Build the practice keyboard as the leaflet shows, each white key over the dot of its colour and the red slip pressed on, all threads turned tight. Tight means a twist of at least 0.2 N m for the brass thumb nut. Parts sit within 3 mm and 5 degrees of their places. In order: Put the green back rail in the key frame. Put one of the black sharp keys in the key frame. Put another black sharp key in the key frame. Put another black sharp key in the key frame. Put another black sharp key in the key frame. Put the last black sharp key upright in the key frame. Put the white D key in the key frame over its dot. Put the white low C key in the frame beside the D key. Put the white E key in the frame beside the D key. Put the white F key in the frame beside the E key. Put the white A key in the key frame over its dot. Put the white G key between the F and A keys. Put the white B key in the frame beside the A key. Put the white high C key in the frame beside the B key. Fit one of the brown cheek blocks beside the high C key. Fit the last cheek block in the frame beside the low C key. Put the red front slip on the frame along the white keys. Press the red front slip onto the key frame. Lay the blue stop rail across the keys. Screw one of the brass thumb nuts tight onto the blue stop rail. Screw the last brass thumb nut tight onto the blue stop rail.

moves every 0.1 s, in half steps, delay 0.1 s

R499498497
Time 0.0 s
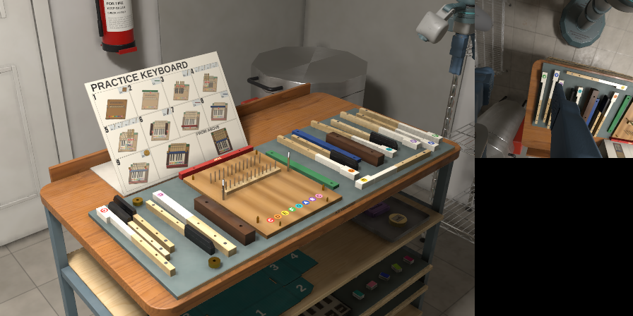C528 R650627606500600500419500442090e666503533

B502503500
B508512500
B515524500
B522535500
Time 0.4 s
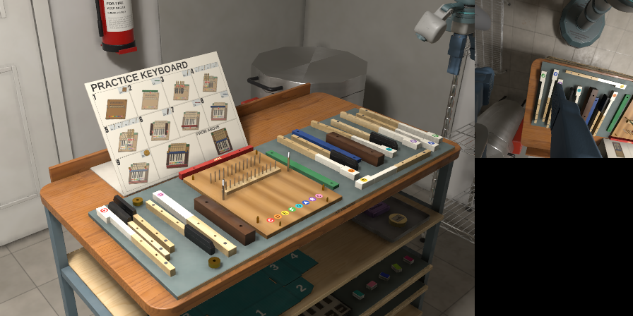C528 R645627605500600499418499442090e660504532

B528544499
B532551499
B534554499
B534554500
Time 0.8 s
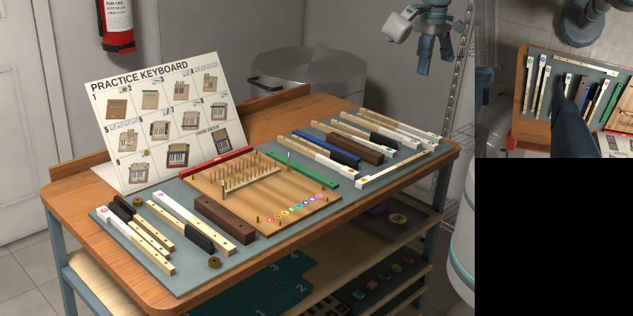C528 R621627604500600499418500442090e636504531

B532550500
R503496497 B529544500
B523535500
B516525500
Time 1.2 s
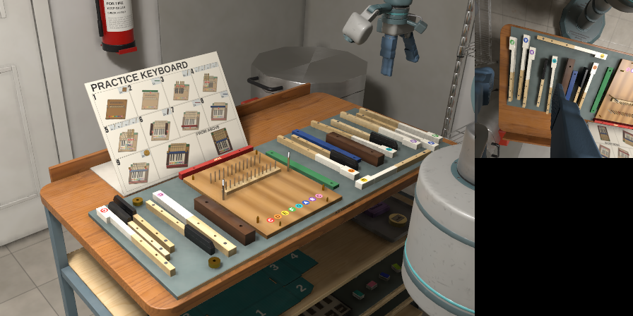C528 R599627603500600500418500442090e615503530

B508513500
hold
hold
hold
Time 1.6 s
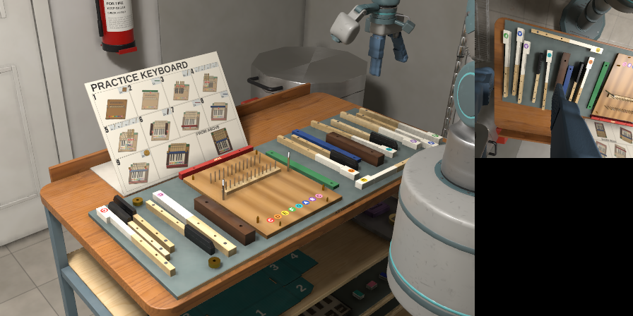C528 R596627603500600500418500442090e611503529

hold
hold
hold
hold
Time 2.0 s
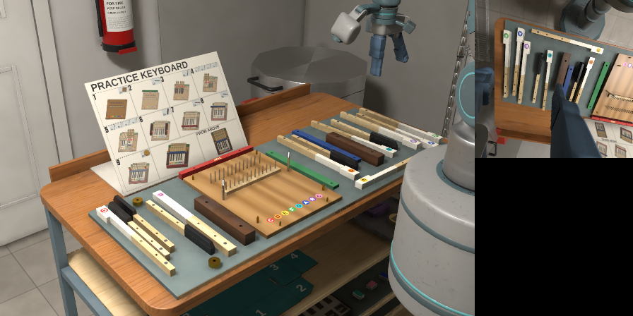C528 R595627603500600499418500442090e611503530

R488496491499500502460
R472494483496498505460
R448492469493496508460
R425490456491496512460
R402488443488496515460
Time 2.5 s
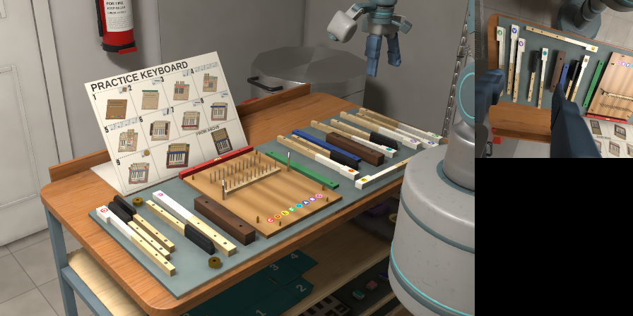C528 R588626599496600496419494441053e608503528

R390486436487494518460
R384486434483494521464
R386486435485494522500
R396486441486494520500
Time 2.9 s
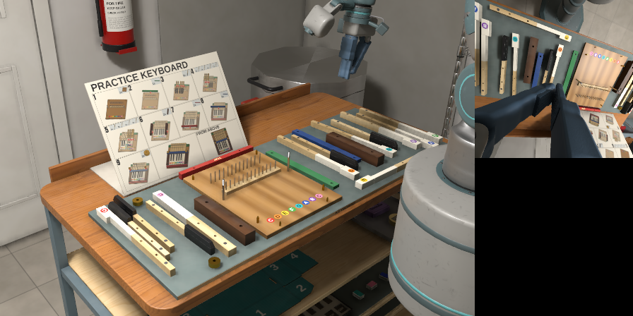C528 R565624587484598486423479440000e602502525

R411486447489496517500
R428488458491496514500
R445490466491496512500
R462494477495498509500
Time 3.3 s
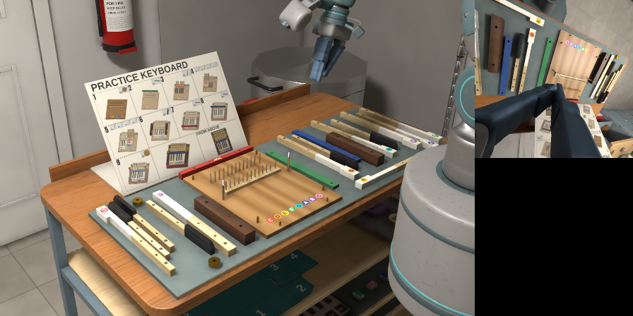C528 R548622577475594478428467439000e598503524

R478496485498500506500
R490496492499500504500
hold
hold
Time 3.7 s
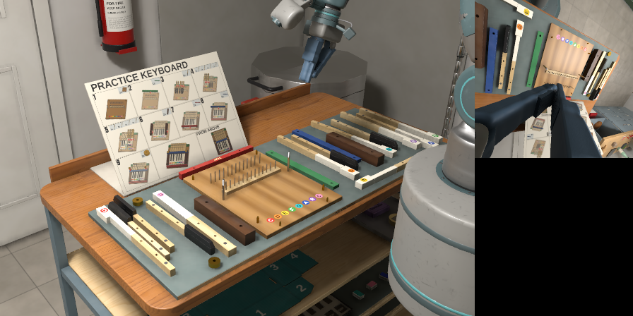C528 R543621574472593476430463439000e597503524

hold
hold
R501496496
hold
R501496496
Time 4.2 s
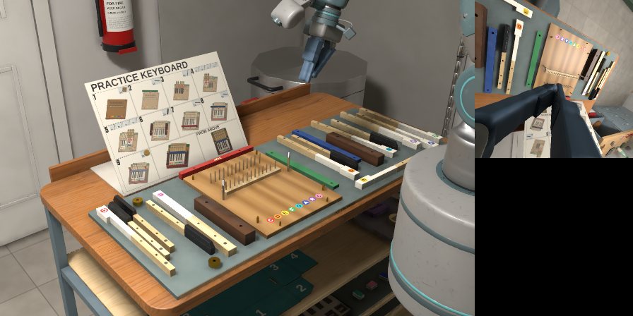C528 R543621574472593476430463439000e597503524

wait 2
R501500498
R501508498e499512504
R501518496e499524504
R501530496e499536502
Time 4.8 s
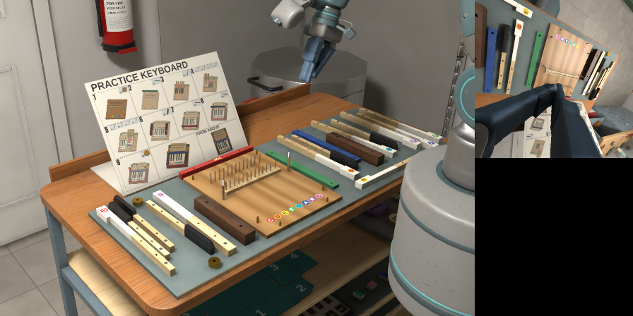C528 R543623574472593476430463439000e597505524

R501538498e499544504
R501546498e496548505
R501554498e494550510
R501550498e495548509
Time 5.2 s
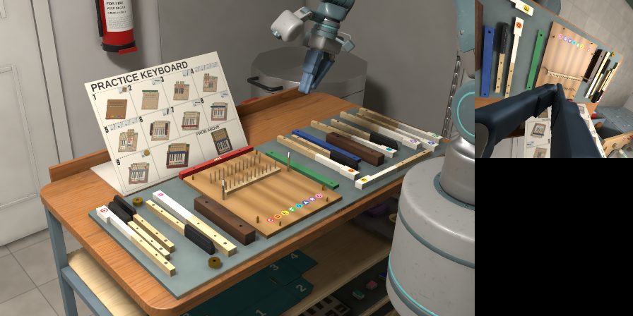C528 R543632574472593476430463439000e597514525

R501544498e498546506
R501538498e499544502
R501536496e499544502
R501538498e499544504
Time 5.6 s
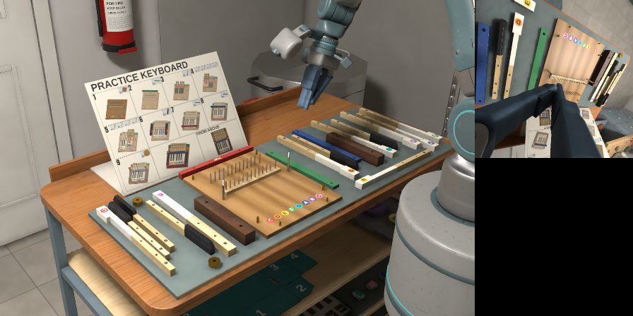C528 R543642574472593476430463439000e597523525

R501540498e499544504
R501542498e498546506
R501538498e499544504
R501536498e499544502
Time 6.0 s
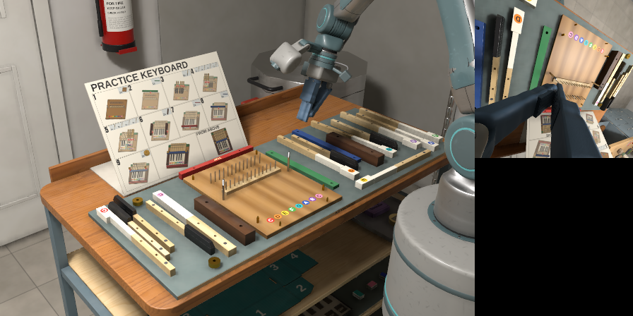C528 R543651574472593476430463439000e597532525

R501538498e499544502
R501540498e499546504
R501540498e499546504
R501542498e499546504
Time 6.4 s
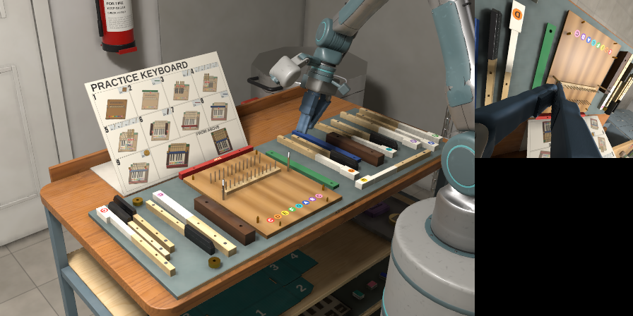C528 R543659574472593476430463439000e597541525

R501542498e499546504
R501542498e499546504
R501540498e499546504
R501540498e499544502
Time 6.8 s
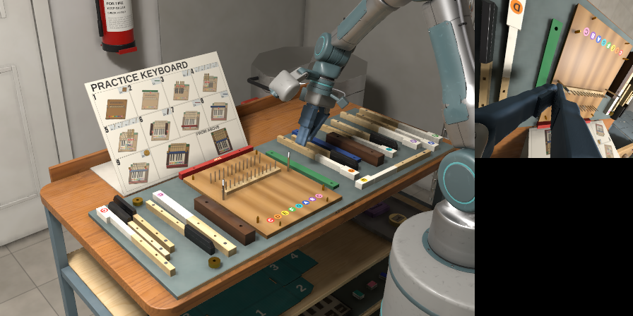C528 R543668574472593476430463439000e597550525

R501534498e500542500
R501524498e501536496
R501510498e501522498
hold
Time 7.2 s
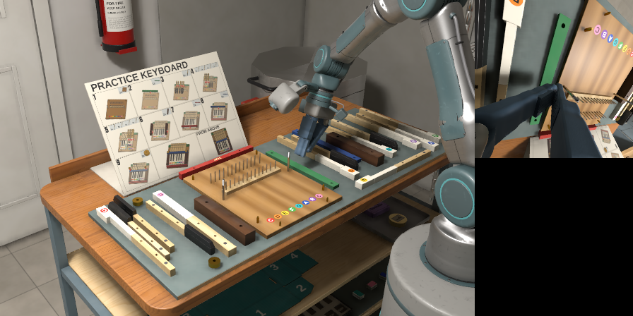C528 R543675574472593476430463439000e598557524

R501498498
hold
hold
hold
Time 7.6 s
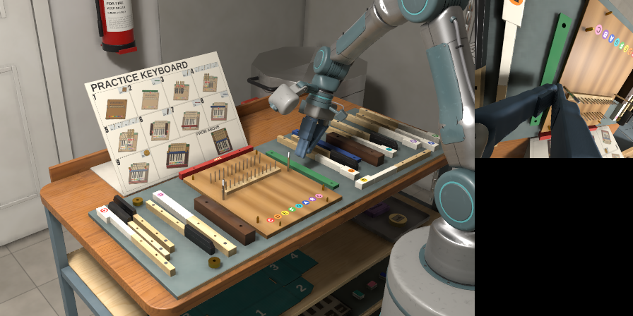C528 R543675574472593476430463439000e597557524

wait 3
R500508496
R497518492
R493528491
R491532490
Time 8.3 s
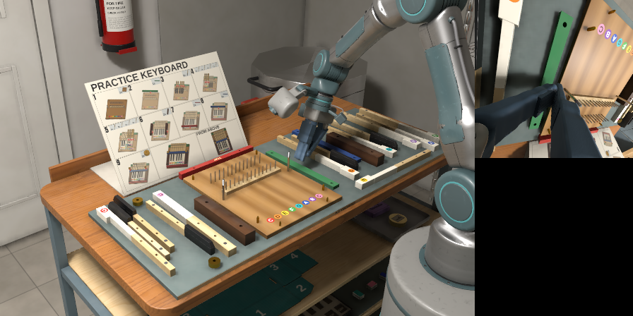C528 R543679573472593476430463439000e596558525

R492528493498500499500
R496518494
R499512497
R501508498
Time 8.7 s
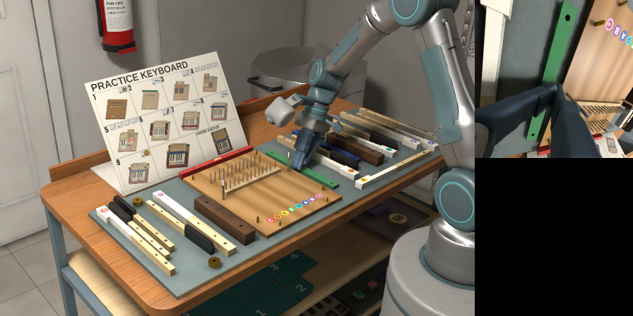C528 R541684572472593475430462440000e594559527

R504504501
R507500503
R509498504
R507496503
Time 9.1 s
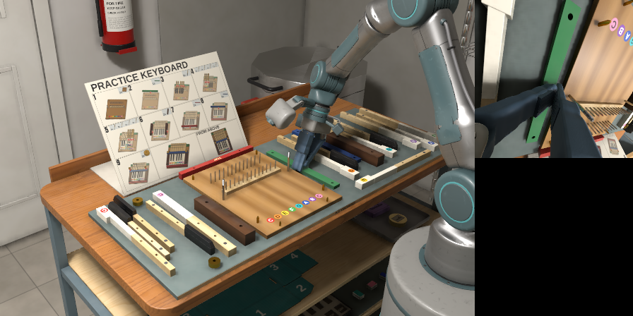C528 R542684573472593475430462440000e594560528

R504494501
R501492498
R499490497
R497492497
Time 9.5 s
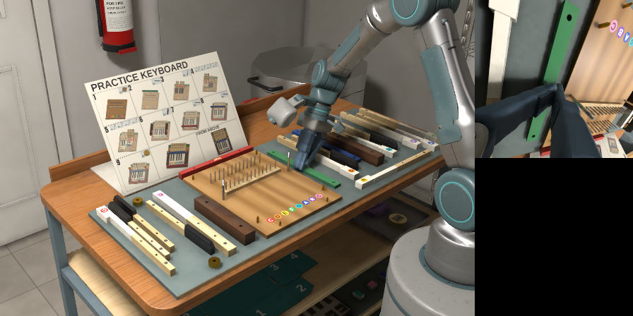C528 R543683573472593475430462440000e595559528

R499494497
hold
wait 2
R501486498
R504474495503500499529
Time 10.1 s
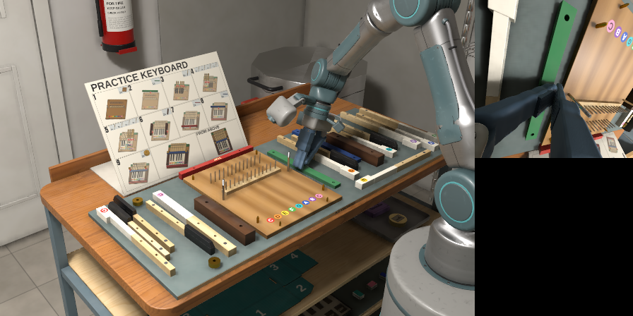C528 R542683573472593475430462440000e595559527

R521468478510500491500
R538472461515500482500
R545482455519500477500
R540494462519500479500
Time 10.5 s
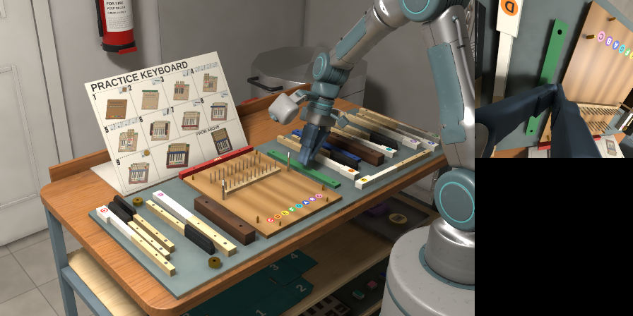C528 R548677568480596482427473437000e599553516

R527504474511500487500
R515506484505500493500
R507504494
hold
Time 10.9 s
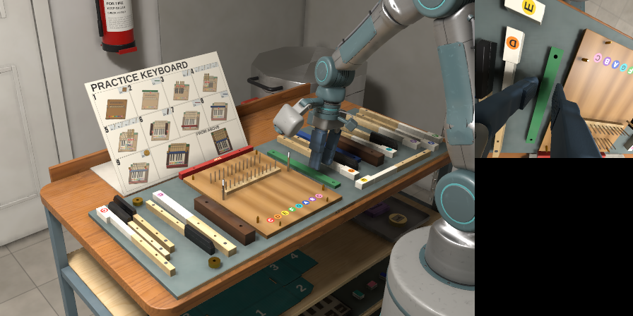C528 R553678563488599490425484436029e600551511

hold
hold
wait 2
R498508495
R497520492499500502500
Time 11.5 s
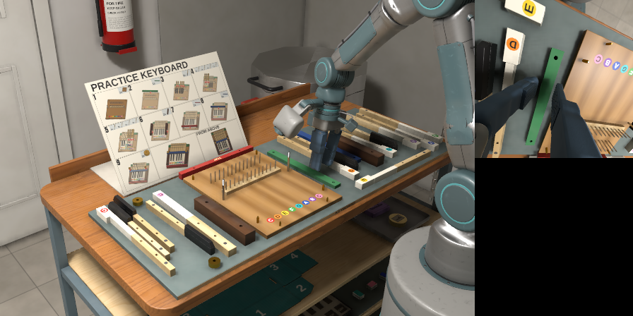C528 R552679563488599489425484436029e599551512

R496526494
R499526497
R499522497
R501514496
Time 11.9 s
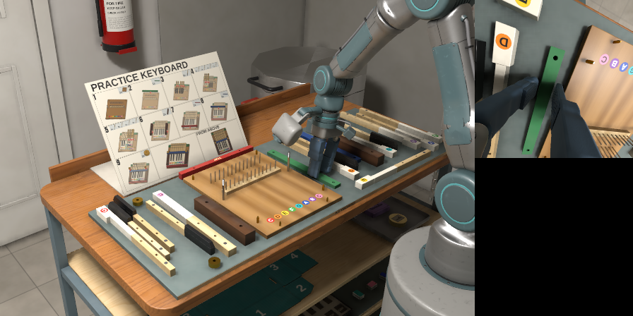C528 R552684563487599489425483436029e597553515

R501506498
hold
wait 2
R503498499500500500471
hold
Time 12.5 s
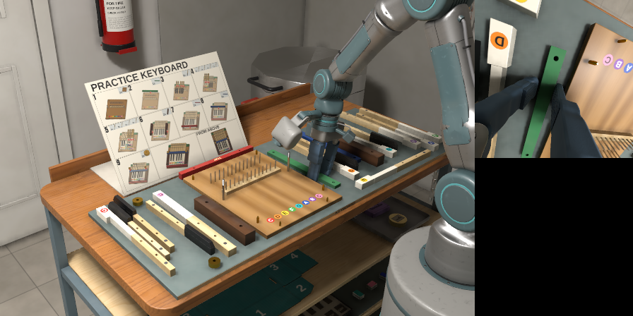C528 R552685563487599489425483436029e597553515

hold
hold
hold
hold
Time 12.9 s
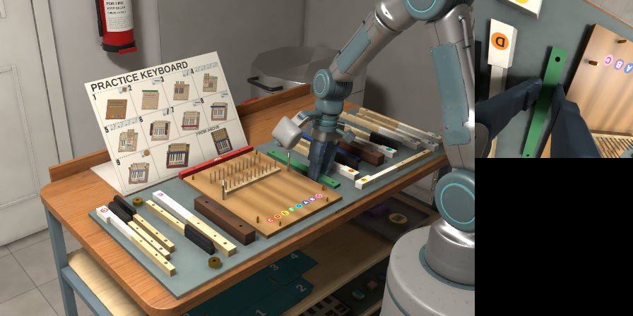C528 R552686563487599489425483436022e597553516

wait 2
R501484498
R498466499500498500500
R490438503502494501500
R478416507502488501500
R461400513503472499500
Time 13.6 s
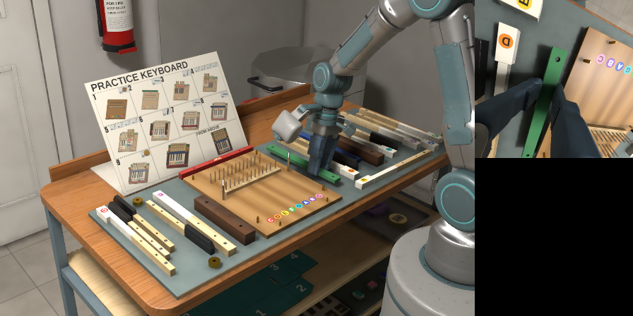C528 R550677563487599489427484434022e600550510

R445404522503454497500
R434438526505436498500
R432474527505424498500
R432494527503420499500
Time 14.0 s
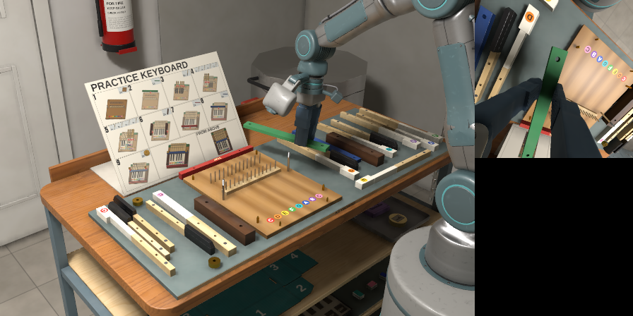C528 R539661568493599489456487411022e594552512

R432498527501420498500
R432500525500420500500
R432500525500420500500
R432500525498420499500
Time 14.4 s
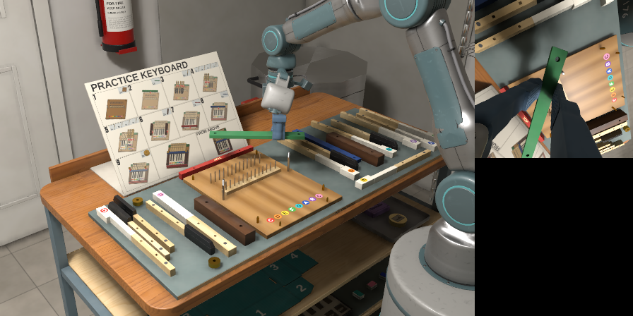C528 R524661574501599487512487402022e582560520

R434504526496424499500
R439528524496440500500
R449552521497458501500
R462562515499478502500
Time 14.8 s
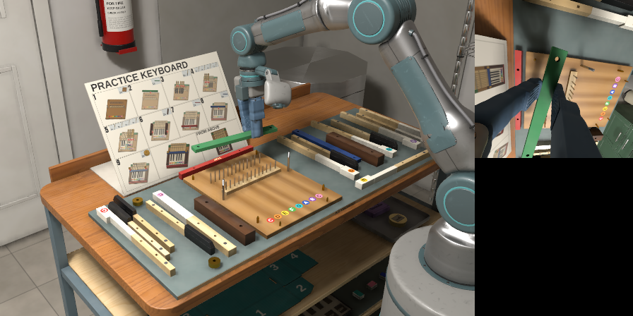C528 R511665579509599487557484420022e570571527

R477554510500490500500
R490538503
R498524499
R503508499501500503500
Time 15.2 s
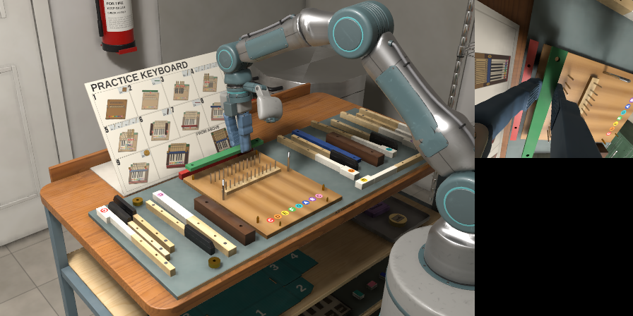C528 R506676581510599487563483424022e565577530

hold
hold
hold
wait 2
R502498501
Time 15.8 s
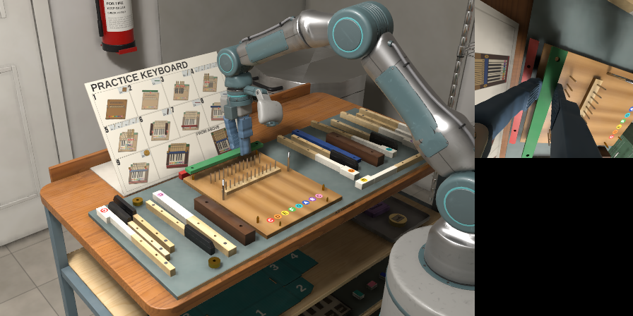C528 R506676581509599487563484424022e566576530

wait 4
R503496499
hold
hold
hold
R503498499498500499500
R503498499497500497500
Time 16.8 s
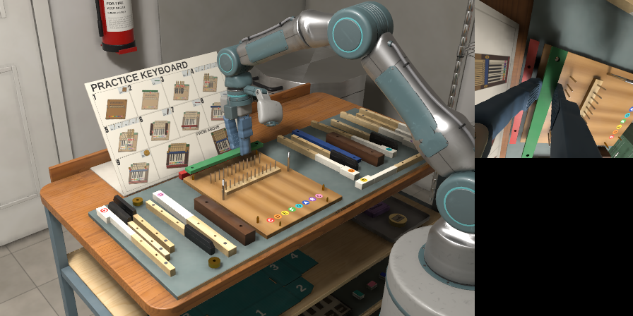C528 R506676581510599487563484424022e565577531

R504500500497500497500
R504500500498500495500
R504500500497500497500
R503504499
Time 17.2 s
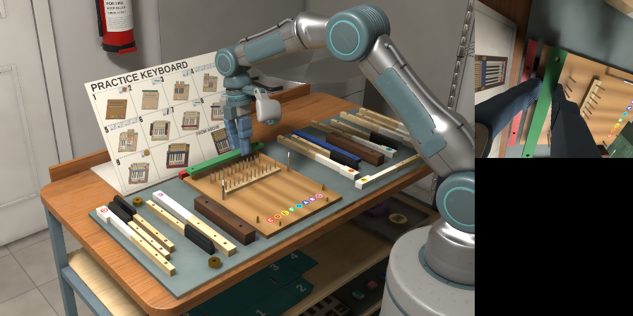C528 R506677581513598485563480425022e564579532

R503506499
R503508499
R503508499
R503508499
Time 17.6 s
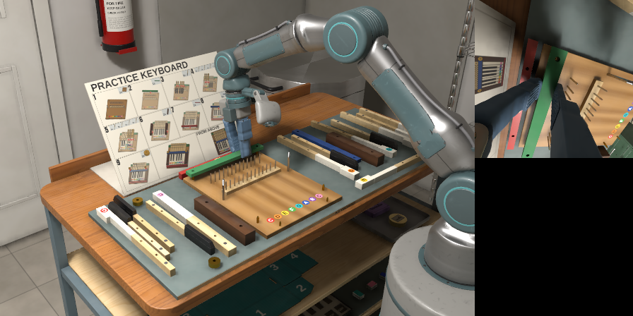C528 R506679581513598484563480425022e564579532

R503506499
R503506499
R503506499
R503506499
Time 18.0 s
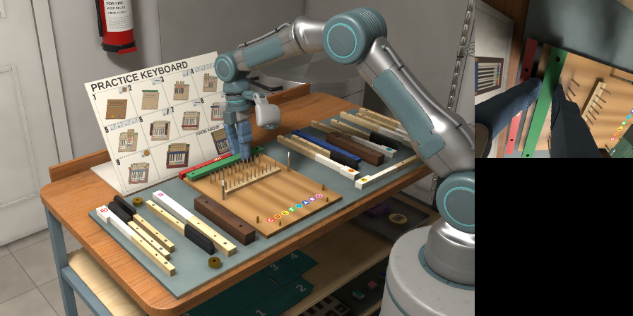C528 R506681581513598484563480425022e563580533

R500504500
hold
R503498499
hold
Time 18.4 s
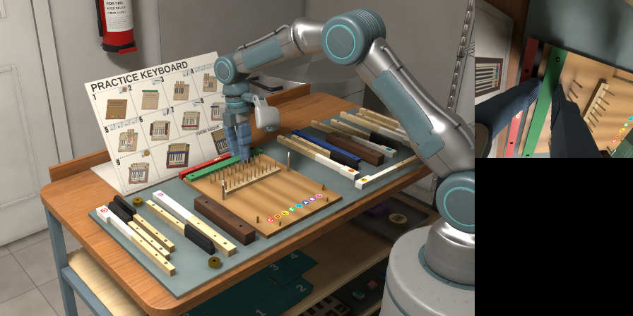C528 R506682581513598484563480425022e563581533

hold
R503496499500500500510
R503498499500500500507
hold
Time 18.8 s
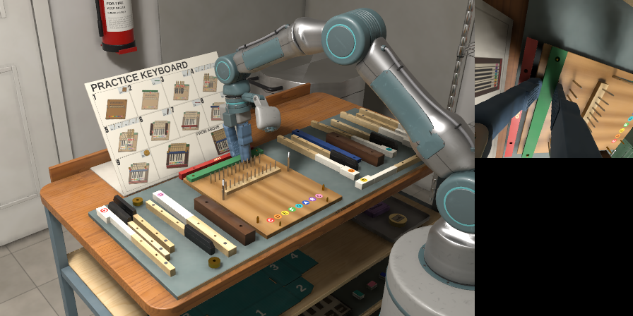C528 R507682581513598484563480425032e563580533

R500498500
hold
hold
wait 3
R504486500
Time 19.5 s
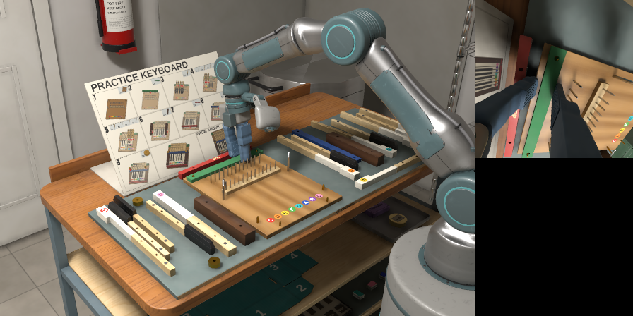C528 R506682581513598484563480425029e563581533

R509474504500502500488
R530460516502508501500
R555454530502516501500
R582456544504532501500
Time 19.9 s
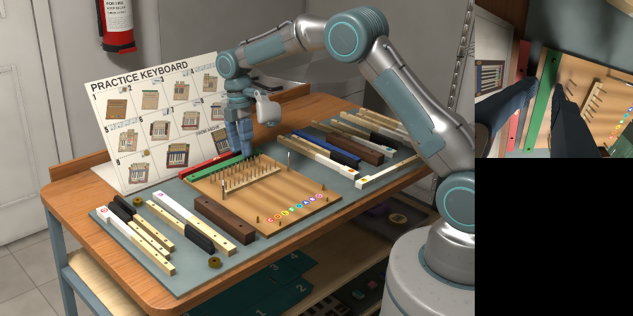C528 R510677584512598485560480422023e568576533

R597466554504544501500
R605480562504556501500
R609492563503564503500
R609498561501568503500
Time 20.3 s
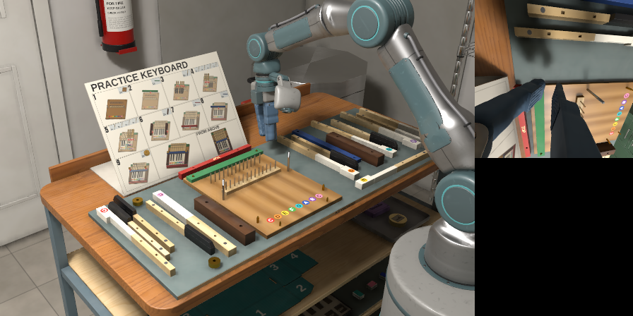C528 R530671595505599484530483406017e581570536

R609498561501568503500
R607498562499566502500
R607496561497566501500
R607496561496566500500
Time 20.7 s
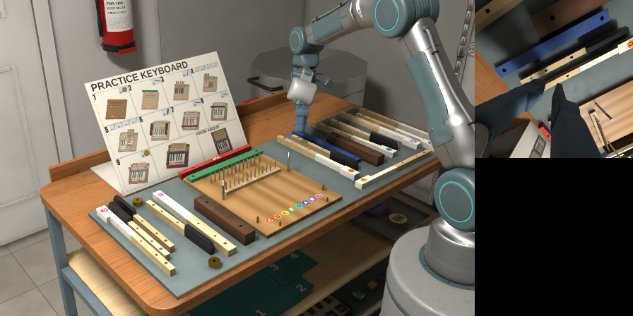C528 R552671608495598483483483403017e594569541

R606498560496566500500
R604498559493564502500
R600500558493560502500
R591506552496546500500
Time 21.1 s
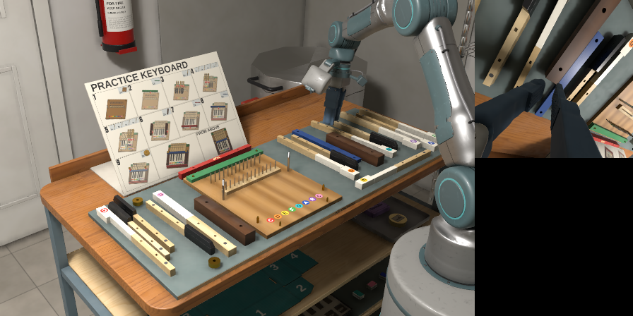C528 R574671621486597483440478423017e606571548

R578510543496530500500
R561512532498518499500
R546512526500510500500
R527512514
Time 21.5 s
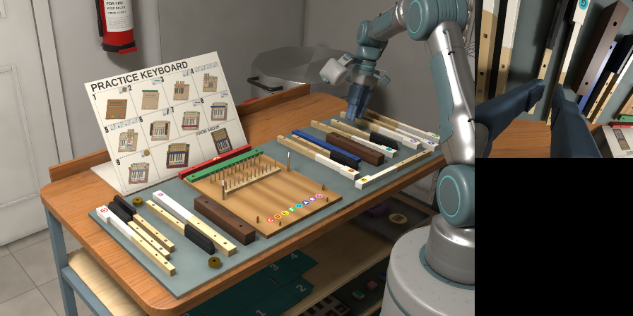C528 R589673630481597483426475438017e613576554

R513510505
R504504500
hold
hold
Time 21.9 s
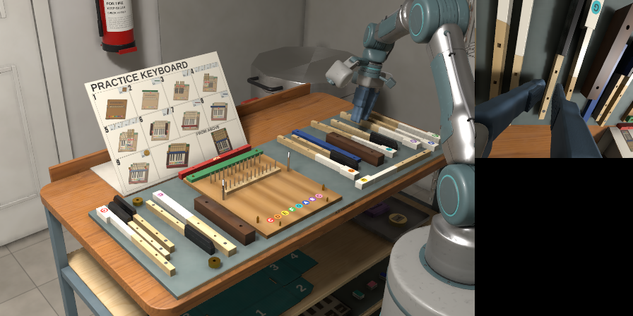C528 R592675632481597484425475438017e614577555

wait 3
R498498495
hold
hold
R499496497
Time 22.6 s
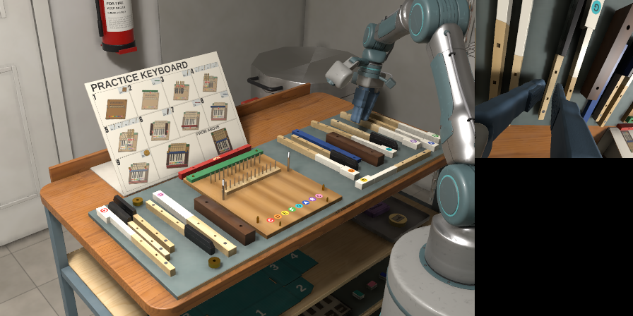C528 R592675632481597484425475438017e613577555

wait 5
R496506494
R490514492
R489522489
R490524492
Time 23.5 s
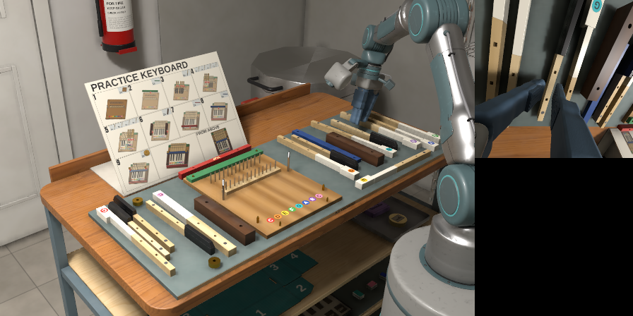C528 R591678631481597484425475438017e613577555

R494524493502500501500
R498522495
R499516497
R499510497
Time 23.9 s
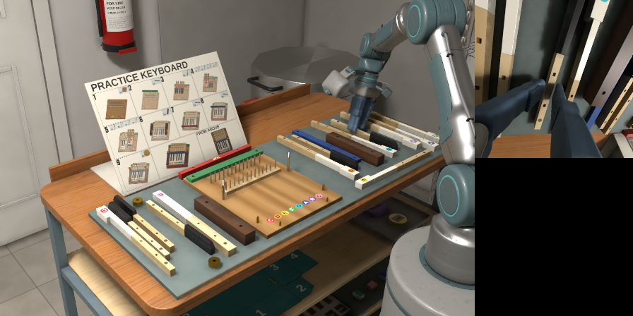C528 R590683630481597484425475438017e612578556

hold
hold
hold
R501498498500500500483
hold
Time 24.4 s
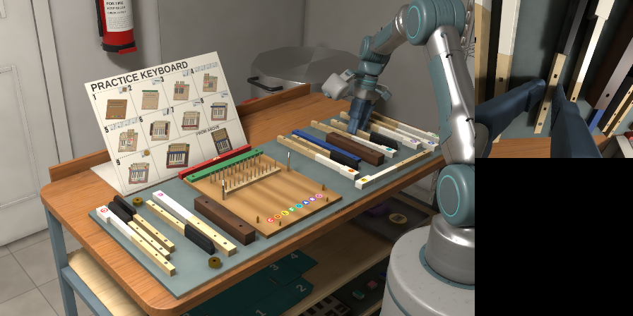C528 R590684630481597484425475438017e612579556

hold
hold
hold
hold
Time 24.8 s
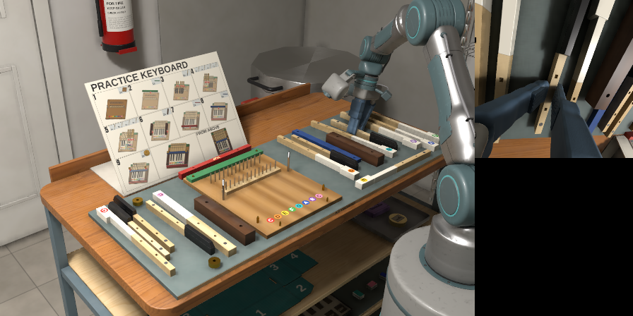C528 R590684630481597484425475438011e612579556

R499484497
R498466495
R484440485
R467422470
R442418450
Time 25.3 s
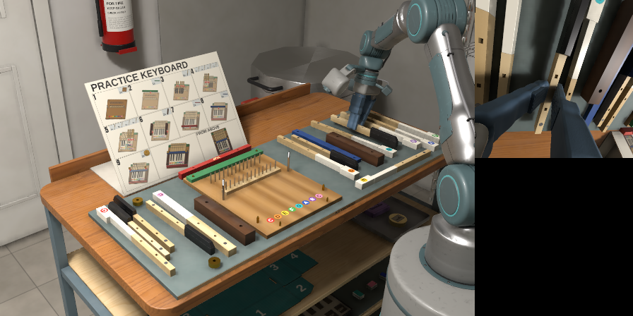C528 R588676629481597484425475438011e611574551

R423428432
R406452421497500501500
R398476414
R396492413497500503500
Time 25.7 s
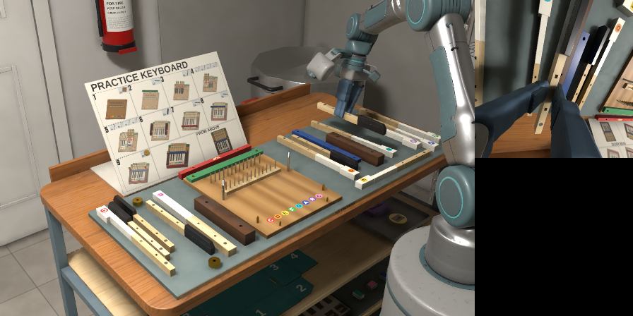C528 R571664615481597484425475438011e604564539

R397496411
R397496411
R397498411499500504500
R395498410
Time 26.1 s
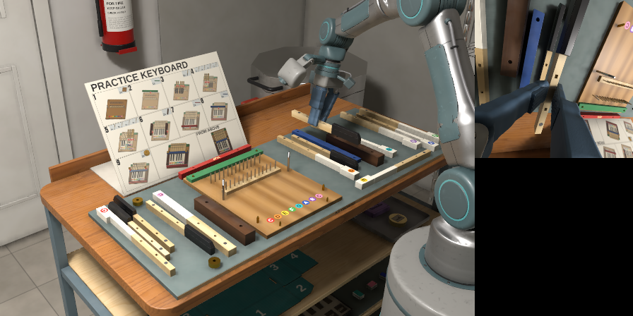C528 R550664597481597483425475439011e597559529

R397498411
R398496414497500503500
R401496417
R411496425
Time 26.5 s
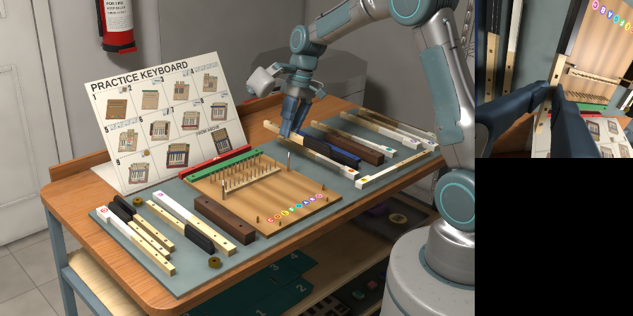C528 R528664579479596482426473439011e590558521

R426500435
R449512455
R470526473
R487528489
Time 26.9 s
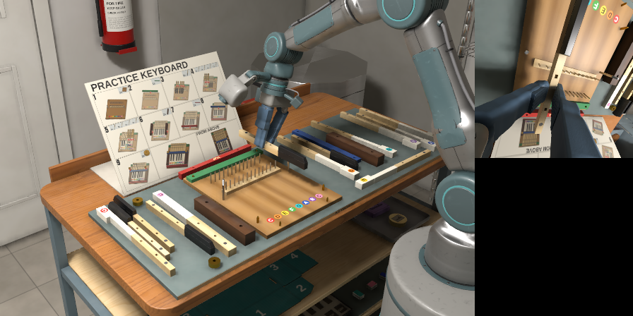C528 R514666567479596482426472439011e585558518

R497520497
R503510499
hold
hold
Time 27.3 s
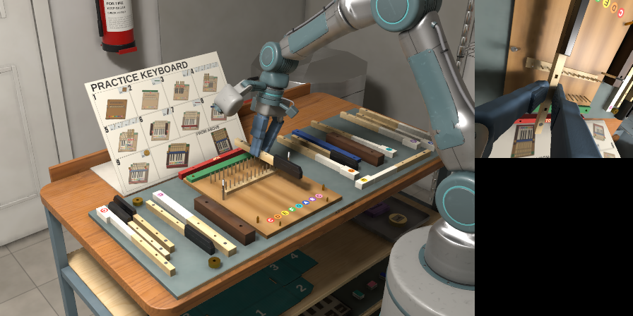C528 R513670566479596482426472439011e583559519

R502496501
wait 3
R504496501
hold
hold
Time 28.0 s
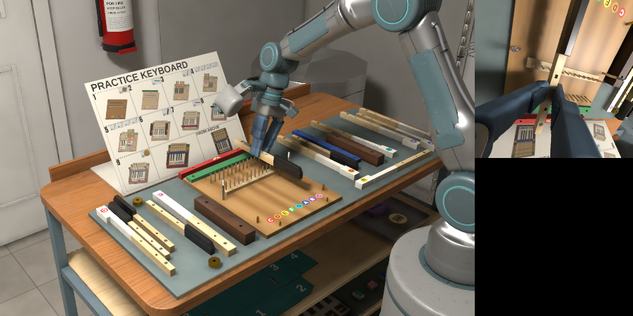C528 R513670567479596482426472439011e584559519

R503498499
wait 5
R501500498
R503502497501500503500
R503506497
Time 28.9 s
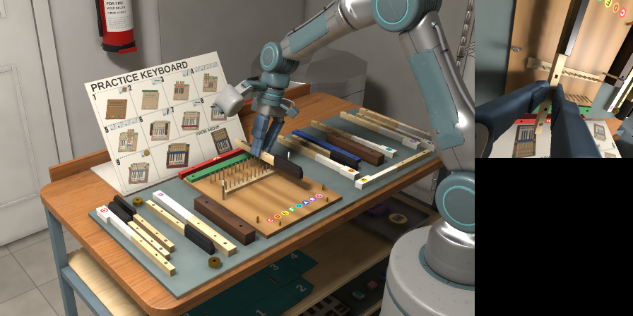C528 R513671567478596482426472439011e584559519

R503506499
R501510498
R501510498
R503508499
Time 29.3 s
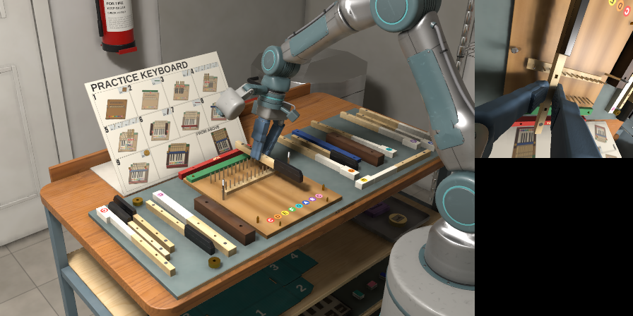C528 R513673567478596482426471439011e583560520

R503508499
R503508499
R503508499
R503508499
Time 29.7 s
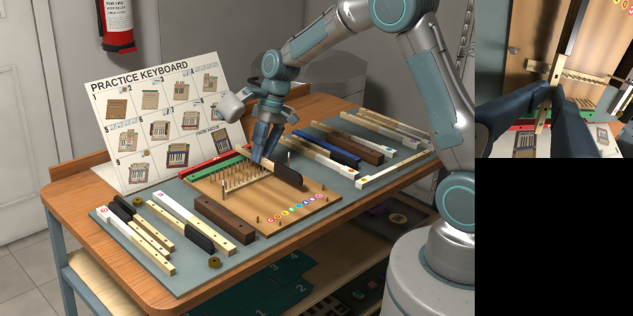C528 R514675567478596482426471439011e583560521

R501508498
R501508498
R501508498
R502508501
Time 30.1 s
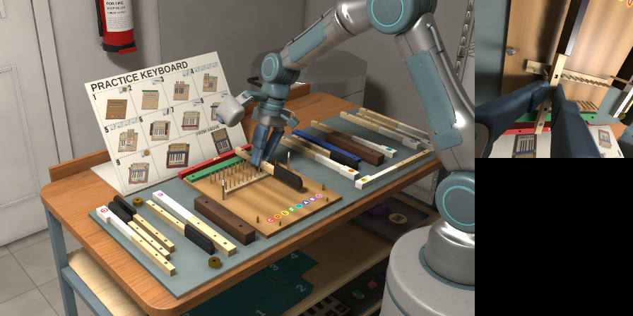C528 R513677567478596482426471439011e582561522

R502508501
R503506499
hold
hold
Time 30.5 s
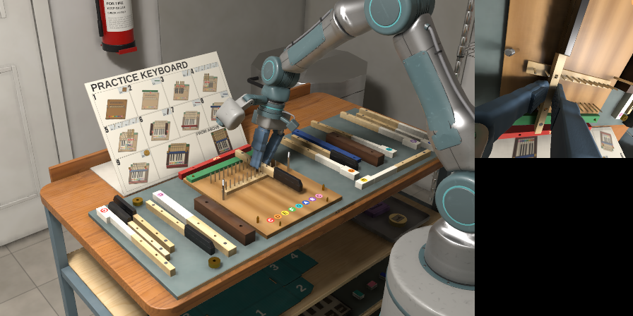C528 R513679567478596482426471439011e581562522

R503500499500500500510
R503500499500500500506
hold
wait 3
R502486501
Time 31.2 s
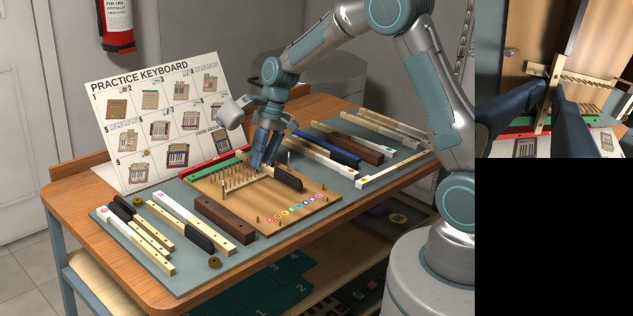C528 R513679567478596482426471439017e581562522

R503472499
R506448500
R514434503500500500497
R547440516501500498500
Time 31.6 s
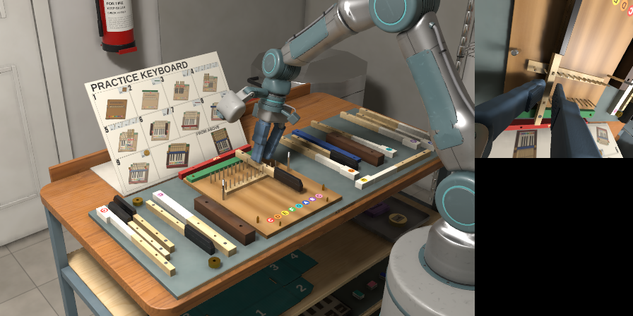C528 R515670567478596482426471439015e585559519

R583458530501498496500
R608478537504500495500
R615490540504500495500
R617498541505500493500
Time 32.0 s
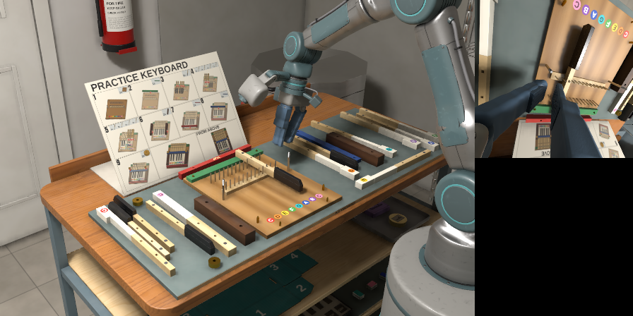C528 R534665574480597484426475438014e595554517

R617500541505500493500
R615500540505500491500
R610502538505500491500
R594514534
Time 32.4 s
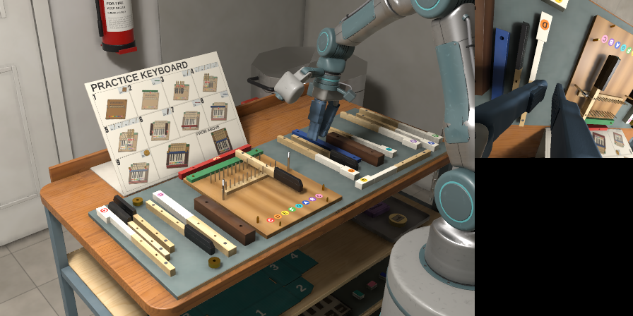C528 R558665583484598487425480438014e603552518

R576528525
R553536518501500496500
R532536510
R514530503
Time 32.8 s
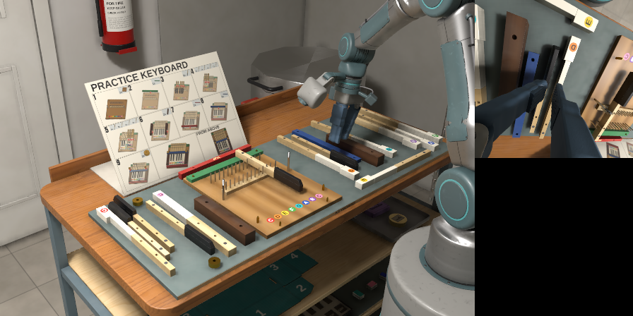C528 R569672587486598488424481437014e606554522

R505520498
R501508498
hold
hold
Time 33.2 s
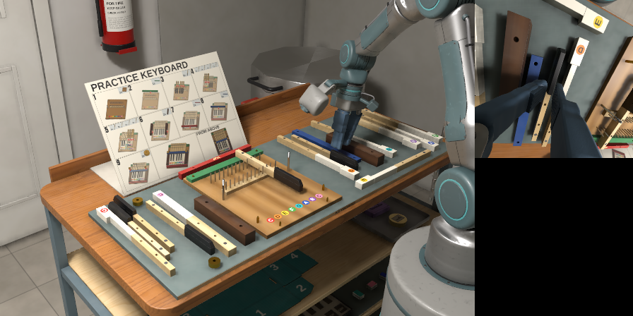C528 R570675588486598488424482437014e605555523

hold
hold
R499498497
R498498495
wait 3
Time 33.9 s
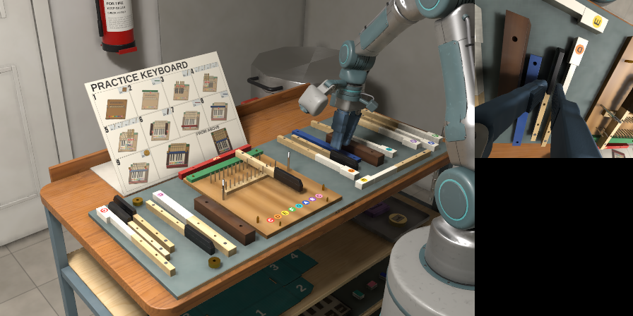C528 R570675587486598488424482437014e605554523

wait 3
R497506497
R494516493502500501500
R494526493
R498528495
R501524498
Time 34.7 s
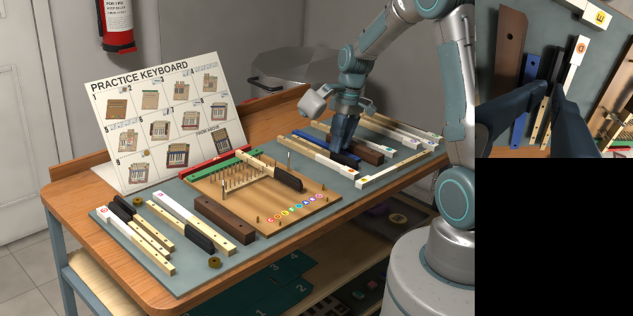C528 R569679586486598489424482437014e604556525

R501516498
hold
hold
hold
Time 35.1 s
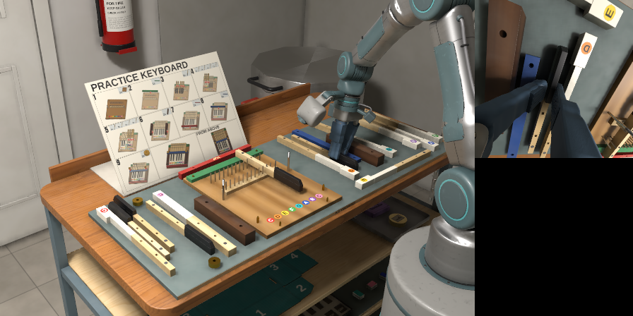C528 R569682587486598489424482437014e604556526

R501498498500500500486
hold
hold
hold
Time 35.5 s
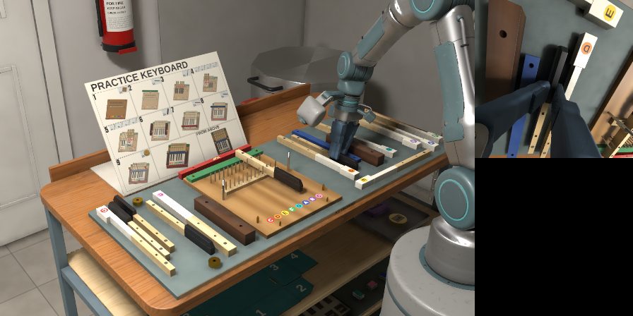C528 R569682587486598489424482437008e604556526

hold
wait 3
R499484497
R497468497
R487444489
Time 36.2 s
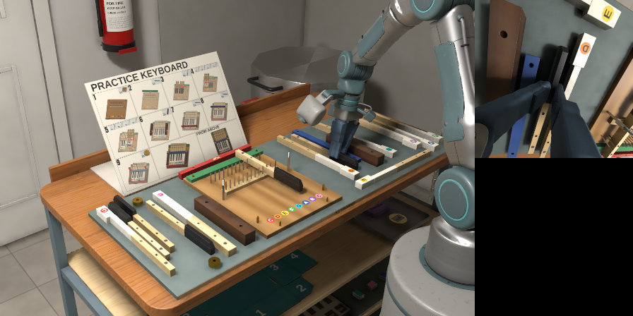C528 R569679586486598489424482437008e604556525

R475424475
R452416458
R432422442
R415448427
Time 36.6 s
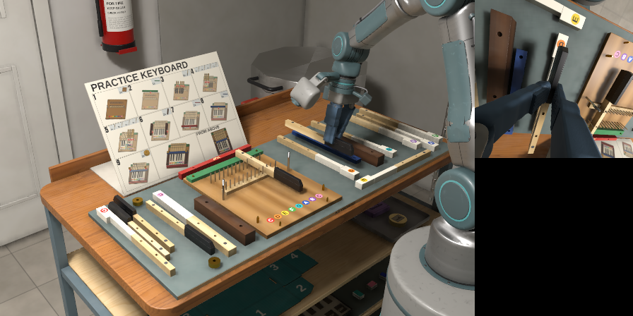C528 R560664579486598489424483437008e604551513

R407474419
R402492415
R402498415
R402498415499498504500
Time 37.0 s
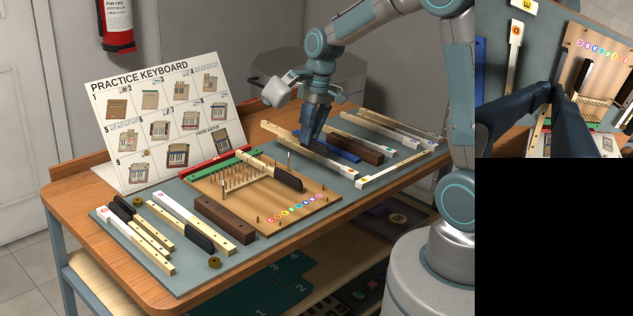C528 R540661562487599489424483437008e600549505

R405500419
R415504427
R427512438
R445520453
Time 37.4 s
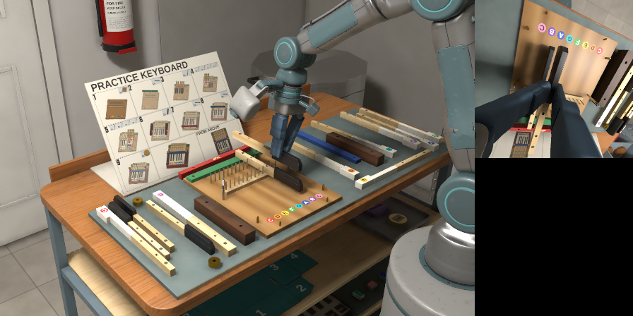C528 R522662547486598489425483437008e594550502

R462526466
R481524482
R496518494
R502508501
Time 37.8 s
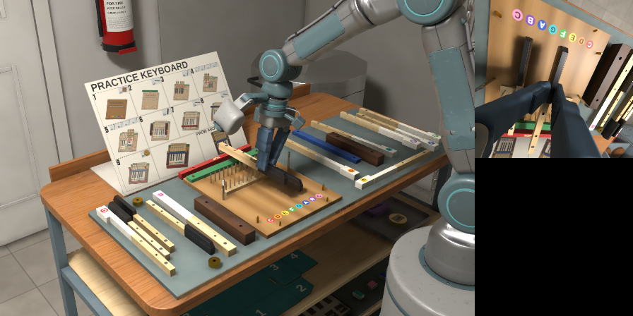C528 R516667543486598489425482437008e590551503

hold
R503498499
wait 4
R504498501
hold
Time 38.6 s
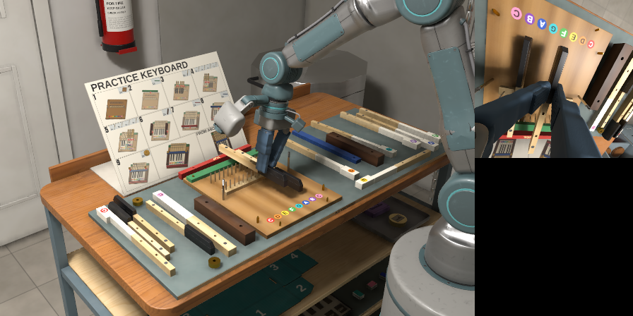C528 R516668543486598489425482437008e589551503

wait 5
R503498499
R504500500500502500500
R504504500
R504508500
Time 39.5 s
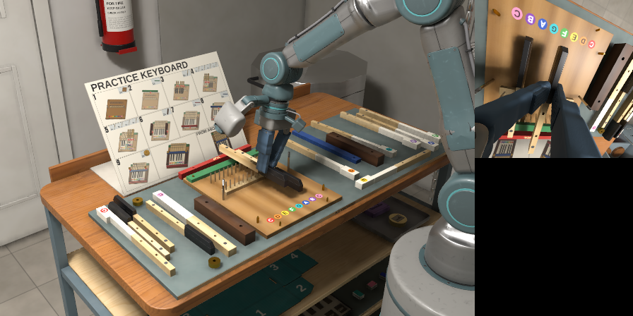C528 R517668543486598489424482437008e589551503

R503508499
R503508499
R503508499
R503508499
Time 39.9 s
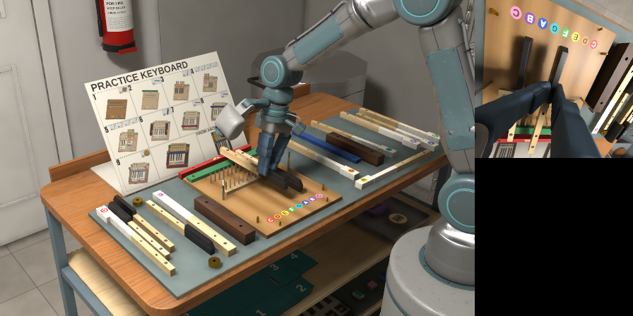C528 R517671543486598489424482437008e588552504

R503508499
R503508499
R502508501
R502508501
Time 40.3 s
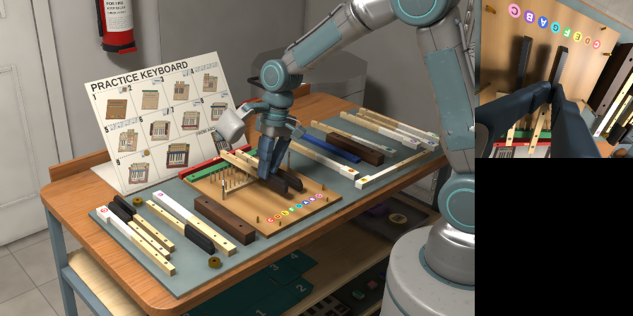C528 R517673543486598489424482437008e587552505

R503510499
R503510499
R503508499
R502506501
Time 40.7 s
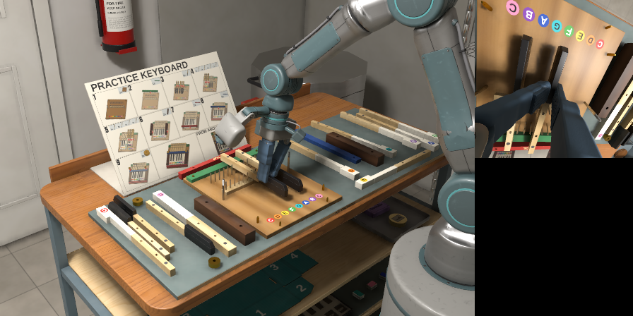C528 R517675543486598489424482437008e586553506

R503504499
R503502499
hold
hold
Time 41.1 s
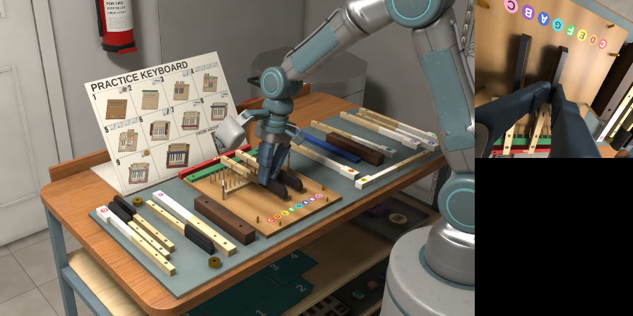C528 R517677543486598489424482437008e586553506

R501498498
R501498498500500500510
R501498498500500500506
hold
hold
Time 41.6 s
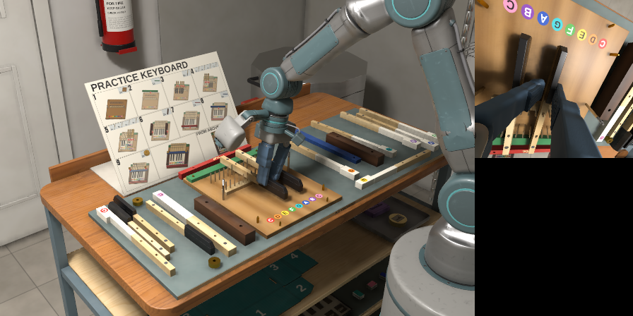C528 R517677543486598489424482437014e586553506

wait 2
R501484498
R497466497500500500486
R477446487499500502500
R452438473499500504500
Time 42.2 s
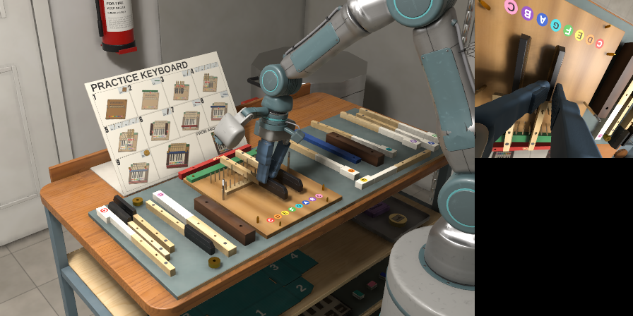C528 R516673542486598489424482437000e587552504

R420446457495500507500
R395464445492500510500
R382482438489500511500
R379494436489500513500
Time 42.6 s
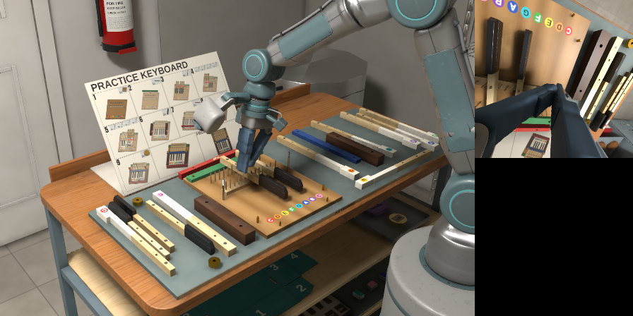C528 R498663533481597485425476438000e581554502

R379498434488500515500
R379498434487500517500
R381498435487500517500
R384502438490500515500
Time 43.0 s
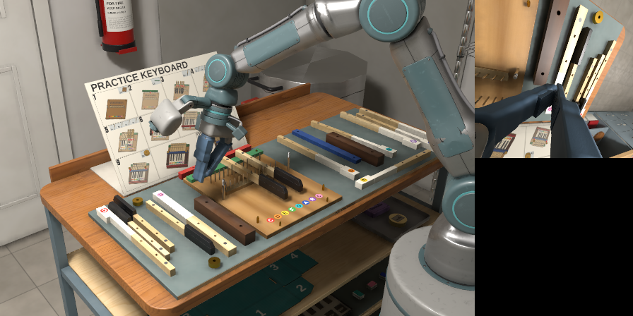C528 R473663520473594477428465441000e568561501

R399520446491500512500
R418540458495500509500
R442548471497500507500
R461546479498500506500
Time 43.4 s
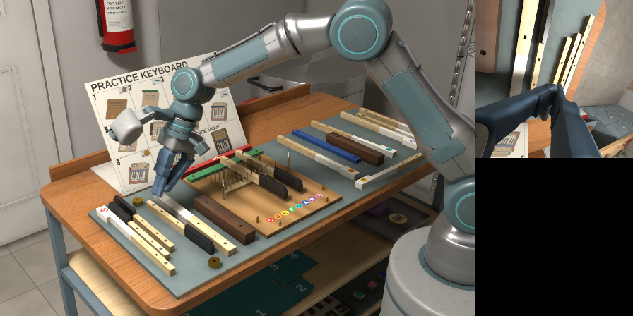C528 R452669509467591473430457442000e555570501

R481534488
R491522495
R498508499
hold
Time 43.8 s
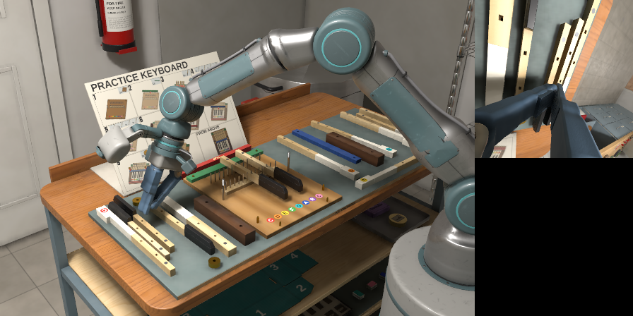C528 R448675507466590472431456443000e552574501

R502498501
hold
hold
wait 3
R500508494
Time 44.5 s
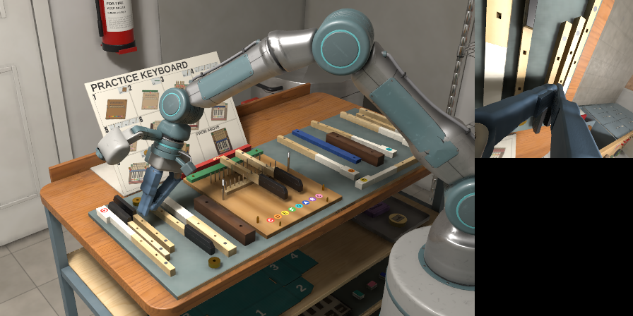C528 R448676507466590472431456443000e551574501

R496518488
R496524488
R497520490
R500514496
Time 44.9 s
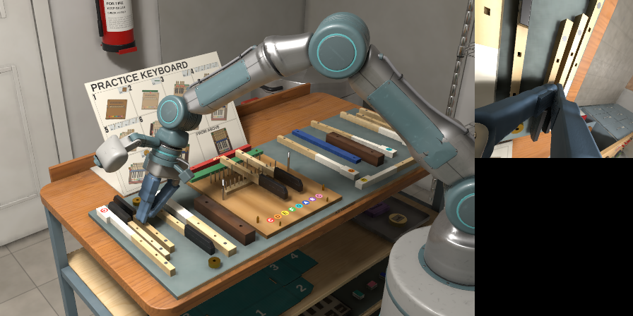C528 R447680505466590472431456443000e549576501

R501508498
R506504502
R509500505
R512496507
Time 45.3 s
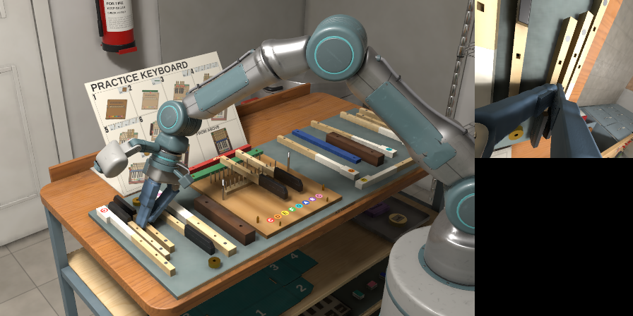C528 R447682505466590472431456443000e549576501

R512496507
R510496506
R509498505
R506494502
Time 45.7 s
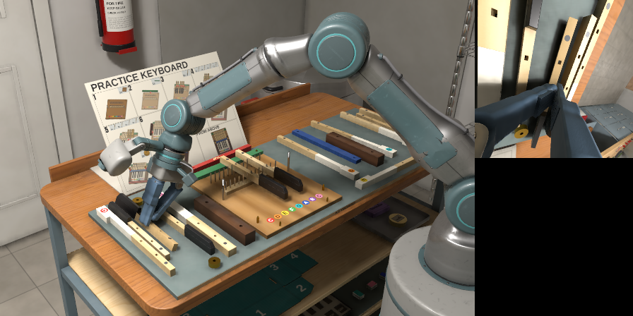C528 R449682507465590472431456443000e550575501

R503490499
R501488498
R501490496
hold
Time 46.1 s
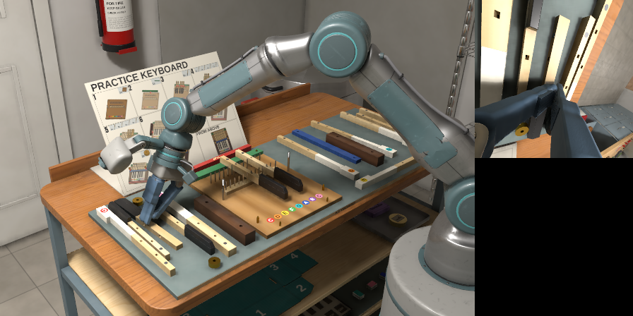C528 R449681507466590472431456443000e550575501

hold
hold
R502488501
R504476500501500498517
R511466494507500492500
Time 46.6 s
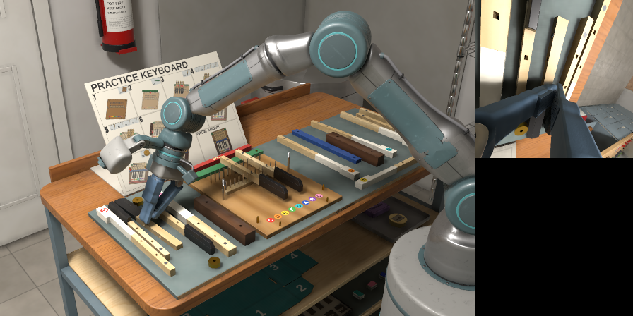C528 R449679506466590472431456443000e551574501

R519466490513498483500
R522476487517500479500
R523492492516500480500
R517502494511500487500
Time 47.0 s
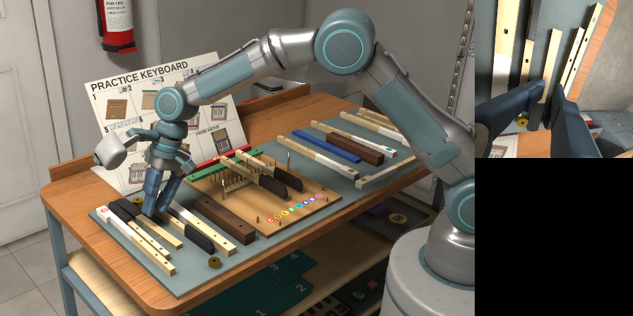C528 R452674504477595481426470439017e551573497

R512506496507500494500
hold
hold
hold
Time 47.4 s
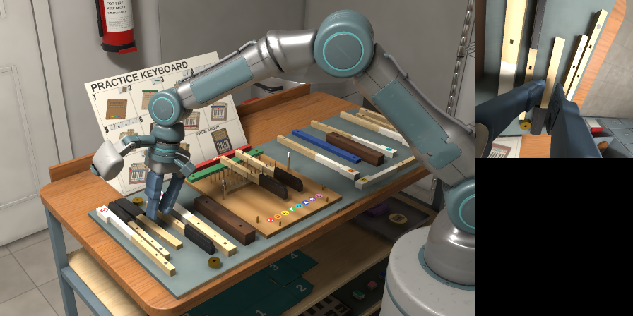C528 R454676504481597485425475438017e551573495

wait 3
R492496503500500500497
R479494509501500498500
R457494518
R442494523501500496500
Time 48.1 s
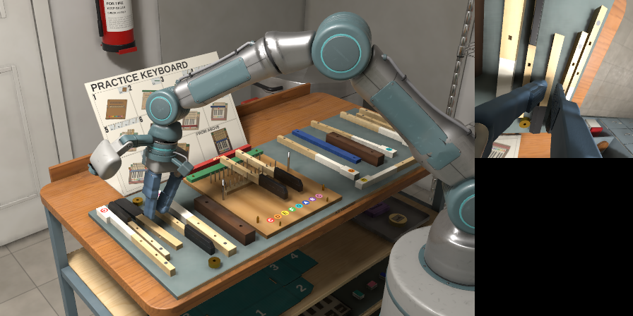C528 R450675505482597485425476438014e547577497

R441494525
R450492519503500499500
R466492515
R480494507
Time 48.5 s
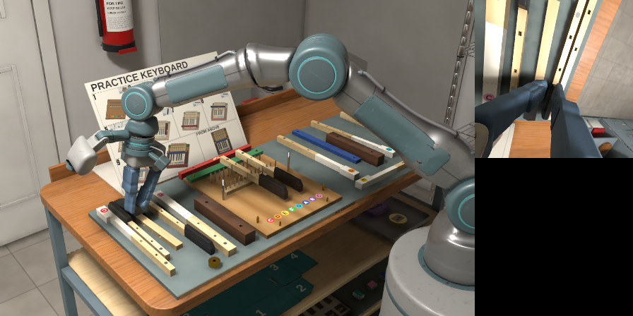C528 R438674510484598486425479438014e539588499

hold
R500496500
hold
hold
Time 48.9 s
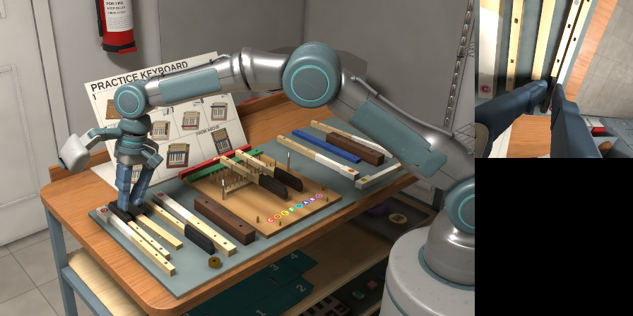C528 R436674511483598486425478438014e538589499

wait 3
R498506495
R494516493
R494526493
R499526497
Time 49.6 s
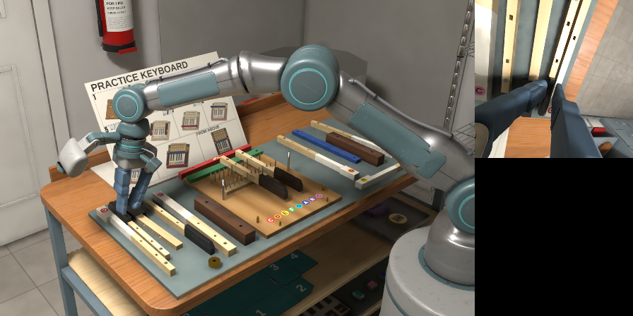C528 R435678510484598486425479438014e536592499

R503520499
R504514500
R504506500
hold
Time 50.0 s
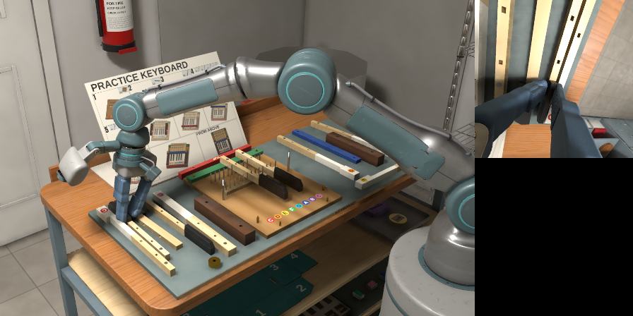C528 R435682510483598486425478438014e536593499

hold
hold
hold
R503498499500500500486
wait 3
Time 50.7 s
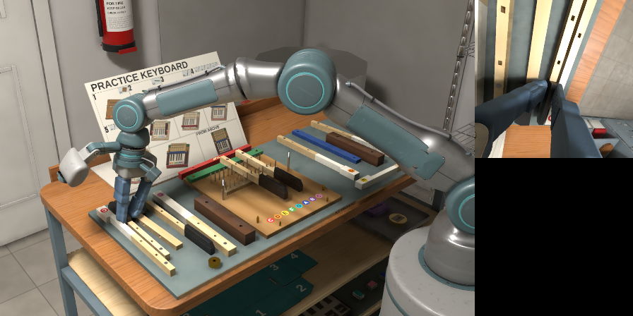C528 R435682509483598486425479438009e536593499

hold
hold
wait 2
R504482501
R506466502
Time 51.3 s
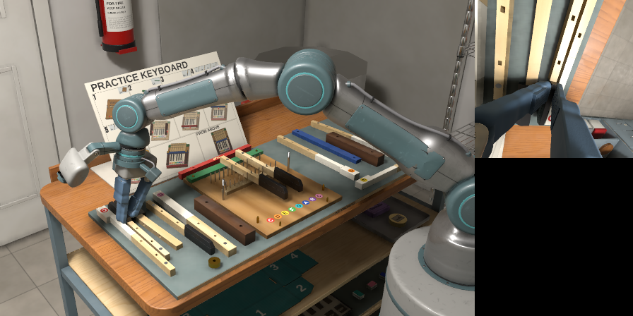C528 R435682509484598486425479438007e536592499

R518440505502492501500
R532422510506480500500
R555412519511460500500
R570420525513442499500
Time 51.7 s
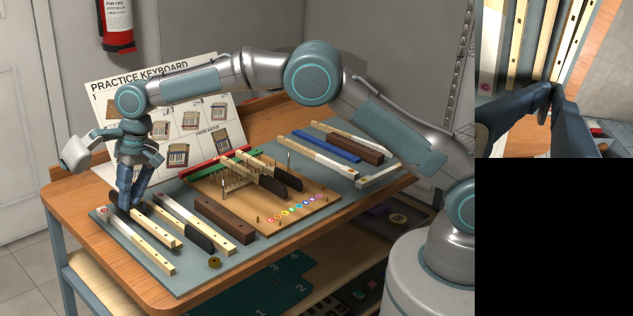C528 R439669511484598488432480430007e542583499

R572448525516430498500
R566476523516424498500
R560496521515422495500
R560498521515422495500
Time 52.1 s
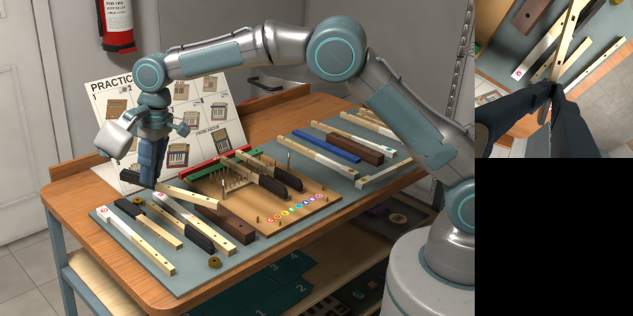C528 R453661516490599492475490404007e550574499

R560498521513422494500
R560496521511422494500
R559496520512422492500
R559496520510422491500
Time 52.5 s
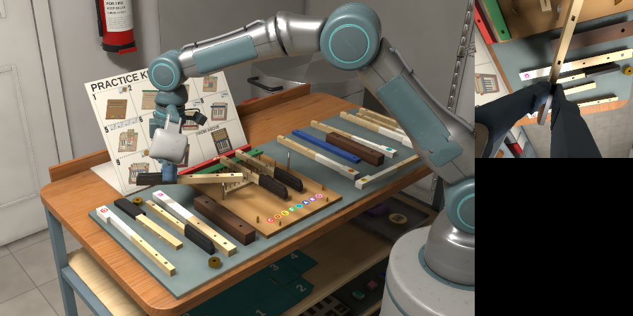C528 R465661521496600497531498405007e556569498

R559496520508422490500
R560498523506422490500
R559498520506422490500
R559496520505420487500
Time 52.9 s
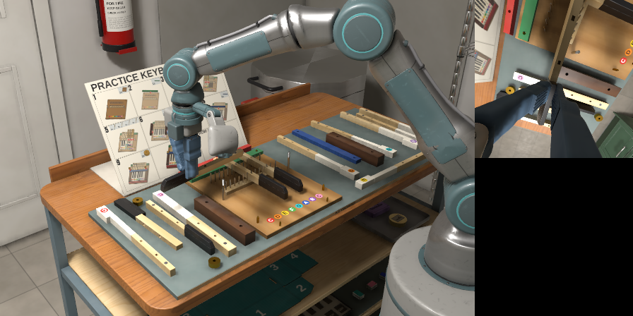C528 R477661526502600502578500437007e562564498

R559496520505420487500
R559496520503422486500
R560496521502424484500
R559496520500424483500
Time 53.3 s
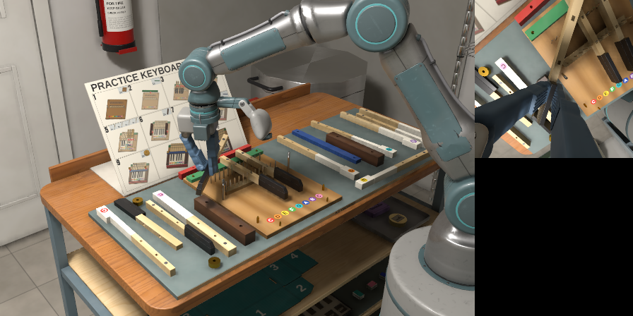C528 R488661530508599507599492490007e568560498

R559496520500422483500
R559498520498426482500
R562502522498436484500
R565510525499448487500
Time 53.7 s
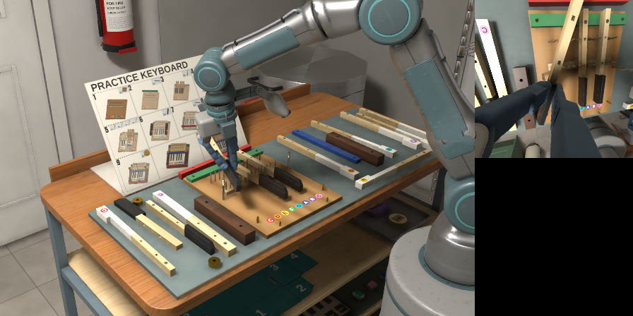C528 R500661534515598512588481543007e573557497

R562518522499464491500
R552522516500480496500
R529522509499492497500
R511516504
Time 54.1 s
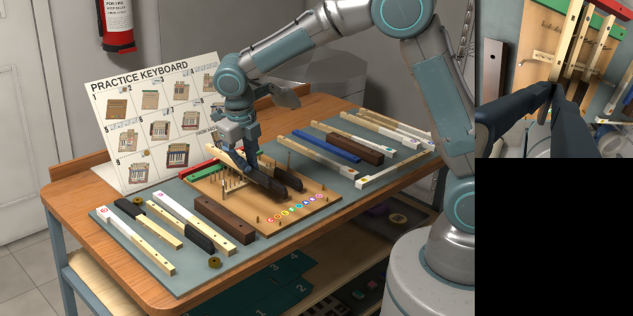C528 R511665538517597515575477562007e577555498

R502508501
R503500499
hold
hold
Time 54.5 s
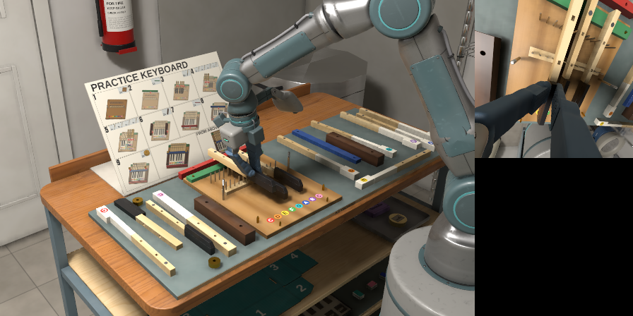C528 R512667539518597515575477562007e576556498

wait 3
R503498499
R502500501496502499500
R500500500495502496500
R500500500493502495500
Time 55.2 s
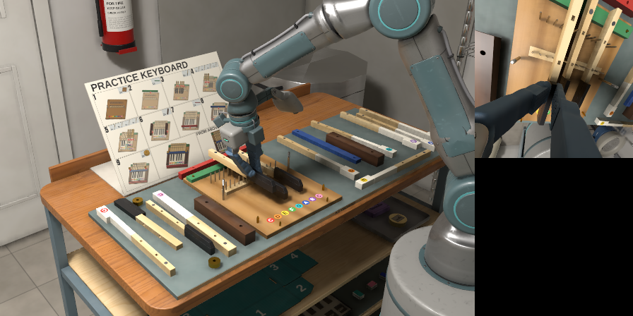C528 R512668539520597512575477562007e575557499

R503500499493504495500
R504500500493504495500
R503502499
R503504499498500499500
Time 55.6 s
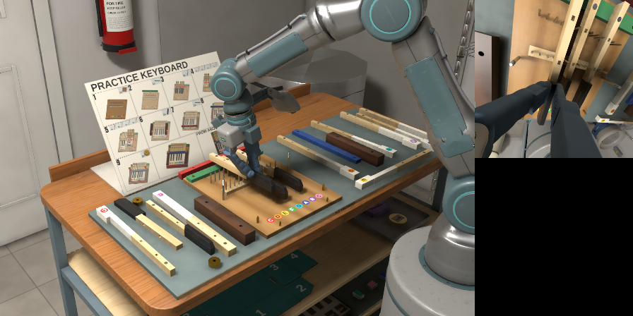C528 R511668539523597508576477561007e573558501

R503506499
R504508501
R502510501
R503510499
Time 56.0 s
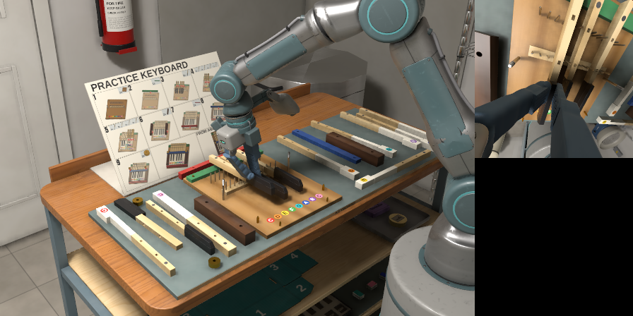C528 R511670539523597508575477562007e572559501

R504510500
R504508500
R504508500
R503508499
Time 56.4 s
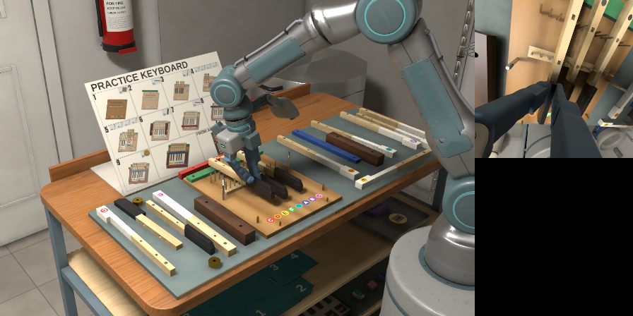C528 R511673539523597508575478562007e571559502

R503510499
R503510499
R504508501
R504508501
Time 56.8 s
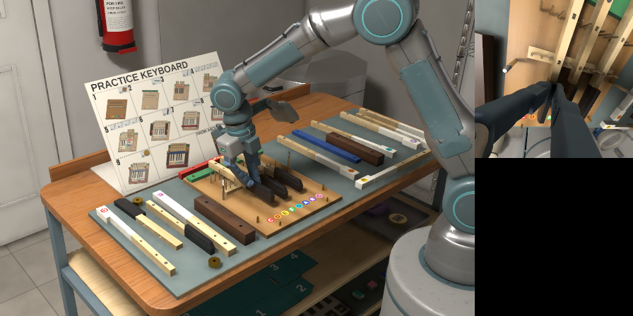C528 R511675539523597508575477562007e570560502

R502506501
R503502499
R503498499
hold
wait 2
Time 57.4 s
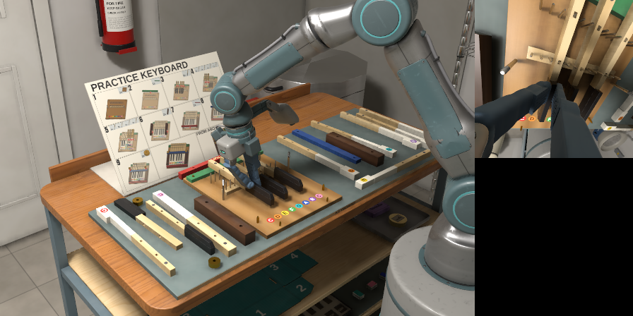C528 R511676539523597508575477562007e569560502

hold
hold
R504496501
R504498501500502500510
R504498501500502500507
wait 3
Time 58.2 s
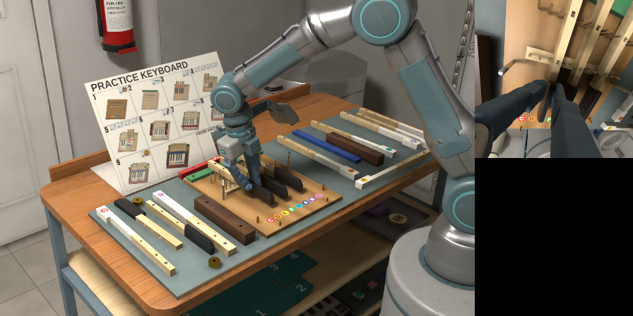C528 R512676539523597508576477561014e569560502

hold
R503484499
R501470496
R491448484
R476438467499498502500
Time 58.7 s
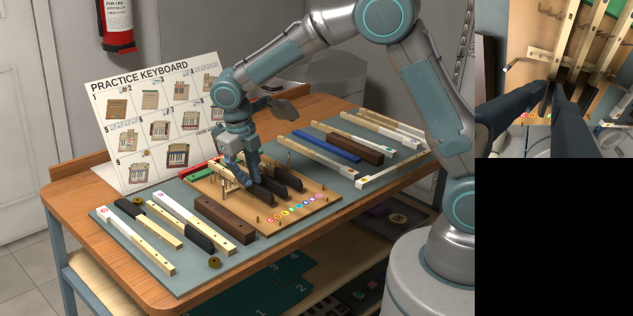C528 R511671538523597508576477561014e571559501

R451444443501498503500
R432464420500496504500
R421484405502496507500
R420494403502496507500
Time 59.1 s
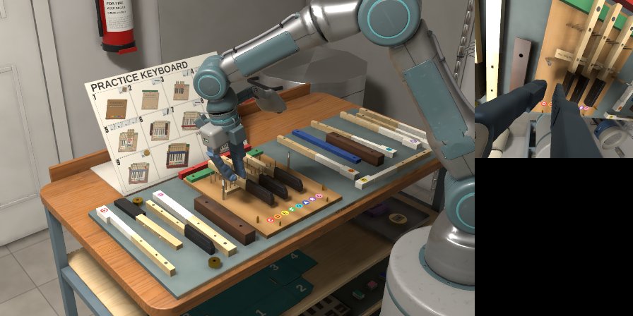C528 R498663523520598509575479563014e568559494

R421498405502494507500
R424504409499494508500
R436520422500496506500
R451536438500498504500
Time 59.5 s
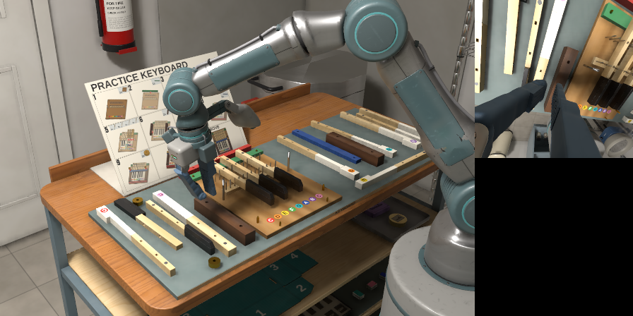C528 R482664504515598511574481565014e559565487

R466546459
R478544472
R491532486
R497520492
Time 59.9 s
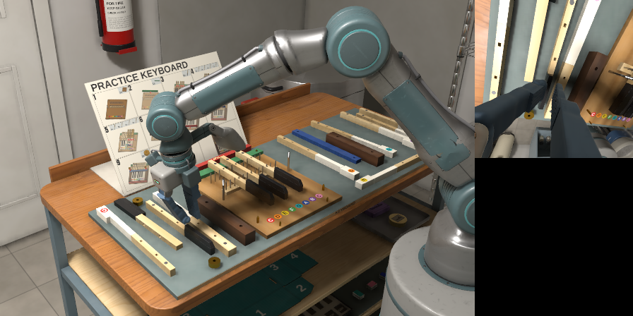C528 R476673498515598511573481565014e553570485

hold
R503500499499500502500
hold
hold
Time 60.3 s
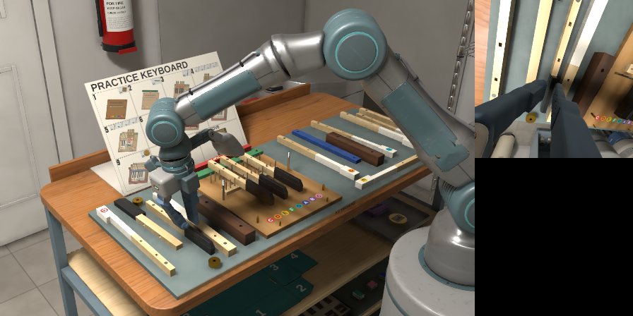C528 R476675497514598511574482565014e553570485

R502498501
hold
hold
hold
R506504502
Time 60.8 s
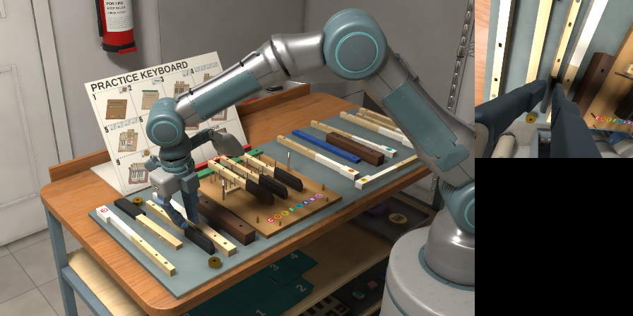C528 R476675497514598511574482565014e552570485

R508510507
R508518507
R505520504
R502520501
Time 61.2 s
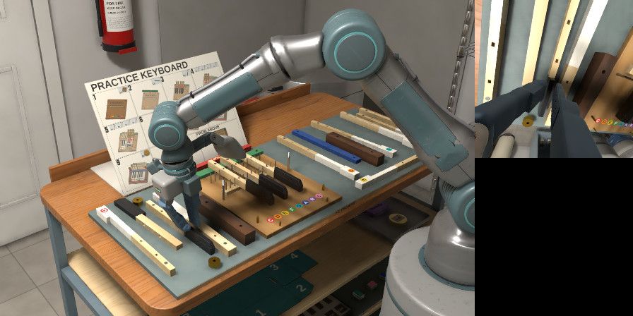C528 R477678499514598511574482565014e552571485

R503518499
R503514499
R503508499
hold
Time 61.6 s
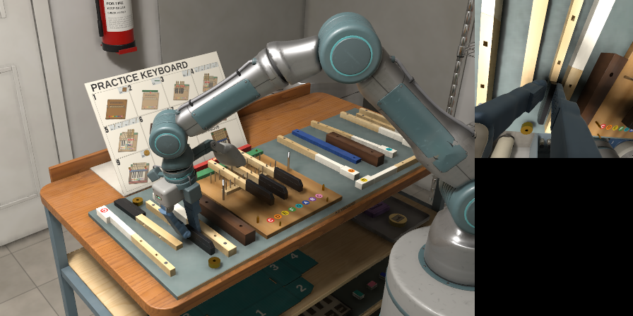C528 R476682499514598511574482565014e550572485

R503500499
hold
hold
R504496501499500502486
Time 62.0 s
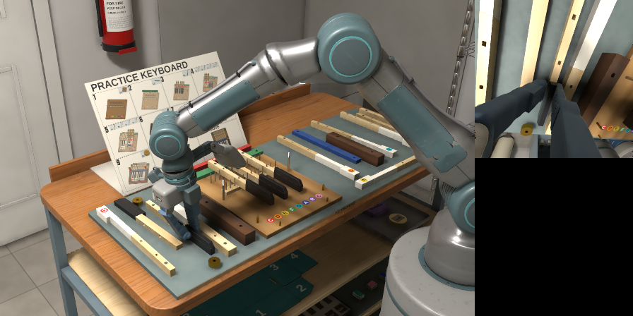C528 R476682498514598511574482565014e550572485

hold
hold
R501498498
hold
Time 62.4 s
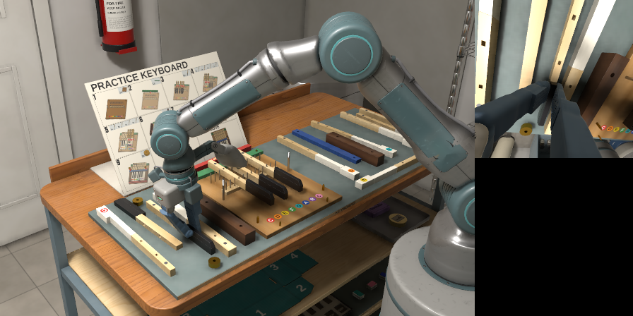C528 R477682499513599511574483565008e551572486

hold
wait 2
R503486499
R504472501
R509446505
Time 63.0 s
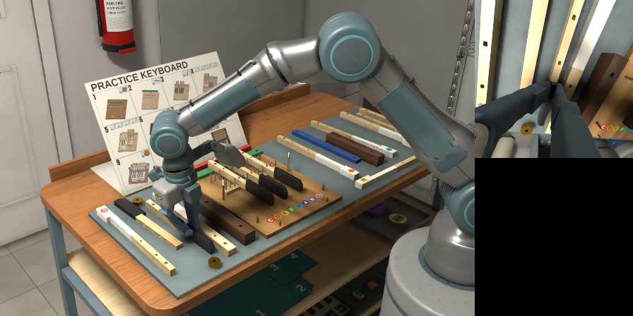C528 R476680499513599511574483565008e551571485

R516428515
R530416533
R548418555501502498500
R564442574
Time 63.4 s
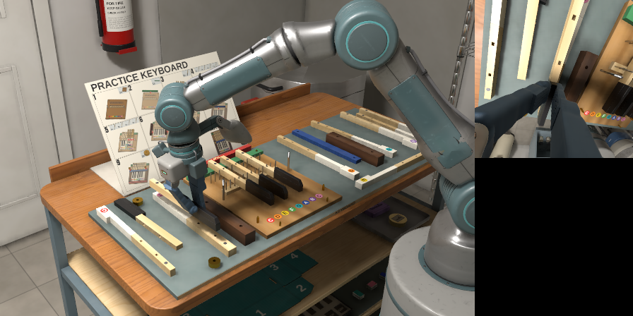C528 R482665505513599510574483565008e560564488

R574468586503504499500
R577488590
R574496586502504501500
R567504577
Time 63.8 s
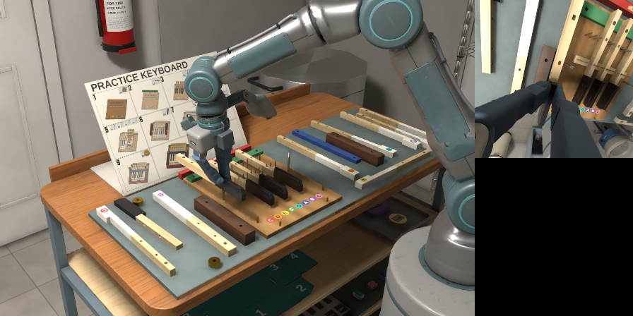C528 R497661523514599510575483563008e571557494

R557510565
R540518545
R527524530
R516524515503500499500
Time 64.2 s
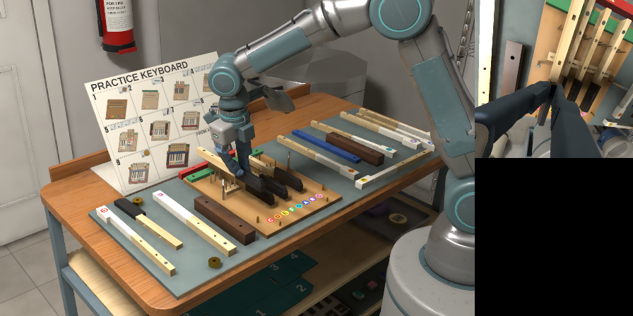C528 R506665534514599510576483563008e575556497

R507516505
R503506499
hold
hold
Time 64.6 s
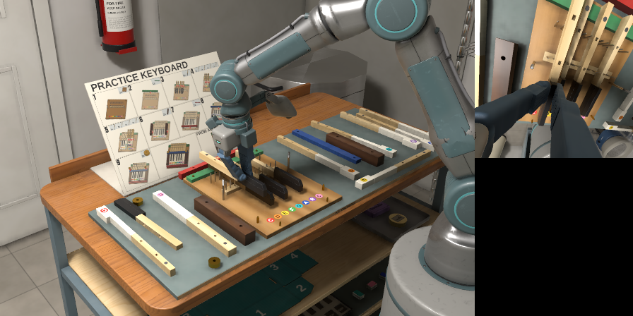C528 R506668534514598511576482563008e574557498

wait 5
R503500499497502497500
R503500499496502494500
R500500500496502494500
R503498499496502494500
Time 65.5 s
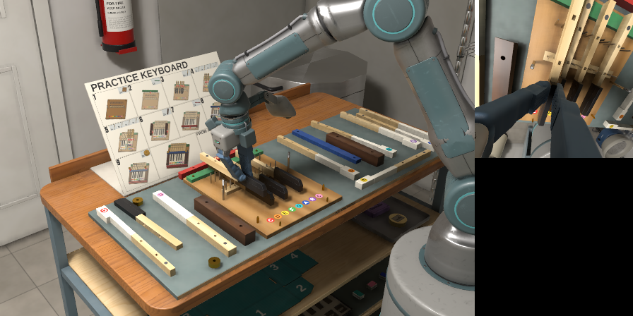C528 R506668534517598509576481562008e572558499

R503498499496502494500
R503502499498502495500
R503506499
R503508499
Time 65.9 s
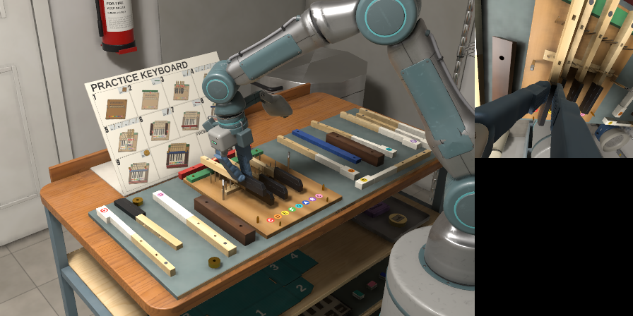C528 R506669534521597506576479562008e570560500

R503508499
R503508499
R502510501
R502512501
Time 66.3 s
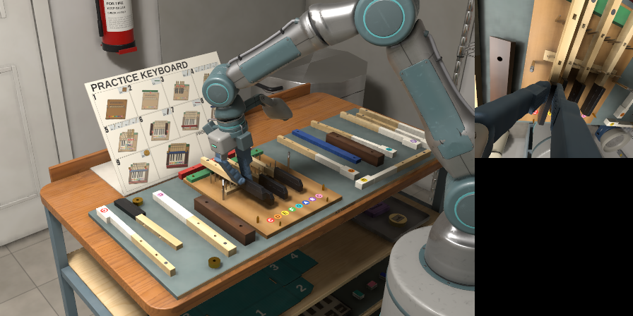C528 R506671534521598507576479562008e569560500

R504510500
R504508500
R504508500
R504506500
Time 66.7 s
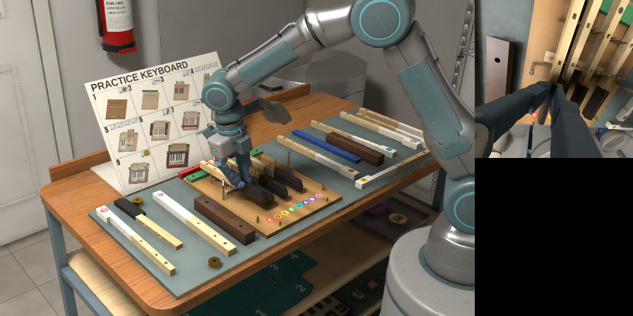C528 R506673534521598507576480562008e568561500

R504502500
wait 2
R504498501
R506498502500502500510
R506498502500502500506
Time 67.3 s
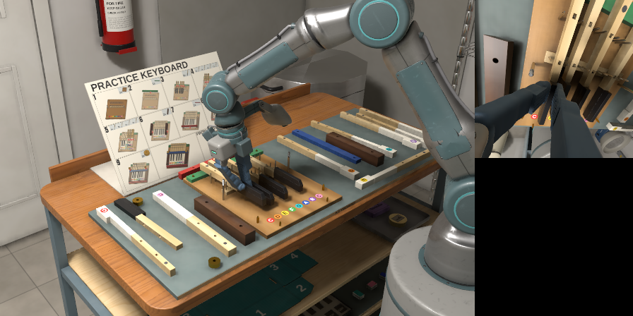C528 R506674534521598507575480562008e568561501

hold
hold
hold
hold
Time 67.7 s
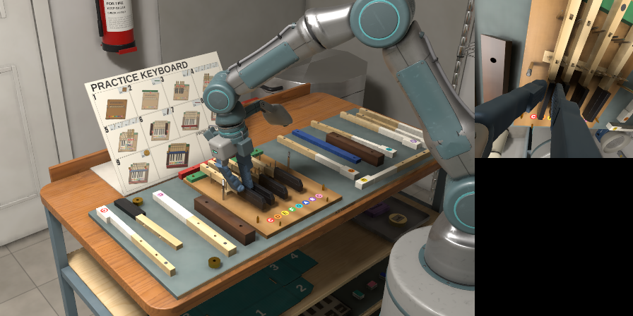C528 R506674534521598507576480562014e568561501

hold
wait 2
R503484499
R501468498
R498442499
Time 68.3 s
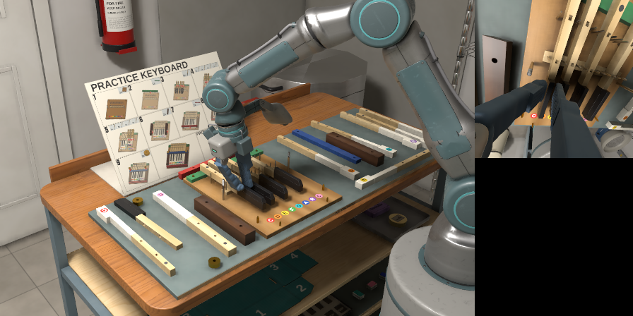C528 R506672534521598507576479562014e569560500

R488430498500500500523
R450444491499498504500
R408476484498496506500
R377496479497496507500
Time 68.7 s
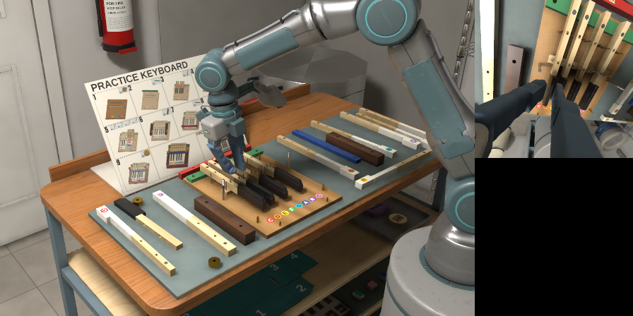C528 R496661533519598506576482563033e566562499

R370500476496496511500
R372498477497494514500
R372500477497494514500
R372504477497494514500
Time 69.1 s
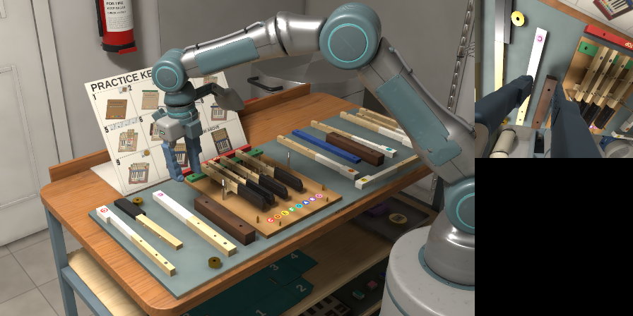C528 R469661528512599504574488566037e550575500

R377514479498494512500
R399534483498496510500
R426556487
R454560491
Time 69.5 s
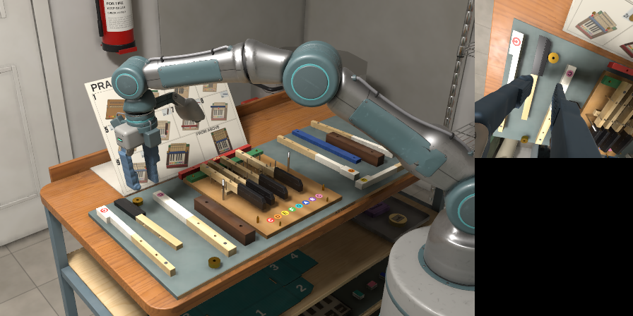C528 R447668524506600503573493568037e536593501

R472554494
R488536498500500504500
R498524499
hold
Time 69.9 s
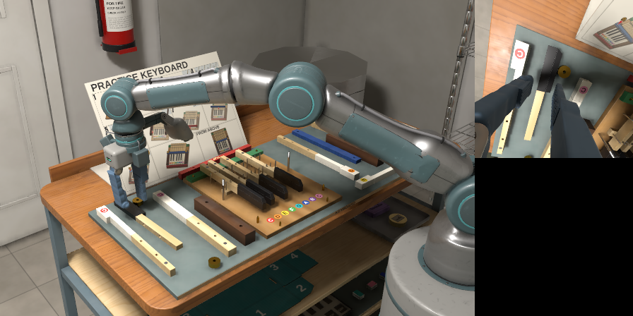C528 R443677524505600503573494568037e532599501

R504502500
hold
hold
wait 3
R504504500
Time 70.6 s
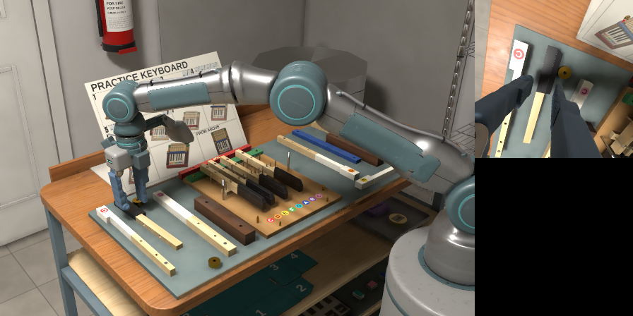C528 R443678524505600503573494568037e532599501

R505512498
R505520498
R505522498500498500500
R503518499
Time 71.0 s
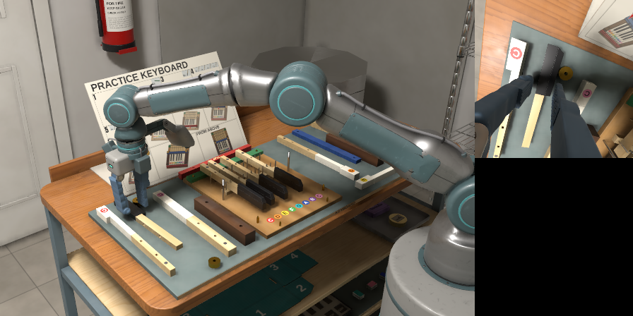C528 R444682523505600503573494568037e532600501

R503514499
R503510499
R504508500
hold
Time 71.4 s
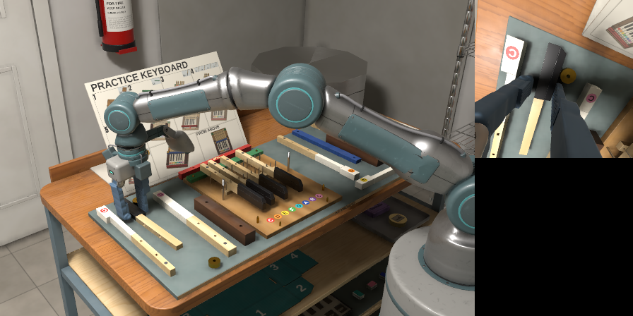C528 R443685523505600503572494569037e532601501

hold
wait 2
R503498499500500500463
hold
hold
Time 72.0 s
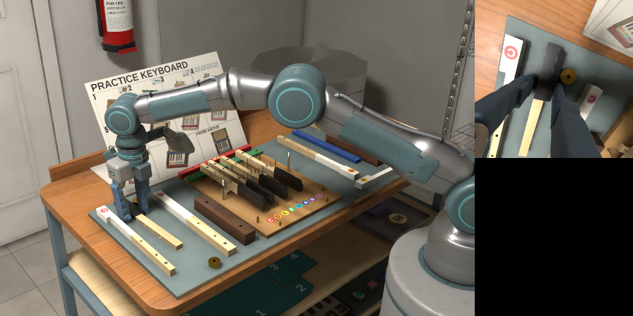C528 R443685523505600503572494569037e531601501

hold
hold
hold
hold
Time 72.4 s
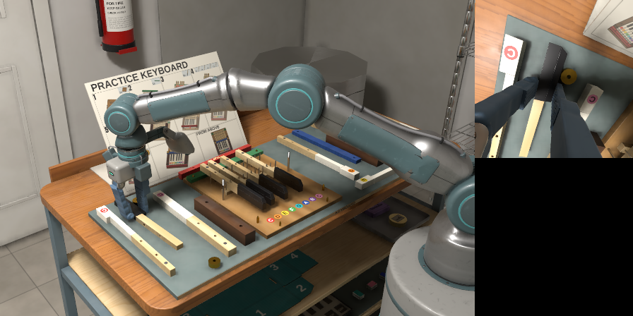C528 R443685523505600503572494569028e531601501

hold
hold
hold
R504494500
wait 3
R504484501
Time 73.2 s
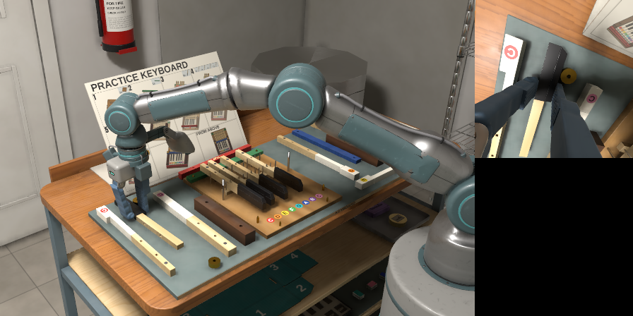C528 R444685523505600504572494569028e532601501

R504466501
R504446500
R503436497
R503432499
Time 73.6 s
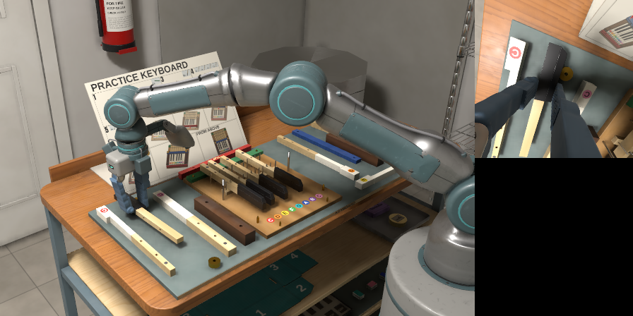C528 R444678524504600504572494569028e533598500

R503438499
R504452500
R504468500
hold
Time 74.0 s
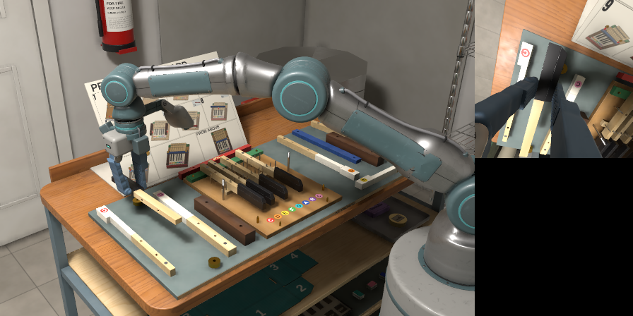C528 R444667524505600504572494569028e534597500

hold
hold
R503496499
hold
hold
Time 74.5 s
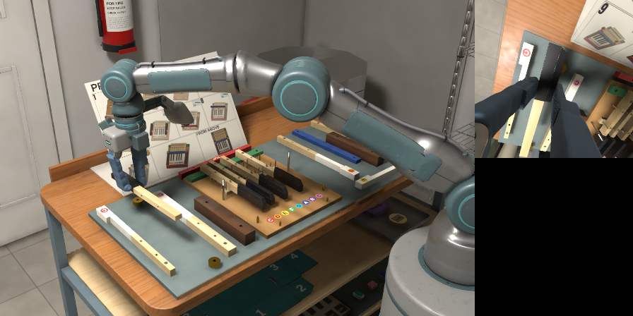C528 R443666524505600504572494569028e533597500

R509496493499508502500
R514496486499518502500
R521494474499534502500
R527496463500546500500
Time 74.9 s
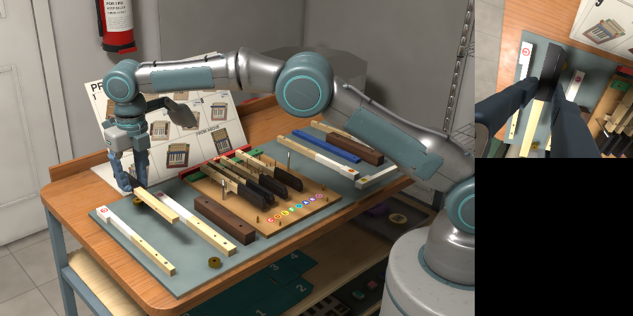C528 R445666521504600503581495559028e536593499

R533494459502554501500
R534494457501556503500
R534494455501556503500
R534494457499556502500
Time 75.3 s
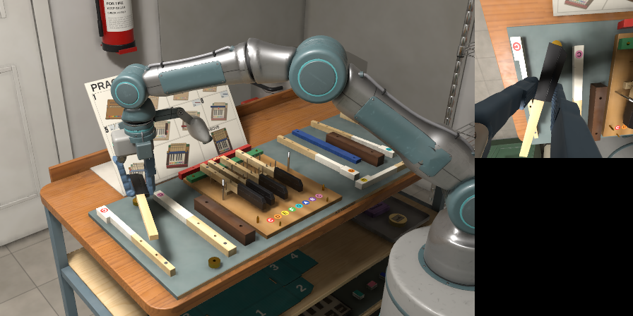C528 R452666512503600503597496522028e542583494

R534494457499558502500
R532494456499558502500
R532494456500558500500
R534494457500556500500
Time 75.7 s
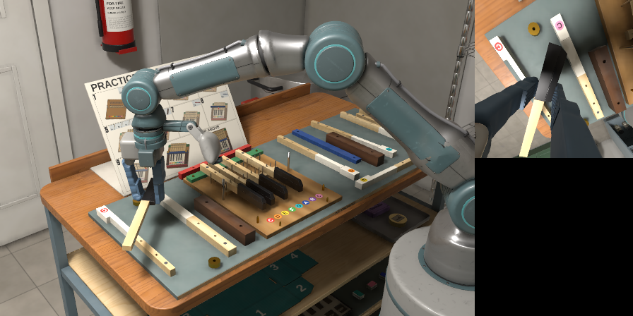C528 R458665503503600502598497480028e547576490

R534496457499556502500
R534494455499556502500
R532494456499558502500
R532494456499558502500
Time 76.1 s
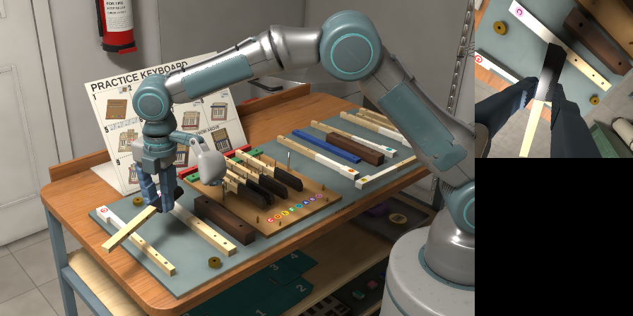C528 R464665494503600502581499442028e552570486

R532496456499558502500
R534494457500556500500
R532494456500556500500
R532494456499556502500
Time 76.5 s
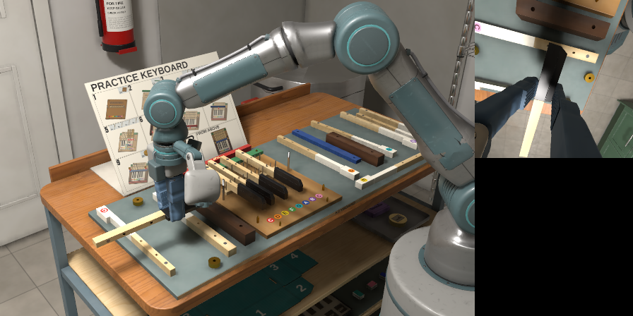C528 R470665485503600501551500414028e557566482

R534496457499558502500
R534494457499558502500
R532494456500556500500
R532494456499556502500
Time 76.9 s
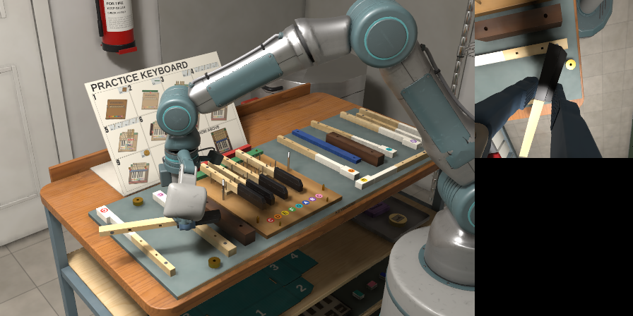C528 R477664476502600501511500401028e563562478

R532496456499558502500
R534494457499558502500
R534496457500556500500
R532494456500556500500
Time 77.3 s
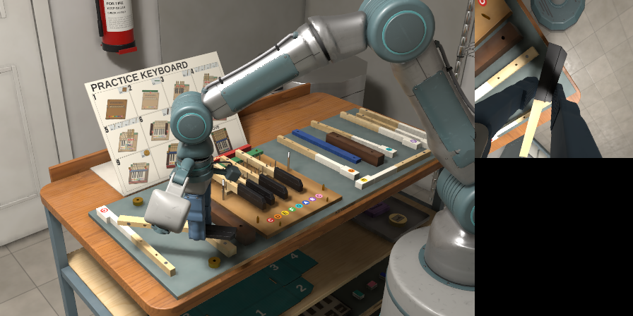C528 R483664467502600500470501405028e568559475

R532496456499556502500
R532496456499556502500
R532496456496556505500
R528496461490552509500
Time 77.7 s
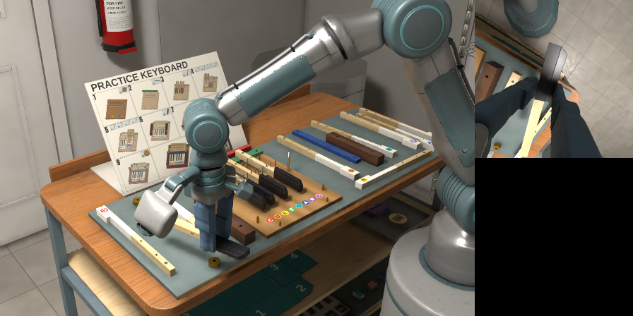C528 R489664458500600499434499425028e573556472

R517500472479534522500
R505502482467514535500
R497502490463504541500
R494502493464500544500
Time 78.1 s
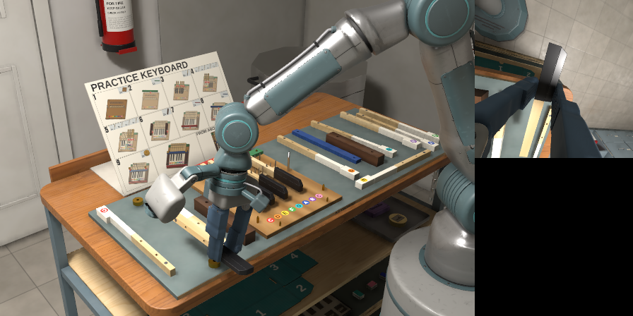C528 R490665454478595480427470439028e583551476

R495502496470500538500
R496500499475500531500
R498500499477500527500
R498502499477500527500
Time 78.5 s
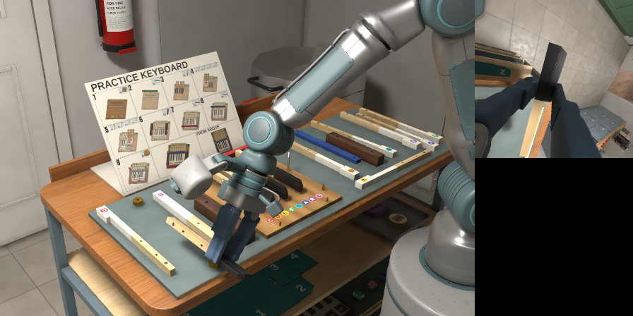C528 R489665453457581461437442448028e588549479

R499500497476500529500
R499498497476500529500
R498498495473500532500
R496498494468500539500
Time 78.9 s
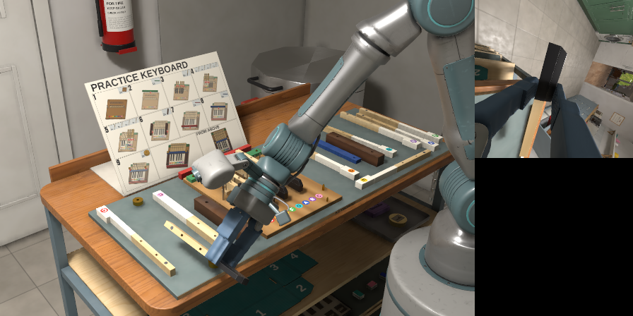C528 R489666452441562448452422461028e584550482

R494502498470502540500
R496508500474502535500
R500522500483502523500
R503534499491500512500
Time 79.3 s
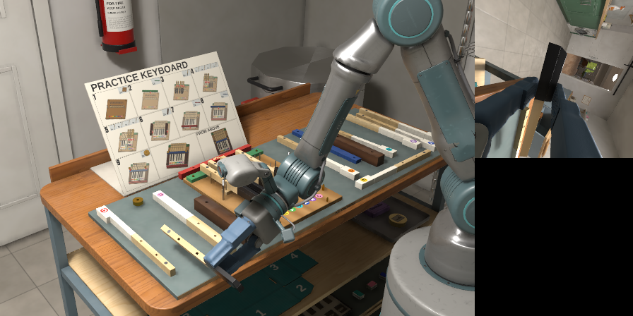C528 R487668452429536440472407477028e570558487

R503534499
R503524499500500500500
R503512499
hold
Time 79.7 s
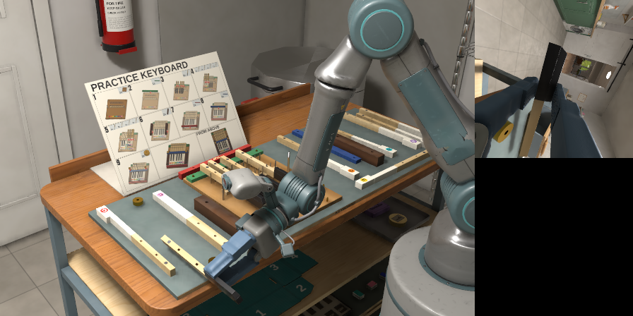C528 R487674452428534440473406479028e563562488

hold
R503498499
R503500499
R503504499
R503506499
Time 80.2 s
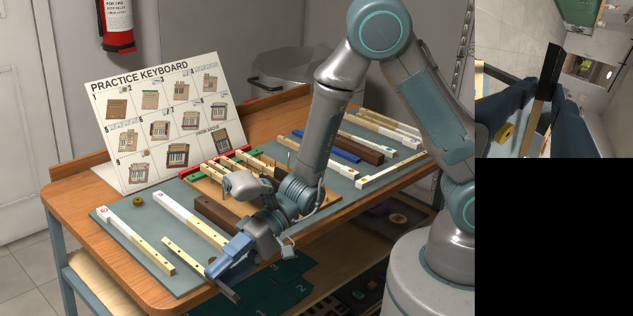C528 R487675452428535440473406478028e562562488

R502508501
R504506501
R504504500
R503504499
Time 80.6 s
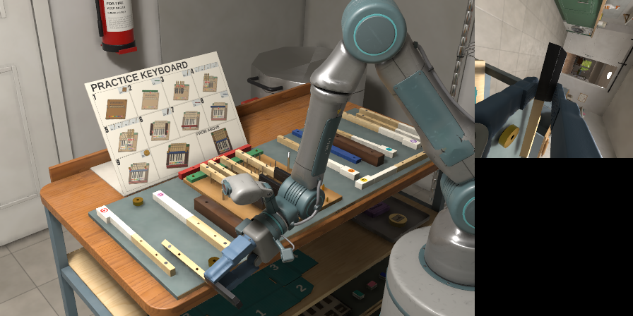C528 R487677452428535440473406478028e560564488

R503504499
R502504501
R502504501
R503504499
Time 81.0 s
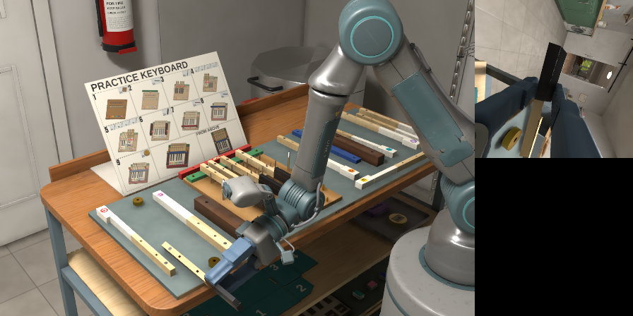C528 R487678452428535440473406478028e559565488

R503504499
R503496499500500500500
hold
hold
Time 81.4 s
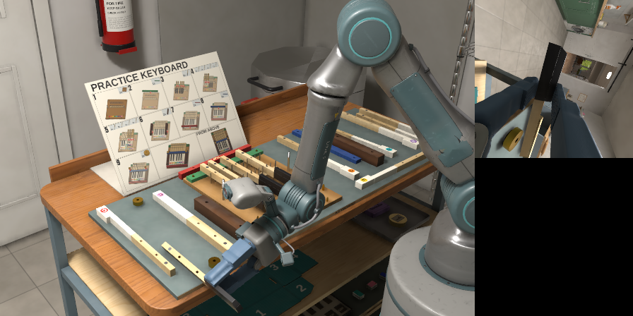C528 R487679452428535440473406478028e559565488

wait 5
R504498500500500500508
hold
R503498499500500500510
hold
hold
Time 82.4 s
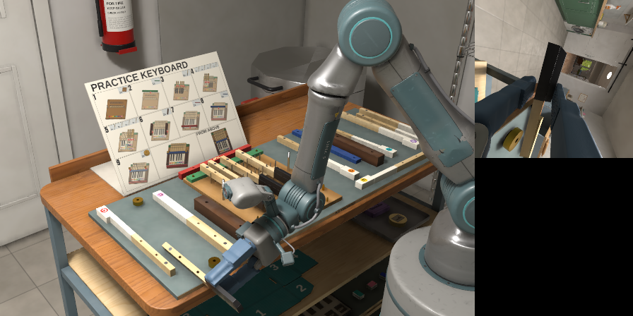C528 R487679452428535440473406478038e559565488

hold
hold
R502496501500500500492
hold
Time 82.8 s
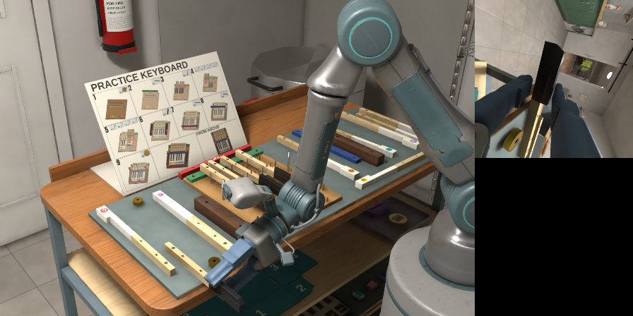C528 R487679452428535440473406478038e559565488

hold
R503498499500500500503
hold
R504498500500500500508
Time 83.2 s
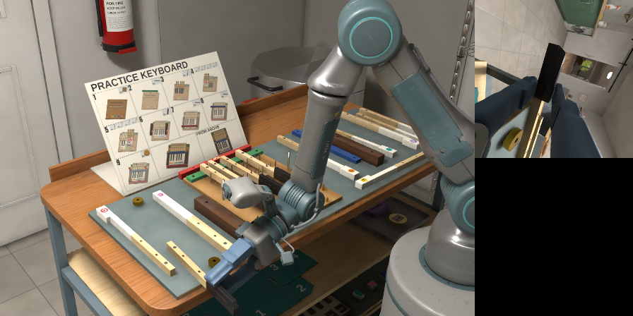C528 R487679452428535440473406478031e559565488

hold
R502498501499500502508
hold
R503498499500500500511
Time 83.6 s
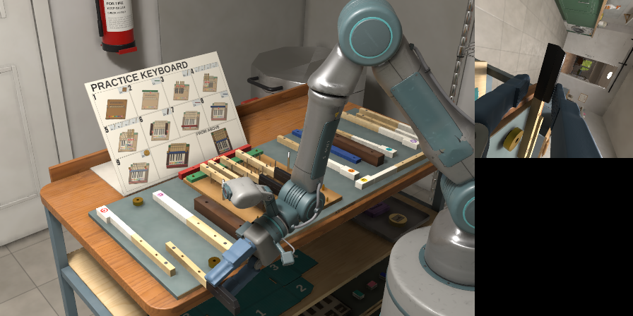C528 R487679452428534440473406478046e558565488

R503496499
hold
hold
hold
hold
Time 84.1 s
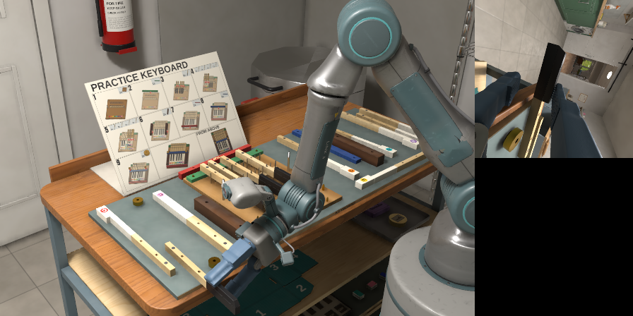C528 R487679452428535440473406478057e559565488

R504494500503500499500
R504492500504500495500
R504490501507500492500
R504492501507500492500
R512492507508500490500
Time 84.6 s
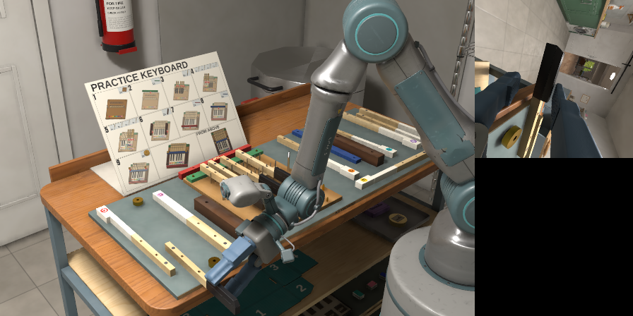C528 R488678452430540441469408475057e563562487

R520494514509500488500
R526494521511500489500
R526494521511500487500
R521486512513500482500
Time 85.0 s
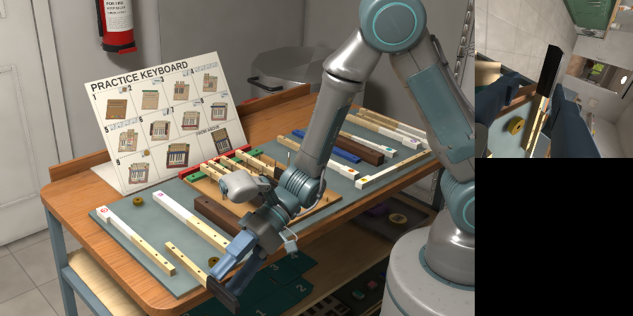C528 R492677455433549444462413469057e571557487

R514474508517500479500
R511464504523500474500
R509462504526500471500
R507468505526500471500
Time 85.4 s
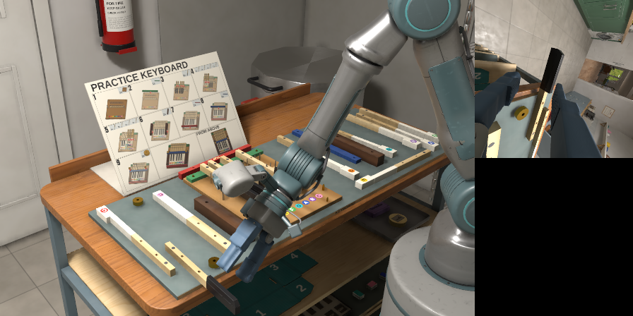C528 R494672457443566451449425458057e586550483

R504478506523500474500
R505484504521500474500
R506486502521500474500
R507490503523500473500
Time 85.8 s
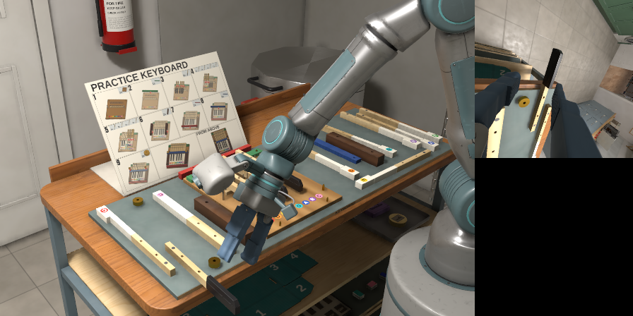C528 R495668458458583464436444447057e590548480

R509494504524500471500
R509494505525500469500
R510492506528500466500
R510490506531500465500
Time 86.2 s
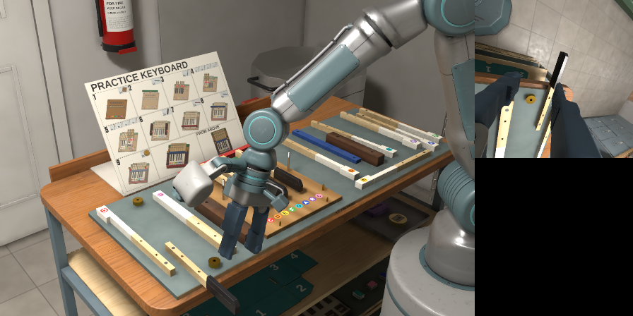C528 R496666459477595479427469439057e586550477

R508490507529500468500
R506492507522500476500
R507492505515500484500
R506494502508500490500
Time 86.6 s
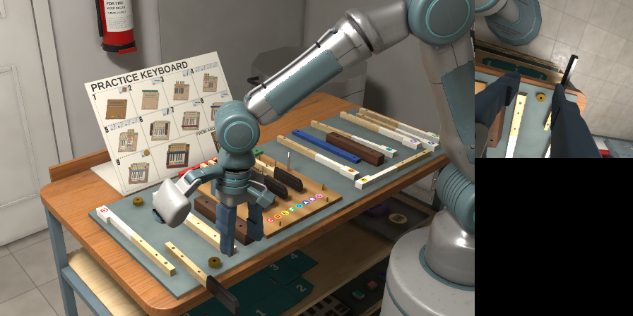C528 R497665460498600497423497436057e579553474

R504496500
hold
hold
hold
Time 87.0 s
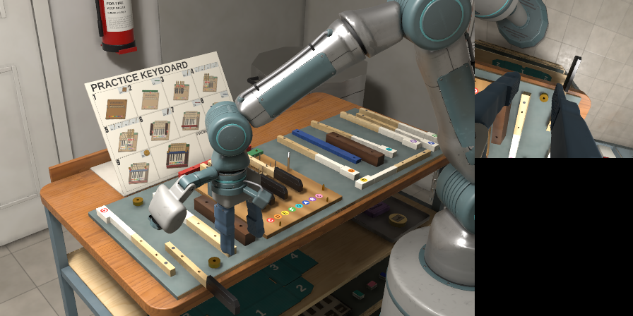C528 R497665460501600500423500436057e578553473

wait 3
R492498505499500504460
R475498514495502507500
R451498528491504514500
R429498539486504520500
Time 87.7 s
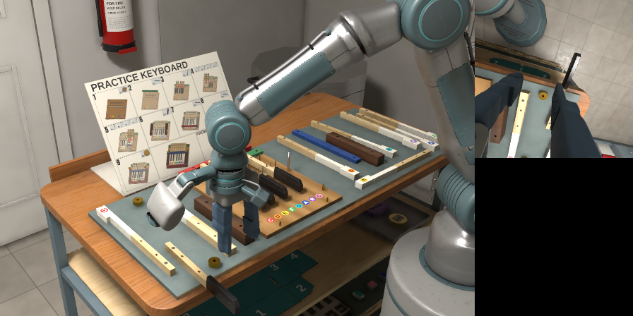C528 R493665462498600497423496437031e576554475

R423508545483504523500
R429522541483504523500
R451538528490502515500
R475546514497502507500
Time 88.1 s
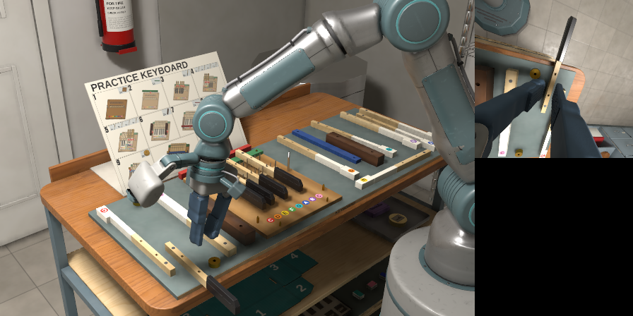C528 R478668471483597486423477441017e570557480

R492538503
R499522502499500502500
R502508501
hold
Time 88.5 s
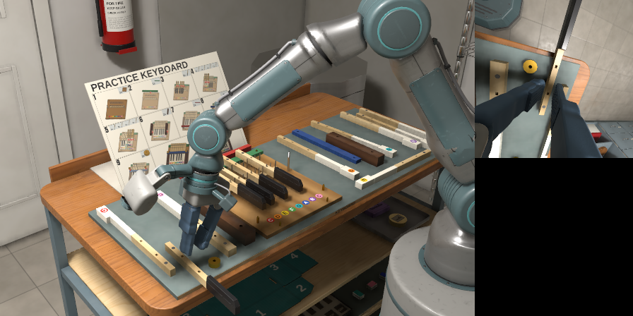C528 R475676472481597485423476441017e566559481

hold
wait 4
R499504497
R496514494
R495522492
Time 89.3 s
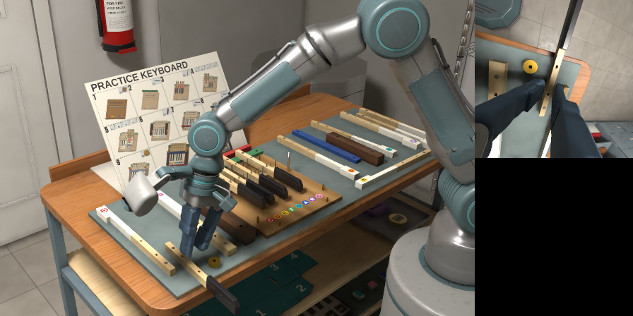C528 R475677472481597485423476441017e565560481

R497524492
R500524496
R501522498
R503516499
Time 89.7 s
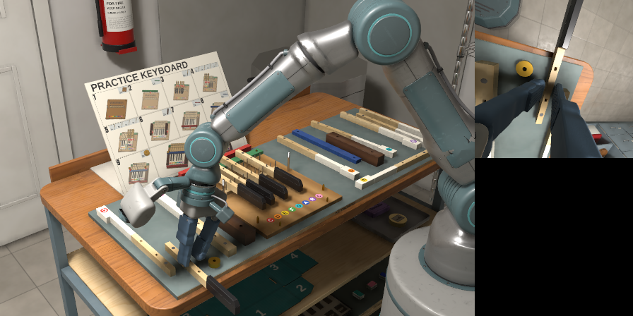C528 R474682470481597485423476441017e562562480

R503510499
hold
R502500501
hold
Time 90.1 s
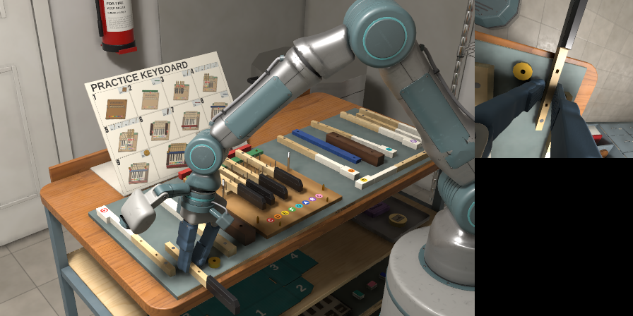C528 R474684470481597485423476441017e561563480

hold
hold
R503496499500500500482
hold
hold
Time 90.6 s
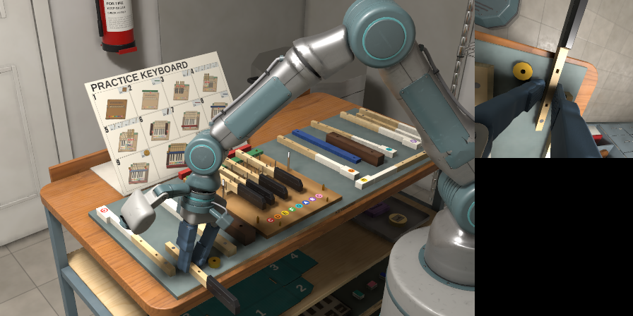C528 R474685470481597485423476441017e561563480

hold
hold
hold
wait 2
R504484501
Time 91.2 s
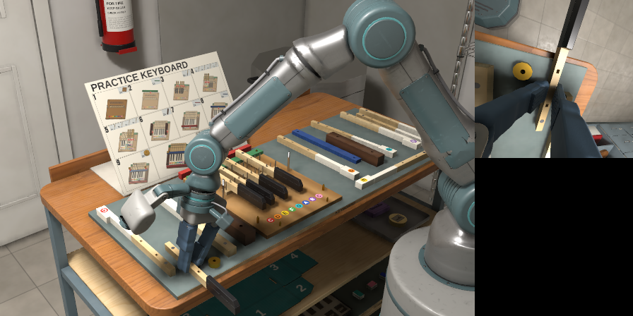C528 R474685470481597485423476441011e561563480

R504468506
R509442521
R517426541
R526416566499500502500
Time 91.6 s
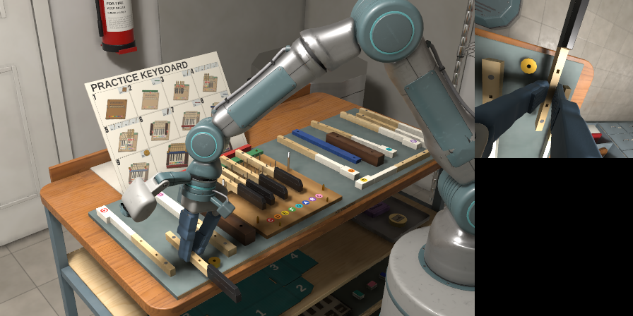C528 R475675474481597485423476441011e567559482

R535424588
R540446608500498500500
R545472618500498500500
R545490622500498500500
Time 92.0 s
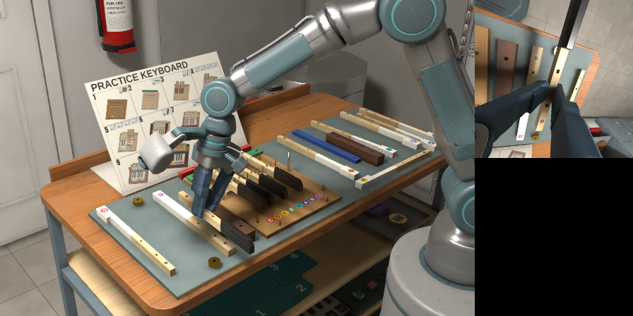C528 R483663496480597484424474440011e577554489

R547498623
R546498625502498501500
R546498625
R546498625500500500500
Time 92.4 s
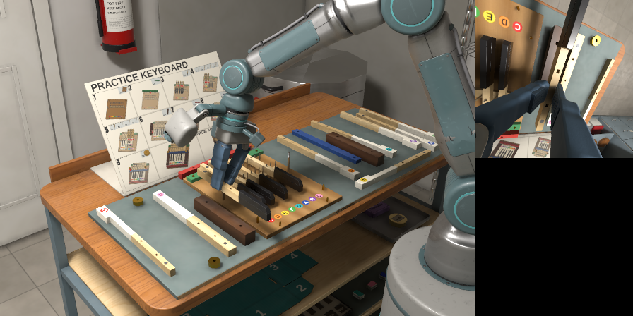C528 R492663521479596483425473440011e581554498

R547500623500500500500
R545500622499498502500
R544502620
R539506609
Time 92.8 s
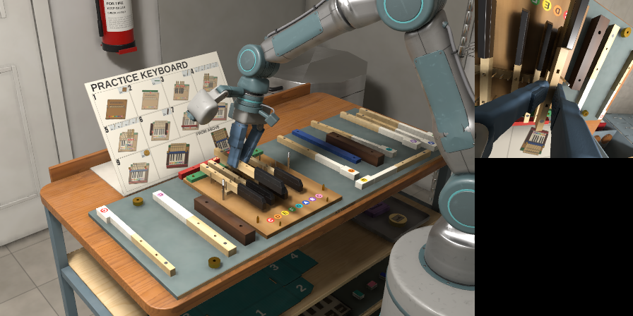C528 R501663547478596481426471439011e582556509

R535514593
R528520571
R521522551
R513520528
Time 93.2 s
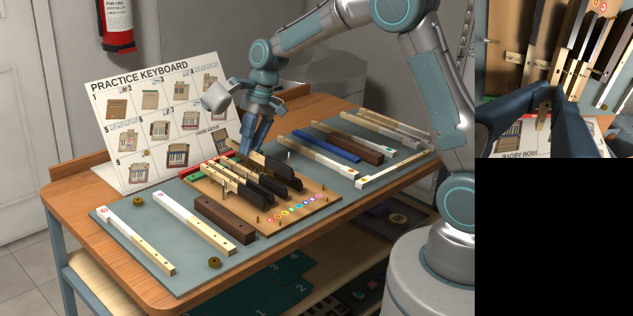C528 R506667563478596481426471439011e581559517

R505518508
hold
hold
hold
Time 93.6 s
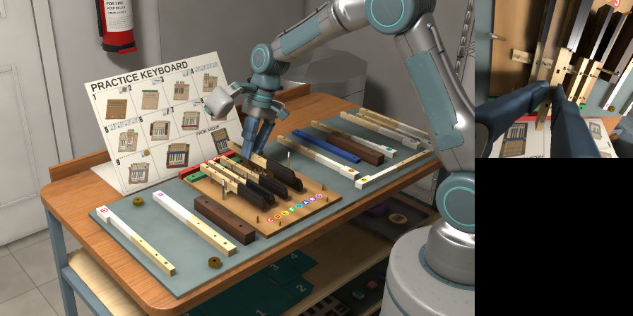C528 R507670564478596482426472439011e581560519

hold
R502498501
hold
R500500500
hold
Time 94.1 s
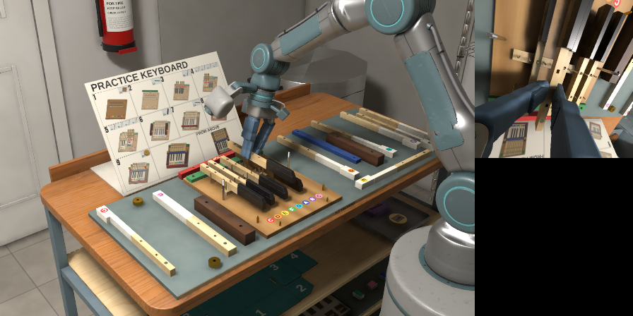C528 R507670564478596482426472439011e581560519

hold
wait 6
R503496497
hold
hold
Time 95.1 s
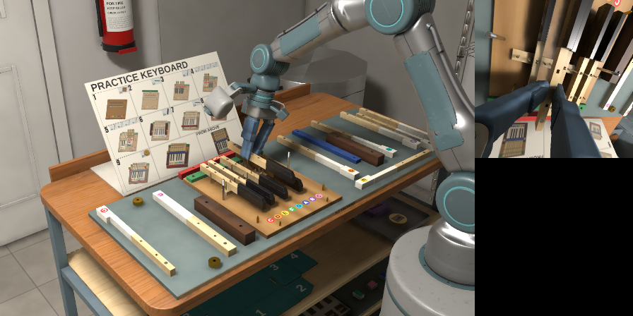C528 R507670564478596482426472439011e581560519

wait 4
R503498499
R503502499
R503506499499500502500
R502508501
R502508501
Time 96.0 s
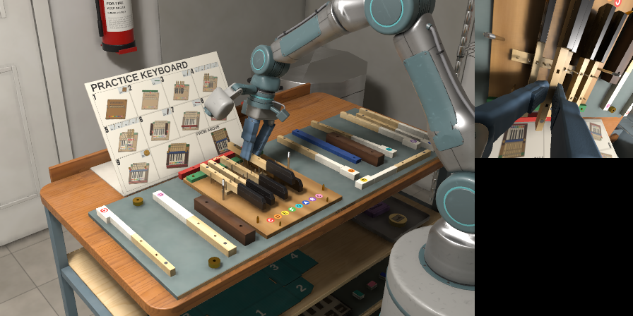C528 R507671564478596482426471439011e580561519

R503508499
R503508499
R503508499
R503508499
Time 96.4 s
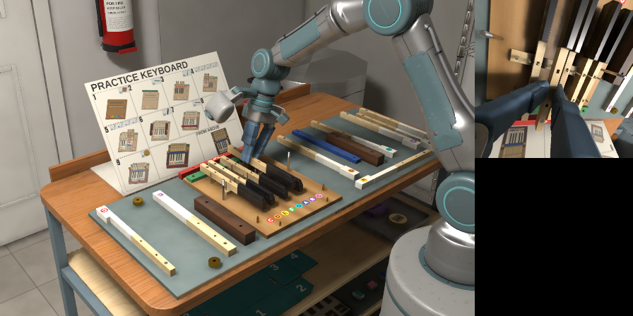C528 R507674564477596482426471439011e580561520

R503508499
R503504499
hold
R501498498
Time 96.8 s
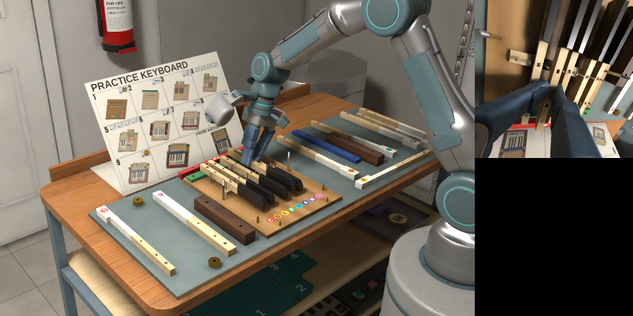C528 R507676564477596482426471439011e579562520

hold
hold
R503498499500500500510
R503498499500500500506
hold
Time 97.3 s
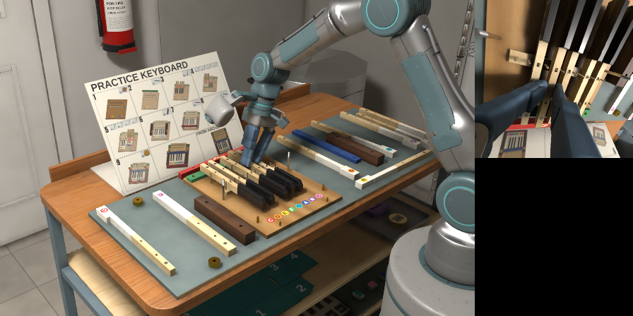C528 R507675564478596482426471439020e579562520

hold
hold
hold
hold
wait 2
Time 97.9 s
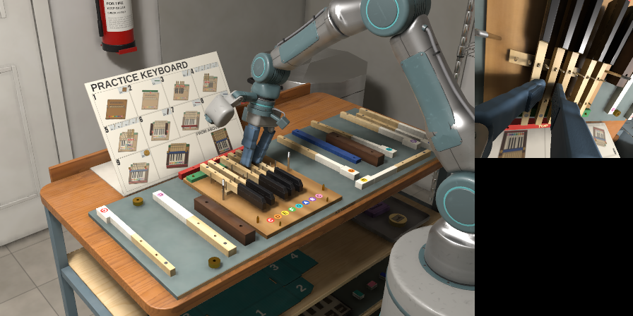C528 R507676564478596482426471439017e579562521

R505486504
R513476511
R535478533
R560488555501500498500
R580496576
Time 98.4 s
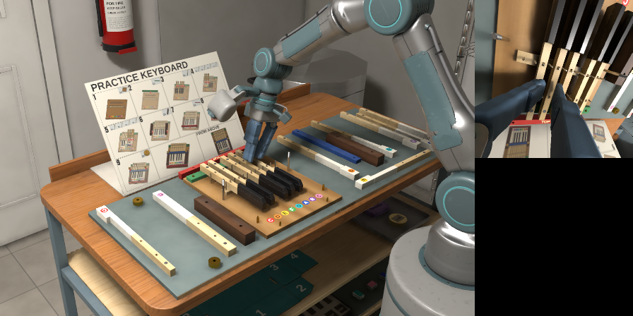C528 R511673569478596482426471439017e583561522

R591498586503500497500
R596498590503500497500
R593498587503500497500
R586500578501500496500
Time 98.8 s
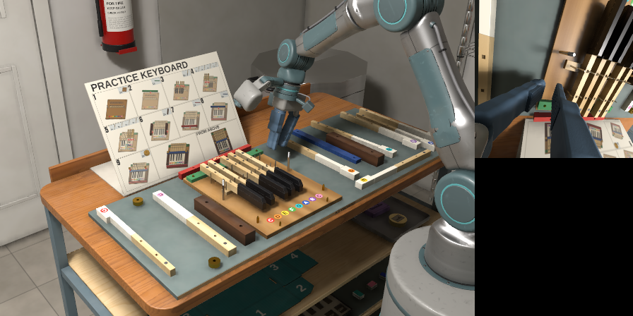C528 R530672586479596483426473439017e590562530

R574504569501500496500
R558510555503500497500
R543516538
R526516523
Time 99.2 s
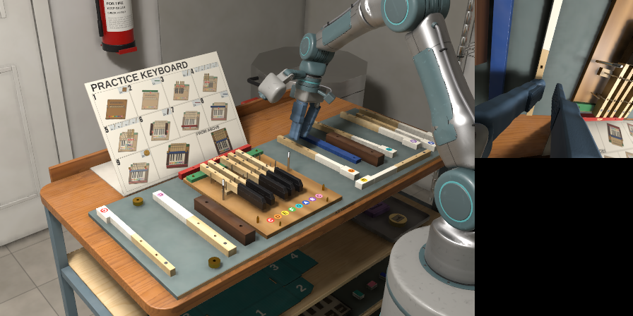C528 R544674600480597484425474439017e594565537

R513514511
hold
hold
hold
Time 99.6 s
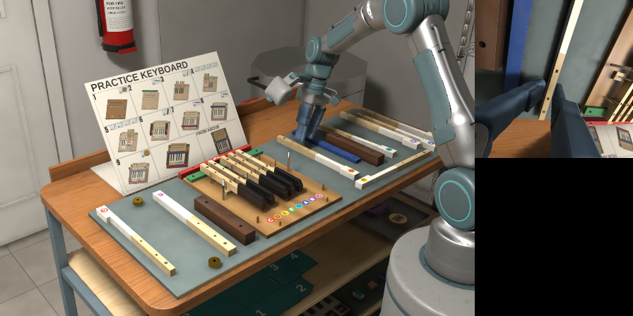C528 R547677603481597484425475438017e594566538

hold
hold
hold
R499498497
hold
R499498497
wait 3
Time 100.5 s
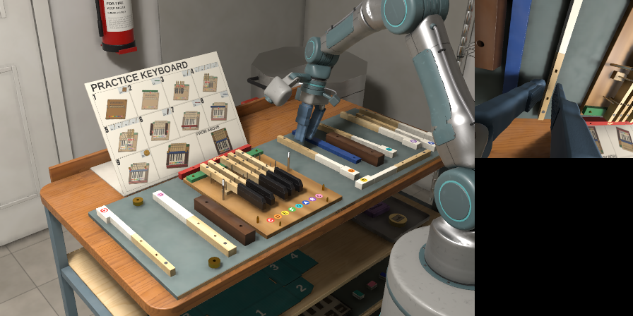C528 R546677603481597484425475438017e594566538

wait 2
R495506492
R492516486
R492526486
R498528493
R501524498
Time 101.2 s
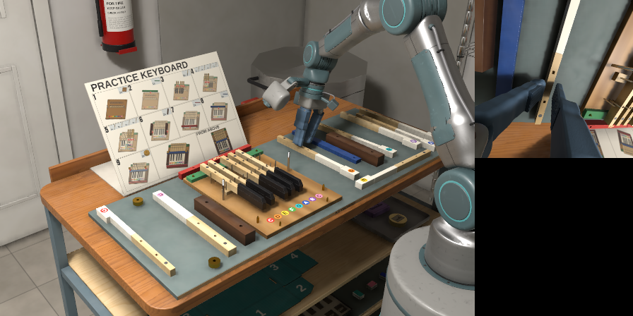C528 R545681601481597484425475438017e592568539

R501514498
R501506498500498500500
hold
R501498498500500500500
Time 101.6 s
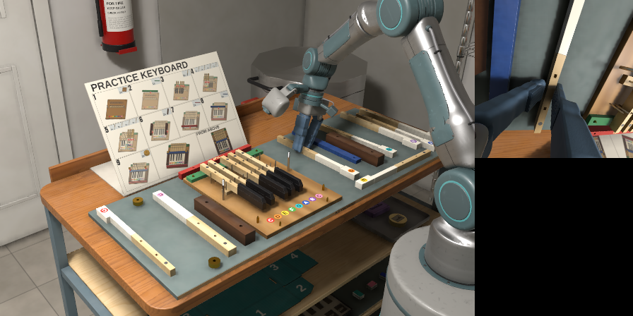C528 R545684601481597484426475438017e592569540

hold
R501498498500500500483
hold
hold
hold
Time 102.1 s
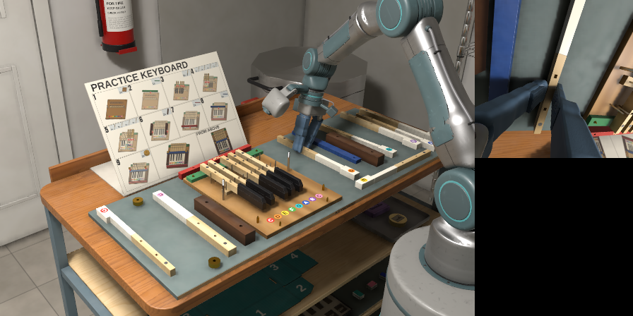C528 R545685601481597484426475438012e592569540

hold
hold
R499484497
R498466495
R487438484
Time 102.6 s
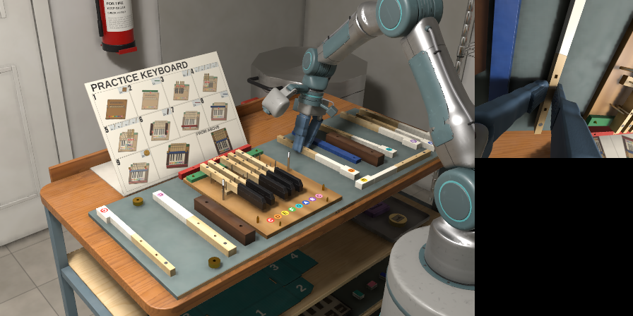C528 R545683601481597484426475438012e592567539

R473418470
R451412449
R432422431
R414450416497500501500
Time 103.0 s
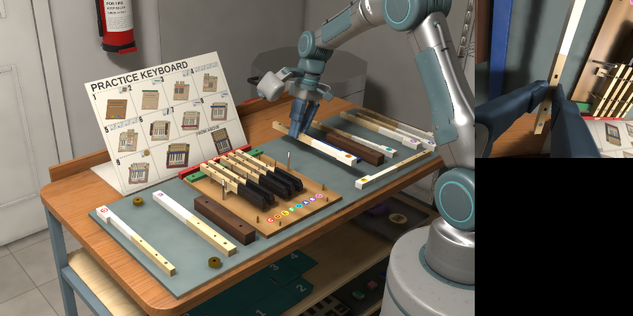C528 R538667593481597484425476438012e592561528

R407476407497500503500
R404494403
R404496403497500503500
R404498403496500505500
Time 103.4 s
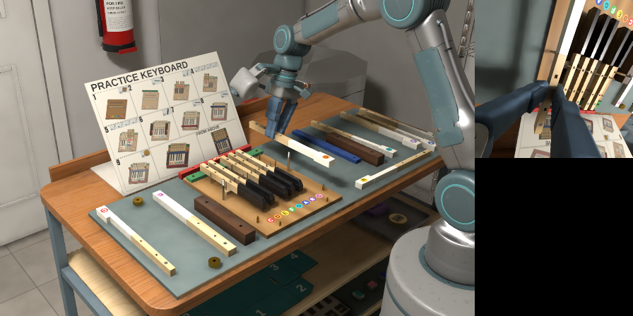C528 R518663575481597483425475438012e586558519

R407498407
R415502414
R428510425
R445520442
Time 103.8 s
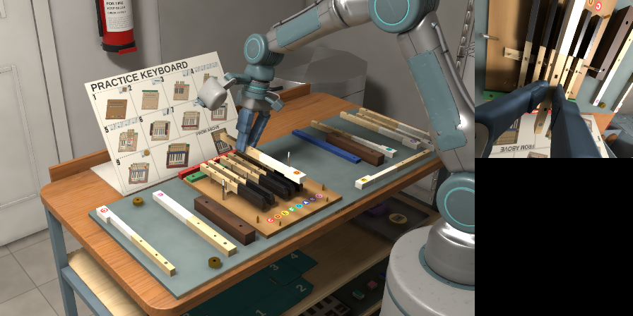C528 R500663556479596482426473439012e578559513

R462524460
R480522479499500504500
R494518493
R502510501
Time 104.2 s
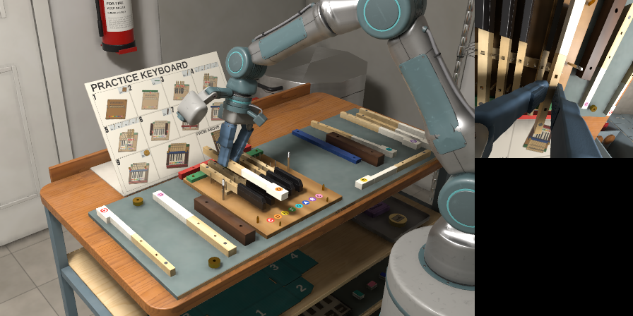C528 R492668549478596482426472439012e575561513

hold
hold
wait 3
R506496500
hold
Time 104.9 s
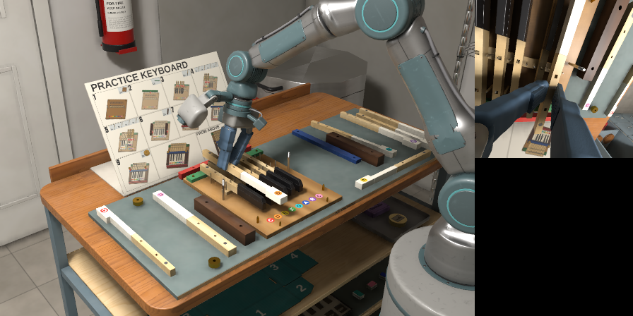C528 R492670549478596482426471439012e574561513

hold
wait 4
R502500501
R502504501501500498500
R502506501
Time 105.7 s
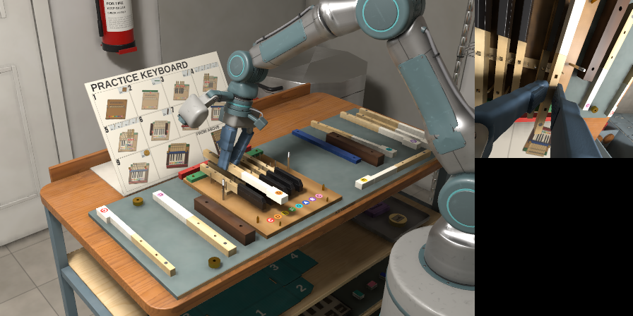C528 R492670549478596482426471439012e574561513

R502506501501500498500
R504508500
R503508499
R503508499
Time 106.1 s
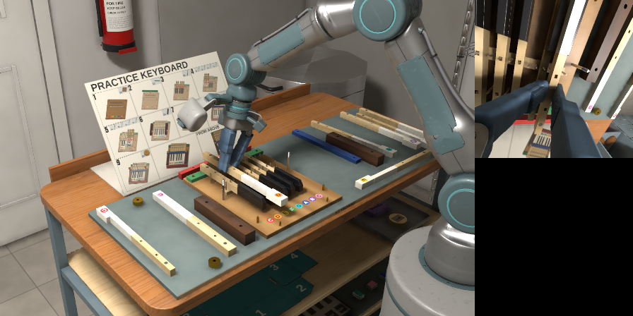C528 R493672549479596482426473439012e573562514

R502508501
R503508499
R503508499
R503506499
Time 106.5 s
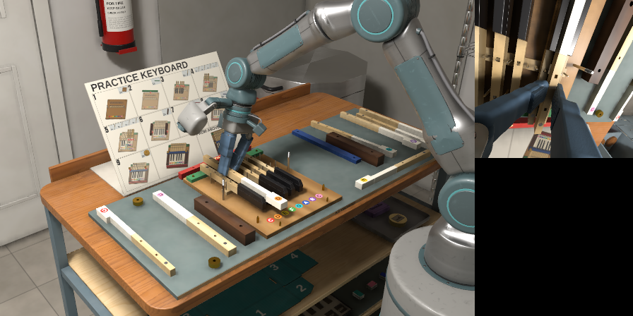C528 R492674549479596482426473439012e572563514

hold
hold
hold
R504496500500500500510
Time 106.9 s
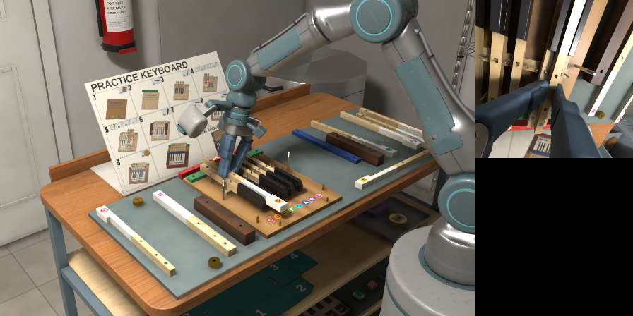C528 R492675549479596482426473439012e572563514

R504496500500500500506
hold
R503498499
hold
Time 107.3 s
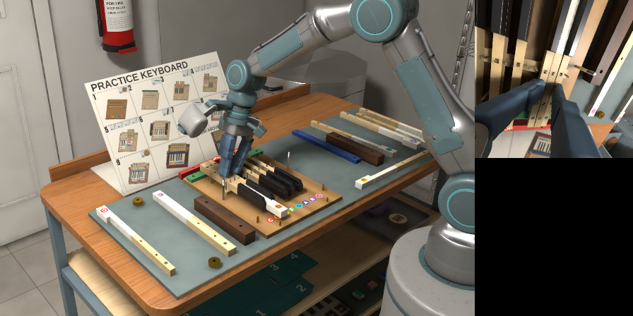C528 R493675549479596482426473439018e572563514

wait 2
R501484498
R497470492
R484452468
R469448441
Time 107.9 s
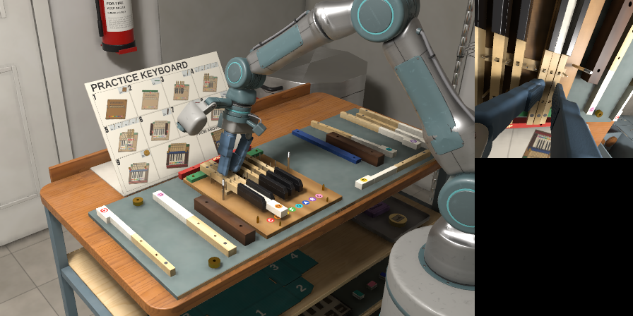C528 R492672548479596482426473439018e573561512

R452456413
R439474395
R434488387503498499500
R432494386
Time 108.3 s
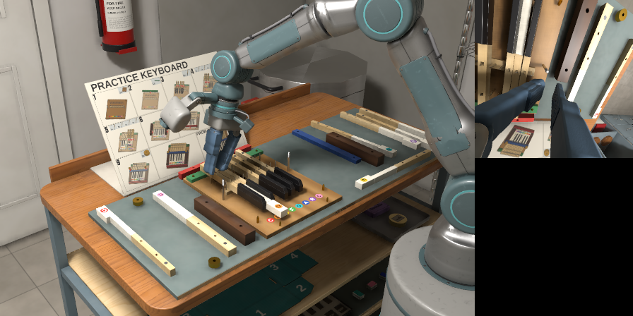C528 R481664530480596483426474439018e570560503

R435496385500500500500
R437498386500500500500
R437498386
R437504390500500500500
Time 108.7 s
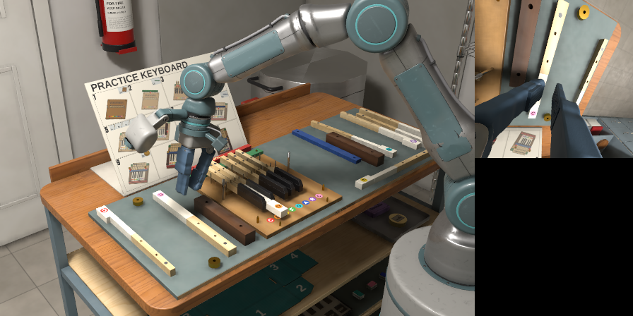C528 R467664506481597485426476438018e562563494

R447522405
R457540423
R470546445499500502500
R480544462
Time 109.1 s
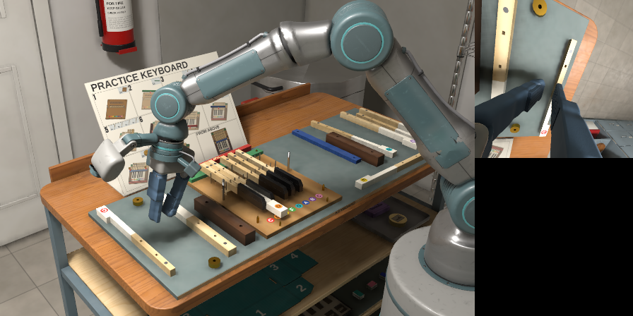C528 R456670487482597485425477438018e553570487

R491532479
R497520490
R501506498
hold
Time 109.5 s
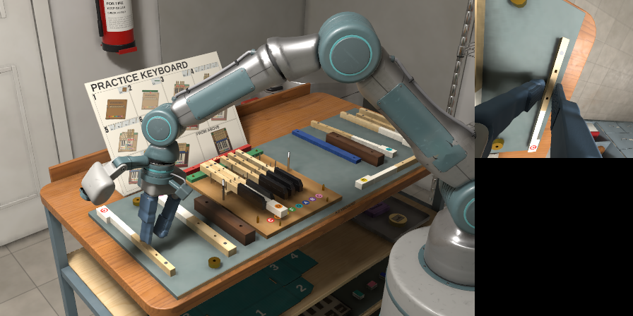C528 R453677483482597485425476438018e550572486

hold
hold
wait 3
R498506495
R493516491
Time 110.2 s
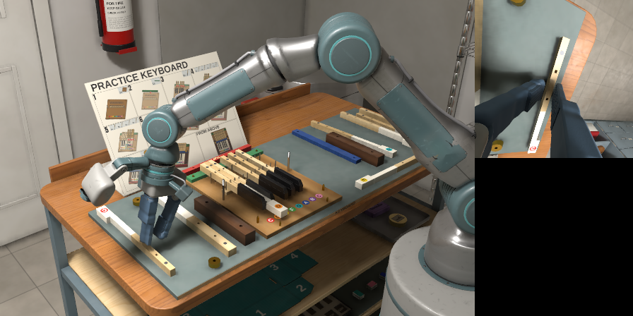C528 R453678483481597485425476438018e550572486

R495526492
R500526496
R503522499
R503514499
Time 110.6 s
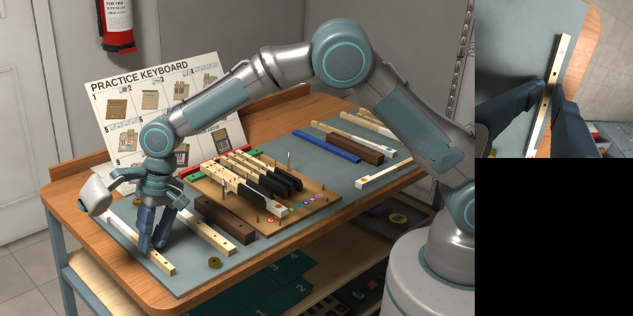C528 R452683482482597485425476438018e547575486

R503506499
hold
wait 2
R502498501499500502482
hold
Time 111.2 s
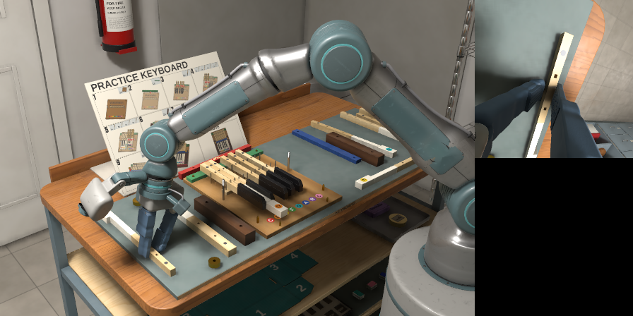C528 R452685482481597485425476438018e547575486

hold
hold
hold
hold
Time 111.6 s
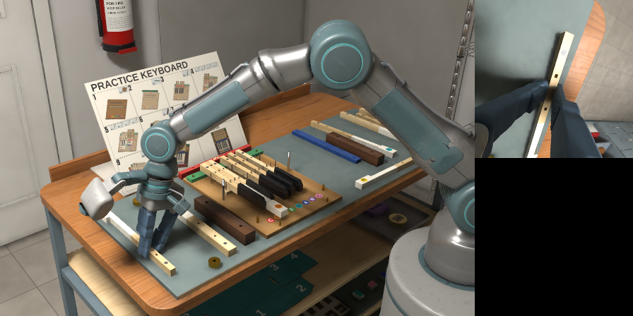C528 R452685482481597484426475438012e547575486

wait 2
R504482500
R506464502500498500500
R509436514504490500500
R518416526506480500500
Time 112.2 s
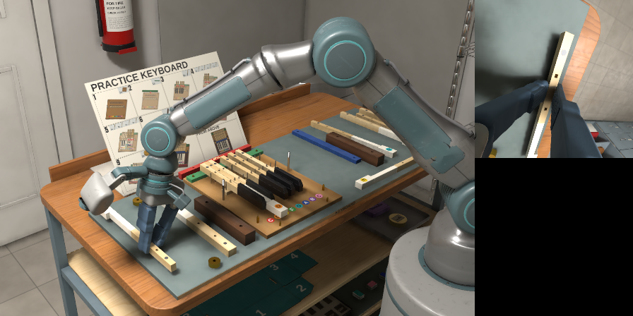C528 R453678483482597485427476436012e550573486

R527398542510466502500
R534400552513450501500
R535430554518436498500
R533468553520426497500
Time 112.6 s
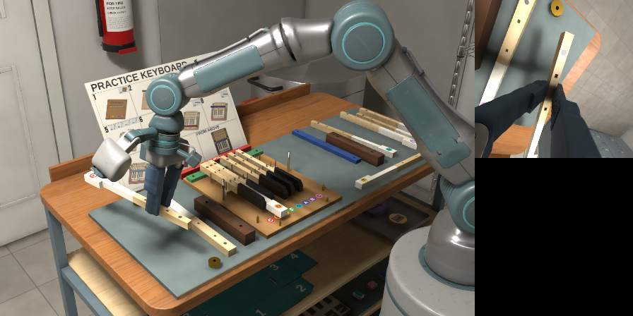C528 R458660493485598488454482413012e557566489

R532492551519422495500
R533496549517420496500
R533498549515420495500
R533498549516420493500
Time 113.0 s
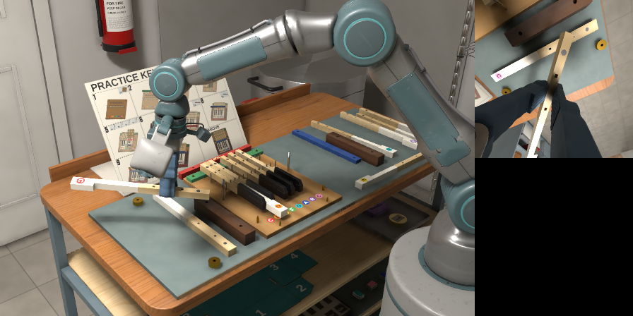C528 R464659503493600494509494401012e558566491

R533498549514422492500
R533498549512422492500
R533496549511420489500
R533496549509420488500
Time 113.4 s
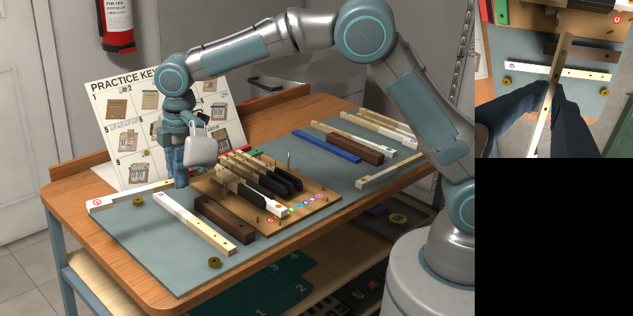C528 R471659514501600501562500422012e559566494

R533496549508420486500
R533496549506420485500
R531496548504420484500
R531498548502422484500
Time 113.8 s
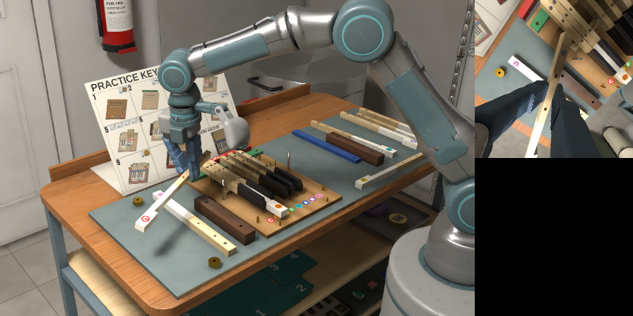C528 R477659524509599507595494469012e559566497

R533498549500422483500
R533496549501422481500
R533496547499422480500
R531498546497424480500
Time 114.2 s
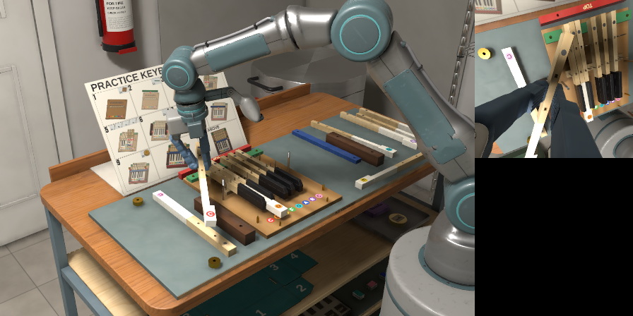C528 R483659534516598513595481525012e559567499

R534512552496436481500
R536526557497450486500
R532536551497466490500
R526536538498480495500
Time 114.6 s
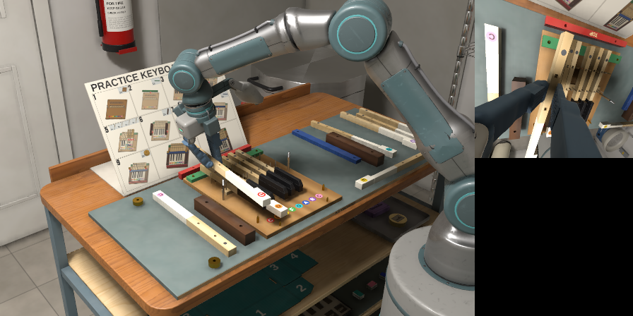C528 R489664545521596517576473559012e559568503

R514530518501492498500
R506520507
R502508501
R502500501500500500500
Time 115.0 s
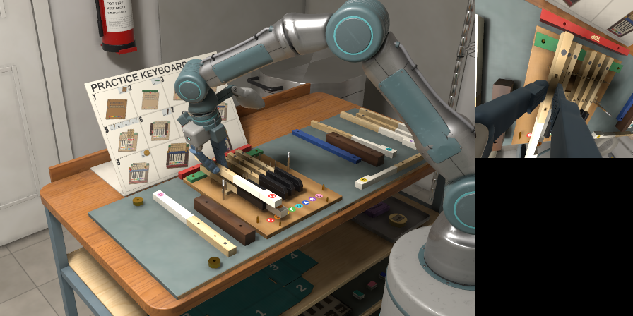C528 R491670548521596518574472561012e558569505

hold
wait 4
R503498499
R503502499498502499500
R503506499
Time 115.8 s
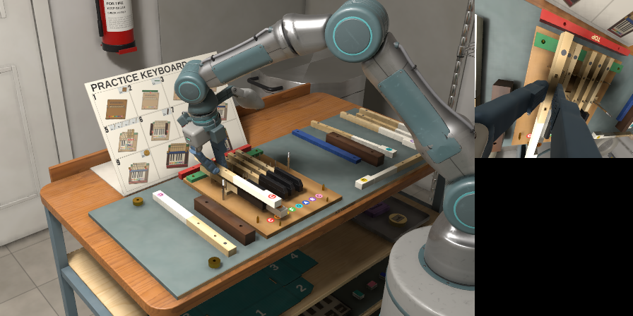C528 R491670548522596518574472561012e558569505

R504508501
R504508500499500502500
R503508499
R503508499
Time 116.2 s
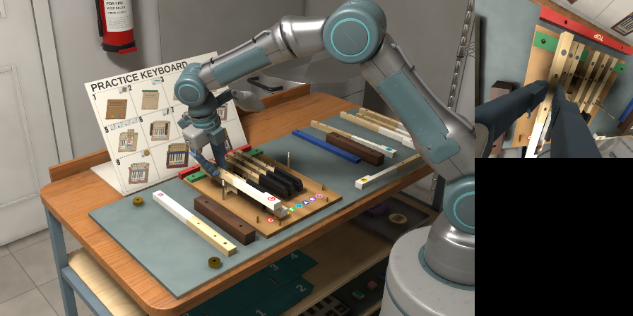C528 R491672548522596517574473561012e557570505

R503508499
R503508499
R503508499
R503506499
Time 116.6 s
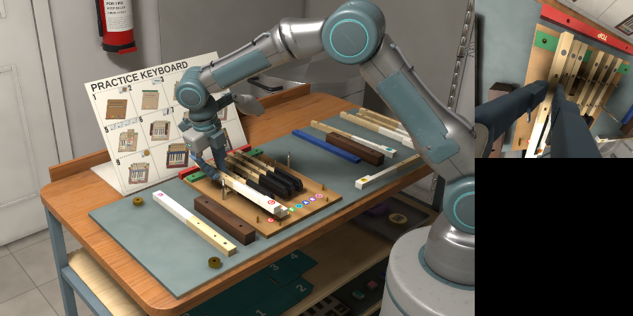C528 R491674548521596517574473561012e557571506

hold
hold
hold
R503498499500500500510
R503498499500500500506
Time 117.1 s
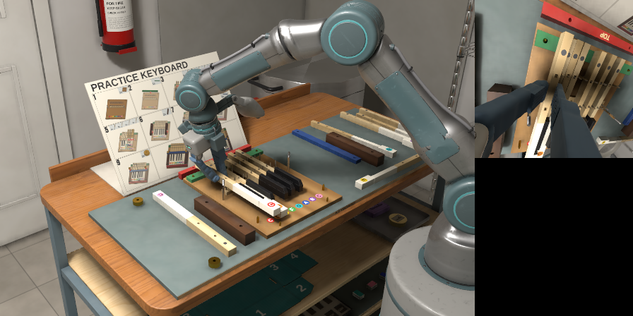C528 R491675548522596517574473561012e556571506

hold
hold
hold
hold
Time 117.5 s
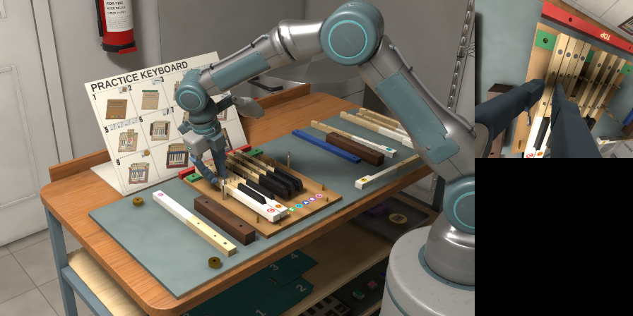C528 R491675548522596517574473561018e556571506

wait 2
R506484502
R514470503500502500500
R543460510499508502500
R575458518500514504500
R603458527500524504500
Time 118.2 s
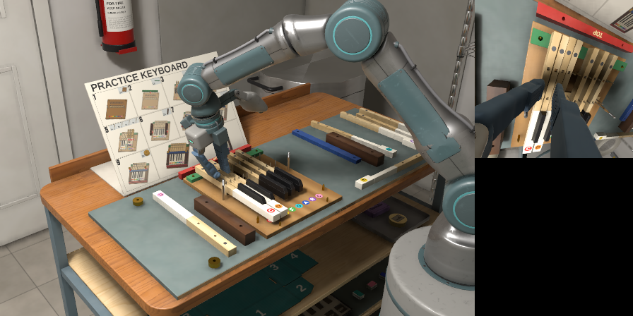C528 R496670549522596516577473558018e564565505

R619466531500534506500
R626480533498544506500
R631490533498550506500
R631496533499552504500
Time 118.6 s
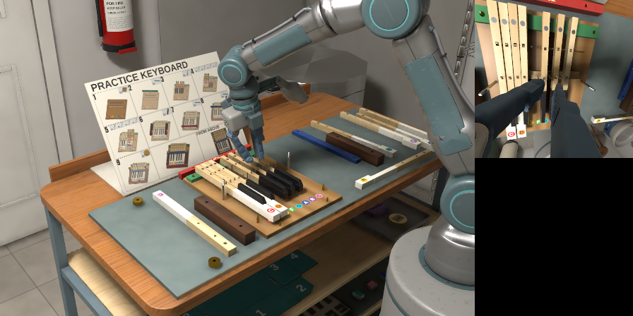C528 R521664556520597510590478537018e581555506

R632498531499554504500
R632498531499554504500
R631498533499554502500
R631496533498554499500
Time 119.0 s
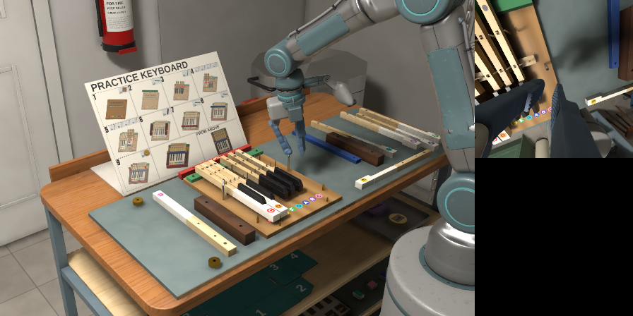C528 R547664563518598501598482500018e595550506

R631498533496554499500
R631498533497554497500
R631498533498554495500
R629496532498554495500
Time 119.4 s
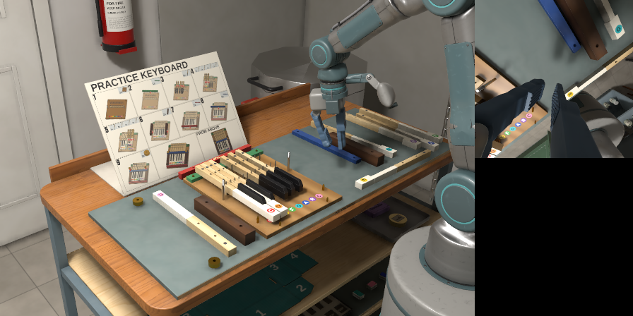C528 R574664569517598492591481463018e606548507

R629498532498554493500
R629506532497550492500
R625516533497542492500
R609530529498530493500
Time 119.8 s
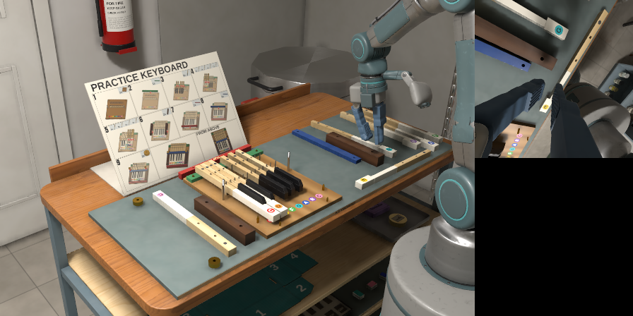C528 R601665576515597483570478433018e613549512

R591540524500518494500
R570542518500510496500
R553536514
R531526508
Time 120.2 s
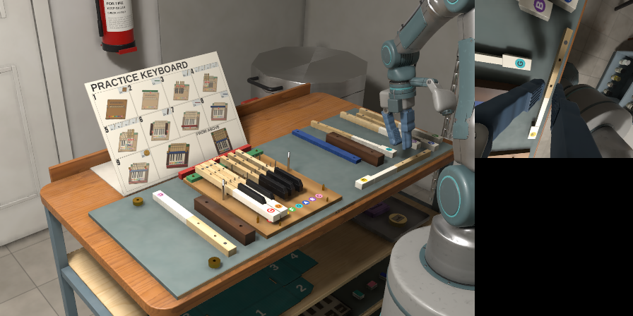C528 R618673581515597480560475424018e617552520

R516516502501500498500
R504508500
hold
R500498500503500499500
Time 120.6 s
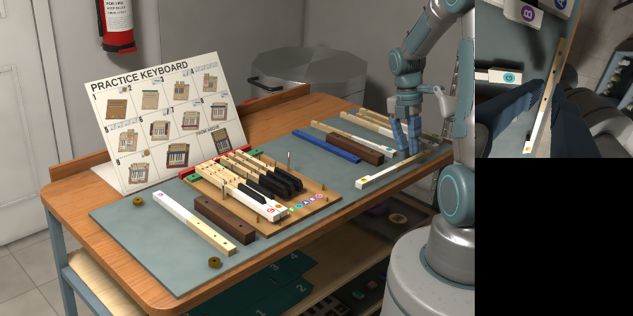C528 R622677582515597480560475424018e617553522

hold
hold
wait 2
R498498495
R496498494
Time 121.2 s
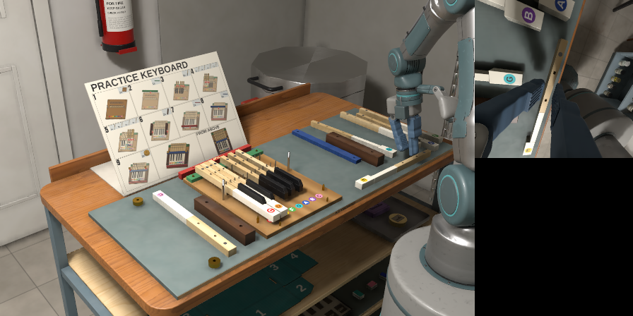C528 R622677582516597481560475424018e617553522

hold
hold
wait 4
R503508493
R506518490499502502500
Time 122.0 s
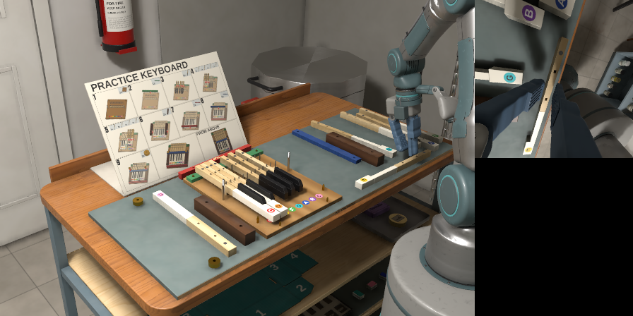C528 R621677582516597481560475424018e617553522

R505526491
R501526496
R499522497
R499514497
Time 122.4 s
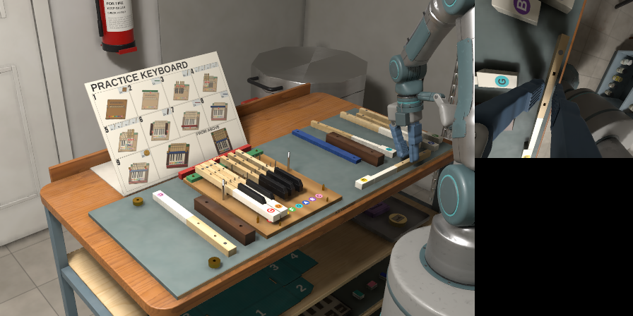C528 R622683581515597480559475423018e618554525

hold
R501502498
hold
hold
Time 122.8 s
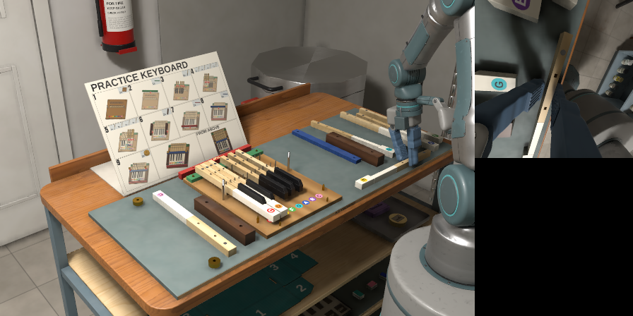C528 R622684581515597480559475423018e618555526

R499498497500500500482
hold
hold
hold
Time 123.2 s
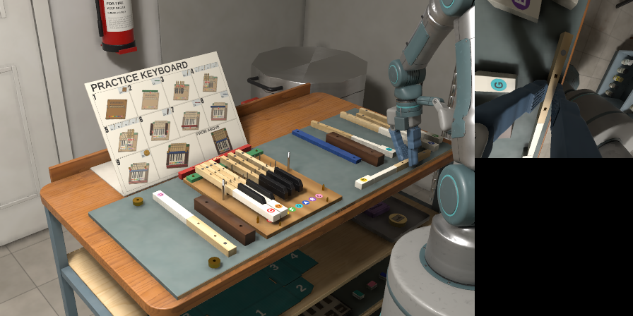C528 R622685581515597480560475424012e618555526

hold
hold
R499484497
R495468496500498500500
R475448493500494500500
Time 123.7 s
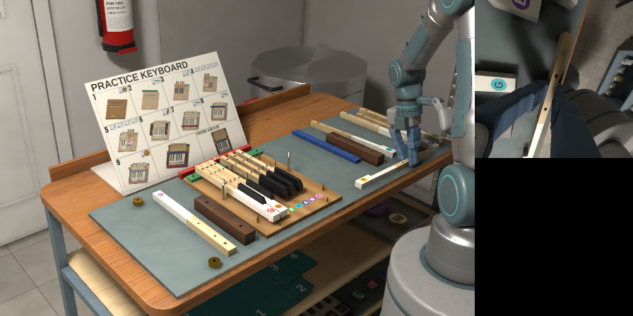C528 R622683581515597480560475424012e618554524

R453432488502492501500
R429420484501484503500
R412422479500476504500
R393442476502464505500
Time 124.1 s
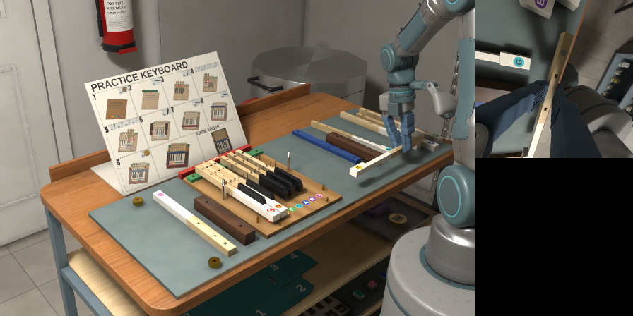C528 R611669578516597483567477429012e614549513

R381466476502454505500
R375484474502448505500
R375494474502444505500
R375500474502442505500
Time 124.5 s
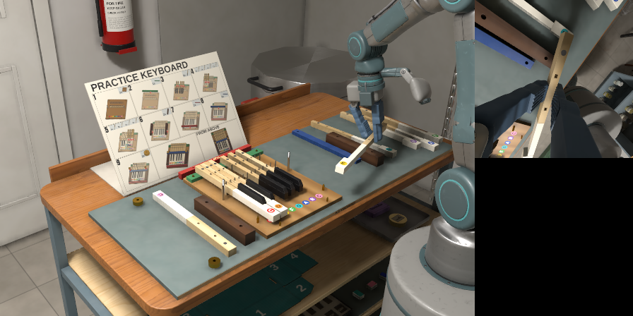C528 R587663574518598490587479455012e607548507

R373500473503442503500
R373500475501444503500
R373500473502442501500
R374500475503442499500
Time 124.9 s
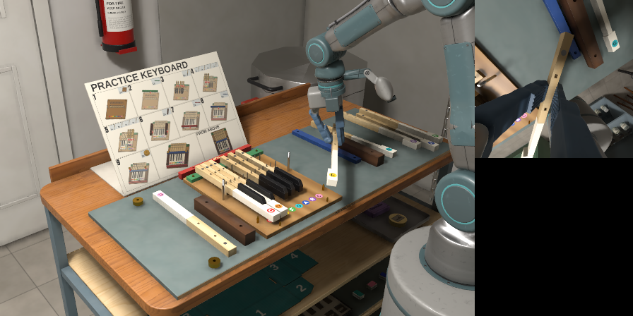C528 R561663569520598500598480493012e598550506

R373498475501442498500
R373500475500442496500
R375500474500444494500
R377502474502448494500
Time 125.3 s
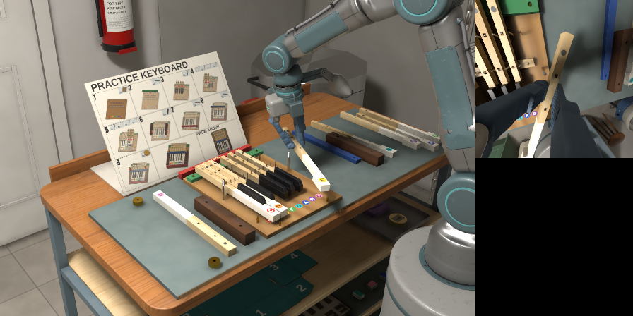C528 R534663563522597509591476533012e584554507

R381504476502452494500
R393510478500464496500
R408516482499478497500
R430520486500490500500
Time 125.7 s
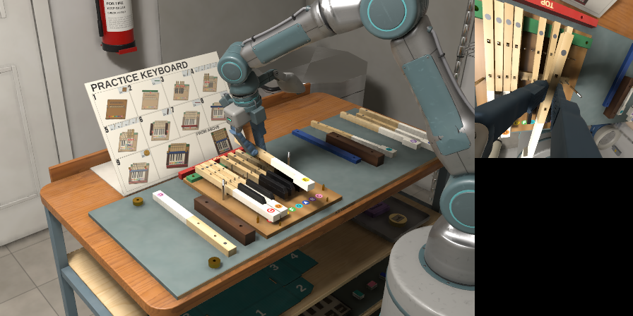C528 R510664559523596516576472558012e569562507

R450520490499494502500
R475518493
R494516498
R502508501
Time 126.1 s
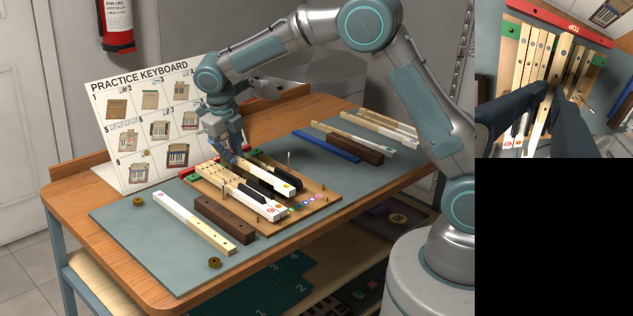C528 R501669557522596517574472561012e564566508

hold
R503498499
hold
hold
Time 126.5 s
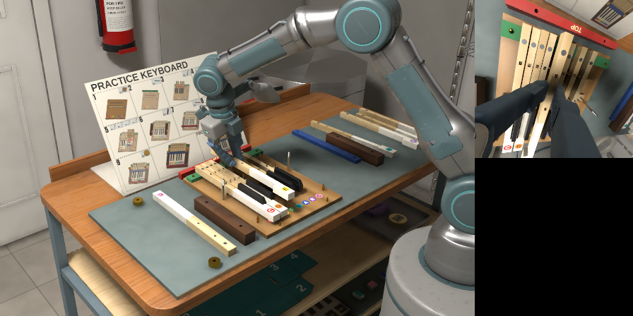C528 R501670557522596517574472561012e564566508

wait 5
R506496502
hold
hold
hold
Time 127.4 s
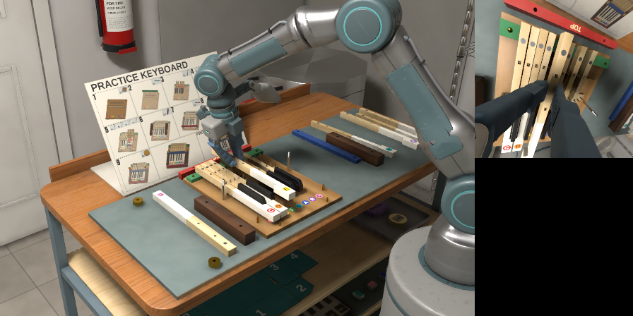C528 R501670557522596517574472561012e564566508

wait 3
R504498500
R504502500
R504506500
R503508499
R502508501
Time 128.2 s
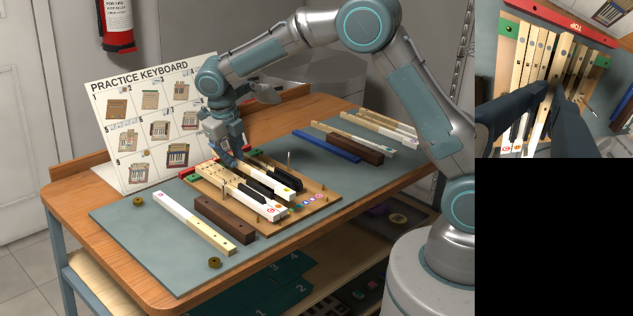C528 R502671557522596517574472561012e564566508

R502508501
R503508499
R503508499
R503508499
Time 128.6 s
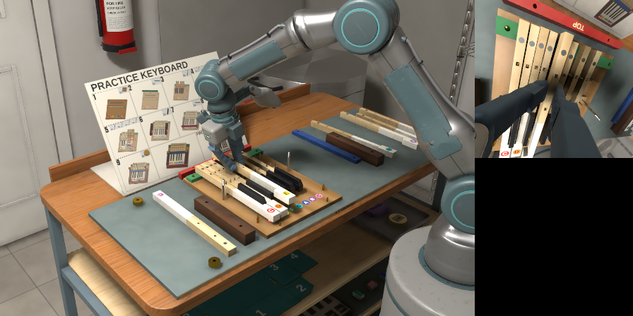C528 R502673557522596517574472561012e563567509

R503510499
R503506499
hold
hold
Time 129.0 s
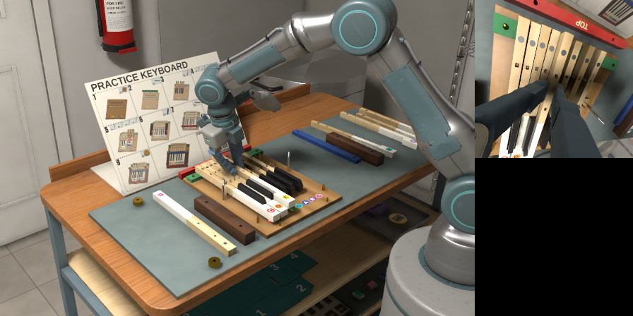C528 R502675557522596517574472561012e562567509

R504498500500500500510
R504498500500500500506
hold
hold
hold
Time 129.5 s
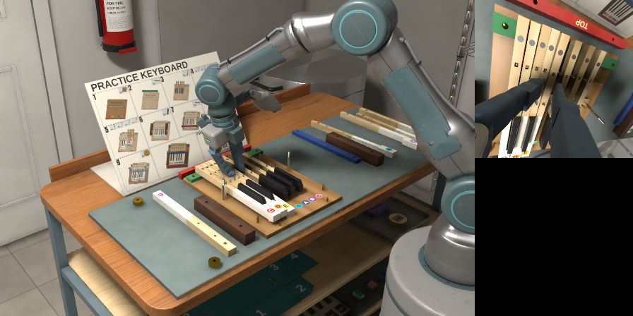C528 R502675557522596517574472561018e562567509

hold
hold
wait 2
R502484501
R507472505502502501500
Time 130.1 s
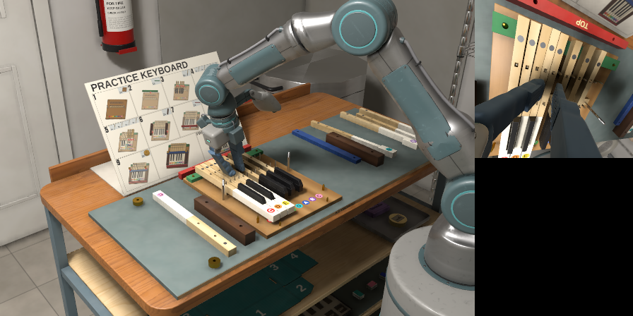C528 R502675557522596517574472561018e563567509

R530470522503510503500
R556478543502522507500
R580488565502536511500
R593494576505550515500
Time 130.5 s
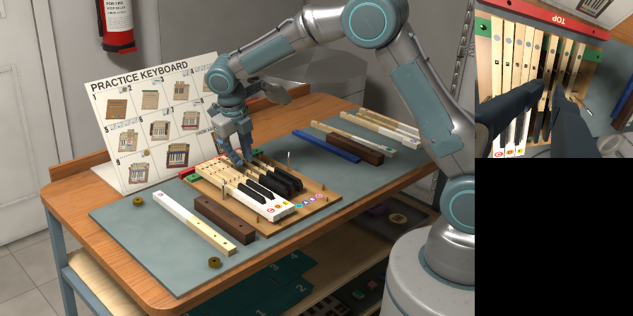C528 R511670565520597515584475549018e570563511

R597496578506562517500
R594496574504570517500
R591496571504576517500
R587498570502576516500
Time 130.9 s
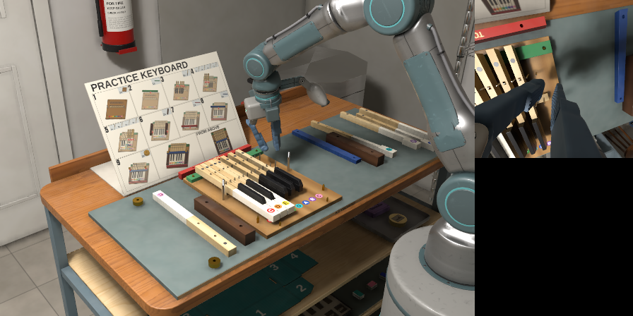C528 R531670581514599510599486502018e582559518

R587498570502576516500
R587498570499576515500
R585498569498578512500
R585498569498578512500
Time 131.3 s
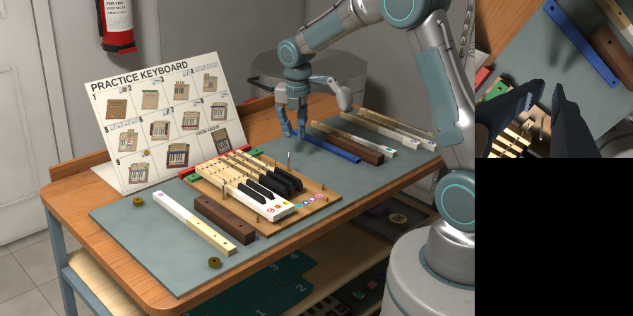C528 R548670596507600504586496449018e591559525

R586498567496576511500
R586496567496576511500
R585498569493576508500
R585498569491576507500
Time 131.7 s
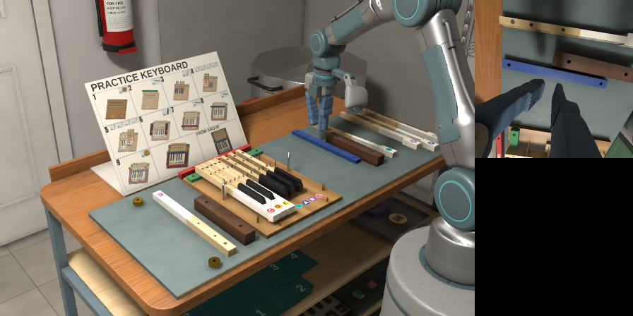C528 R566670610499600498545498411018e599562534

R585498569492576505500
R584498566490578505500
R584498566488578504500
R583498568486576503500
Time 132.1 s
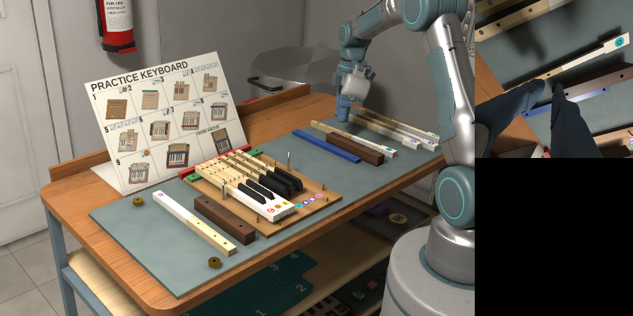C528 R584670625492599491490491401018e607569545

R584498566486576503500
R584498566485574501500
R587500570485568499500
R588504572487558499500
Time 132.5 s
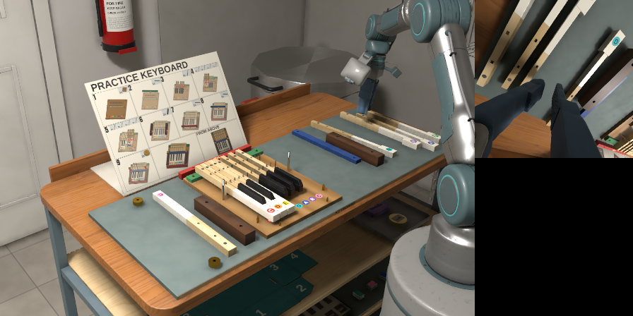C528 R601670640485598486442480421018e617580558

R584508566492540499500
R574510558494524500500
R554514542498512499500
R536520529501508498500
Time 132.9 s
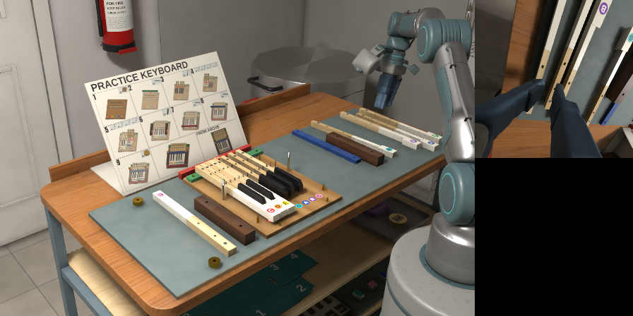C528 R617673653482597484426475437018e625597569

R517520513501502498500
R506518502
hold
hold
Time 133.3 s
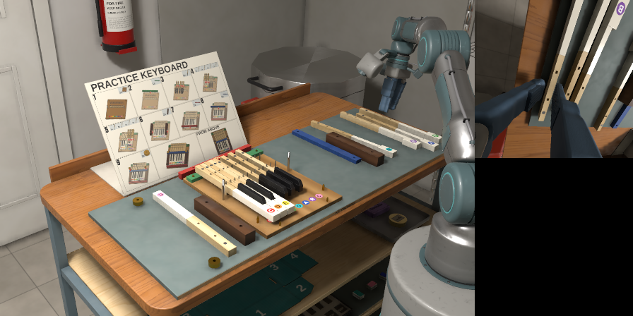C528 R619677655482597484425476438018e626601571

hold
R499498497
hold
hold
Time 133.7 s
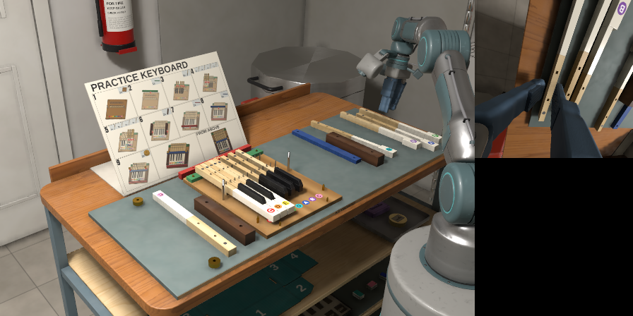C528 R619677655482597484425476438018e626601571

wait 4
R496496494
hold
hold
R500498496
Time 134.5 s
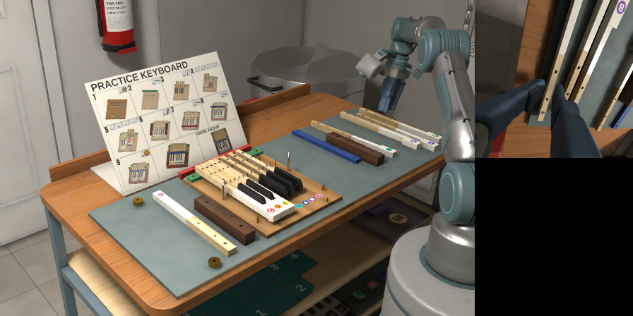C528 R619677655482597484425476438018e626600571

hold
hold
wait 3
R495506492
R490516488501502503500
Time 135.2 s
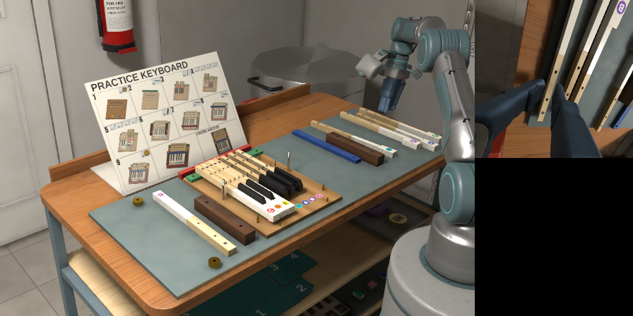C528 R618678654482597484425476438018e626600571

R491522490
R496524494
R499522497
R499516497
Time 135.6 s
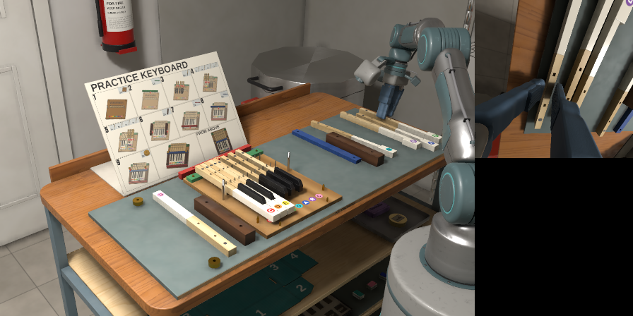C528 R617683653481597484425475438018e626600571

hold
hold
hold
R499498497500500500482
hold
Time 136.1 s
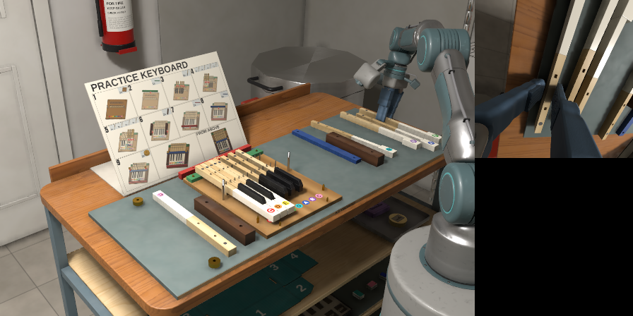C528 R617684653481597484425475438018e626600571

hold
hold
hold
hold
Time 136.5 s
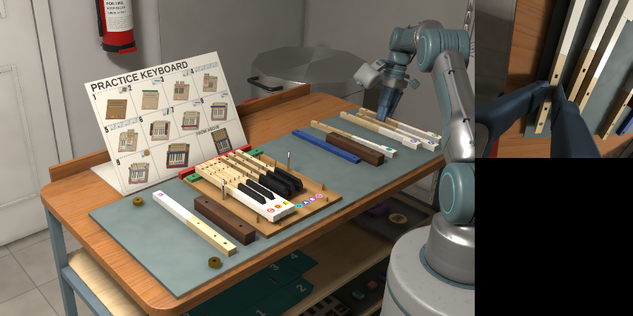C528 R617684654481597484425475438010e626600571

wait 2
R500484496
R495468492
R478448479
R460434465
R440422449
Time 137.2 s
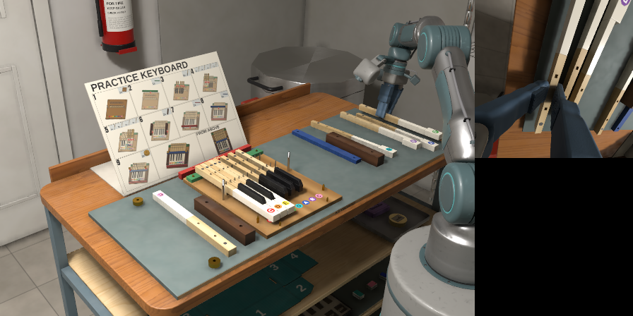C528 R614678651481597484425475438010e623593567

R428422436
R415438427
R407458419497500501500
R403478418
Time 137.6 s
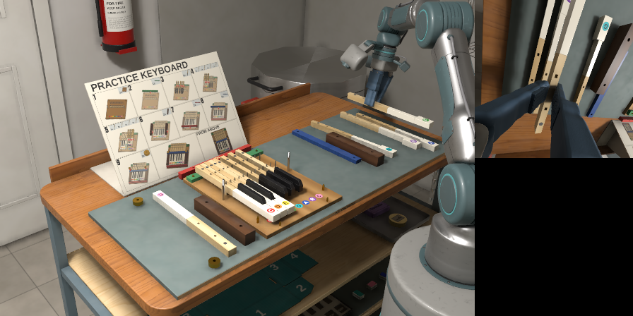C528 R599664638481597485425476438010e616576554

R402490415
R400496415
R400496415
R402496415497500503500
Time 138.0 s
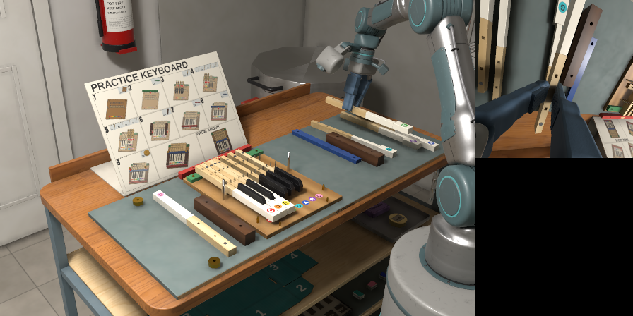C528 R578663621481597484425475439010e607566542

R402496415
R402496415
R400496415
R400496415499500502500
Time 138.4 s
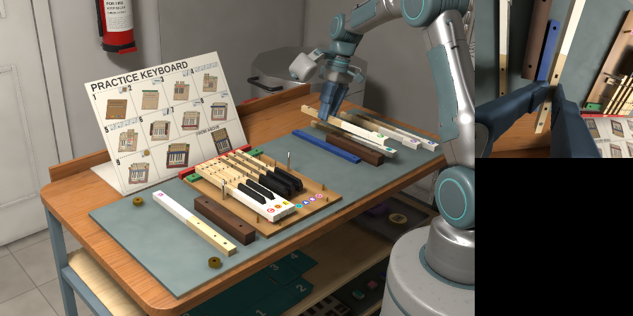C528 R558663604480597483425474439010e600560532

R399496416
R401496417499500504500
R401496417
R402498415
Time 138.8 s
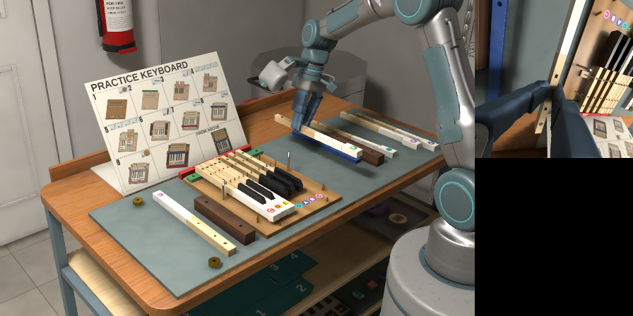C528 R537663586480596483425473439010e593558524

R400498415
R401500417
R406504421497500503500
R416508429
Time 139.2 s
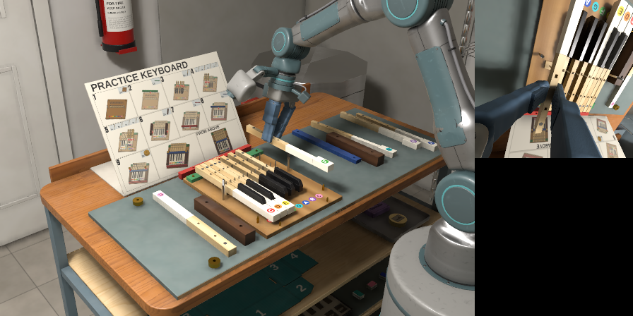C528 R516663569480596483425473439010e585557517

R427512438
R443514453
R460518465
R479518481
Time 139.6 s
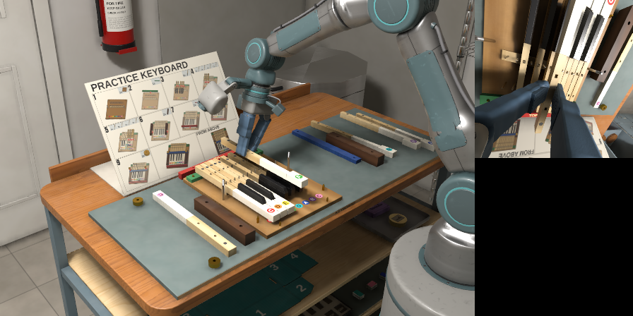C528 R502666557479596482425472439010e579559515

R494514493
R504506500
hold
hold
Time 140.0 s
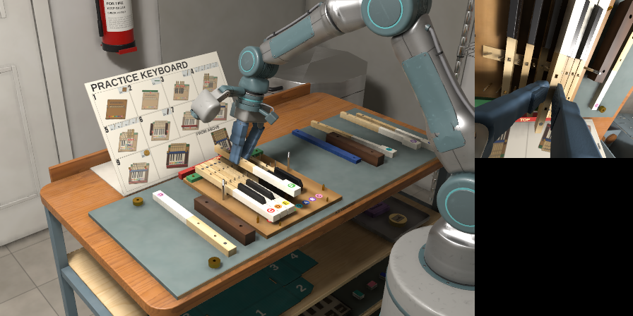C528 R500669556478596481426472440010e578560515

hold
hold
R502498501
R503498503
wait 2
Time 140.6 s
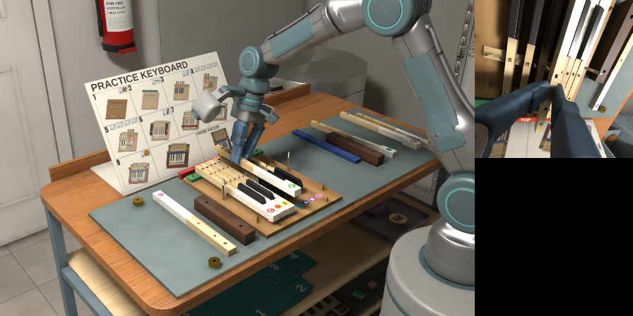C528 R500669556478596482426472439010e578560516

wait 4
R504500500
R505504498502500501500
R505506498
R504506500
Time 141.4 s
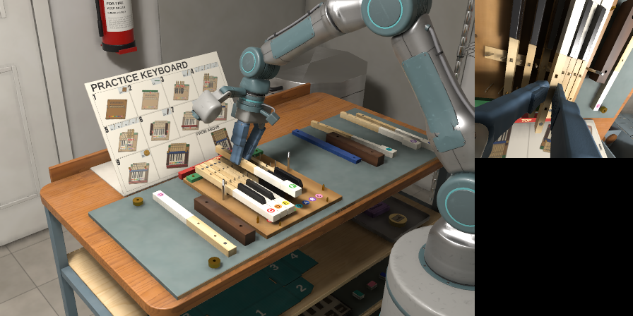C528 R500670556478596482426472439010e578560515

R504506500
R503506499
R503506499
R503508499
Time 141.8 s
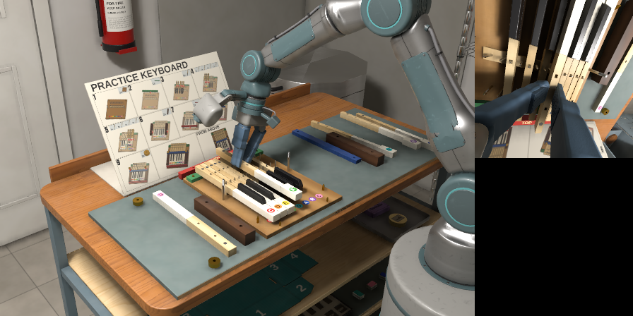C528 R501672556478596482426472439010e577561516

R503508499
R503506499
R503506499
R503506499
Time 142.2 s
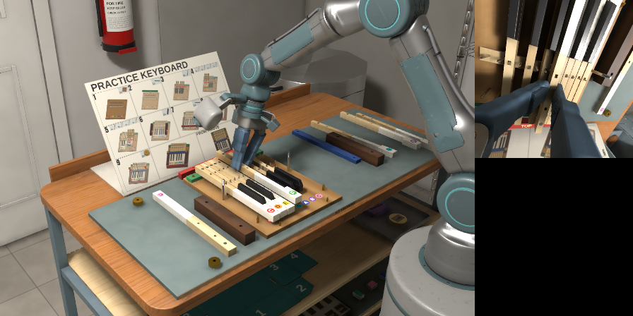C528 R501674556478596482426472439010e577561516

R502504501
hold
hold
hold
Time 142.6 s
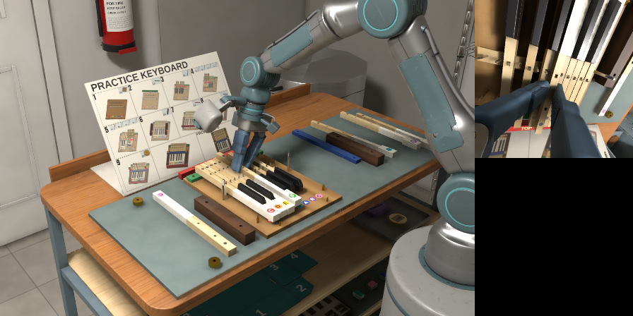C528 R501675556478596482426472439010e576561517

R503496499500498500510
R503498499500498500506
hold
hold
hold
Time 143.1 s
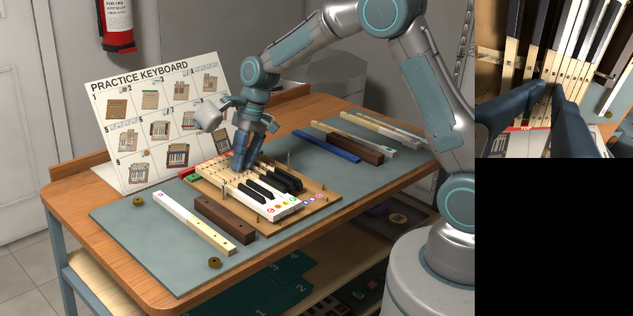C528 R501675556479596482426472439017e576562517

hold
R503484499
R510468502499500502510
R539456511
R571454523500500500500
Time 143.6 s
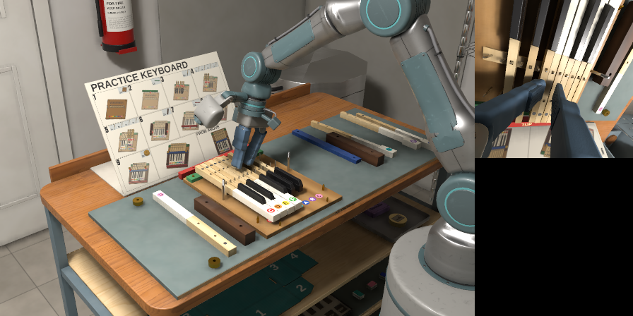C528 R503671557478596482426471439024e580559516

R600456534
R618466539
R627478542501502498500
R629488543
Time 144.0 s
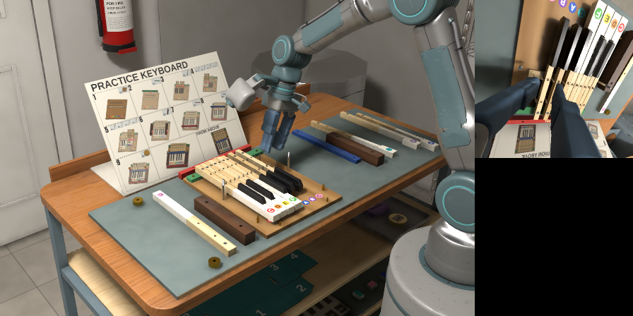C528 R526664565477596482426471439027e593553513

R631496544
R632500542501500496500
R632500542
R629498543
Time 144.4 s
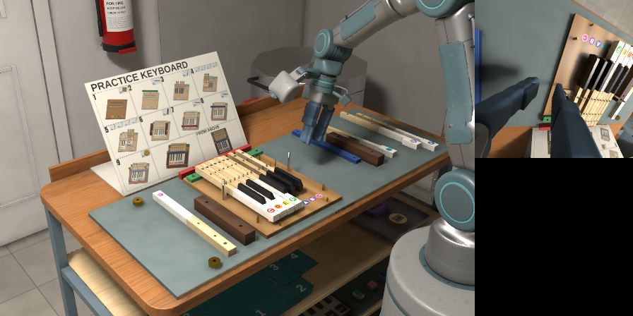C528 R553663574478596483426472439027e604551513

R631498544501500496500
R631500544
R629500543
R629500543501500496500
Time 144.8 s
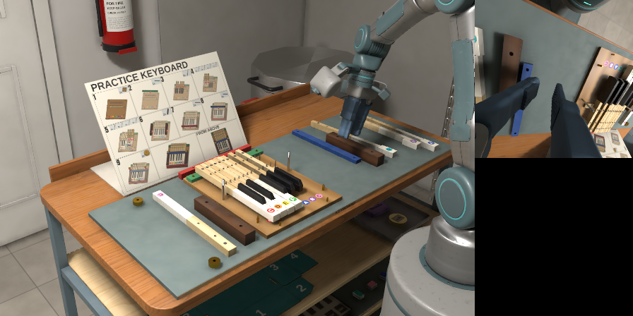C528 R579663583478596483426472439027e612550516

R629500543
R629500543
R629498543501500496500
R630500541
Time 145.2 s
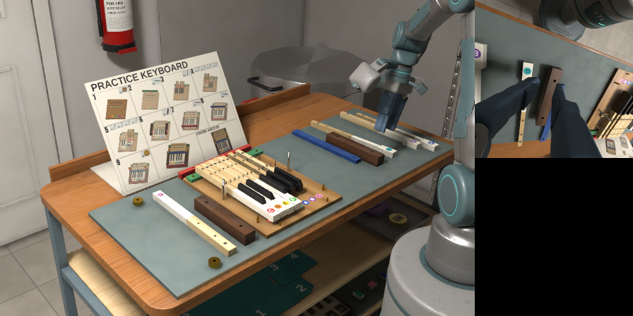C528 R606663592479596484425473439027e621552521

R627508542
R624522541501500496500
R608536537
R592544529
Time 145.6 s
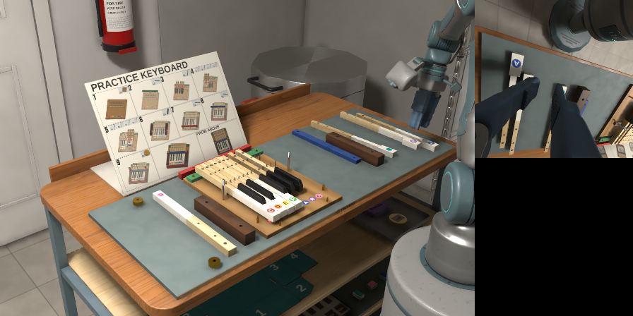C528 R631667601479597484425474439027e630557530

R571542523
R553536518
R532526510
R518516505
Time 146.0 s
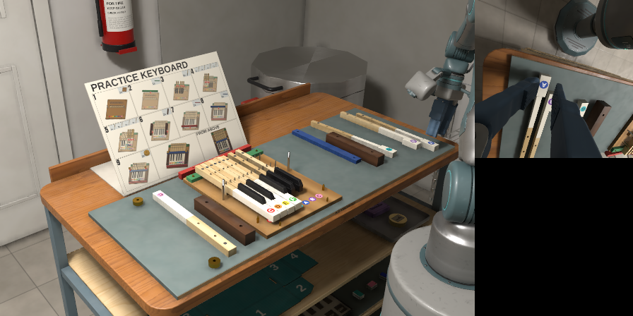C528 R643675605480597484425474439027e636562537

R505508498
R501502498
hold
hold
hold
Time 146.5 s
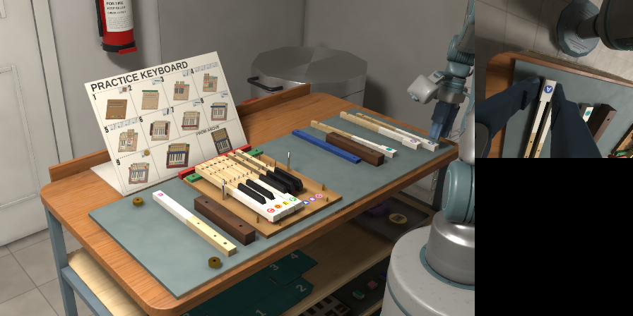C528 R644677605480597484425475439027e636563537

hold
R498496495
hold
hold
R499498497
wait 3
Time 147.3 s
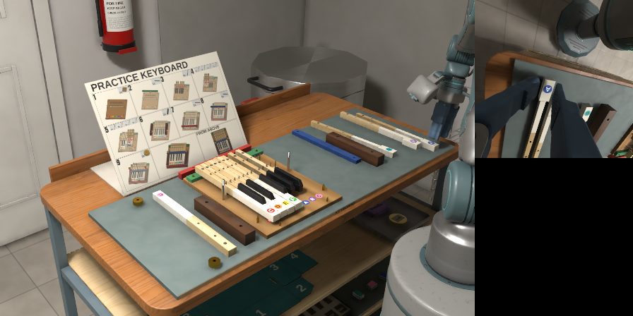C528 R643677605480597484425475439027e636563537

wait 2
R493506495500502500500
R488516491
R490524492
R496526494
R499522497
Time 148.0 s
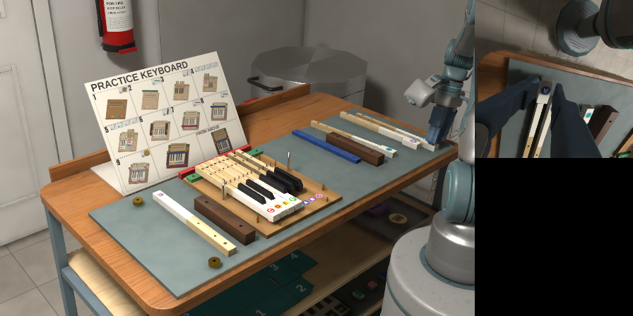C528 R642681604480597484424475440027e636564539

R499514497
hold
hold
hold
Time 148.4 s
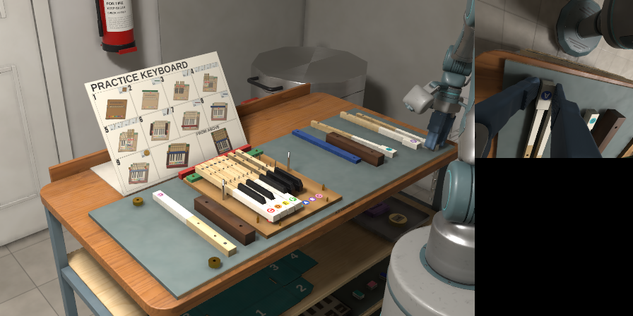C528 R641684604480597484424475440027e636564540

R501498498501500498473
hold
hold
hold
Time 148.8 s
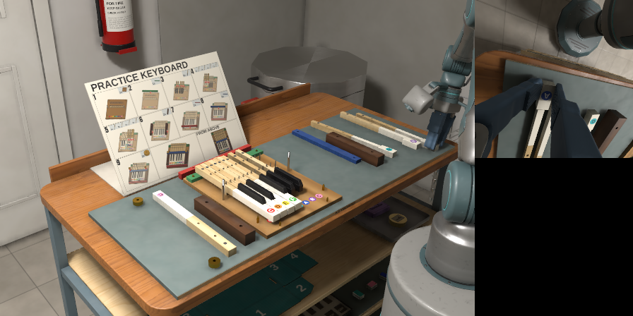C528 R642684604481597485424476440021e636564540

hold
hold
R500486496
R498470495
R492446493
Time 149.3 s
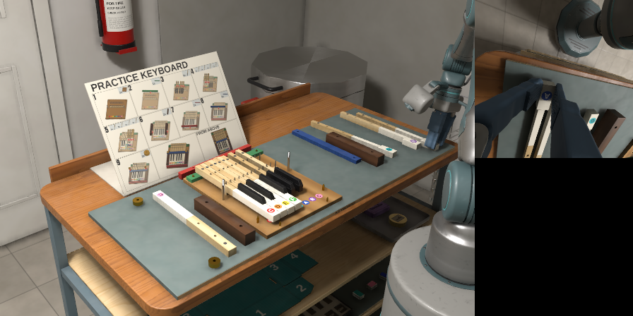C528 R642681604481597484424475440021e636563538

R482430485
R457424466
R431430446
R413446430501500503500
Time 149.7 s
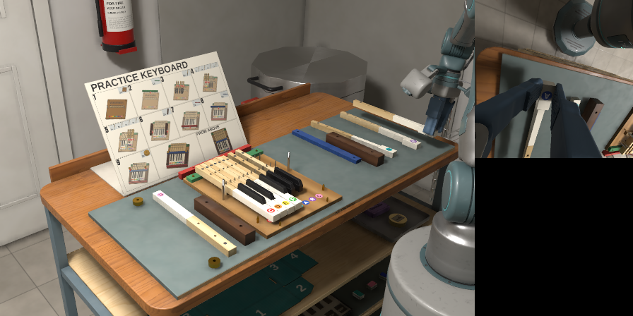C528 R633667598482597485424476440021e630556527

R405462423
R402480422
R399492423
R400498421499498504500
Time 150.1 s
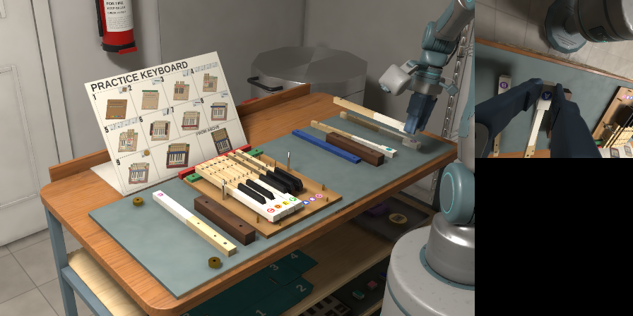C528 R613663582481597485424476440021e622549512

R400498419
R398498420
R398498420
R398498420
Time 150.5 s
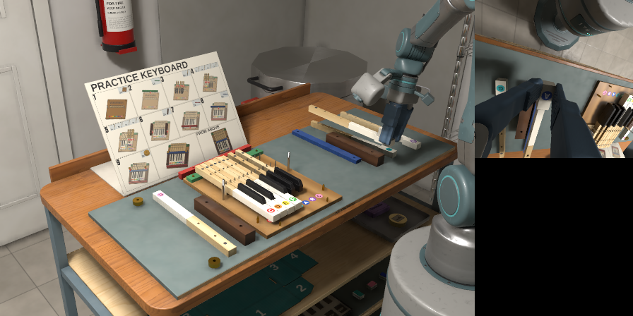C528 R593663566481597485425476439021e618545499

R399498418500500504500
R400498421
R400498421
R400498421
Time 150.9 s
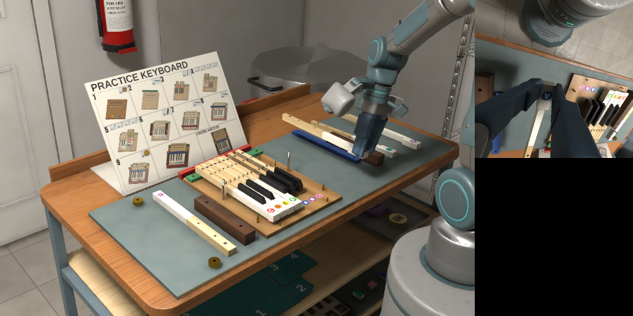C528 R572663550481597485425476439021e616544490

R400498421500498504500
R402496422
R406496426
R417498436
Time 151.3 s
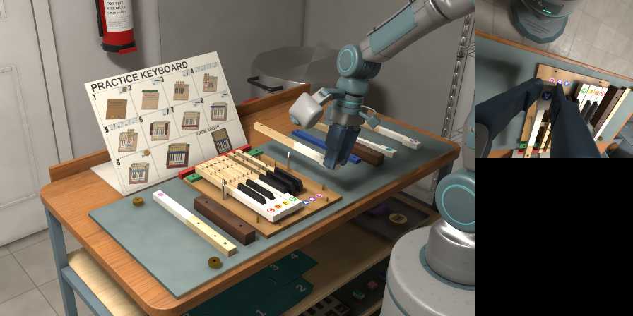C528 R552662534481597486425476438021e615544486

R431502446
R452514462
R472526478
R488528493
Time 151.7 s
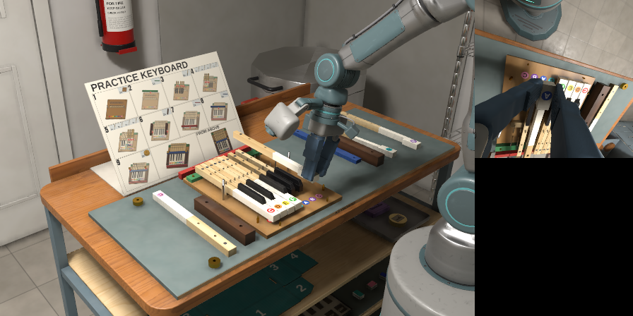C528 R541666526480597485426475438021e612544487

R497520497
R503508499
hold
hold
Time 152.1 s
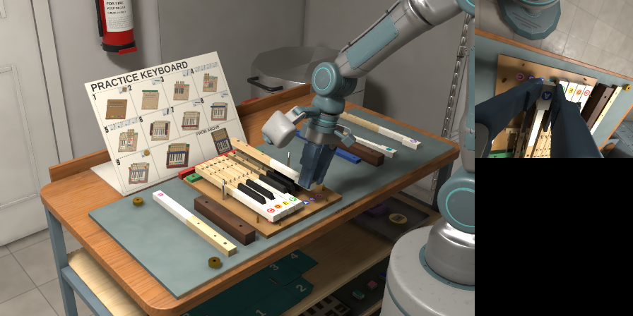C528 R541669526479597485426475438021e610545489

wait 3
R502498501
R504500501
hold
R503498499
hold
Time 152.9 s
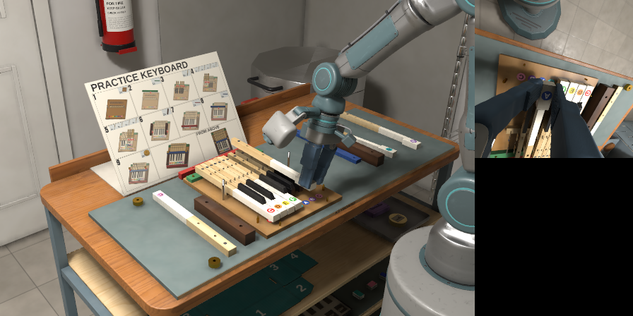C528 R541669526479597485426475438021e610545489

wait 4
R502500501
R501502503499500502500
R501506503
R502508501500500500500
R503510499
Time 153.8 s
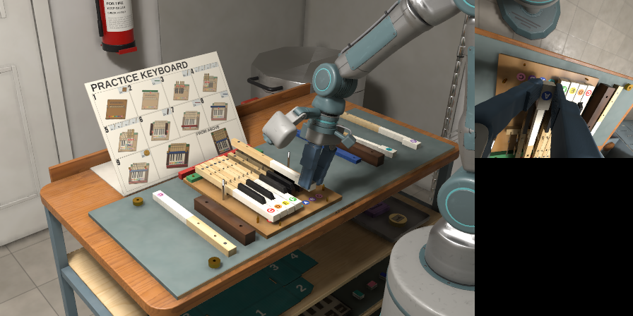C528 R541670526479597484426474438021e608545490

R503508499
R503508499
R503510499
R501510498
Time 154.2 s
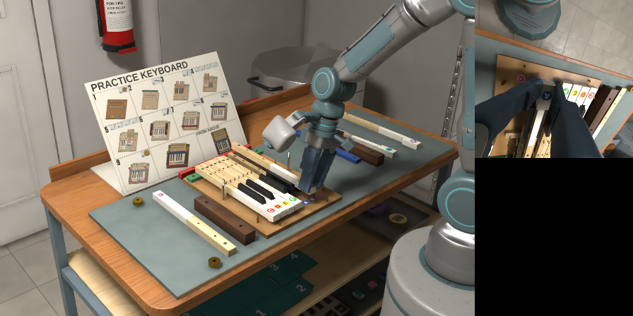C528 R541672526479597484426474438021e607545492

R500510500
R502508501
R503508499
R503510499
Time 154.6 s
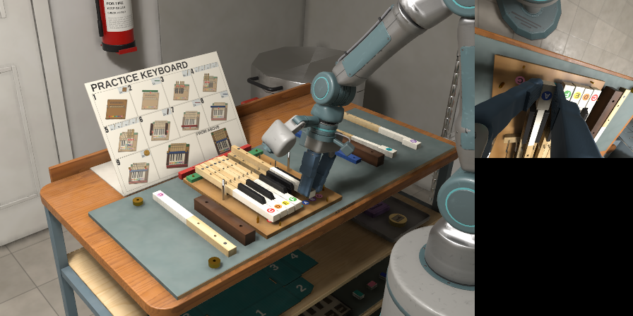C528 R541675526479597484426474438021e605546493

R503510499
R503510499
R501508498
R501506498
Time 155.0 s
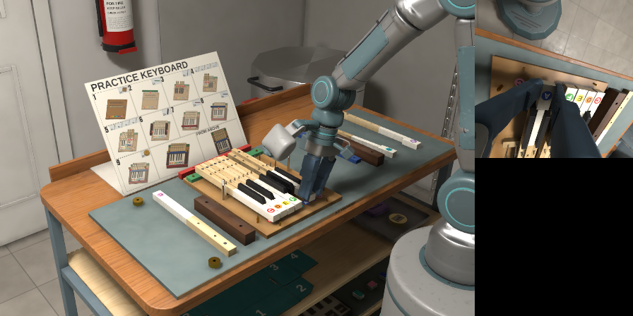C528 R541678526480597484425474438021e604546494

hold
hold
hold
R500498500
R499498497500500500510
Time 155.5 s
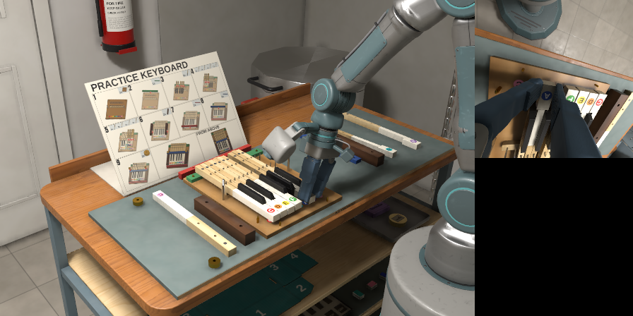C528 R541678526479597484426474438021e603546495

R501498498500500500506
hold
hold
R501498498
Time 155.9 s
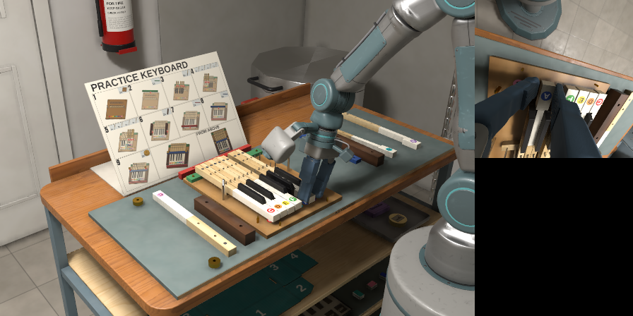C528 R541678526480597484425474439027e603546495

hold
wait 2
R502484501
R504470506500500500490
R513460533
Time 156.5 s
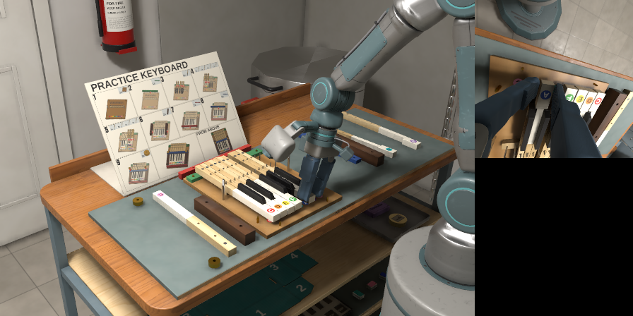C528 R541676527479597485426474438027e605546493

R524460565
R535468599
R543480617500498500500
R546490627501496498500
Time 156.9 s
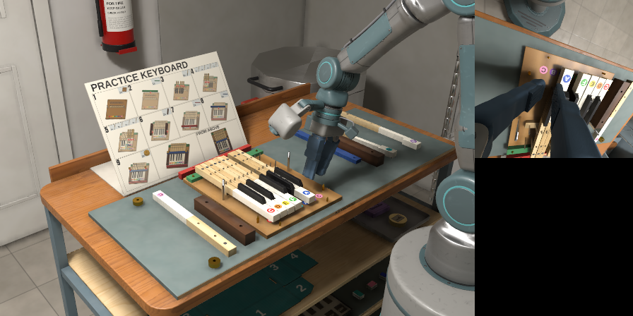C528 R547669545479596484426474438017e606546498

R545496629501496498500
R545500629
R545500629503498499500
R546500627503496499500
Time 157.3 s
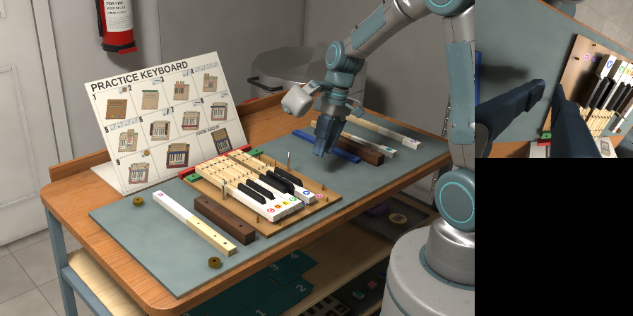C528 R556669572480596483427473437017e604551514

R546500627
R545500629503496499500
R543500628
R544500626503496497500
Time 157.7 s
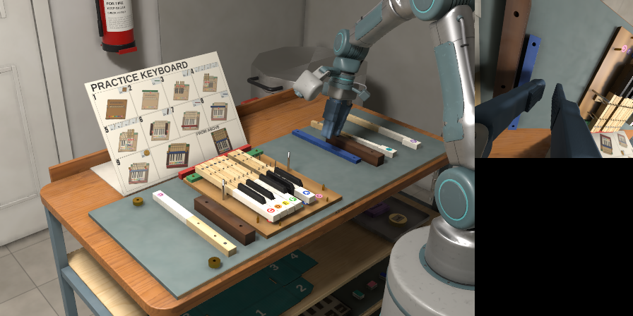C528 R566669598480596483429474435017e604559531

R543502623
R538510613501498498500
R531518598
R524522578
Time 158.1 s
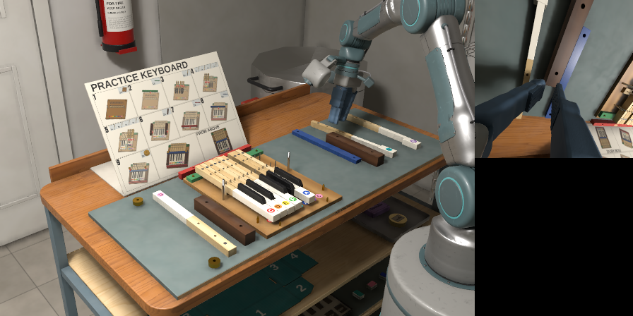C528 R574671622481597482430474434017e606572548

R519520557
R511516534
R504512517
R502508505
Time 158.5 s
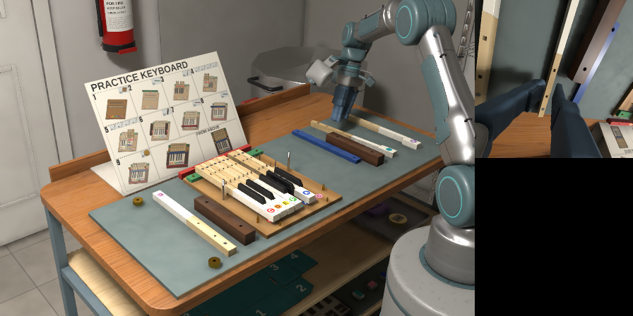C528 R576675631482597482430474433017e606579555

hold
hold
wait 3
R498496495
hold
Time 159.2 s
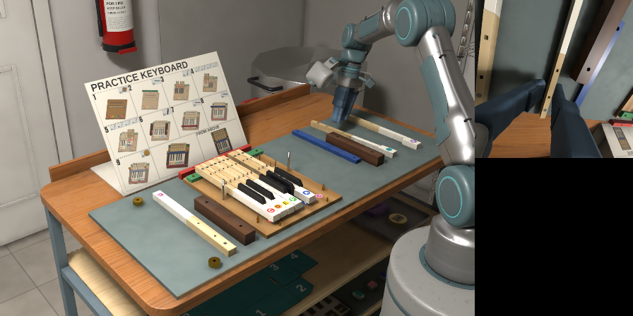C528 R577676632482597483430475433017e606579555

R497496497
R499496497
hold
hold
hold
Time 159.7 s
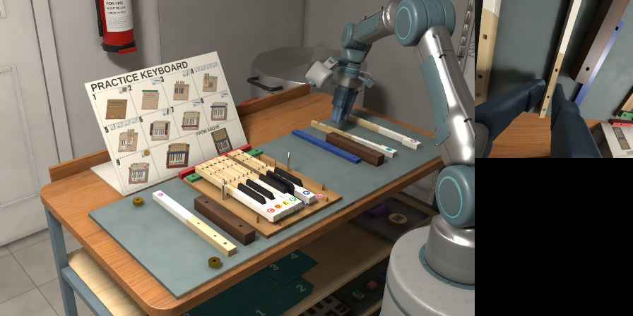C528 R576675631482597483430475433017e606579555

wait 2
R497506492502498501500
R494514489
R492520486
R492524486501500498500
R495526492
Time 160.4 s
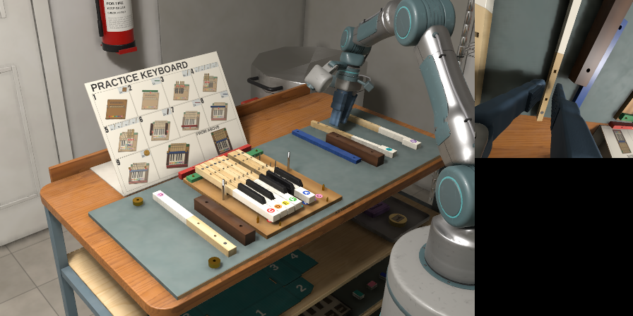C528 R575679630482597483430475433017e605578555

R498522495
R501516498
R500512496
hold
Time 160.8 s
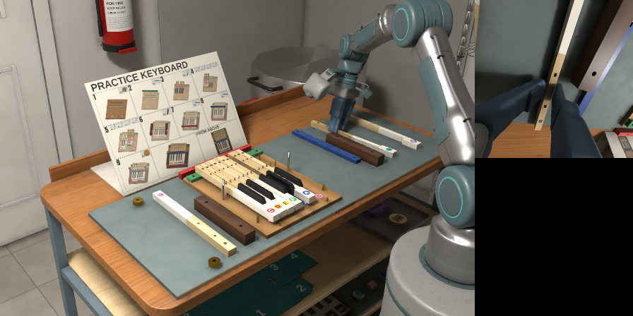C528 R575684629482597483430476433017e605580556

R499500497
hold
hold
R501496498500500500483
hold
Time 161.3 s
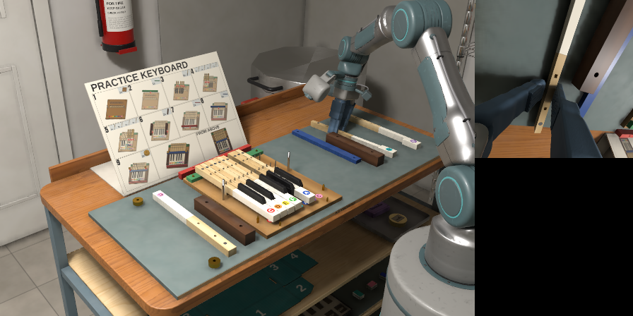C528 R575684629482597483430476433017e605580556

hold
R500498496
hold
hold
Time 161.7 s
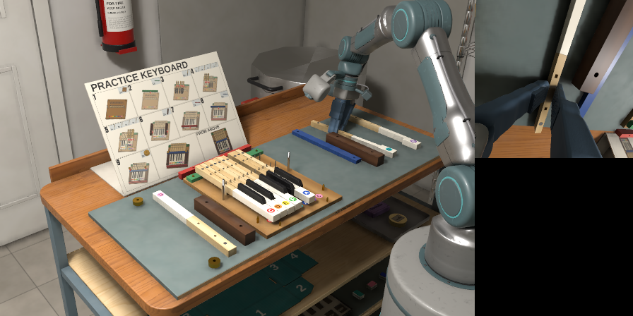C528 R575684629482597483430476433010e605580556

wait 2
R499484497
R498468495
R486442486
R473422470
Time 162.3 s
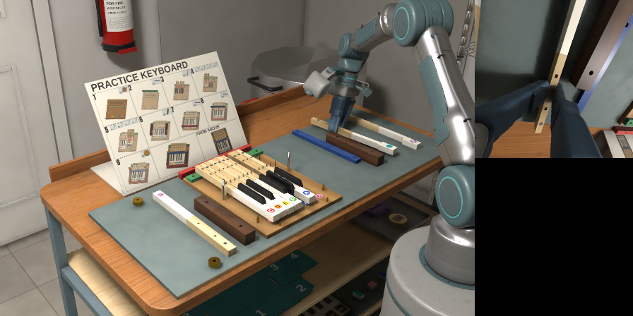C528 R574679628482597483430475433010e605577554

R449416448
R431424429500502500500
R414450416497502501500
R409472407497502501500
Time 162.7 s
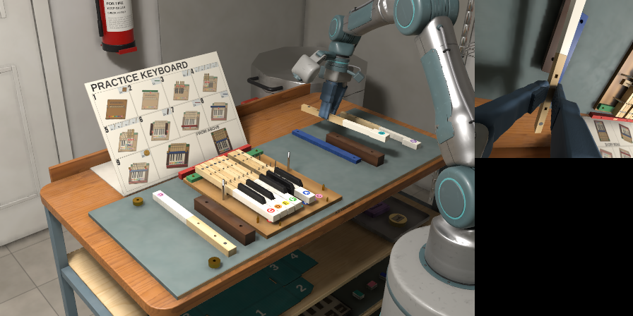C528 R561664615482597484429476433010e601567541

R405490406497504503500
R404494403
R406498404499504504500
R406498404
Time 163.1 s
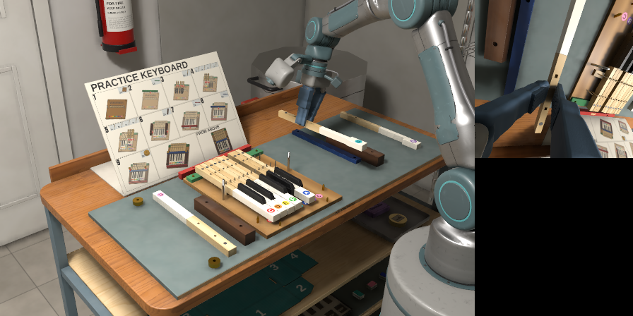C528 R541663596481597483428475435010e594561530

R406496404497504503500
R406496404497504503500
R407496407
R410498410499504502500
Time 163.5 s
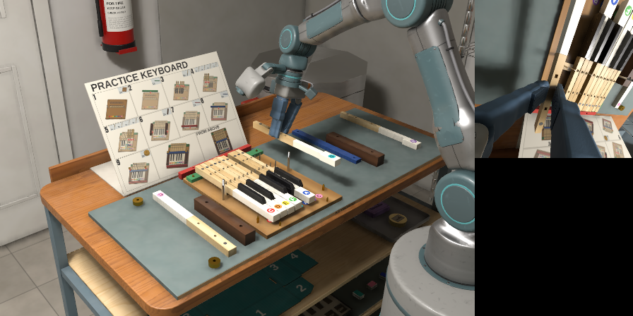C528 R521663576480596483427473437010e588558521

R419498420
R432500431497502503500
R454512452
R474524473
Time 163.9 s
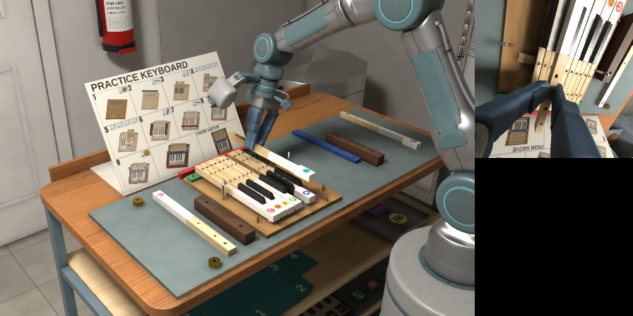C528 R507664562479596482426472439010e583558516

R490526488
R497520497
R503510499
hold
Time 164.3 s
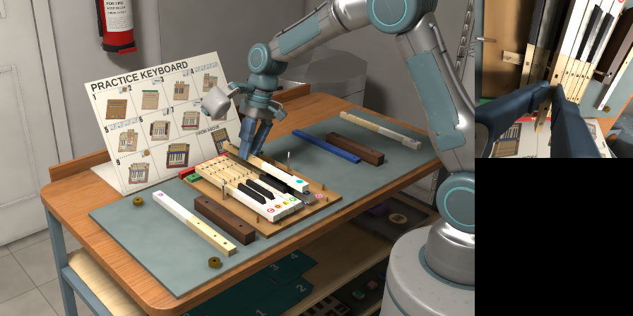C528 R505669560478596482426472439010e581559517

hold
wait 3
R504498501
hold
hold
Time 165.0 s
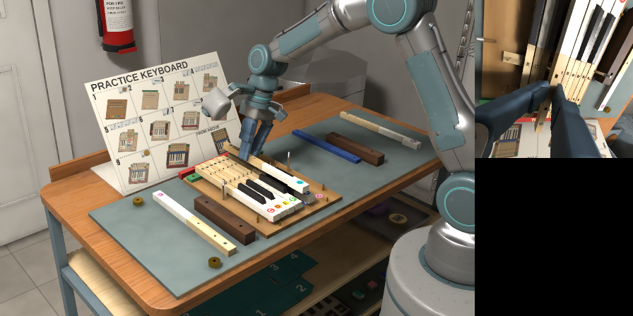C528 R506669560478596482426472439010e581559517

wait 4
R503498499
R503502499502500501500
R503506499
R503506499
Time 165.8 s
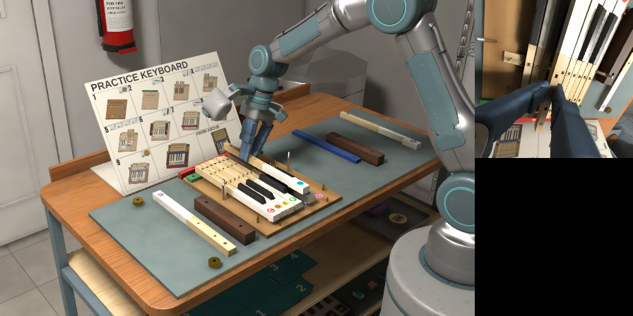C528 R506670560478596483426472439010e581559517

R503506499
R503506499
R503506499
R503506499
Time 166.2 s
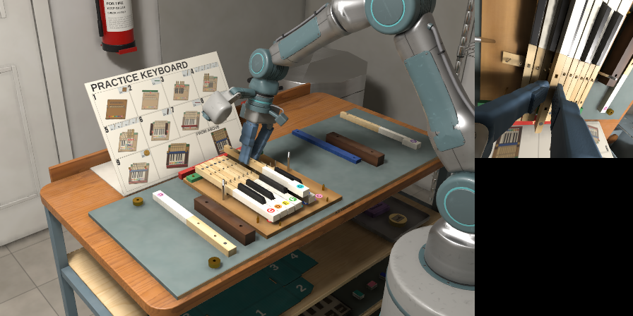C528 R506672560478596483426472439010e580560517

R502506501
R502508501
R503508499
R503506499
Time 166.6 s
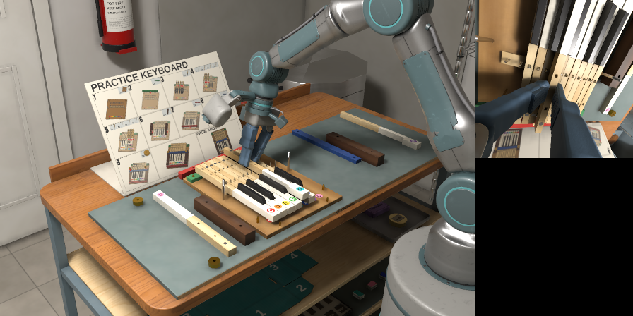C528 R506674561478596483426472439010e579561518

R503504499
hold
hold
hold
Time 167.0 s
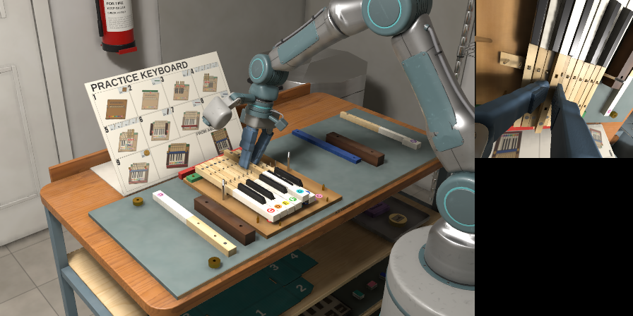C528 R506675561478596483426472439010e579561518

R503496499500500500510
R501498498500500500506
hold
R503498499
hold
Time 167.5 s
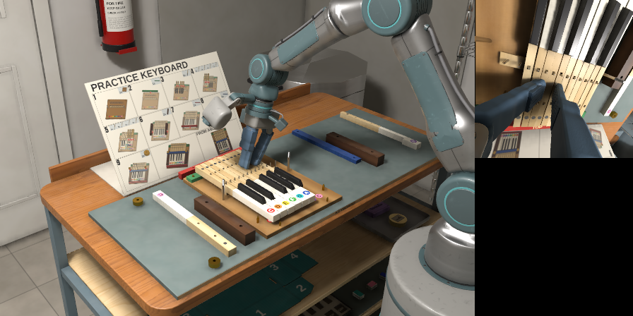C528 R506675560478596483426472439017e579561518

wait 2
R504486501
R510476506
R531476525
R555486547
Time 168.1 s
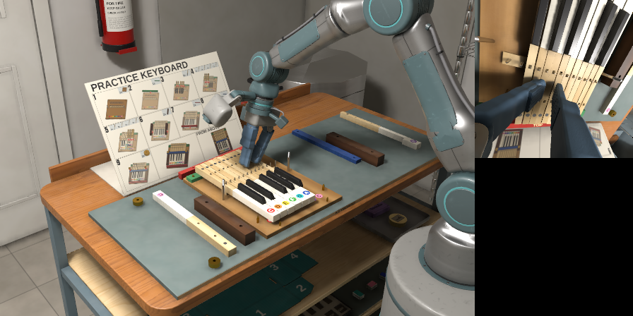C528 R507673561478596483426472439017e581560518

R577494568
R590496577
R594496583501500498500
R594498583
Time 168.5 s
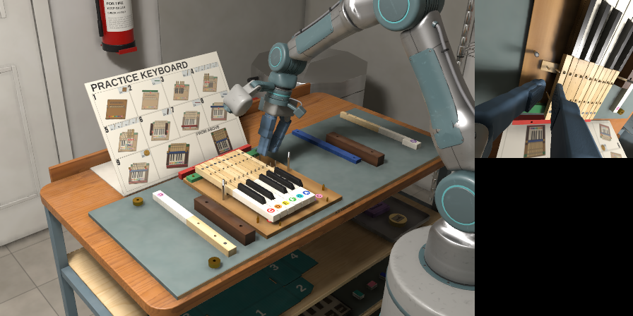C528 R523672576478596482426471439017e588560524

R594498583
R595498581
R594498583
R594500583503500497500
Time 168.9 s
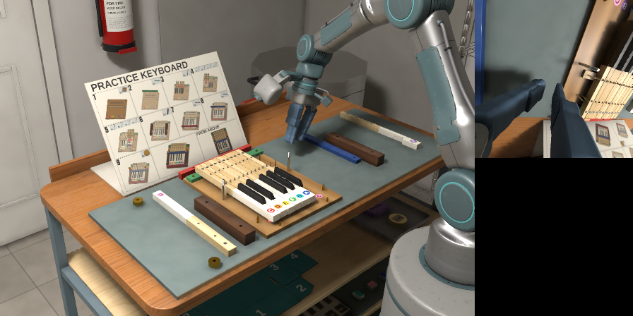C528 R542671593478596482426472439017e595562533

R594500583
R593498583
R593498581
R593498581501500496500
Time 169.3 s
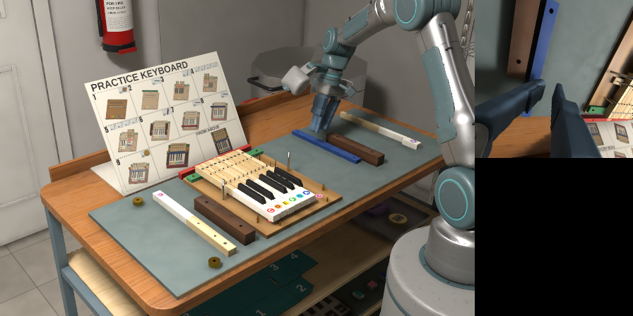C528 R562672611479596483426473439017e603567542

R593498581
R593498583
R591500580
R587504576
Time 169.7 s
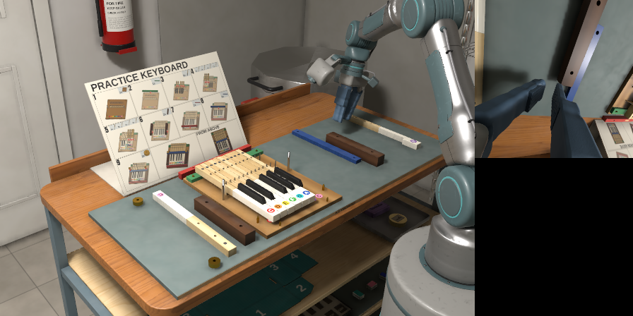C528 R582672629480596483426473438017e610576553

R577510568
R568514558
R554514544
R541512533503500499500
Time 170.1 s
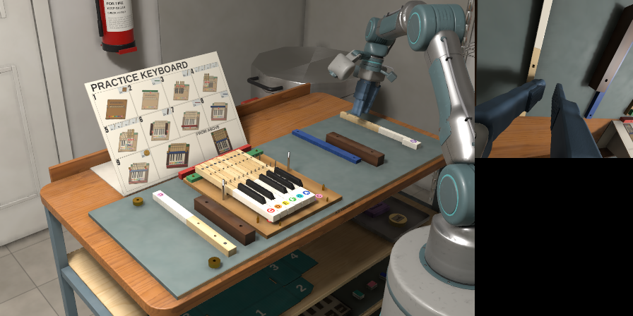C528 R597674643480596483426474438017e617587563

R523510519
R512508509
R504504501
hold
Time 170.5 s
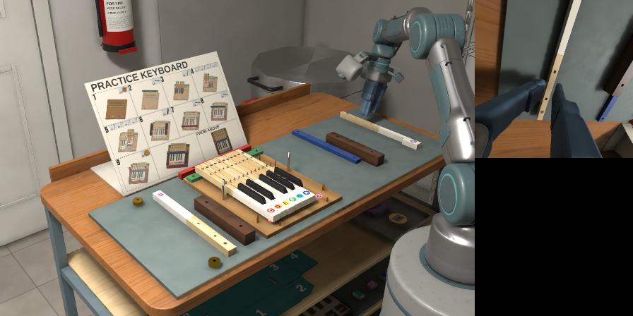C528 R602677647480597484426474438017e618590565

hold
hold
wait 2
R496496494
hold
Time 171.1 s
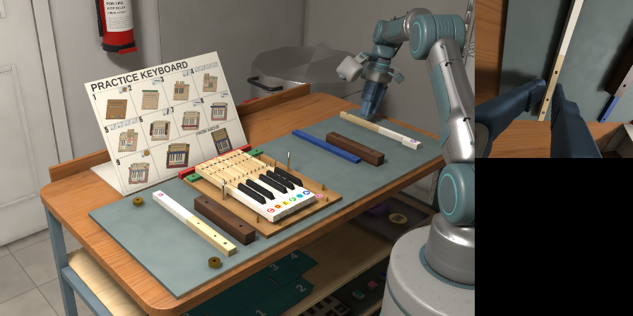C528 R602677647480597484426474438017e618590565

hold
hold
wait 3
R496508494501500498500
R490518492
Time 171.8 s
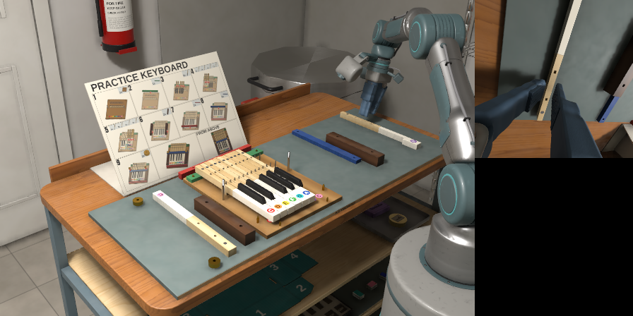C528 R601678647480597484426475438017e618590565

R492524493501500498500
R496526494
R500522496
R499514497
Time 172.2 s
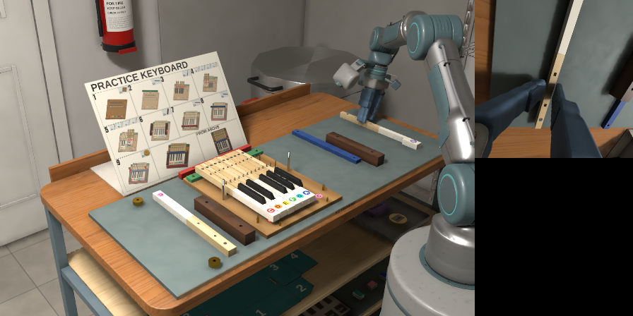C528 R600683646481597484425475438017e617591566

R501504498
R501500498
hold
hold
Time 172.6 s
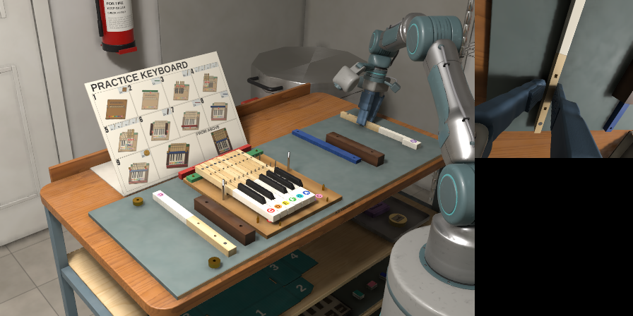C528 R600684646481597484425476438017e617591566

R499498497500500500483
hold
hold
hold
hold
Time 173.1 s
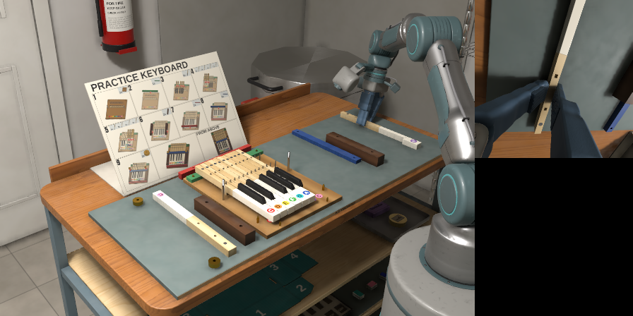C528 R600684646481597484425475438011e617591566

hold
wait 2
R500482496
R497466492
R482444480
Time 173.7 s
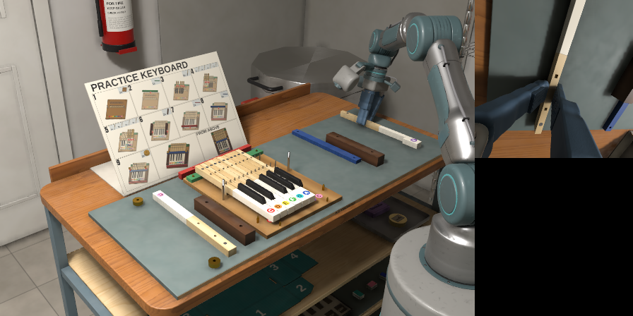C528 R600682646481597484425475438011e617590565

R464428465
R443416448
R429420434
R417442421
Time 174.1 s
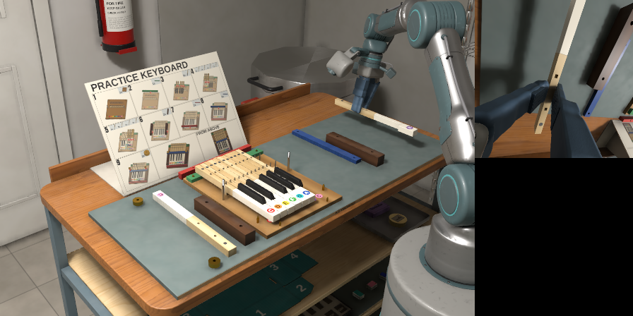C528 R589667636481597485425476438011e612577555

R409468414497500501500
R404486410
R402494409497500503500
R403496407
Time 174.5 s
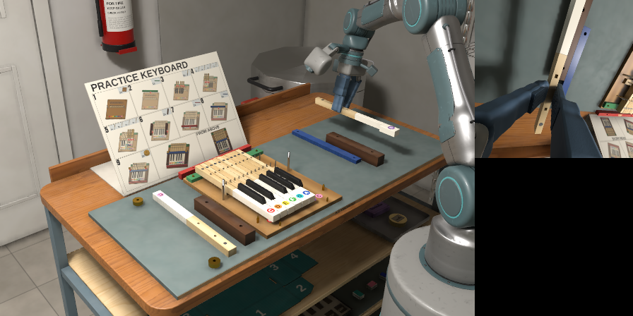C528 R570663618481597484425475438011e605567542

R403496407
R402496409497500501500
R402498409497500503500
R402498409
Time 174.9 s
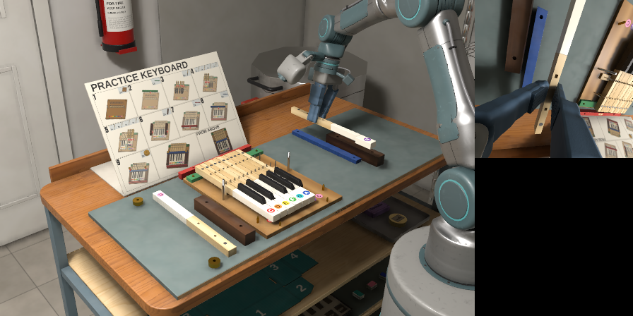C528 R550663600480597483425474439011e598561532

R402496409
R404496410
R407500413
R417508421497500503500
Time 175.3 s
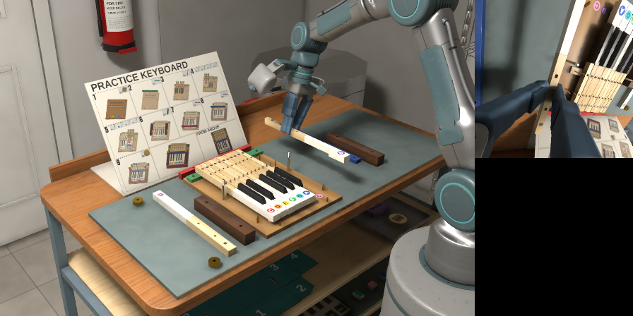C528 R530663581480596483425474439011e591558523

R428512432
R444518446
R459518463
R478518479
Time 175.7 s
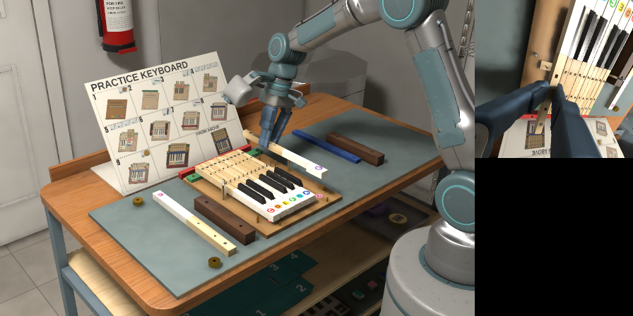C528 R517667570479596481426472439011e586558520

R494516493
R503510499
hold
hold
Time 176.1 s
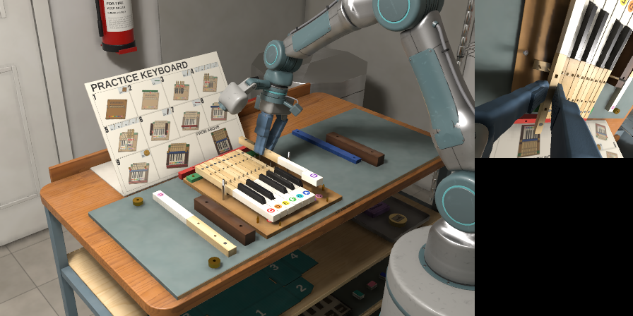C528 R516670569479596481426472439011e585559520

hold
hold
hold
R504498501
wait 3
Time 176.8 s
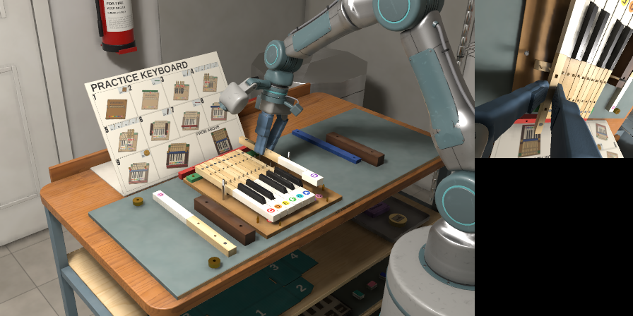C528 R516670569479596481426472439011e585559520

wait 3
R503498499502500501500
R501502498
R501506498
R501510498
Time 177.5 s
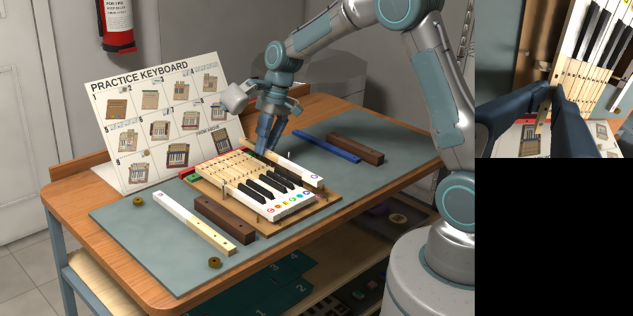C528 R516670569479596482426472439011e585559520

R503510499
R503508499
R503508499
R503508499
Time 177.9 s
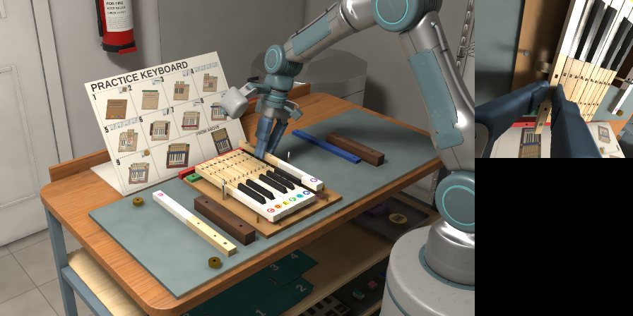C528 R516673569479596482426472439011e584560521

R503510499
R501510498
R501506498
hold
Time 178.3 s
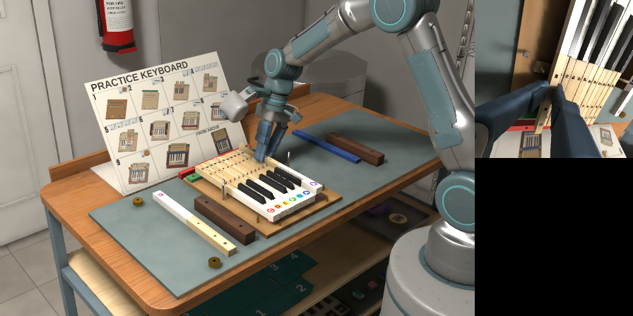C528 R516675569479596482426472439011e583561522

R503498499
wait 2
R503498499500500500510
R503498499500500500506
hold
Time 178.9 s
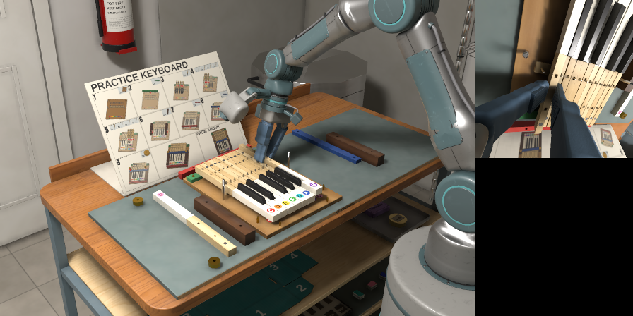C528 R516676569479596482426472439021e583561522

hold
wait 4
R501484498
R498472493502496501510
R489462472506482502500
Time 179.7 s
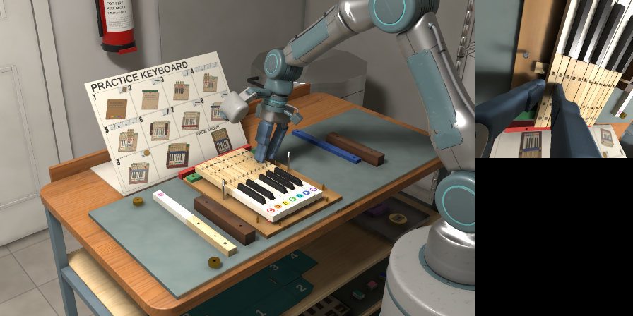C528 R516674569479596482426472439017e584560521

R479460449512464502500
R472468438516444502500
R472482438521432502500
R474494445519428501500
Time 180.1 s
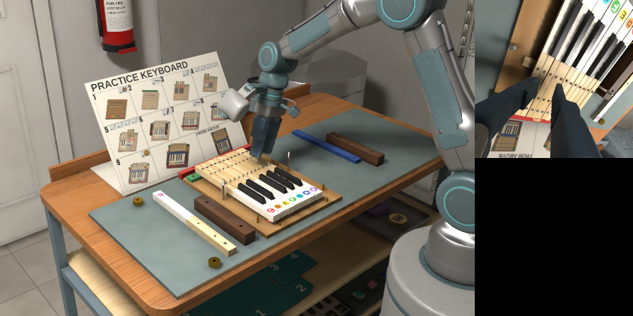C528 R511667559482597485448478417027e584556512

R479496449519426501500
R481498450518424498500
R481498450516424498500
R480498452514426497500
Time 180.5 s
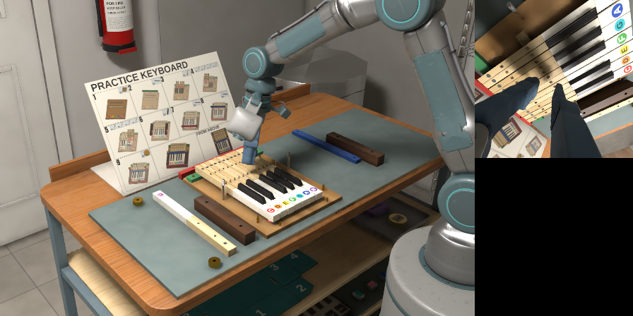C528 R506667548489599492500491400027e581555507

R482498452512426496500
R480496452511426494500
R480498452511426494500
R480498452510424491500
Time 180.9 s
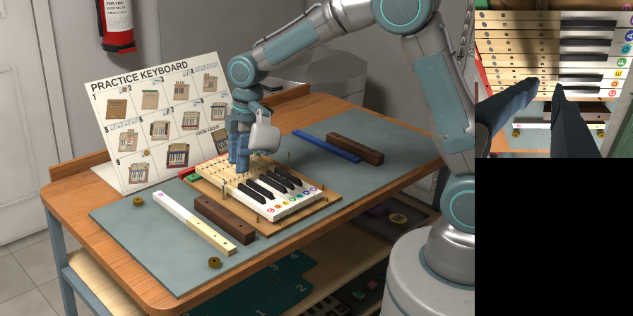C528 R502667538496600497551499414027e577556502

R483498450508424490500
R480496452506426490500
R482496452506426490500
R482498452504424489500
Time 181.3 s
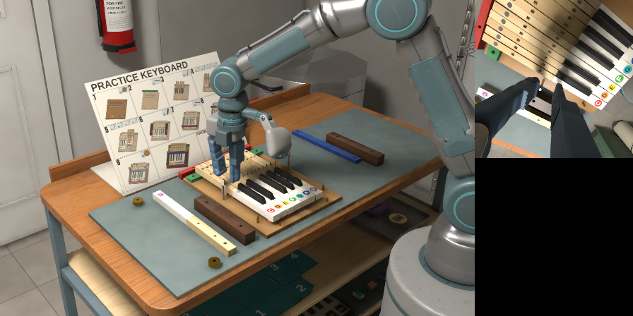C528 R497667528504600503589498454027e573557497

R482498452503424486500
R480498452501426485500
R480496452501426485500
R482498452499426485500
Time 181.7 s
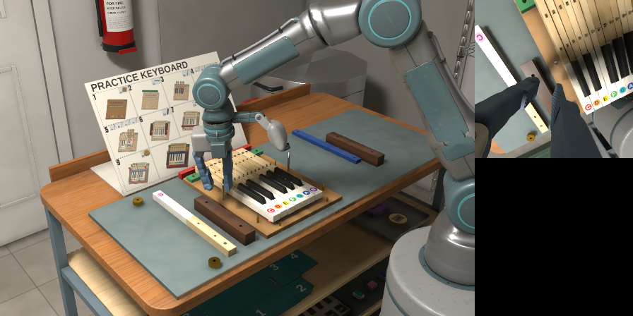C528 R493667518511599508599489507027e567560492

R482498452498430484500
R481510450498440484500
R478520446498452489500
R479528449498468493500
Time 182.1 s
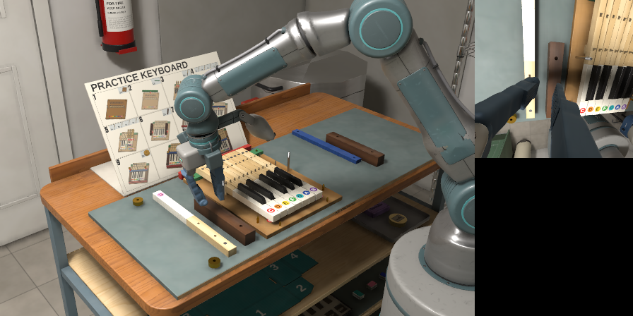C528 R488669508517598514583478552027e561563487

R486528458498482495500
R492522476499492497500
R496514488
hold
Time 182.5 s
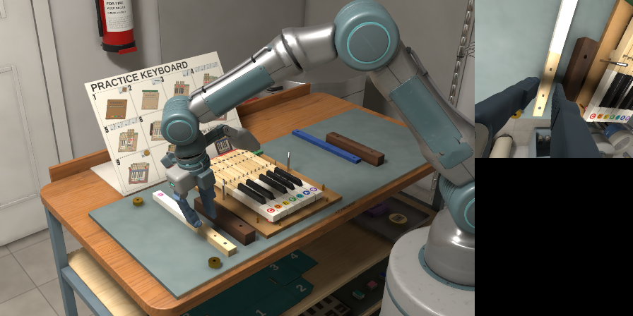C528 R485674501519597515575476562027e556567485

R503502497
R503498499
hold
hold
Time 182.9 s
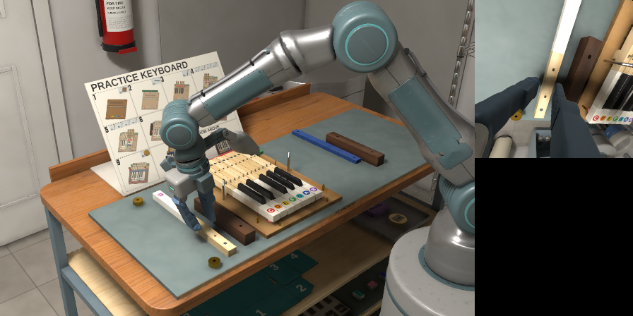C528 R485675500518597515575476562027e556567485

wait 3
R506504502
R509514505
R510522508501500498500
R508524507
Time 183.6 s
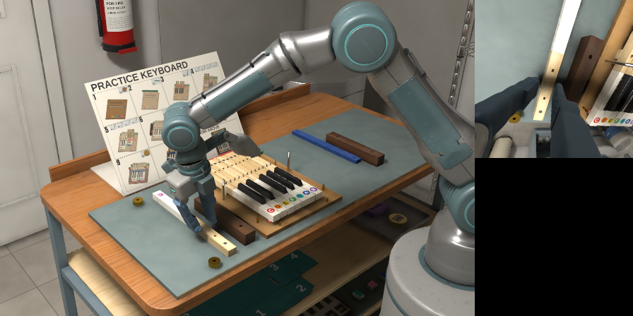C528 R486678502519597515575476562027e555567485

R507524505
R506522502
R504516500
R503510499
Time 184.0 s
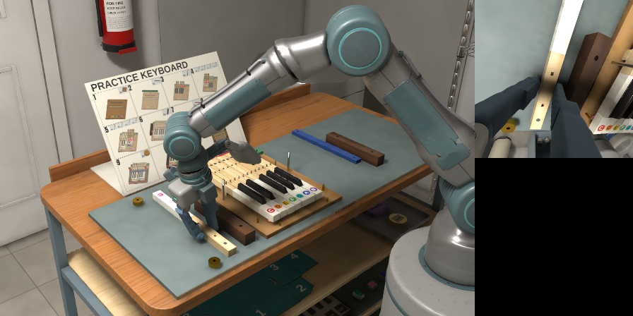C528 R486683502519597515575475562027e554569486

hold
hold
hold
R500498500500498500473
hold
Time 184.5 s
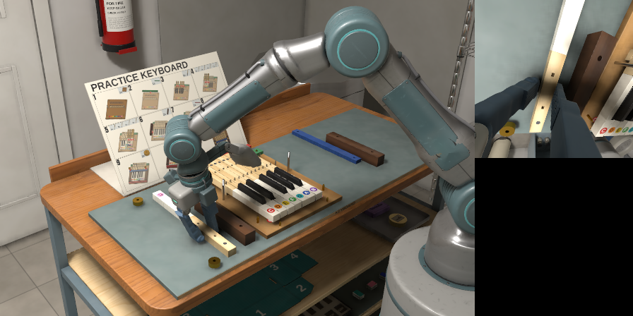C528 R486684502519597516575475562027e553569486

R503498499500500500500
hold
hold
hold
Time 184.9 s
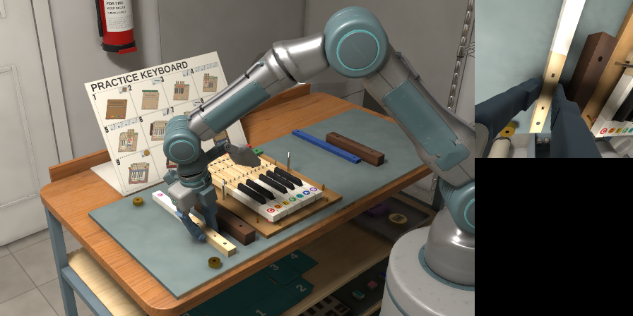C528 R486684502519597516575475562021e553569486

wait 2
R502484501
R503466503500502500500
R509438514501508503500
R517420528502520505500
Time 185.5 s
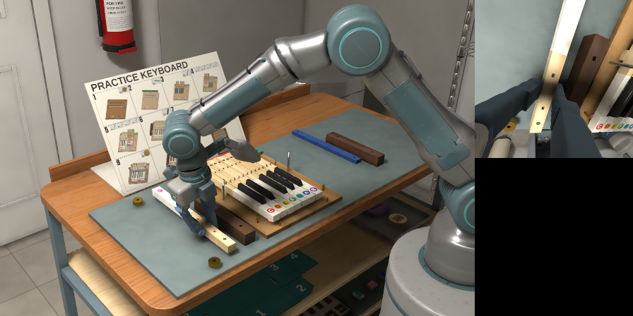C528 R486678503519597515576475560021e556567486

R526414549502542511500
R534424562502560516500
R535452565504572519500
R530478556504578517500
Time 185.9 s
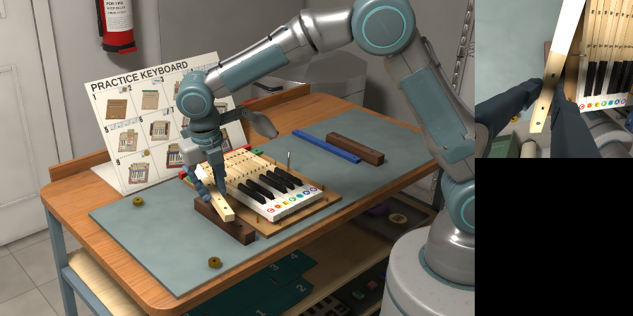C528 R492663515514599510595484525021e568559491

R525494552502578516500
R526498551501578515500
R526496551499578515500
R526496551497578514500
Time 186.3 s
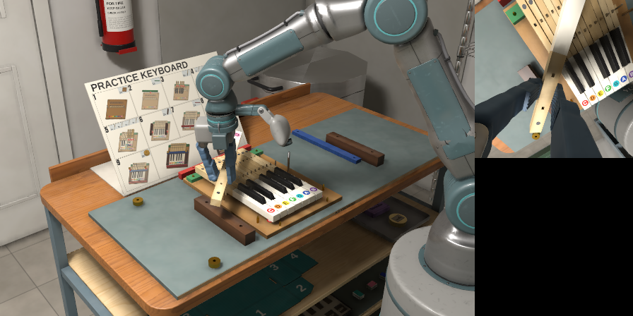C528 R497663526507600505595495469021e573557496

R526496551498578512500
R527496551496578511500
R528496549494578510500
R526498551492578510500
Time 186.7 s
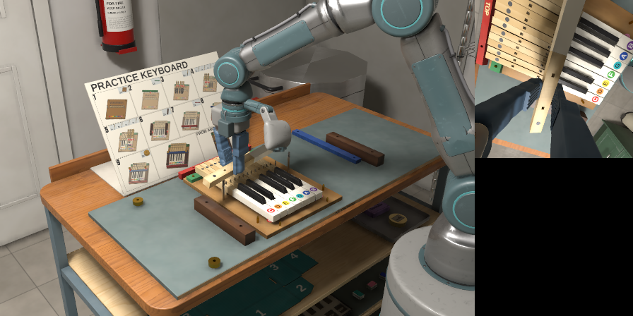C528 R502663536500600499563499422021e578555500

R526498551491580507500
R526496551491580507500
R527496551489578506500
R527496551488578504500
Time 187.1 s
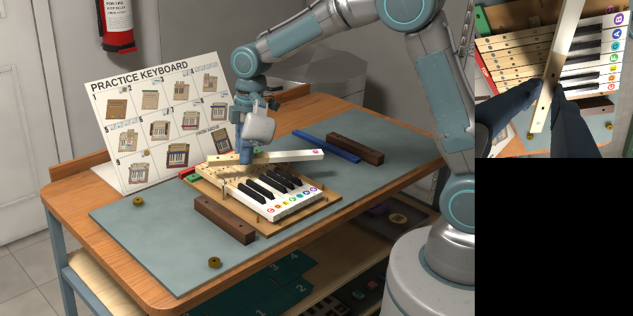C528 R507663547493600493510494401021e582555505

R527496551486578503500
R526496551484578502500
R526496549482576502500
R526496551483572500500
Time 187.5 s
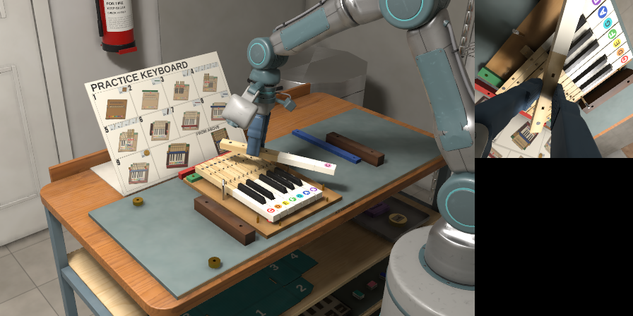C528 R512663558486598487455482413021e585555511

R530498556485560499500
R532500562490546498500
R527512551494528500500
R519524533496514500500
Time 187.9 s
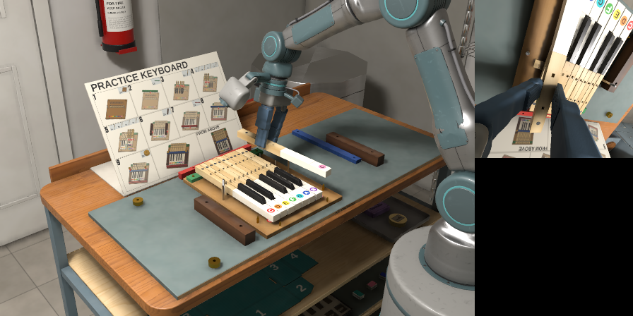C528 R518664570482597484428476435021e587557518

R509528514500506500500
R505520504
R501508496
hold
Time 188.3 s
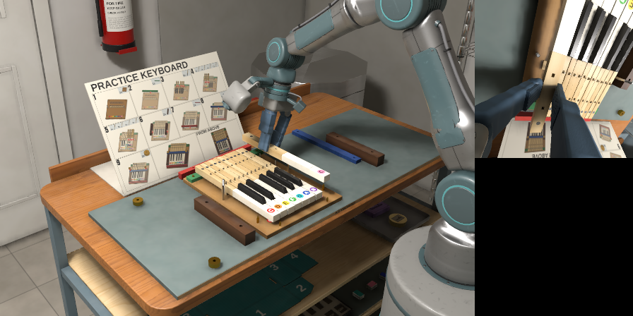C528 R519669571481597485426476438021e586558520

hold
R502498501498500499500
hold
hold
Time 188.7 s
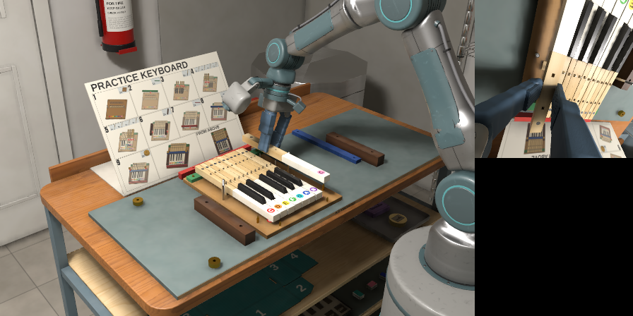C528 R519669572482597484426476438021e585559520

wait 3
R501498498
R501502496499502502500
R501506496
R503506499
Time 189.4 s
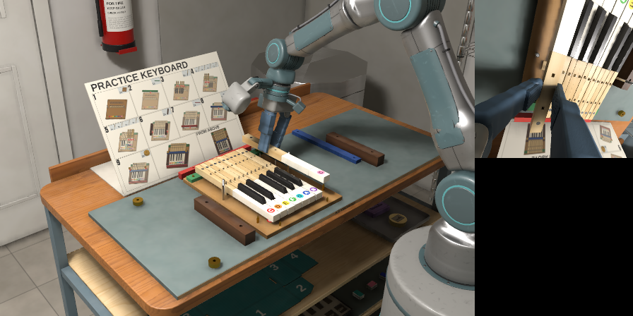C528 R519670571481597484425475438021e585559520

R503506499
R503506499
R501508498
R501508498
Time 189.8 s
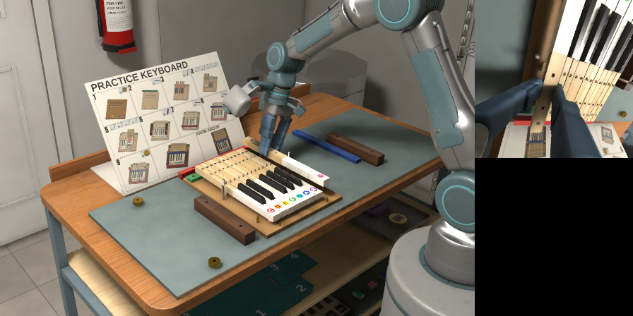C528 R519672571481597484425475438021e585559521

R501508498
R503506499
R503506499
R503506499
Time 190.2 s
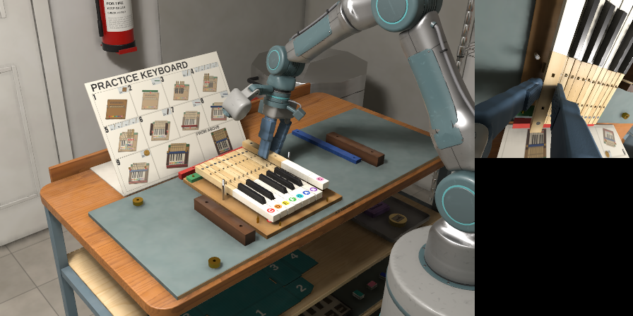C528 R519674571481597484425475438021e584560522

R503506499
hold
hold
hold
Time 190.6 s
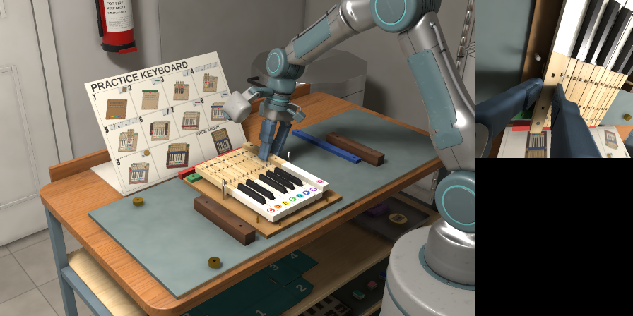C528 R519675571481597484425475438021e584560522

R501496498502500501510
R501498498502500501505
R501498498500500500500
hold
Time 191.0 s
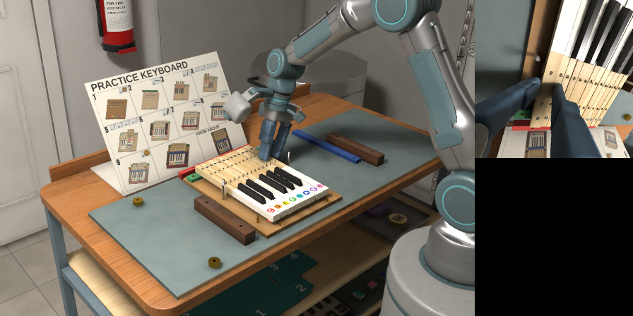C528 R519675571481597484425475438027e584560522

hold
hold
R504486500
R508472501500500500508
R527454508
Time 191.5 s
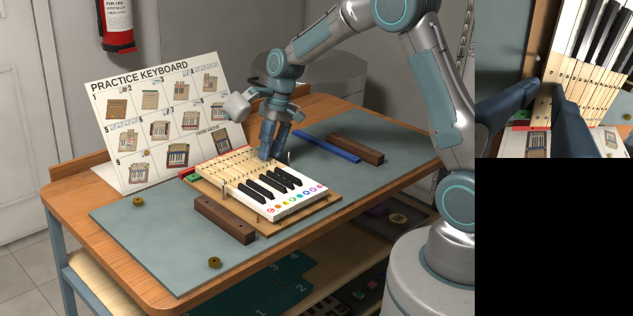C528 R519674571481597484425475438027e585560521

R551446517
R581452529
R603468538
R614484544
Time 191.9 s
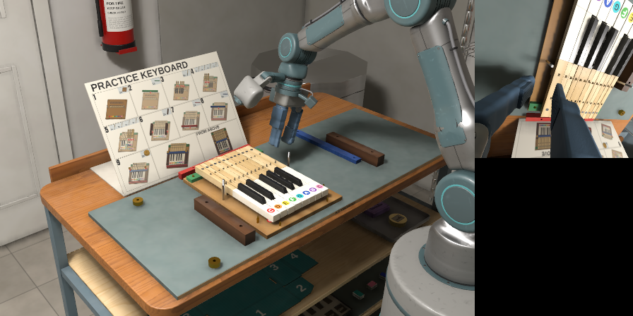C528 R531665576480597484425475438035e594555519

R616494543
R618498543500500500500
R618498543
R616498543
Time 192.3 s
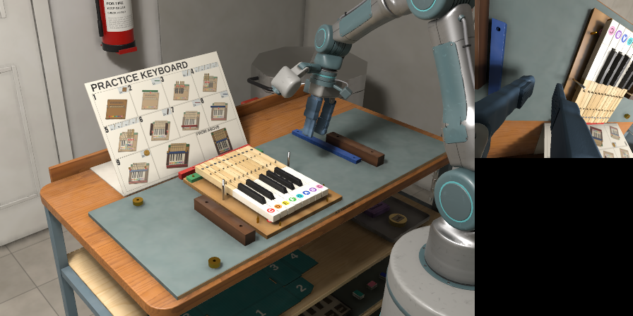C528 R555663585479596484426474439035e604554521

R611502540499498497500
R598512535
R581524529
R559532520
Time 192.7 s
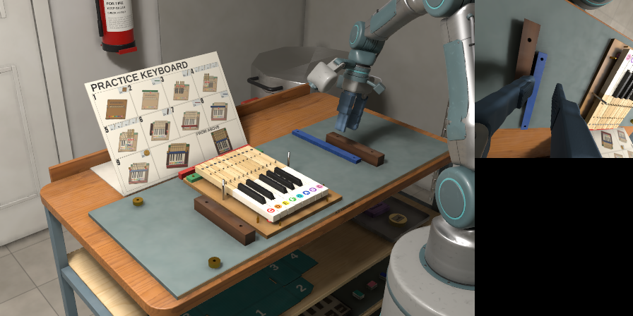C528 R577665593479596483426473438035e610555526

R542532514
R525526507
R512516502
R503506499
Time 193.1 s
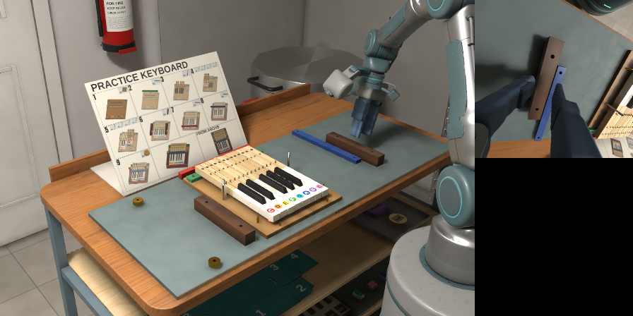C528 R585671597480596483426473438035e612557529

hold
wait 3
R499498497
R498498495
hold
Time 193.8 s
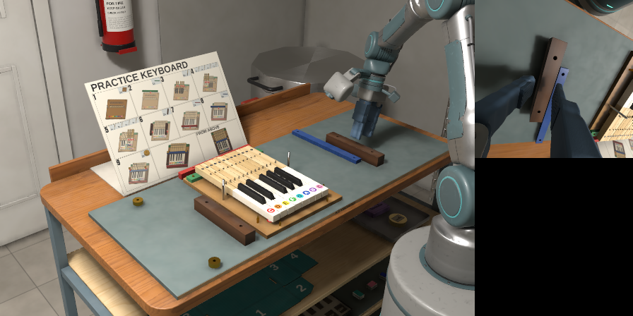C528 R585672597480597483426474438035e612557530

hold
hold
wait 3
R495508496
R492518493502502501500
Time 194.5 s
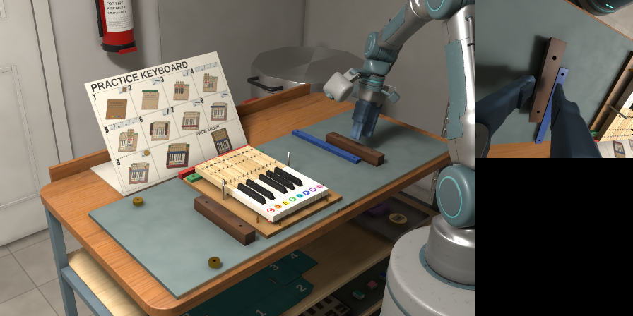C528 R584673596480597483426474438035e612557530

R490528492
R494528493
R498522495
R499514497
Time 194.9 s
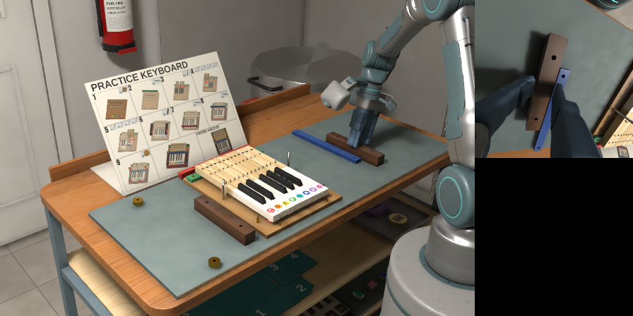C528 R583679595480597484425474439035e611558532

hold
hold
hold
R501498496500500500465
hold
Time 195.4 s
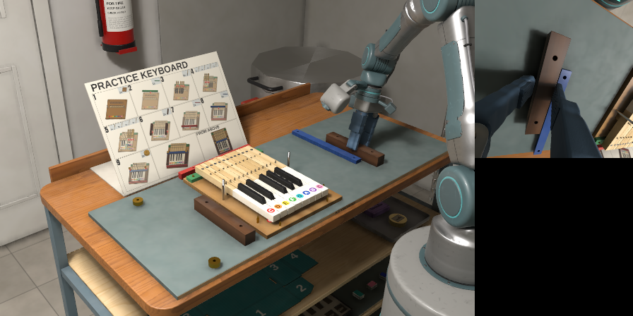C528 R583680595480597484425474439035e611559532

hold
hold
hold
hold
R499484497
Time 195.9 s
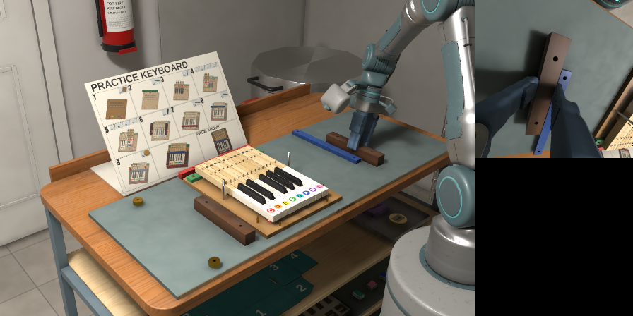C528 R583680595480597484425474439029e611559532

R498466495
R490436488
R478414474
R456406453
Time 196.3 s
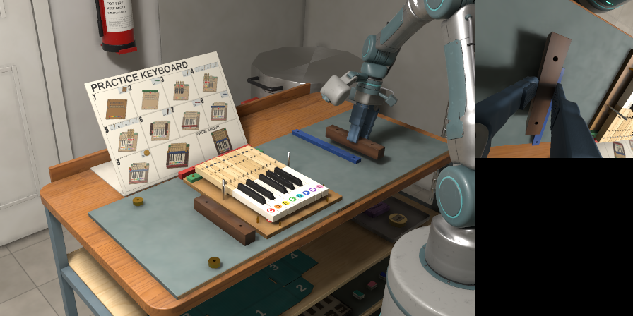C528 R581669593480597484425474439029e611555525

R437418431499500502500
R422448414
R413476402497500503500
R408492400
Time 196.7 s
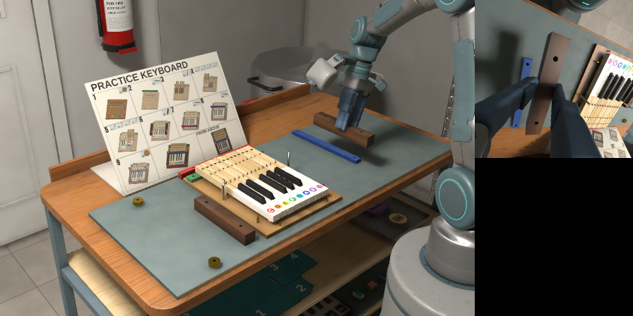C528 R566657577479596484425474439029e609549510

R409498401
R419498409
R428498419499500504500
R443502435
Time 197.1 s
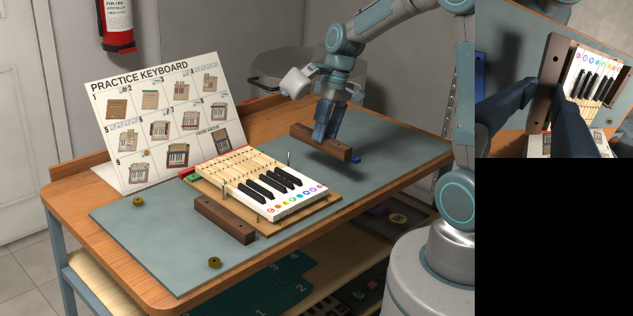C528 R549657558479596483425473439029e607547501

R458506452
R476512474
R492514488
R501510498
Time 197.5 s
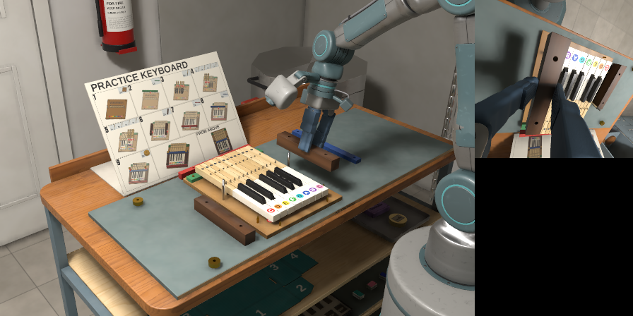C528 R543660552478596483426472439029e606547499

hold
hold
hold
hold
hold
R503498499
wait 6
R502498501
R502500501499498502500
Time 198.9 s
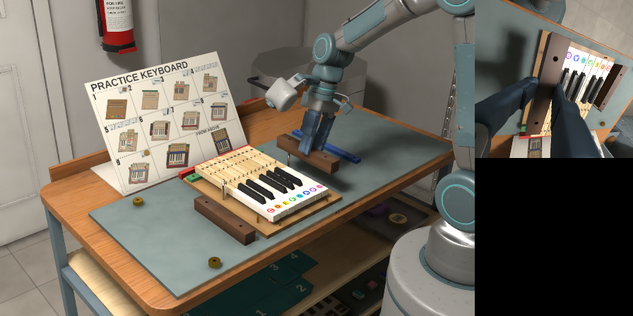C528 R543660552478596483426472439029e606547500

R502504501
R503508499497500501500
R501508498
R501508498499500497500
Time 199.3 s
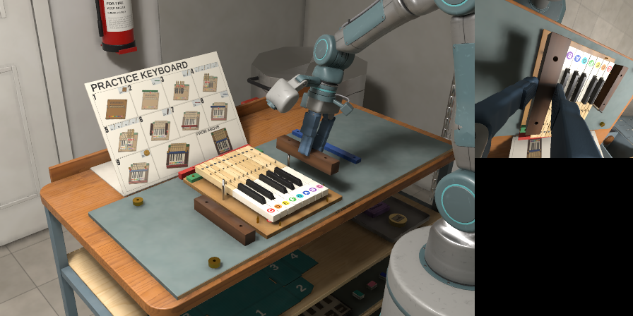C528 R543662552477596481426470439029e605547501

R499506497500500494500
R498506499501500492500
R498506499500500494500
R498508499
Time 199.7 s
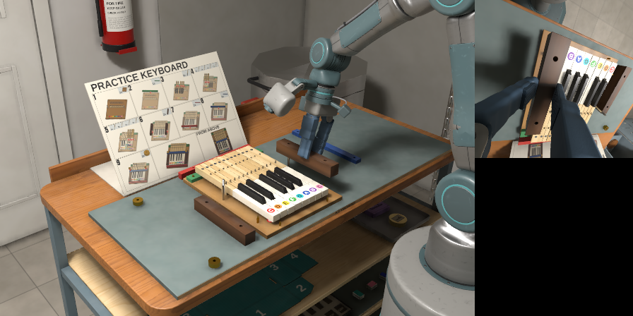C528 R543664552482596481425474439029e603548503

R500510500
R500512500
R501510498501498503500
R500496500500500500500
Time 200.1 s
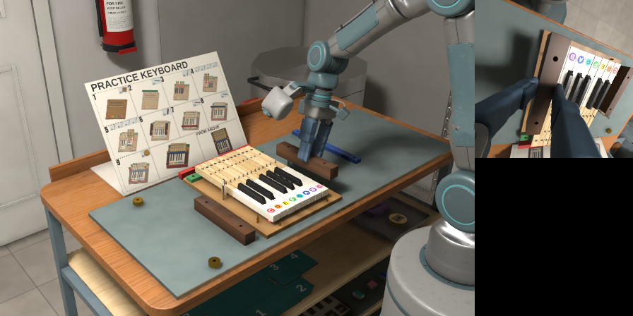C528 R543666552482597481425474439029e602548503

R498494499498500499500
hold
hold
hold
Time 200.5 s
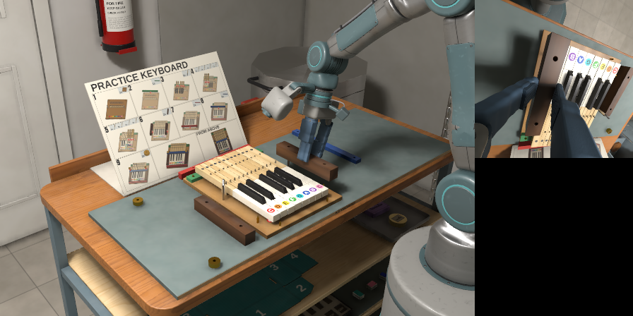C528 R543666552482596481424474440029e602548504

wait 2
R498496499
R497494501
R497492501497496501500
R496490500496496500500
hold
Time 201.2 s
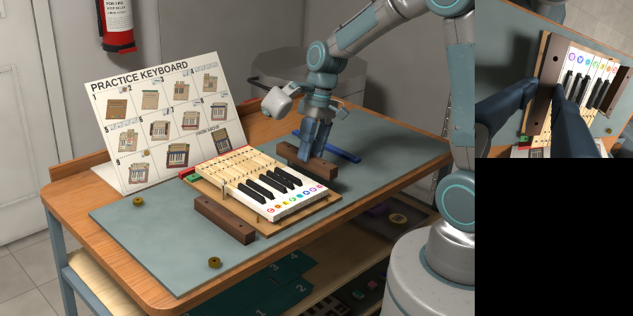C528 R543665552483596479425473440029e601549505

hold
R496498500501496503500
R496502500
R496508499
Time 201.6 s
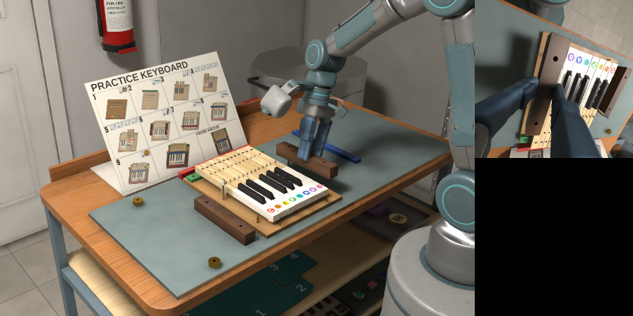C528 R543665552483596478425473440029e601549505

R501498498500500500500
R500494500
hold
hold
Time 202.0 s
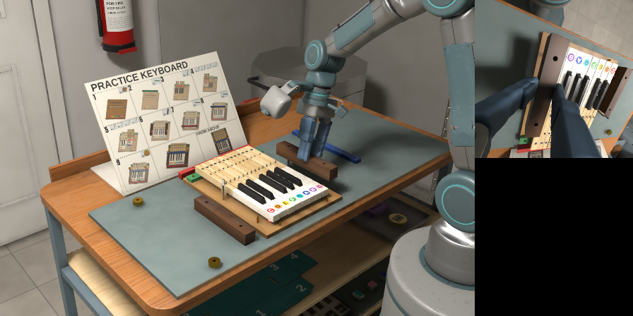C528 R543665552484596477424473440028e601549505

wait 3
R500494500
R500492500501500503500
R503494499500498511500
R507498498500498517500
R509500499499498519500
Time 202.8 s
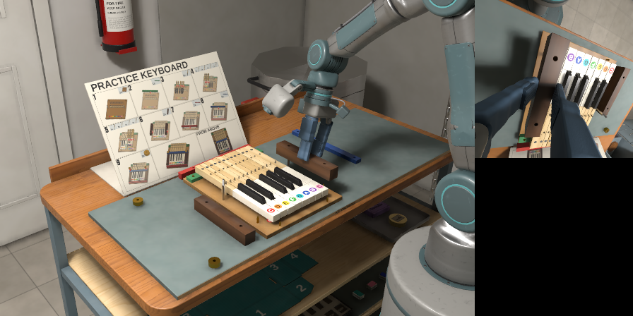C528 R543665552478595477427468440028e603548505

R507500498499498513500
hold
R501502498
R501506498
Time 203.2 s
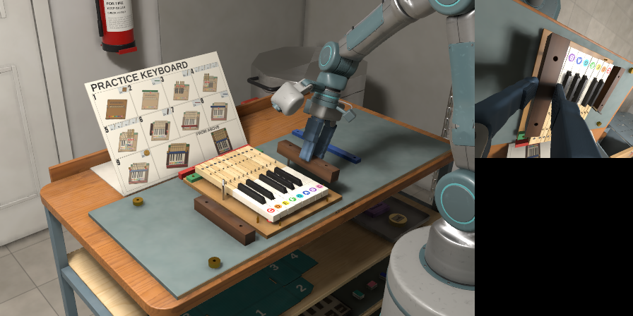C528 R544666552473593476429464439028e604548505

R501508498501500498500
R501506498500500496500
R498506499498500493500
R496506499499500491500
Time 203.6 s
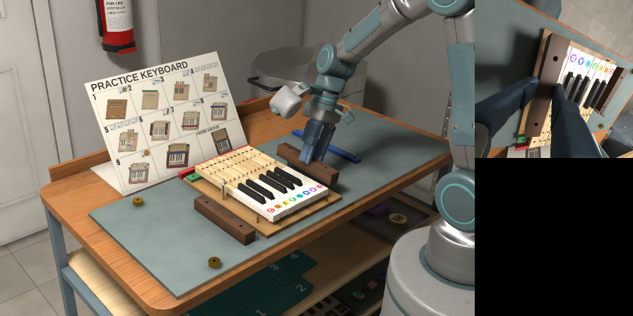C528 R544668552475594476428466440028e603549506

R498506499500500494500
R499506497
R499508497500500500500
R499510497
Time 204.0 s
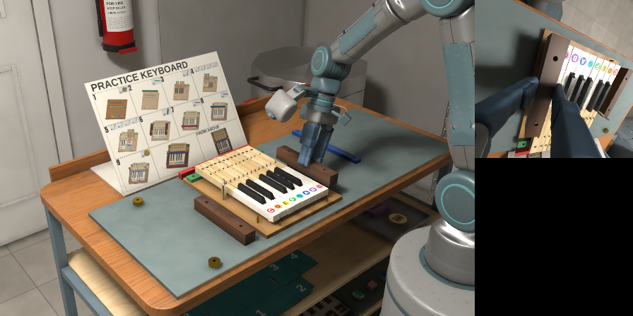C528 R543669552478595476427468440028e601549507

R501510498
R501508498
R501508498
R501510498
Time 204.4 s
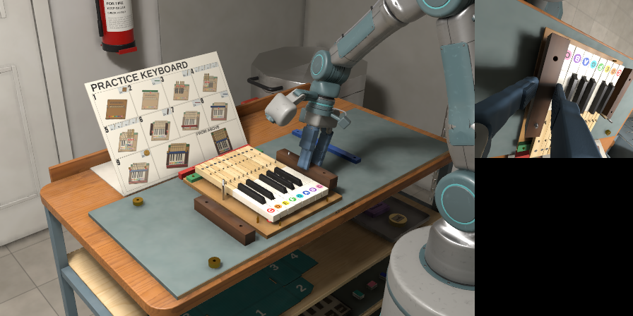C528 R543672552478595476427468440028e600550508

R501510498
R501510498
R499510497
R499508497
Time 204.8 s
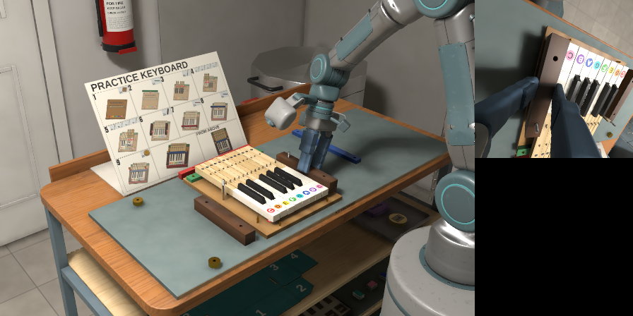C528 R543674552479595476427468440028e599551510

R499504497
hold
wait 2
R501498498499500502510
R501498498499500502506
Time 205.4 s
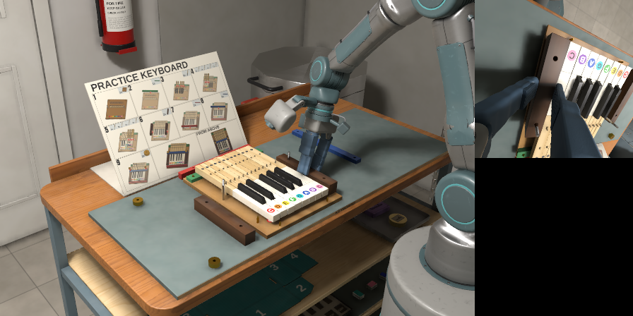C528 R543675552479595476427468440028e599551510

hold
R501498498500500500500
hold
hold
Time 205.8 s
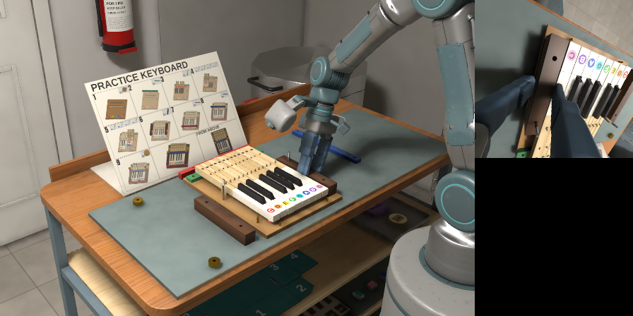C528 R543675552478595476427468440034e599551510

hold
hold
R501484498
R495470496502496501500
R477458481507478503500
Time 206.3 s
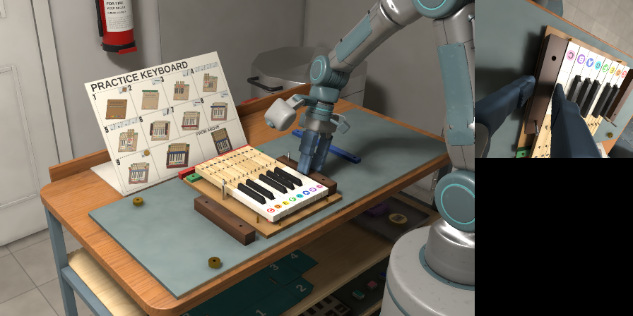C528 R543672552478595476427468439034e600550509

R458458465514456503500
R451470460519438505500
R455486466524428505500
R462496470522422504500
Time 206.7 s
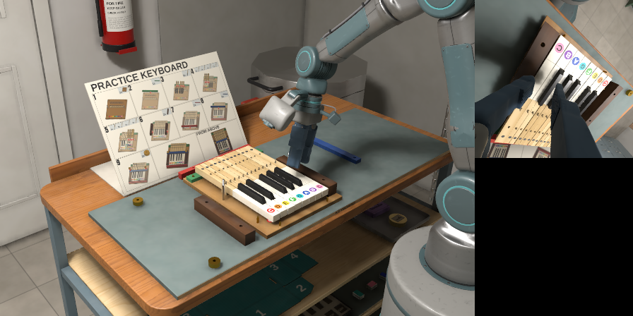C528 R534667545484597481459476412034e598549502

R465498469520422503500
R465498469518422503500
R464498471517422500500
R464498471515420499500
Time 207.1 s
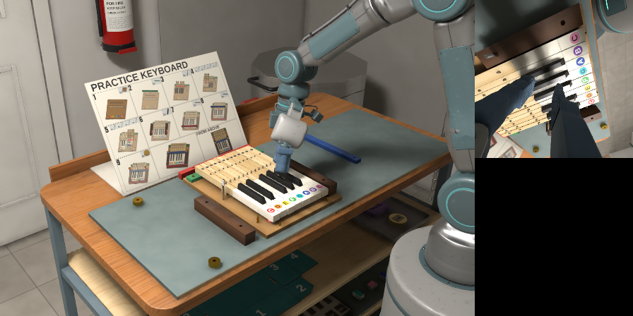C528 R526667539492599489515490402034e594549500

R464500471514420497500
R467498470514420497500
R467498470513422494500
R466496472509422493500
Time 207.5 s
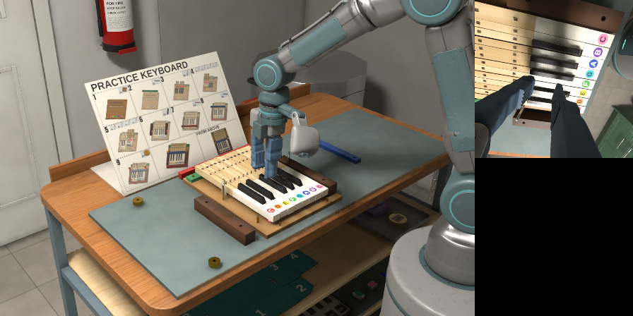C528 R518667533499600496567498425034e589550497

R466498472508420490500
R466498472508420490500
R467498470506420490500
R466496472503422486500
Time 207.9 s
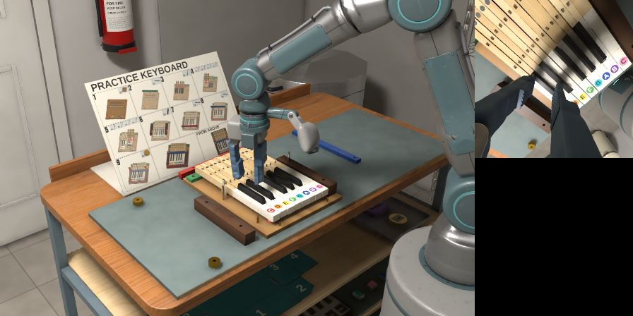C528 R510667527507600504597494475034e581553495

R466498472504422484500
R464498471502422484500
R466498472500424483500
R466500472498430484500
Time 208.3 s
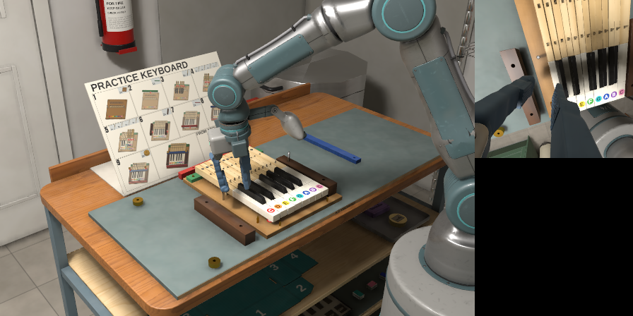C528 R503667521515598511594482530034e573557493

R466504472497440486500
R465514469498456489500
R465520469498472493500
R476520478500486496500
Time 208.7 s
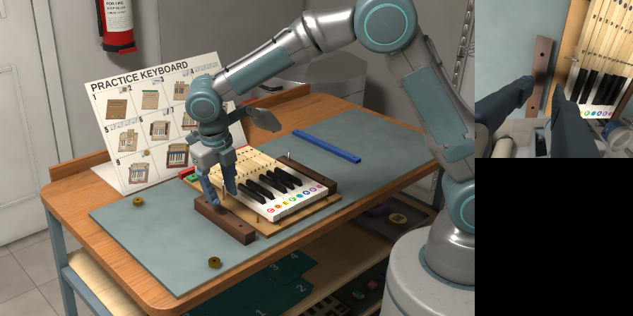C528 R495670515520597516576475560034e564561490

R489514489500494500500
R497506497
R501500498
hold
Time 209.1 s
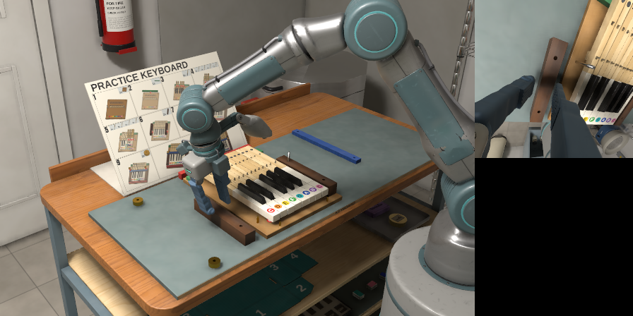C528 R493672514520597516574474562034e562563490

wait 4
R504496501
hold
hold
hold
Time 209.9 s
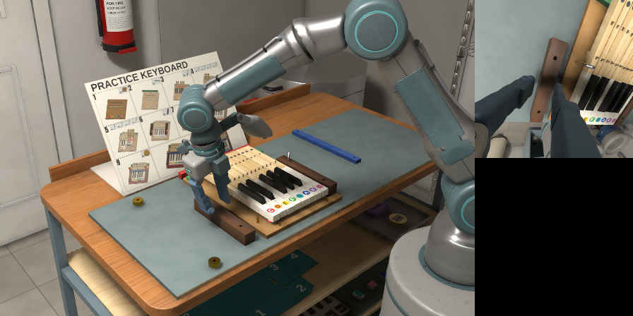C528 R493672514520597516574475562034e562563490

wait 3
R507508503
R513520505501500498500
R513528505
R509528504
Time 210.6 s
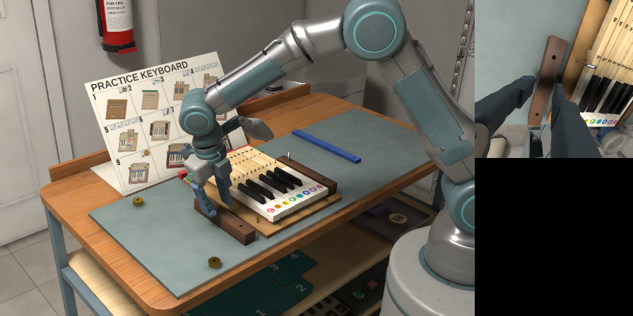C528 R494676515521596516574474562034e561564490

R506522502
R504514501
hold
R503500499
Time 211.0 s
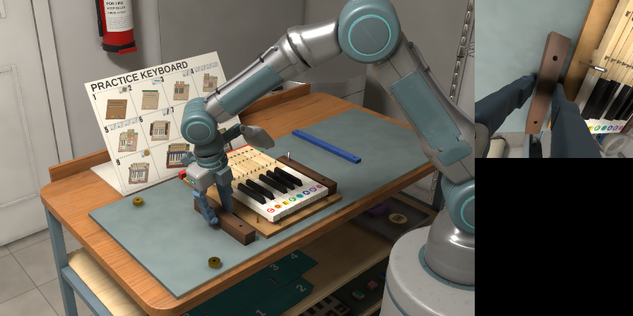C528 R495680515521596516574474562034e560565491

R503498499
hold
R503498499500500500465
hold
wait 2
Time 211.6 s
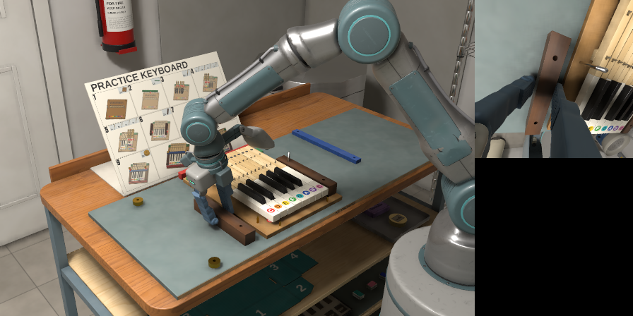C528 R495680515521596517574474562029e559565491

hold
hold
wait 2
R504486501
R504472501
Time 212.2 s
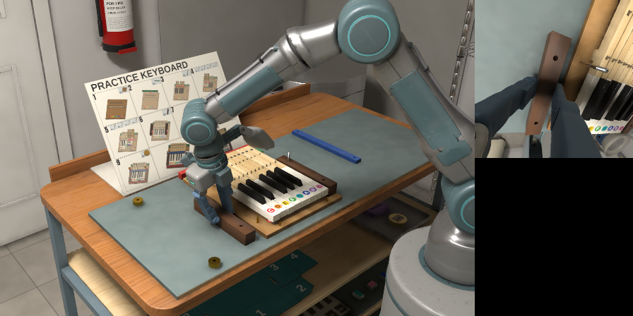C528 R495679515521596517574473562029e560564491

R504450501
R506430502
R510412506
R517408513501502498500
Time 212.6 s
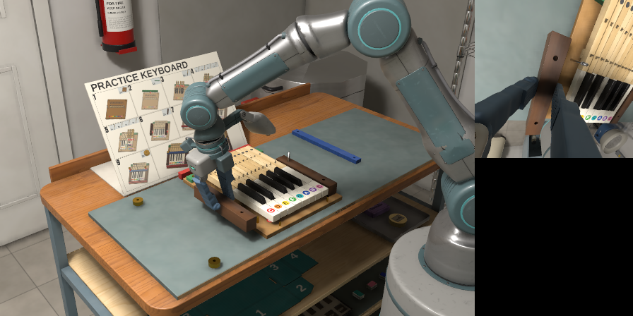C528 R496666516520596517574474562029e566560490

R532432527
R543464540503500497500
R543494540
R532506529
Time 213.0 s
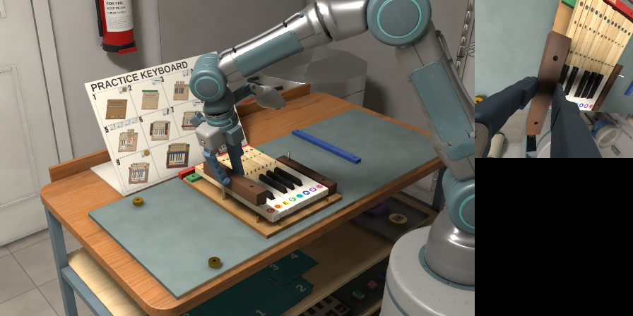C528 R503658523522596518574472561029e573556491

R518510515
R507510503
R503506499
hold
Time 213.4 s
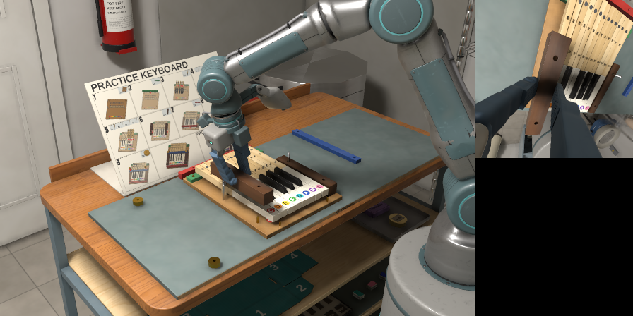C528 R505660525522596518574471561029e573556492

R503496499500500500500
R503496499
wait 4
R504498501
R504502501
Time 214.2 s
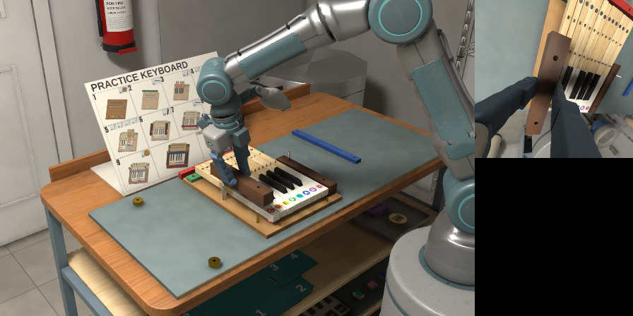C528 R505660525522596518574471561029e573556492

R502504501
R503506499
R503508499497500501500
R504508501496500500500
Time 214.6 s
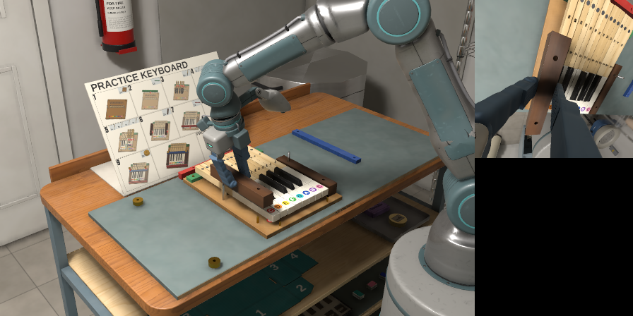C528 R505662525522596518574472561029e572557492

R503506503493500502500
R503506503493500502500
R504508501
R504508501496500499500
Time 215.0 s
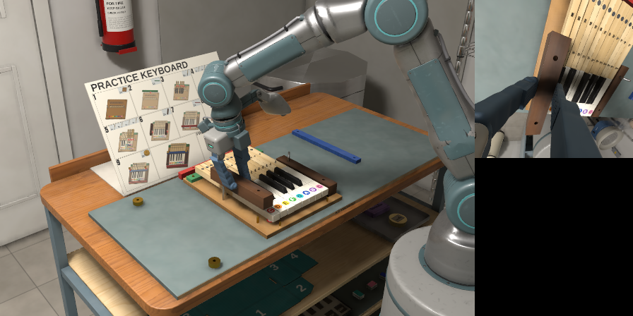C528 R505664525521597513574475563029e572557494

R504508501498502499500
R503508499500502500500
R503508499
R503510499504500500500
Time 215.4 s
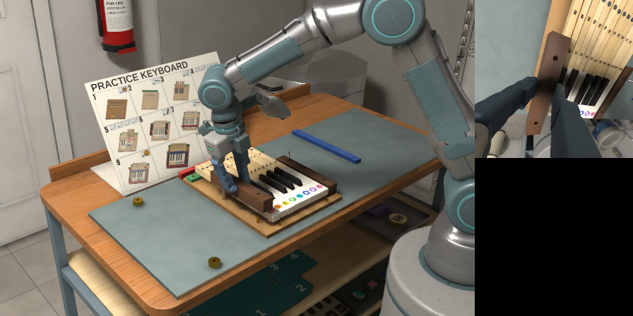C528 R505667525522597513574475562029e570558494

R503508499506500500500
R503508497507500498500
R503508497504500500500
R503508499
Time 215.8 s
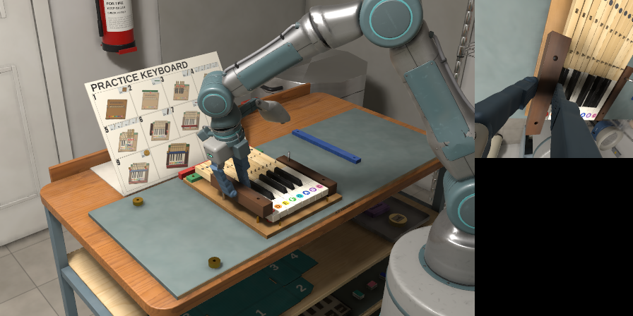C528 R505669525523596517574472561029e569559493

R503508499502500501500
R503508499
R503508499
R503508499
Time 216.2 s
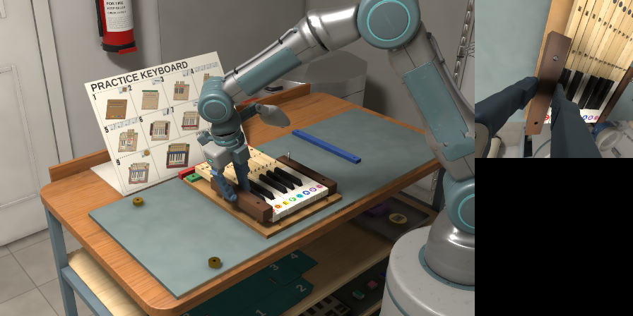C528 R505671525522596518574471561029e568559493

R503508499
R503508499
R502508501
R502508501
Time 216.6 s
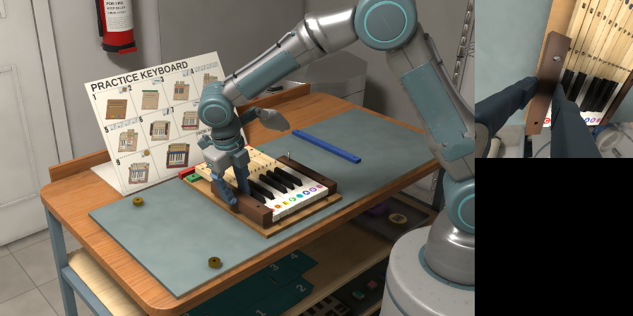C528 R505674525522596518574471561029e567560494

R502508501
R503504499
hold
hold
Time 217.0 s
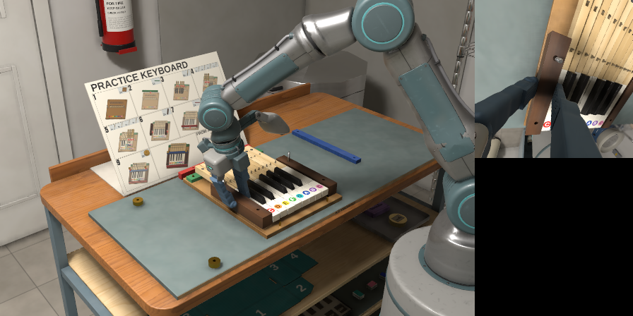C528 R504676525522596518574471561029e567560494

hold
R504498500500500500510
R504498500500500500506
hold
R502496501
hold
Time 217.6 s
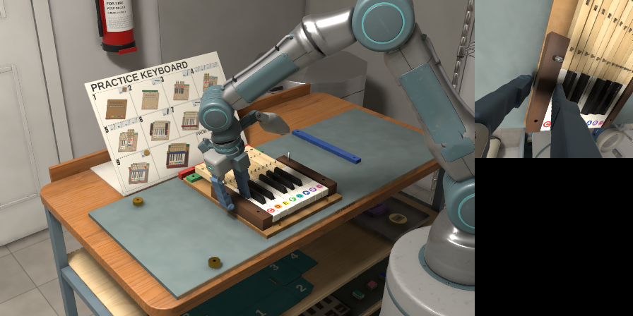C528 R505676525522596518574471561035e567560494

hold
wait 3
R503486499
R499470502501504503465
R486452514502518505500
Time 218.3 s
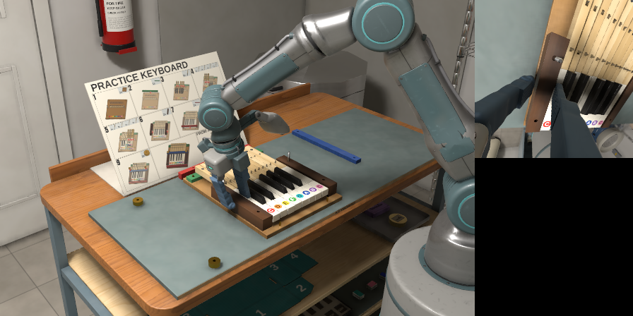C528 R505674525523596518574471561035e568560494

R474442529505536510500
R465452536507554516500
R466470534508568518500
R469486531508574518500
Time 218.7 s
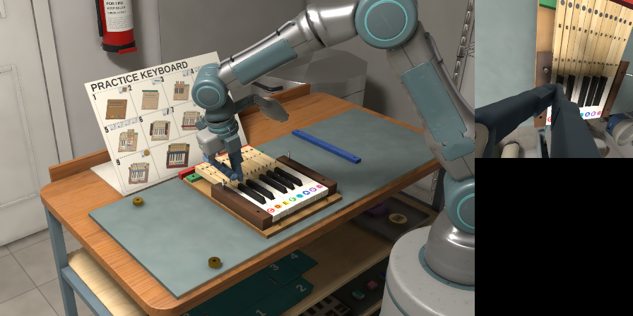C528 R498664531519597516591476535000e567560497

R471494530506574517500
R472498528506574517500
R472498528506576517500
R472498528504576517500
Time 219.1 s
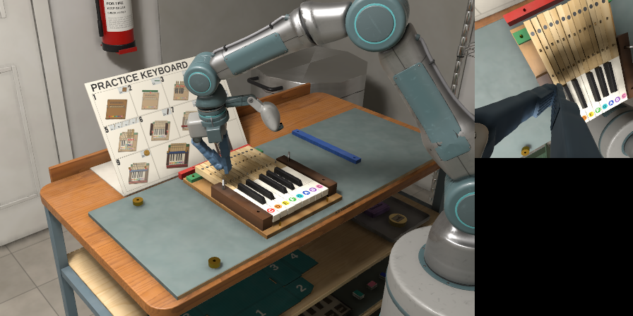C528 R492664537515598511597488481000e565563501

R472498528502576516500
R473498526503574514500
R473498526501576513500
R473496526499576513500
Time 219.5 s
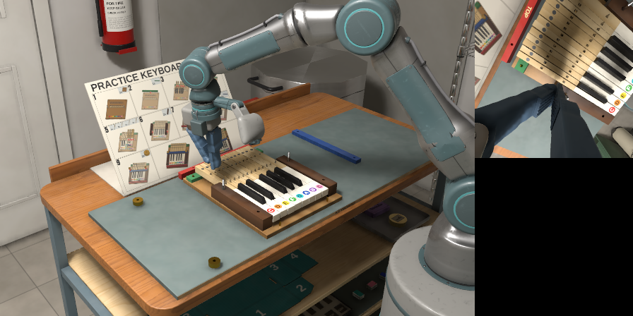C528 R485664543509599507574498433000e562566505

R472498528499576513500
R472498528498576512500
R473498526498576510500
R472496528496576509500
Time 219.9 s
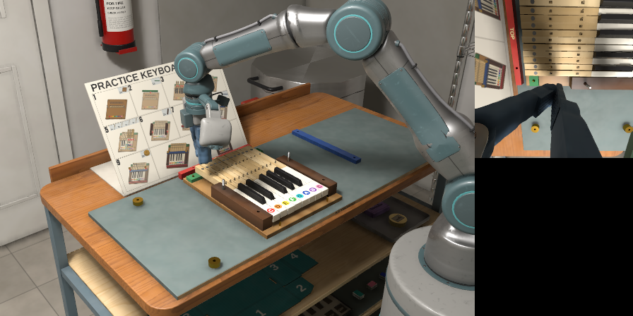C528 R479664548504600502527501404000e558571509

R472496528495576509500
R472496528495576509500
R473498526495576509500
R475498527493574506500
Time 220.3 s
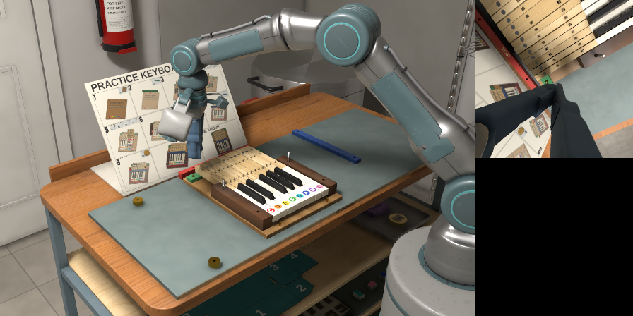C528 R473664554499600498472498404000e555575514

R475502527492572505500
R471520530492562505500
R469540531494548504500
R472548528497530503500
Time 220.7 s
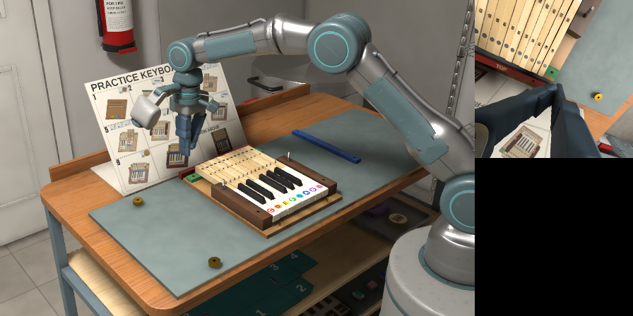C528 R466667560494600494430491429000e551583520

R479544520499516502500
R491530512499506502500
R498518506
R501506503
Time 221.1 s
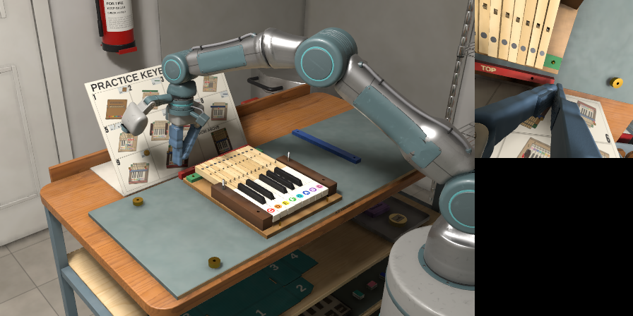C528 R462676564493599493423490437000e547589523

R502500501502500501500
hold
hold
hold
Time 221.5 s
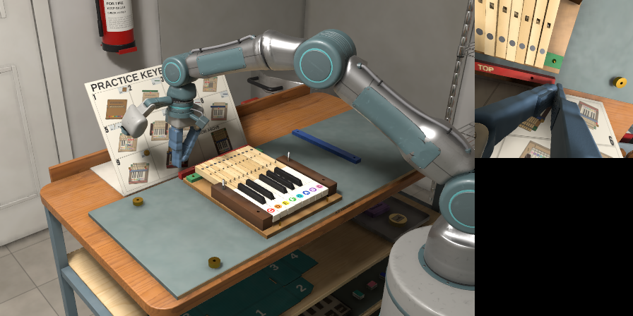C528 R462676565493600494423490437000e547589523

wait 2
R501508496
R502520494
R502526494497500501500
R502520494
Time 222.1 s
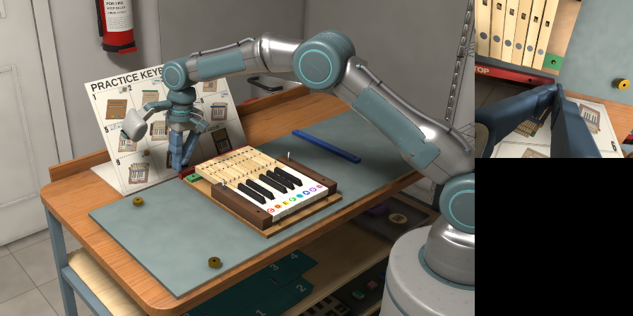C528 R462680564492599493423490437000e547590523

R503516497
R504510500
R509504505
R517498511
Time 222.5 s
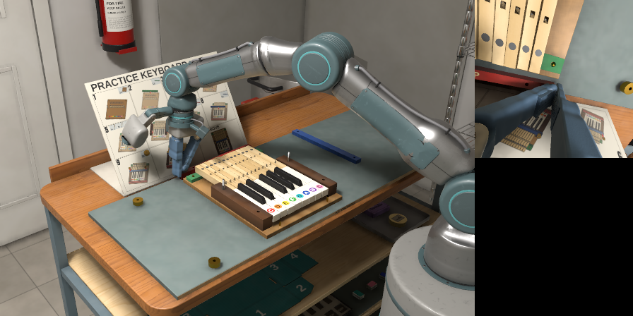C528 R462683564492599493423489437000e547591523

R524496516
R527496519
R527498519
R527496519
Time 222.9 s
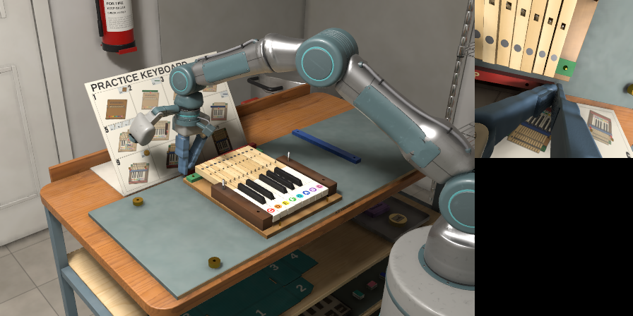C528 R467683568492599493423489437000e549589525

R527496519
R527496519
R527498519
R527498519
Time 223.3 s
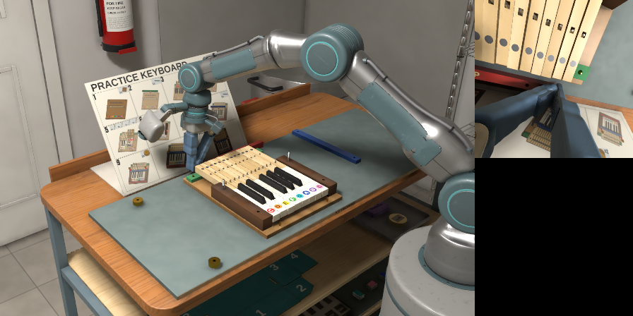C528 R472683572492599493423489437000e552587527

R527496519
R527496519
R527496519
R527496519
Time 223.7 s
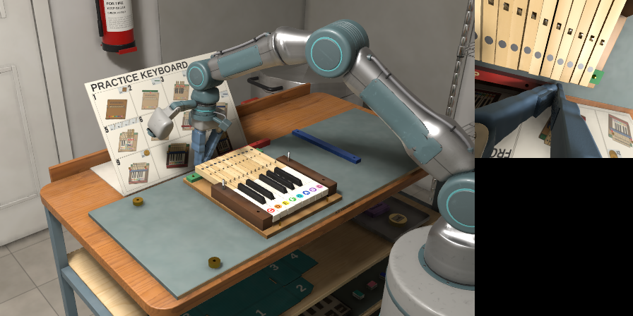C528 R477683576492599493423489437000e555585528

R527498519
R527498519
R527498519
R527496519
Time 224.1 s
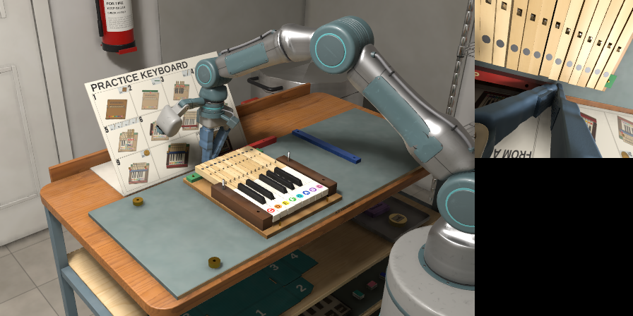C528 R482683580492599493423489437000e557584530

R527496519
R527496519
R527498519
R527498519
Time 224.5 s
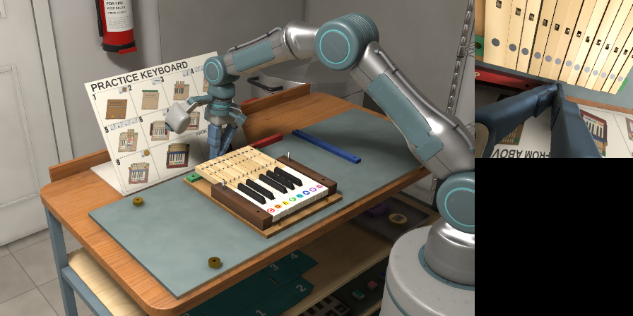C528 R487683584492599493423489437000e560582532

R528496517
R528496517
R524498516
R517498513
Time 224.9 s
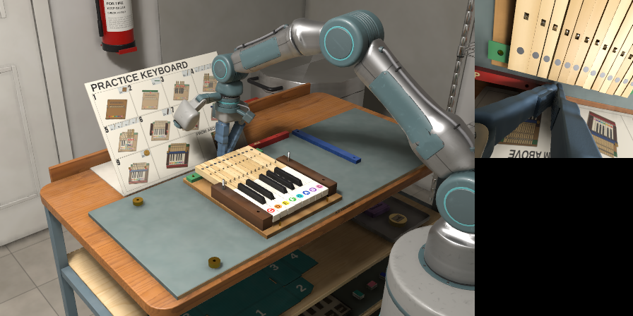C528 R492683588492599492423489437000e562581533

R509492505
R504488500
R501486498
R501488498
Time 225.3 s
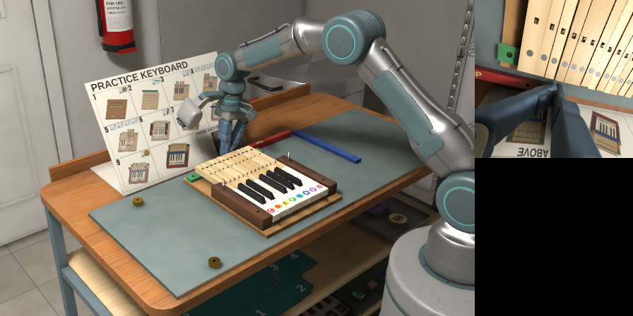C528 R493681588492599492423489437000e563581534

R501492498
hold
hold
hold
R503486499
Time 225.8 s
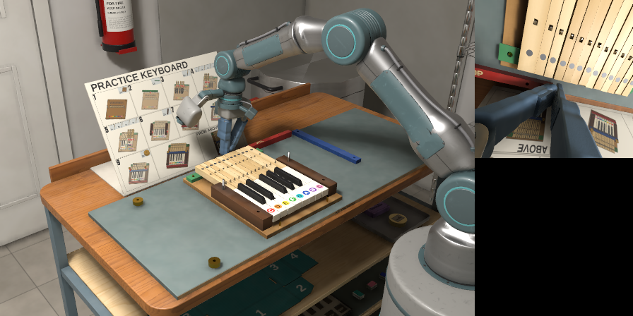C528 R493681588492599493423489437000e563581533

R504472501500498500520
R517450511501490498500
R532440523499480497500
R546448537495458496500
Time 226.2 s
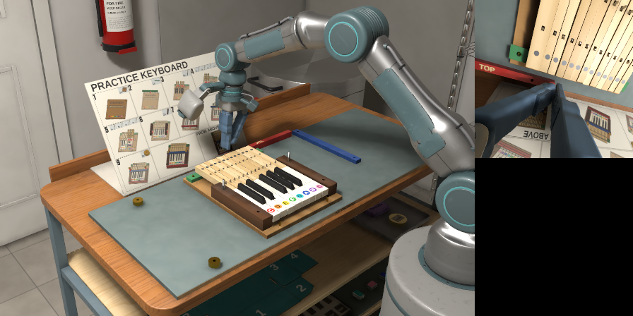C528 R495672591493599492428490432020e566578533

R556466543494438493500
R557486546492428493500
R555494540490428494500
R555498540487428495500
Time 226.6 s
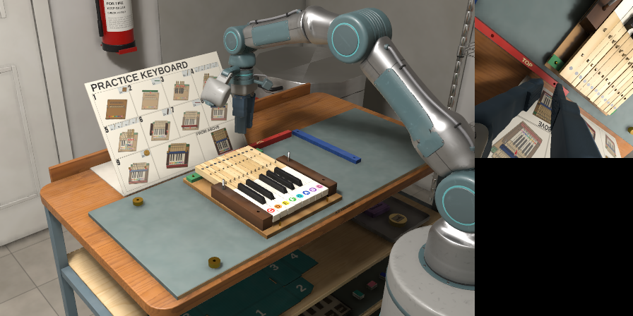C528 R506668600503599485467487407020e567583540

R555498540486426497500
R555498540484426498500
R553498540481428499500
R553498540480430501500
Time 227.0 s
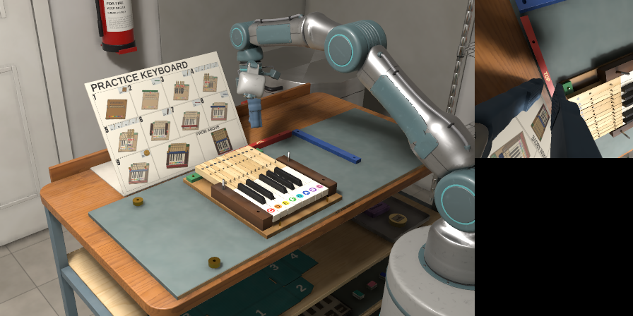C528 R517668609513597478518476405020e567593549

R552500537480434501500
R550504536482444502500
R548514536487456501500
R541526528491472501500
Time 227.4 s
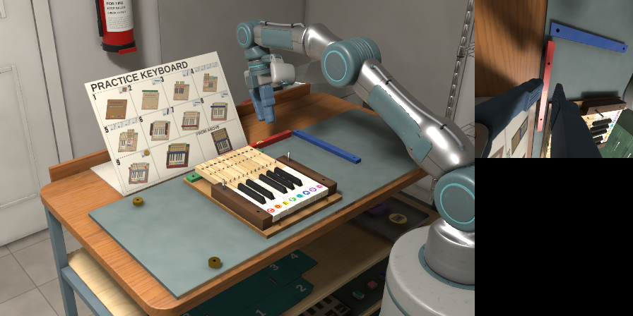C528 R527669617521594473555465424020e568604557

R528532517496486500500
R514526508
R504518500
R501508496
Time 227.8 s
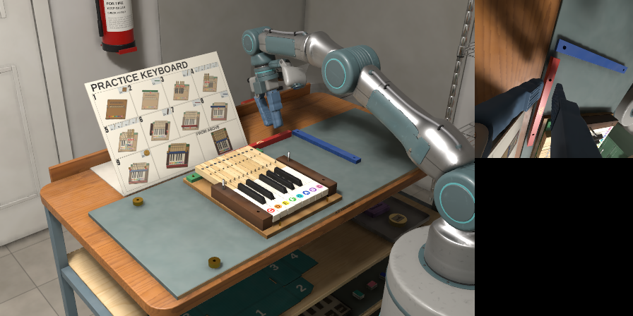C528 R531675620523593472559464428020e569608559

hold
hold
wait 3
R500498494
hold
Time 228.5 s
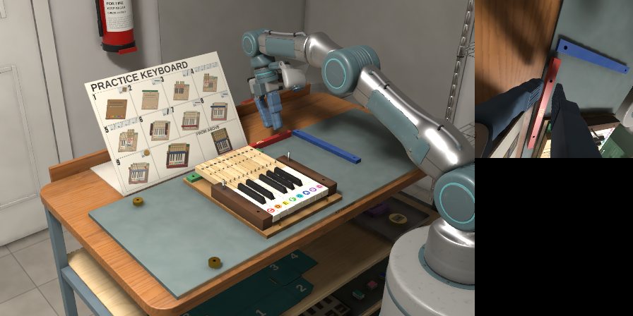C528 R531676620523593472559464428020e569608559

hold
hold
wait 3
R505506493
R509518488
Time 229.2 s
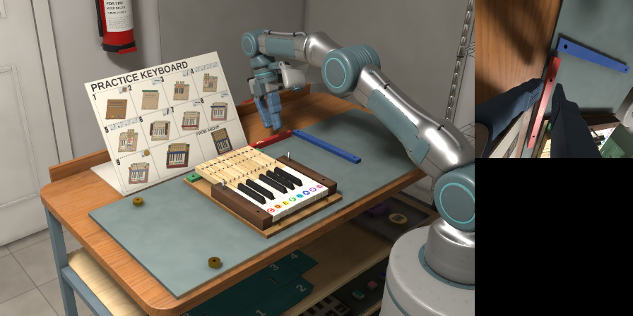C528 R531676619523593472559464428020e569607559

R511524489
R507526492
R504520495
R501514496
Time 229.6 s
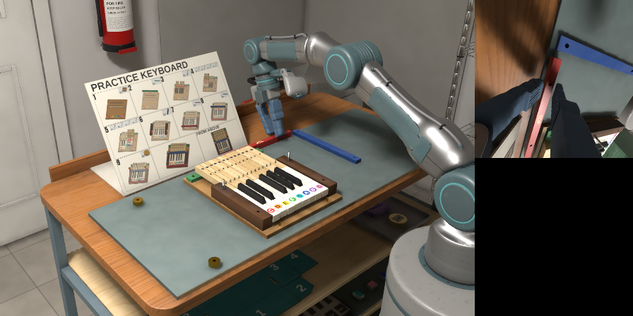C528 R532682618523593472559464428020e570605558

R501506498
hold
hold
hold
R503498497500500500480
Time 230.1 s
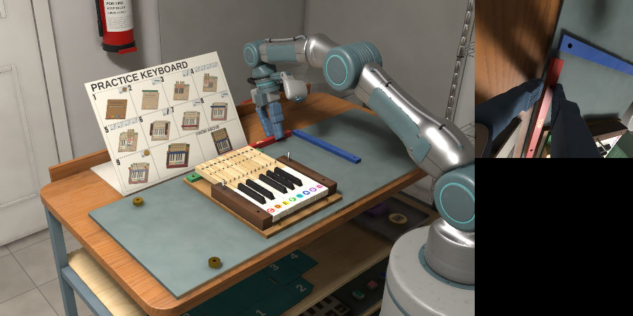C528 R532683618523593472559464428020e569605558

hold
hold
hold
hold
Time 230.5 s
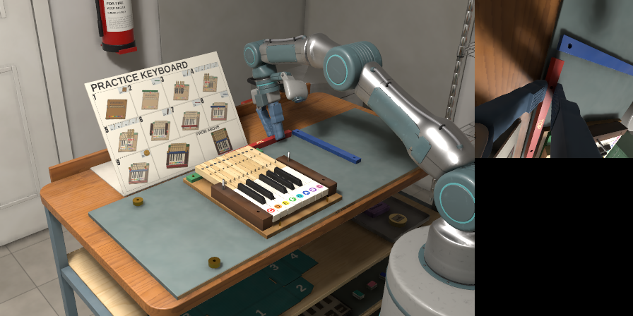C528 R532683618523593472559464428013e570605558

hold
R501488498
R501476498
R501460496
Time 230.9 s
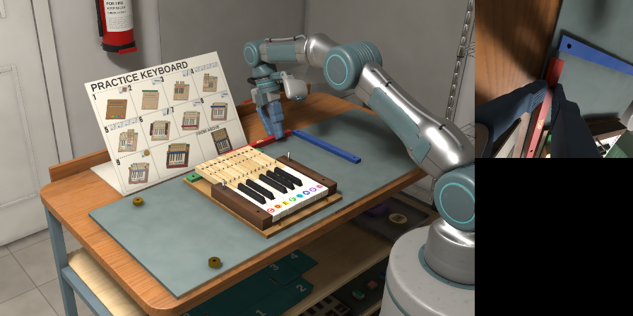C528 R532681618523593472559464428013e570605558

R501448496
R501448496
R501456496
R501470498
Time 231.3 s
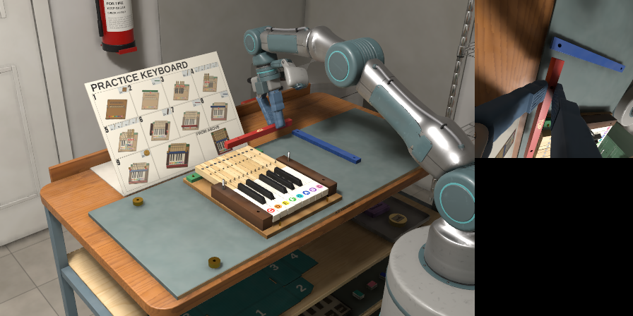C528 R532672618523593472559464428013e570602557

R501480498
R501490496
hold
hold
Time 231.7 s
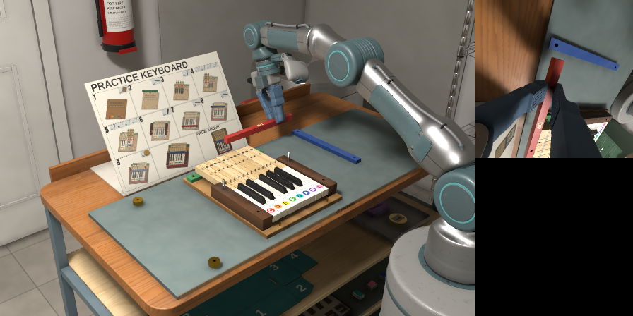C528 R532669618523593472559464428013e570602557

hold
B498503500
B493512500
R501496496 B485524500
B477536500
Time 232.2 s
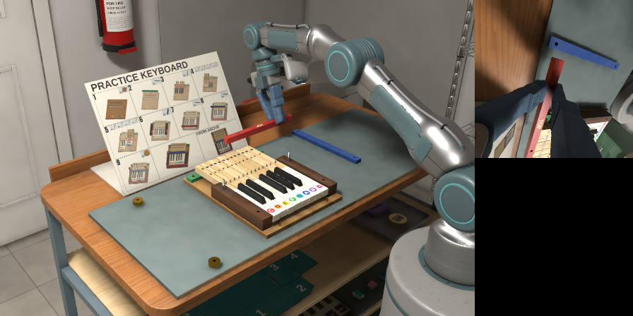C528 R531670615523593471559463428013e568602552

B471545500
B468551500
B467552500
B469549500
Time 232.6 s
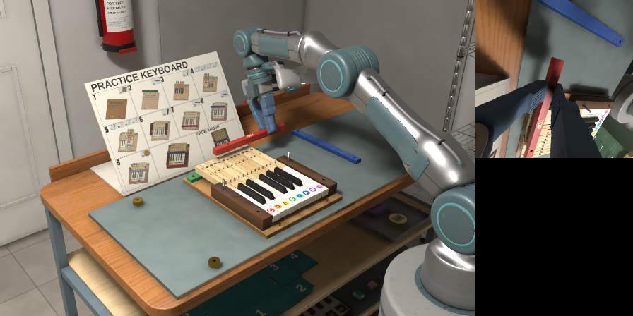C528 R522669594523593472559464428013e559602530

B473543500
B478535500
B485523500
B494510500
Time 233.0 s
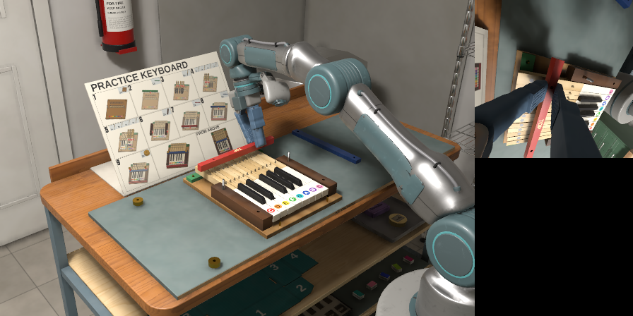C528 R515669575523593472559464428013e552603514

hold
hold
hold
hold
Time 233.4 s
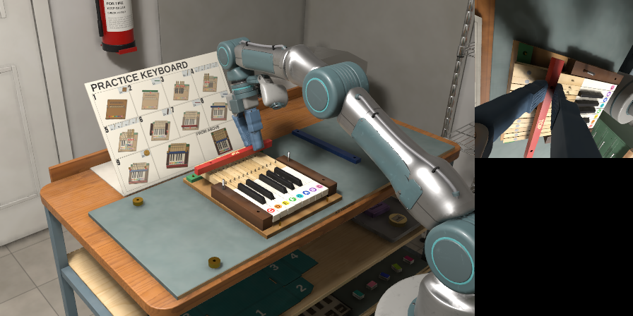C528 R514670575523593472559463428013e552603514

hold
hold
R502486494
R502472488503506499500
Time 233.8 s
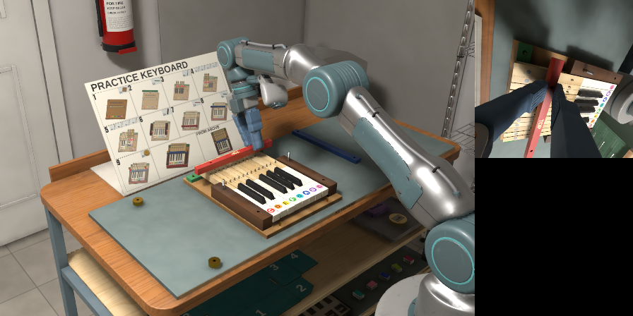C528 R514669574523593472559463428013e552602513

R507462466510522497500
R511464444517540496500
R512472436523556496500
R511484442527566497500
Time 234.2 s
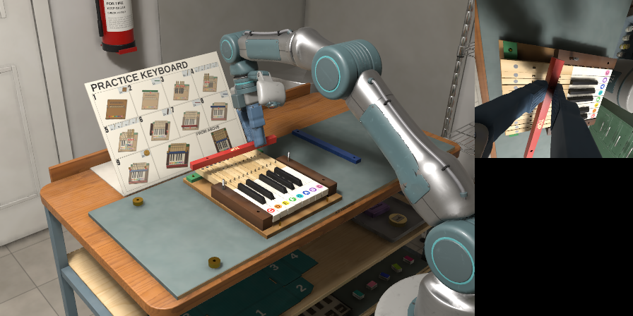C528 R516662565519595477537471412012e557584503

R509494448524572499500
R508496452523574500500
R507498453523574500500
R508496452521574502500
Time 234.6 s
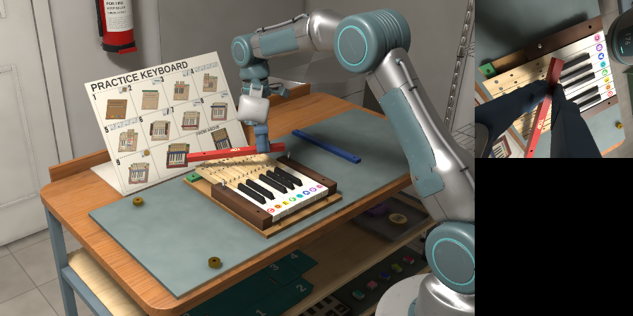C528 R518662555511599487486489402012e564568490

R508496452519574505500
R509496454519574507500
R509496454516576508500
R507496453515576512500
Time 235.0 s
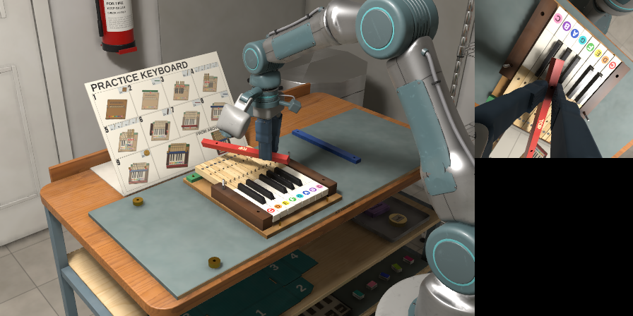C528 R519662546503600497437500423012e570559479

R508496452514574514500
R508496452511574515500
R510496452511576517500
R509498454508576518500
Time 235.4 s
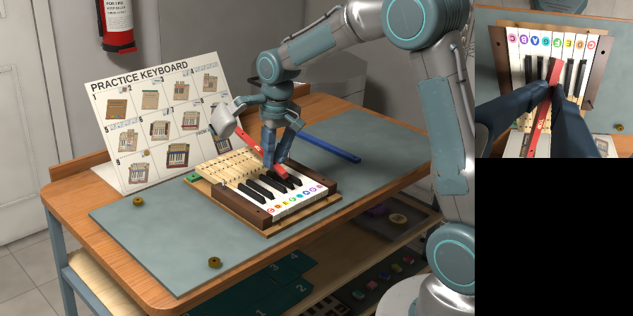C528 R521662536493600508406496467012e578552467

R508496452507574520500
R507496453505574521500
R507496453504574523500
R509496454503572525500
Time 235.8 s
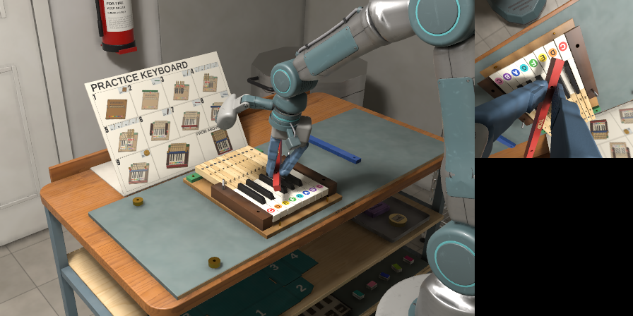C528 R522662526485597518404482520012e585547456

R509496454501570526500
R510498452500568528500
R510512446499558525500
R510524442498544521500
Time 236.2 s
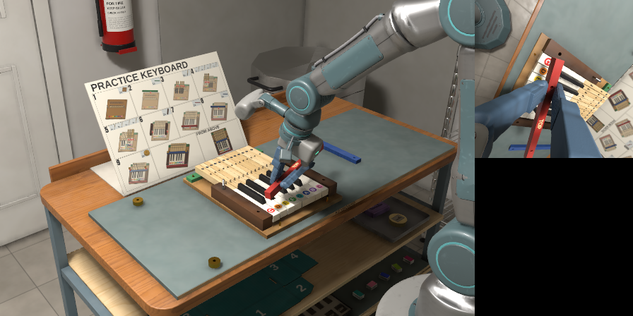C528 R524663516478594527428465561012e592545446

R509534448497528514500
R509534461497516507500
R507528477499508504500
R504520491
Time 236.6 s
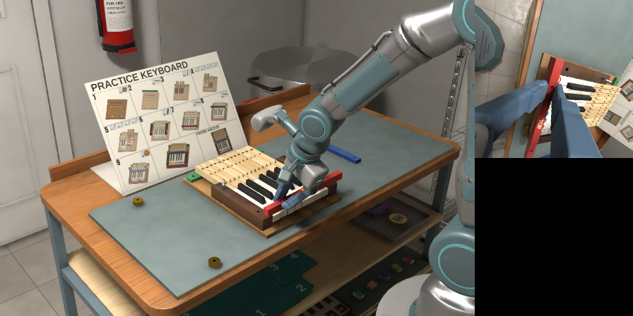C528 R525670508475592530441461571012e593544444

hold
hold
R503498499
hold
hold
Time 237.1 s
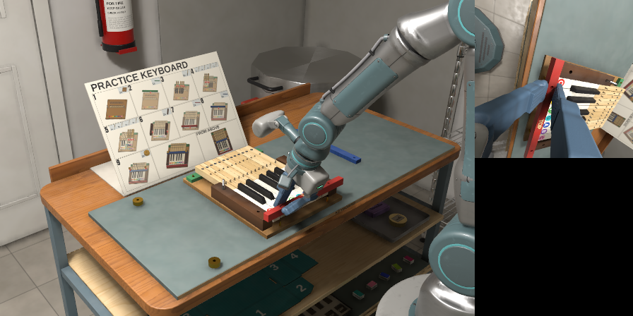C528 R525671508475592530441461571012e592544445

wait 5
R502498501500502500500
hold
hold
hold
hold
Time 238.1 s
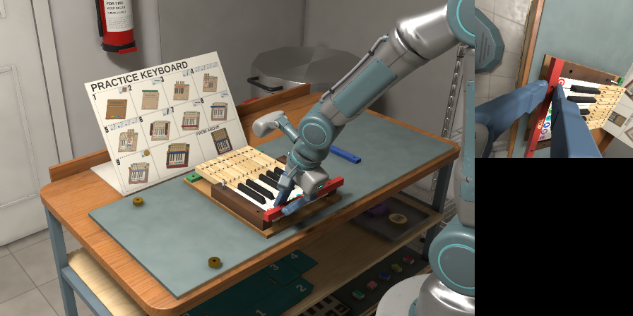C528 R525671508475592530442461571012e592545445

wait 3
R502500501502500501500
R501502503504498501500
R503504503
R504504501502500501500
R502506501
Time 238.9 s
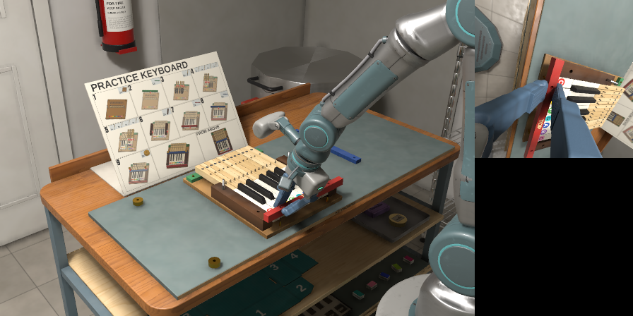C528 R525672509474592531441460570012e591545446

R500506500
R500508500
R503508499
R503508499
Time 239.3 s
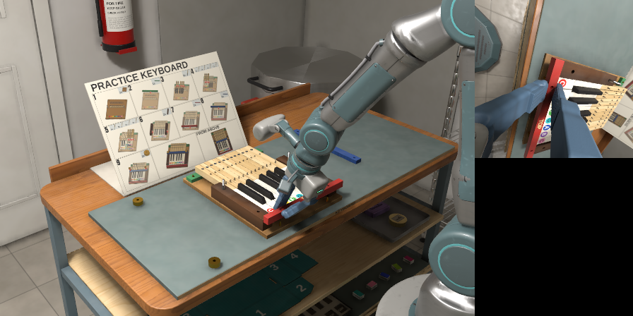C528 R525674509474591531441460570012e590545447

R503506499
R501508498
R501508498
R501508498
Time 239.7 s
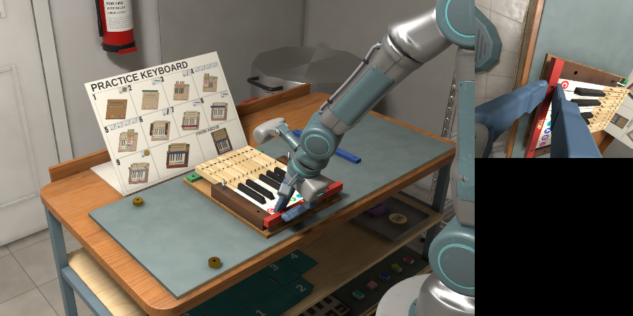C528 R525677509474591531441460570012e588545449

R503506499
hold
hold
hold
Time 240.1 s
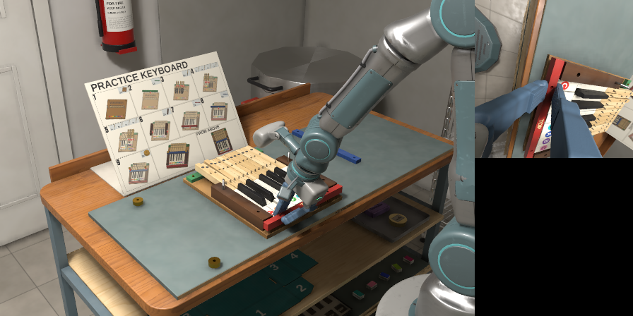C528 R525678509474591531441459570012e588546449

R501498498500500500510
R501498498500500500507
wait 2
R506492502498500499500
R509484504495500496500
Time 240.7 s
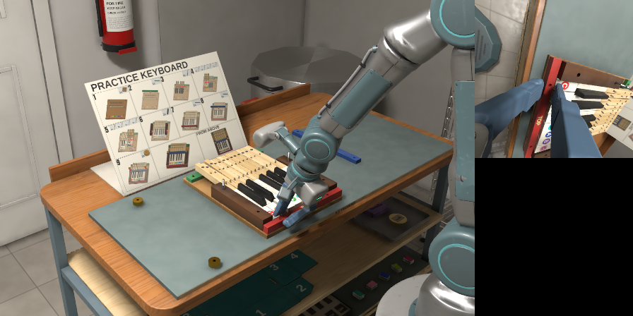C528 R525678509475592531441460570020e588545449

R519484505489500489500
R529490509481500482500
R536496512476500480500
R539498511474500479500
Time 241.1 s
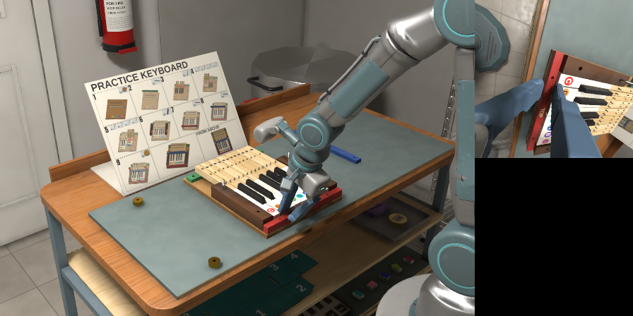C528 R530676511483596522438472574020e588546451

R539498509474500477500
R537498510474500477500
R527502508480500484500
R516510504490500492500
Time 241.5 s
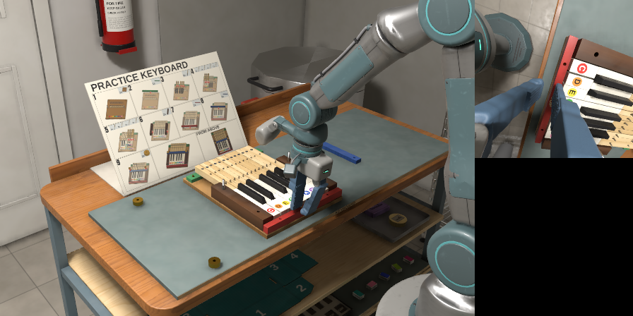C528 R537676513498600503436496577020e584548458

R507510498
hold
hold
hold
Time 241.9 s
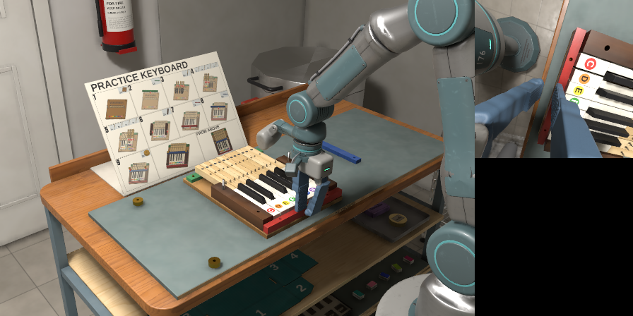C528 R538677513500600501436500577020e583548460

R500502500
R500506500
R501508498
R503510499
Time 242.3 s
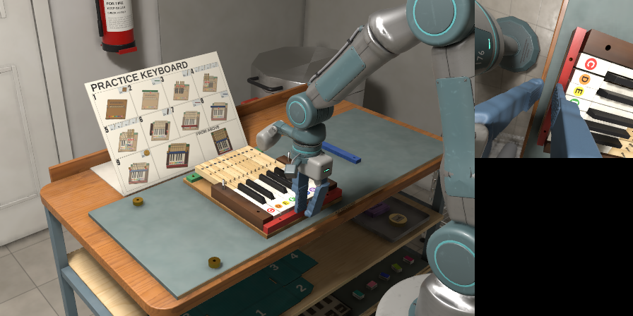C528 R538678513500600501436499577020e583548460

R503514499
R503518499
R501522498
R501528498
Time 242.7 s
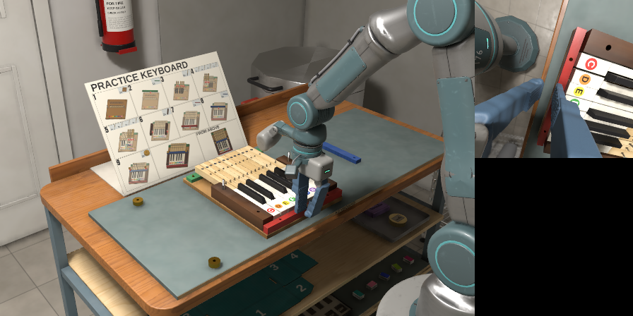C528 R538678513499600501436498577020e582548460

R501532498
R500500500500500500500
R500500500499500497500
hold
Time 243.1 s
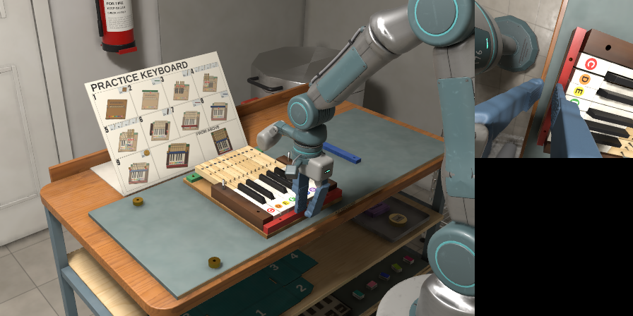C528 R538678514499600502436498577020e583549460

hold
hold
hold
R504488495498500499500
R506474502498498499507
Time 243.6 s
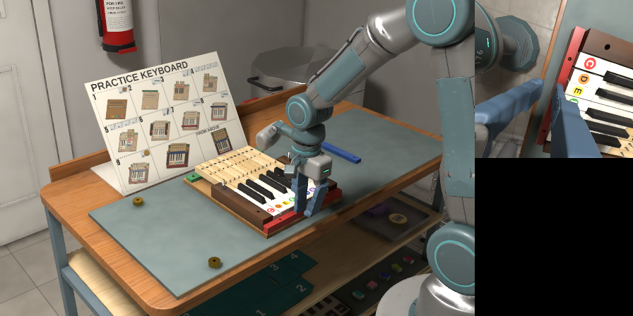C528 R538678513500600501436500577020e583548460

R516462532499490502500
R528462562499478502500
R540470592497460503500
R546482610496444505500
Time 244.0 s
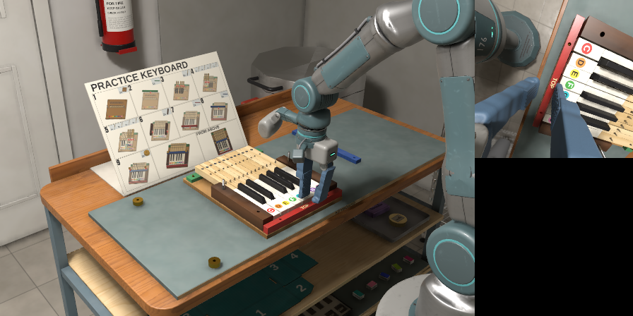C528 R543671525499600499424500565027e585549463

R551492618497432507500
R551496618498426510500
R551498618500424511500
R551498618500422511500
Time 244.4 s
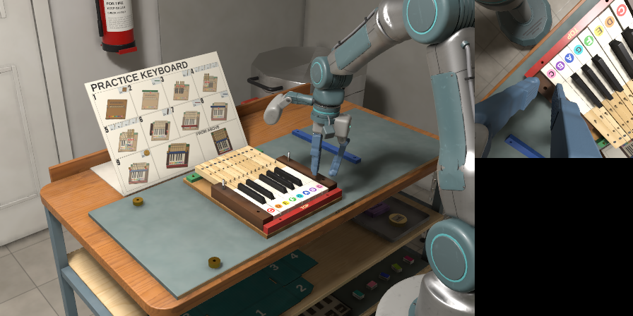C528 R553670550493600494402494520027e586554479

R549498617502422511500
R549498617504424512500
R548498615503426514500
R547500612503428514500
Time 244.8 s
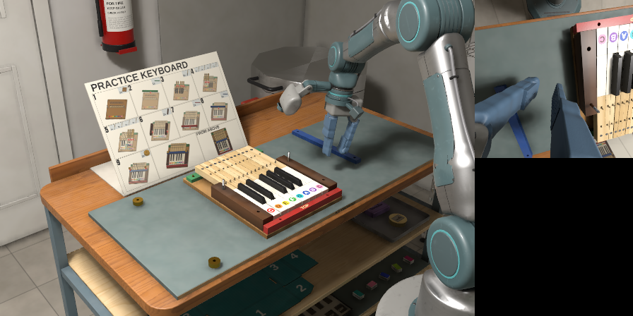C528 R563670575488599490407485466027e590565498

R540510601505444510500
R536522585504462506500
R527526564503478503500
R521526547503488503500
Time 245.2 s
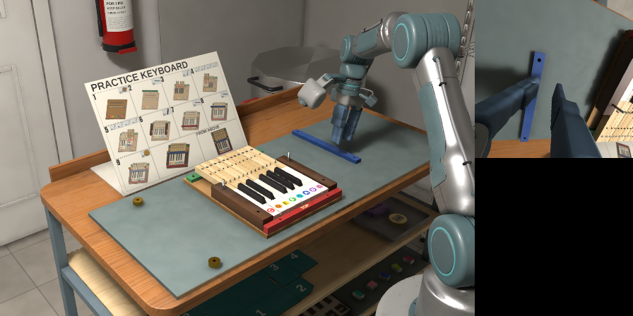C528 R571674594485598487424480439027e593579513

R511520528
R506514513
R501506503
hold
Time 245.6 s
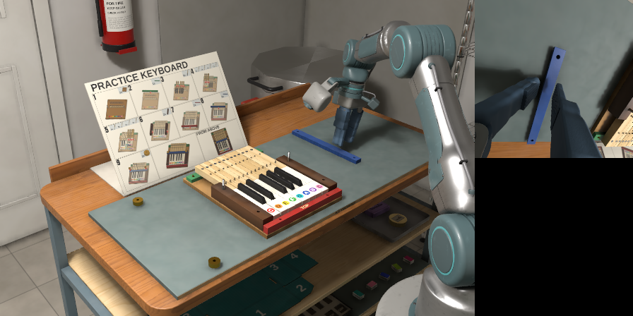C528 R573678598485598487425480437027e594584517

hold
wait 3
R497496497
hold
R498496495
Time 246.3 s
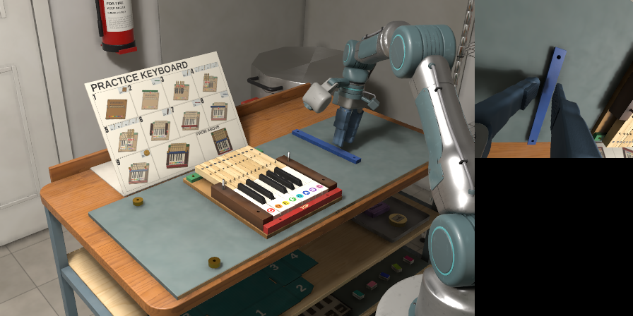C528 R573678598485598487425480437027e594584517

hold
hold
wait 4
R497508492
R494518487
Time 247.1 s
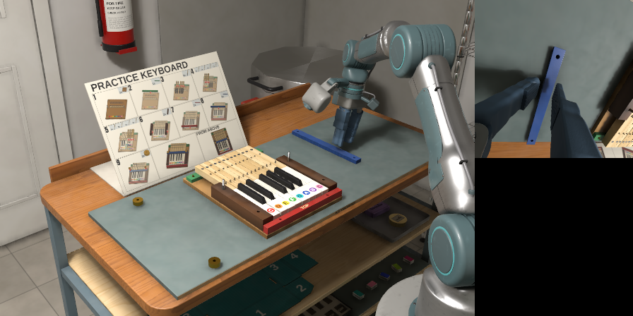C528 R573678598485598487425480437027e594583516

R494524489
R497524492
R500520496499500502500
R500514496
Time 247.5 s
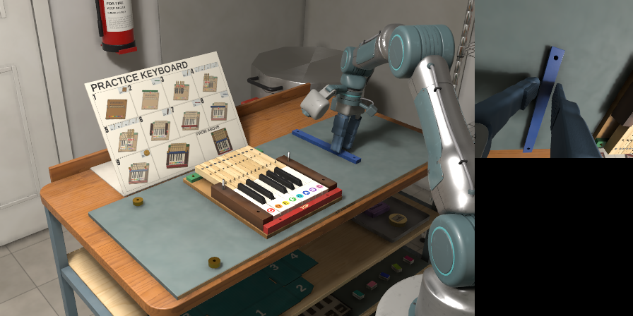C528 R572683596485598487425480437027e593584517

R501506496
hold
R499498497
hold
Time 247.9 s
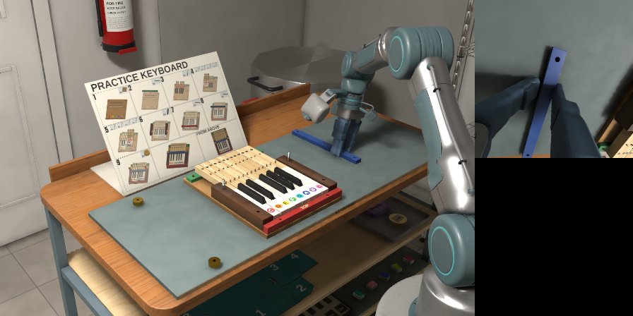C528 R572685596484598487425479437027e593585517

R499498497500500500473
hold
hold
hold
hold
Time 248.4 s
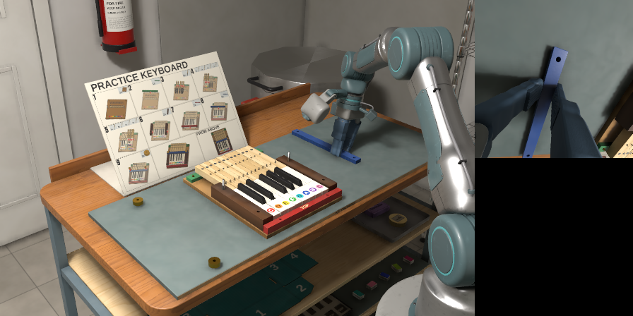C528 R572685596484598487425479437020e593585517

hold
R499484497
R498468495501498498500
R489442489501494498500
R478422479503488499500
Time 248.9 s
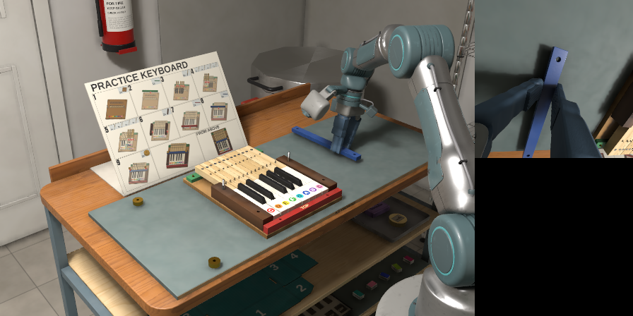C528 R571680595485598487426480436020e593582516

R460408463504472500500
R446412451505454498500
R436442443506438496500
R434474443504428495500
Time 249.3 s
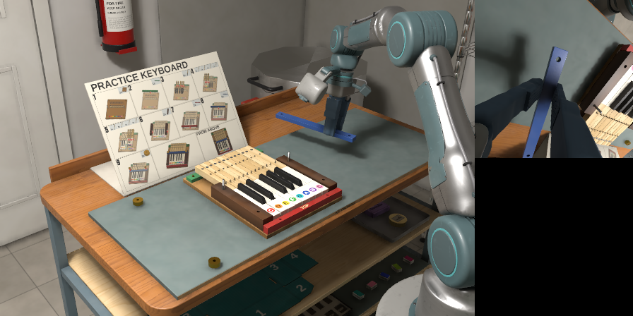C528 R561663587490599487448484416020e587573506

R435494441501424496500
R437496441501424498500
R437496441501424498500
R437496441499424497500
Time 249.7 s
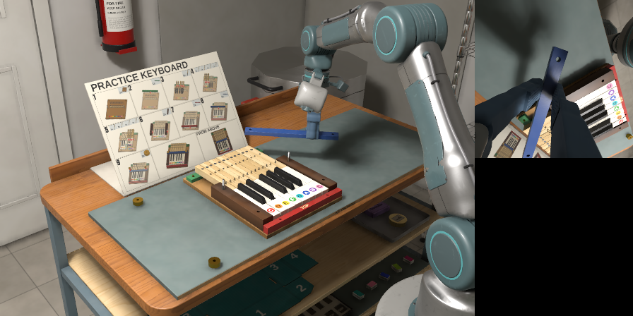C528 R547663575500599486500486401020e579569500

R434498443495426496500
R436498443493428497500
R441498447492436499500
R447496450494448500500
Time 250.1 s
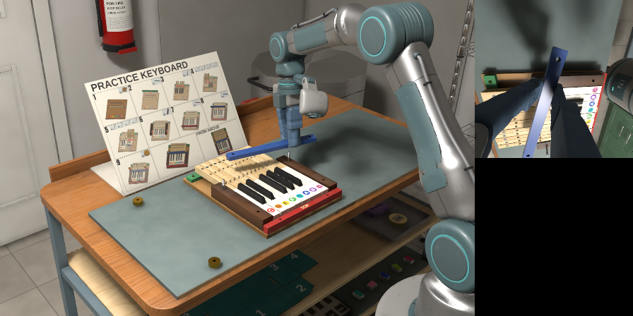C528 R534663564510598484549481415020e571568495

R453500456496466500500
R460506463498482499500
R478512479
R492514493
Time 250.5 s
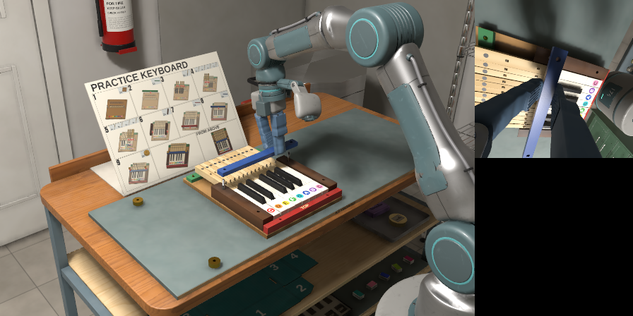C528 R526664557514598485563480425020e567568492

R501508498499500502500
hold
hold
hold
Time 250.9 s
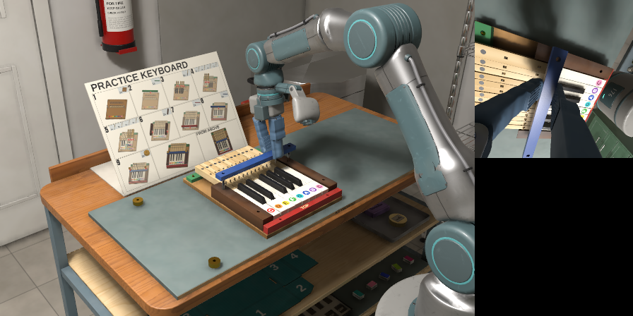C528 R526666557513598484563480425020e566569492

hold
hold
R503498499
R504498501
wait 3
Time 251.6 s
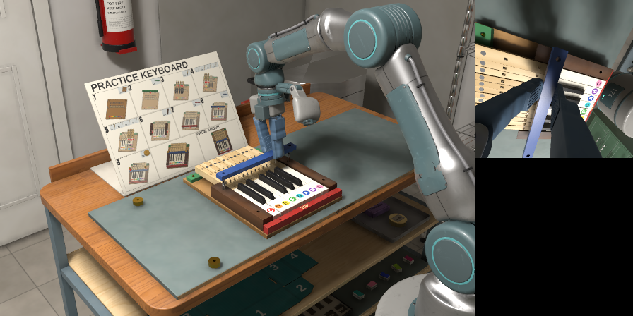C528 R526666557513598484563480425020e567569493

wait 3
R501498496498500499500
R499500497497502497500
R499504497495502496500
R501506498
R501508498
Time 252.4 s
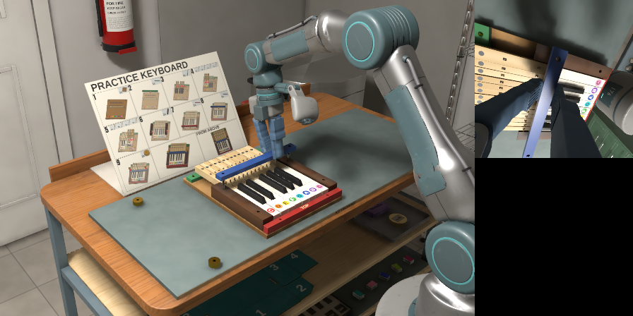C528 R526667557515597482562477425020e565571494

R501506498501500498500
R501506498500500496500
R501506498498500493500
R499504497498500493500
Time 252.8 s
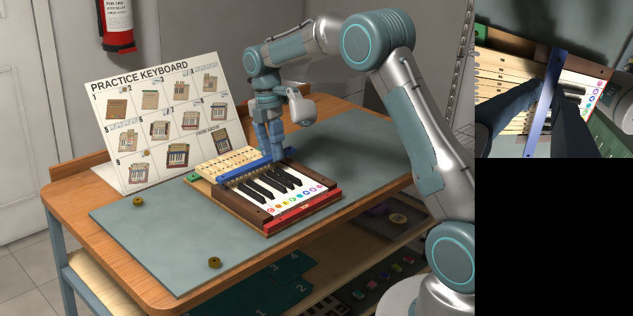C528 R526669557517597481561475425020e564572495

R499506497
R501506498501500498500
R501508498501500498500
R501508498
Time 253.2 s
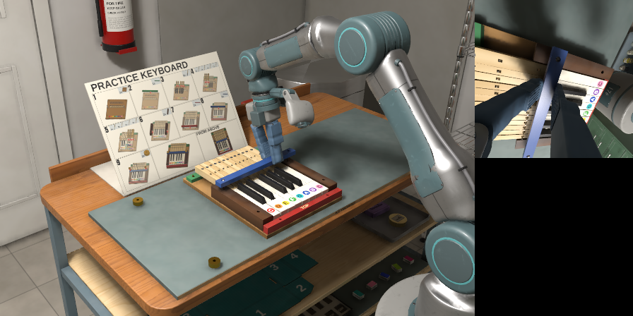C528 R526670557520596481560473425020e563573496

R501508498
R501506498500500504500
R501502496503500510500
R503498497502500511500
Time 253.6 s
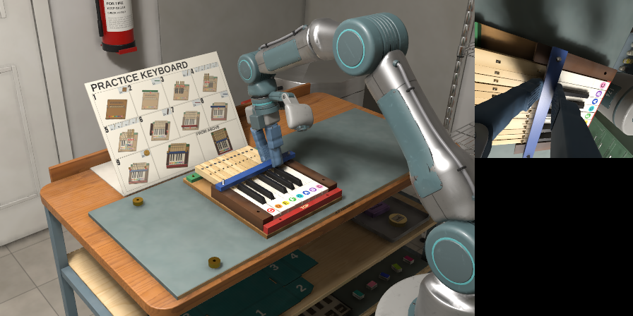C528 R526673557519596481561474425020e564573496

hold
hold
hold
R501498498500500500510
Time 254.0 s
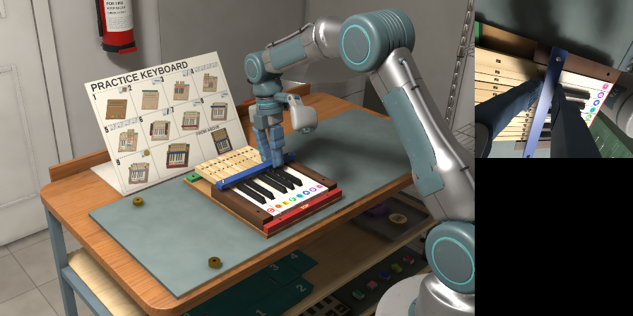C528 R526672557515597482562477425020e565572495

R501498498500500500507
hold
hold
hold
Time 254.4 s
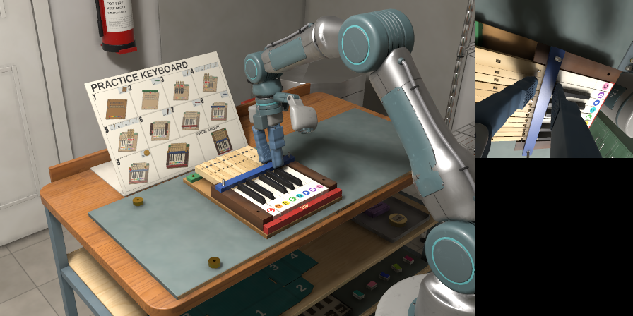C528 R526673557515597482562476425027e565572496

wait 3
R497486497
R490478494500498500504
R462478488501490503500
R433488479500482504500
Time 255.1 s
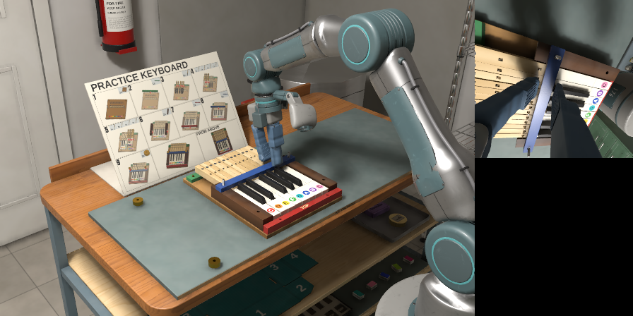C528 R524670557515597482563477426031e563572494

R406494470501470509500
R391498467502458511500
R383498464503448514500
R381498463503446514500
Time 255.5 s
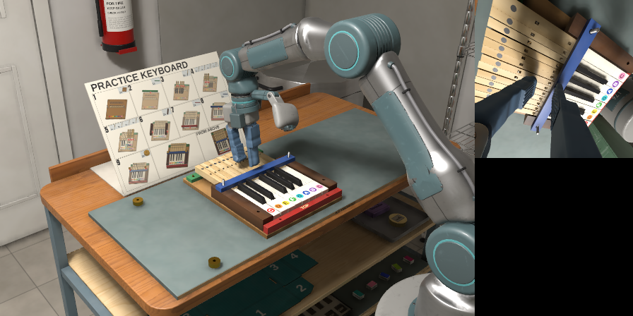C528 R504669551513598486580482443031e554575491

R381498463503444514500
R383498464504444512500
R383498464505444510500
R383498466505446510500
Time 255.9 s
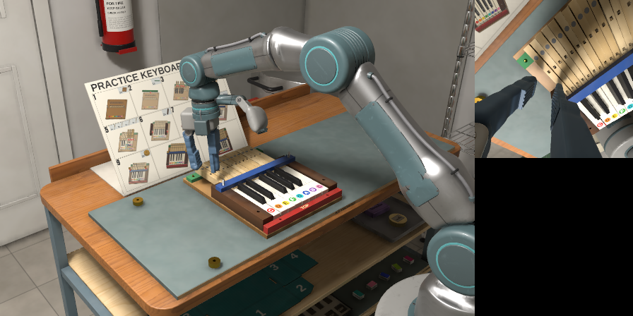C528 R479669544509599493597490480031e542582488

R384500466505446510500
R393504467505450508500
R406514470504462506500
R423526477502476505500
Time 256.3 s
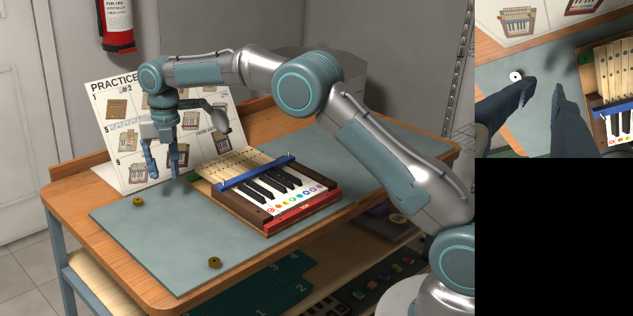C528 R455670537505600499598495517031e529594485

R444532485503488503500
R460528487501494503500
R478520491
R491514496
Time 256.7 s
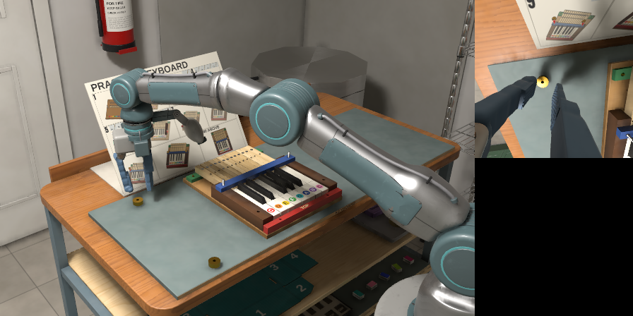C528 R444677533504600500596496526031e523605485

hold
hold
hold
R503498497
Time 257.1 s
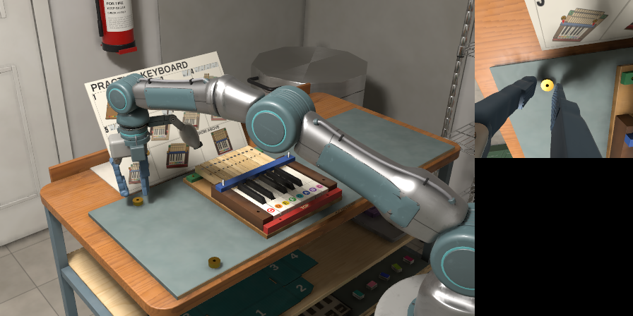C528 R443678533504600500597497526031e522606485

hold
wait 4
R504496500
R506496500
hold
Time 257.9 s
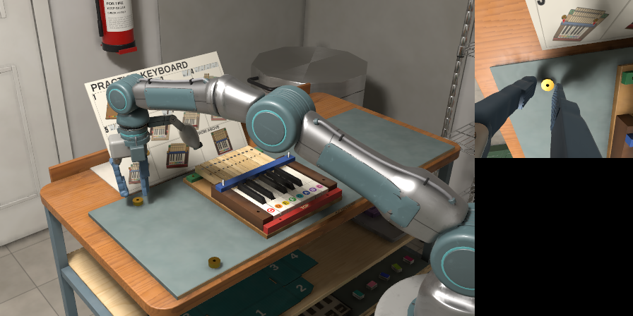C528 R443678533504600500597497526031e522606485

hold
hold
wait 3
R505506498502498501500
R505514498502496501500
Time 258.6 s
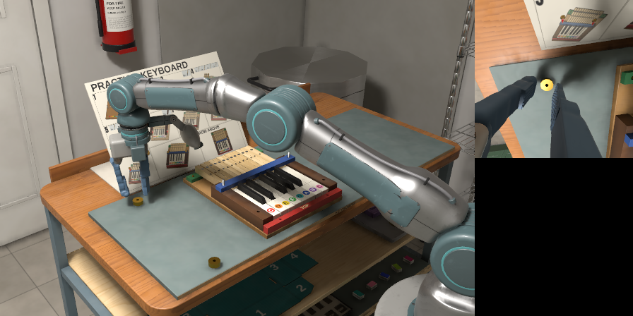C528 R443679533503600500596497526031e523605485

R505520498
R504522500
R504520500
R504514500
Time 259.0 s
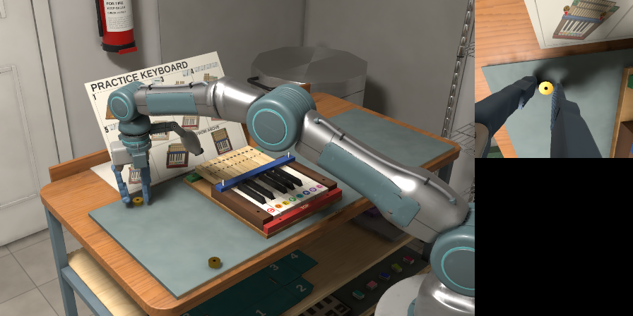C528 R443684533503600501596496528031e522605485

hold
hold
R503496499
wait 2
R503498499
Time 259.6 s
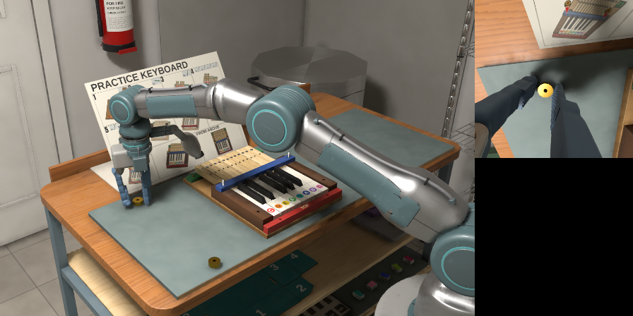C528 R443685533503600501596497527031e522606485

R504500500
R504502500
R504502500
R503504499
R503504499
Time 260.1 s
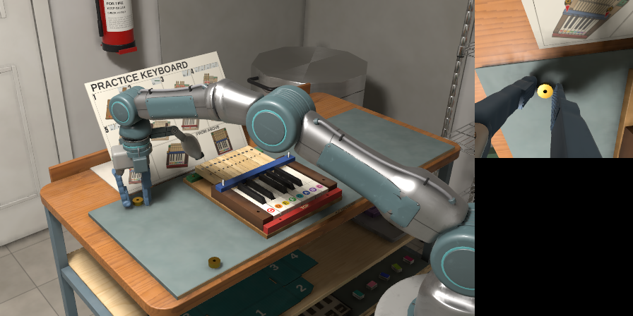C528 R443686533503600501596497527031e522606485

R503496499
hold
hold
hold
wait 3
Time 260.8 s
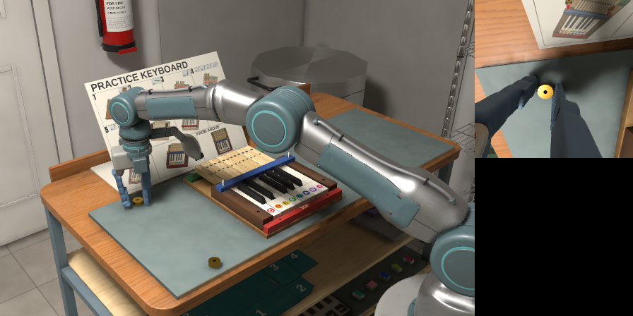C528 R443686533503600501596497527031e522606485

hold
R504496500500500500490
hold
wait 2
R503498497500500500496
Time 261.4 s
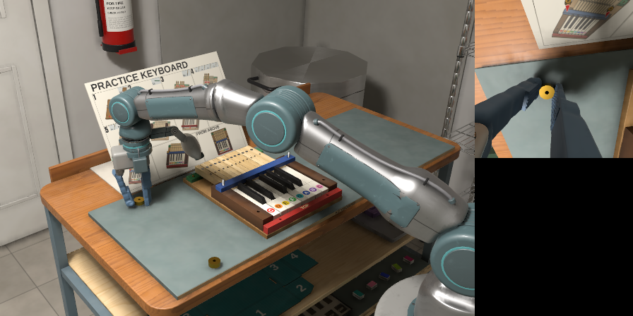C528 R443686533504600501596496527023e522606485

hold
hold
hold
R504484500
R506470500
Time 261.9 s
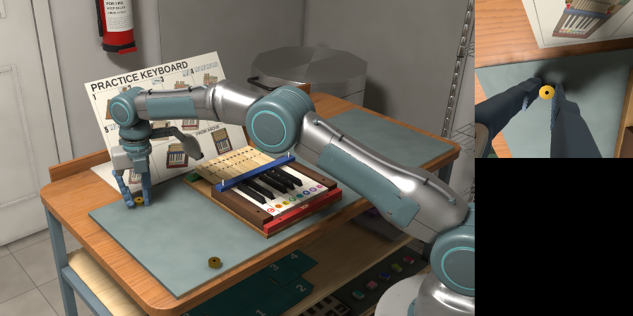C528 R443685533504600501596496528023e522606485

R515442499
R526424499501498503500
R551410500501494503500
R578414502500488500500
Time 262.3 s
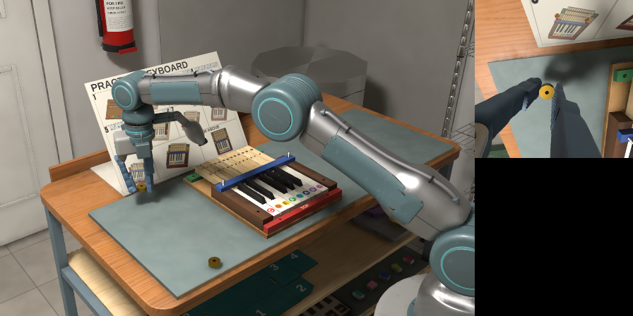C528 R448672533503600501596497529023e528595483

R604438503498484499500
R618468505498480499500
R624490505501478498500
R623494504501478498500
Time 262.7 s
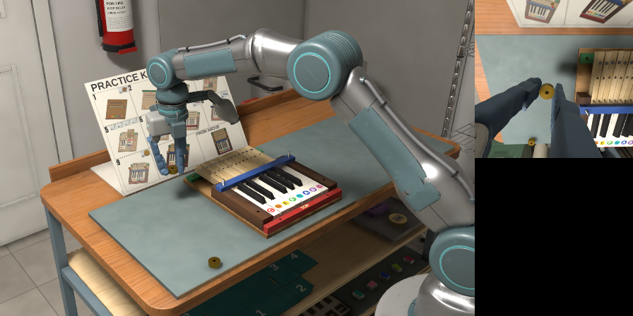C528 R471664534502600501591498542023e544574479

R611496502501482498500
R594498502501486498500
R572502502501492498500
R555506502500496500500
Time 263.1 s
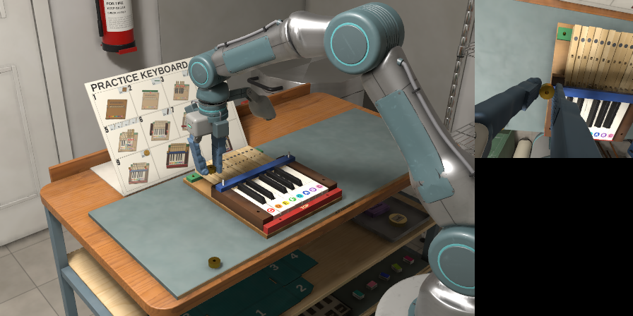C528 R491664535502600502586497552023e557564476

R532510500
R513512501
hold
hold
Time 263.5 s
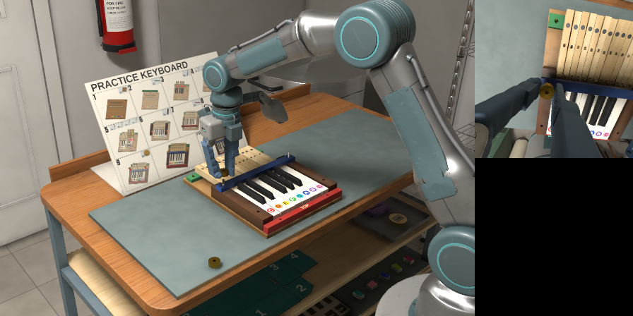C528 R495667535502600502585497552023e558563476

R501496498500500500500
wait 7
R501498498
hold
hold
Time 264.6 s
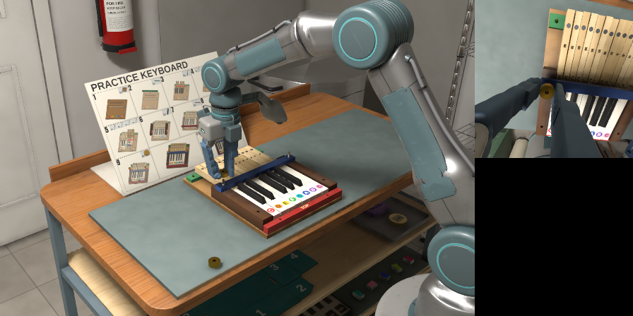C528 R494667535502600501585497552023e558563476

hold
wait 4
R503500499501498498500
R503502497
R503506497499500497500
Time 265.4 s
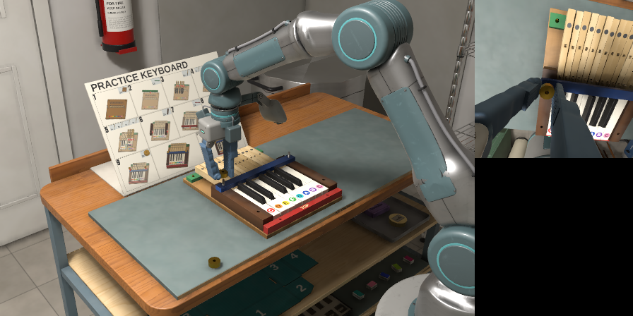C528 R494667535503600502585496553023e558563476

R503506499
R502508501
R503508499
R504512500
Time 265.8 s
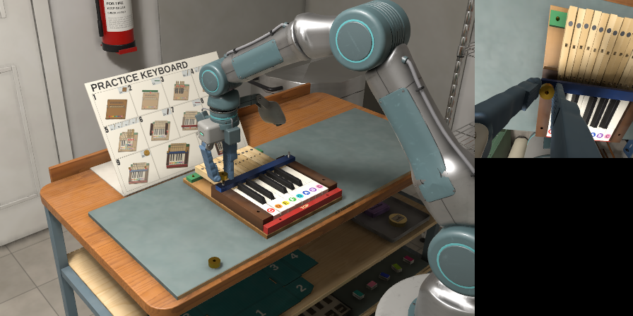C528 R494668535504600501585496553023e557564477

R503498499
hold
hold
hold
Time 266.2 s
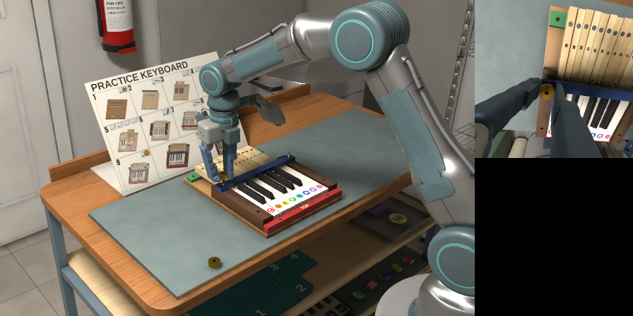C528 R494668535504600501585496553023e557564477

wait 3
R504500500
R504504500
R503506499
R503506499
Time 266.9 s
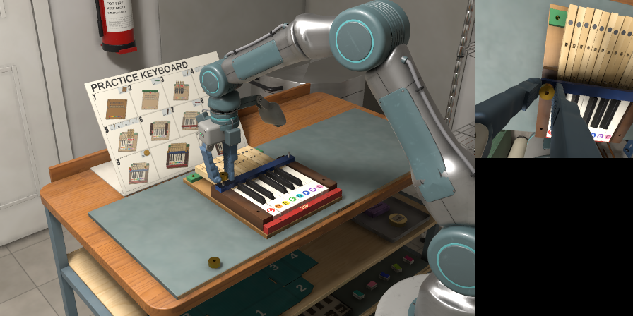C528 R495669535504600501585496553023e557564477

R503506499
R502506501
hold
hold
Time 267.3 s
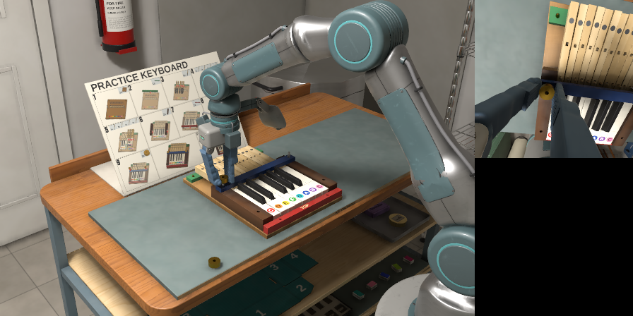C528 R495671535504600501585496553023e556565478

R502498501502500501500
hold
hold
hold
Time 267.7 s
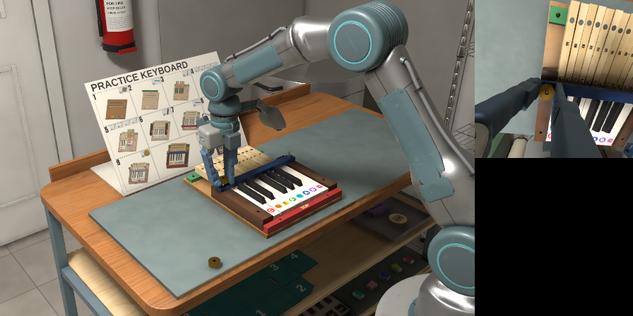C528 R495671535504600501585496553023e556565477

R503498499
R503502499
R500500500
hold
hold
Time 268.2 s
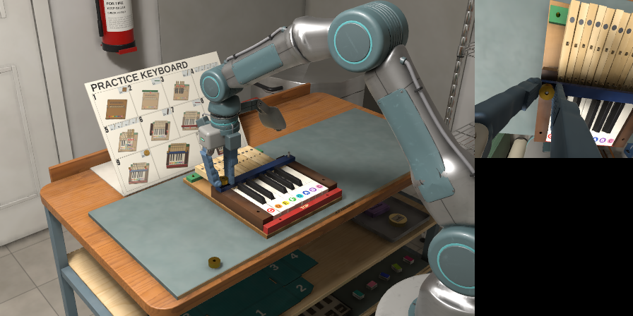C528 R495671535504600502585496553023e556565477

R503498499500524500500
R504498495500554500500
R505496493500586500500
R504496491500608500500
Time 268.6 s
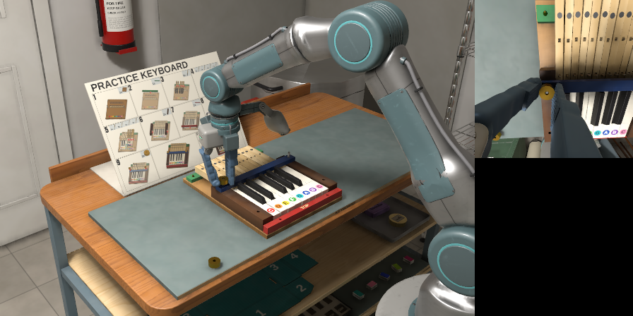C528 R495671534504600500598496521023e556565477

R502496488502620501500
R500498489502622501500
R498498489500624500500
R497498490500624500500
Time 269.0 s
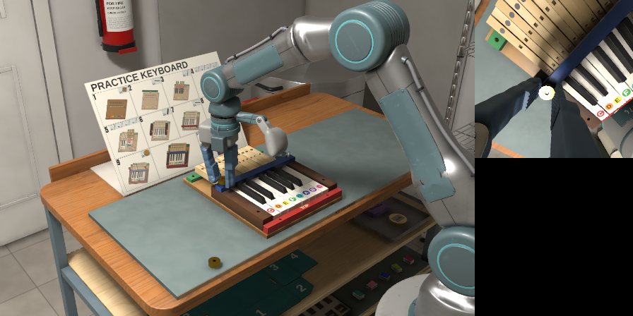C528 R495671531504600498579496439023e557564477

R495498492500622500500
R493498495499622502500
R493498497499624502500
R494498500501624503500
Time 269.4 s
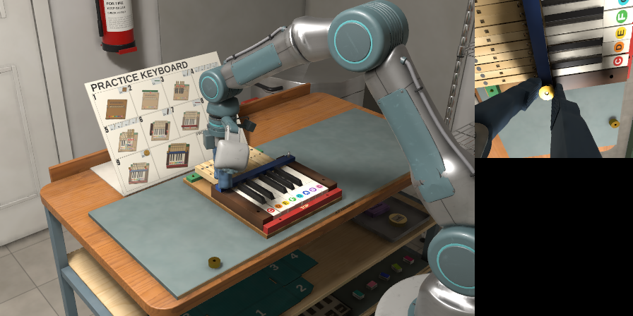C528 R492672530501600496503496400023e556564477

R493498502502622501500
R494498504500622500500
R496498505500624500500
R497498507502624501500
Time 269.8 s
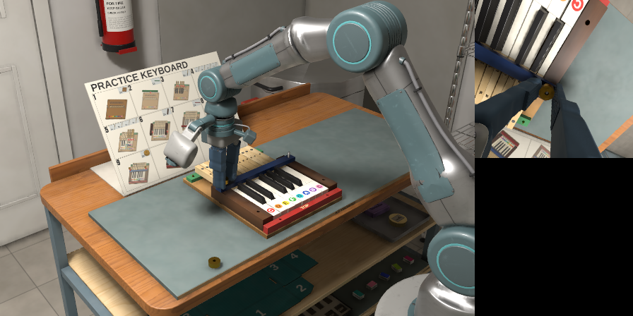C528 R490672531499600497425497434023e556565477

R499498508502622501500
R501498509502622501500
R505498510502624501500
R507498509502624501500
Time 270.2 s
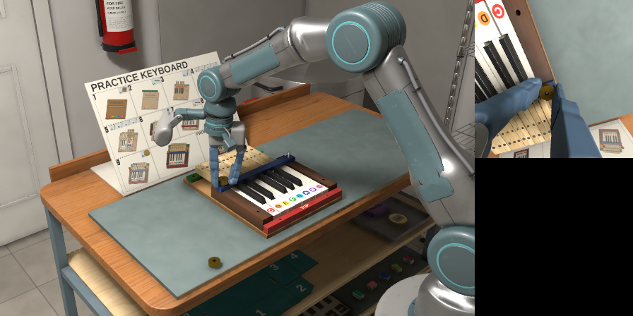C528 R489672533498600500401498516023e556565477

R510498508502622501500
R510498508503622499500
R513498505501622498500
R514498503501624498500
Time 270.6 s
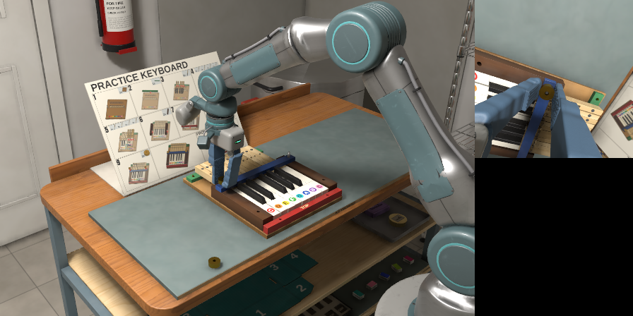C528 R490672535499600502449497586023e556565478

R515498501503624499500
R515498499501618498500
R511498498500598500500
R510498497503568499510
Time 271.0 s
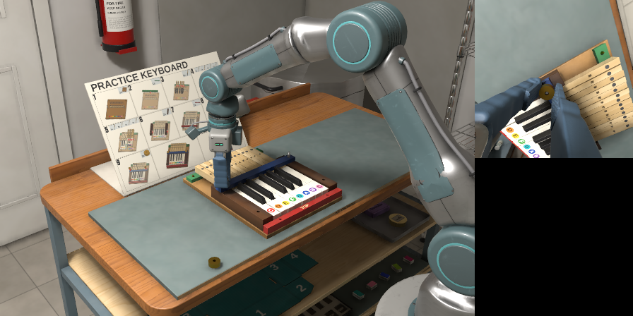C528 R493672536501600503528497596023e556565478

R506498500507516498509
R502498505510466497500
R496496505507424498500
R490496505503398499500
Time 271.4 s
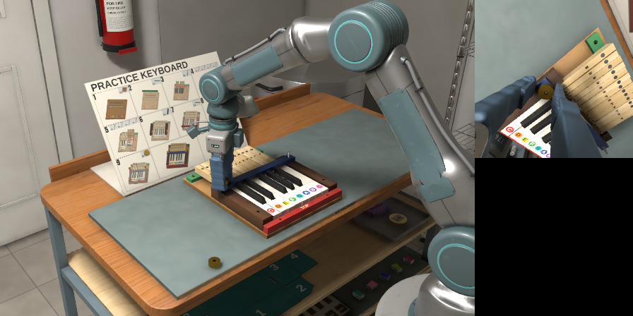C528 R493672537502600508514492599032e556564476

R487498499500386500500
R487498495499384502500
R488498491499386502500
R491496490499386502500
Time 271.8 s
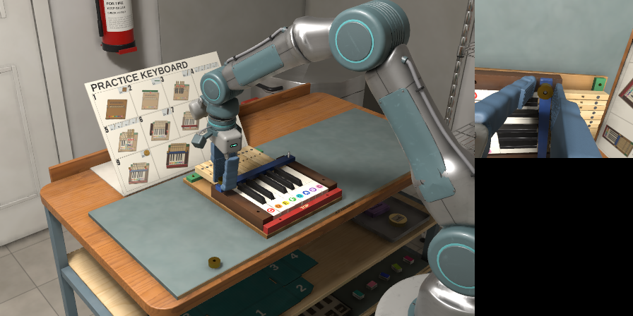C528 R490672536495600506437492577032e557564476

R492498486497386501500
R496498483497386501500
R498498482499386502500
R502496484499386502500
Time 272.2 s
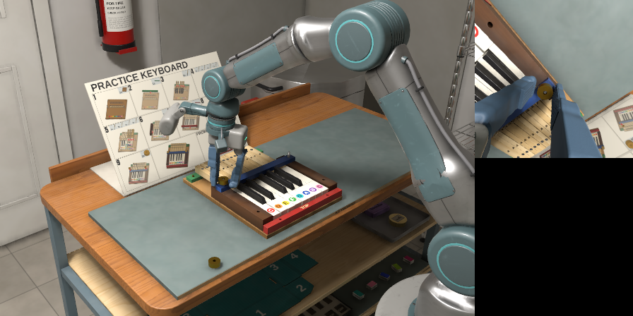C528 R488672533492600500400492506032e557564477

R506496483500386500500
R508498484498386499500
R512498485498386499500
R513498488498386499500
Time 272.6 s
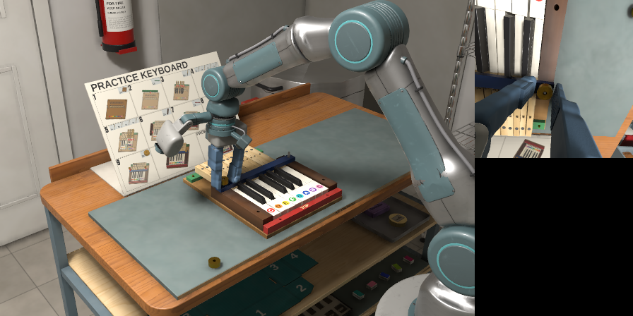C528 R489672530495600494428492431032e556565478

R516498491498386499500
R517498494498386499500
R518496498497386501500
R519496501498386499500
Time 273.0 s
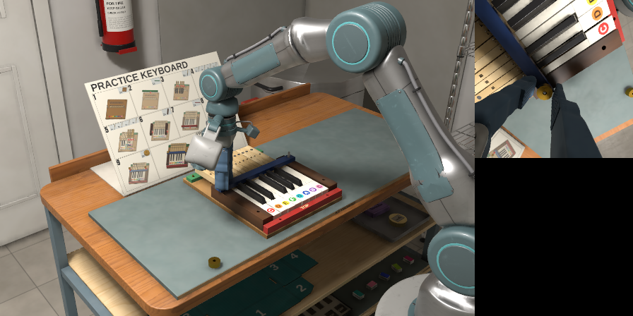C528 R492672529501600491503491400032e556565478

R518498505500386500500
R517498506500386500500
R514496508500386500500
R513496511500386500500
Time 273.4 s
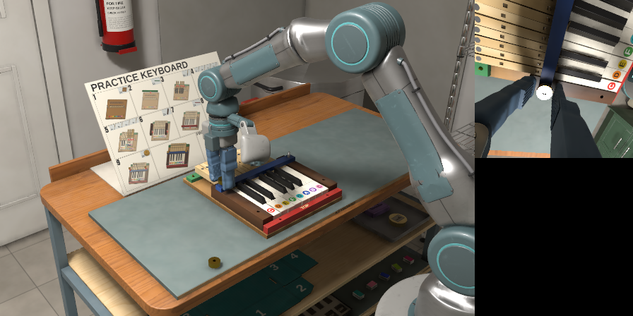C528 R496672530507600494575491435032e555565478

R509498514500386500500
R507498516500386500500
R502498516500386500500
R499496515500390500500
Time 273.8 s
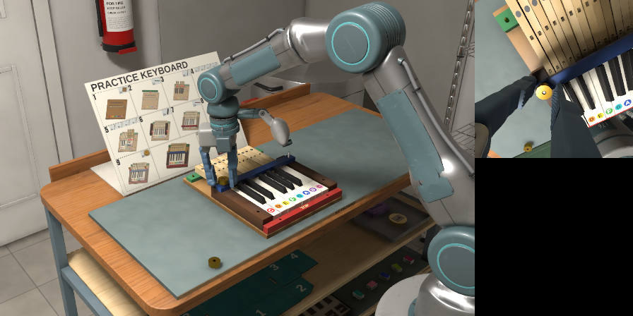C528 R496672533509600501599491511032e555565477

R496496509500408500500
R496498505502434501489
R497498501502464501500
R498498499
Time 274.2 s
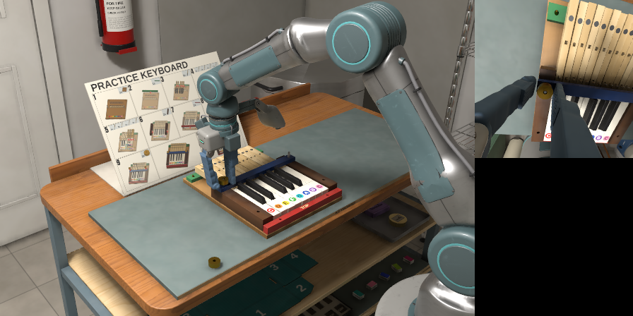C528 R495672535507600505581491558028e556565477

hold
R503496499500502500494
hold
hold
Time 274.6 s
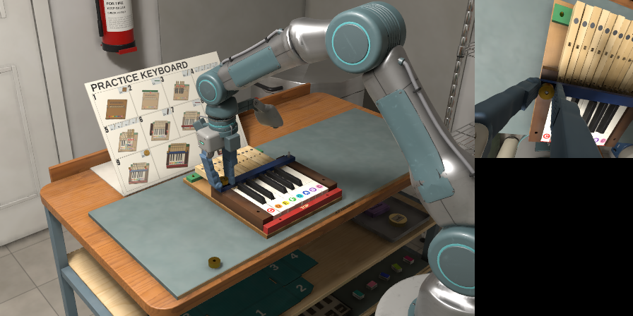C528 R495672535508600505581491558025e555565477

hold
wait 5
R505496498502524501500
R507496494502552501500
R508496490500586500500
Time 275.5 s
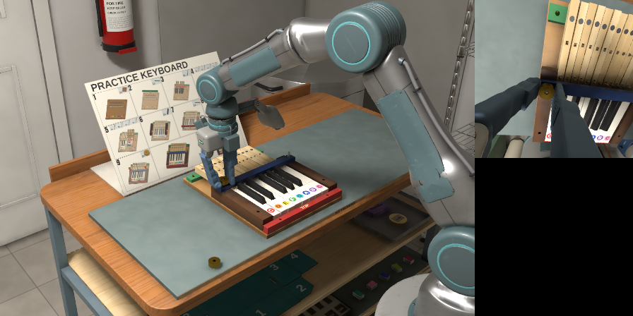C528 R495672534508600504590491543024e556565476

R507496488498608499500
R505496487500620500500
R502498488501622498500
R501498487500624500500
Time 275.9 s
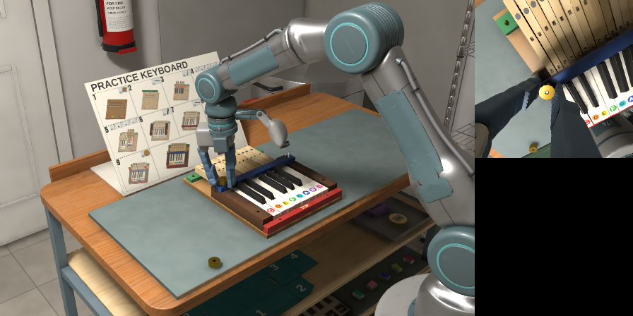C528 R495672532509600498593491464023e555565478

R498498489500624500500
R495498492500624500500
R494498493498624499500
R493498495499624502500
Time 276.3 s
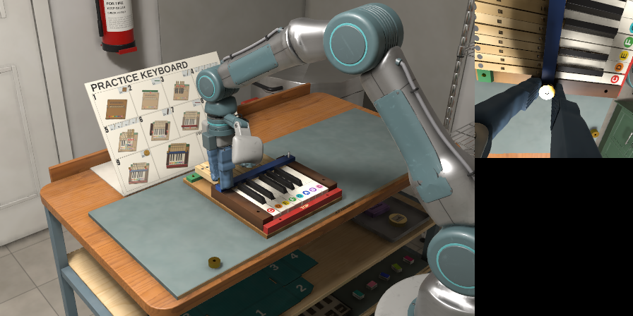C528 R493672530504600492531491405023e555566478

R492498499500624500500
R493498502500622500500
R492498503500624500500
R495498507501624503500
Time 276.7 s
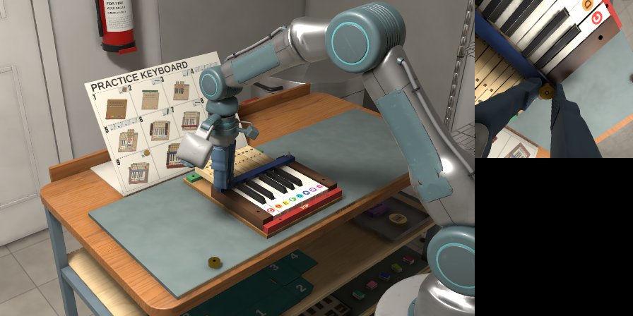C528 R490672530497600492447492416023e556565478

R496498509501624503500
R498498510500624500500
R502498511500624500500
R504498512502622501500
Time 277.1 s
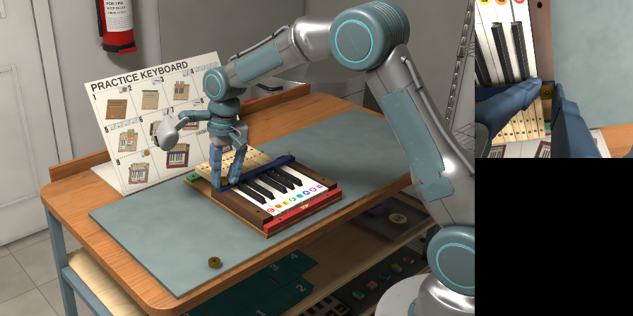C528 R489672533493600498401492488023e557564477

R506498513502622501500
R508498512502624501500
R511498511502624501500
R514498508502622501500
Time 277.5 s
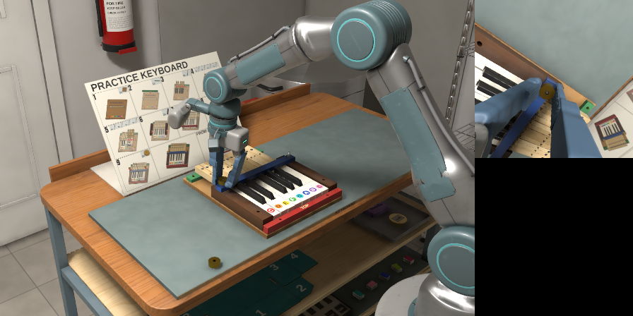C528 R490672535494600505428492569023e557563476

R515498506503622499500
R518498505501622498500
R517498500500618500500
R515498499502598501500
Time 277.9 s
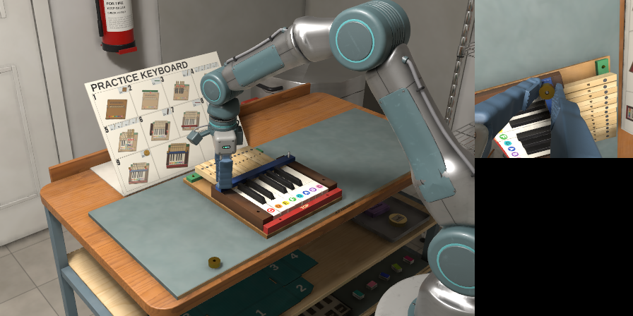C528 R493672536500600508507492599023e557564476

R511498498501568498510
R506498502501516498509
R500498504501466498500
R494496504500422500500
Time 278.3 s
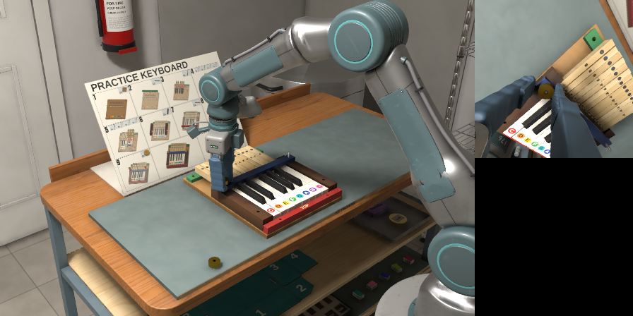C528 R493672537503600508524491597032e556564476

R489496502500398500500
R485496499499386502500
R487498495499386502500
R488498491499386502500
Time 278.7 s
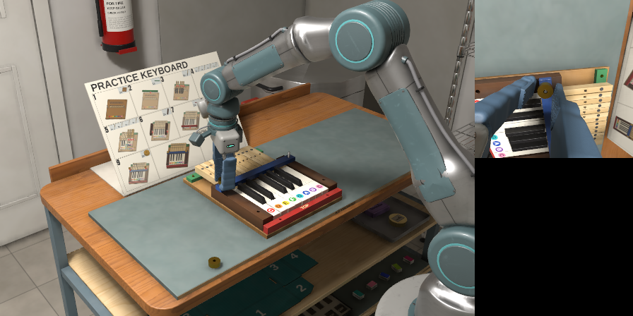C528 R490672536496600507450492586032e557564476

R490498488499386502500
R493496484500386500500
R498496484500386500500
R500496483497384501500
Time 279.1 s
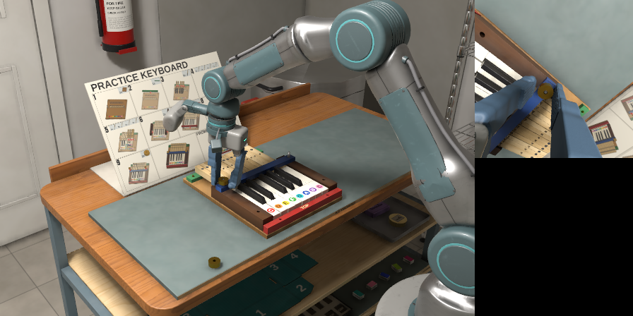C528 R489672534493600502403493521032e557564477

R502498484497386501500
R506498483497386501500
R508498484500386500500
R512496485498386499500
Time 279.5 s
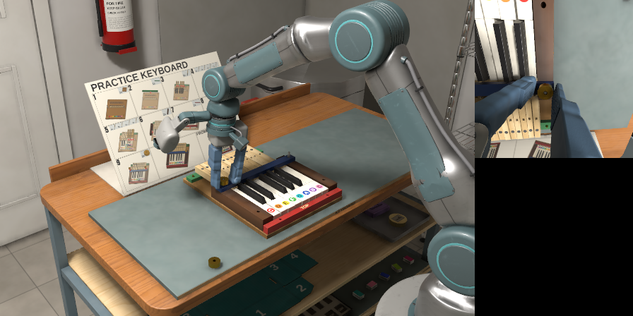C528 R489672530494600495418492443032e557564477

R513498488498386499500
R518498492498386499500
R519498495498386499500
R518496498498386499500
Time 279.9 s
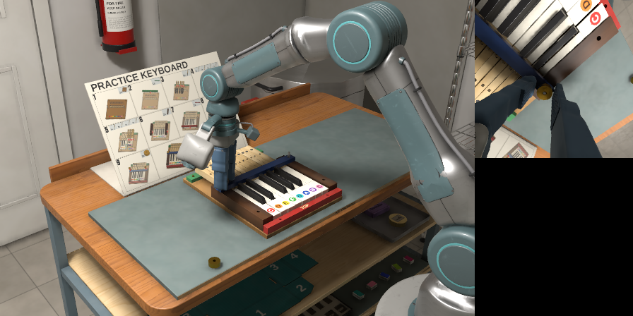C528 R492672529500600492487492401032e556565478

R518496503498386499500
R518496505500386500500
R517498506500386500500
R514498509500386500500
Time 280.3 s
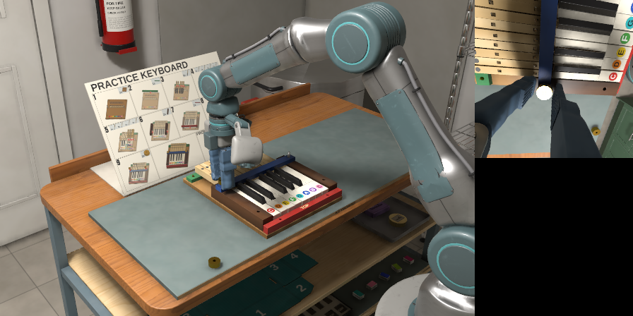C528 R495672530506600494564491424032e556565478

R512498513498386499500
R509496514500386500500
R505496515500386500500
R501496515500386500500
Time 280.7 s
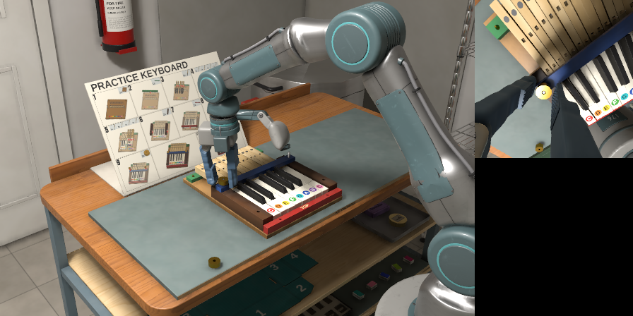C528 R497671533509600499599491496032e556565477

R499498515500390500500
R496498511502408501500
R496496505502434501488
R496496500500464500500
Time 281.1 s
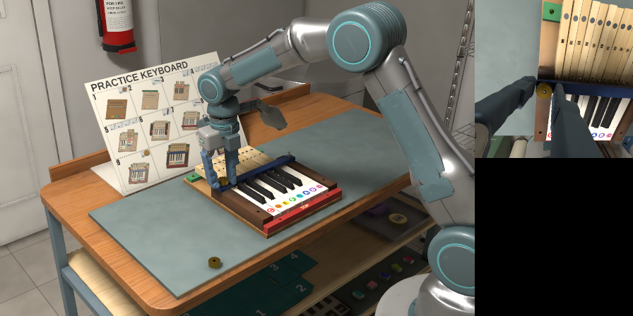C528 R496671535507600505581491558032e556565477

R499498497
hold
hold
hold
R504498500502500501495
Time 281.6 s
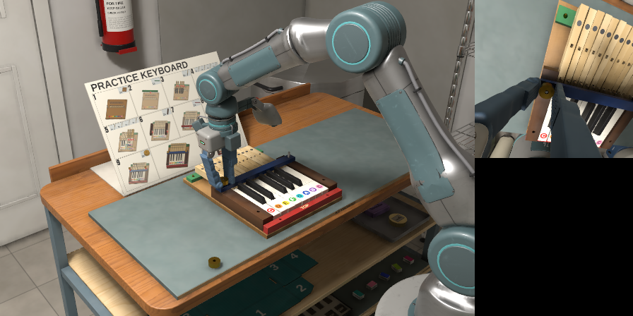C528 R495671535507600505577491563025e555565477

hold
R504498500500502500500
hold
hold
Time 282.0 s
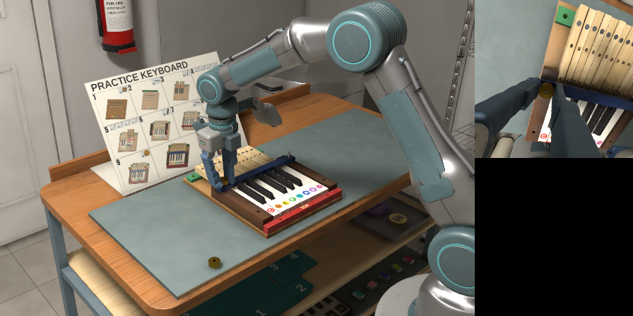C528 R495671535507600505578491562024e556564476

R505498498500522500500
R506498496500550500500
R507498492500580500500
R508498490501602498500
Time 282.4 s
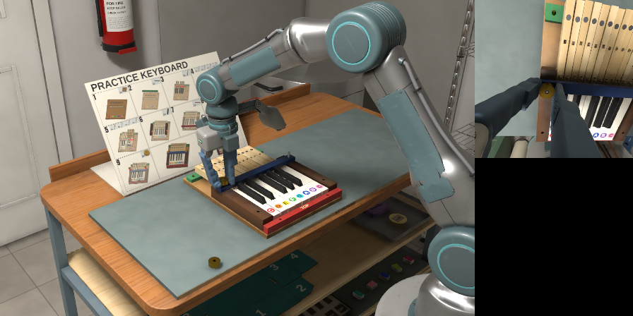C528 R495671534508600503593491535023e555565477

R507498488500614500500
R504498489500616500500
R502498488500616500500
R500498489500616500500
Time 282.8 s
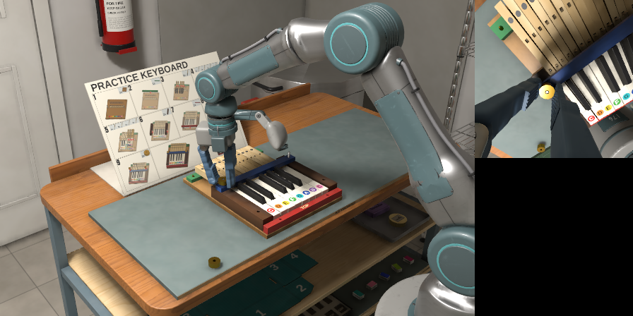C528 R495672531508600497589491456023e555566478

R497498490500616500500
R497498492498616499500
R494498493498616499500
R493498495500616500500
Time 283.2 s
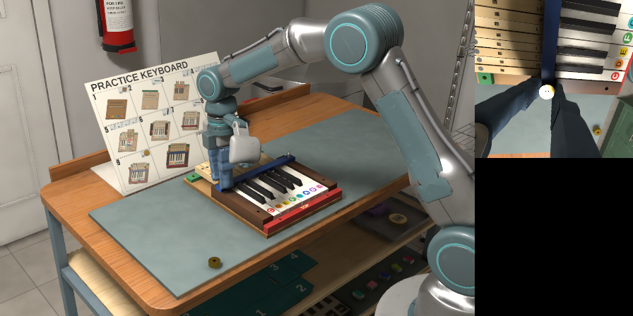C528 R493672530504600492528491404023e555566478

R494498500500618500500
R493498502500618500500
R494498504500616500500
R495498507502616501500
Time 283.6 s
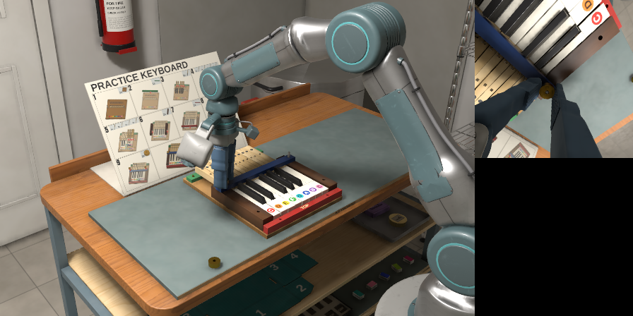C528 R490672530497600492448492415023e556565478

R497498507502616501500
R498498510502616501500
R500498511500616500500
R502498511502616501500
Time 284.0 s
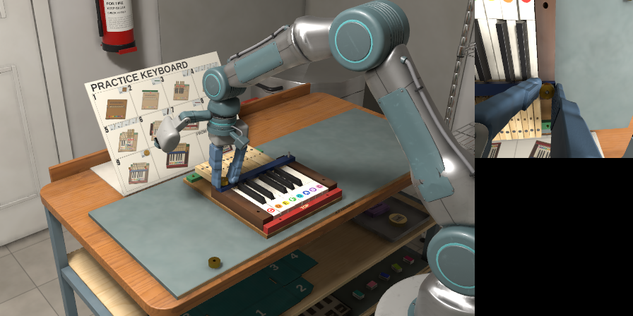C528 R489672532493600497402493480023e557564477

R506498511502616501500
R508498512502616501500
R511498511502616501500
R512498509502616501500
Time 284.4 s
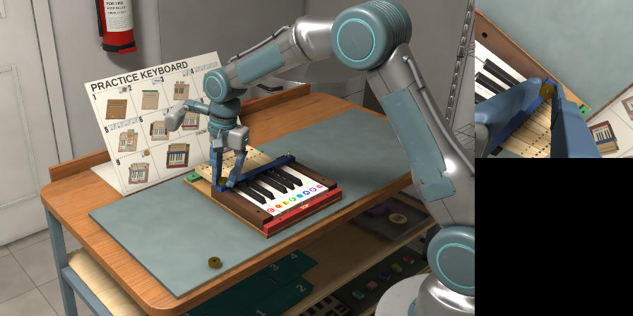C528 R490672535494600504419492559023e558563476

R514498508502616501500
R515498506500616500500
R516498502501614498500
R517498500501610498500
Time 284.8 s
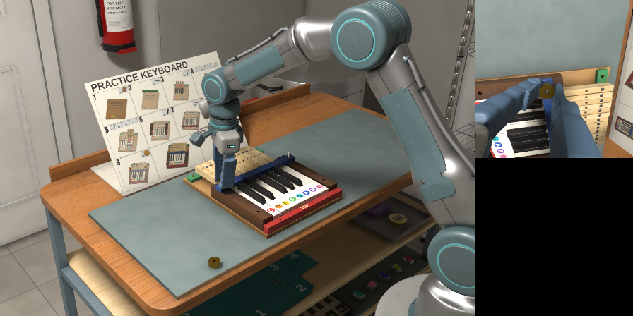C528 R492672536499600508489492599023e557563476

R515498499503592499500
R511498498503564499510
R506498502500514500509
R500498504498464499500
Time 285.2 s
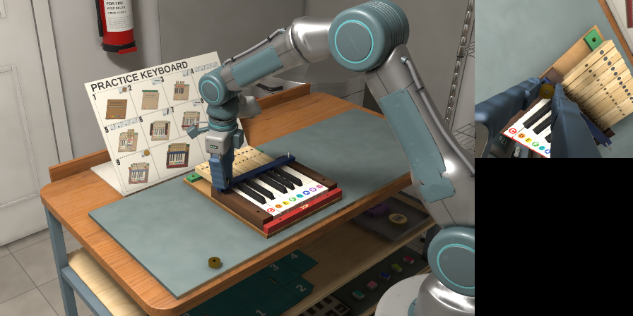C528 R494672536503600508534491594029e556564476

R493498506500422500500
R489498502500398500500
R488498498500388500500
R487498495499386502500
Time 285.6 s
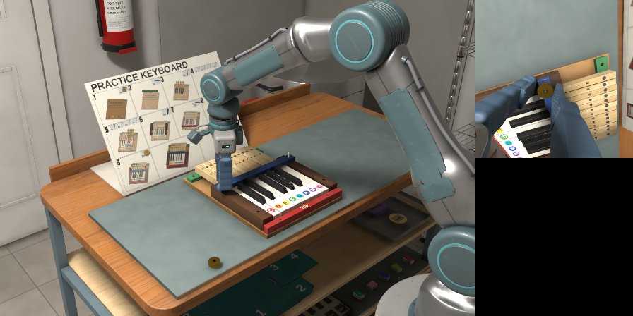C528 R491672537498600508469492595032e557564476

R488496491499386502500
R490496488499386502500
R493496484499384502500
R496498483499384502500
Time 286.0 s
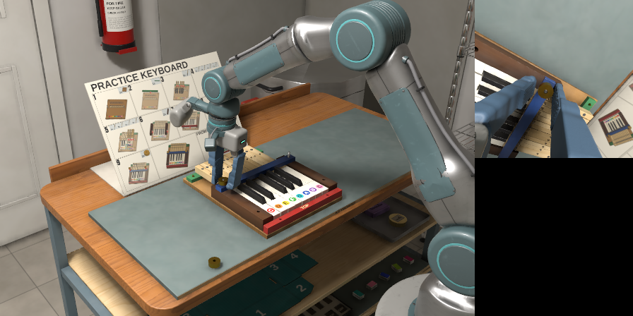C528 R489672534493600503409492541032e557564477

R499498485499386502500
R504498484498386499500
R506496483498386499500
R508496484498386499500
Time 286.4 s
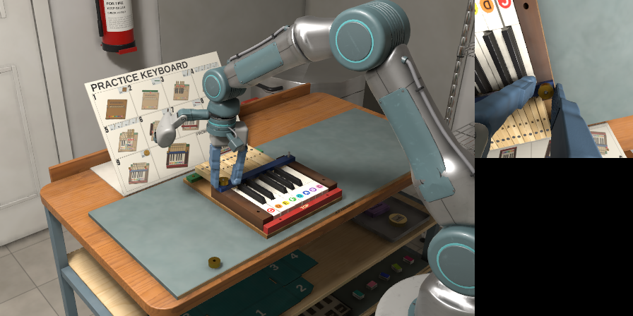C528 R489672531494600496408493460032e557564477

R512496485497386501500
R515498489497386501500
R518498492500386500500
R517498494500386500500
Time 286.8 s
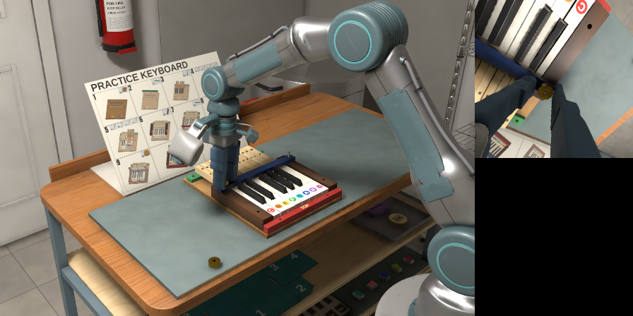C528 R491672529498600492467492406032e556565478

R518496498498386499500
R518498503498386499500
R518498505500386500500
R517496506500386500500
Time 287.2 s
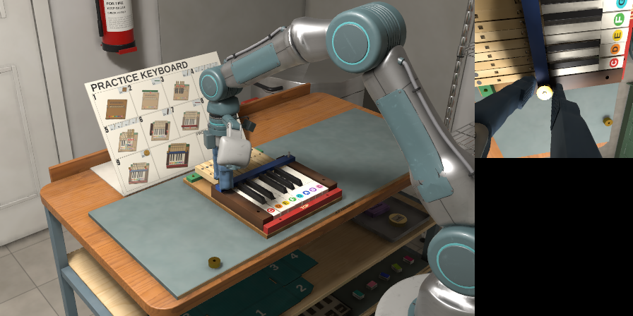C528 R495672529505600492547491412032e556565478

R514496509500386500500
R510498512501386498500
R508498514501386498500
R505496515500386500500
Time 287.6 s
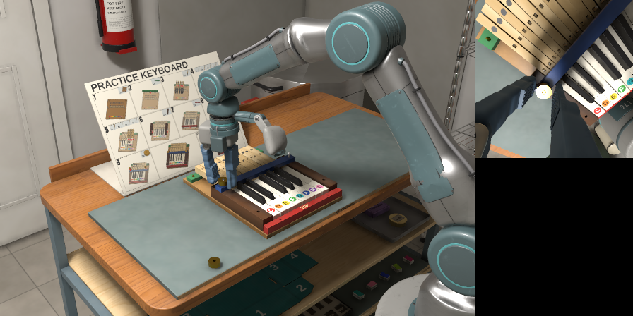C528 R496672532509600498596491475032e555565477

R502496516500386500500
R499496515500390500500
R496498509500410500500
R496498505500434500500
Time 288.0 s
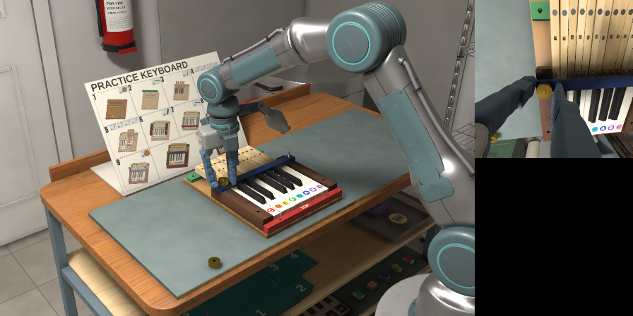C528 R496671535508600504587491549032e556565477

R497498501502464501500
hold
hold
hold
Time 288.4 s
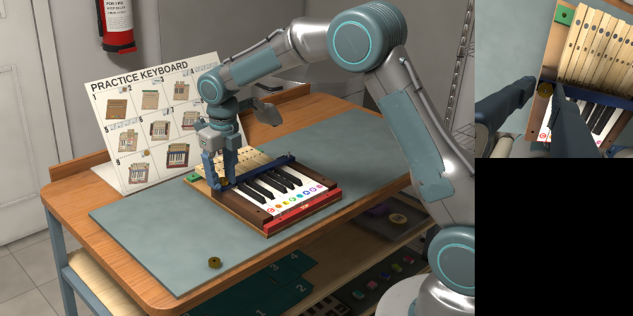C528 R495672535507600506578491562032e556564476

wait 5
R501498498500500500489
hold
R501498498
hold
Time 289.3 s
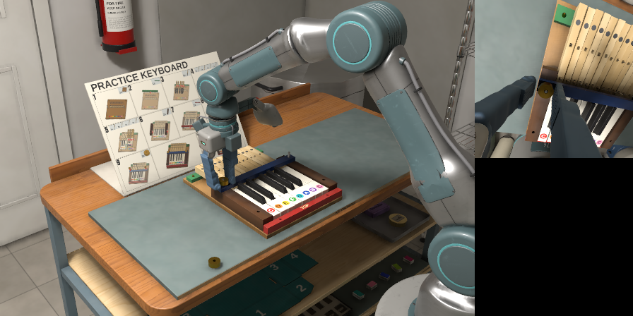C528 R495672535507600506578491562025e556565476

R502498501500500500494
hold
hold
hold
R505498498500522500500
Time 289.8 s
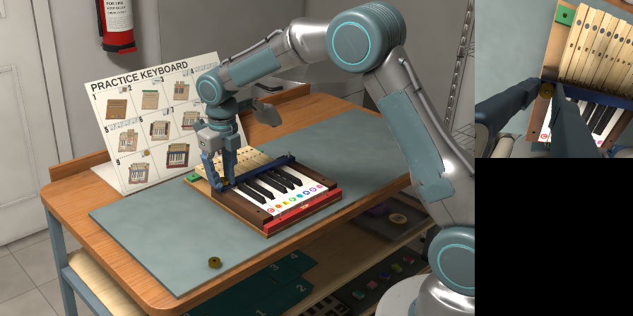C528 R495672535508600506578491562025e555565477

R506498496500550500500
R507498492500580500500
R506498490500600500500
R505498487500612500500
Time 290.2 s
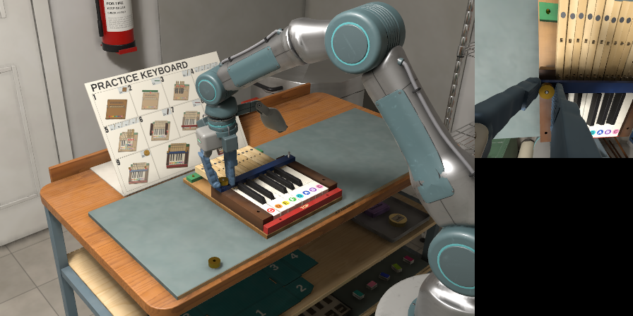C528 R495672534509600502596491525024e555565477

R503498486500614500500
R501498487500616500500
R498498489500616500500
R497498490500616500500
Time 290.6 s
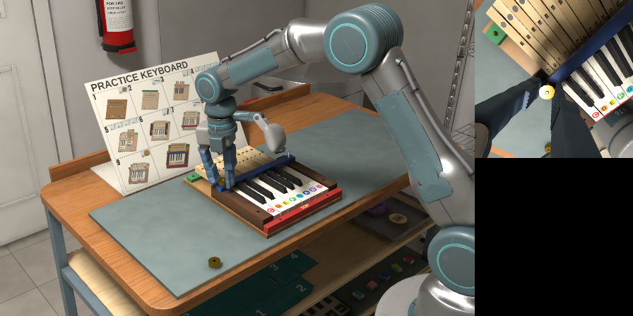C528 R495672531508600496584491447023e555566478

R495498492500614500500
R494498493500614500500
R493498497500616500500
R492498499499616502500
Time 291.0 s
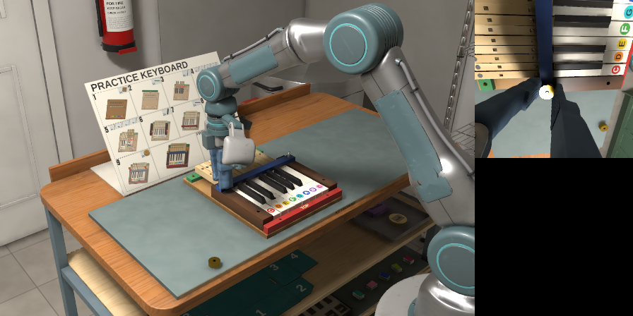C528 R493672530504600492518491402023e555566479

R493498502501616503500
R494498504502616501500
R493498506500616500500
R495498509500614500500
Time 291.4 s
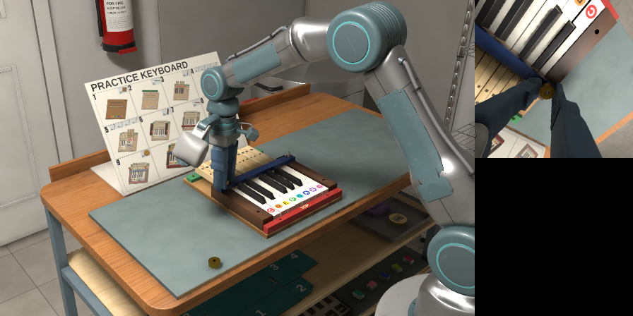C528 R490672530497600493440492421023e556565478

R498498510502614501500
R500498511502616501500
R502498511502616501500
R504498512502614501500
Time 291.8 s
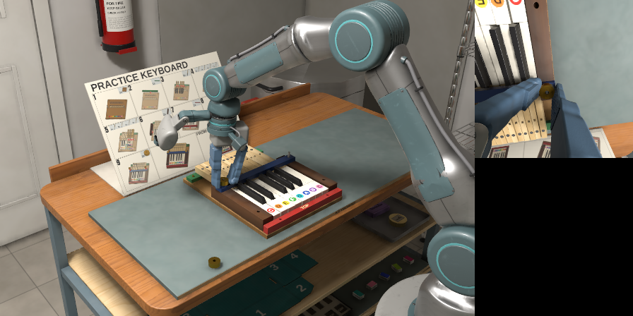C528 R489672533493600498401493491023e557564477

R506498511502614501500
R509498510502614501500
R512498509502614501500
R514498508502614501500
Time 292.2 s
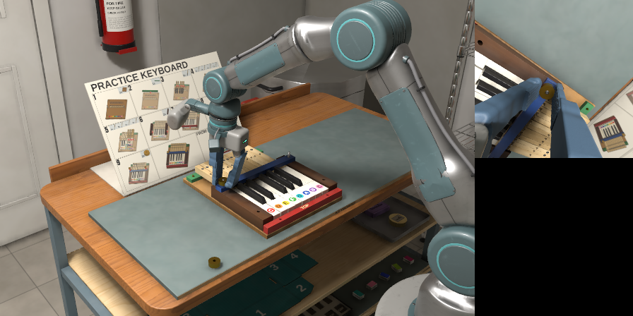C528 R490672535494600505426493567023e557563476

R515498506503614499500
R516498504503614499500
R516498502503610499500
R513498499500590500500
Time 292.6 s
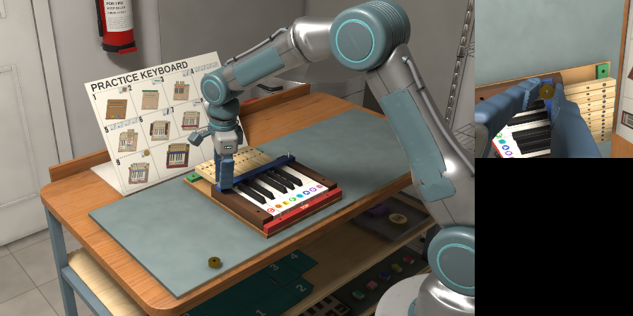C528 R492672536500600508499492600023e557564476

R511498500500562500510
R506498502500514500509
R500498504501464498500
R493498506500422500500
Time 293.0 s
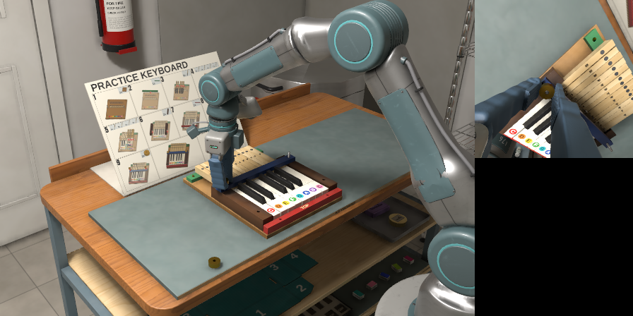C528 R493672536503600508529492595032e556564476

R487496501500396500500
R486496497499384502500
R488498493499382502500
R490498492499384502500
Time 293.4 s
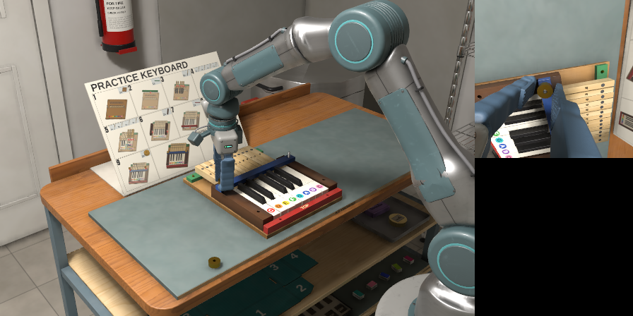C528 R491672536497600507456493590032e557564477

R490498488499384502500
R493496484499384502500
R498496484500384500500
R500498483500384500500
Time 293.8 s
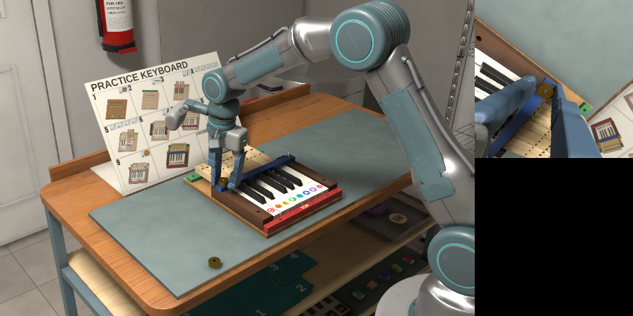C528 R489672534493600502404492527032e557564477

R503498482497382501500
R506498483497382501500
R509498486497384501500
R514498486498384499500
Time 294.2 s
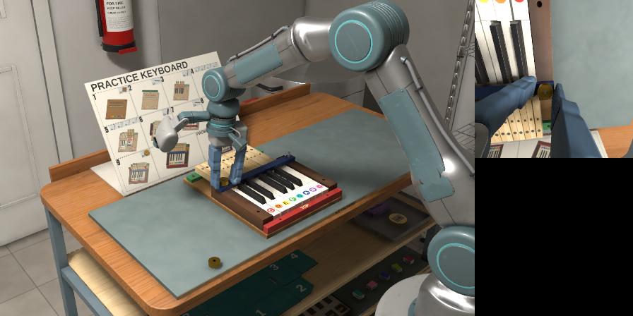C528 R489672531494600495416492446032e557565478

R515498489498384499500
R518498492500384500500
R519498495500384500500
R520498499498382499500
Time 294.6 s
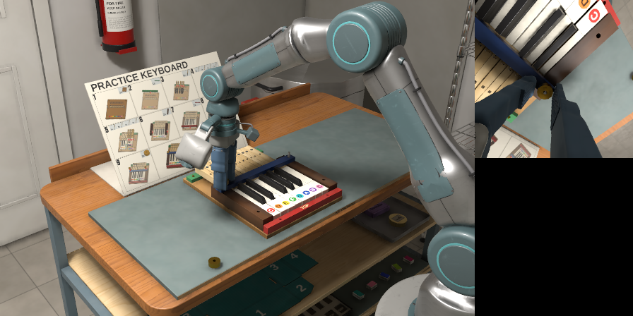C528 R492672529500600492484492402032e556565478

R518498503498382499500
R517498506498384499500
R516496508500384500500
R513496511500384500500
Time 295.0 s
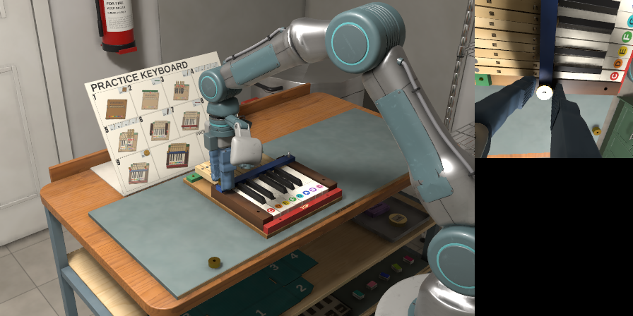C528 R495672530506600493563491423032e555565478

R509496514500384500500
R507498516501384498500
R503498514500388500500
R500498511500408500500
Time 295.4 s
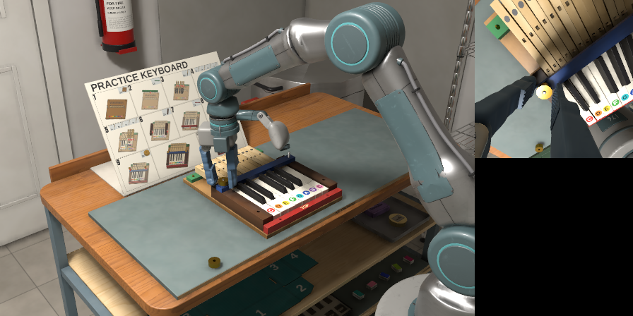C528 R497672533510600499599490496032e555565477

R497498507502432501468
R497498503502464501500
R496498499500488500500
hold
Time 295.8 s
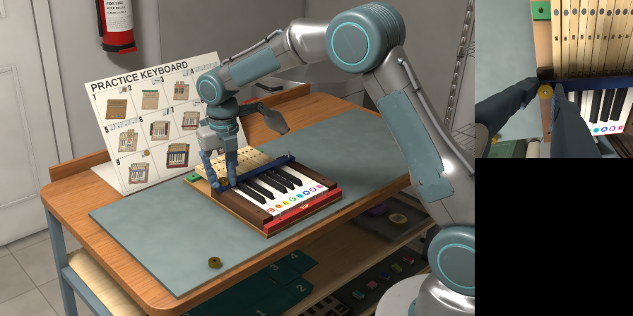C528 R495672534509600503592491537024e555565477

hold
hold
hold
R505496498502524501500
R505496493502550501500
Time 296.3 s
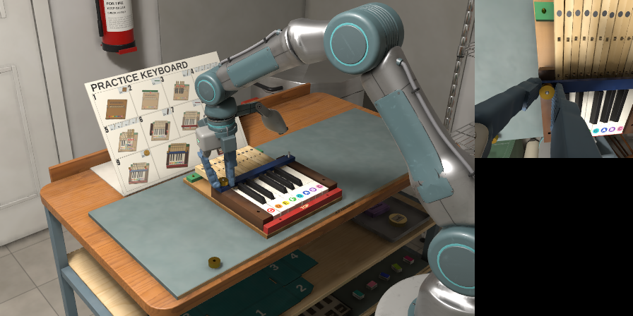C528 R495672534509600503593490536023e555565477

R504498491500582500500
R502498488500604500500
R501498487500616500500
R498498489500618500500
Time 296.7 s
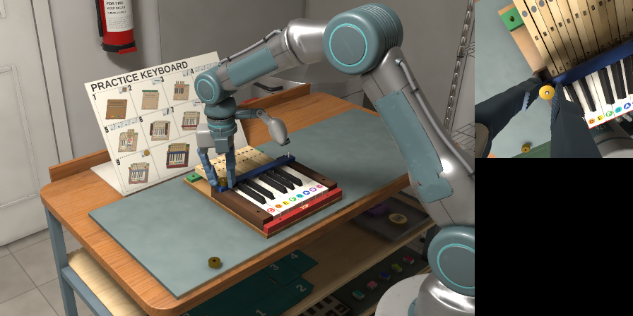C528 R495672532510600499596490475023e554566478

R497498490499616502500
R495498492499616502500
R494496493500618500500
R493496495500618500500
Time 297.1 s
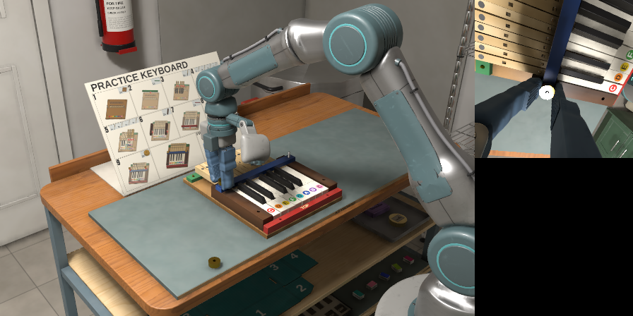C528 R494672530505600492545491411023e555566479

R492498499502618501500
R493498502502612501500
R495498502502586501500
R499496502500558500500
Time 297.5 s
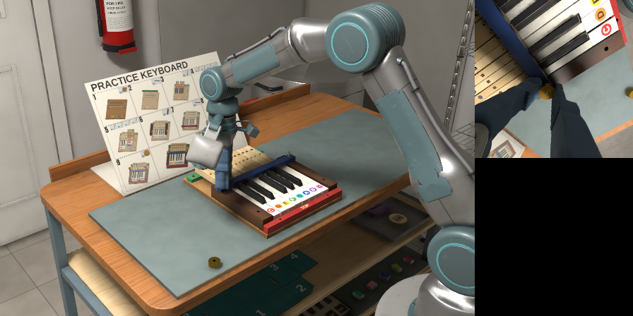C528 R491672530498600491466491406023e556565479

R501496503500542500500
R501496503500538500500
R501496503500538500500
R501496503500544500500
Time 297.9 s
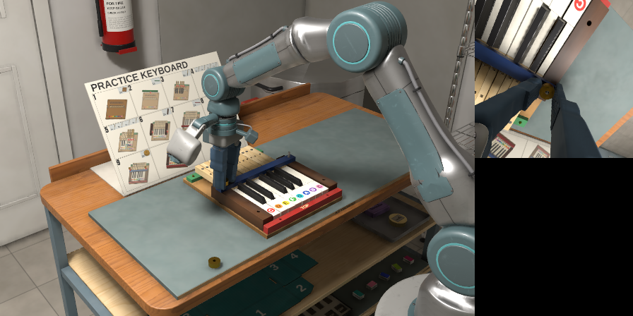C528 R490672530496600492439491421023e557565478

R500496506502570501500
R499496508503594499500
R501496509500584500500
R502496505500558500500
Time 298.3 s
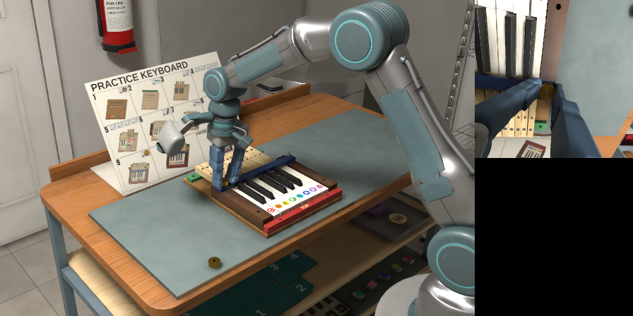C528 R489672532493600496407492463023e557564478

R503496503500542500500
R505496504502540501500
R505496504502540501500
R505496504500544500500
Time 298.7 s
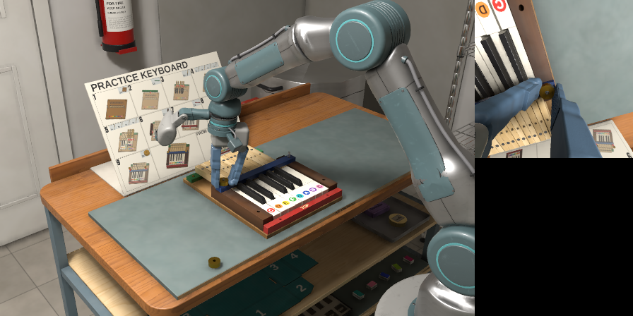C528 R489672533492600499400492494023e558564477

R506496507500570500500
R507496509502598501500
R509496510503614499500
R512496509503612499500
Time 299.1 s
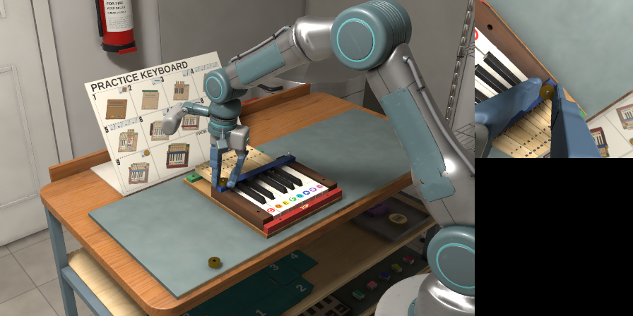C528 R489672534493600503413492548023e558563476

R510496506502588501500
R501498498500488500500
R500498496
hold
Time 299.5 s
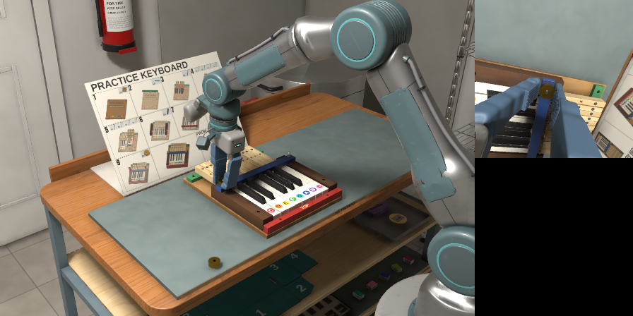C528 R490672535495600505429493570023e557564476

hold
hold
R503498499500508500500
R504498500500518500500
hold
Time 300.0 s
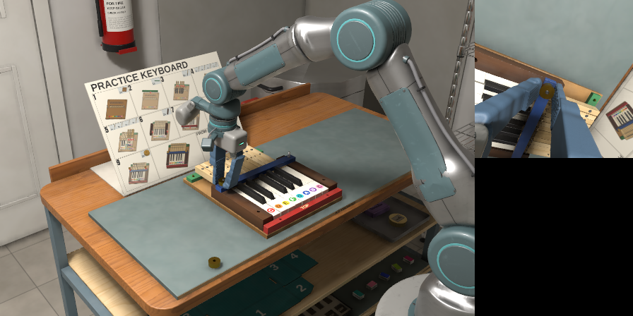C528 R490672535495600505430493571023e557564476

R503498499501508503500
hold
hold
R499496502502504501510
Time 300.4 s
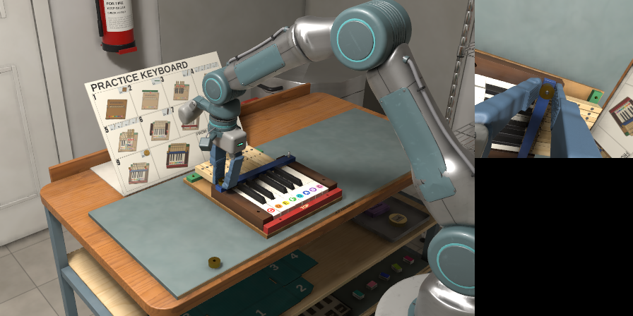C528 R490672535495600505433492574023e557563476

R499494504502504501509
hold
R500496500
hold
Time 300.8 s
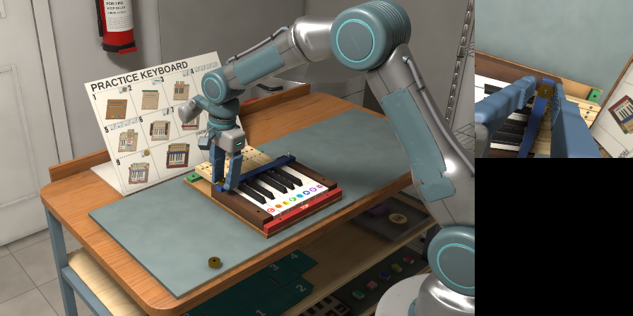C528 R490672536495600506434492575032e557564476

hold
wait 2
R503484499
R502470494500498500500
R500448477501490498500
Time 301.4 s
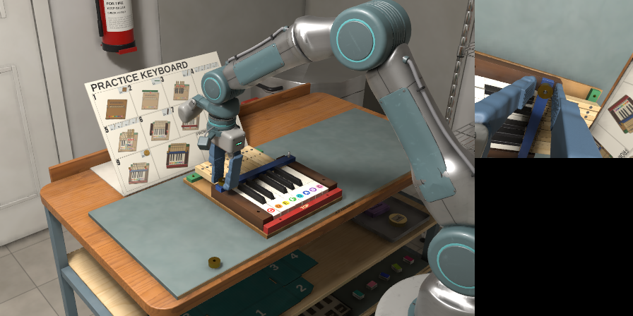C528 R489670536495600506434492575032e558563475

R500438451501478498500
R498448422501456498500
R496468404500436496500
R494484399500424494500
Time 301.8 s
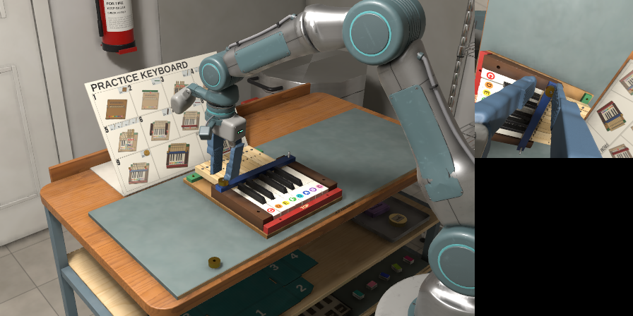C528 R489660524495600506419492558032e562557466

R494494404500420496500
R496498404497420497500
R498498405497422497500
R496498404497422497500
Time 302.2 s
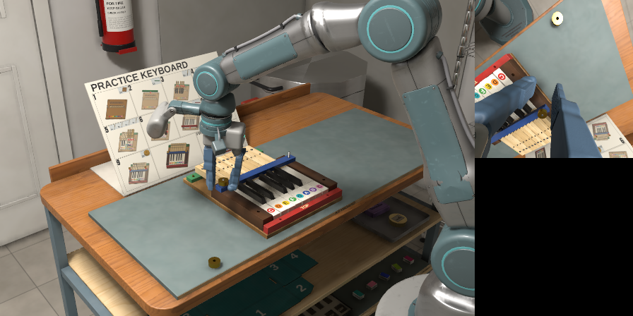C528 R487659504496600503400496504032e565553457

R496500404497422497500
R497510402496424499500
R498524405496430499500
R500548423496452499500
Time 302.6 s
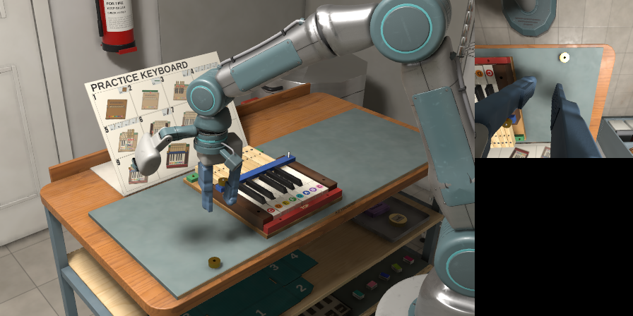C528 R486660484497600500413497450032e566551451

R498568444498474499500
R499568463497490501500
R501554475497494501500
R503536486
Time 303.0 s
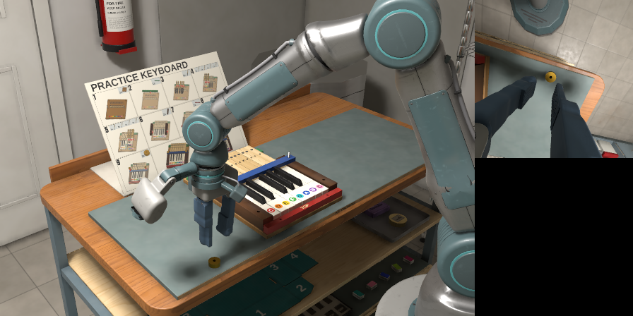C528 R486674473498600499424497435032e560554450

R503522493
hold
R503500499
hold
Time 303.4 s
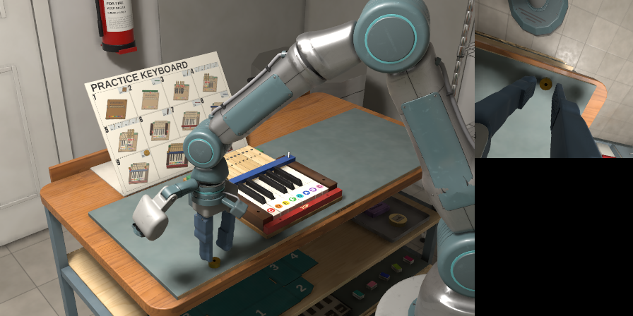C528 R486678471498600498425497434032e559555450

hold
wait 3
R502506501
R502516501
R504522501
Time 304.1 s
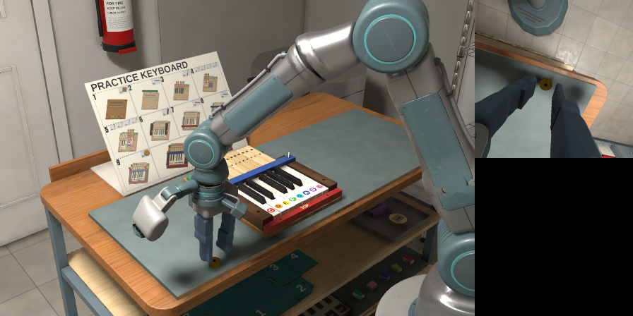C528 R486680471498600498425497434032e557555451

R504522500
R504520500
R503514499
R502506501
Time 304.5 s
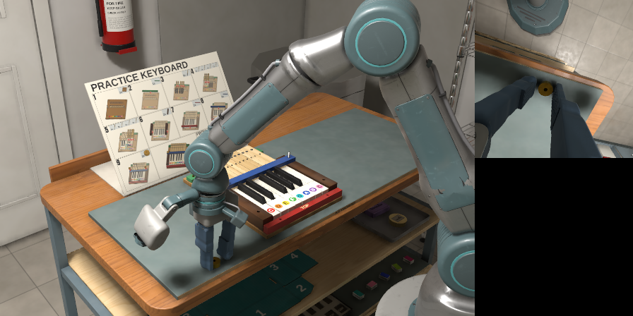C528 R486684471498600498424497435032e555557451

hold
R503498499
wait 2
R502500501
R502502501
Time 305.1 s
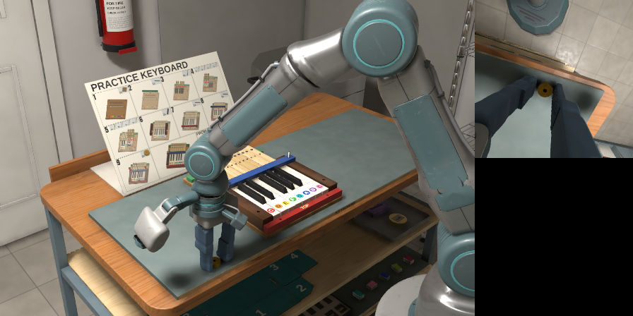C528 R486685471498600498425497434032e555557452

R503502499
R503502499
R503502499
R502504501
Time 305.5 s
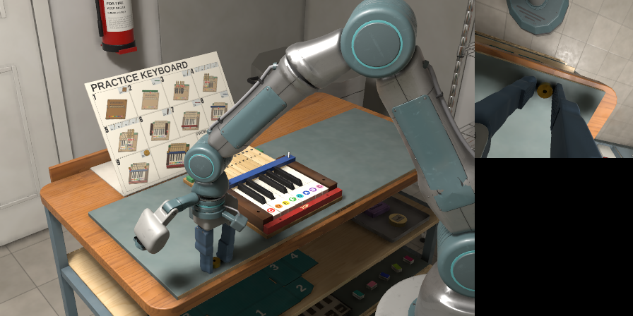C528 R486686471498600498425497434032e554557452

R503498499
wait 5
R504496501
R504496501499500502489
hold
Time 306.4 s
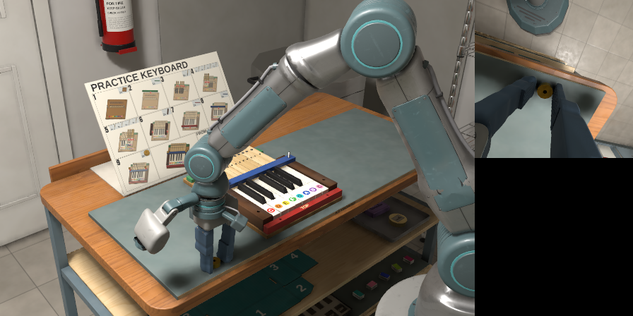C528 R486686471497600498425497435032e555557452

hold
hold
hold
R501498498500500500496
hold
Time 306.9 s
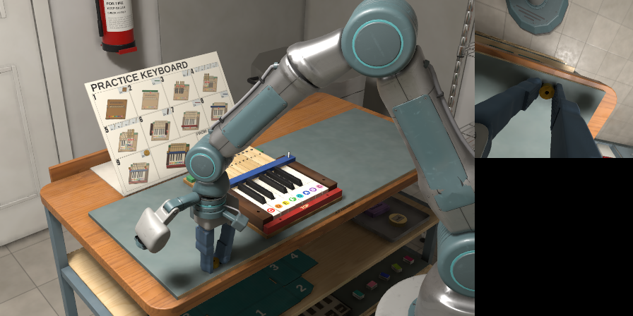C528 R486686472497600498425496435023e555557452

hold
hold
R504484501
R507470505500498500500
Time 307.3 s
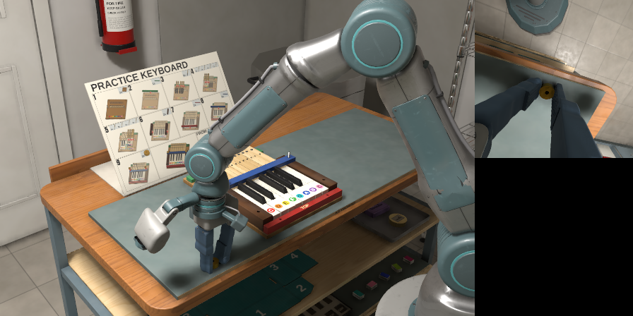C528 R486685471497600498425496435023e555557452

R514446518500494500500
R522430536500486500500
R532416557502472501500
R540416573503460499500
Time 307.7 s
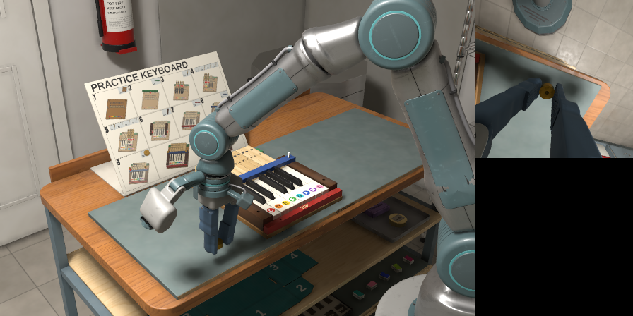C528 R489672479497600497432496427023e564552452

R548438583503444499500
R550466588503430497500
R550486588503424497500
R548494587503422499500
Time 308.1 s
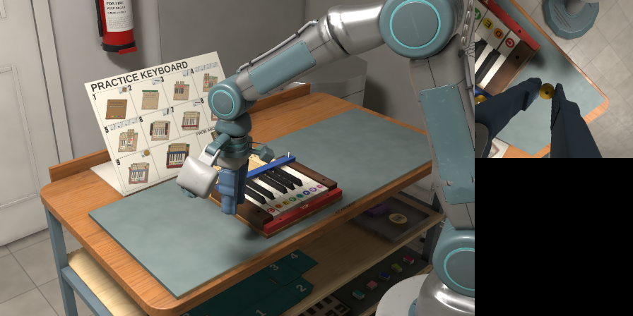C528 R499663496498600498473497404023e571551456

R549500585503422499500
R549500583504422500500
R549498583505422498500
R548498583503422497500
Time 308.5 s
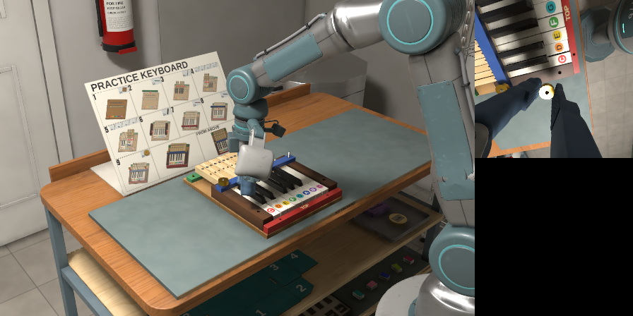C528 R509663514499600498529499404023e573552462

R547500584501424496500
R547500584501424498500
R548498583503422499500
R548498583503422499500
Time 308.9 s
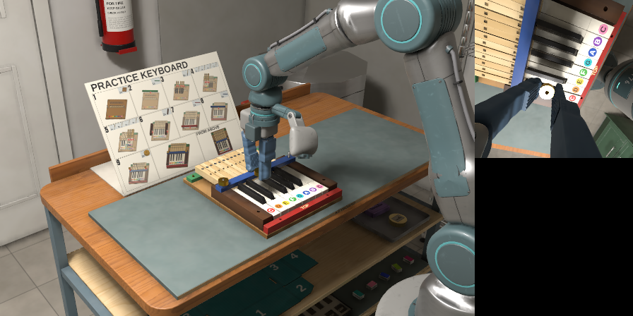C528 R518663531501600498575498434023e573554470

R547498584503422497500
R547500584501422496500
R548498583501424498500
R548498583501428498500
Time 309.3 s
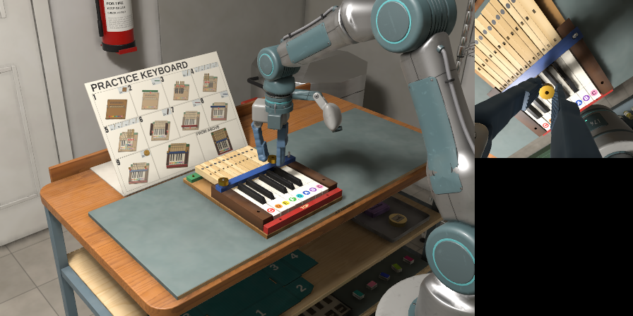C528 R528664549502600499599497485023e574557479

R548498583501444498500
R543498579503462499500
R536502563503478499500
R528506545503488499500
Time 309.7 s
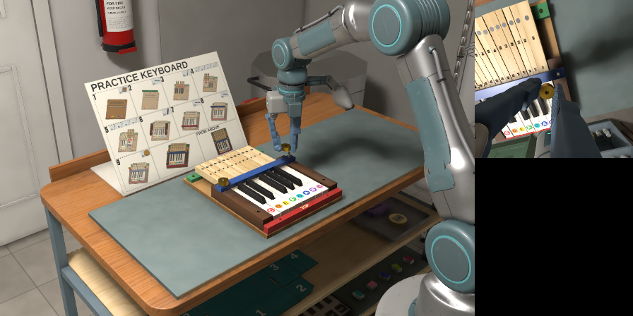C528 R537664565503600500599497516023e576562488

R514510525
R505512508500498500500
R499506497
hold
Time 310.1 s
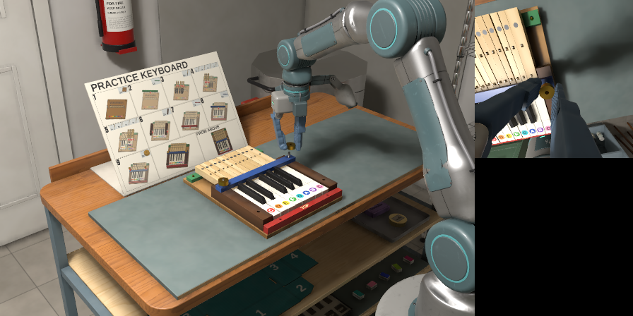C528 R539666569504600500598497518023e576564491

hold
R501498498
hold
hold
R499498497
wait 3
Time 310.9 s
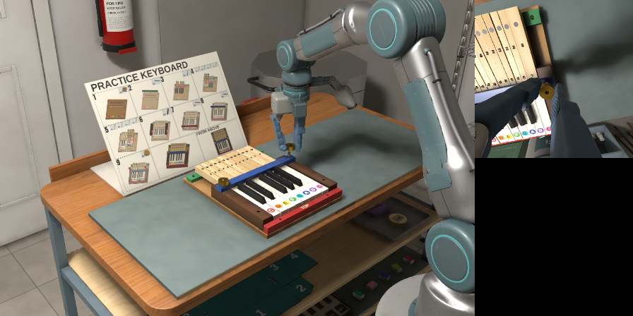C528 R538667569504600500598497518023e575564491

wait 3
R499498497
R496500499501500498500
R496504499
R499506497
R501506498
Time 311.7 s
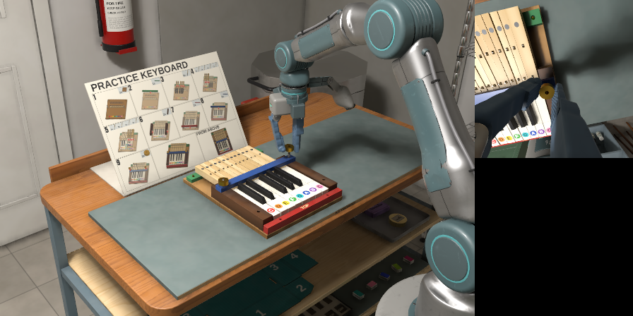C528 R538668569504600500598496518023e575564491

R501506498
R501508498
R501512498
R501508498
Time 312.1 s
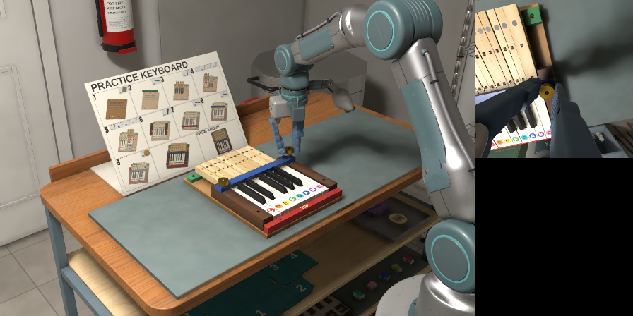C528 R538670569504600500598496518023e574565492

R501506496
R501504496
hold
hold
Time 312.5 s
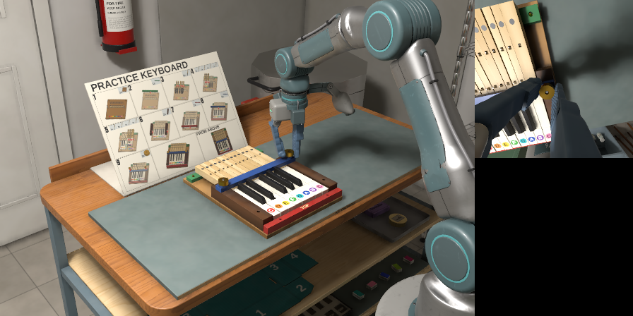C528 R538671569504600500598496518023e574565492

R500498494500524500500
R499498491500554500500
R499498487500584500500
R497498486500606500500
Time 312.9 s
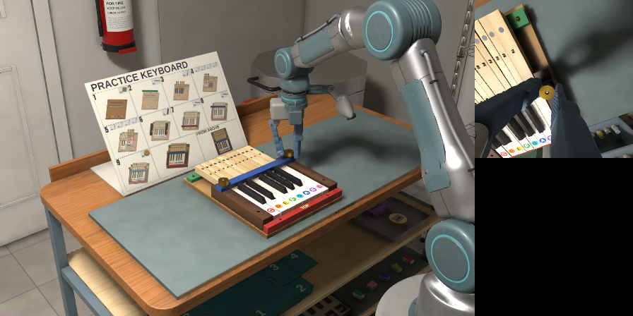C528 R538671568504600499599496483023e574565492

R495498485500618500500
R492498486500622500500
R490498488500622500500
R489498489499622502500
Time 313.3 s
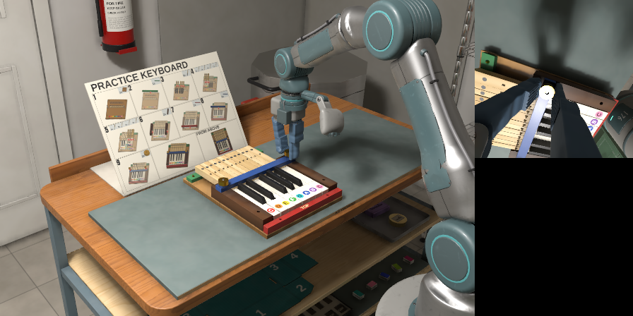C528 R536671566503600497551496414023e574565492

R488498493499622502500
R487498495499622502500
R486498497500620500500
R487498501502620501500
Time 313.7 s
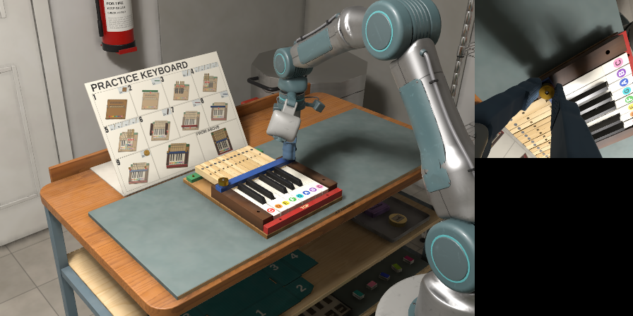C528 R534671565500600496466496406023e574565492

R488498504502622501500
R490498505501622503500
R493498508501622503500
R495498509502622501500
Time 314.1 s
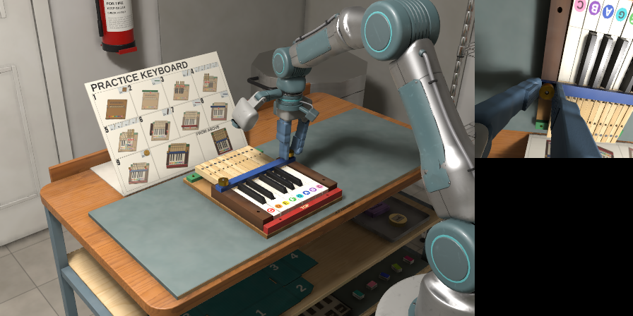C528 R532671567497600498406497466023e574565492

R498498510502622501500
R501498509502622501500
R503498508502622501500
R506498507502622501500
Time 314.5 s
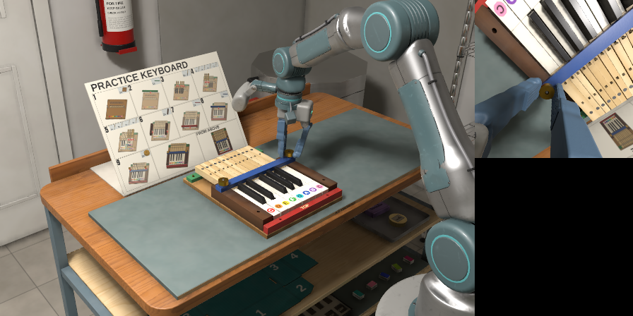C528 R532671570497600501414497551023e574566493

R509498505503622499500
R509498504503622499500
R511498500501622498500
R511498498500622500500
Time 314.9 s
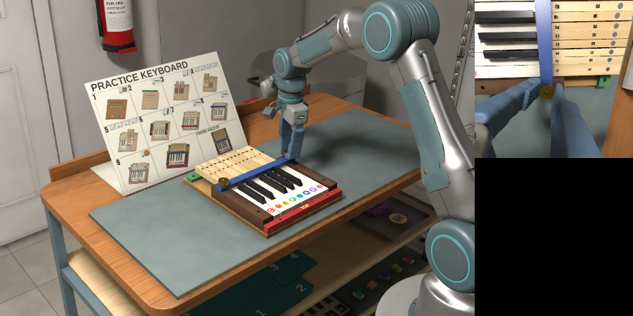C528 R534671571500600503485497599023e574566493

R512498496501620498500
R511498494501616498500
R509498493501598498500
R507498494501568498510
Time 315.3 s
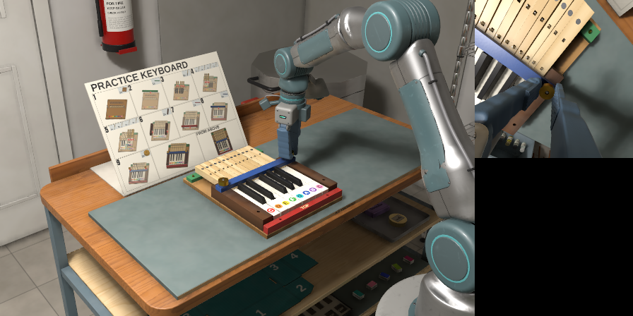C528 R537671571503600502561497579023e574566493

R503498499506516496509
R500498504509466493500
R495498507506422496500
R489496506503398499500
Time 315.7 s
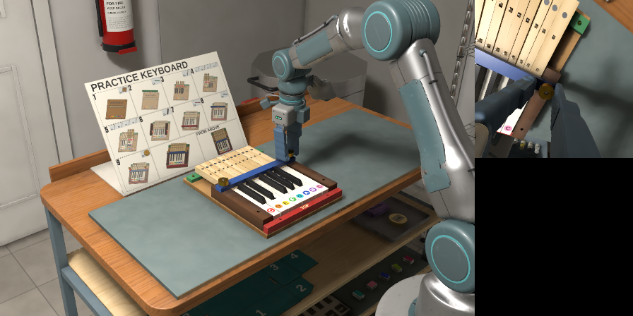C528 R536672572505600507549492587032e574565492

R486496503502388501500
R485496499502386501500
R484498496499386502500
R486498492499386502500
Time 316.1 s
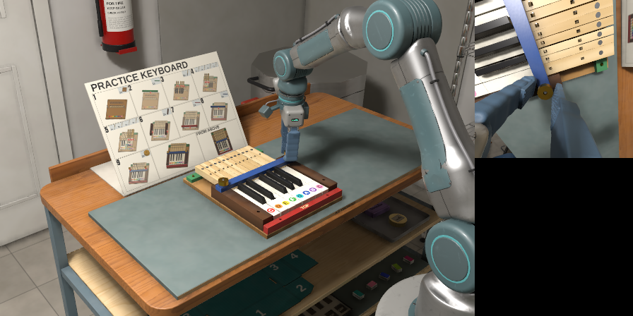C528 R533671572498600508470492595032e574565491

R486498491500386500500
R490496488500386500500
R491498484499384502500
R496498483499386502500
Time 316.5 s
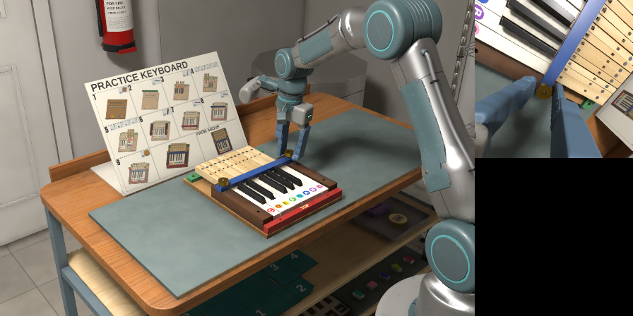C528 R531672570493600503409492542032e575565492

R498498482499386502500
R501496481498386499500
R505498482498386499500
R506498483500386500500
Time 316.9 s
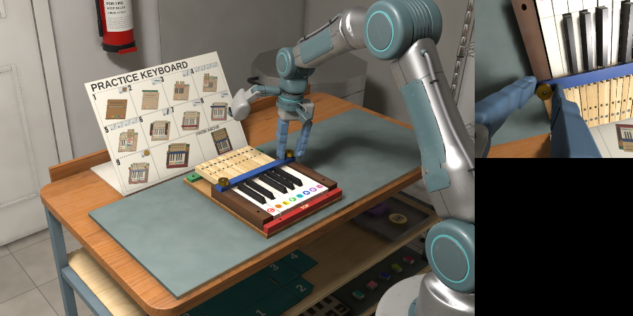C528 R531671567493600496408492462032e574565493

R510498485499386502500
R512496485498386499500
R514498491498386499500
R516498493498386499500
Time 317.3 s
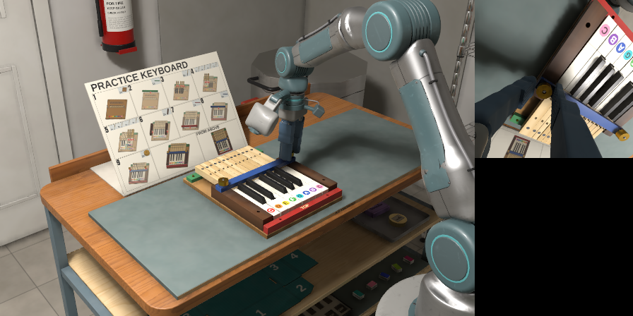C528 R533671564497600492466491406032e574566493

R519498496500386500500
R517498500500386500500
R516498504500386500500
R515498506501386498500
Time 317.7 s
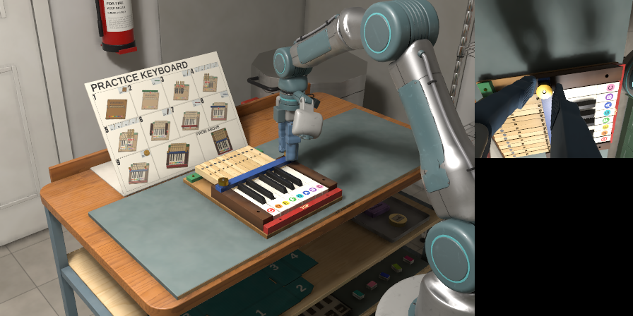C528 R536672565504600492546491412032e574566493

R512496509501386498500
R509496510501386498500
R508498514500386500500
R506498513500390500500
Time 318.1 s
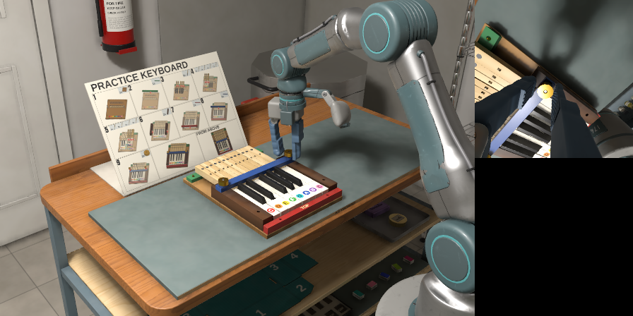C528 R538672567509600497596491474032e573566493

R500498511500408500500
R495498507500434500489
R496498500500464500500
R496496499
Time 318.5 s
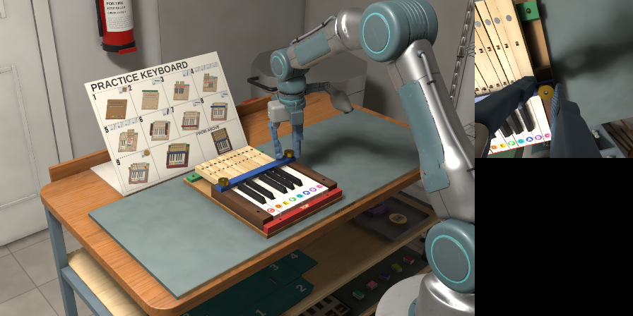C528 R538672569509600501597491524026e573566493

hold
R499496497502502501494
hold
hold
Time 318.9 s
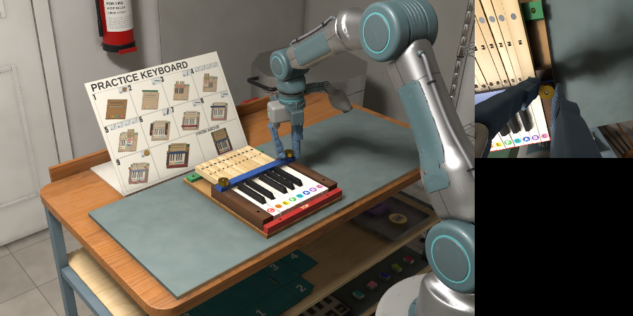C528 R538672569509600502597491524025e573566492

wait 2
R500496494501524498500
R499496491501552498500
R499498487500584500500
R497498486500608500500
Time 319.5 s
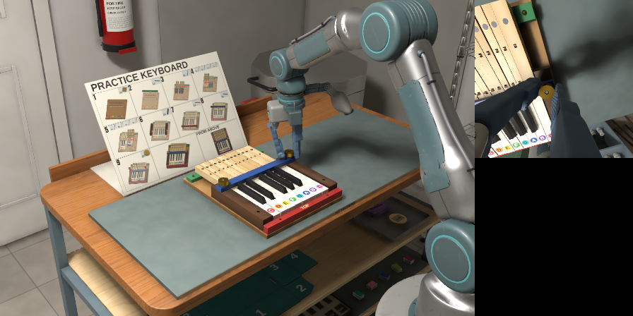C528 R538671568510600500600490500024e573566493

R495498485500620500500
R492498486500622500500
R490498488500622500500
R489498489500622500500
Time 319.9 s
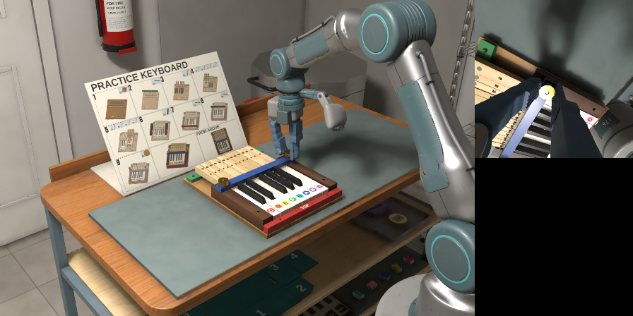C528 R537672566507600493565491424023e573567494

R486498492500622500500
R487498495499622502500
R486498497501622503500
R487498501502622501500
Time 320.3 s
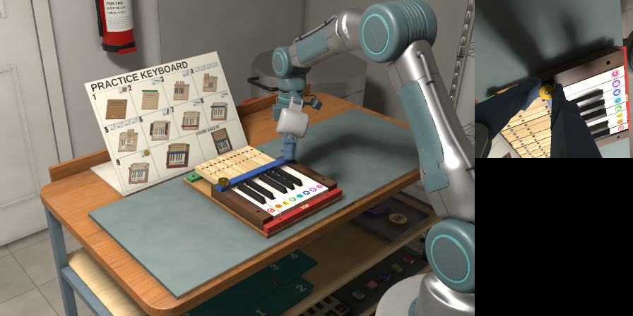C528 R534672565499600491482491402023e574567494

R488498504500622500500
R490498505500622500500
R493498508502622501500
R495498509502622501500
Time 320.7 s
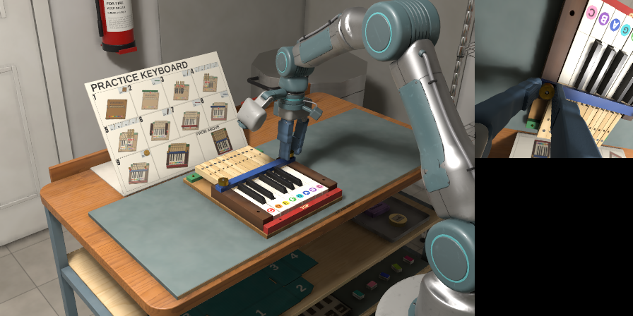C528 R532672567494600495413492452023e575566493

R496498509502622501500
R501498509502622501500
R503498510502622501500
R505498508502622501500
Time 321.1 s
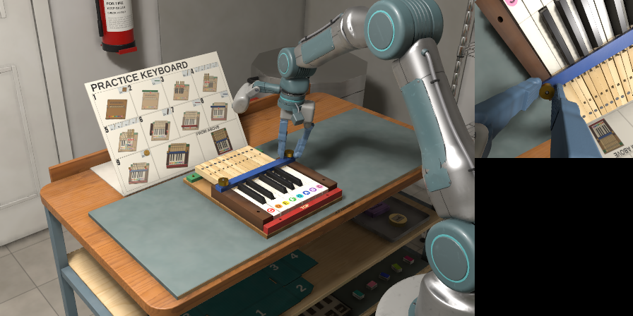C528 R532672570492600502407492537023e575565492

R509498505503622499500
R509498504503622499500
R510498502503622499500
R511498498500622500500
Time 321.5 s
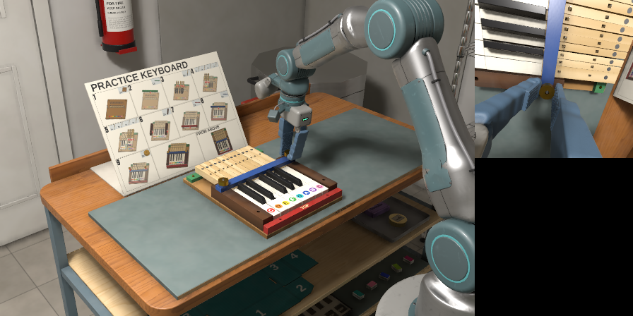C528 R534672571498600508470492595023e574564491

R512498496500622500500
R511498494501618498500
R509498493501596498500
R505498493501566498510
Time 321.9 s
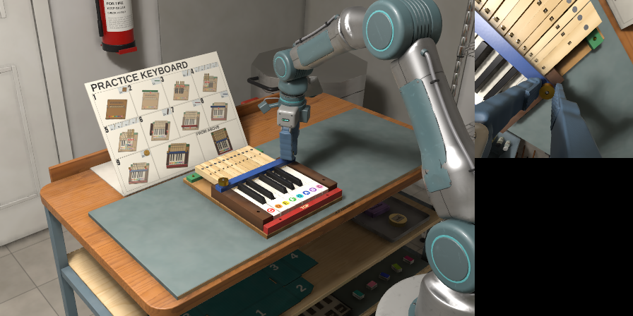C528 R536672571504600507552492585023e574565491

R503498499501516498509
R499498504501466498500
R493498506500422500500
R489496506500398500500
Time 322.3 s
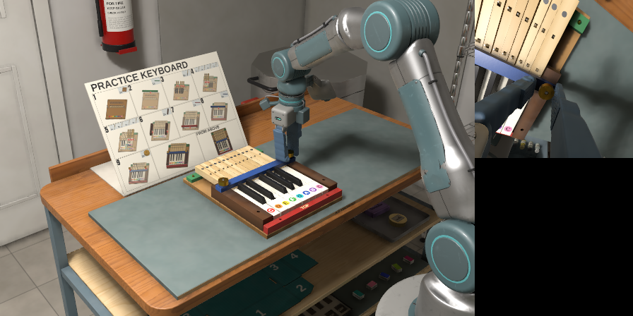C528 R536672571505600507552492585032e574565492

R486496503502388501500
R485496499501386503500
R485496494499386502500
R486498492500386500500
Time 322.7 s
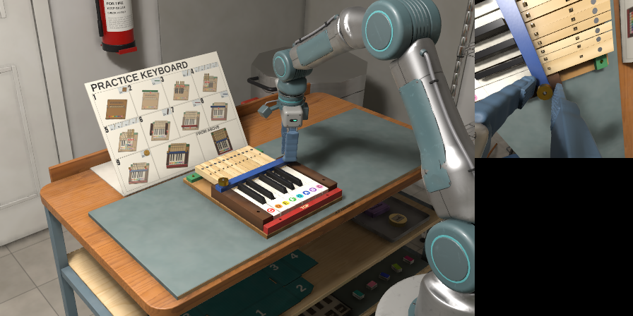C528 R533672572498600508475492596032e574565492

R487498489500386500500
R491498486499386502500
R493496484499386502500
R496496483499386502500
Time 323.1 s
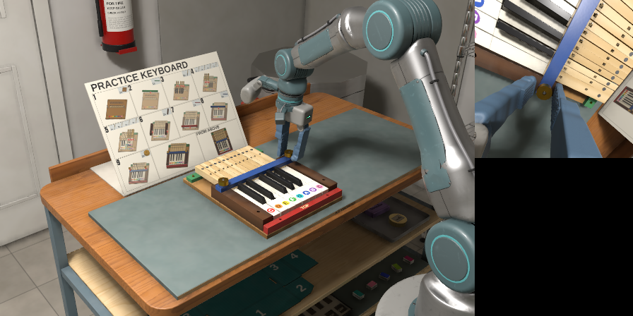C528 R531672570493600504412492547032e575565492

R498498482499384502500
R503498482498384499500
R505498482498386499500
R506496483500386500500
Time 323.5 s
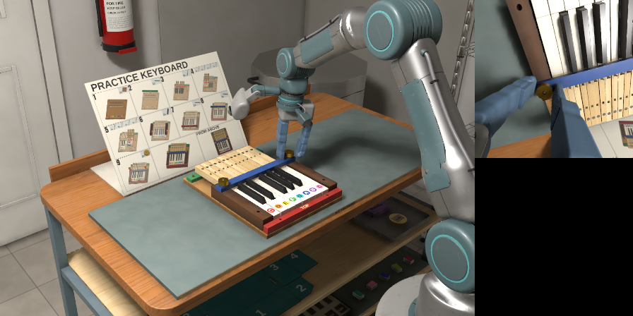C528 R531672567493600497406492466032e574566493

R512498485499386502500
R514498486498386499500
R514498491498386499500
R516498493498386499500
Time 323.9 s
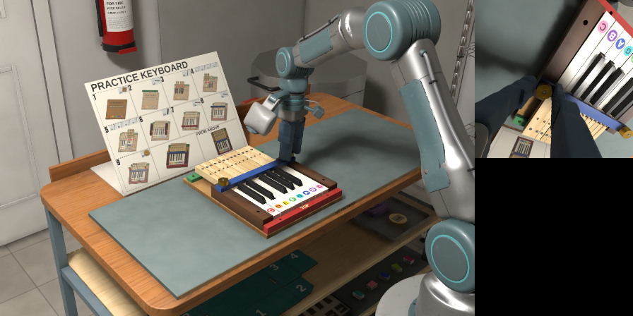C528 R533672564497600492461491408032e574566493

R518498498500386500500
R516498502500386500500
R516496504500386500500
R514496508501386498500
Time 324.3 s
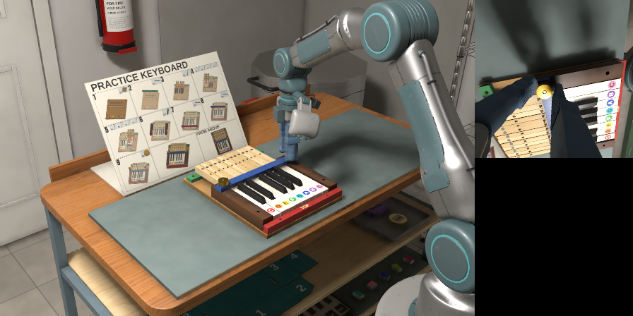C528 R536672565504600491541491409032e574566494

R512496509501386498500
R508498512500386500500
R506498513500386500500
R504498512500390500500
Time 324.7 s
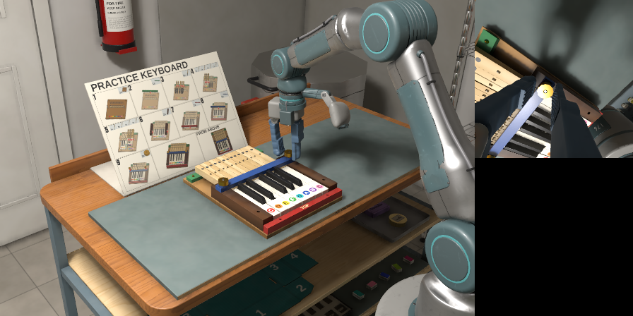C528 R538672567508600497595491469032e573566493

R498496510501410498500
R497496507503434499489
R496498500502464501500
R497498497
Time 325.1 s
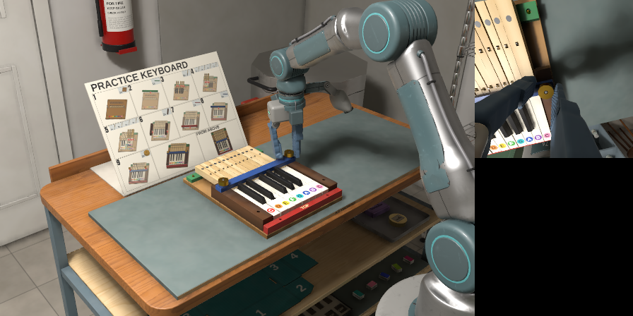C528 R538671569509600502596491528032e573566492

hold
R499498497500500500494
hold
hold
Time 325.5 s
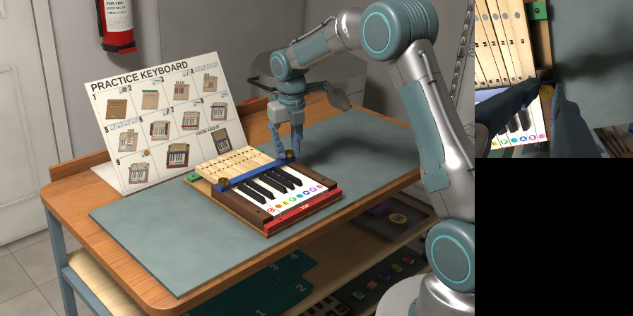C528 R538671569509600503595491530024e573566492

hold
hold
R500498496500524500500
R499498491500550500500
R499498487500580500500
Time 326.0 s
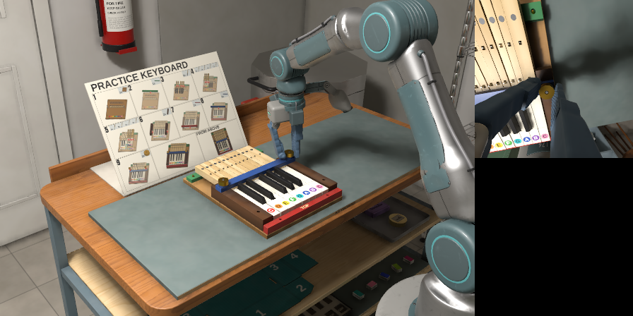C528 R538671569509600501599491513024e573566492

R499498485500602500500
R496498483500612500500
R493498484500614500500
R492498486500614500500
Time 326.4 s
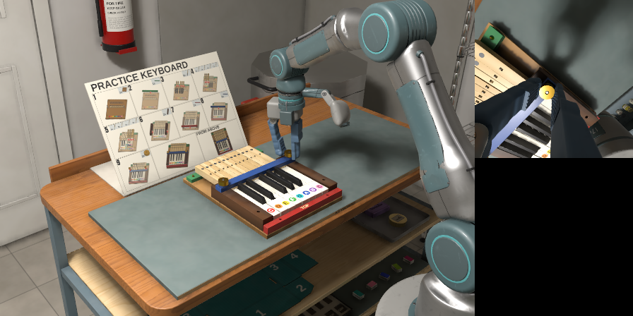C528 R537672567508600495580491440023e573567493

R490498488499614502500
R488498491499614502500
R488498493499614502500
R486498497500614500500
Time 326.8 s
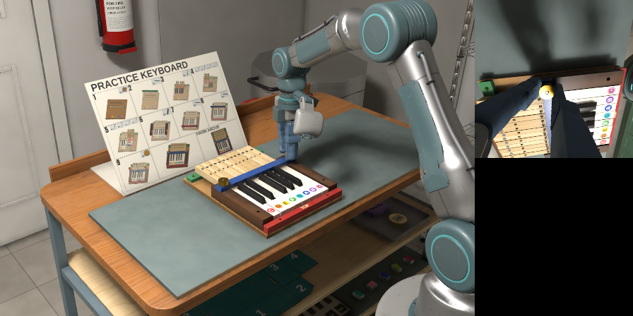C528 R535672565502600491510491401023e573567494

R485498499500614500500
R487498501500614500500
R488498504501614503500
R489498506501614503500
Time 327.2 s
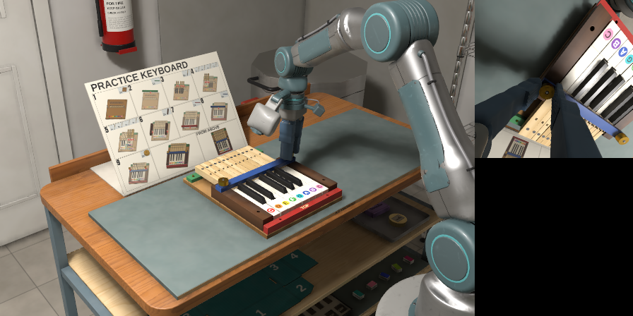C528 R533672566495600493434492426023e574566494

R493498508502614501500
R495498509500614500500
R496498509502614501500
R498498510502614501500
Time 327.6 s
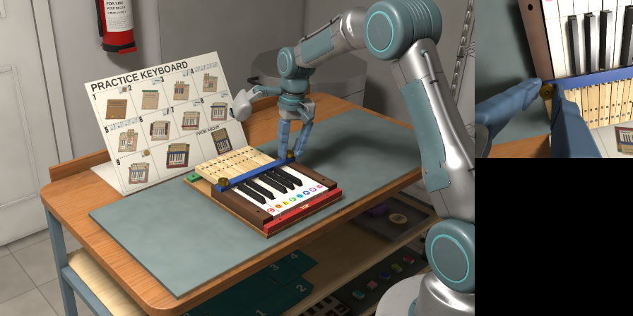C528 R532672568492600499400492498023e575565493

R503498510502614501500
R505498508502614501500
R506498507502614501500
R509498505503614499500
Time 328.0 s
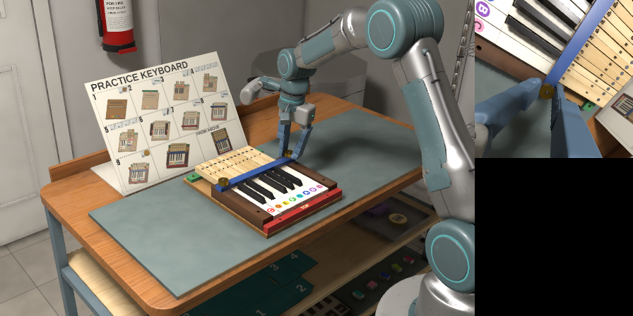C528 R533672571494600505431492572023e575564491

R509498504503614499500
R512498502503614499500
R511498498500614500500
R512498496500614500500
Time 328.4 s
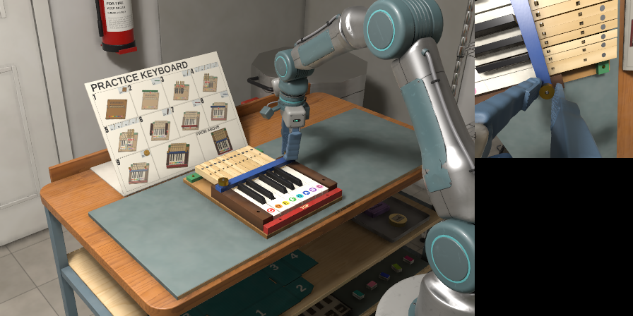C528 R535672572501600508506492599023e574564491

R511498494501610498500
R509498493501592498500
R507498494501564498510
R503498499501514498509
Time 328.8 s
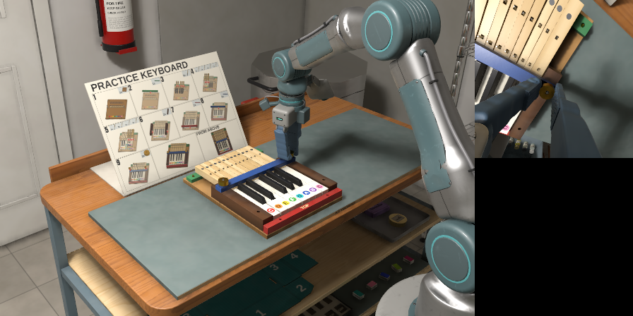C528 R537672571506600506566492575023e573565492

R499498504501464498500
R493496506500422500500
R489496506500398500500
R486496503500388500500
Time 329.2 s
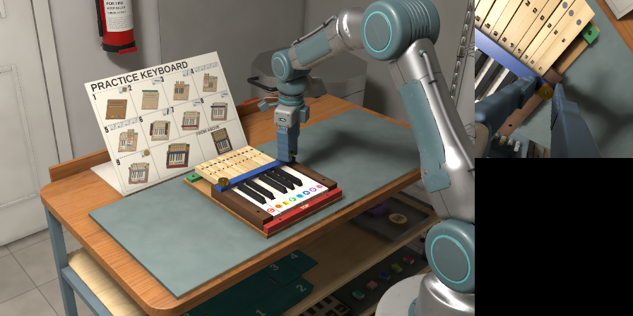C528 R535672572503600508526492596032e574565492

R485498499501386503500
R485498494499386502500
R488496491499386502500
R487496489500386500500
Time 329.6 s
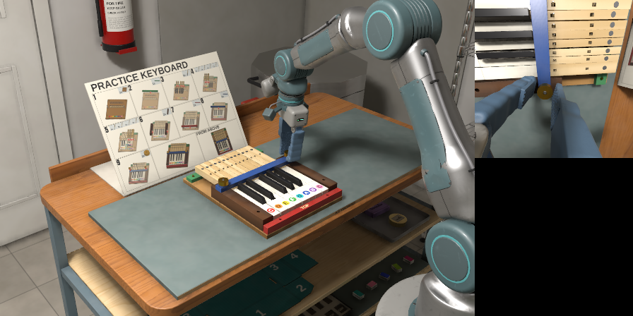C528 R532672572496600507447492584032e574565492

R490496488499386502500
R493498484499386502500
R496498483499386502500
R498498482499386502500
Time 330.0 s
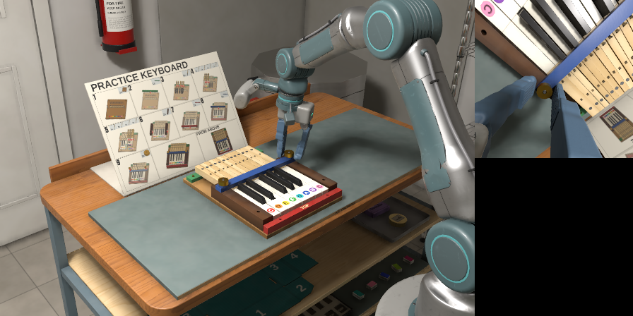C528 R531672569492600501402492518032e575565492

R501498481500384500500
R505498482498386499500
R506496483498386499500
R512496485498386499500
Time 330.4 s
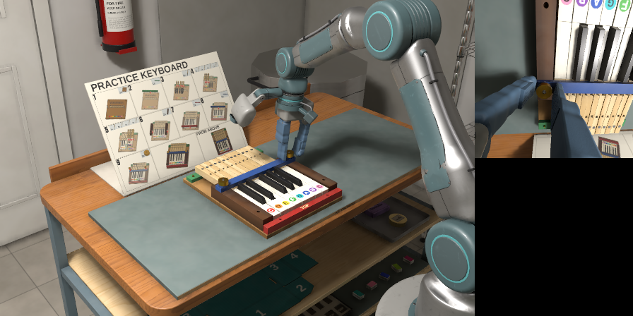C528 R531672566494600494421492440032e574566493

R514498486500386500500
R514498491500386500500
R517498494498386499500
R518498498498386499500
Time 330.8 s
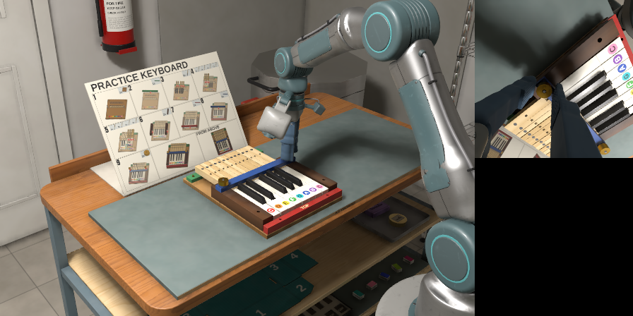C528 R534672564500600491491491401032e574566493

R517498500498386499500
R514496503500386500500
R514496508500386500500
R512498509500386500500
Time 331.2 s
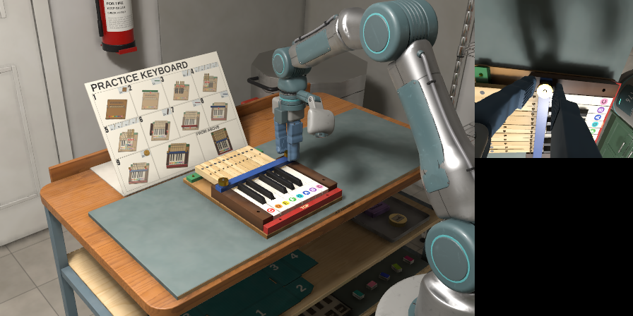C528 R537671565506600493567491426032e573566493

R510498512501386498500
R506498513501386498500
R503496514500390500500
R498496510500408500500
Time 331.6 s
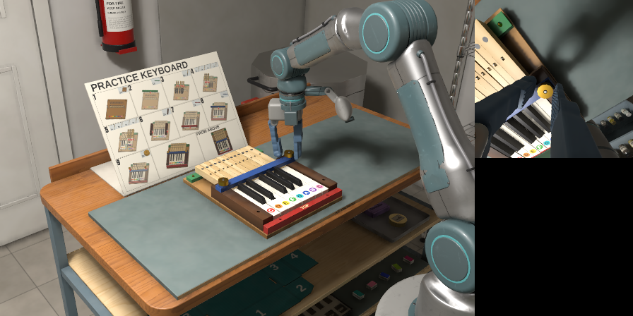C528 R539672568509600499600491499032e573566493

R495496507502434501500
R496498500502464501500
hold
hold
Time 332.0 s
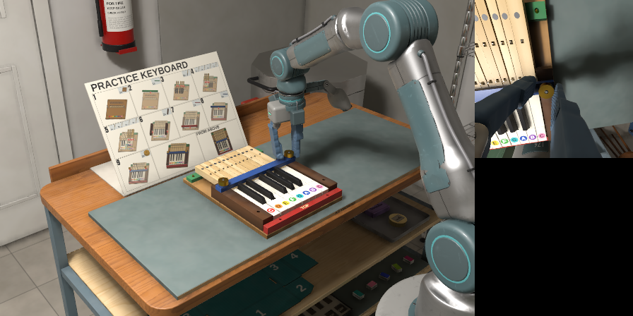C528 R538671569509600502595491530032e573566492

hold
R499498497500502500489
hold
R499498497500500500500
hold
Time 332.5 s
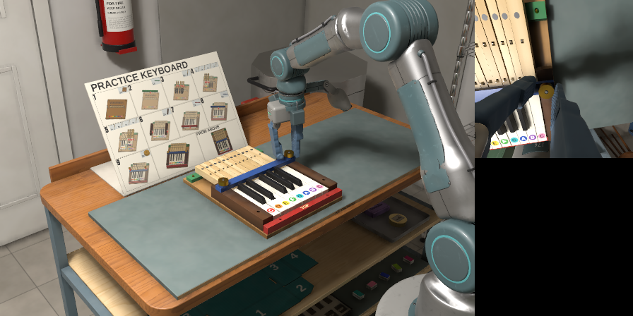C528 R538671569509600502595491529025e573566492

R499498497500500500494
hold
hold
hold
R500498496500522500500
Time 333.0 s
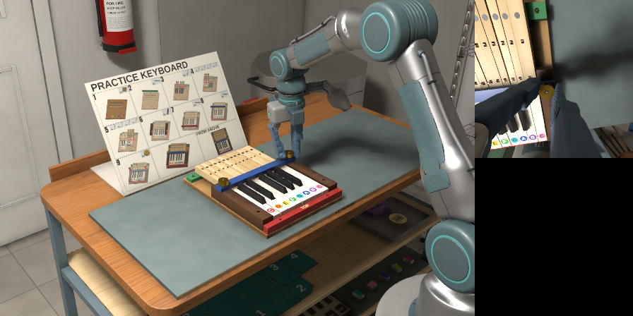C528 R538671569509600502595491529024e573566492

R499498491500550500500
R500498489500580500500
R497498486500602500500
R495498485500612500500
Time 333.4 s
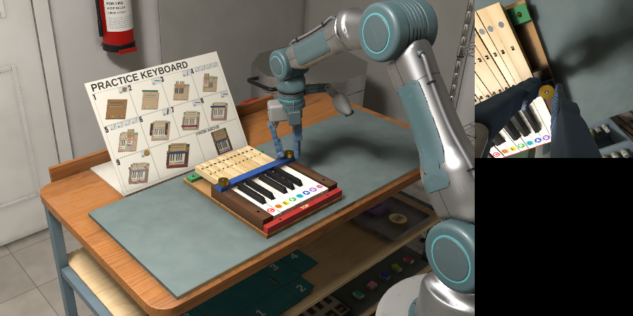C528 R538671568509600498599491488024e573566493

R492498486500614500500
R492498488500616500500
R489498489500616500500
R488498491500616500500
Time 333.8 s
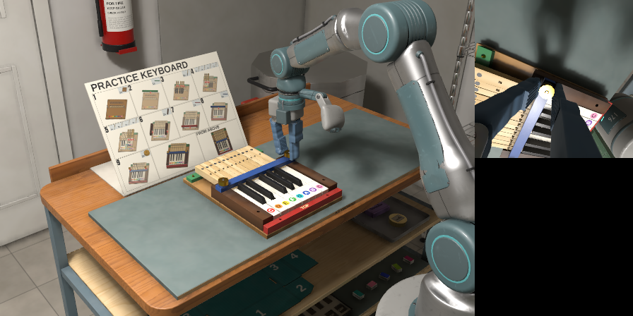C528 R537671566506600493558491419024e573567494

R487498495500614500500
R488498498500614500500
R490498498502614501500
R489498500502614501500
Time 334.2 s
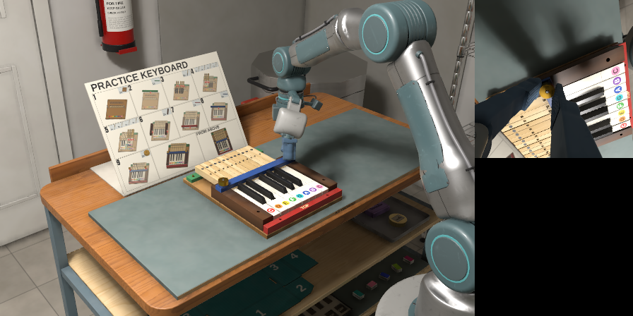C528 R534672565500600491480491403023e574567494

R490498503501614503500
R492498505499614502500
R493498506500614500500
R495498507500614500500
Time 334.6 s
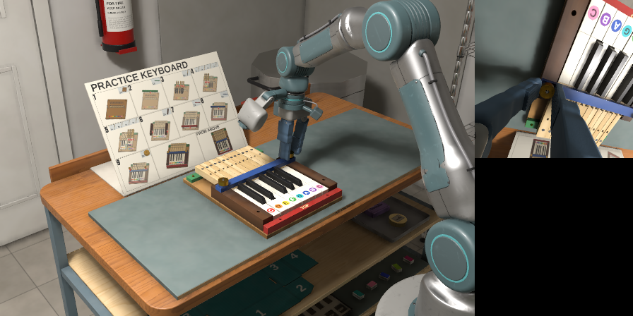C528 R532672567493600495415491449023e575566493

R497498507502614501500
R501498509502614501500
R502498507502614501500
R503498508502614501500
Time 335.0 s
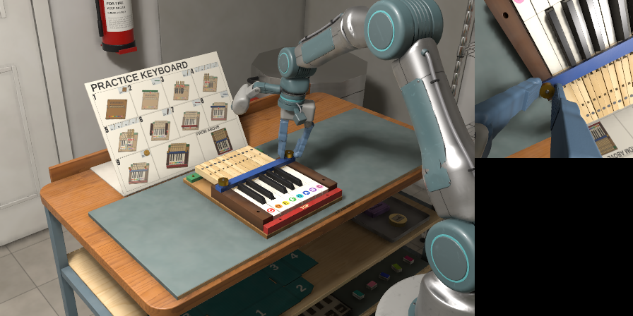C528 R532672569492600501404492528023e575565492

R506498507501614498500
R509498505501614498500
R509498504503614499500
R511498500503614499500
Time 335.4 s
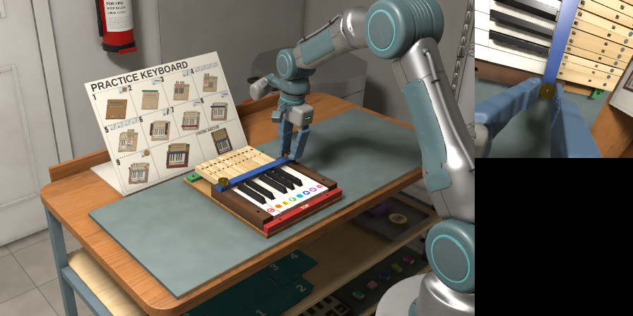C528 R534672571497600507456493589023e575564491

R511498498503616499500
R510498495502616501500
R510498495503610499500
R507498494501590498500
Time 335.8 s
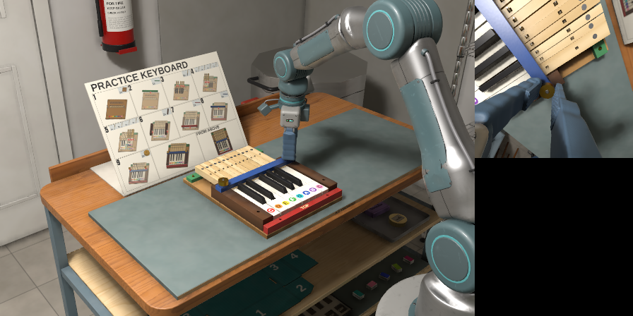C528 R536672571503600508536492593023e574565491

R504498495501562498510
R500498500500514500509
R498498506500464500500
R493498506500422500500
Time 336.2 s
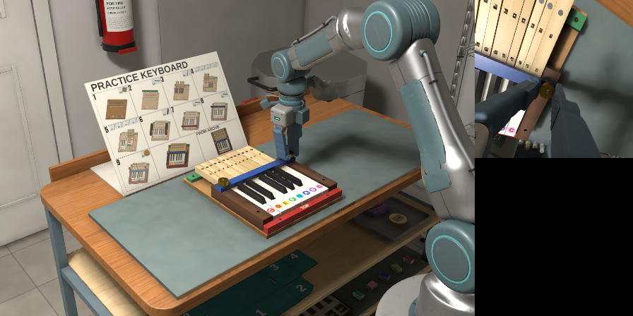C528 R537672571506600506562492578033e573565492

R490496505500396500500
R487496501502384501500
R485496499502382501500
R485498494500384500500
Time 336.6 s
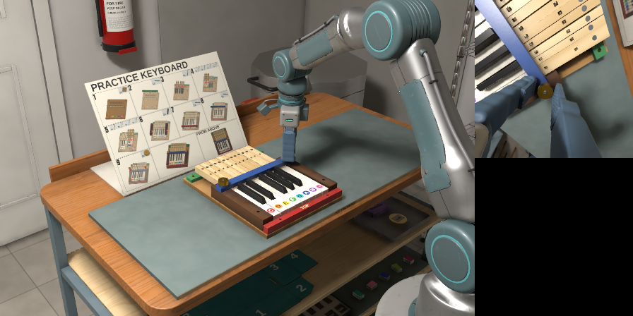C528 R534672572500600508493492599032e574565491

R486498492499384502500
R487498489499384502500
R491496486499384502500
R494498483500384500500
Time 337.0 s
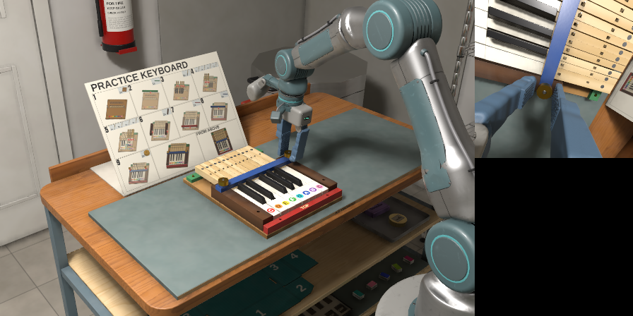C528 R531672571494600505421492561032e575565492

R496498483500384500500
R498498482497384501500
R503496482497384501500
R507498481498384499500
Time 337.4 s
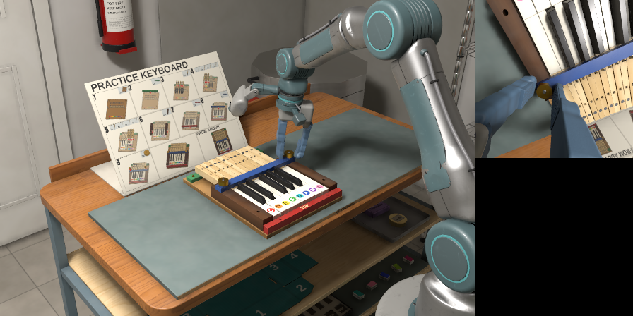C528 R531672568492600498402492482032e575565493

R509498482500384500500
R509498486500382500500
R513498488498382499500
R516498493498384499500
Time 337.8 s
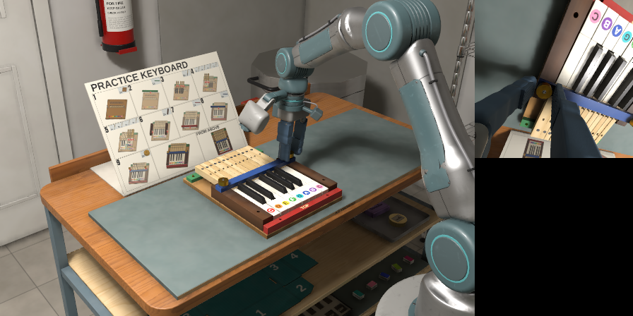C528 R532672565496600493449492415032e574566493

R517498494498384499500
R518498498498384499500
R516498502500384500500
R515498506500384500500
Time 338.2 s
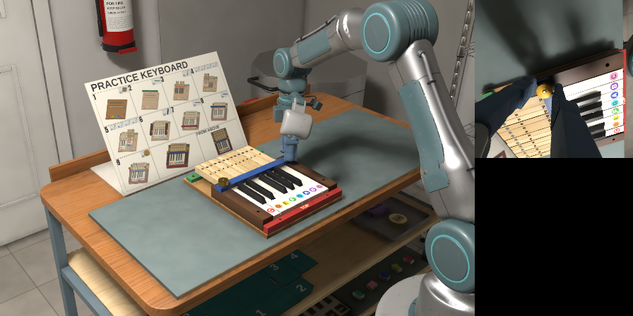C528 R536672564503600491529491405032e573567494

R514496508500384500500
R511496511500384500500
R508496512501388498500
R503498510501408498500
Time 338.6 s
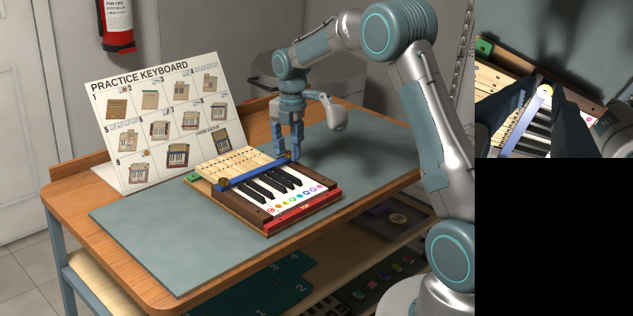C528 R538672567508600496591491459032e573566493

R497498507500434500468
R497498503502464501500
R496498500
hold
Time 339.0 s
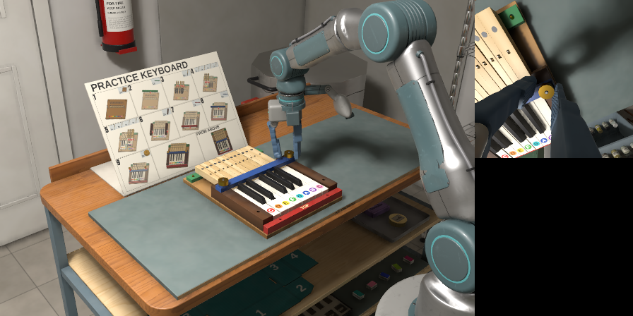C528 R538672568509600500600491499024e573566493

R499496497500500500500
hold
hold
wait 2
R500496496500524500500
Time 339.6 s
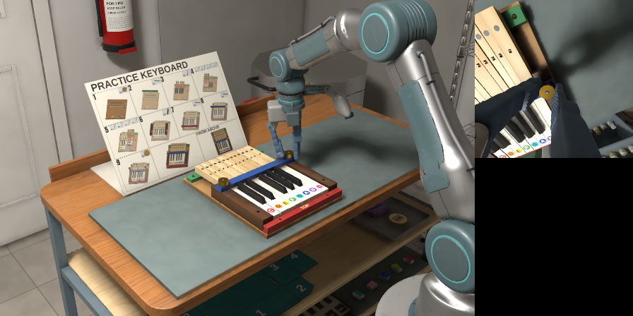C528 R538672568509600500600491499023e573566493

R498496493500552500500
R498496489500582500500
R494496487500602500500
R492496488500614500500
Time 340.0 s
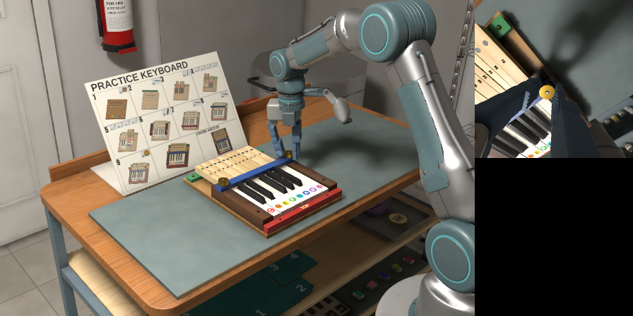C528 R538672567509600496590491457023e573567494

R491496490500616500500
R490496492500616500500
R488496493500616500500
R489496496500616500500
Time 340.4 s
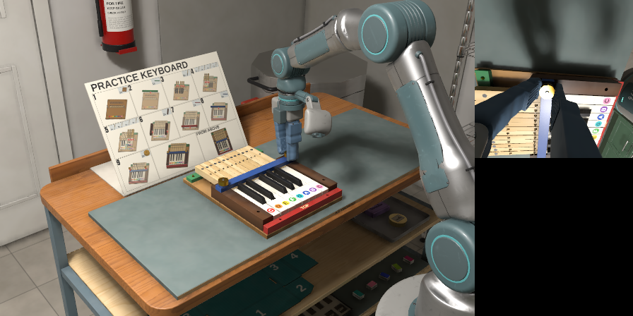C528 R536672565503600491528491404023e573567494

R488496498500616500500
R489496502502616501500
R490496503502618501500
R492496505502618501500
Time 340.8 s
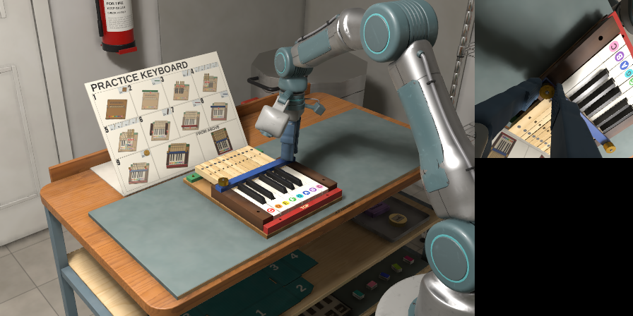C528 R533672566496600492447491416023e574566494

R493496506500616500500
R495496509500616500500
R498496510500616500500
R501496509502616501500
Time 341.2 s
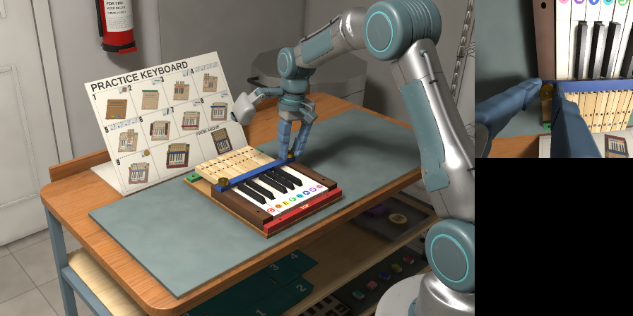C528 R532672568492600497402492484023e575565493

R503496508503612499500
R501498498500496500500
hold
hold
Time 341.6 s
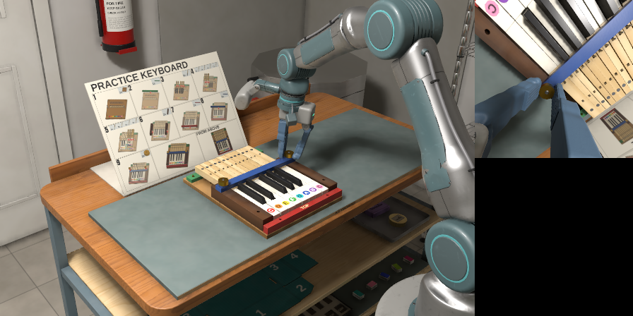C528 R532672569492600500401492515023e575565492

hold
hold
R501498498500508500500
R501498498500518500500
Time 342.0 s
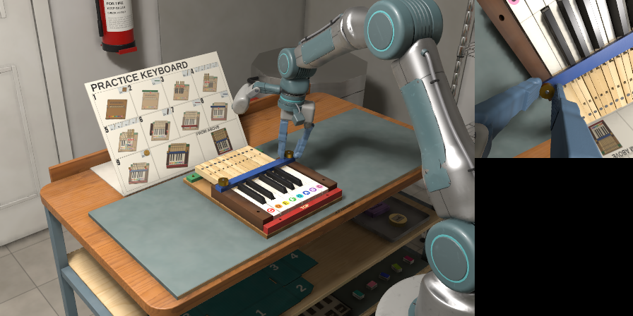C528 R532672569492600500401492515023e575565492

R501498498500518500500
hold
hold
R498496499502502501510
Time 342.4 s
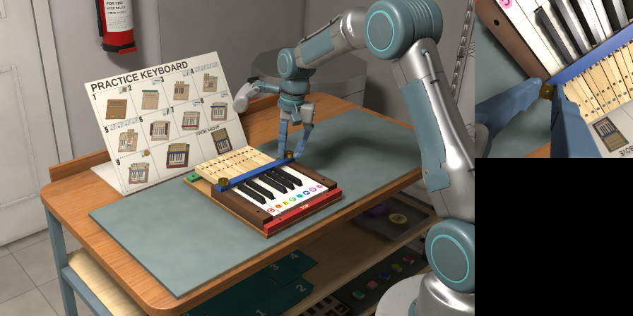C528 R532672569493600501403493521023e575565492

R496494499502502501509
R496492499
hold
hold
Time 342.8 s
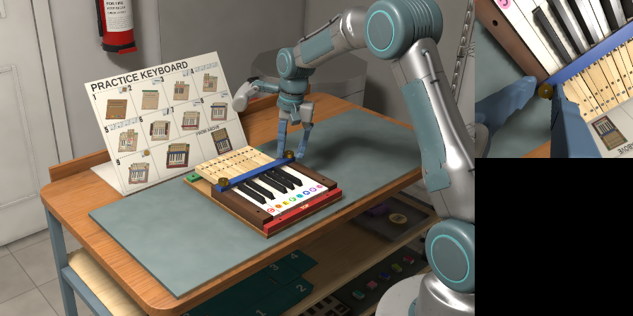C528 R531671569492600501403492522032e575565492

R501498498
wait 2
R501486498
R501474498
R502454494
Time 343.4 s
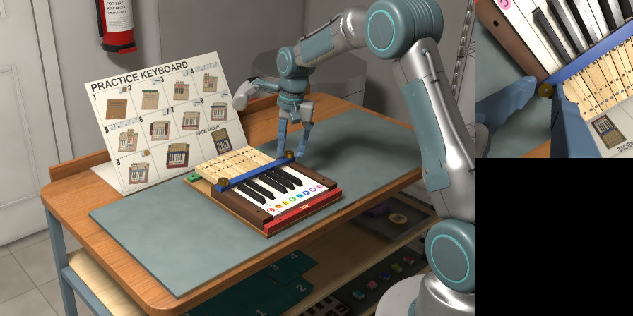C528 R531669569492600501403492522032e575564491

R504442489500500500528
R514428475499500497500
R521424461498500493500
R524424455499500491500
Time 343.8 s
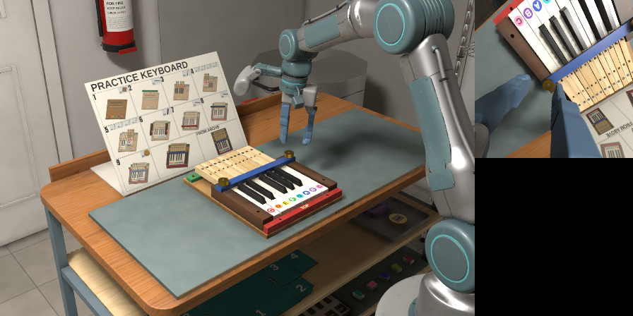C528 R534656565494600501403494522060e578559484

R523430457498500493500
R520442465500500496500
R518456470500500496500
R512470479
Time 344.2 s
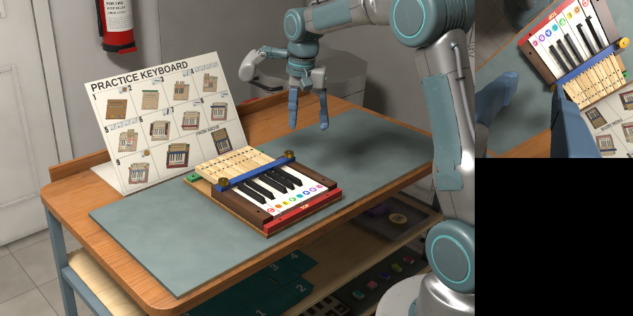C528 R538644557498600501402498522060e582554476

R507480488499500497500
hold
hold
hold
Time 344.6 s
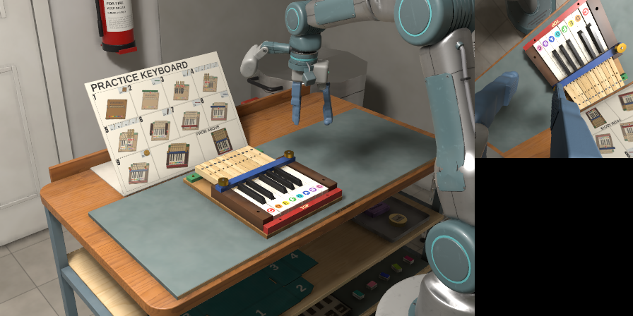C528 R539642556499600501402499522060e583553474

hold
R501496496
hold
hold
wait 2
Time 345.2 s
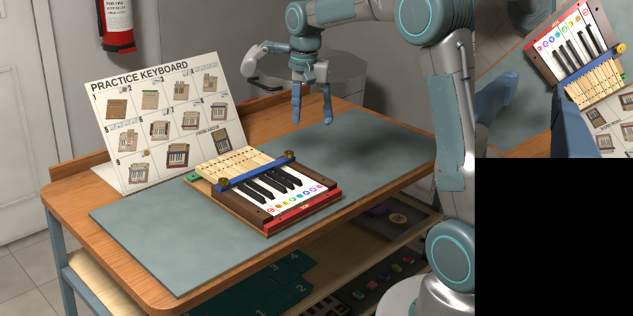C528 R539641556499600501402499522060e583553474

hold
hold
hold
hold
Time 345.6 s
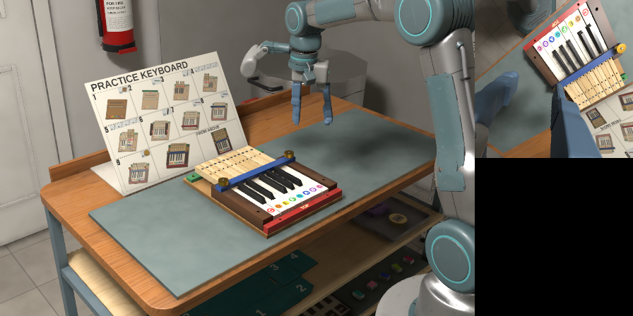C528 R539641556499600501402499522060e583553474

hold
hold
hold
hold
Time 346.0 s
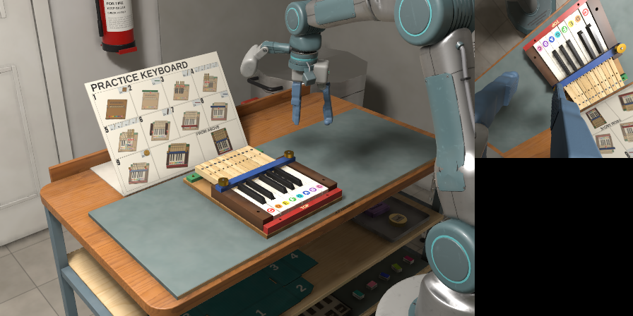C528 R539641556499600501402499522060e583553474

done
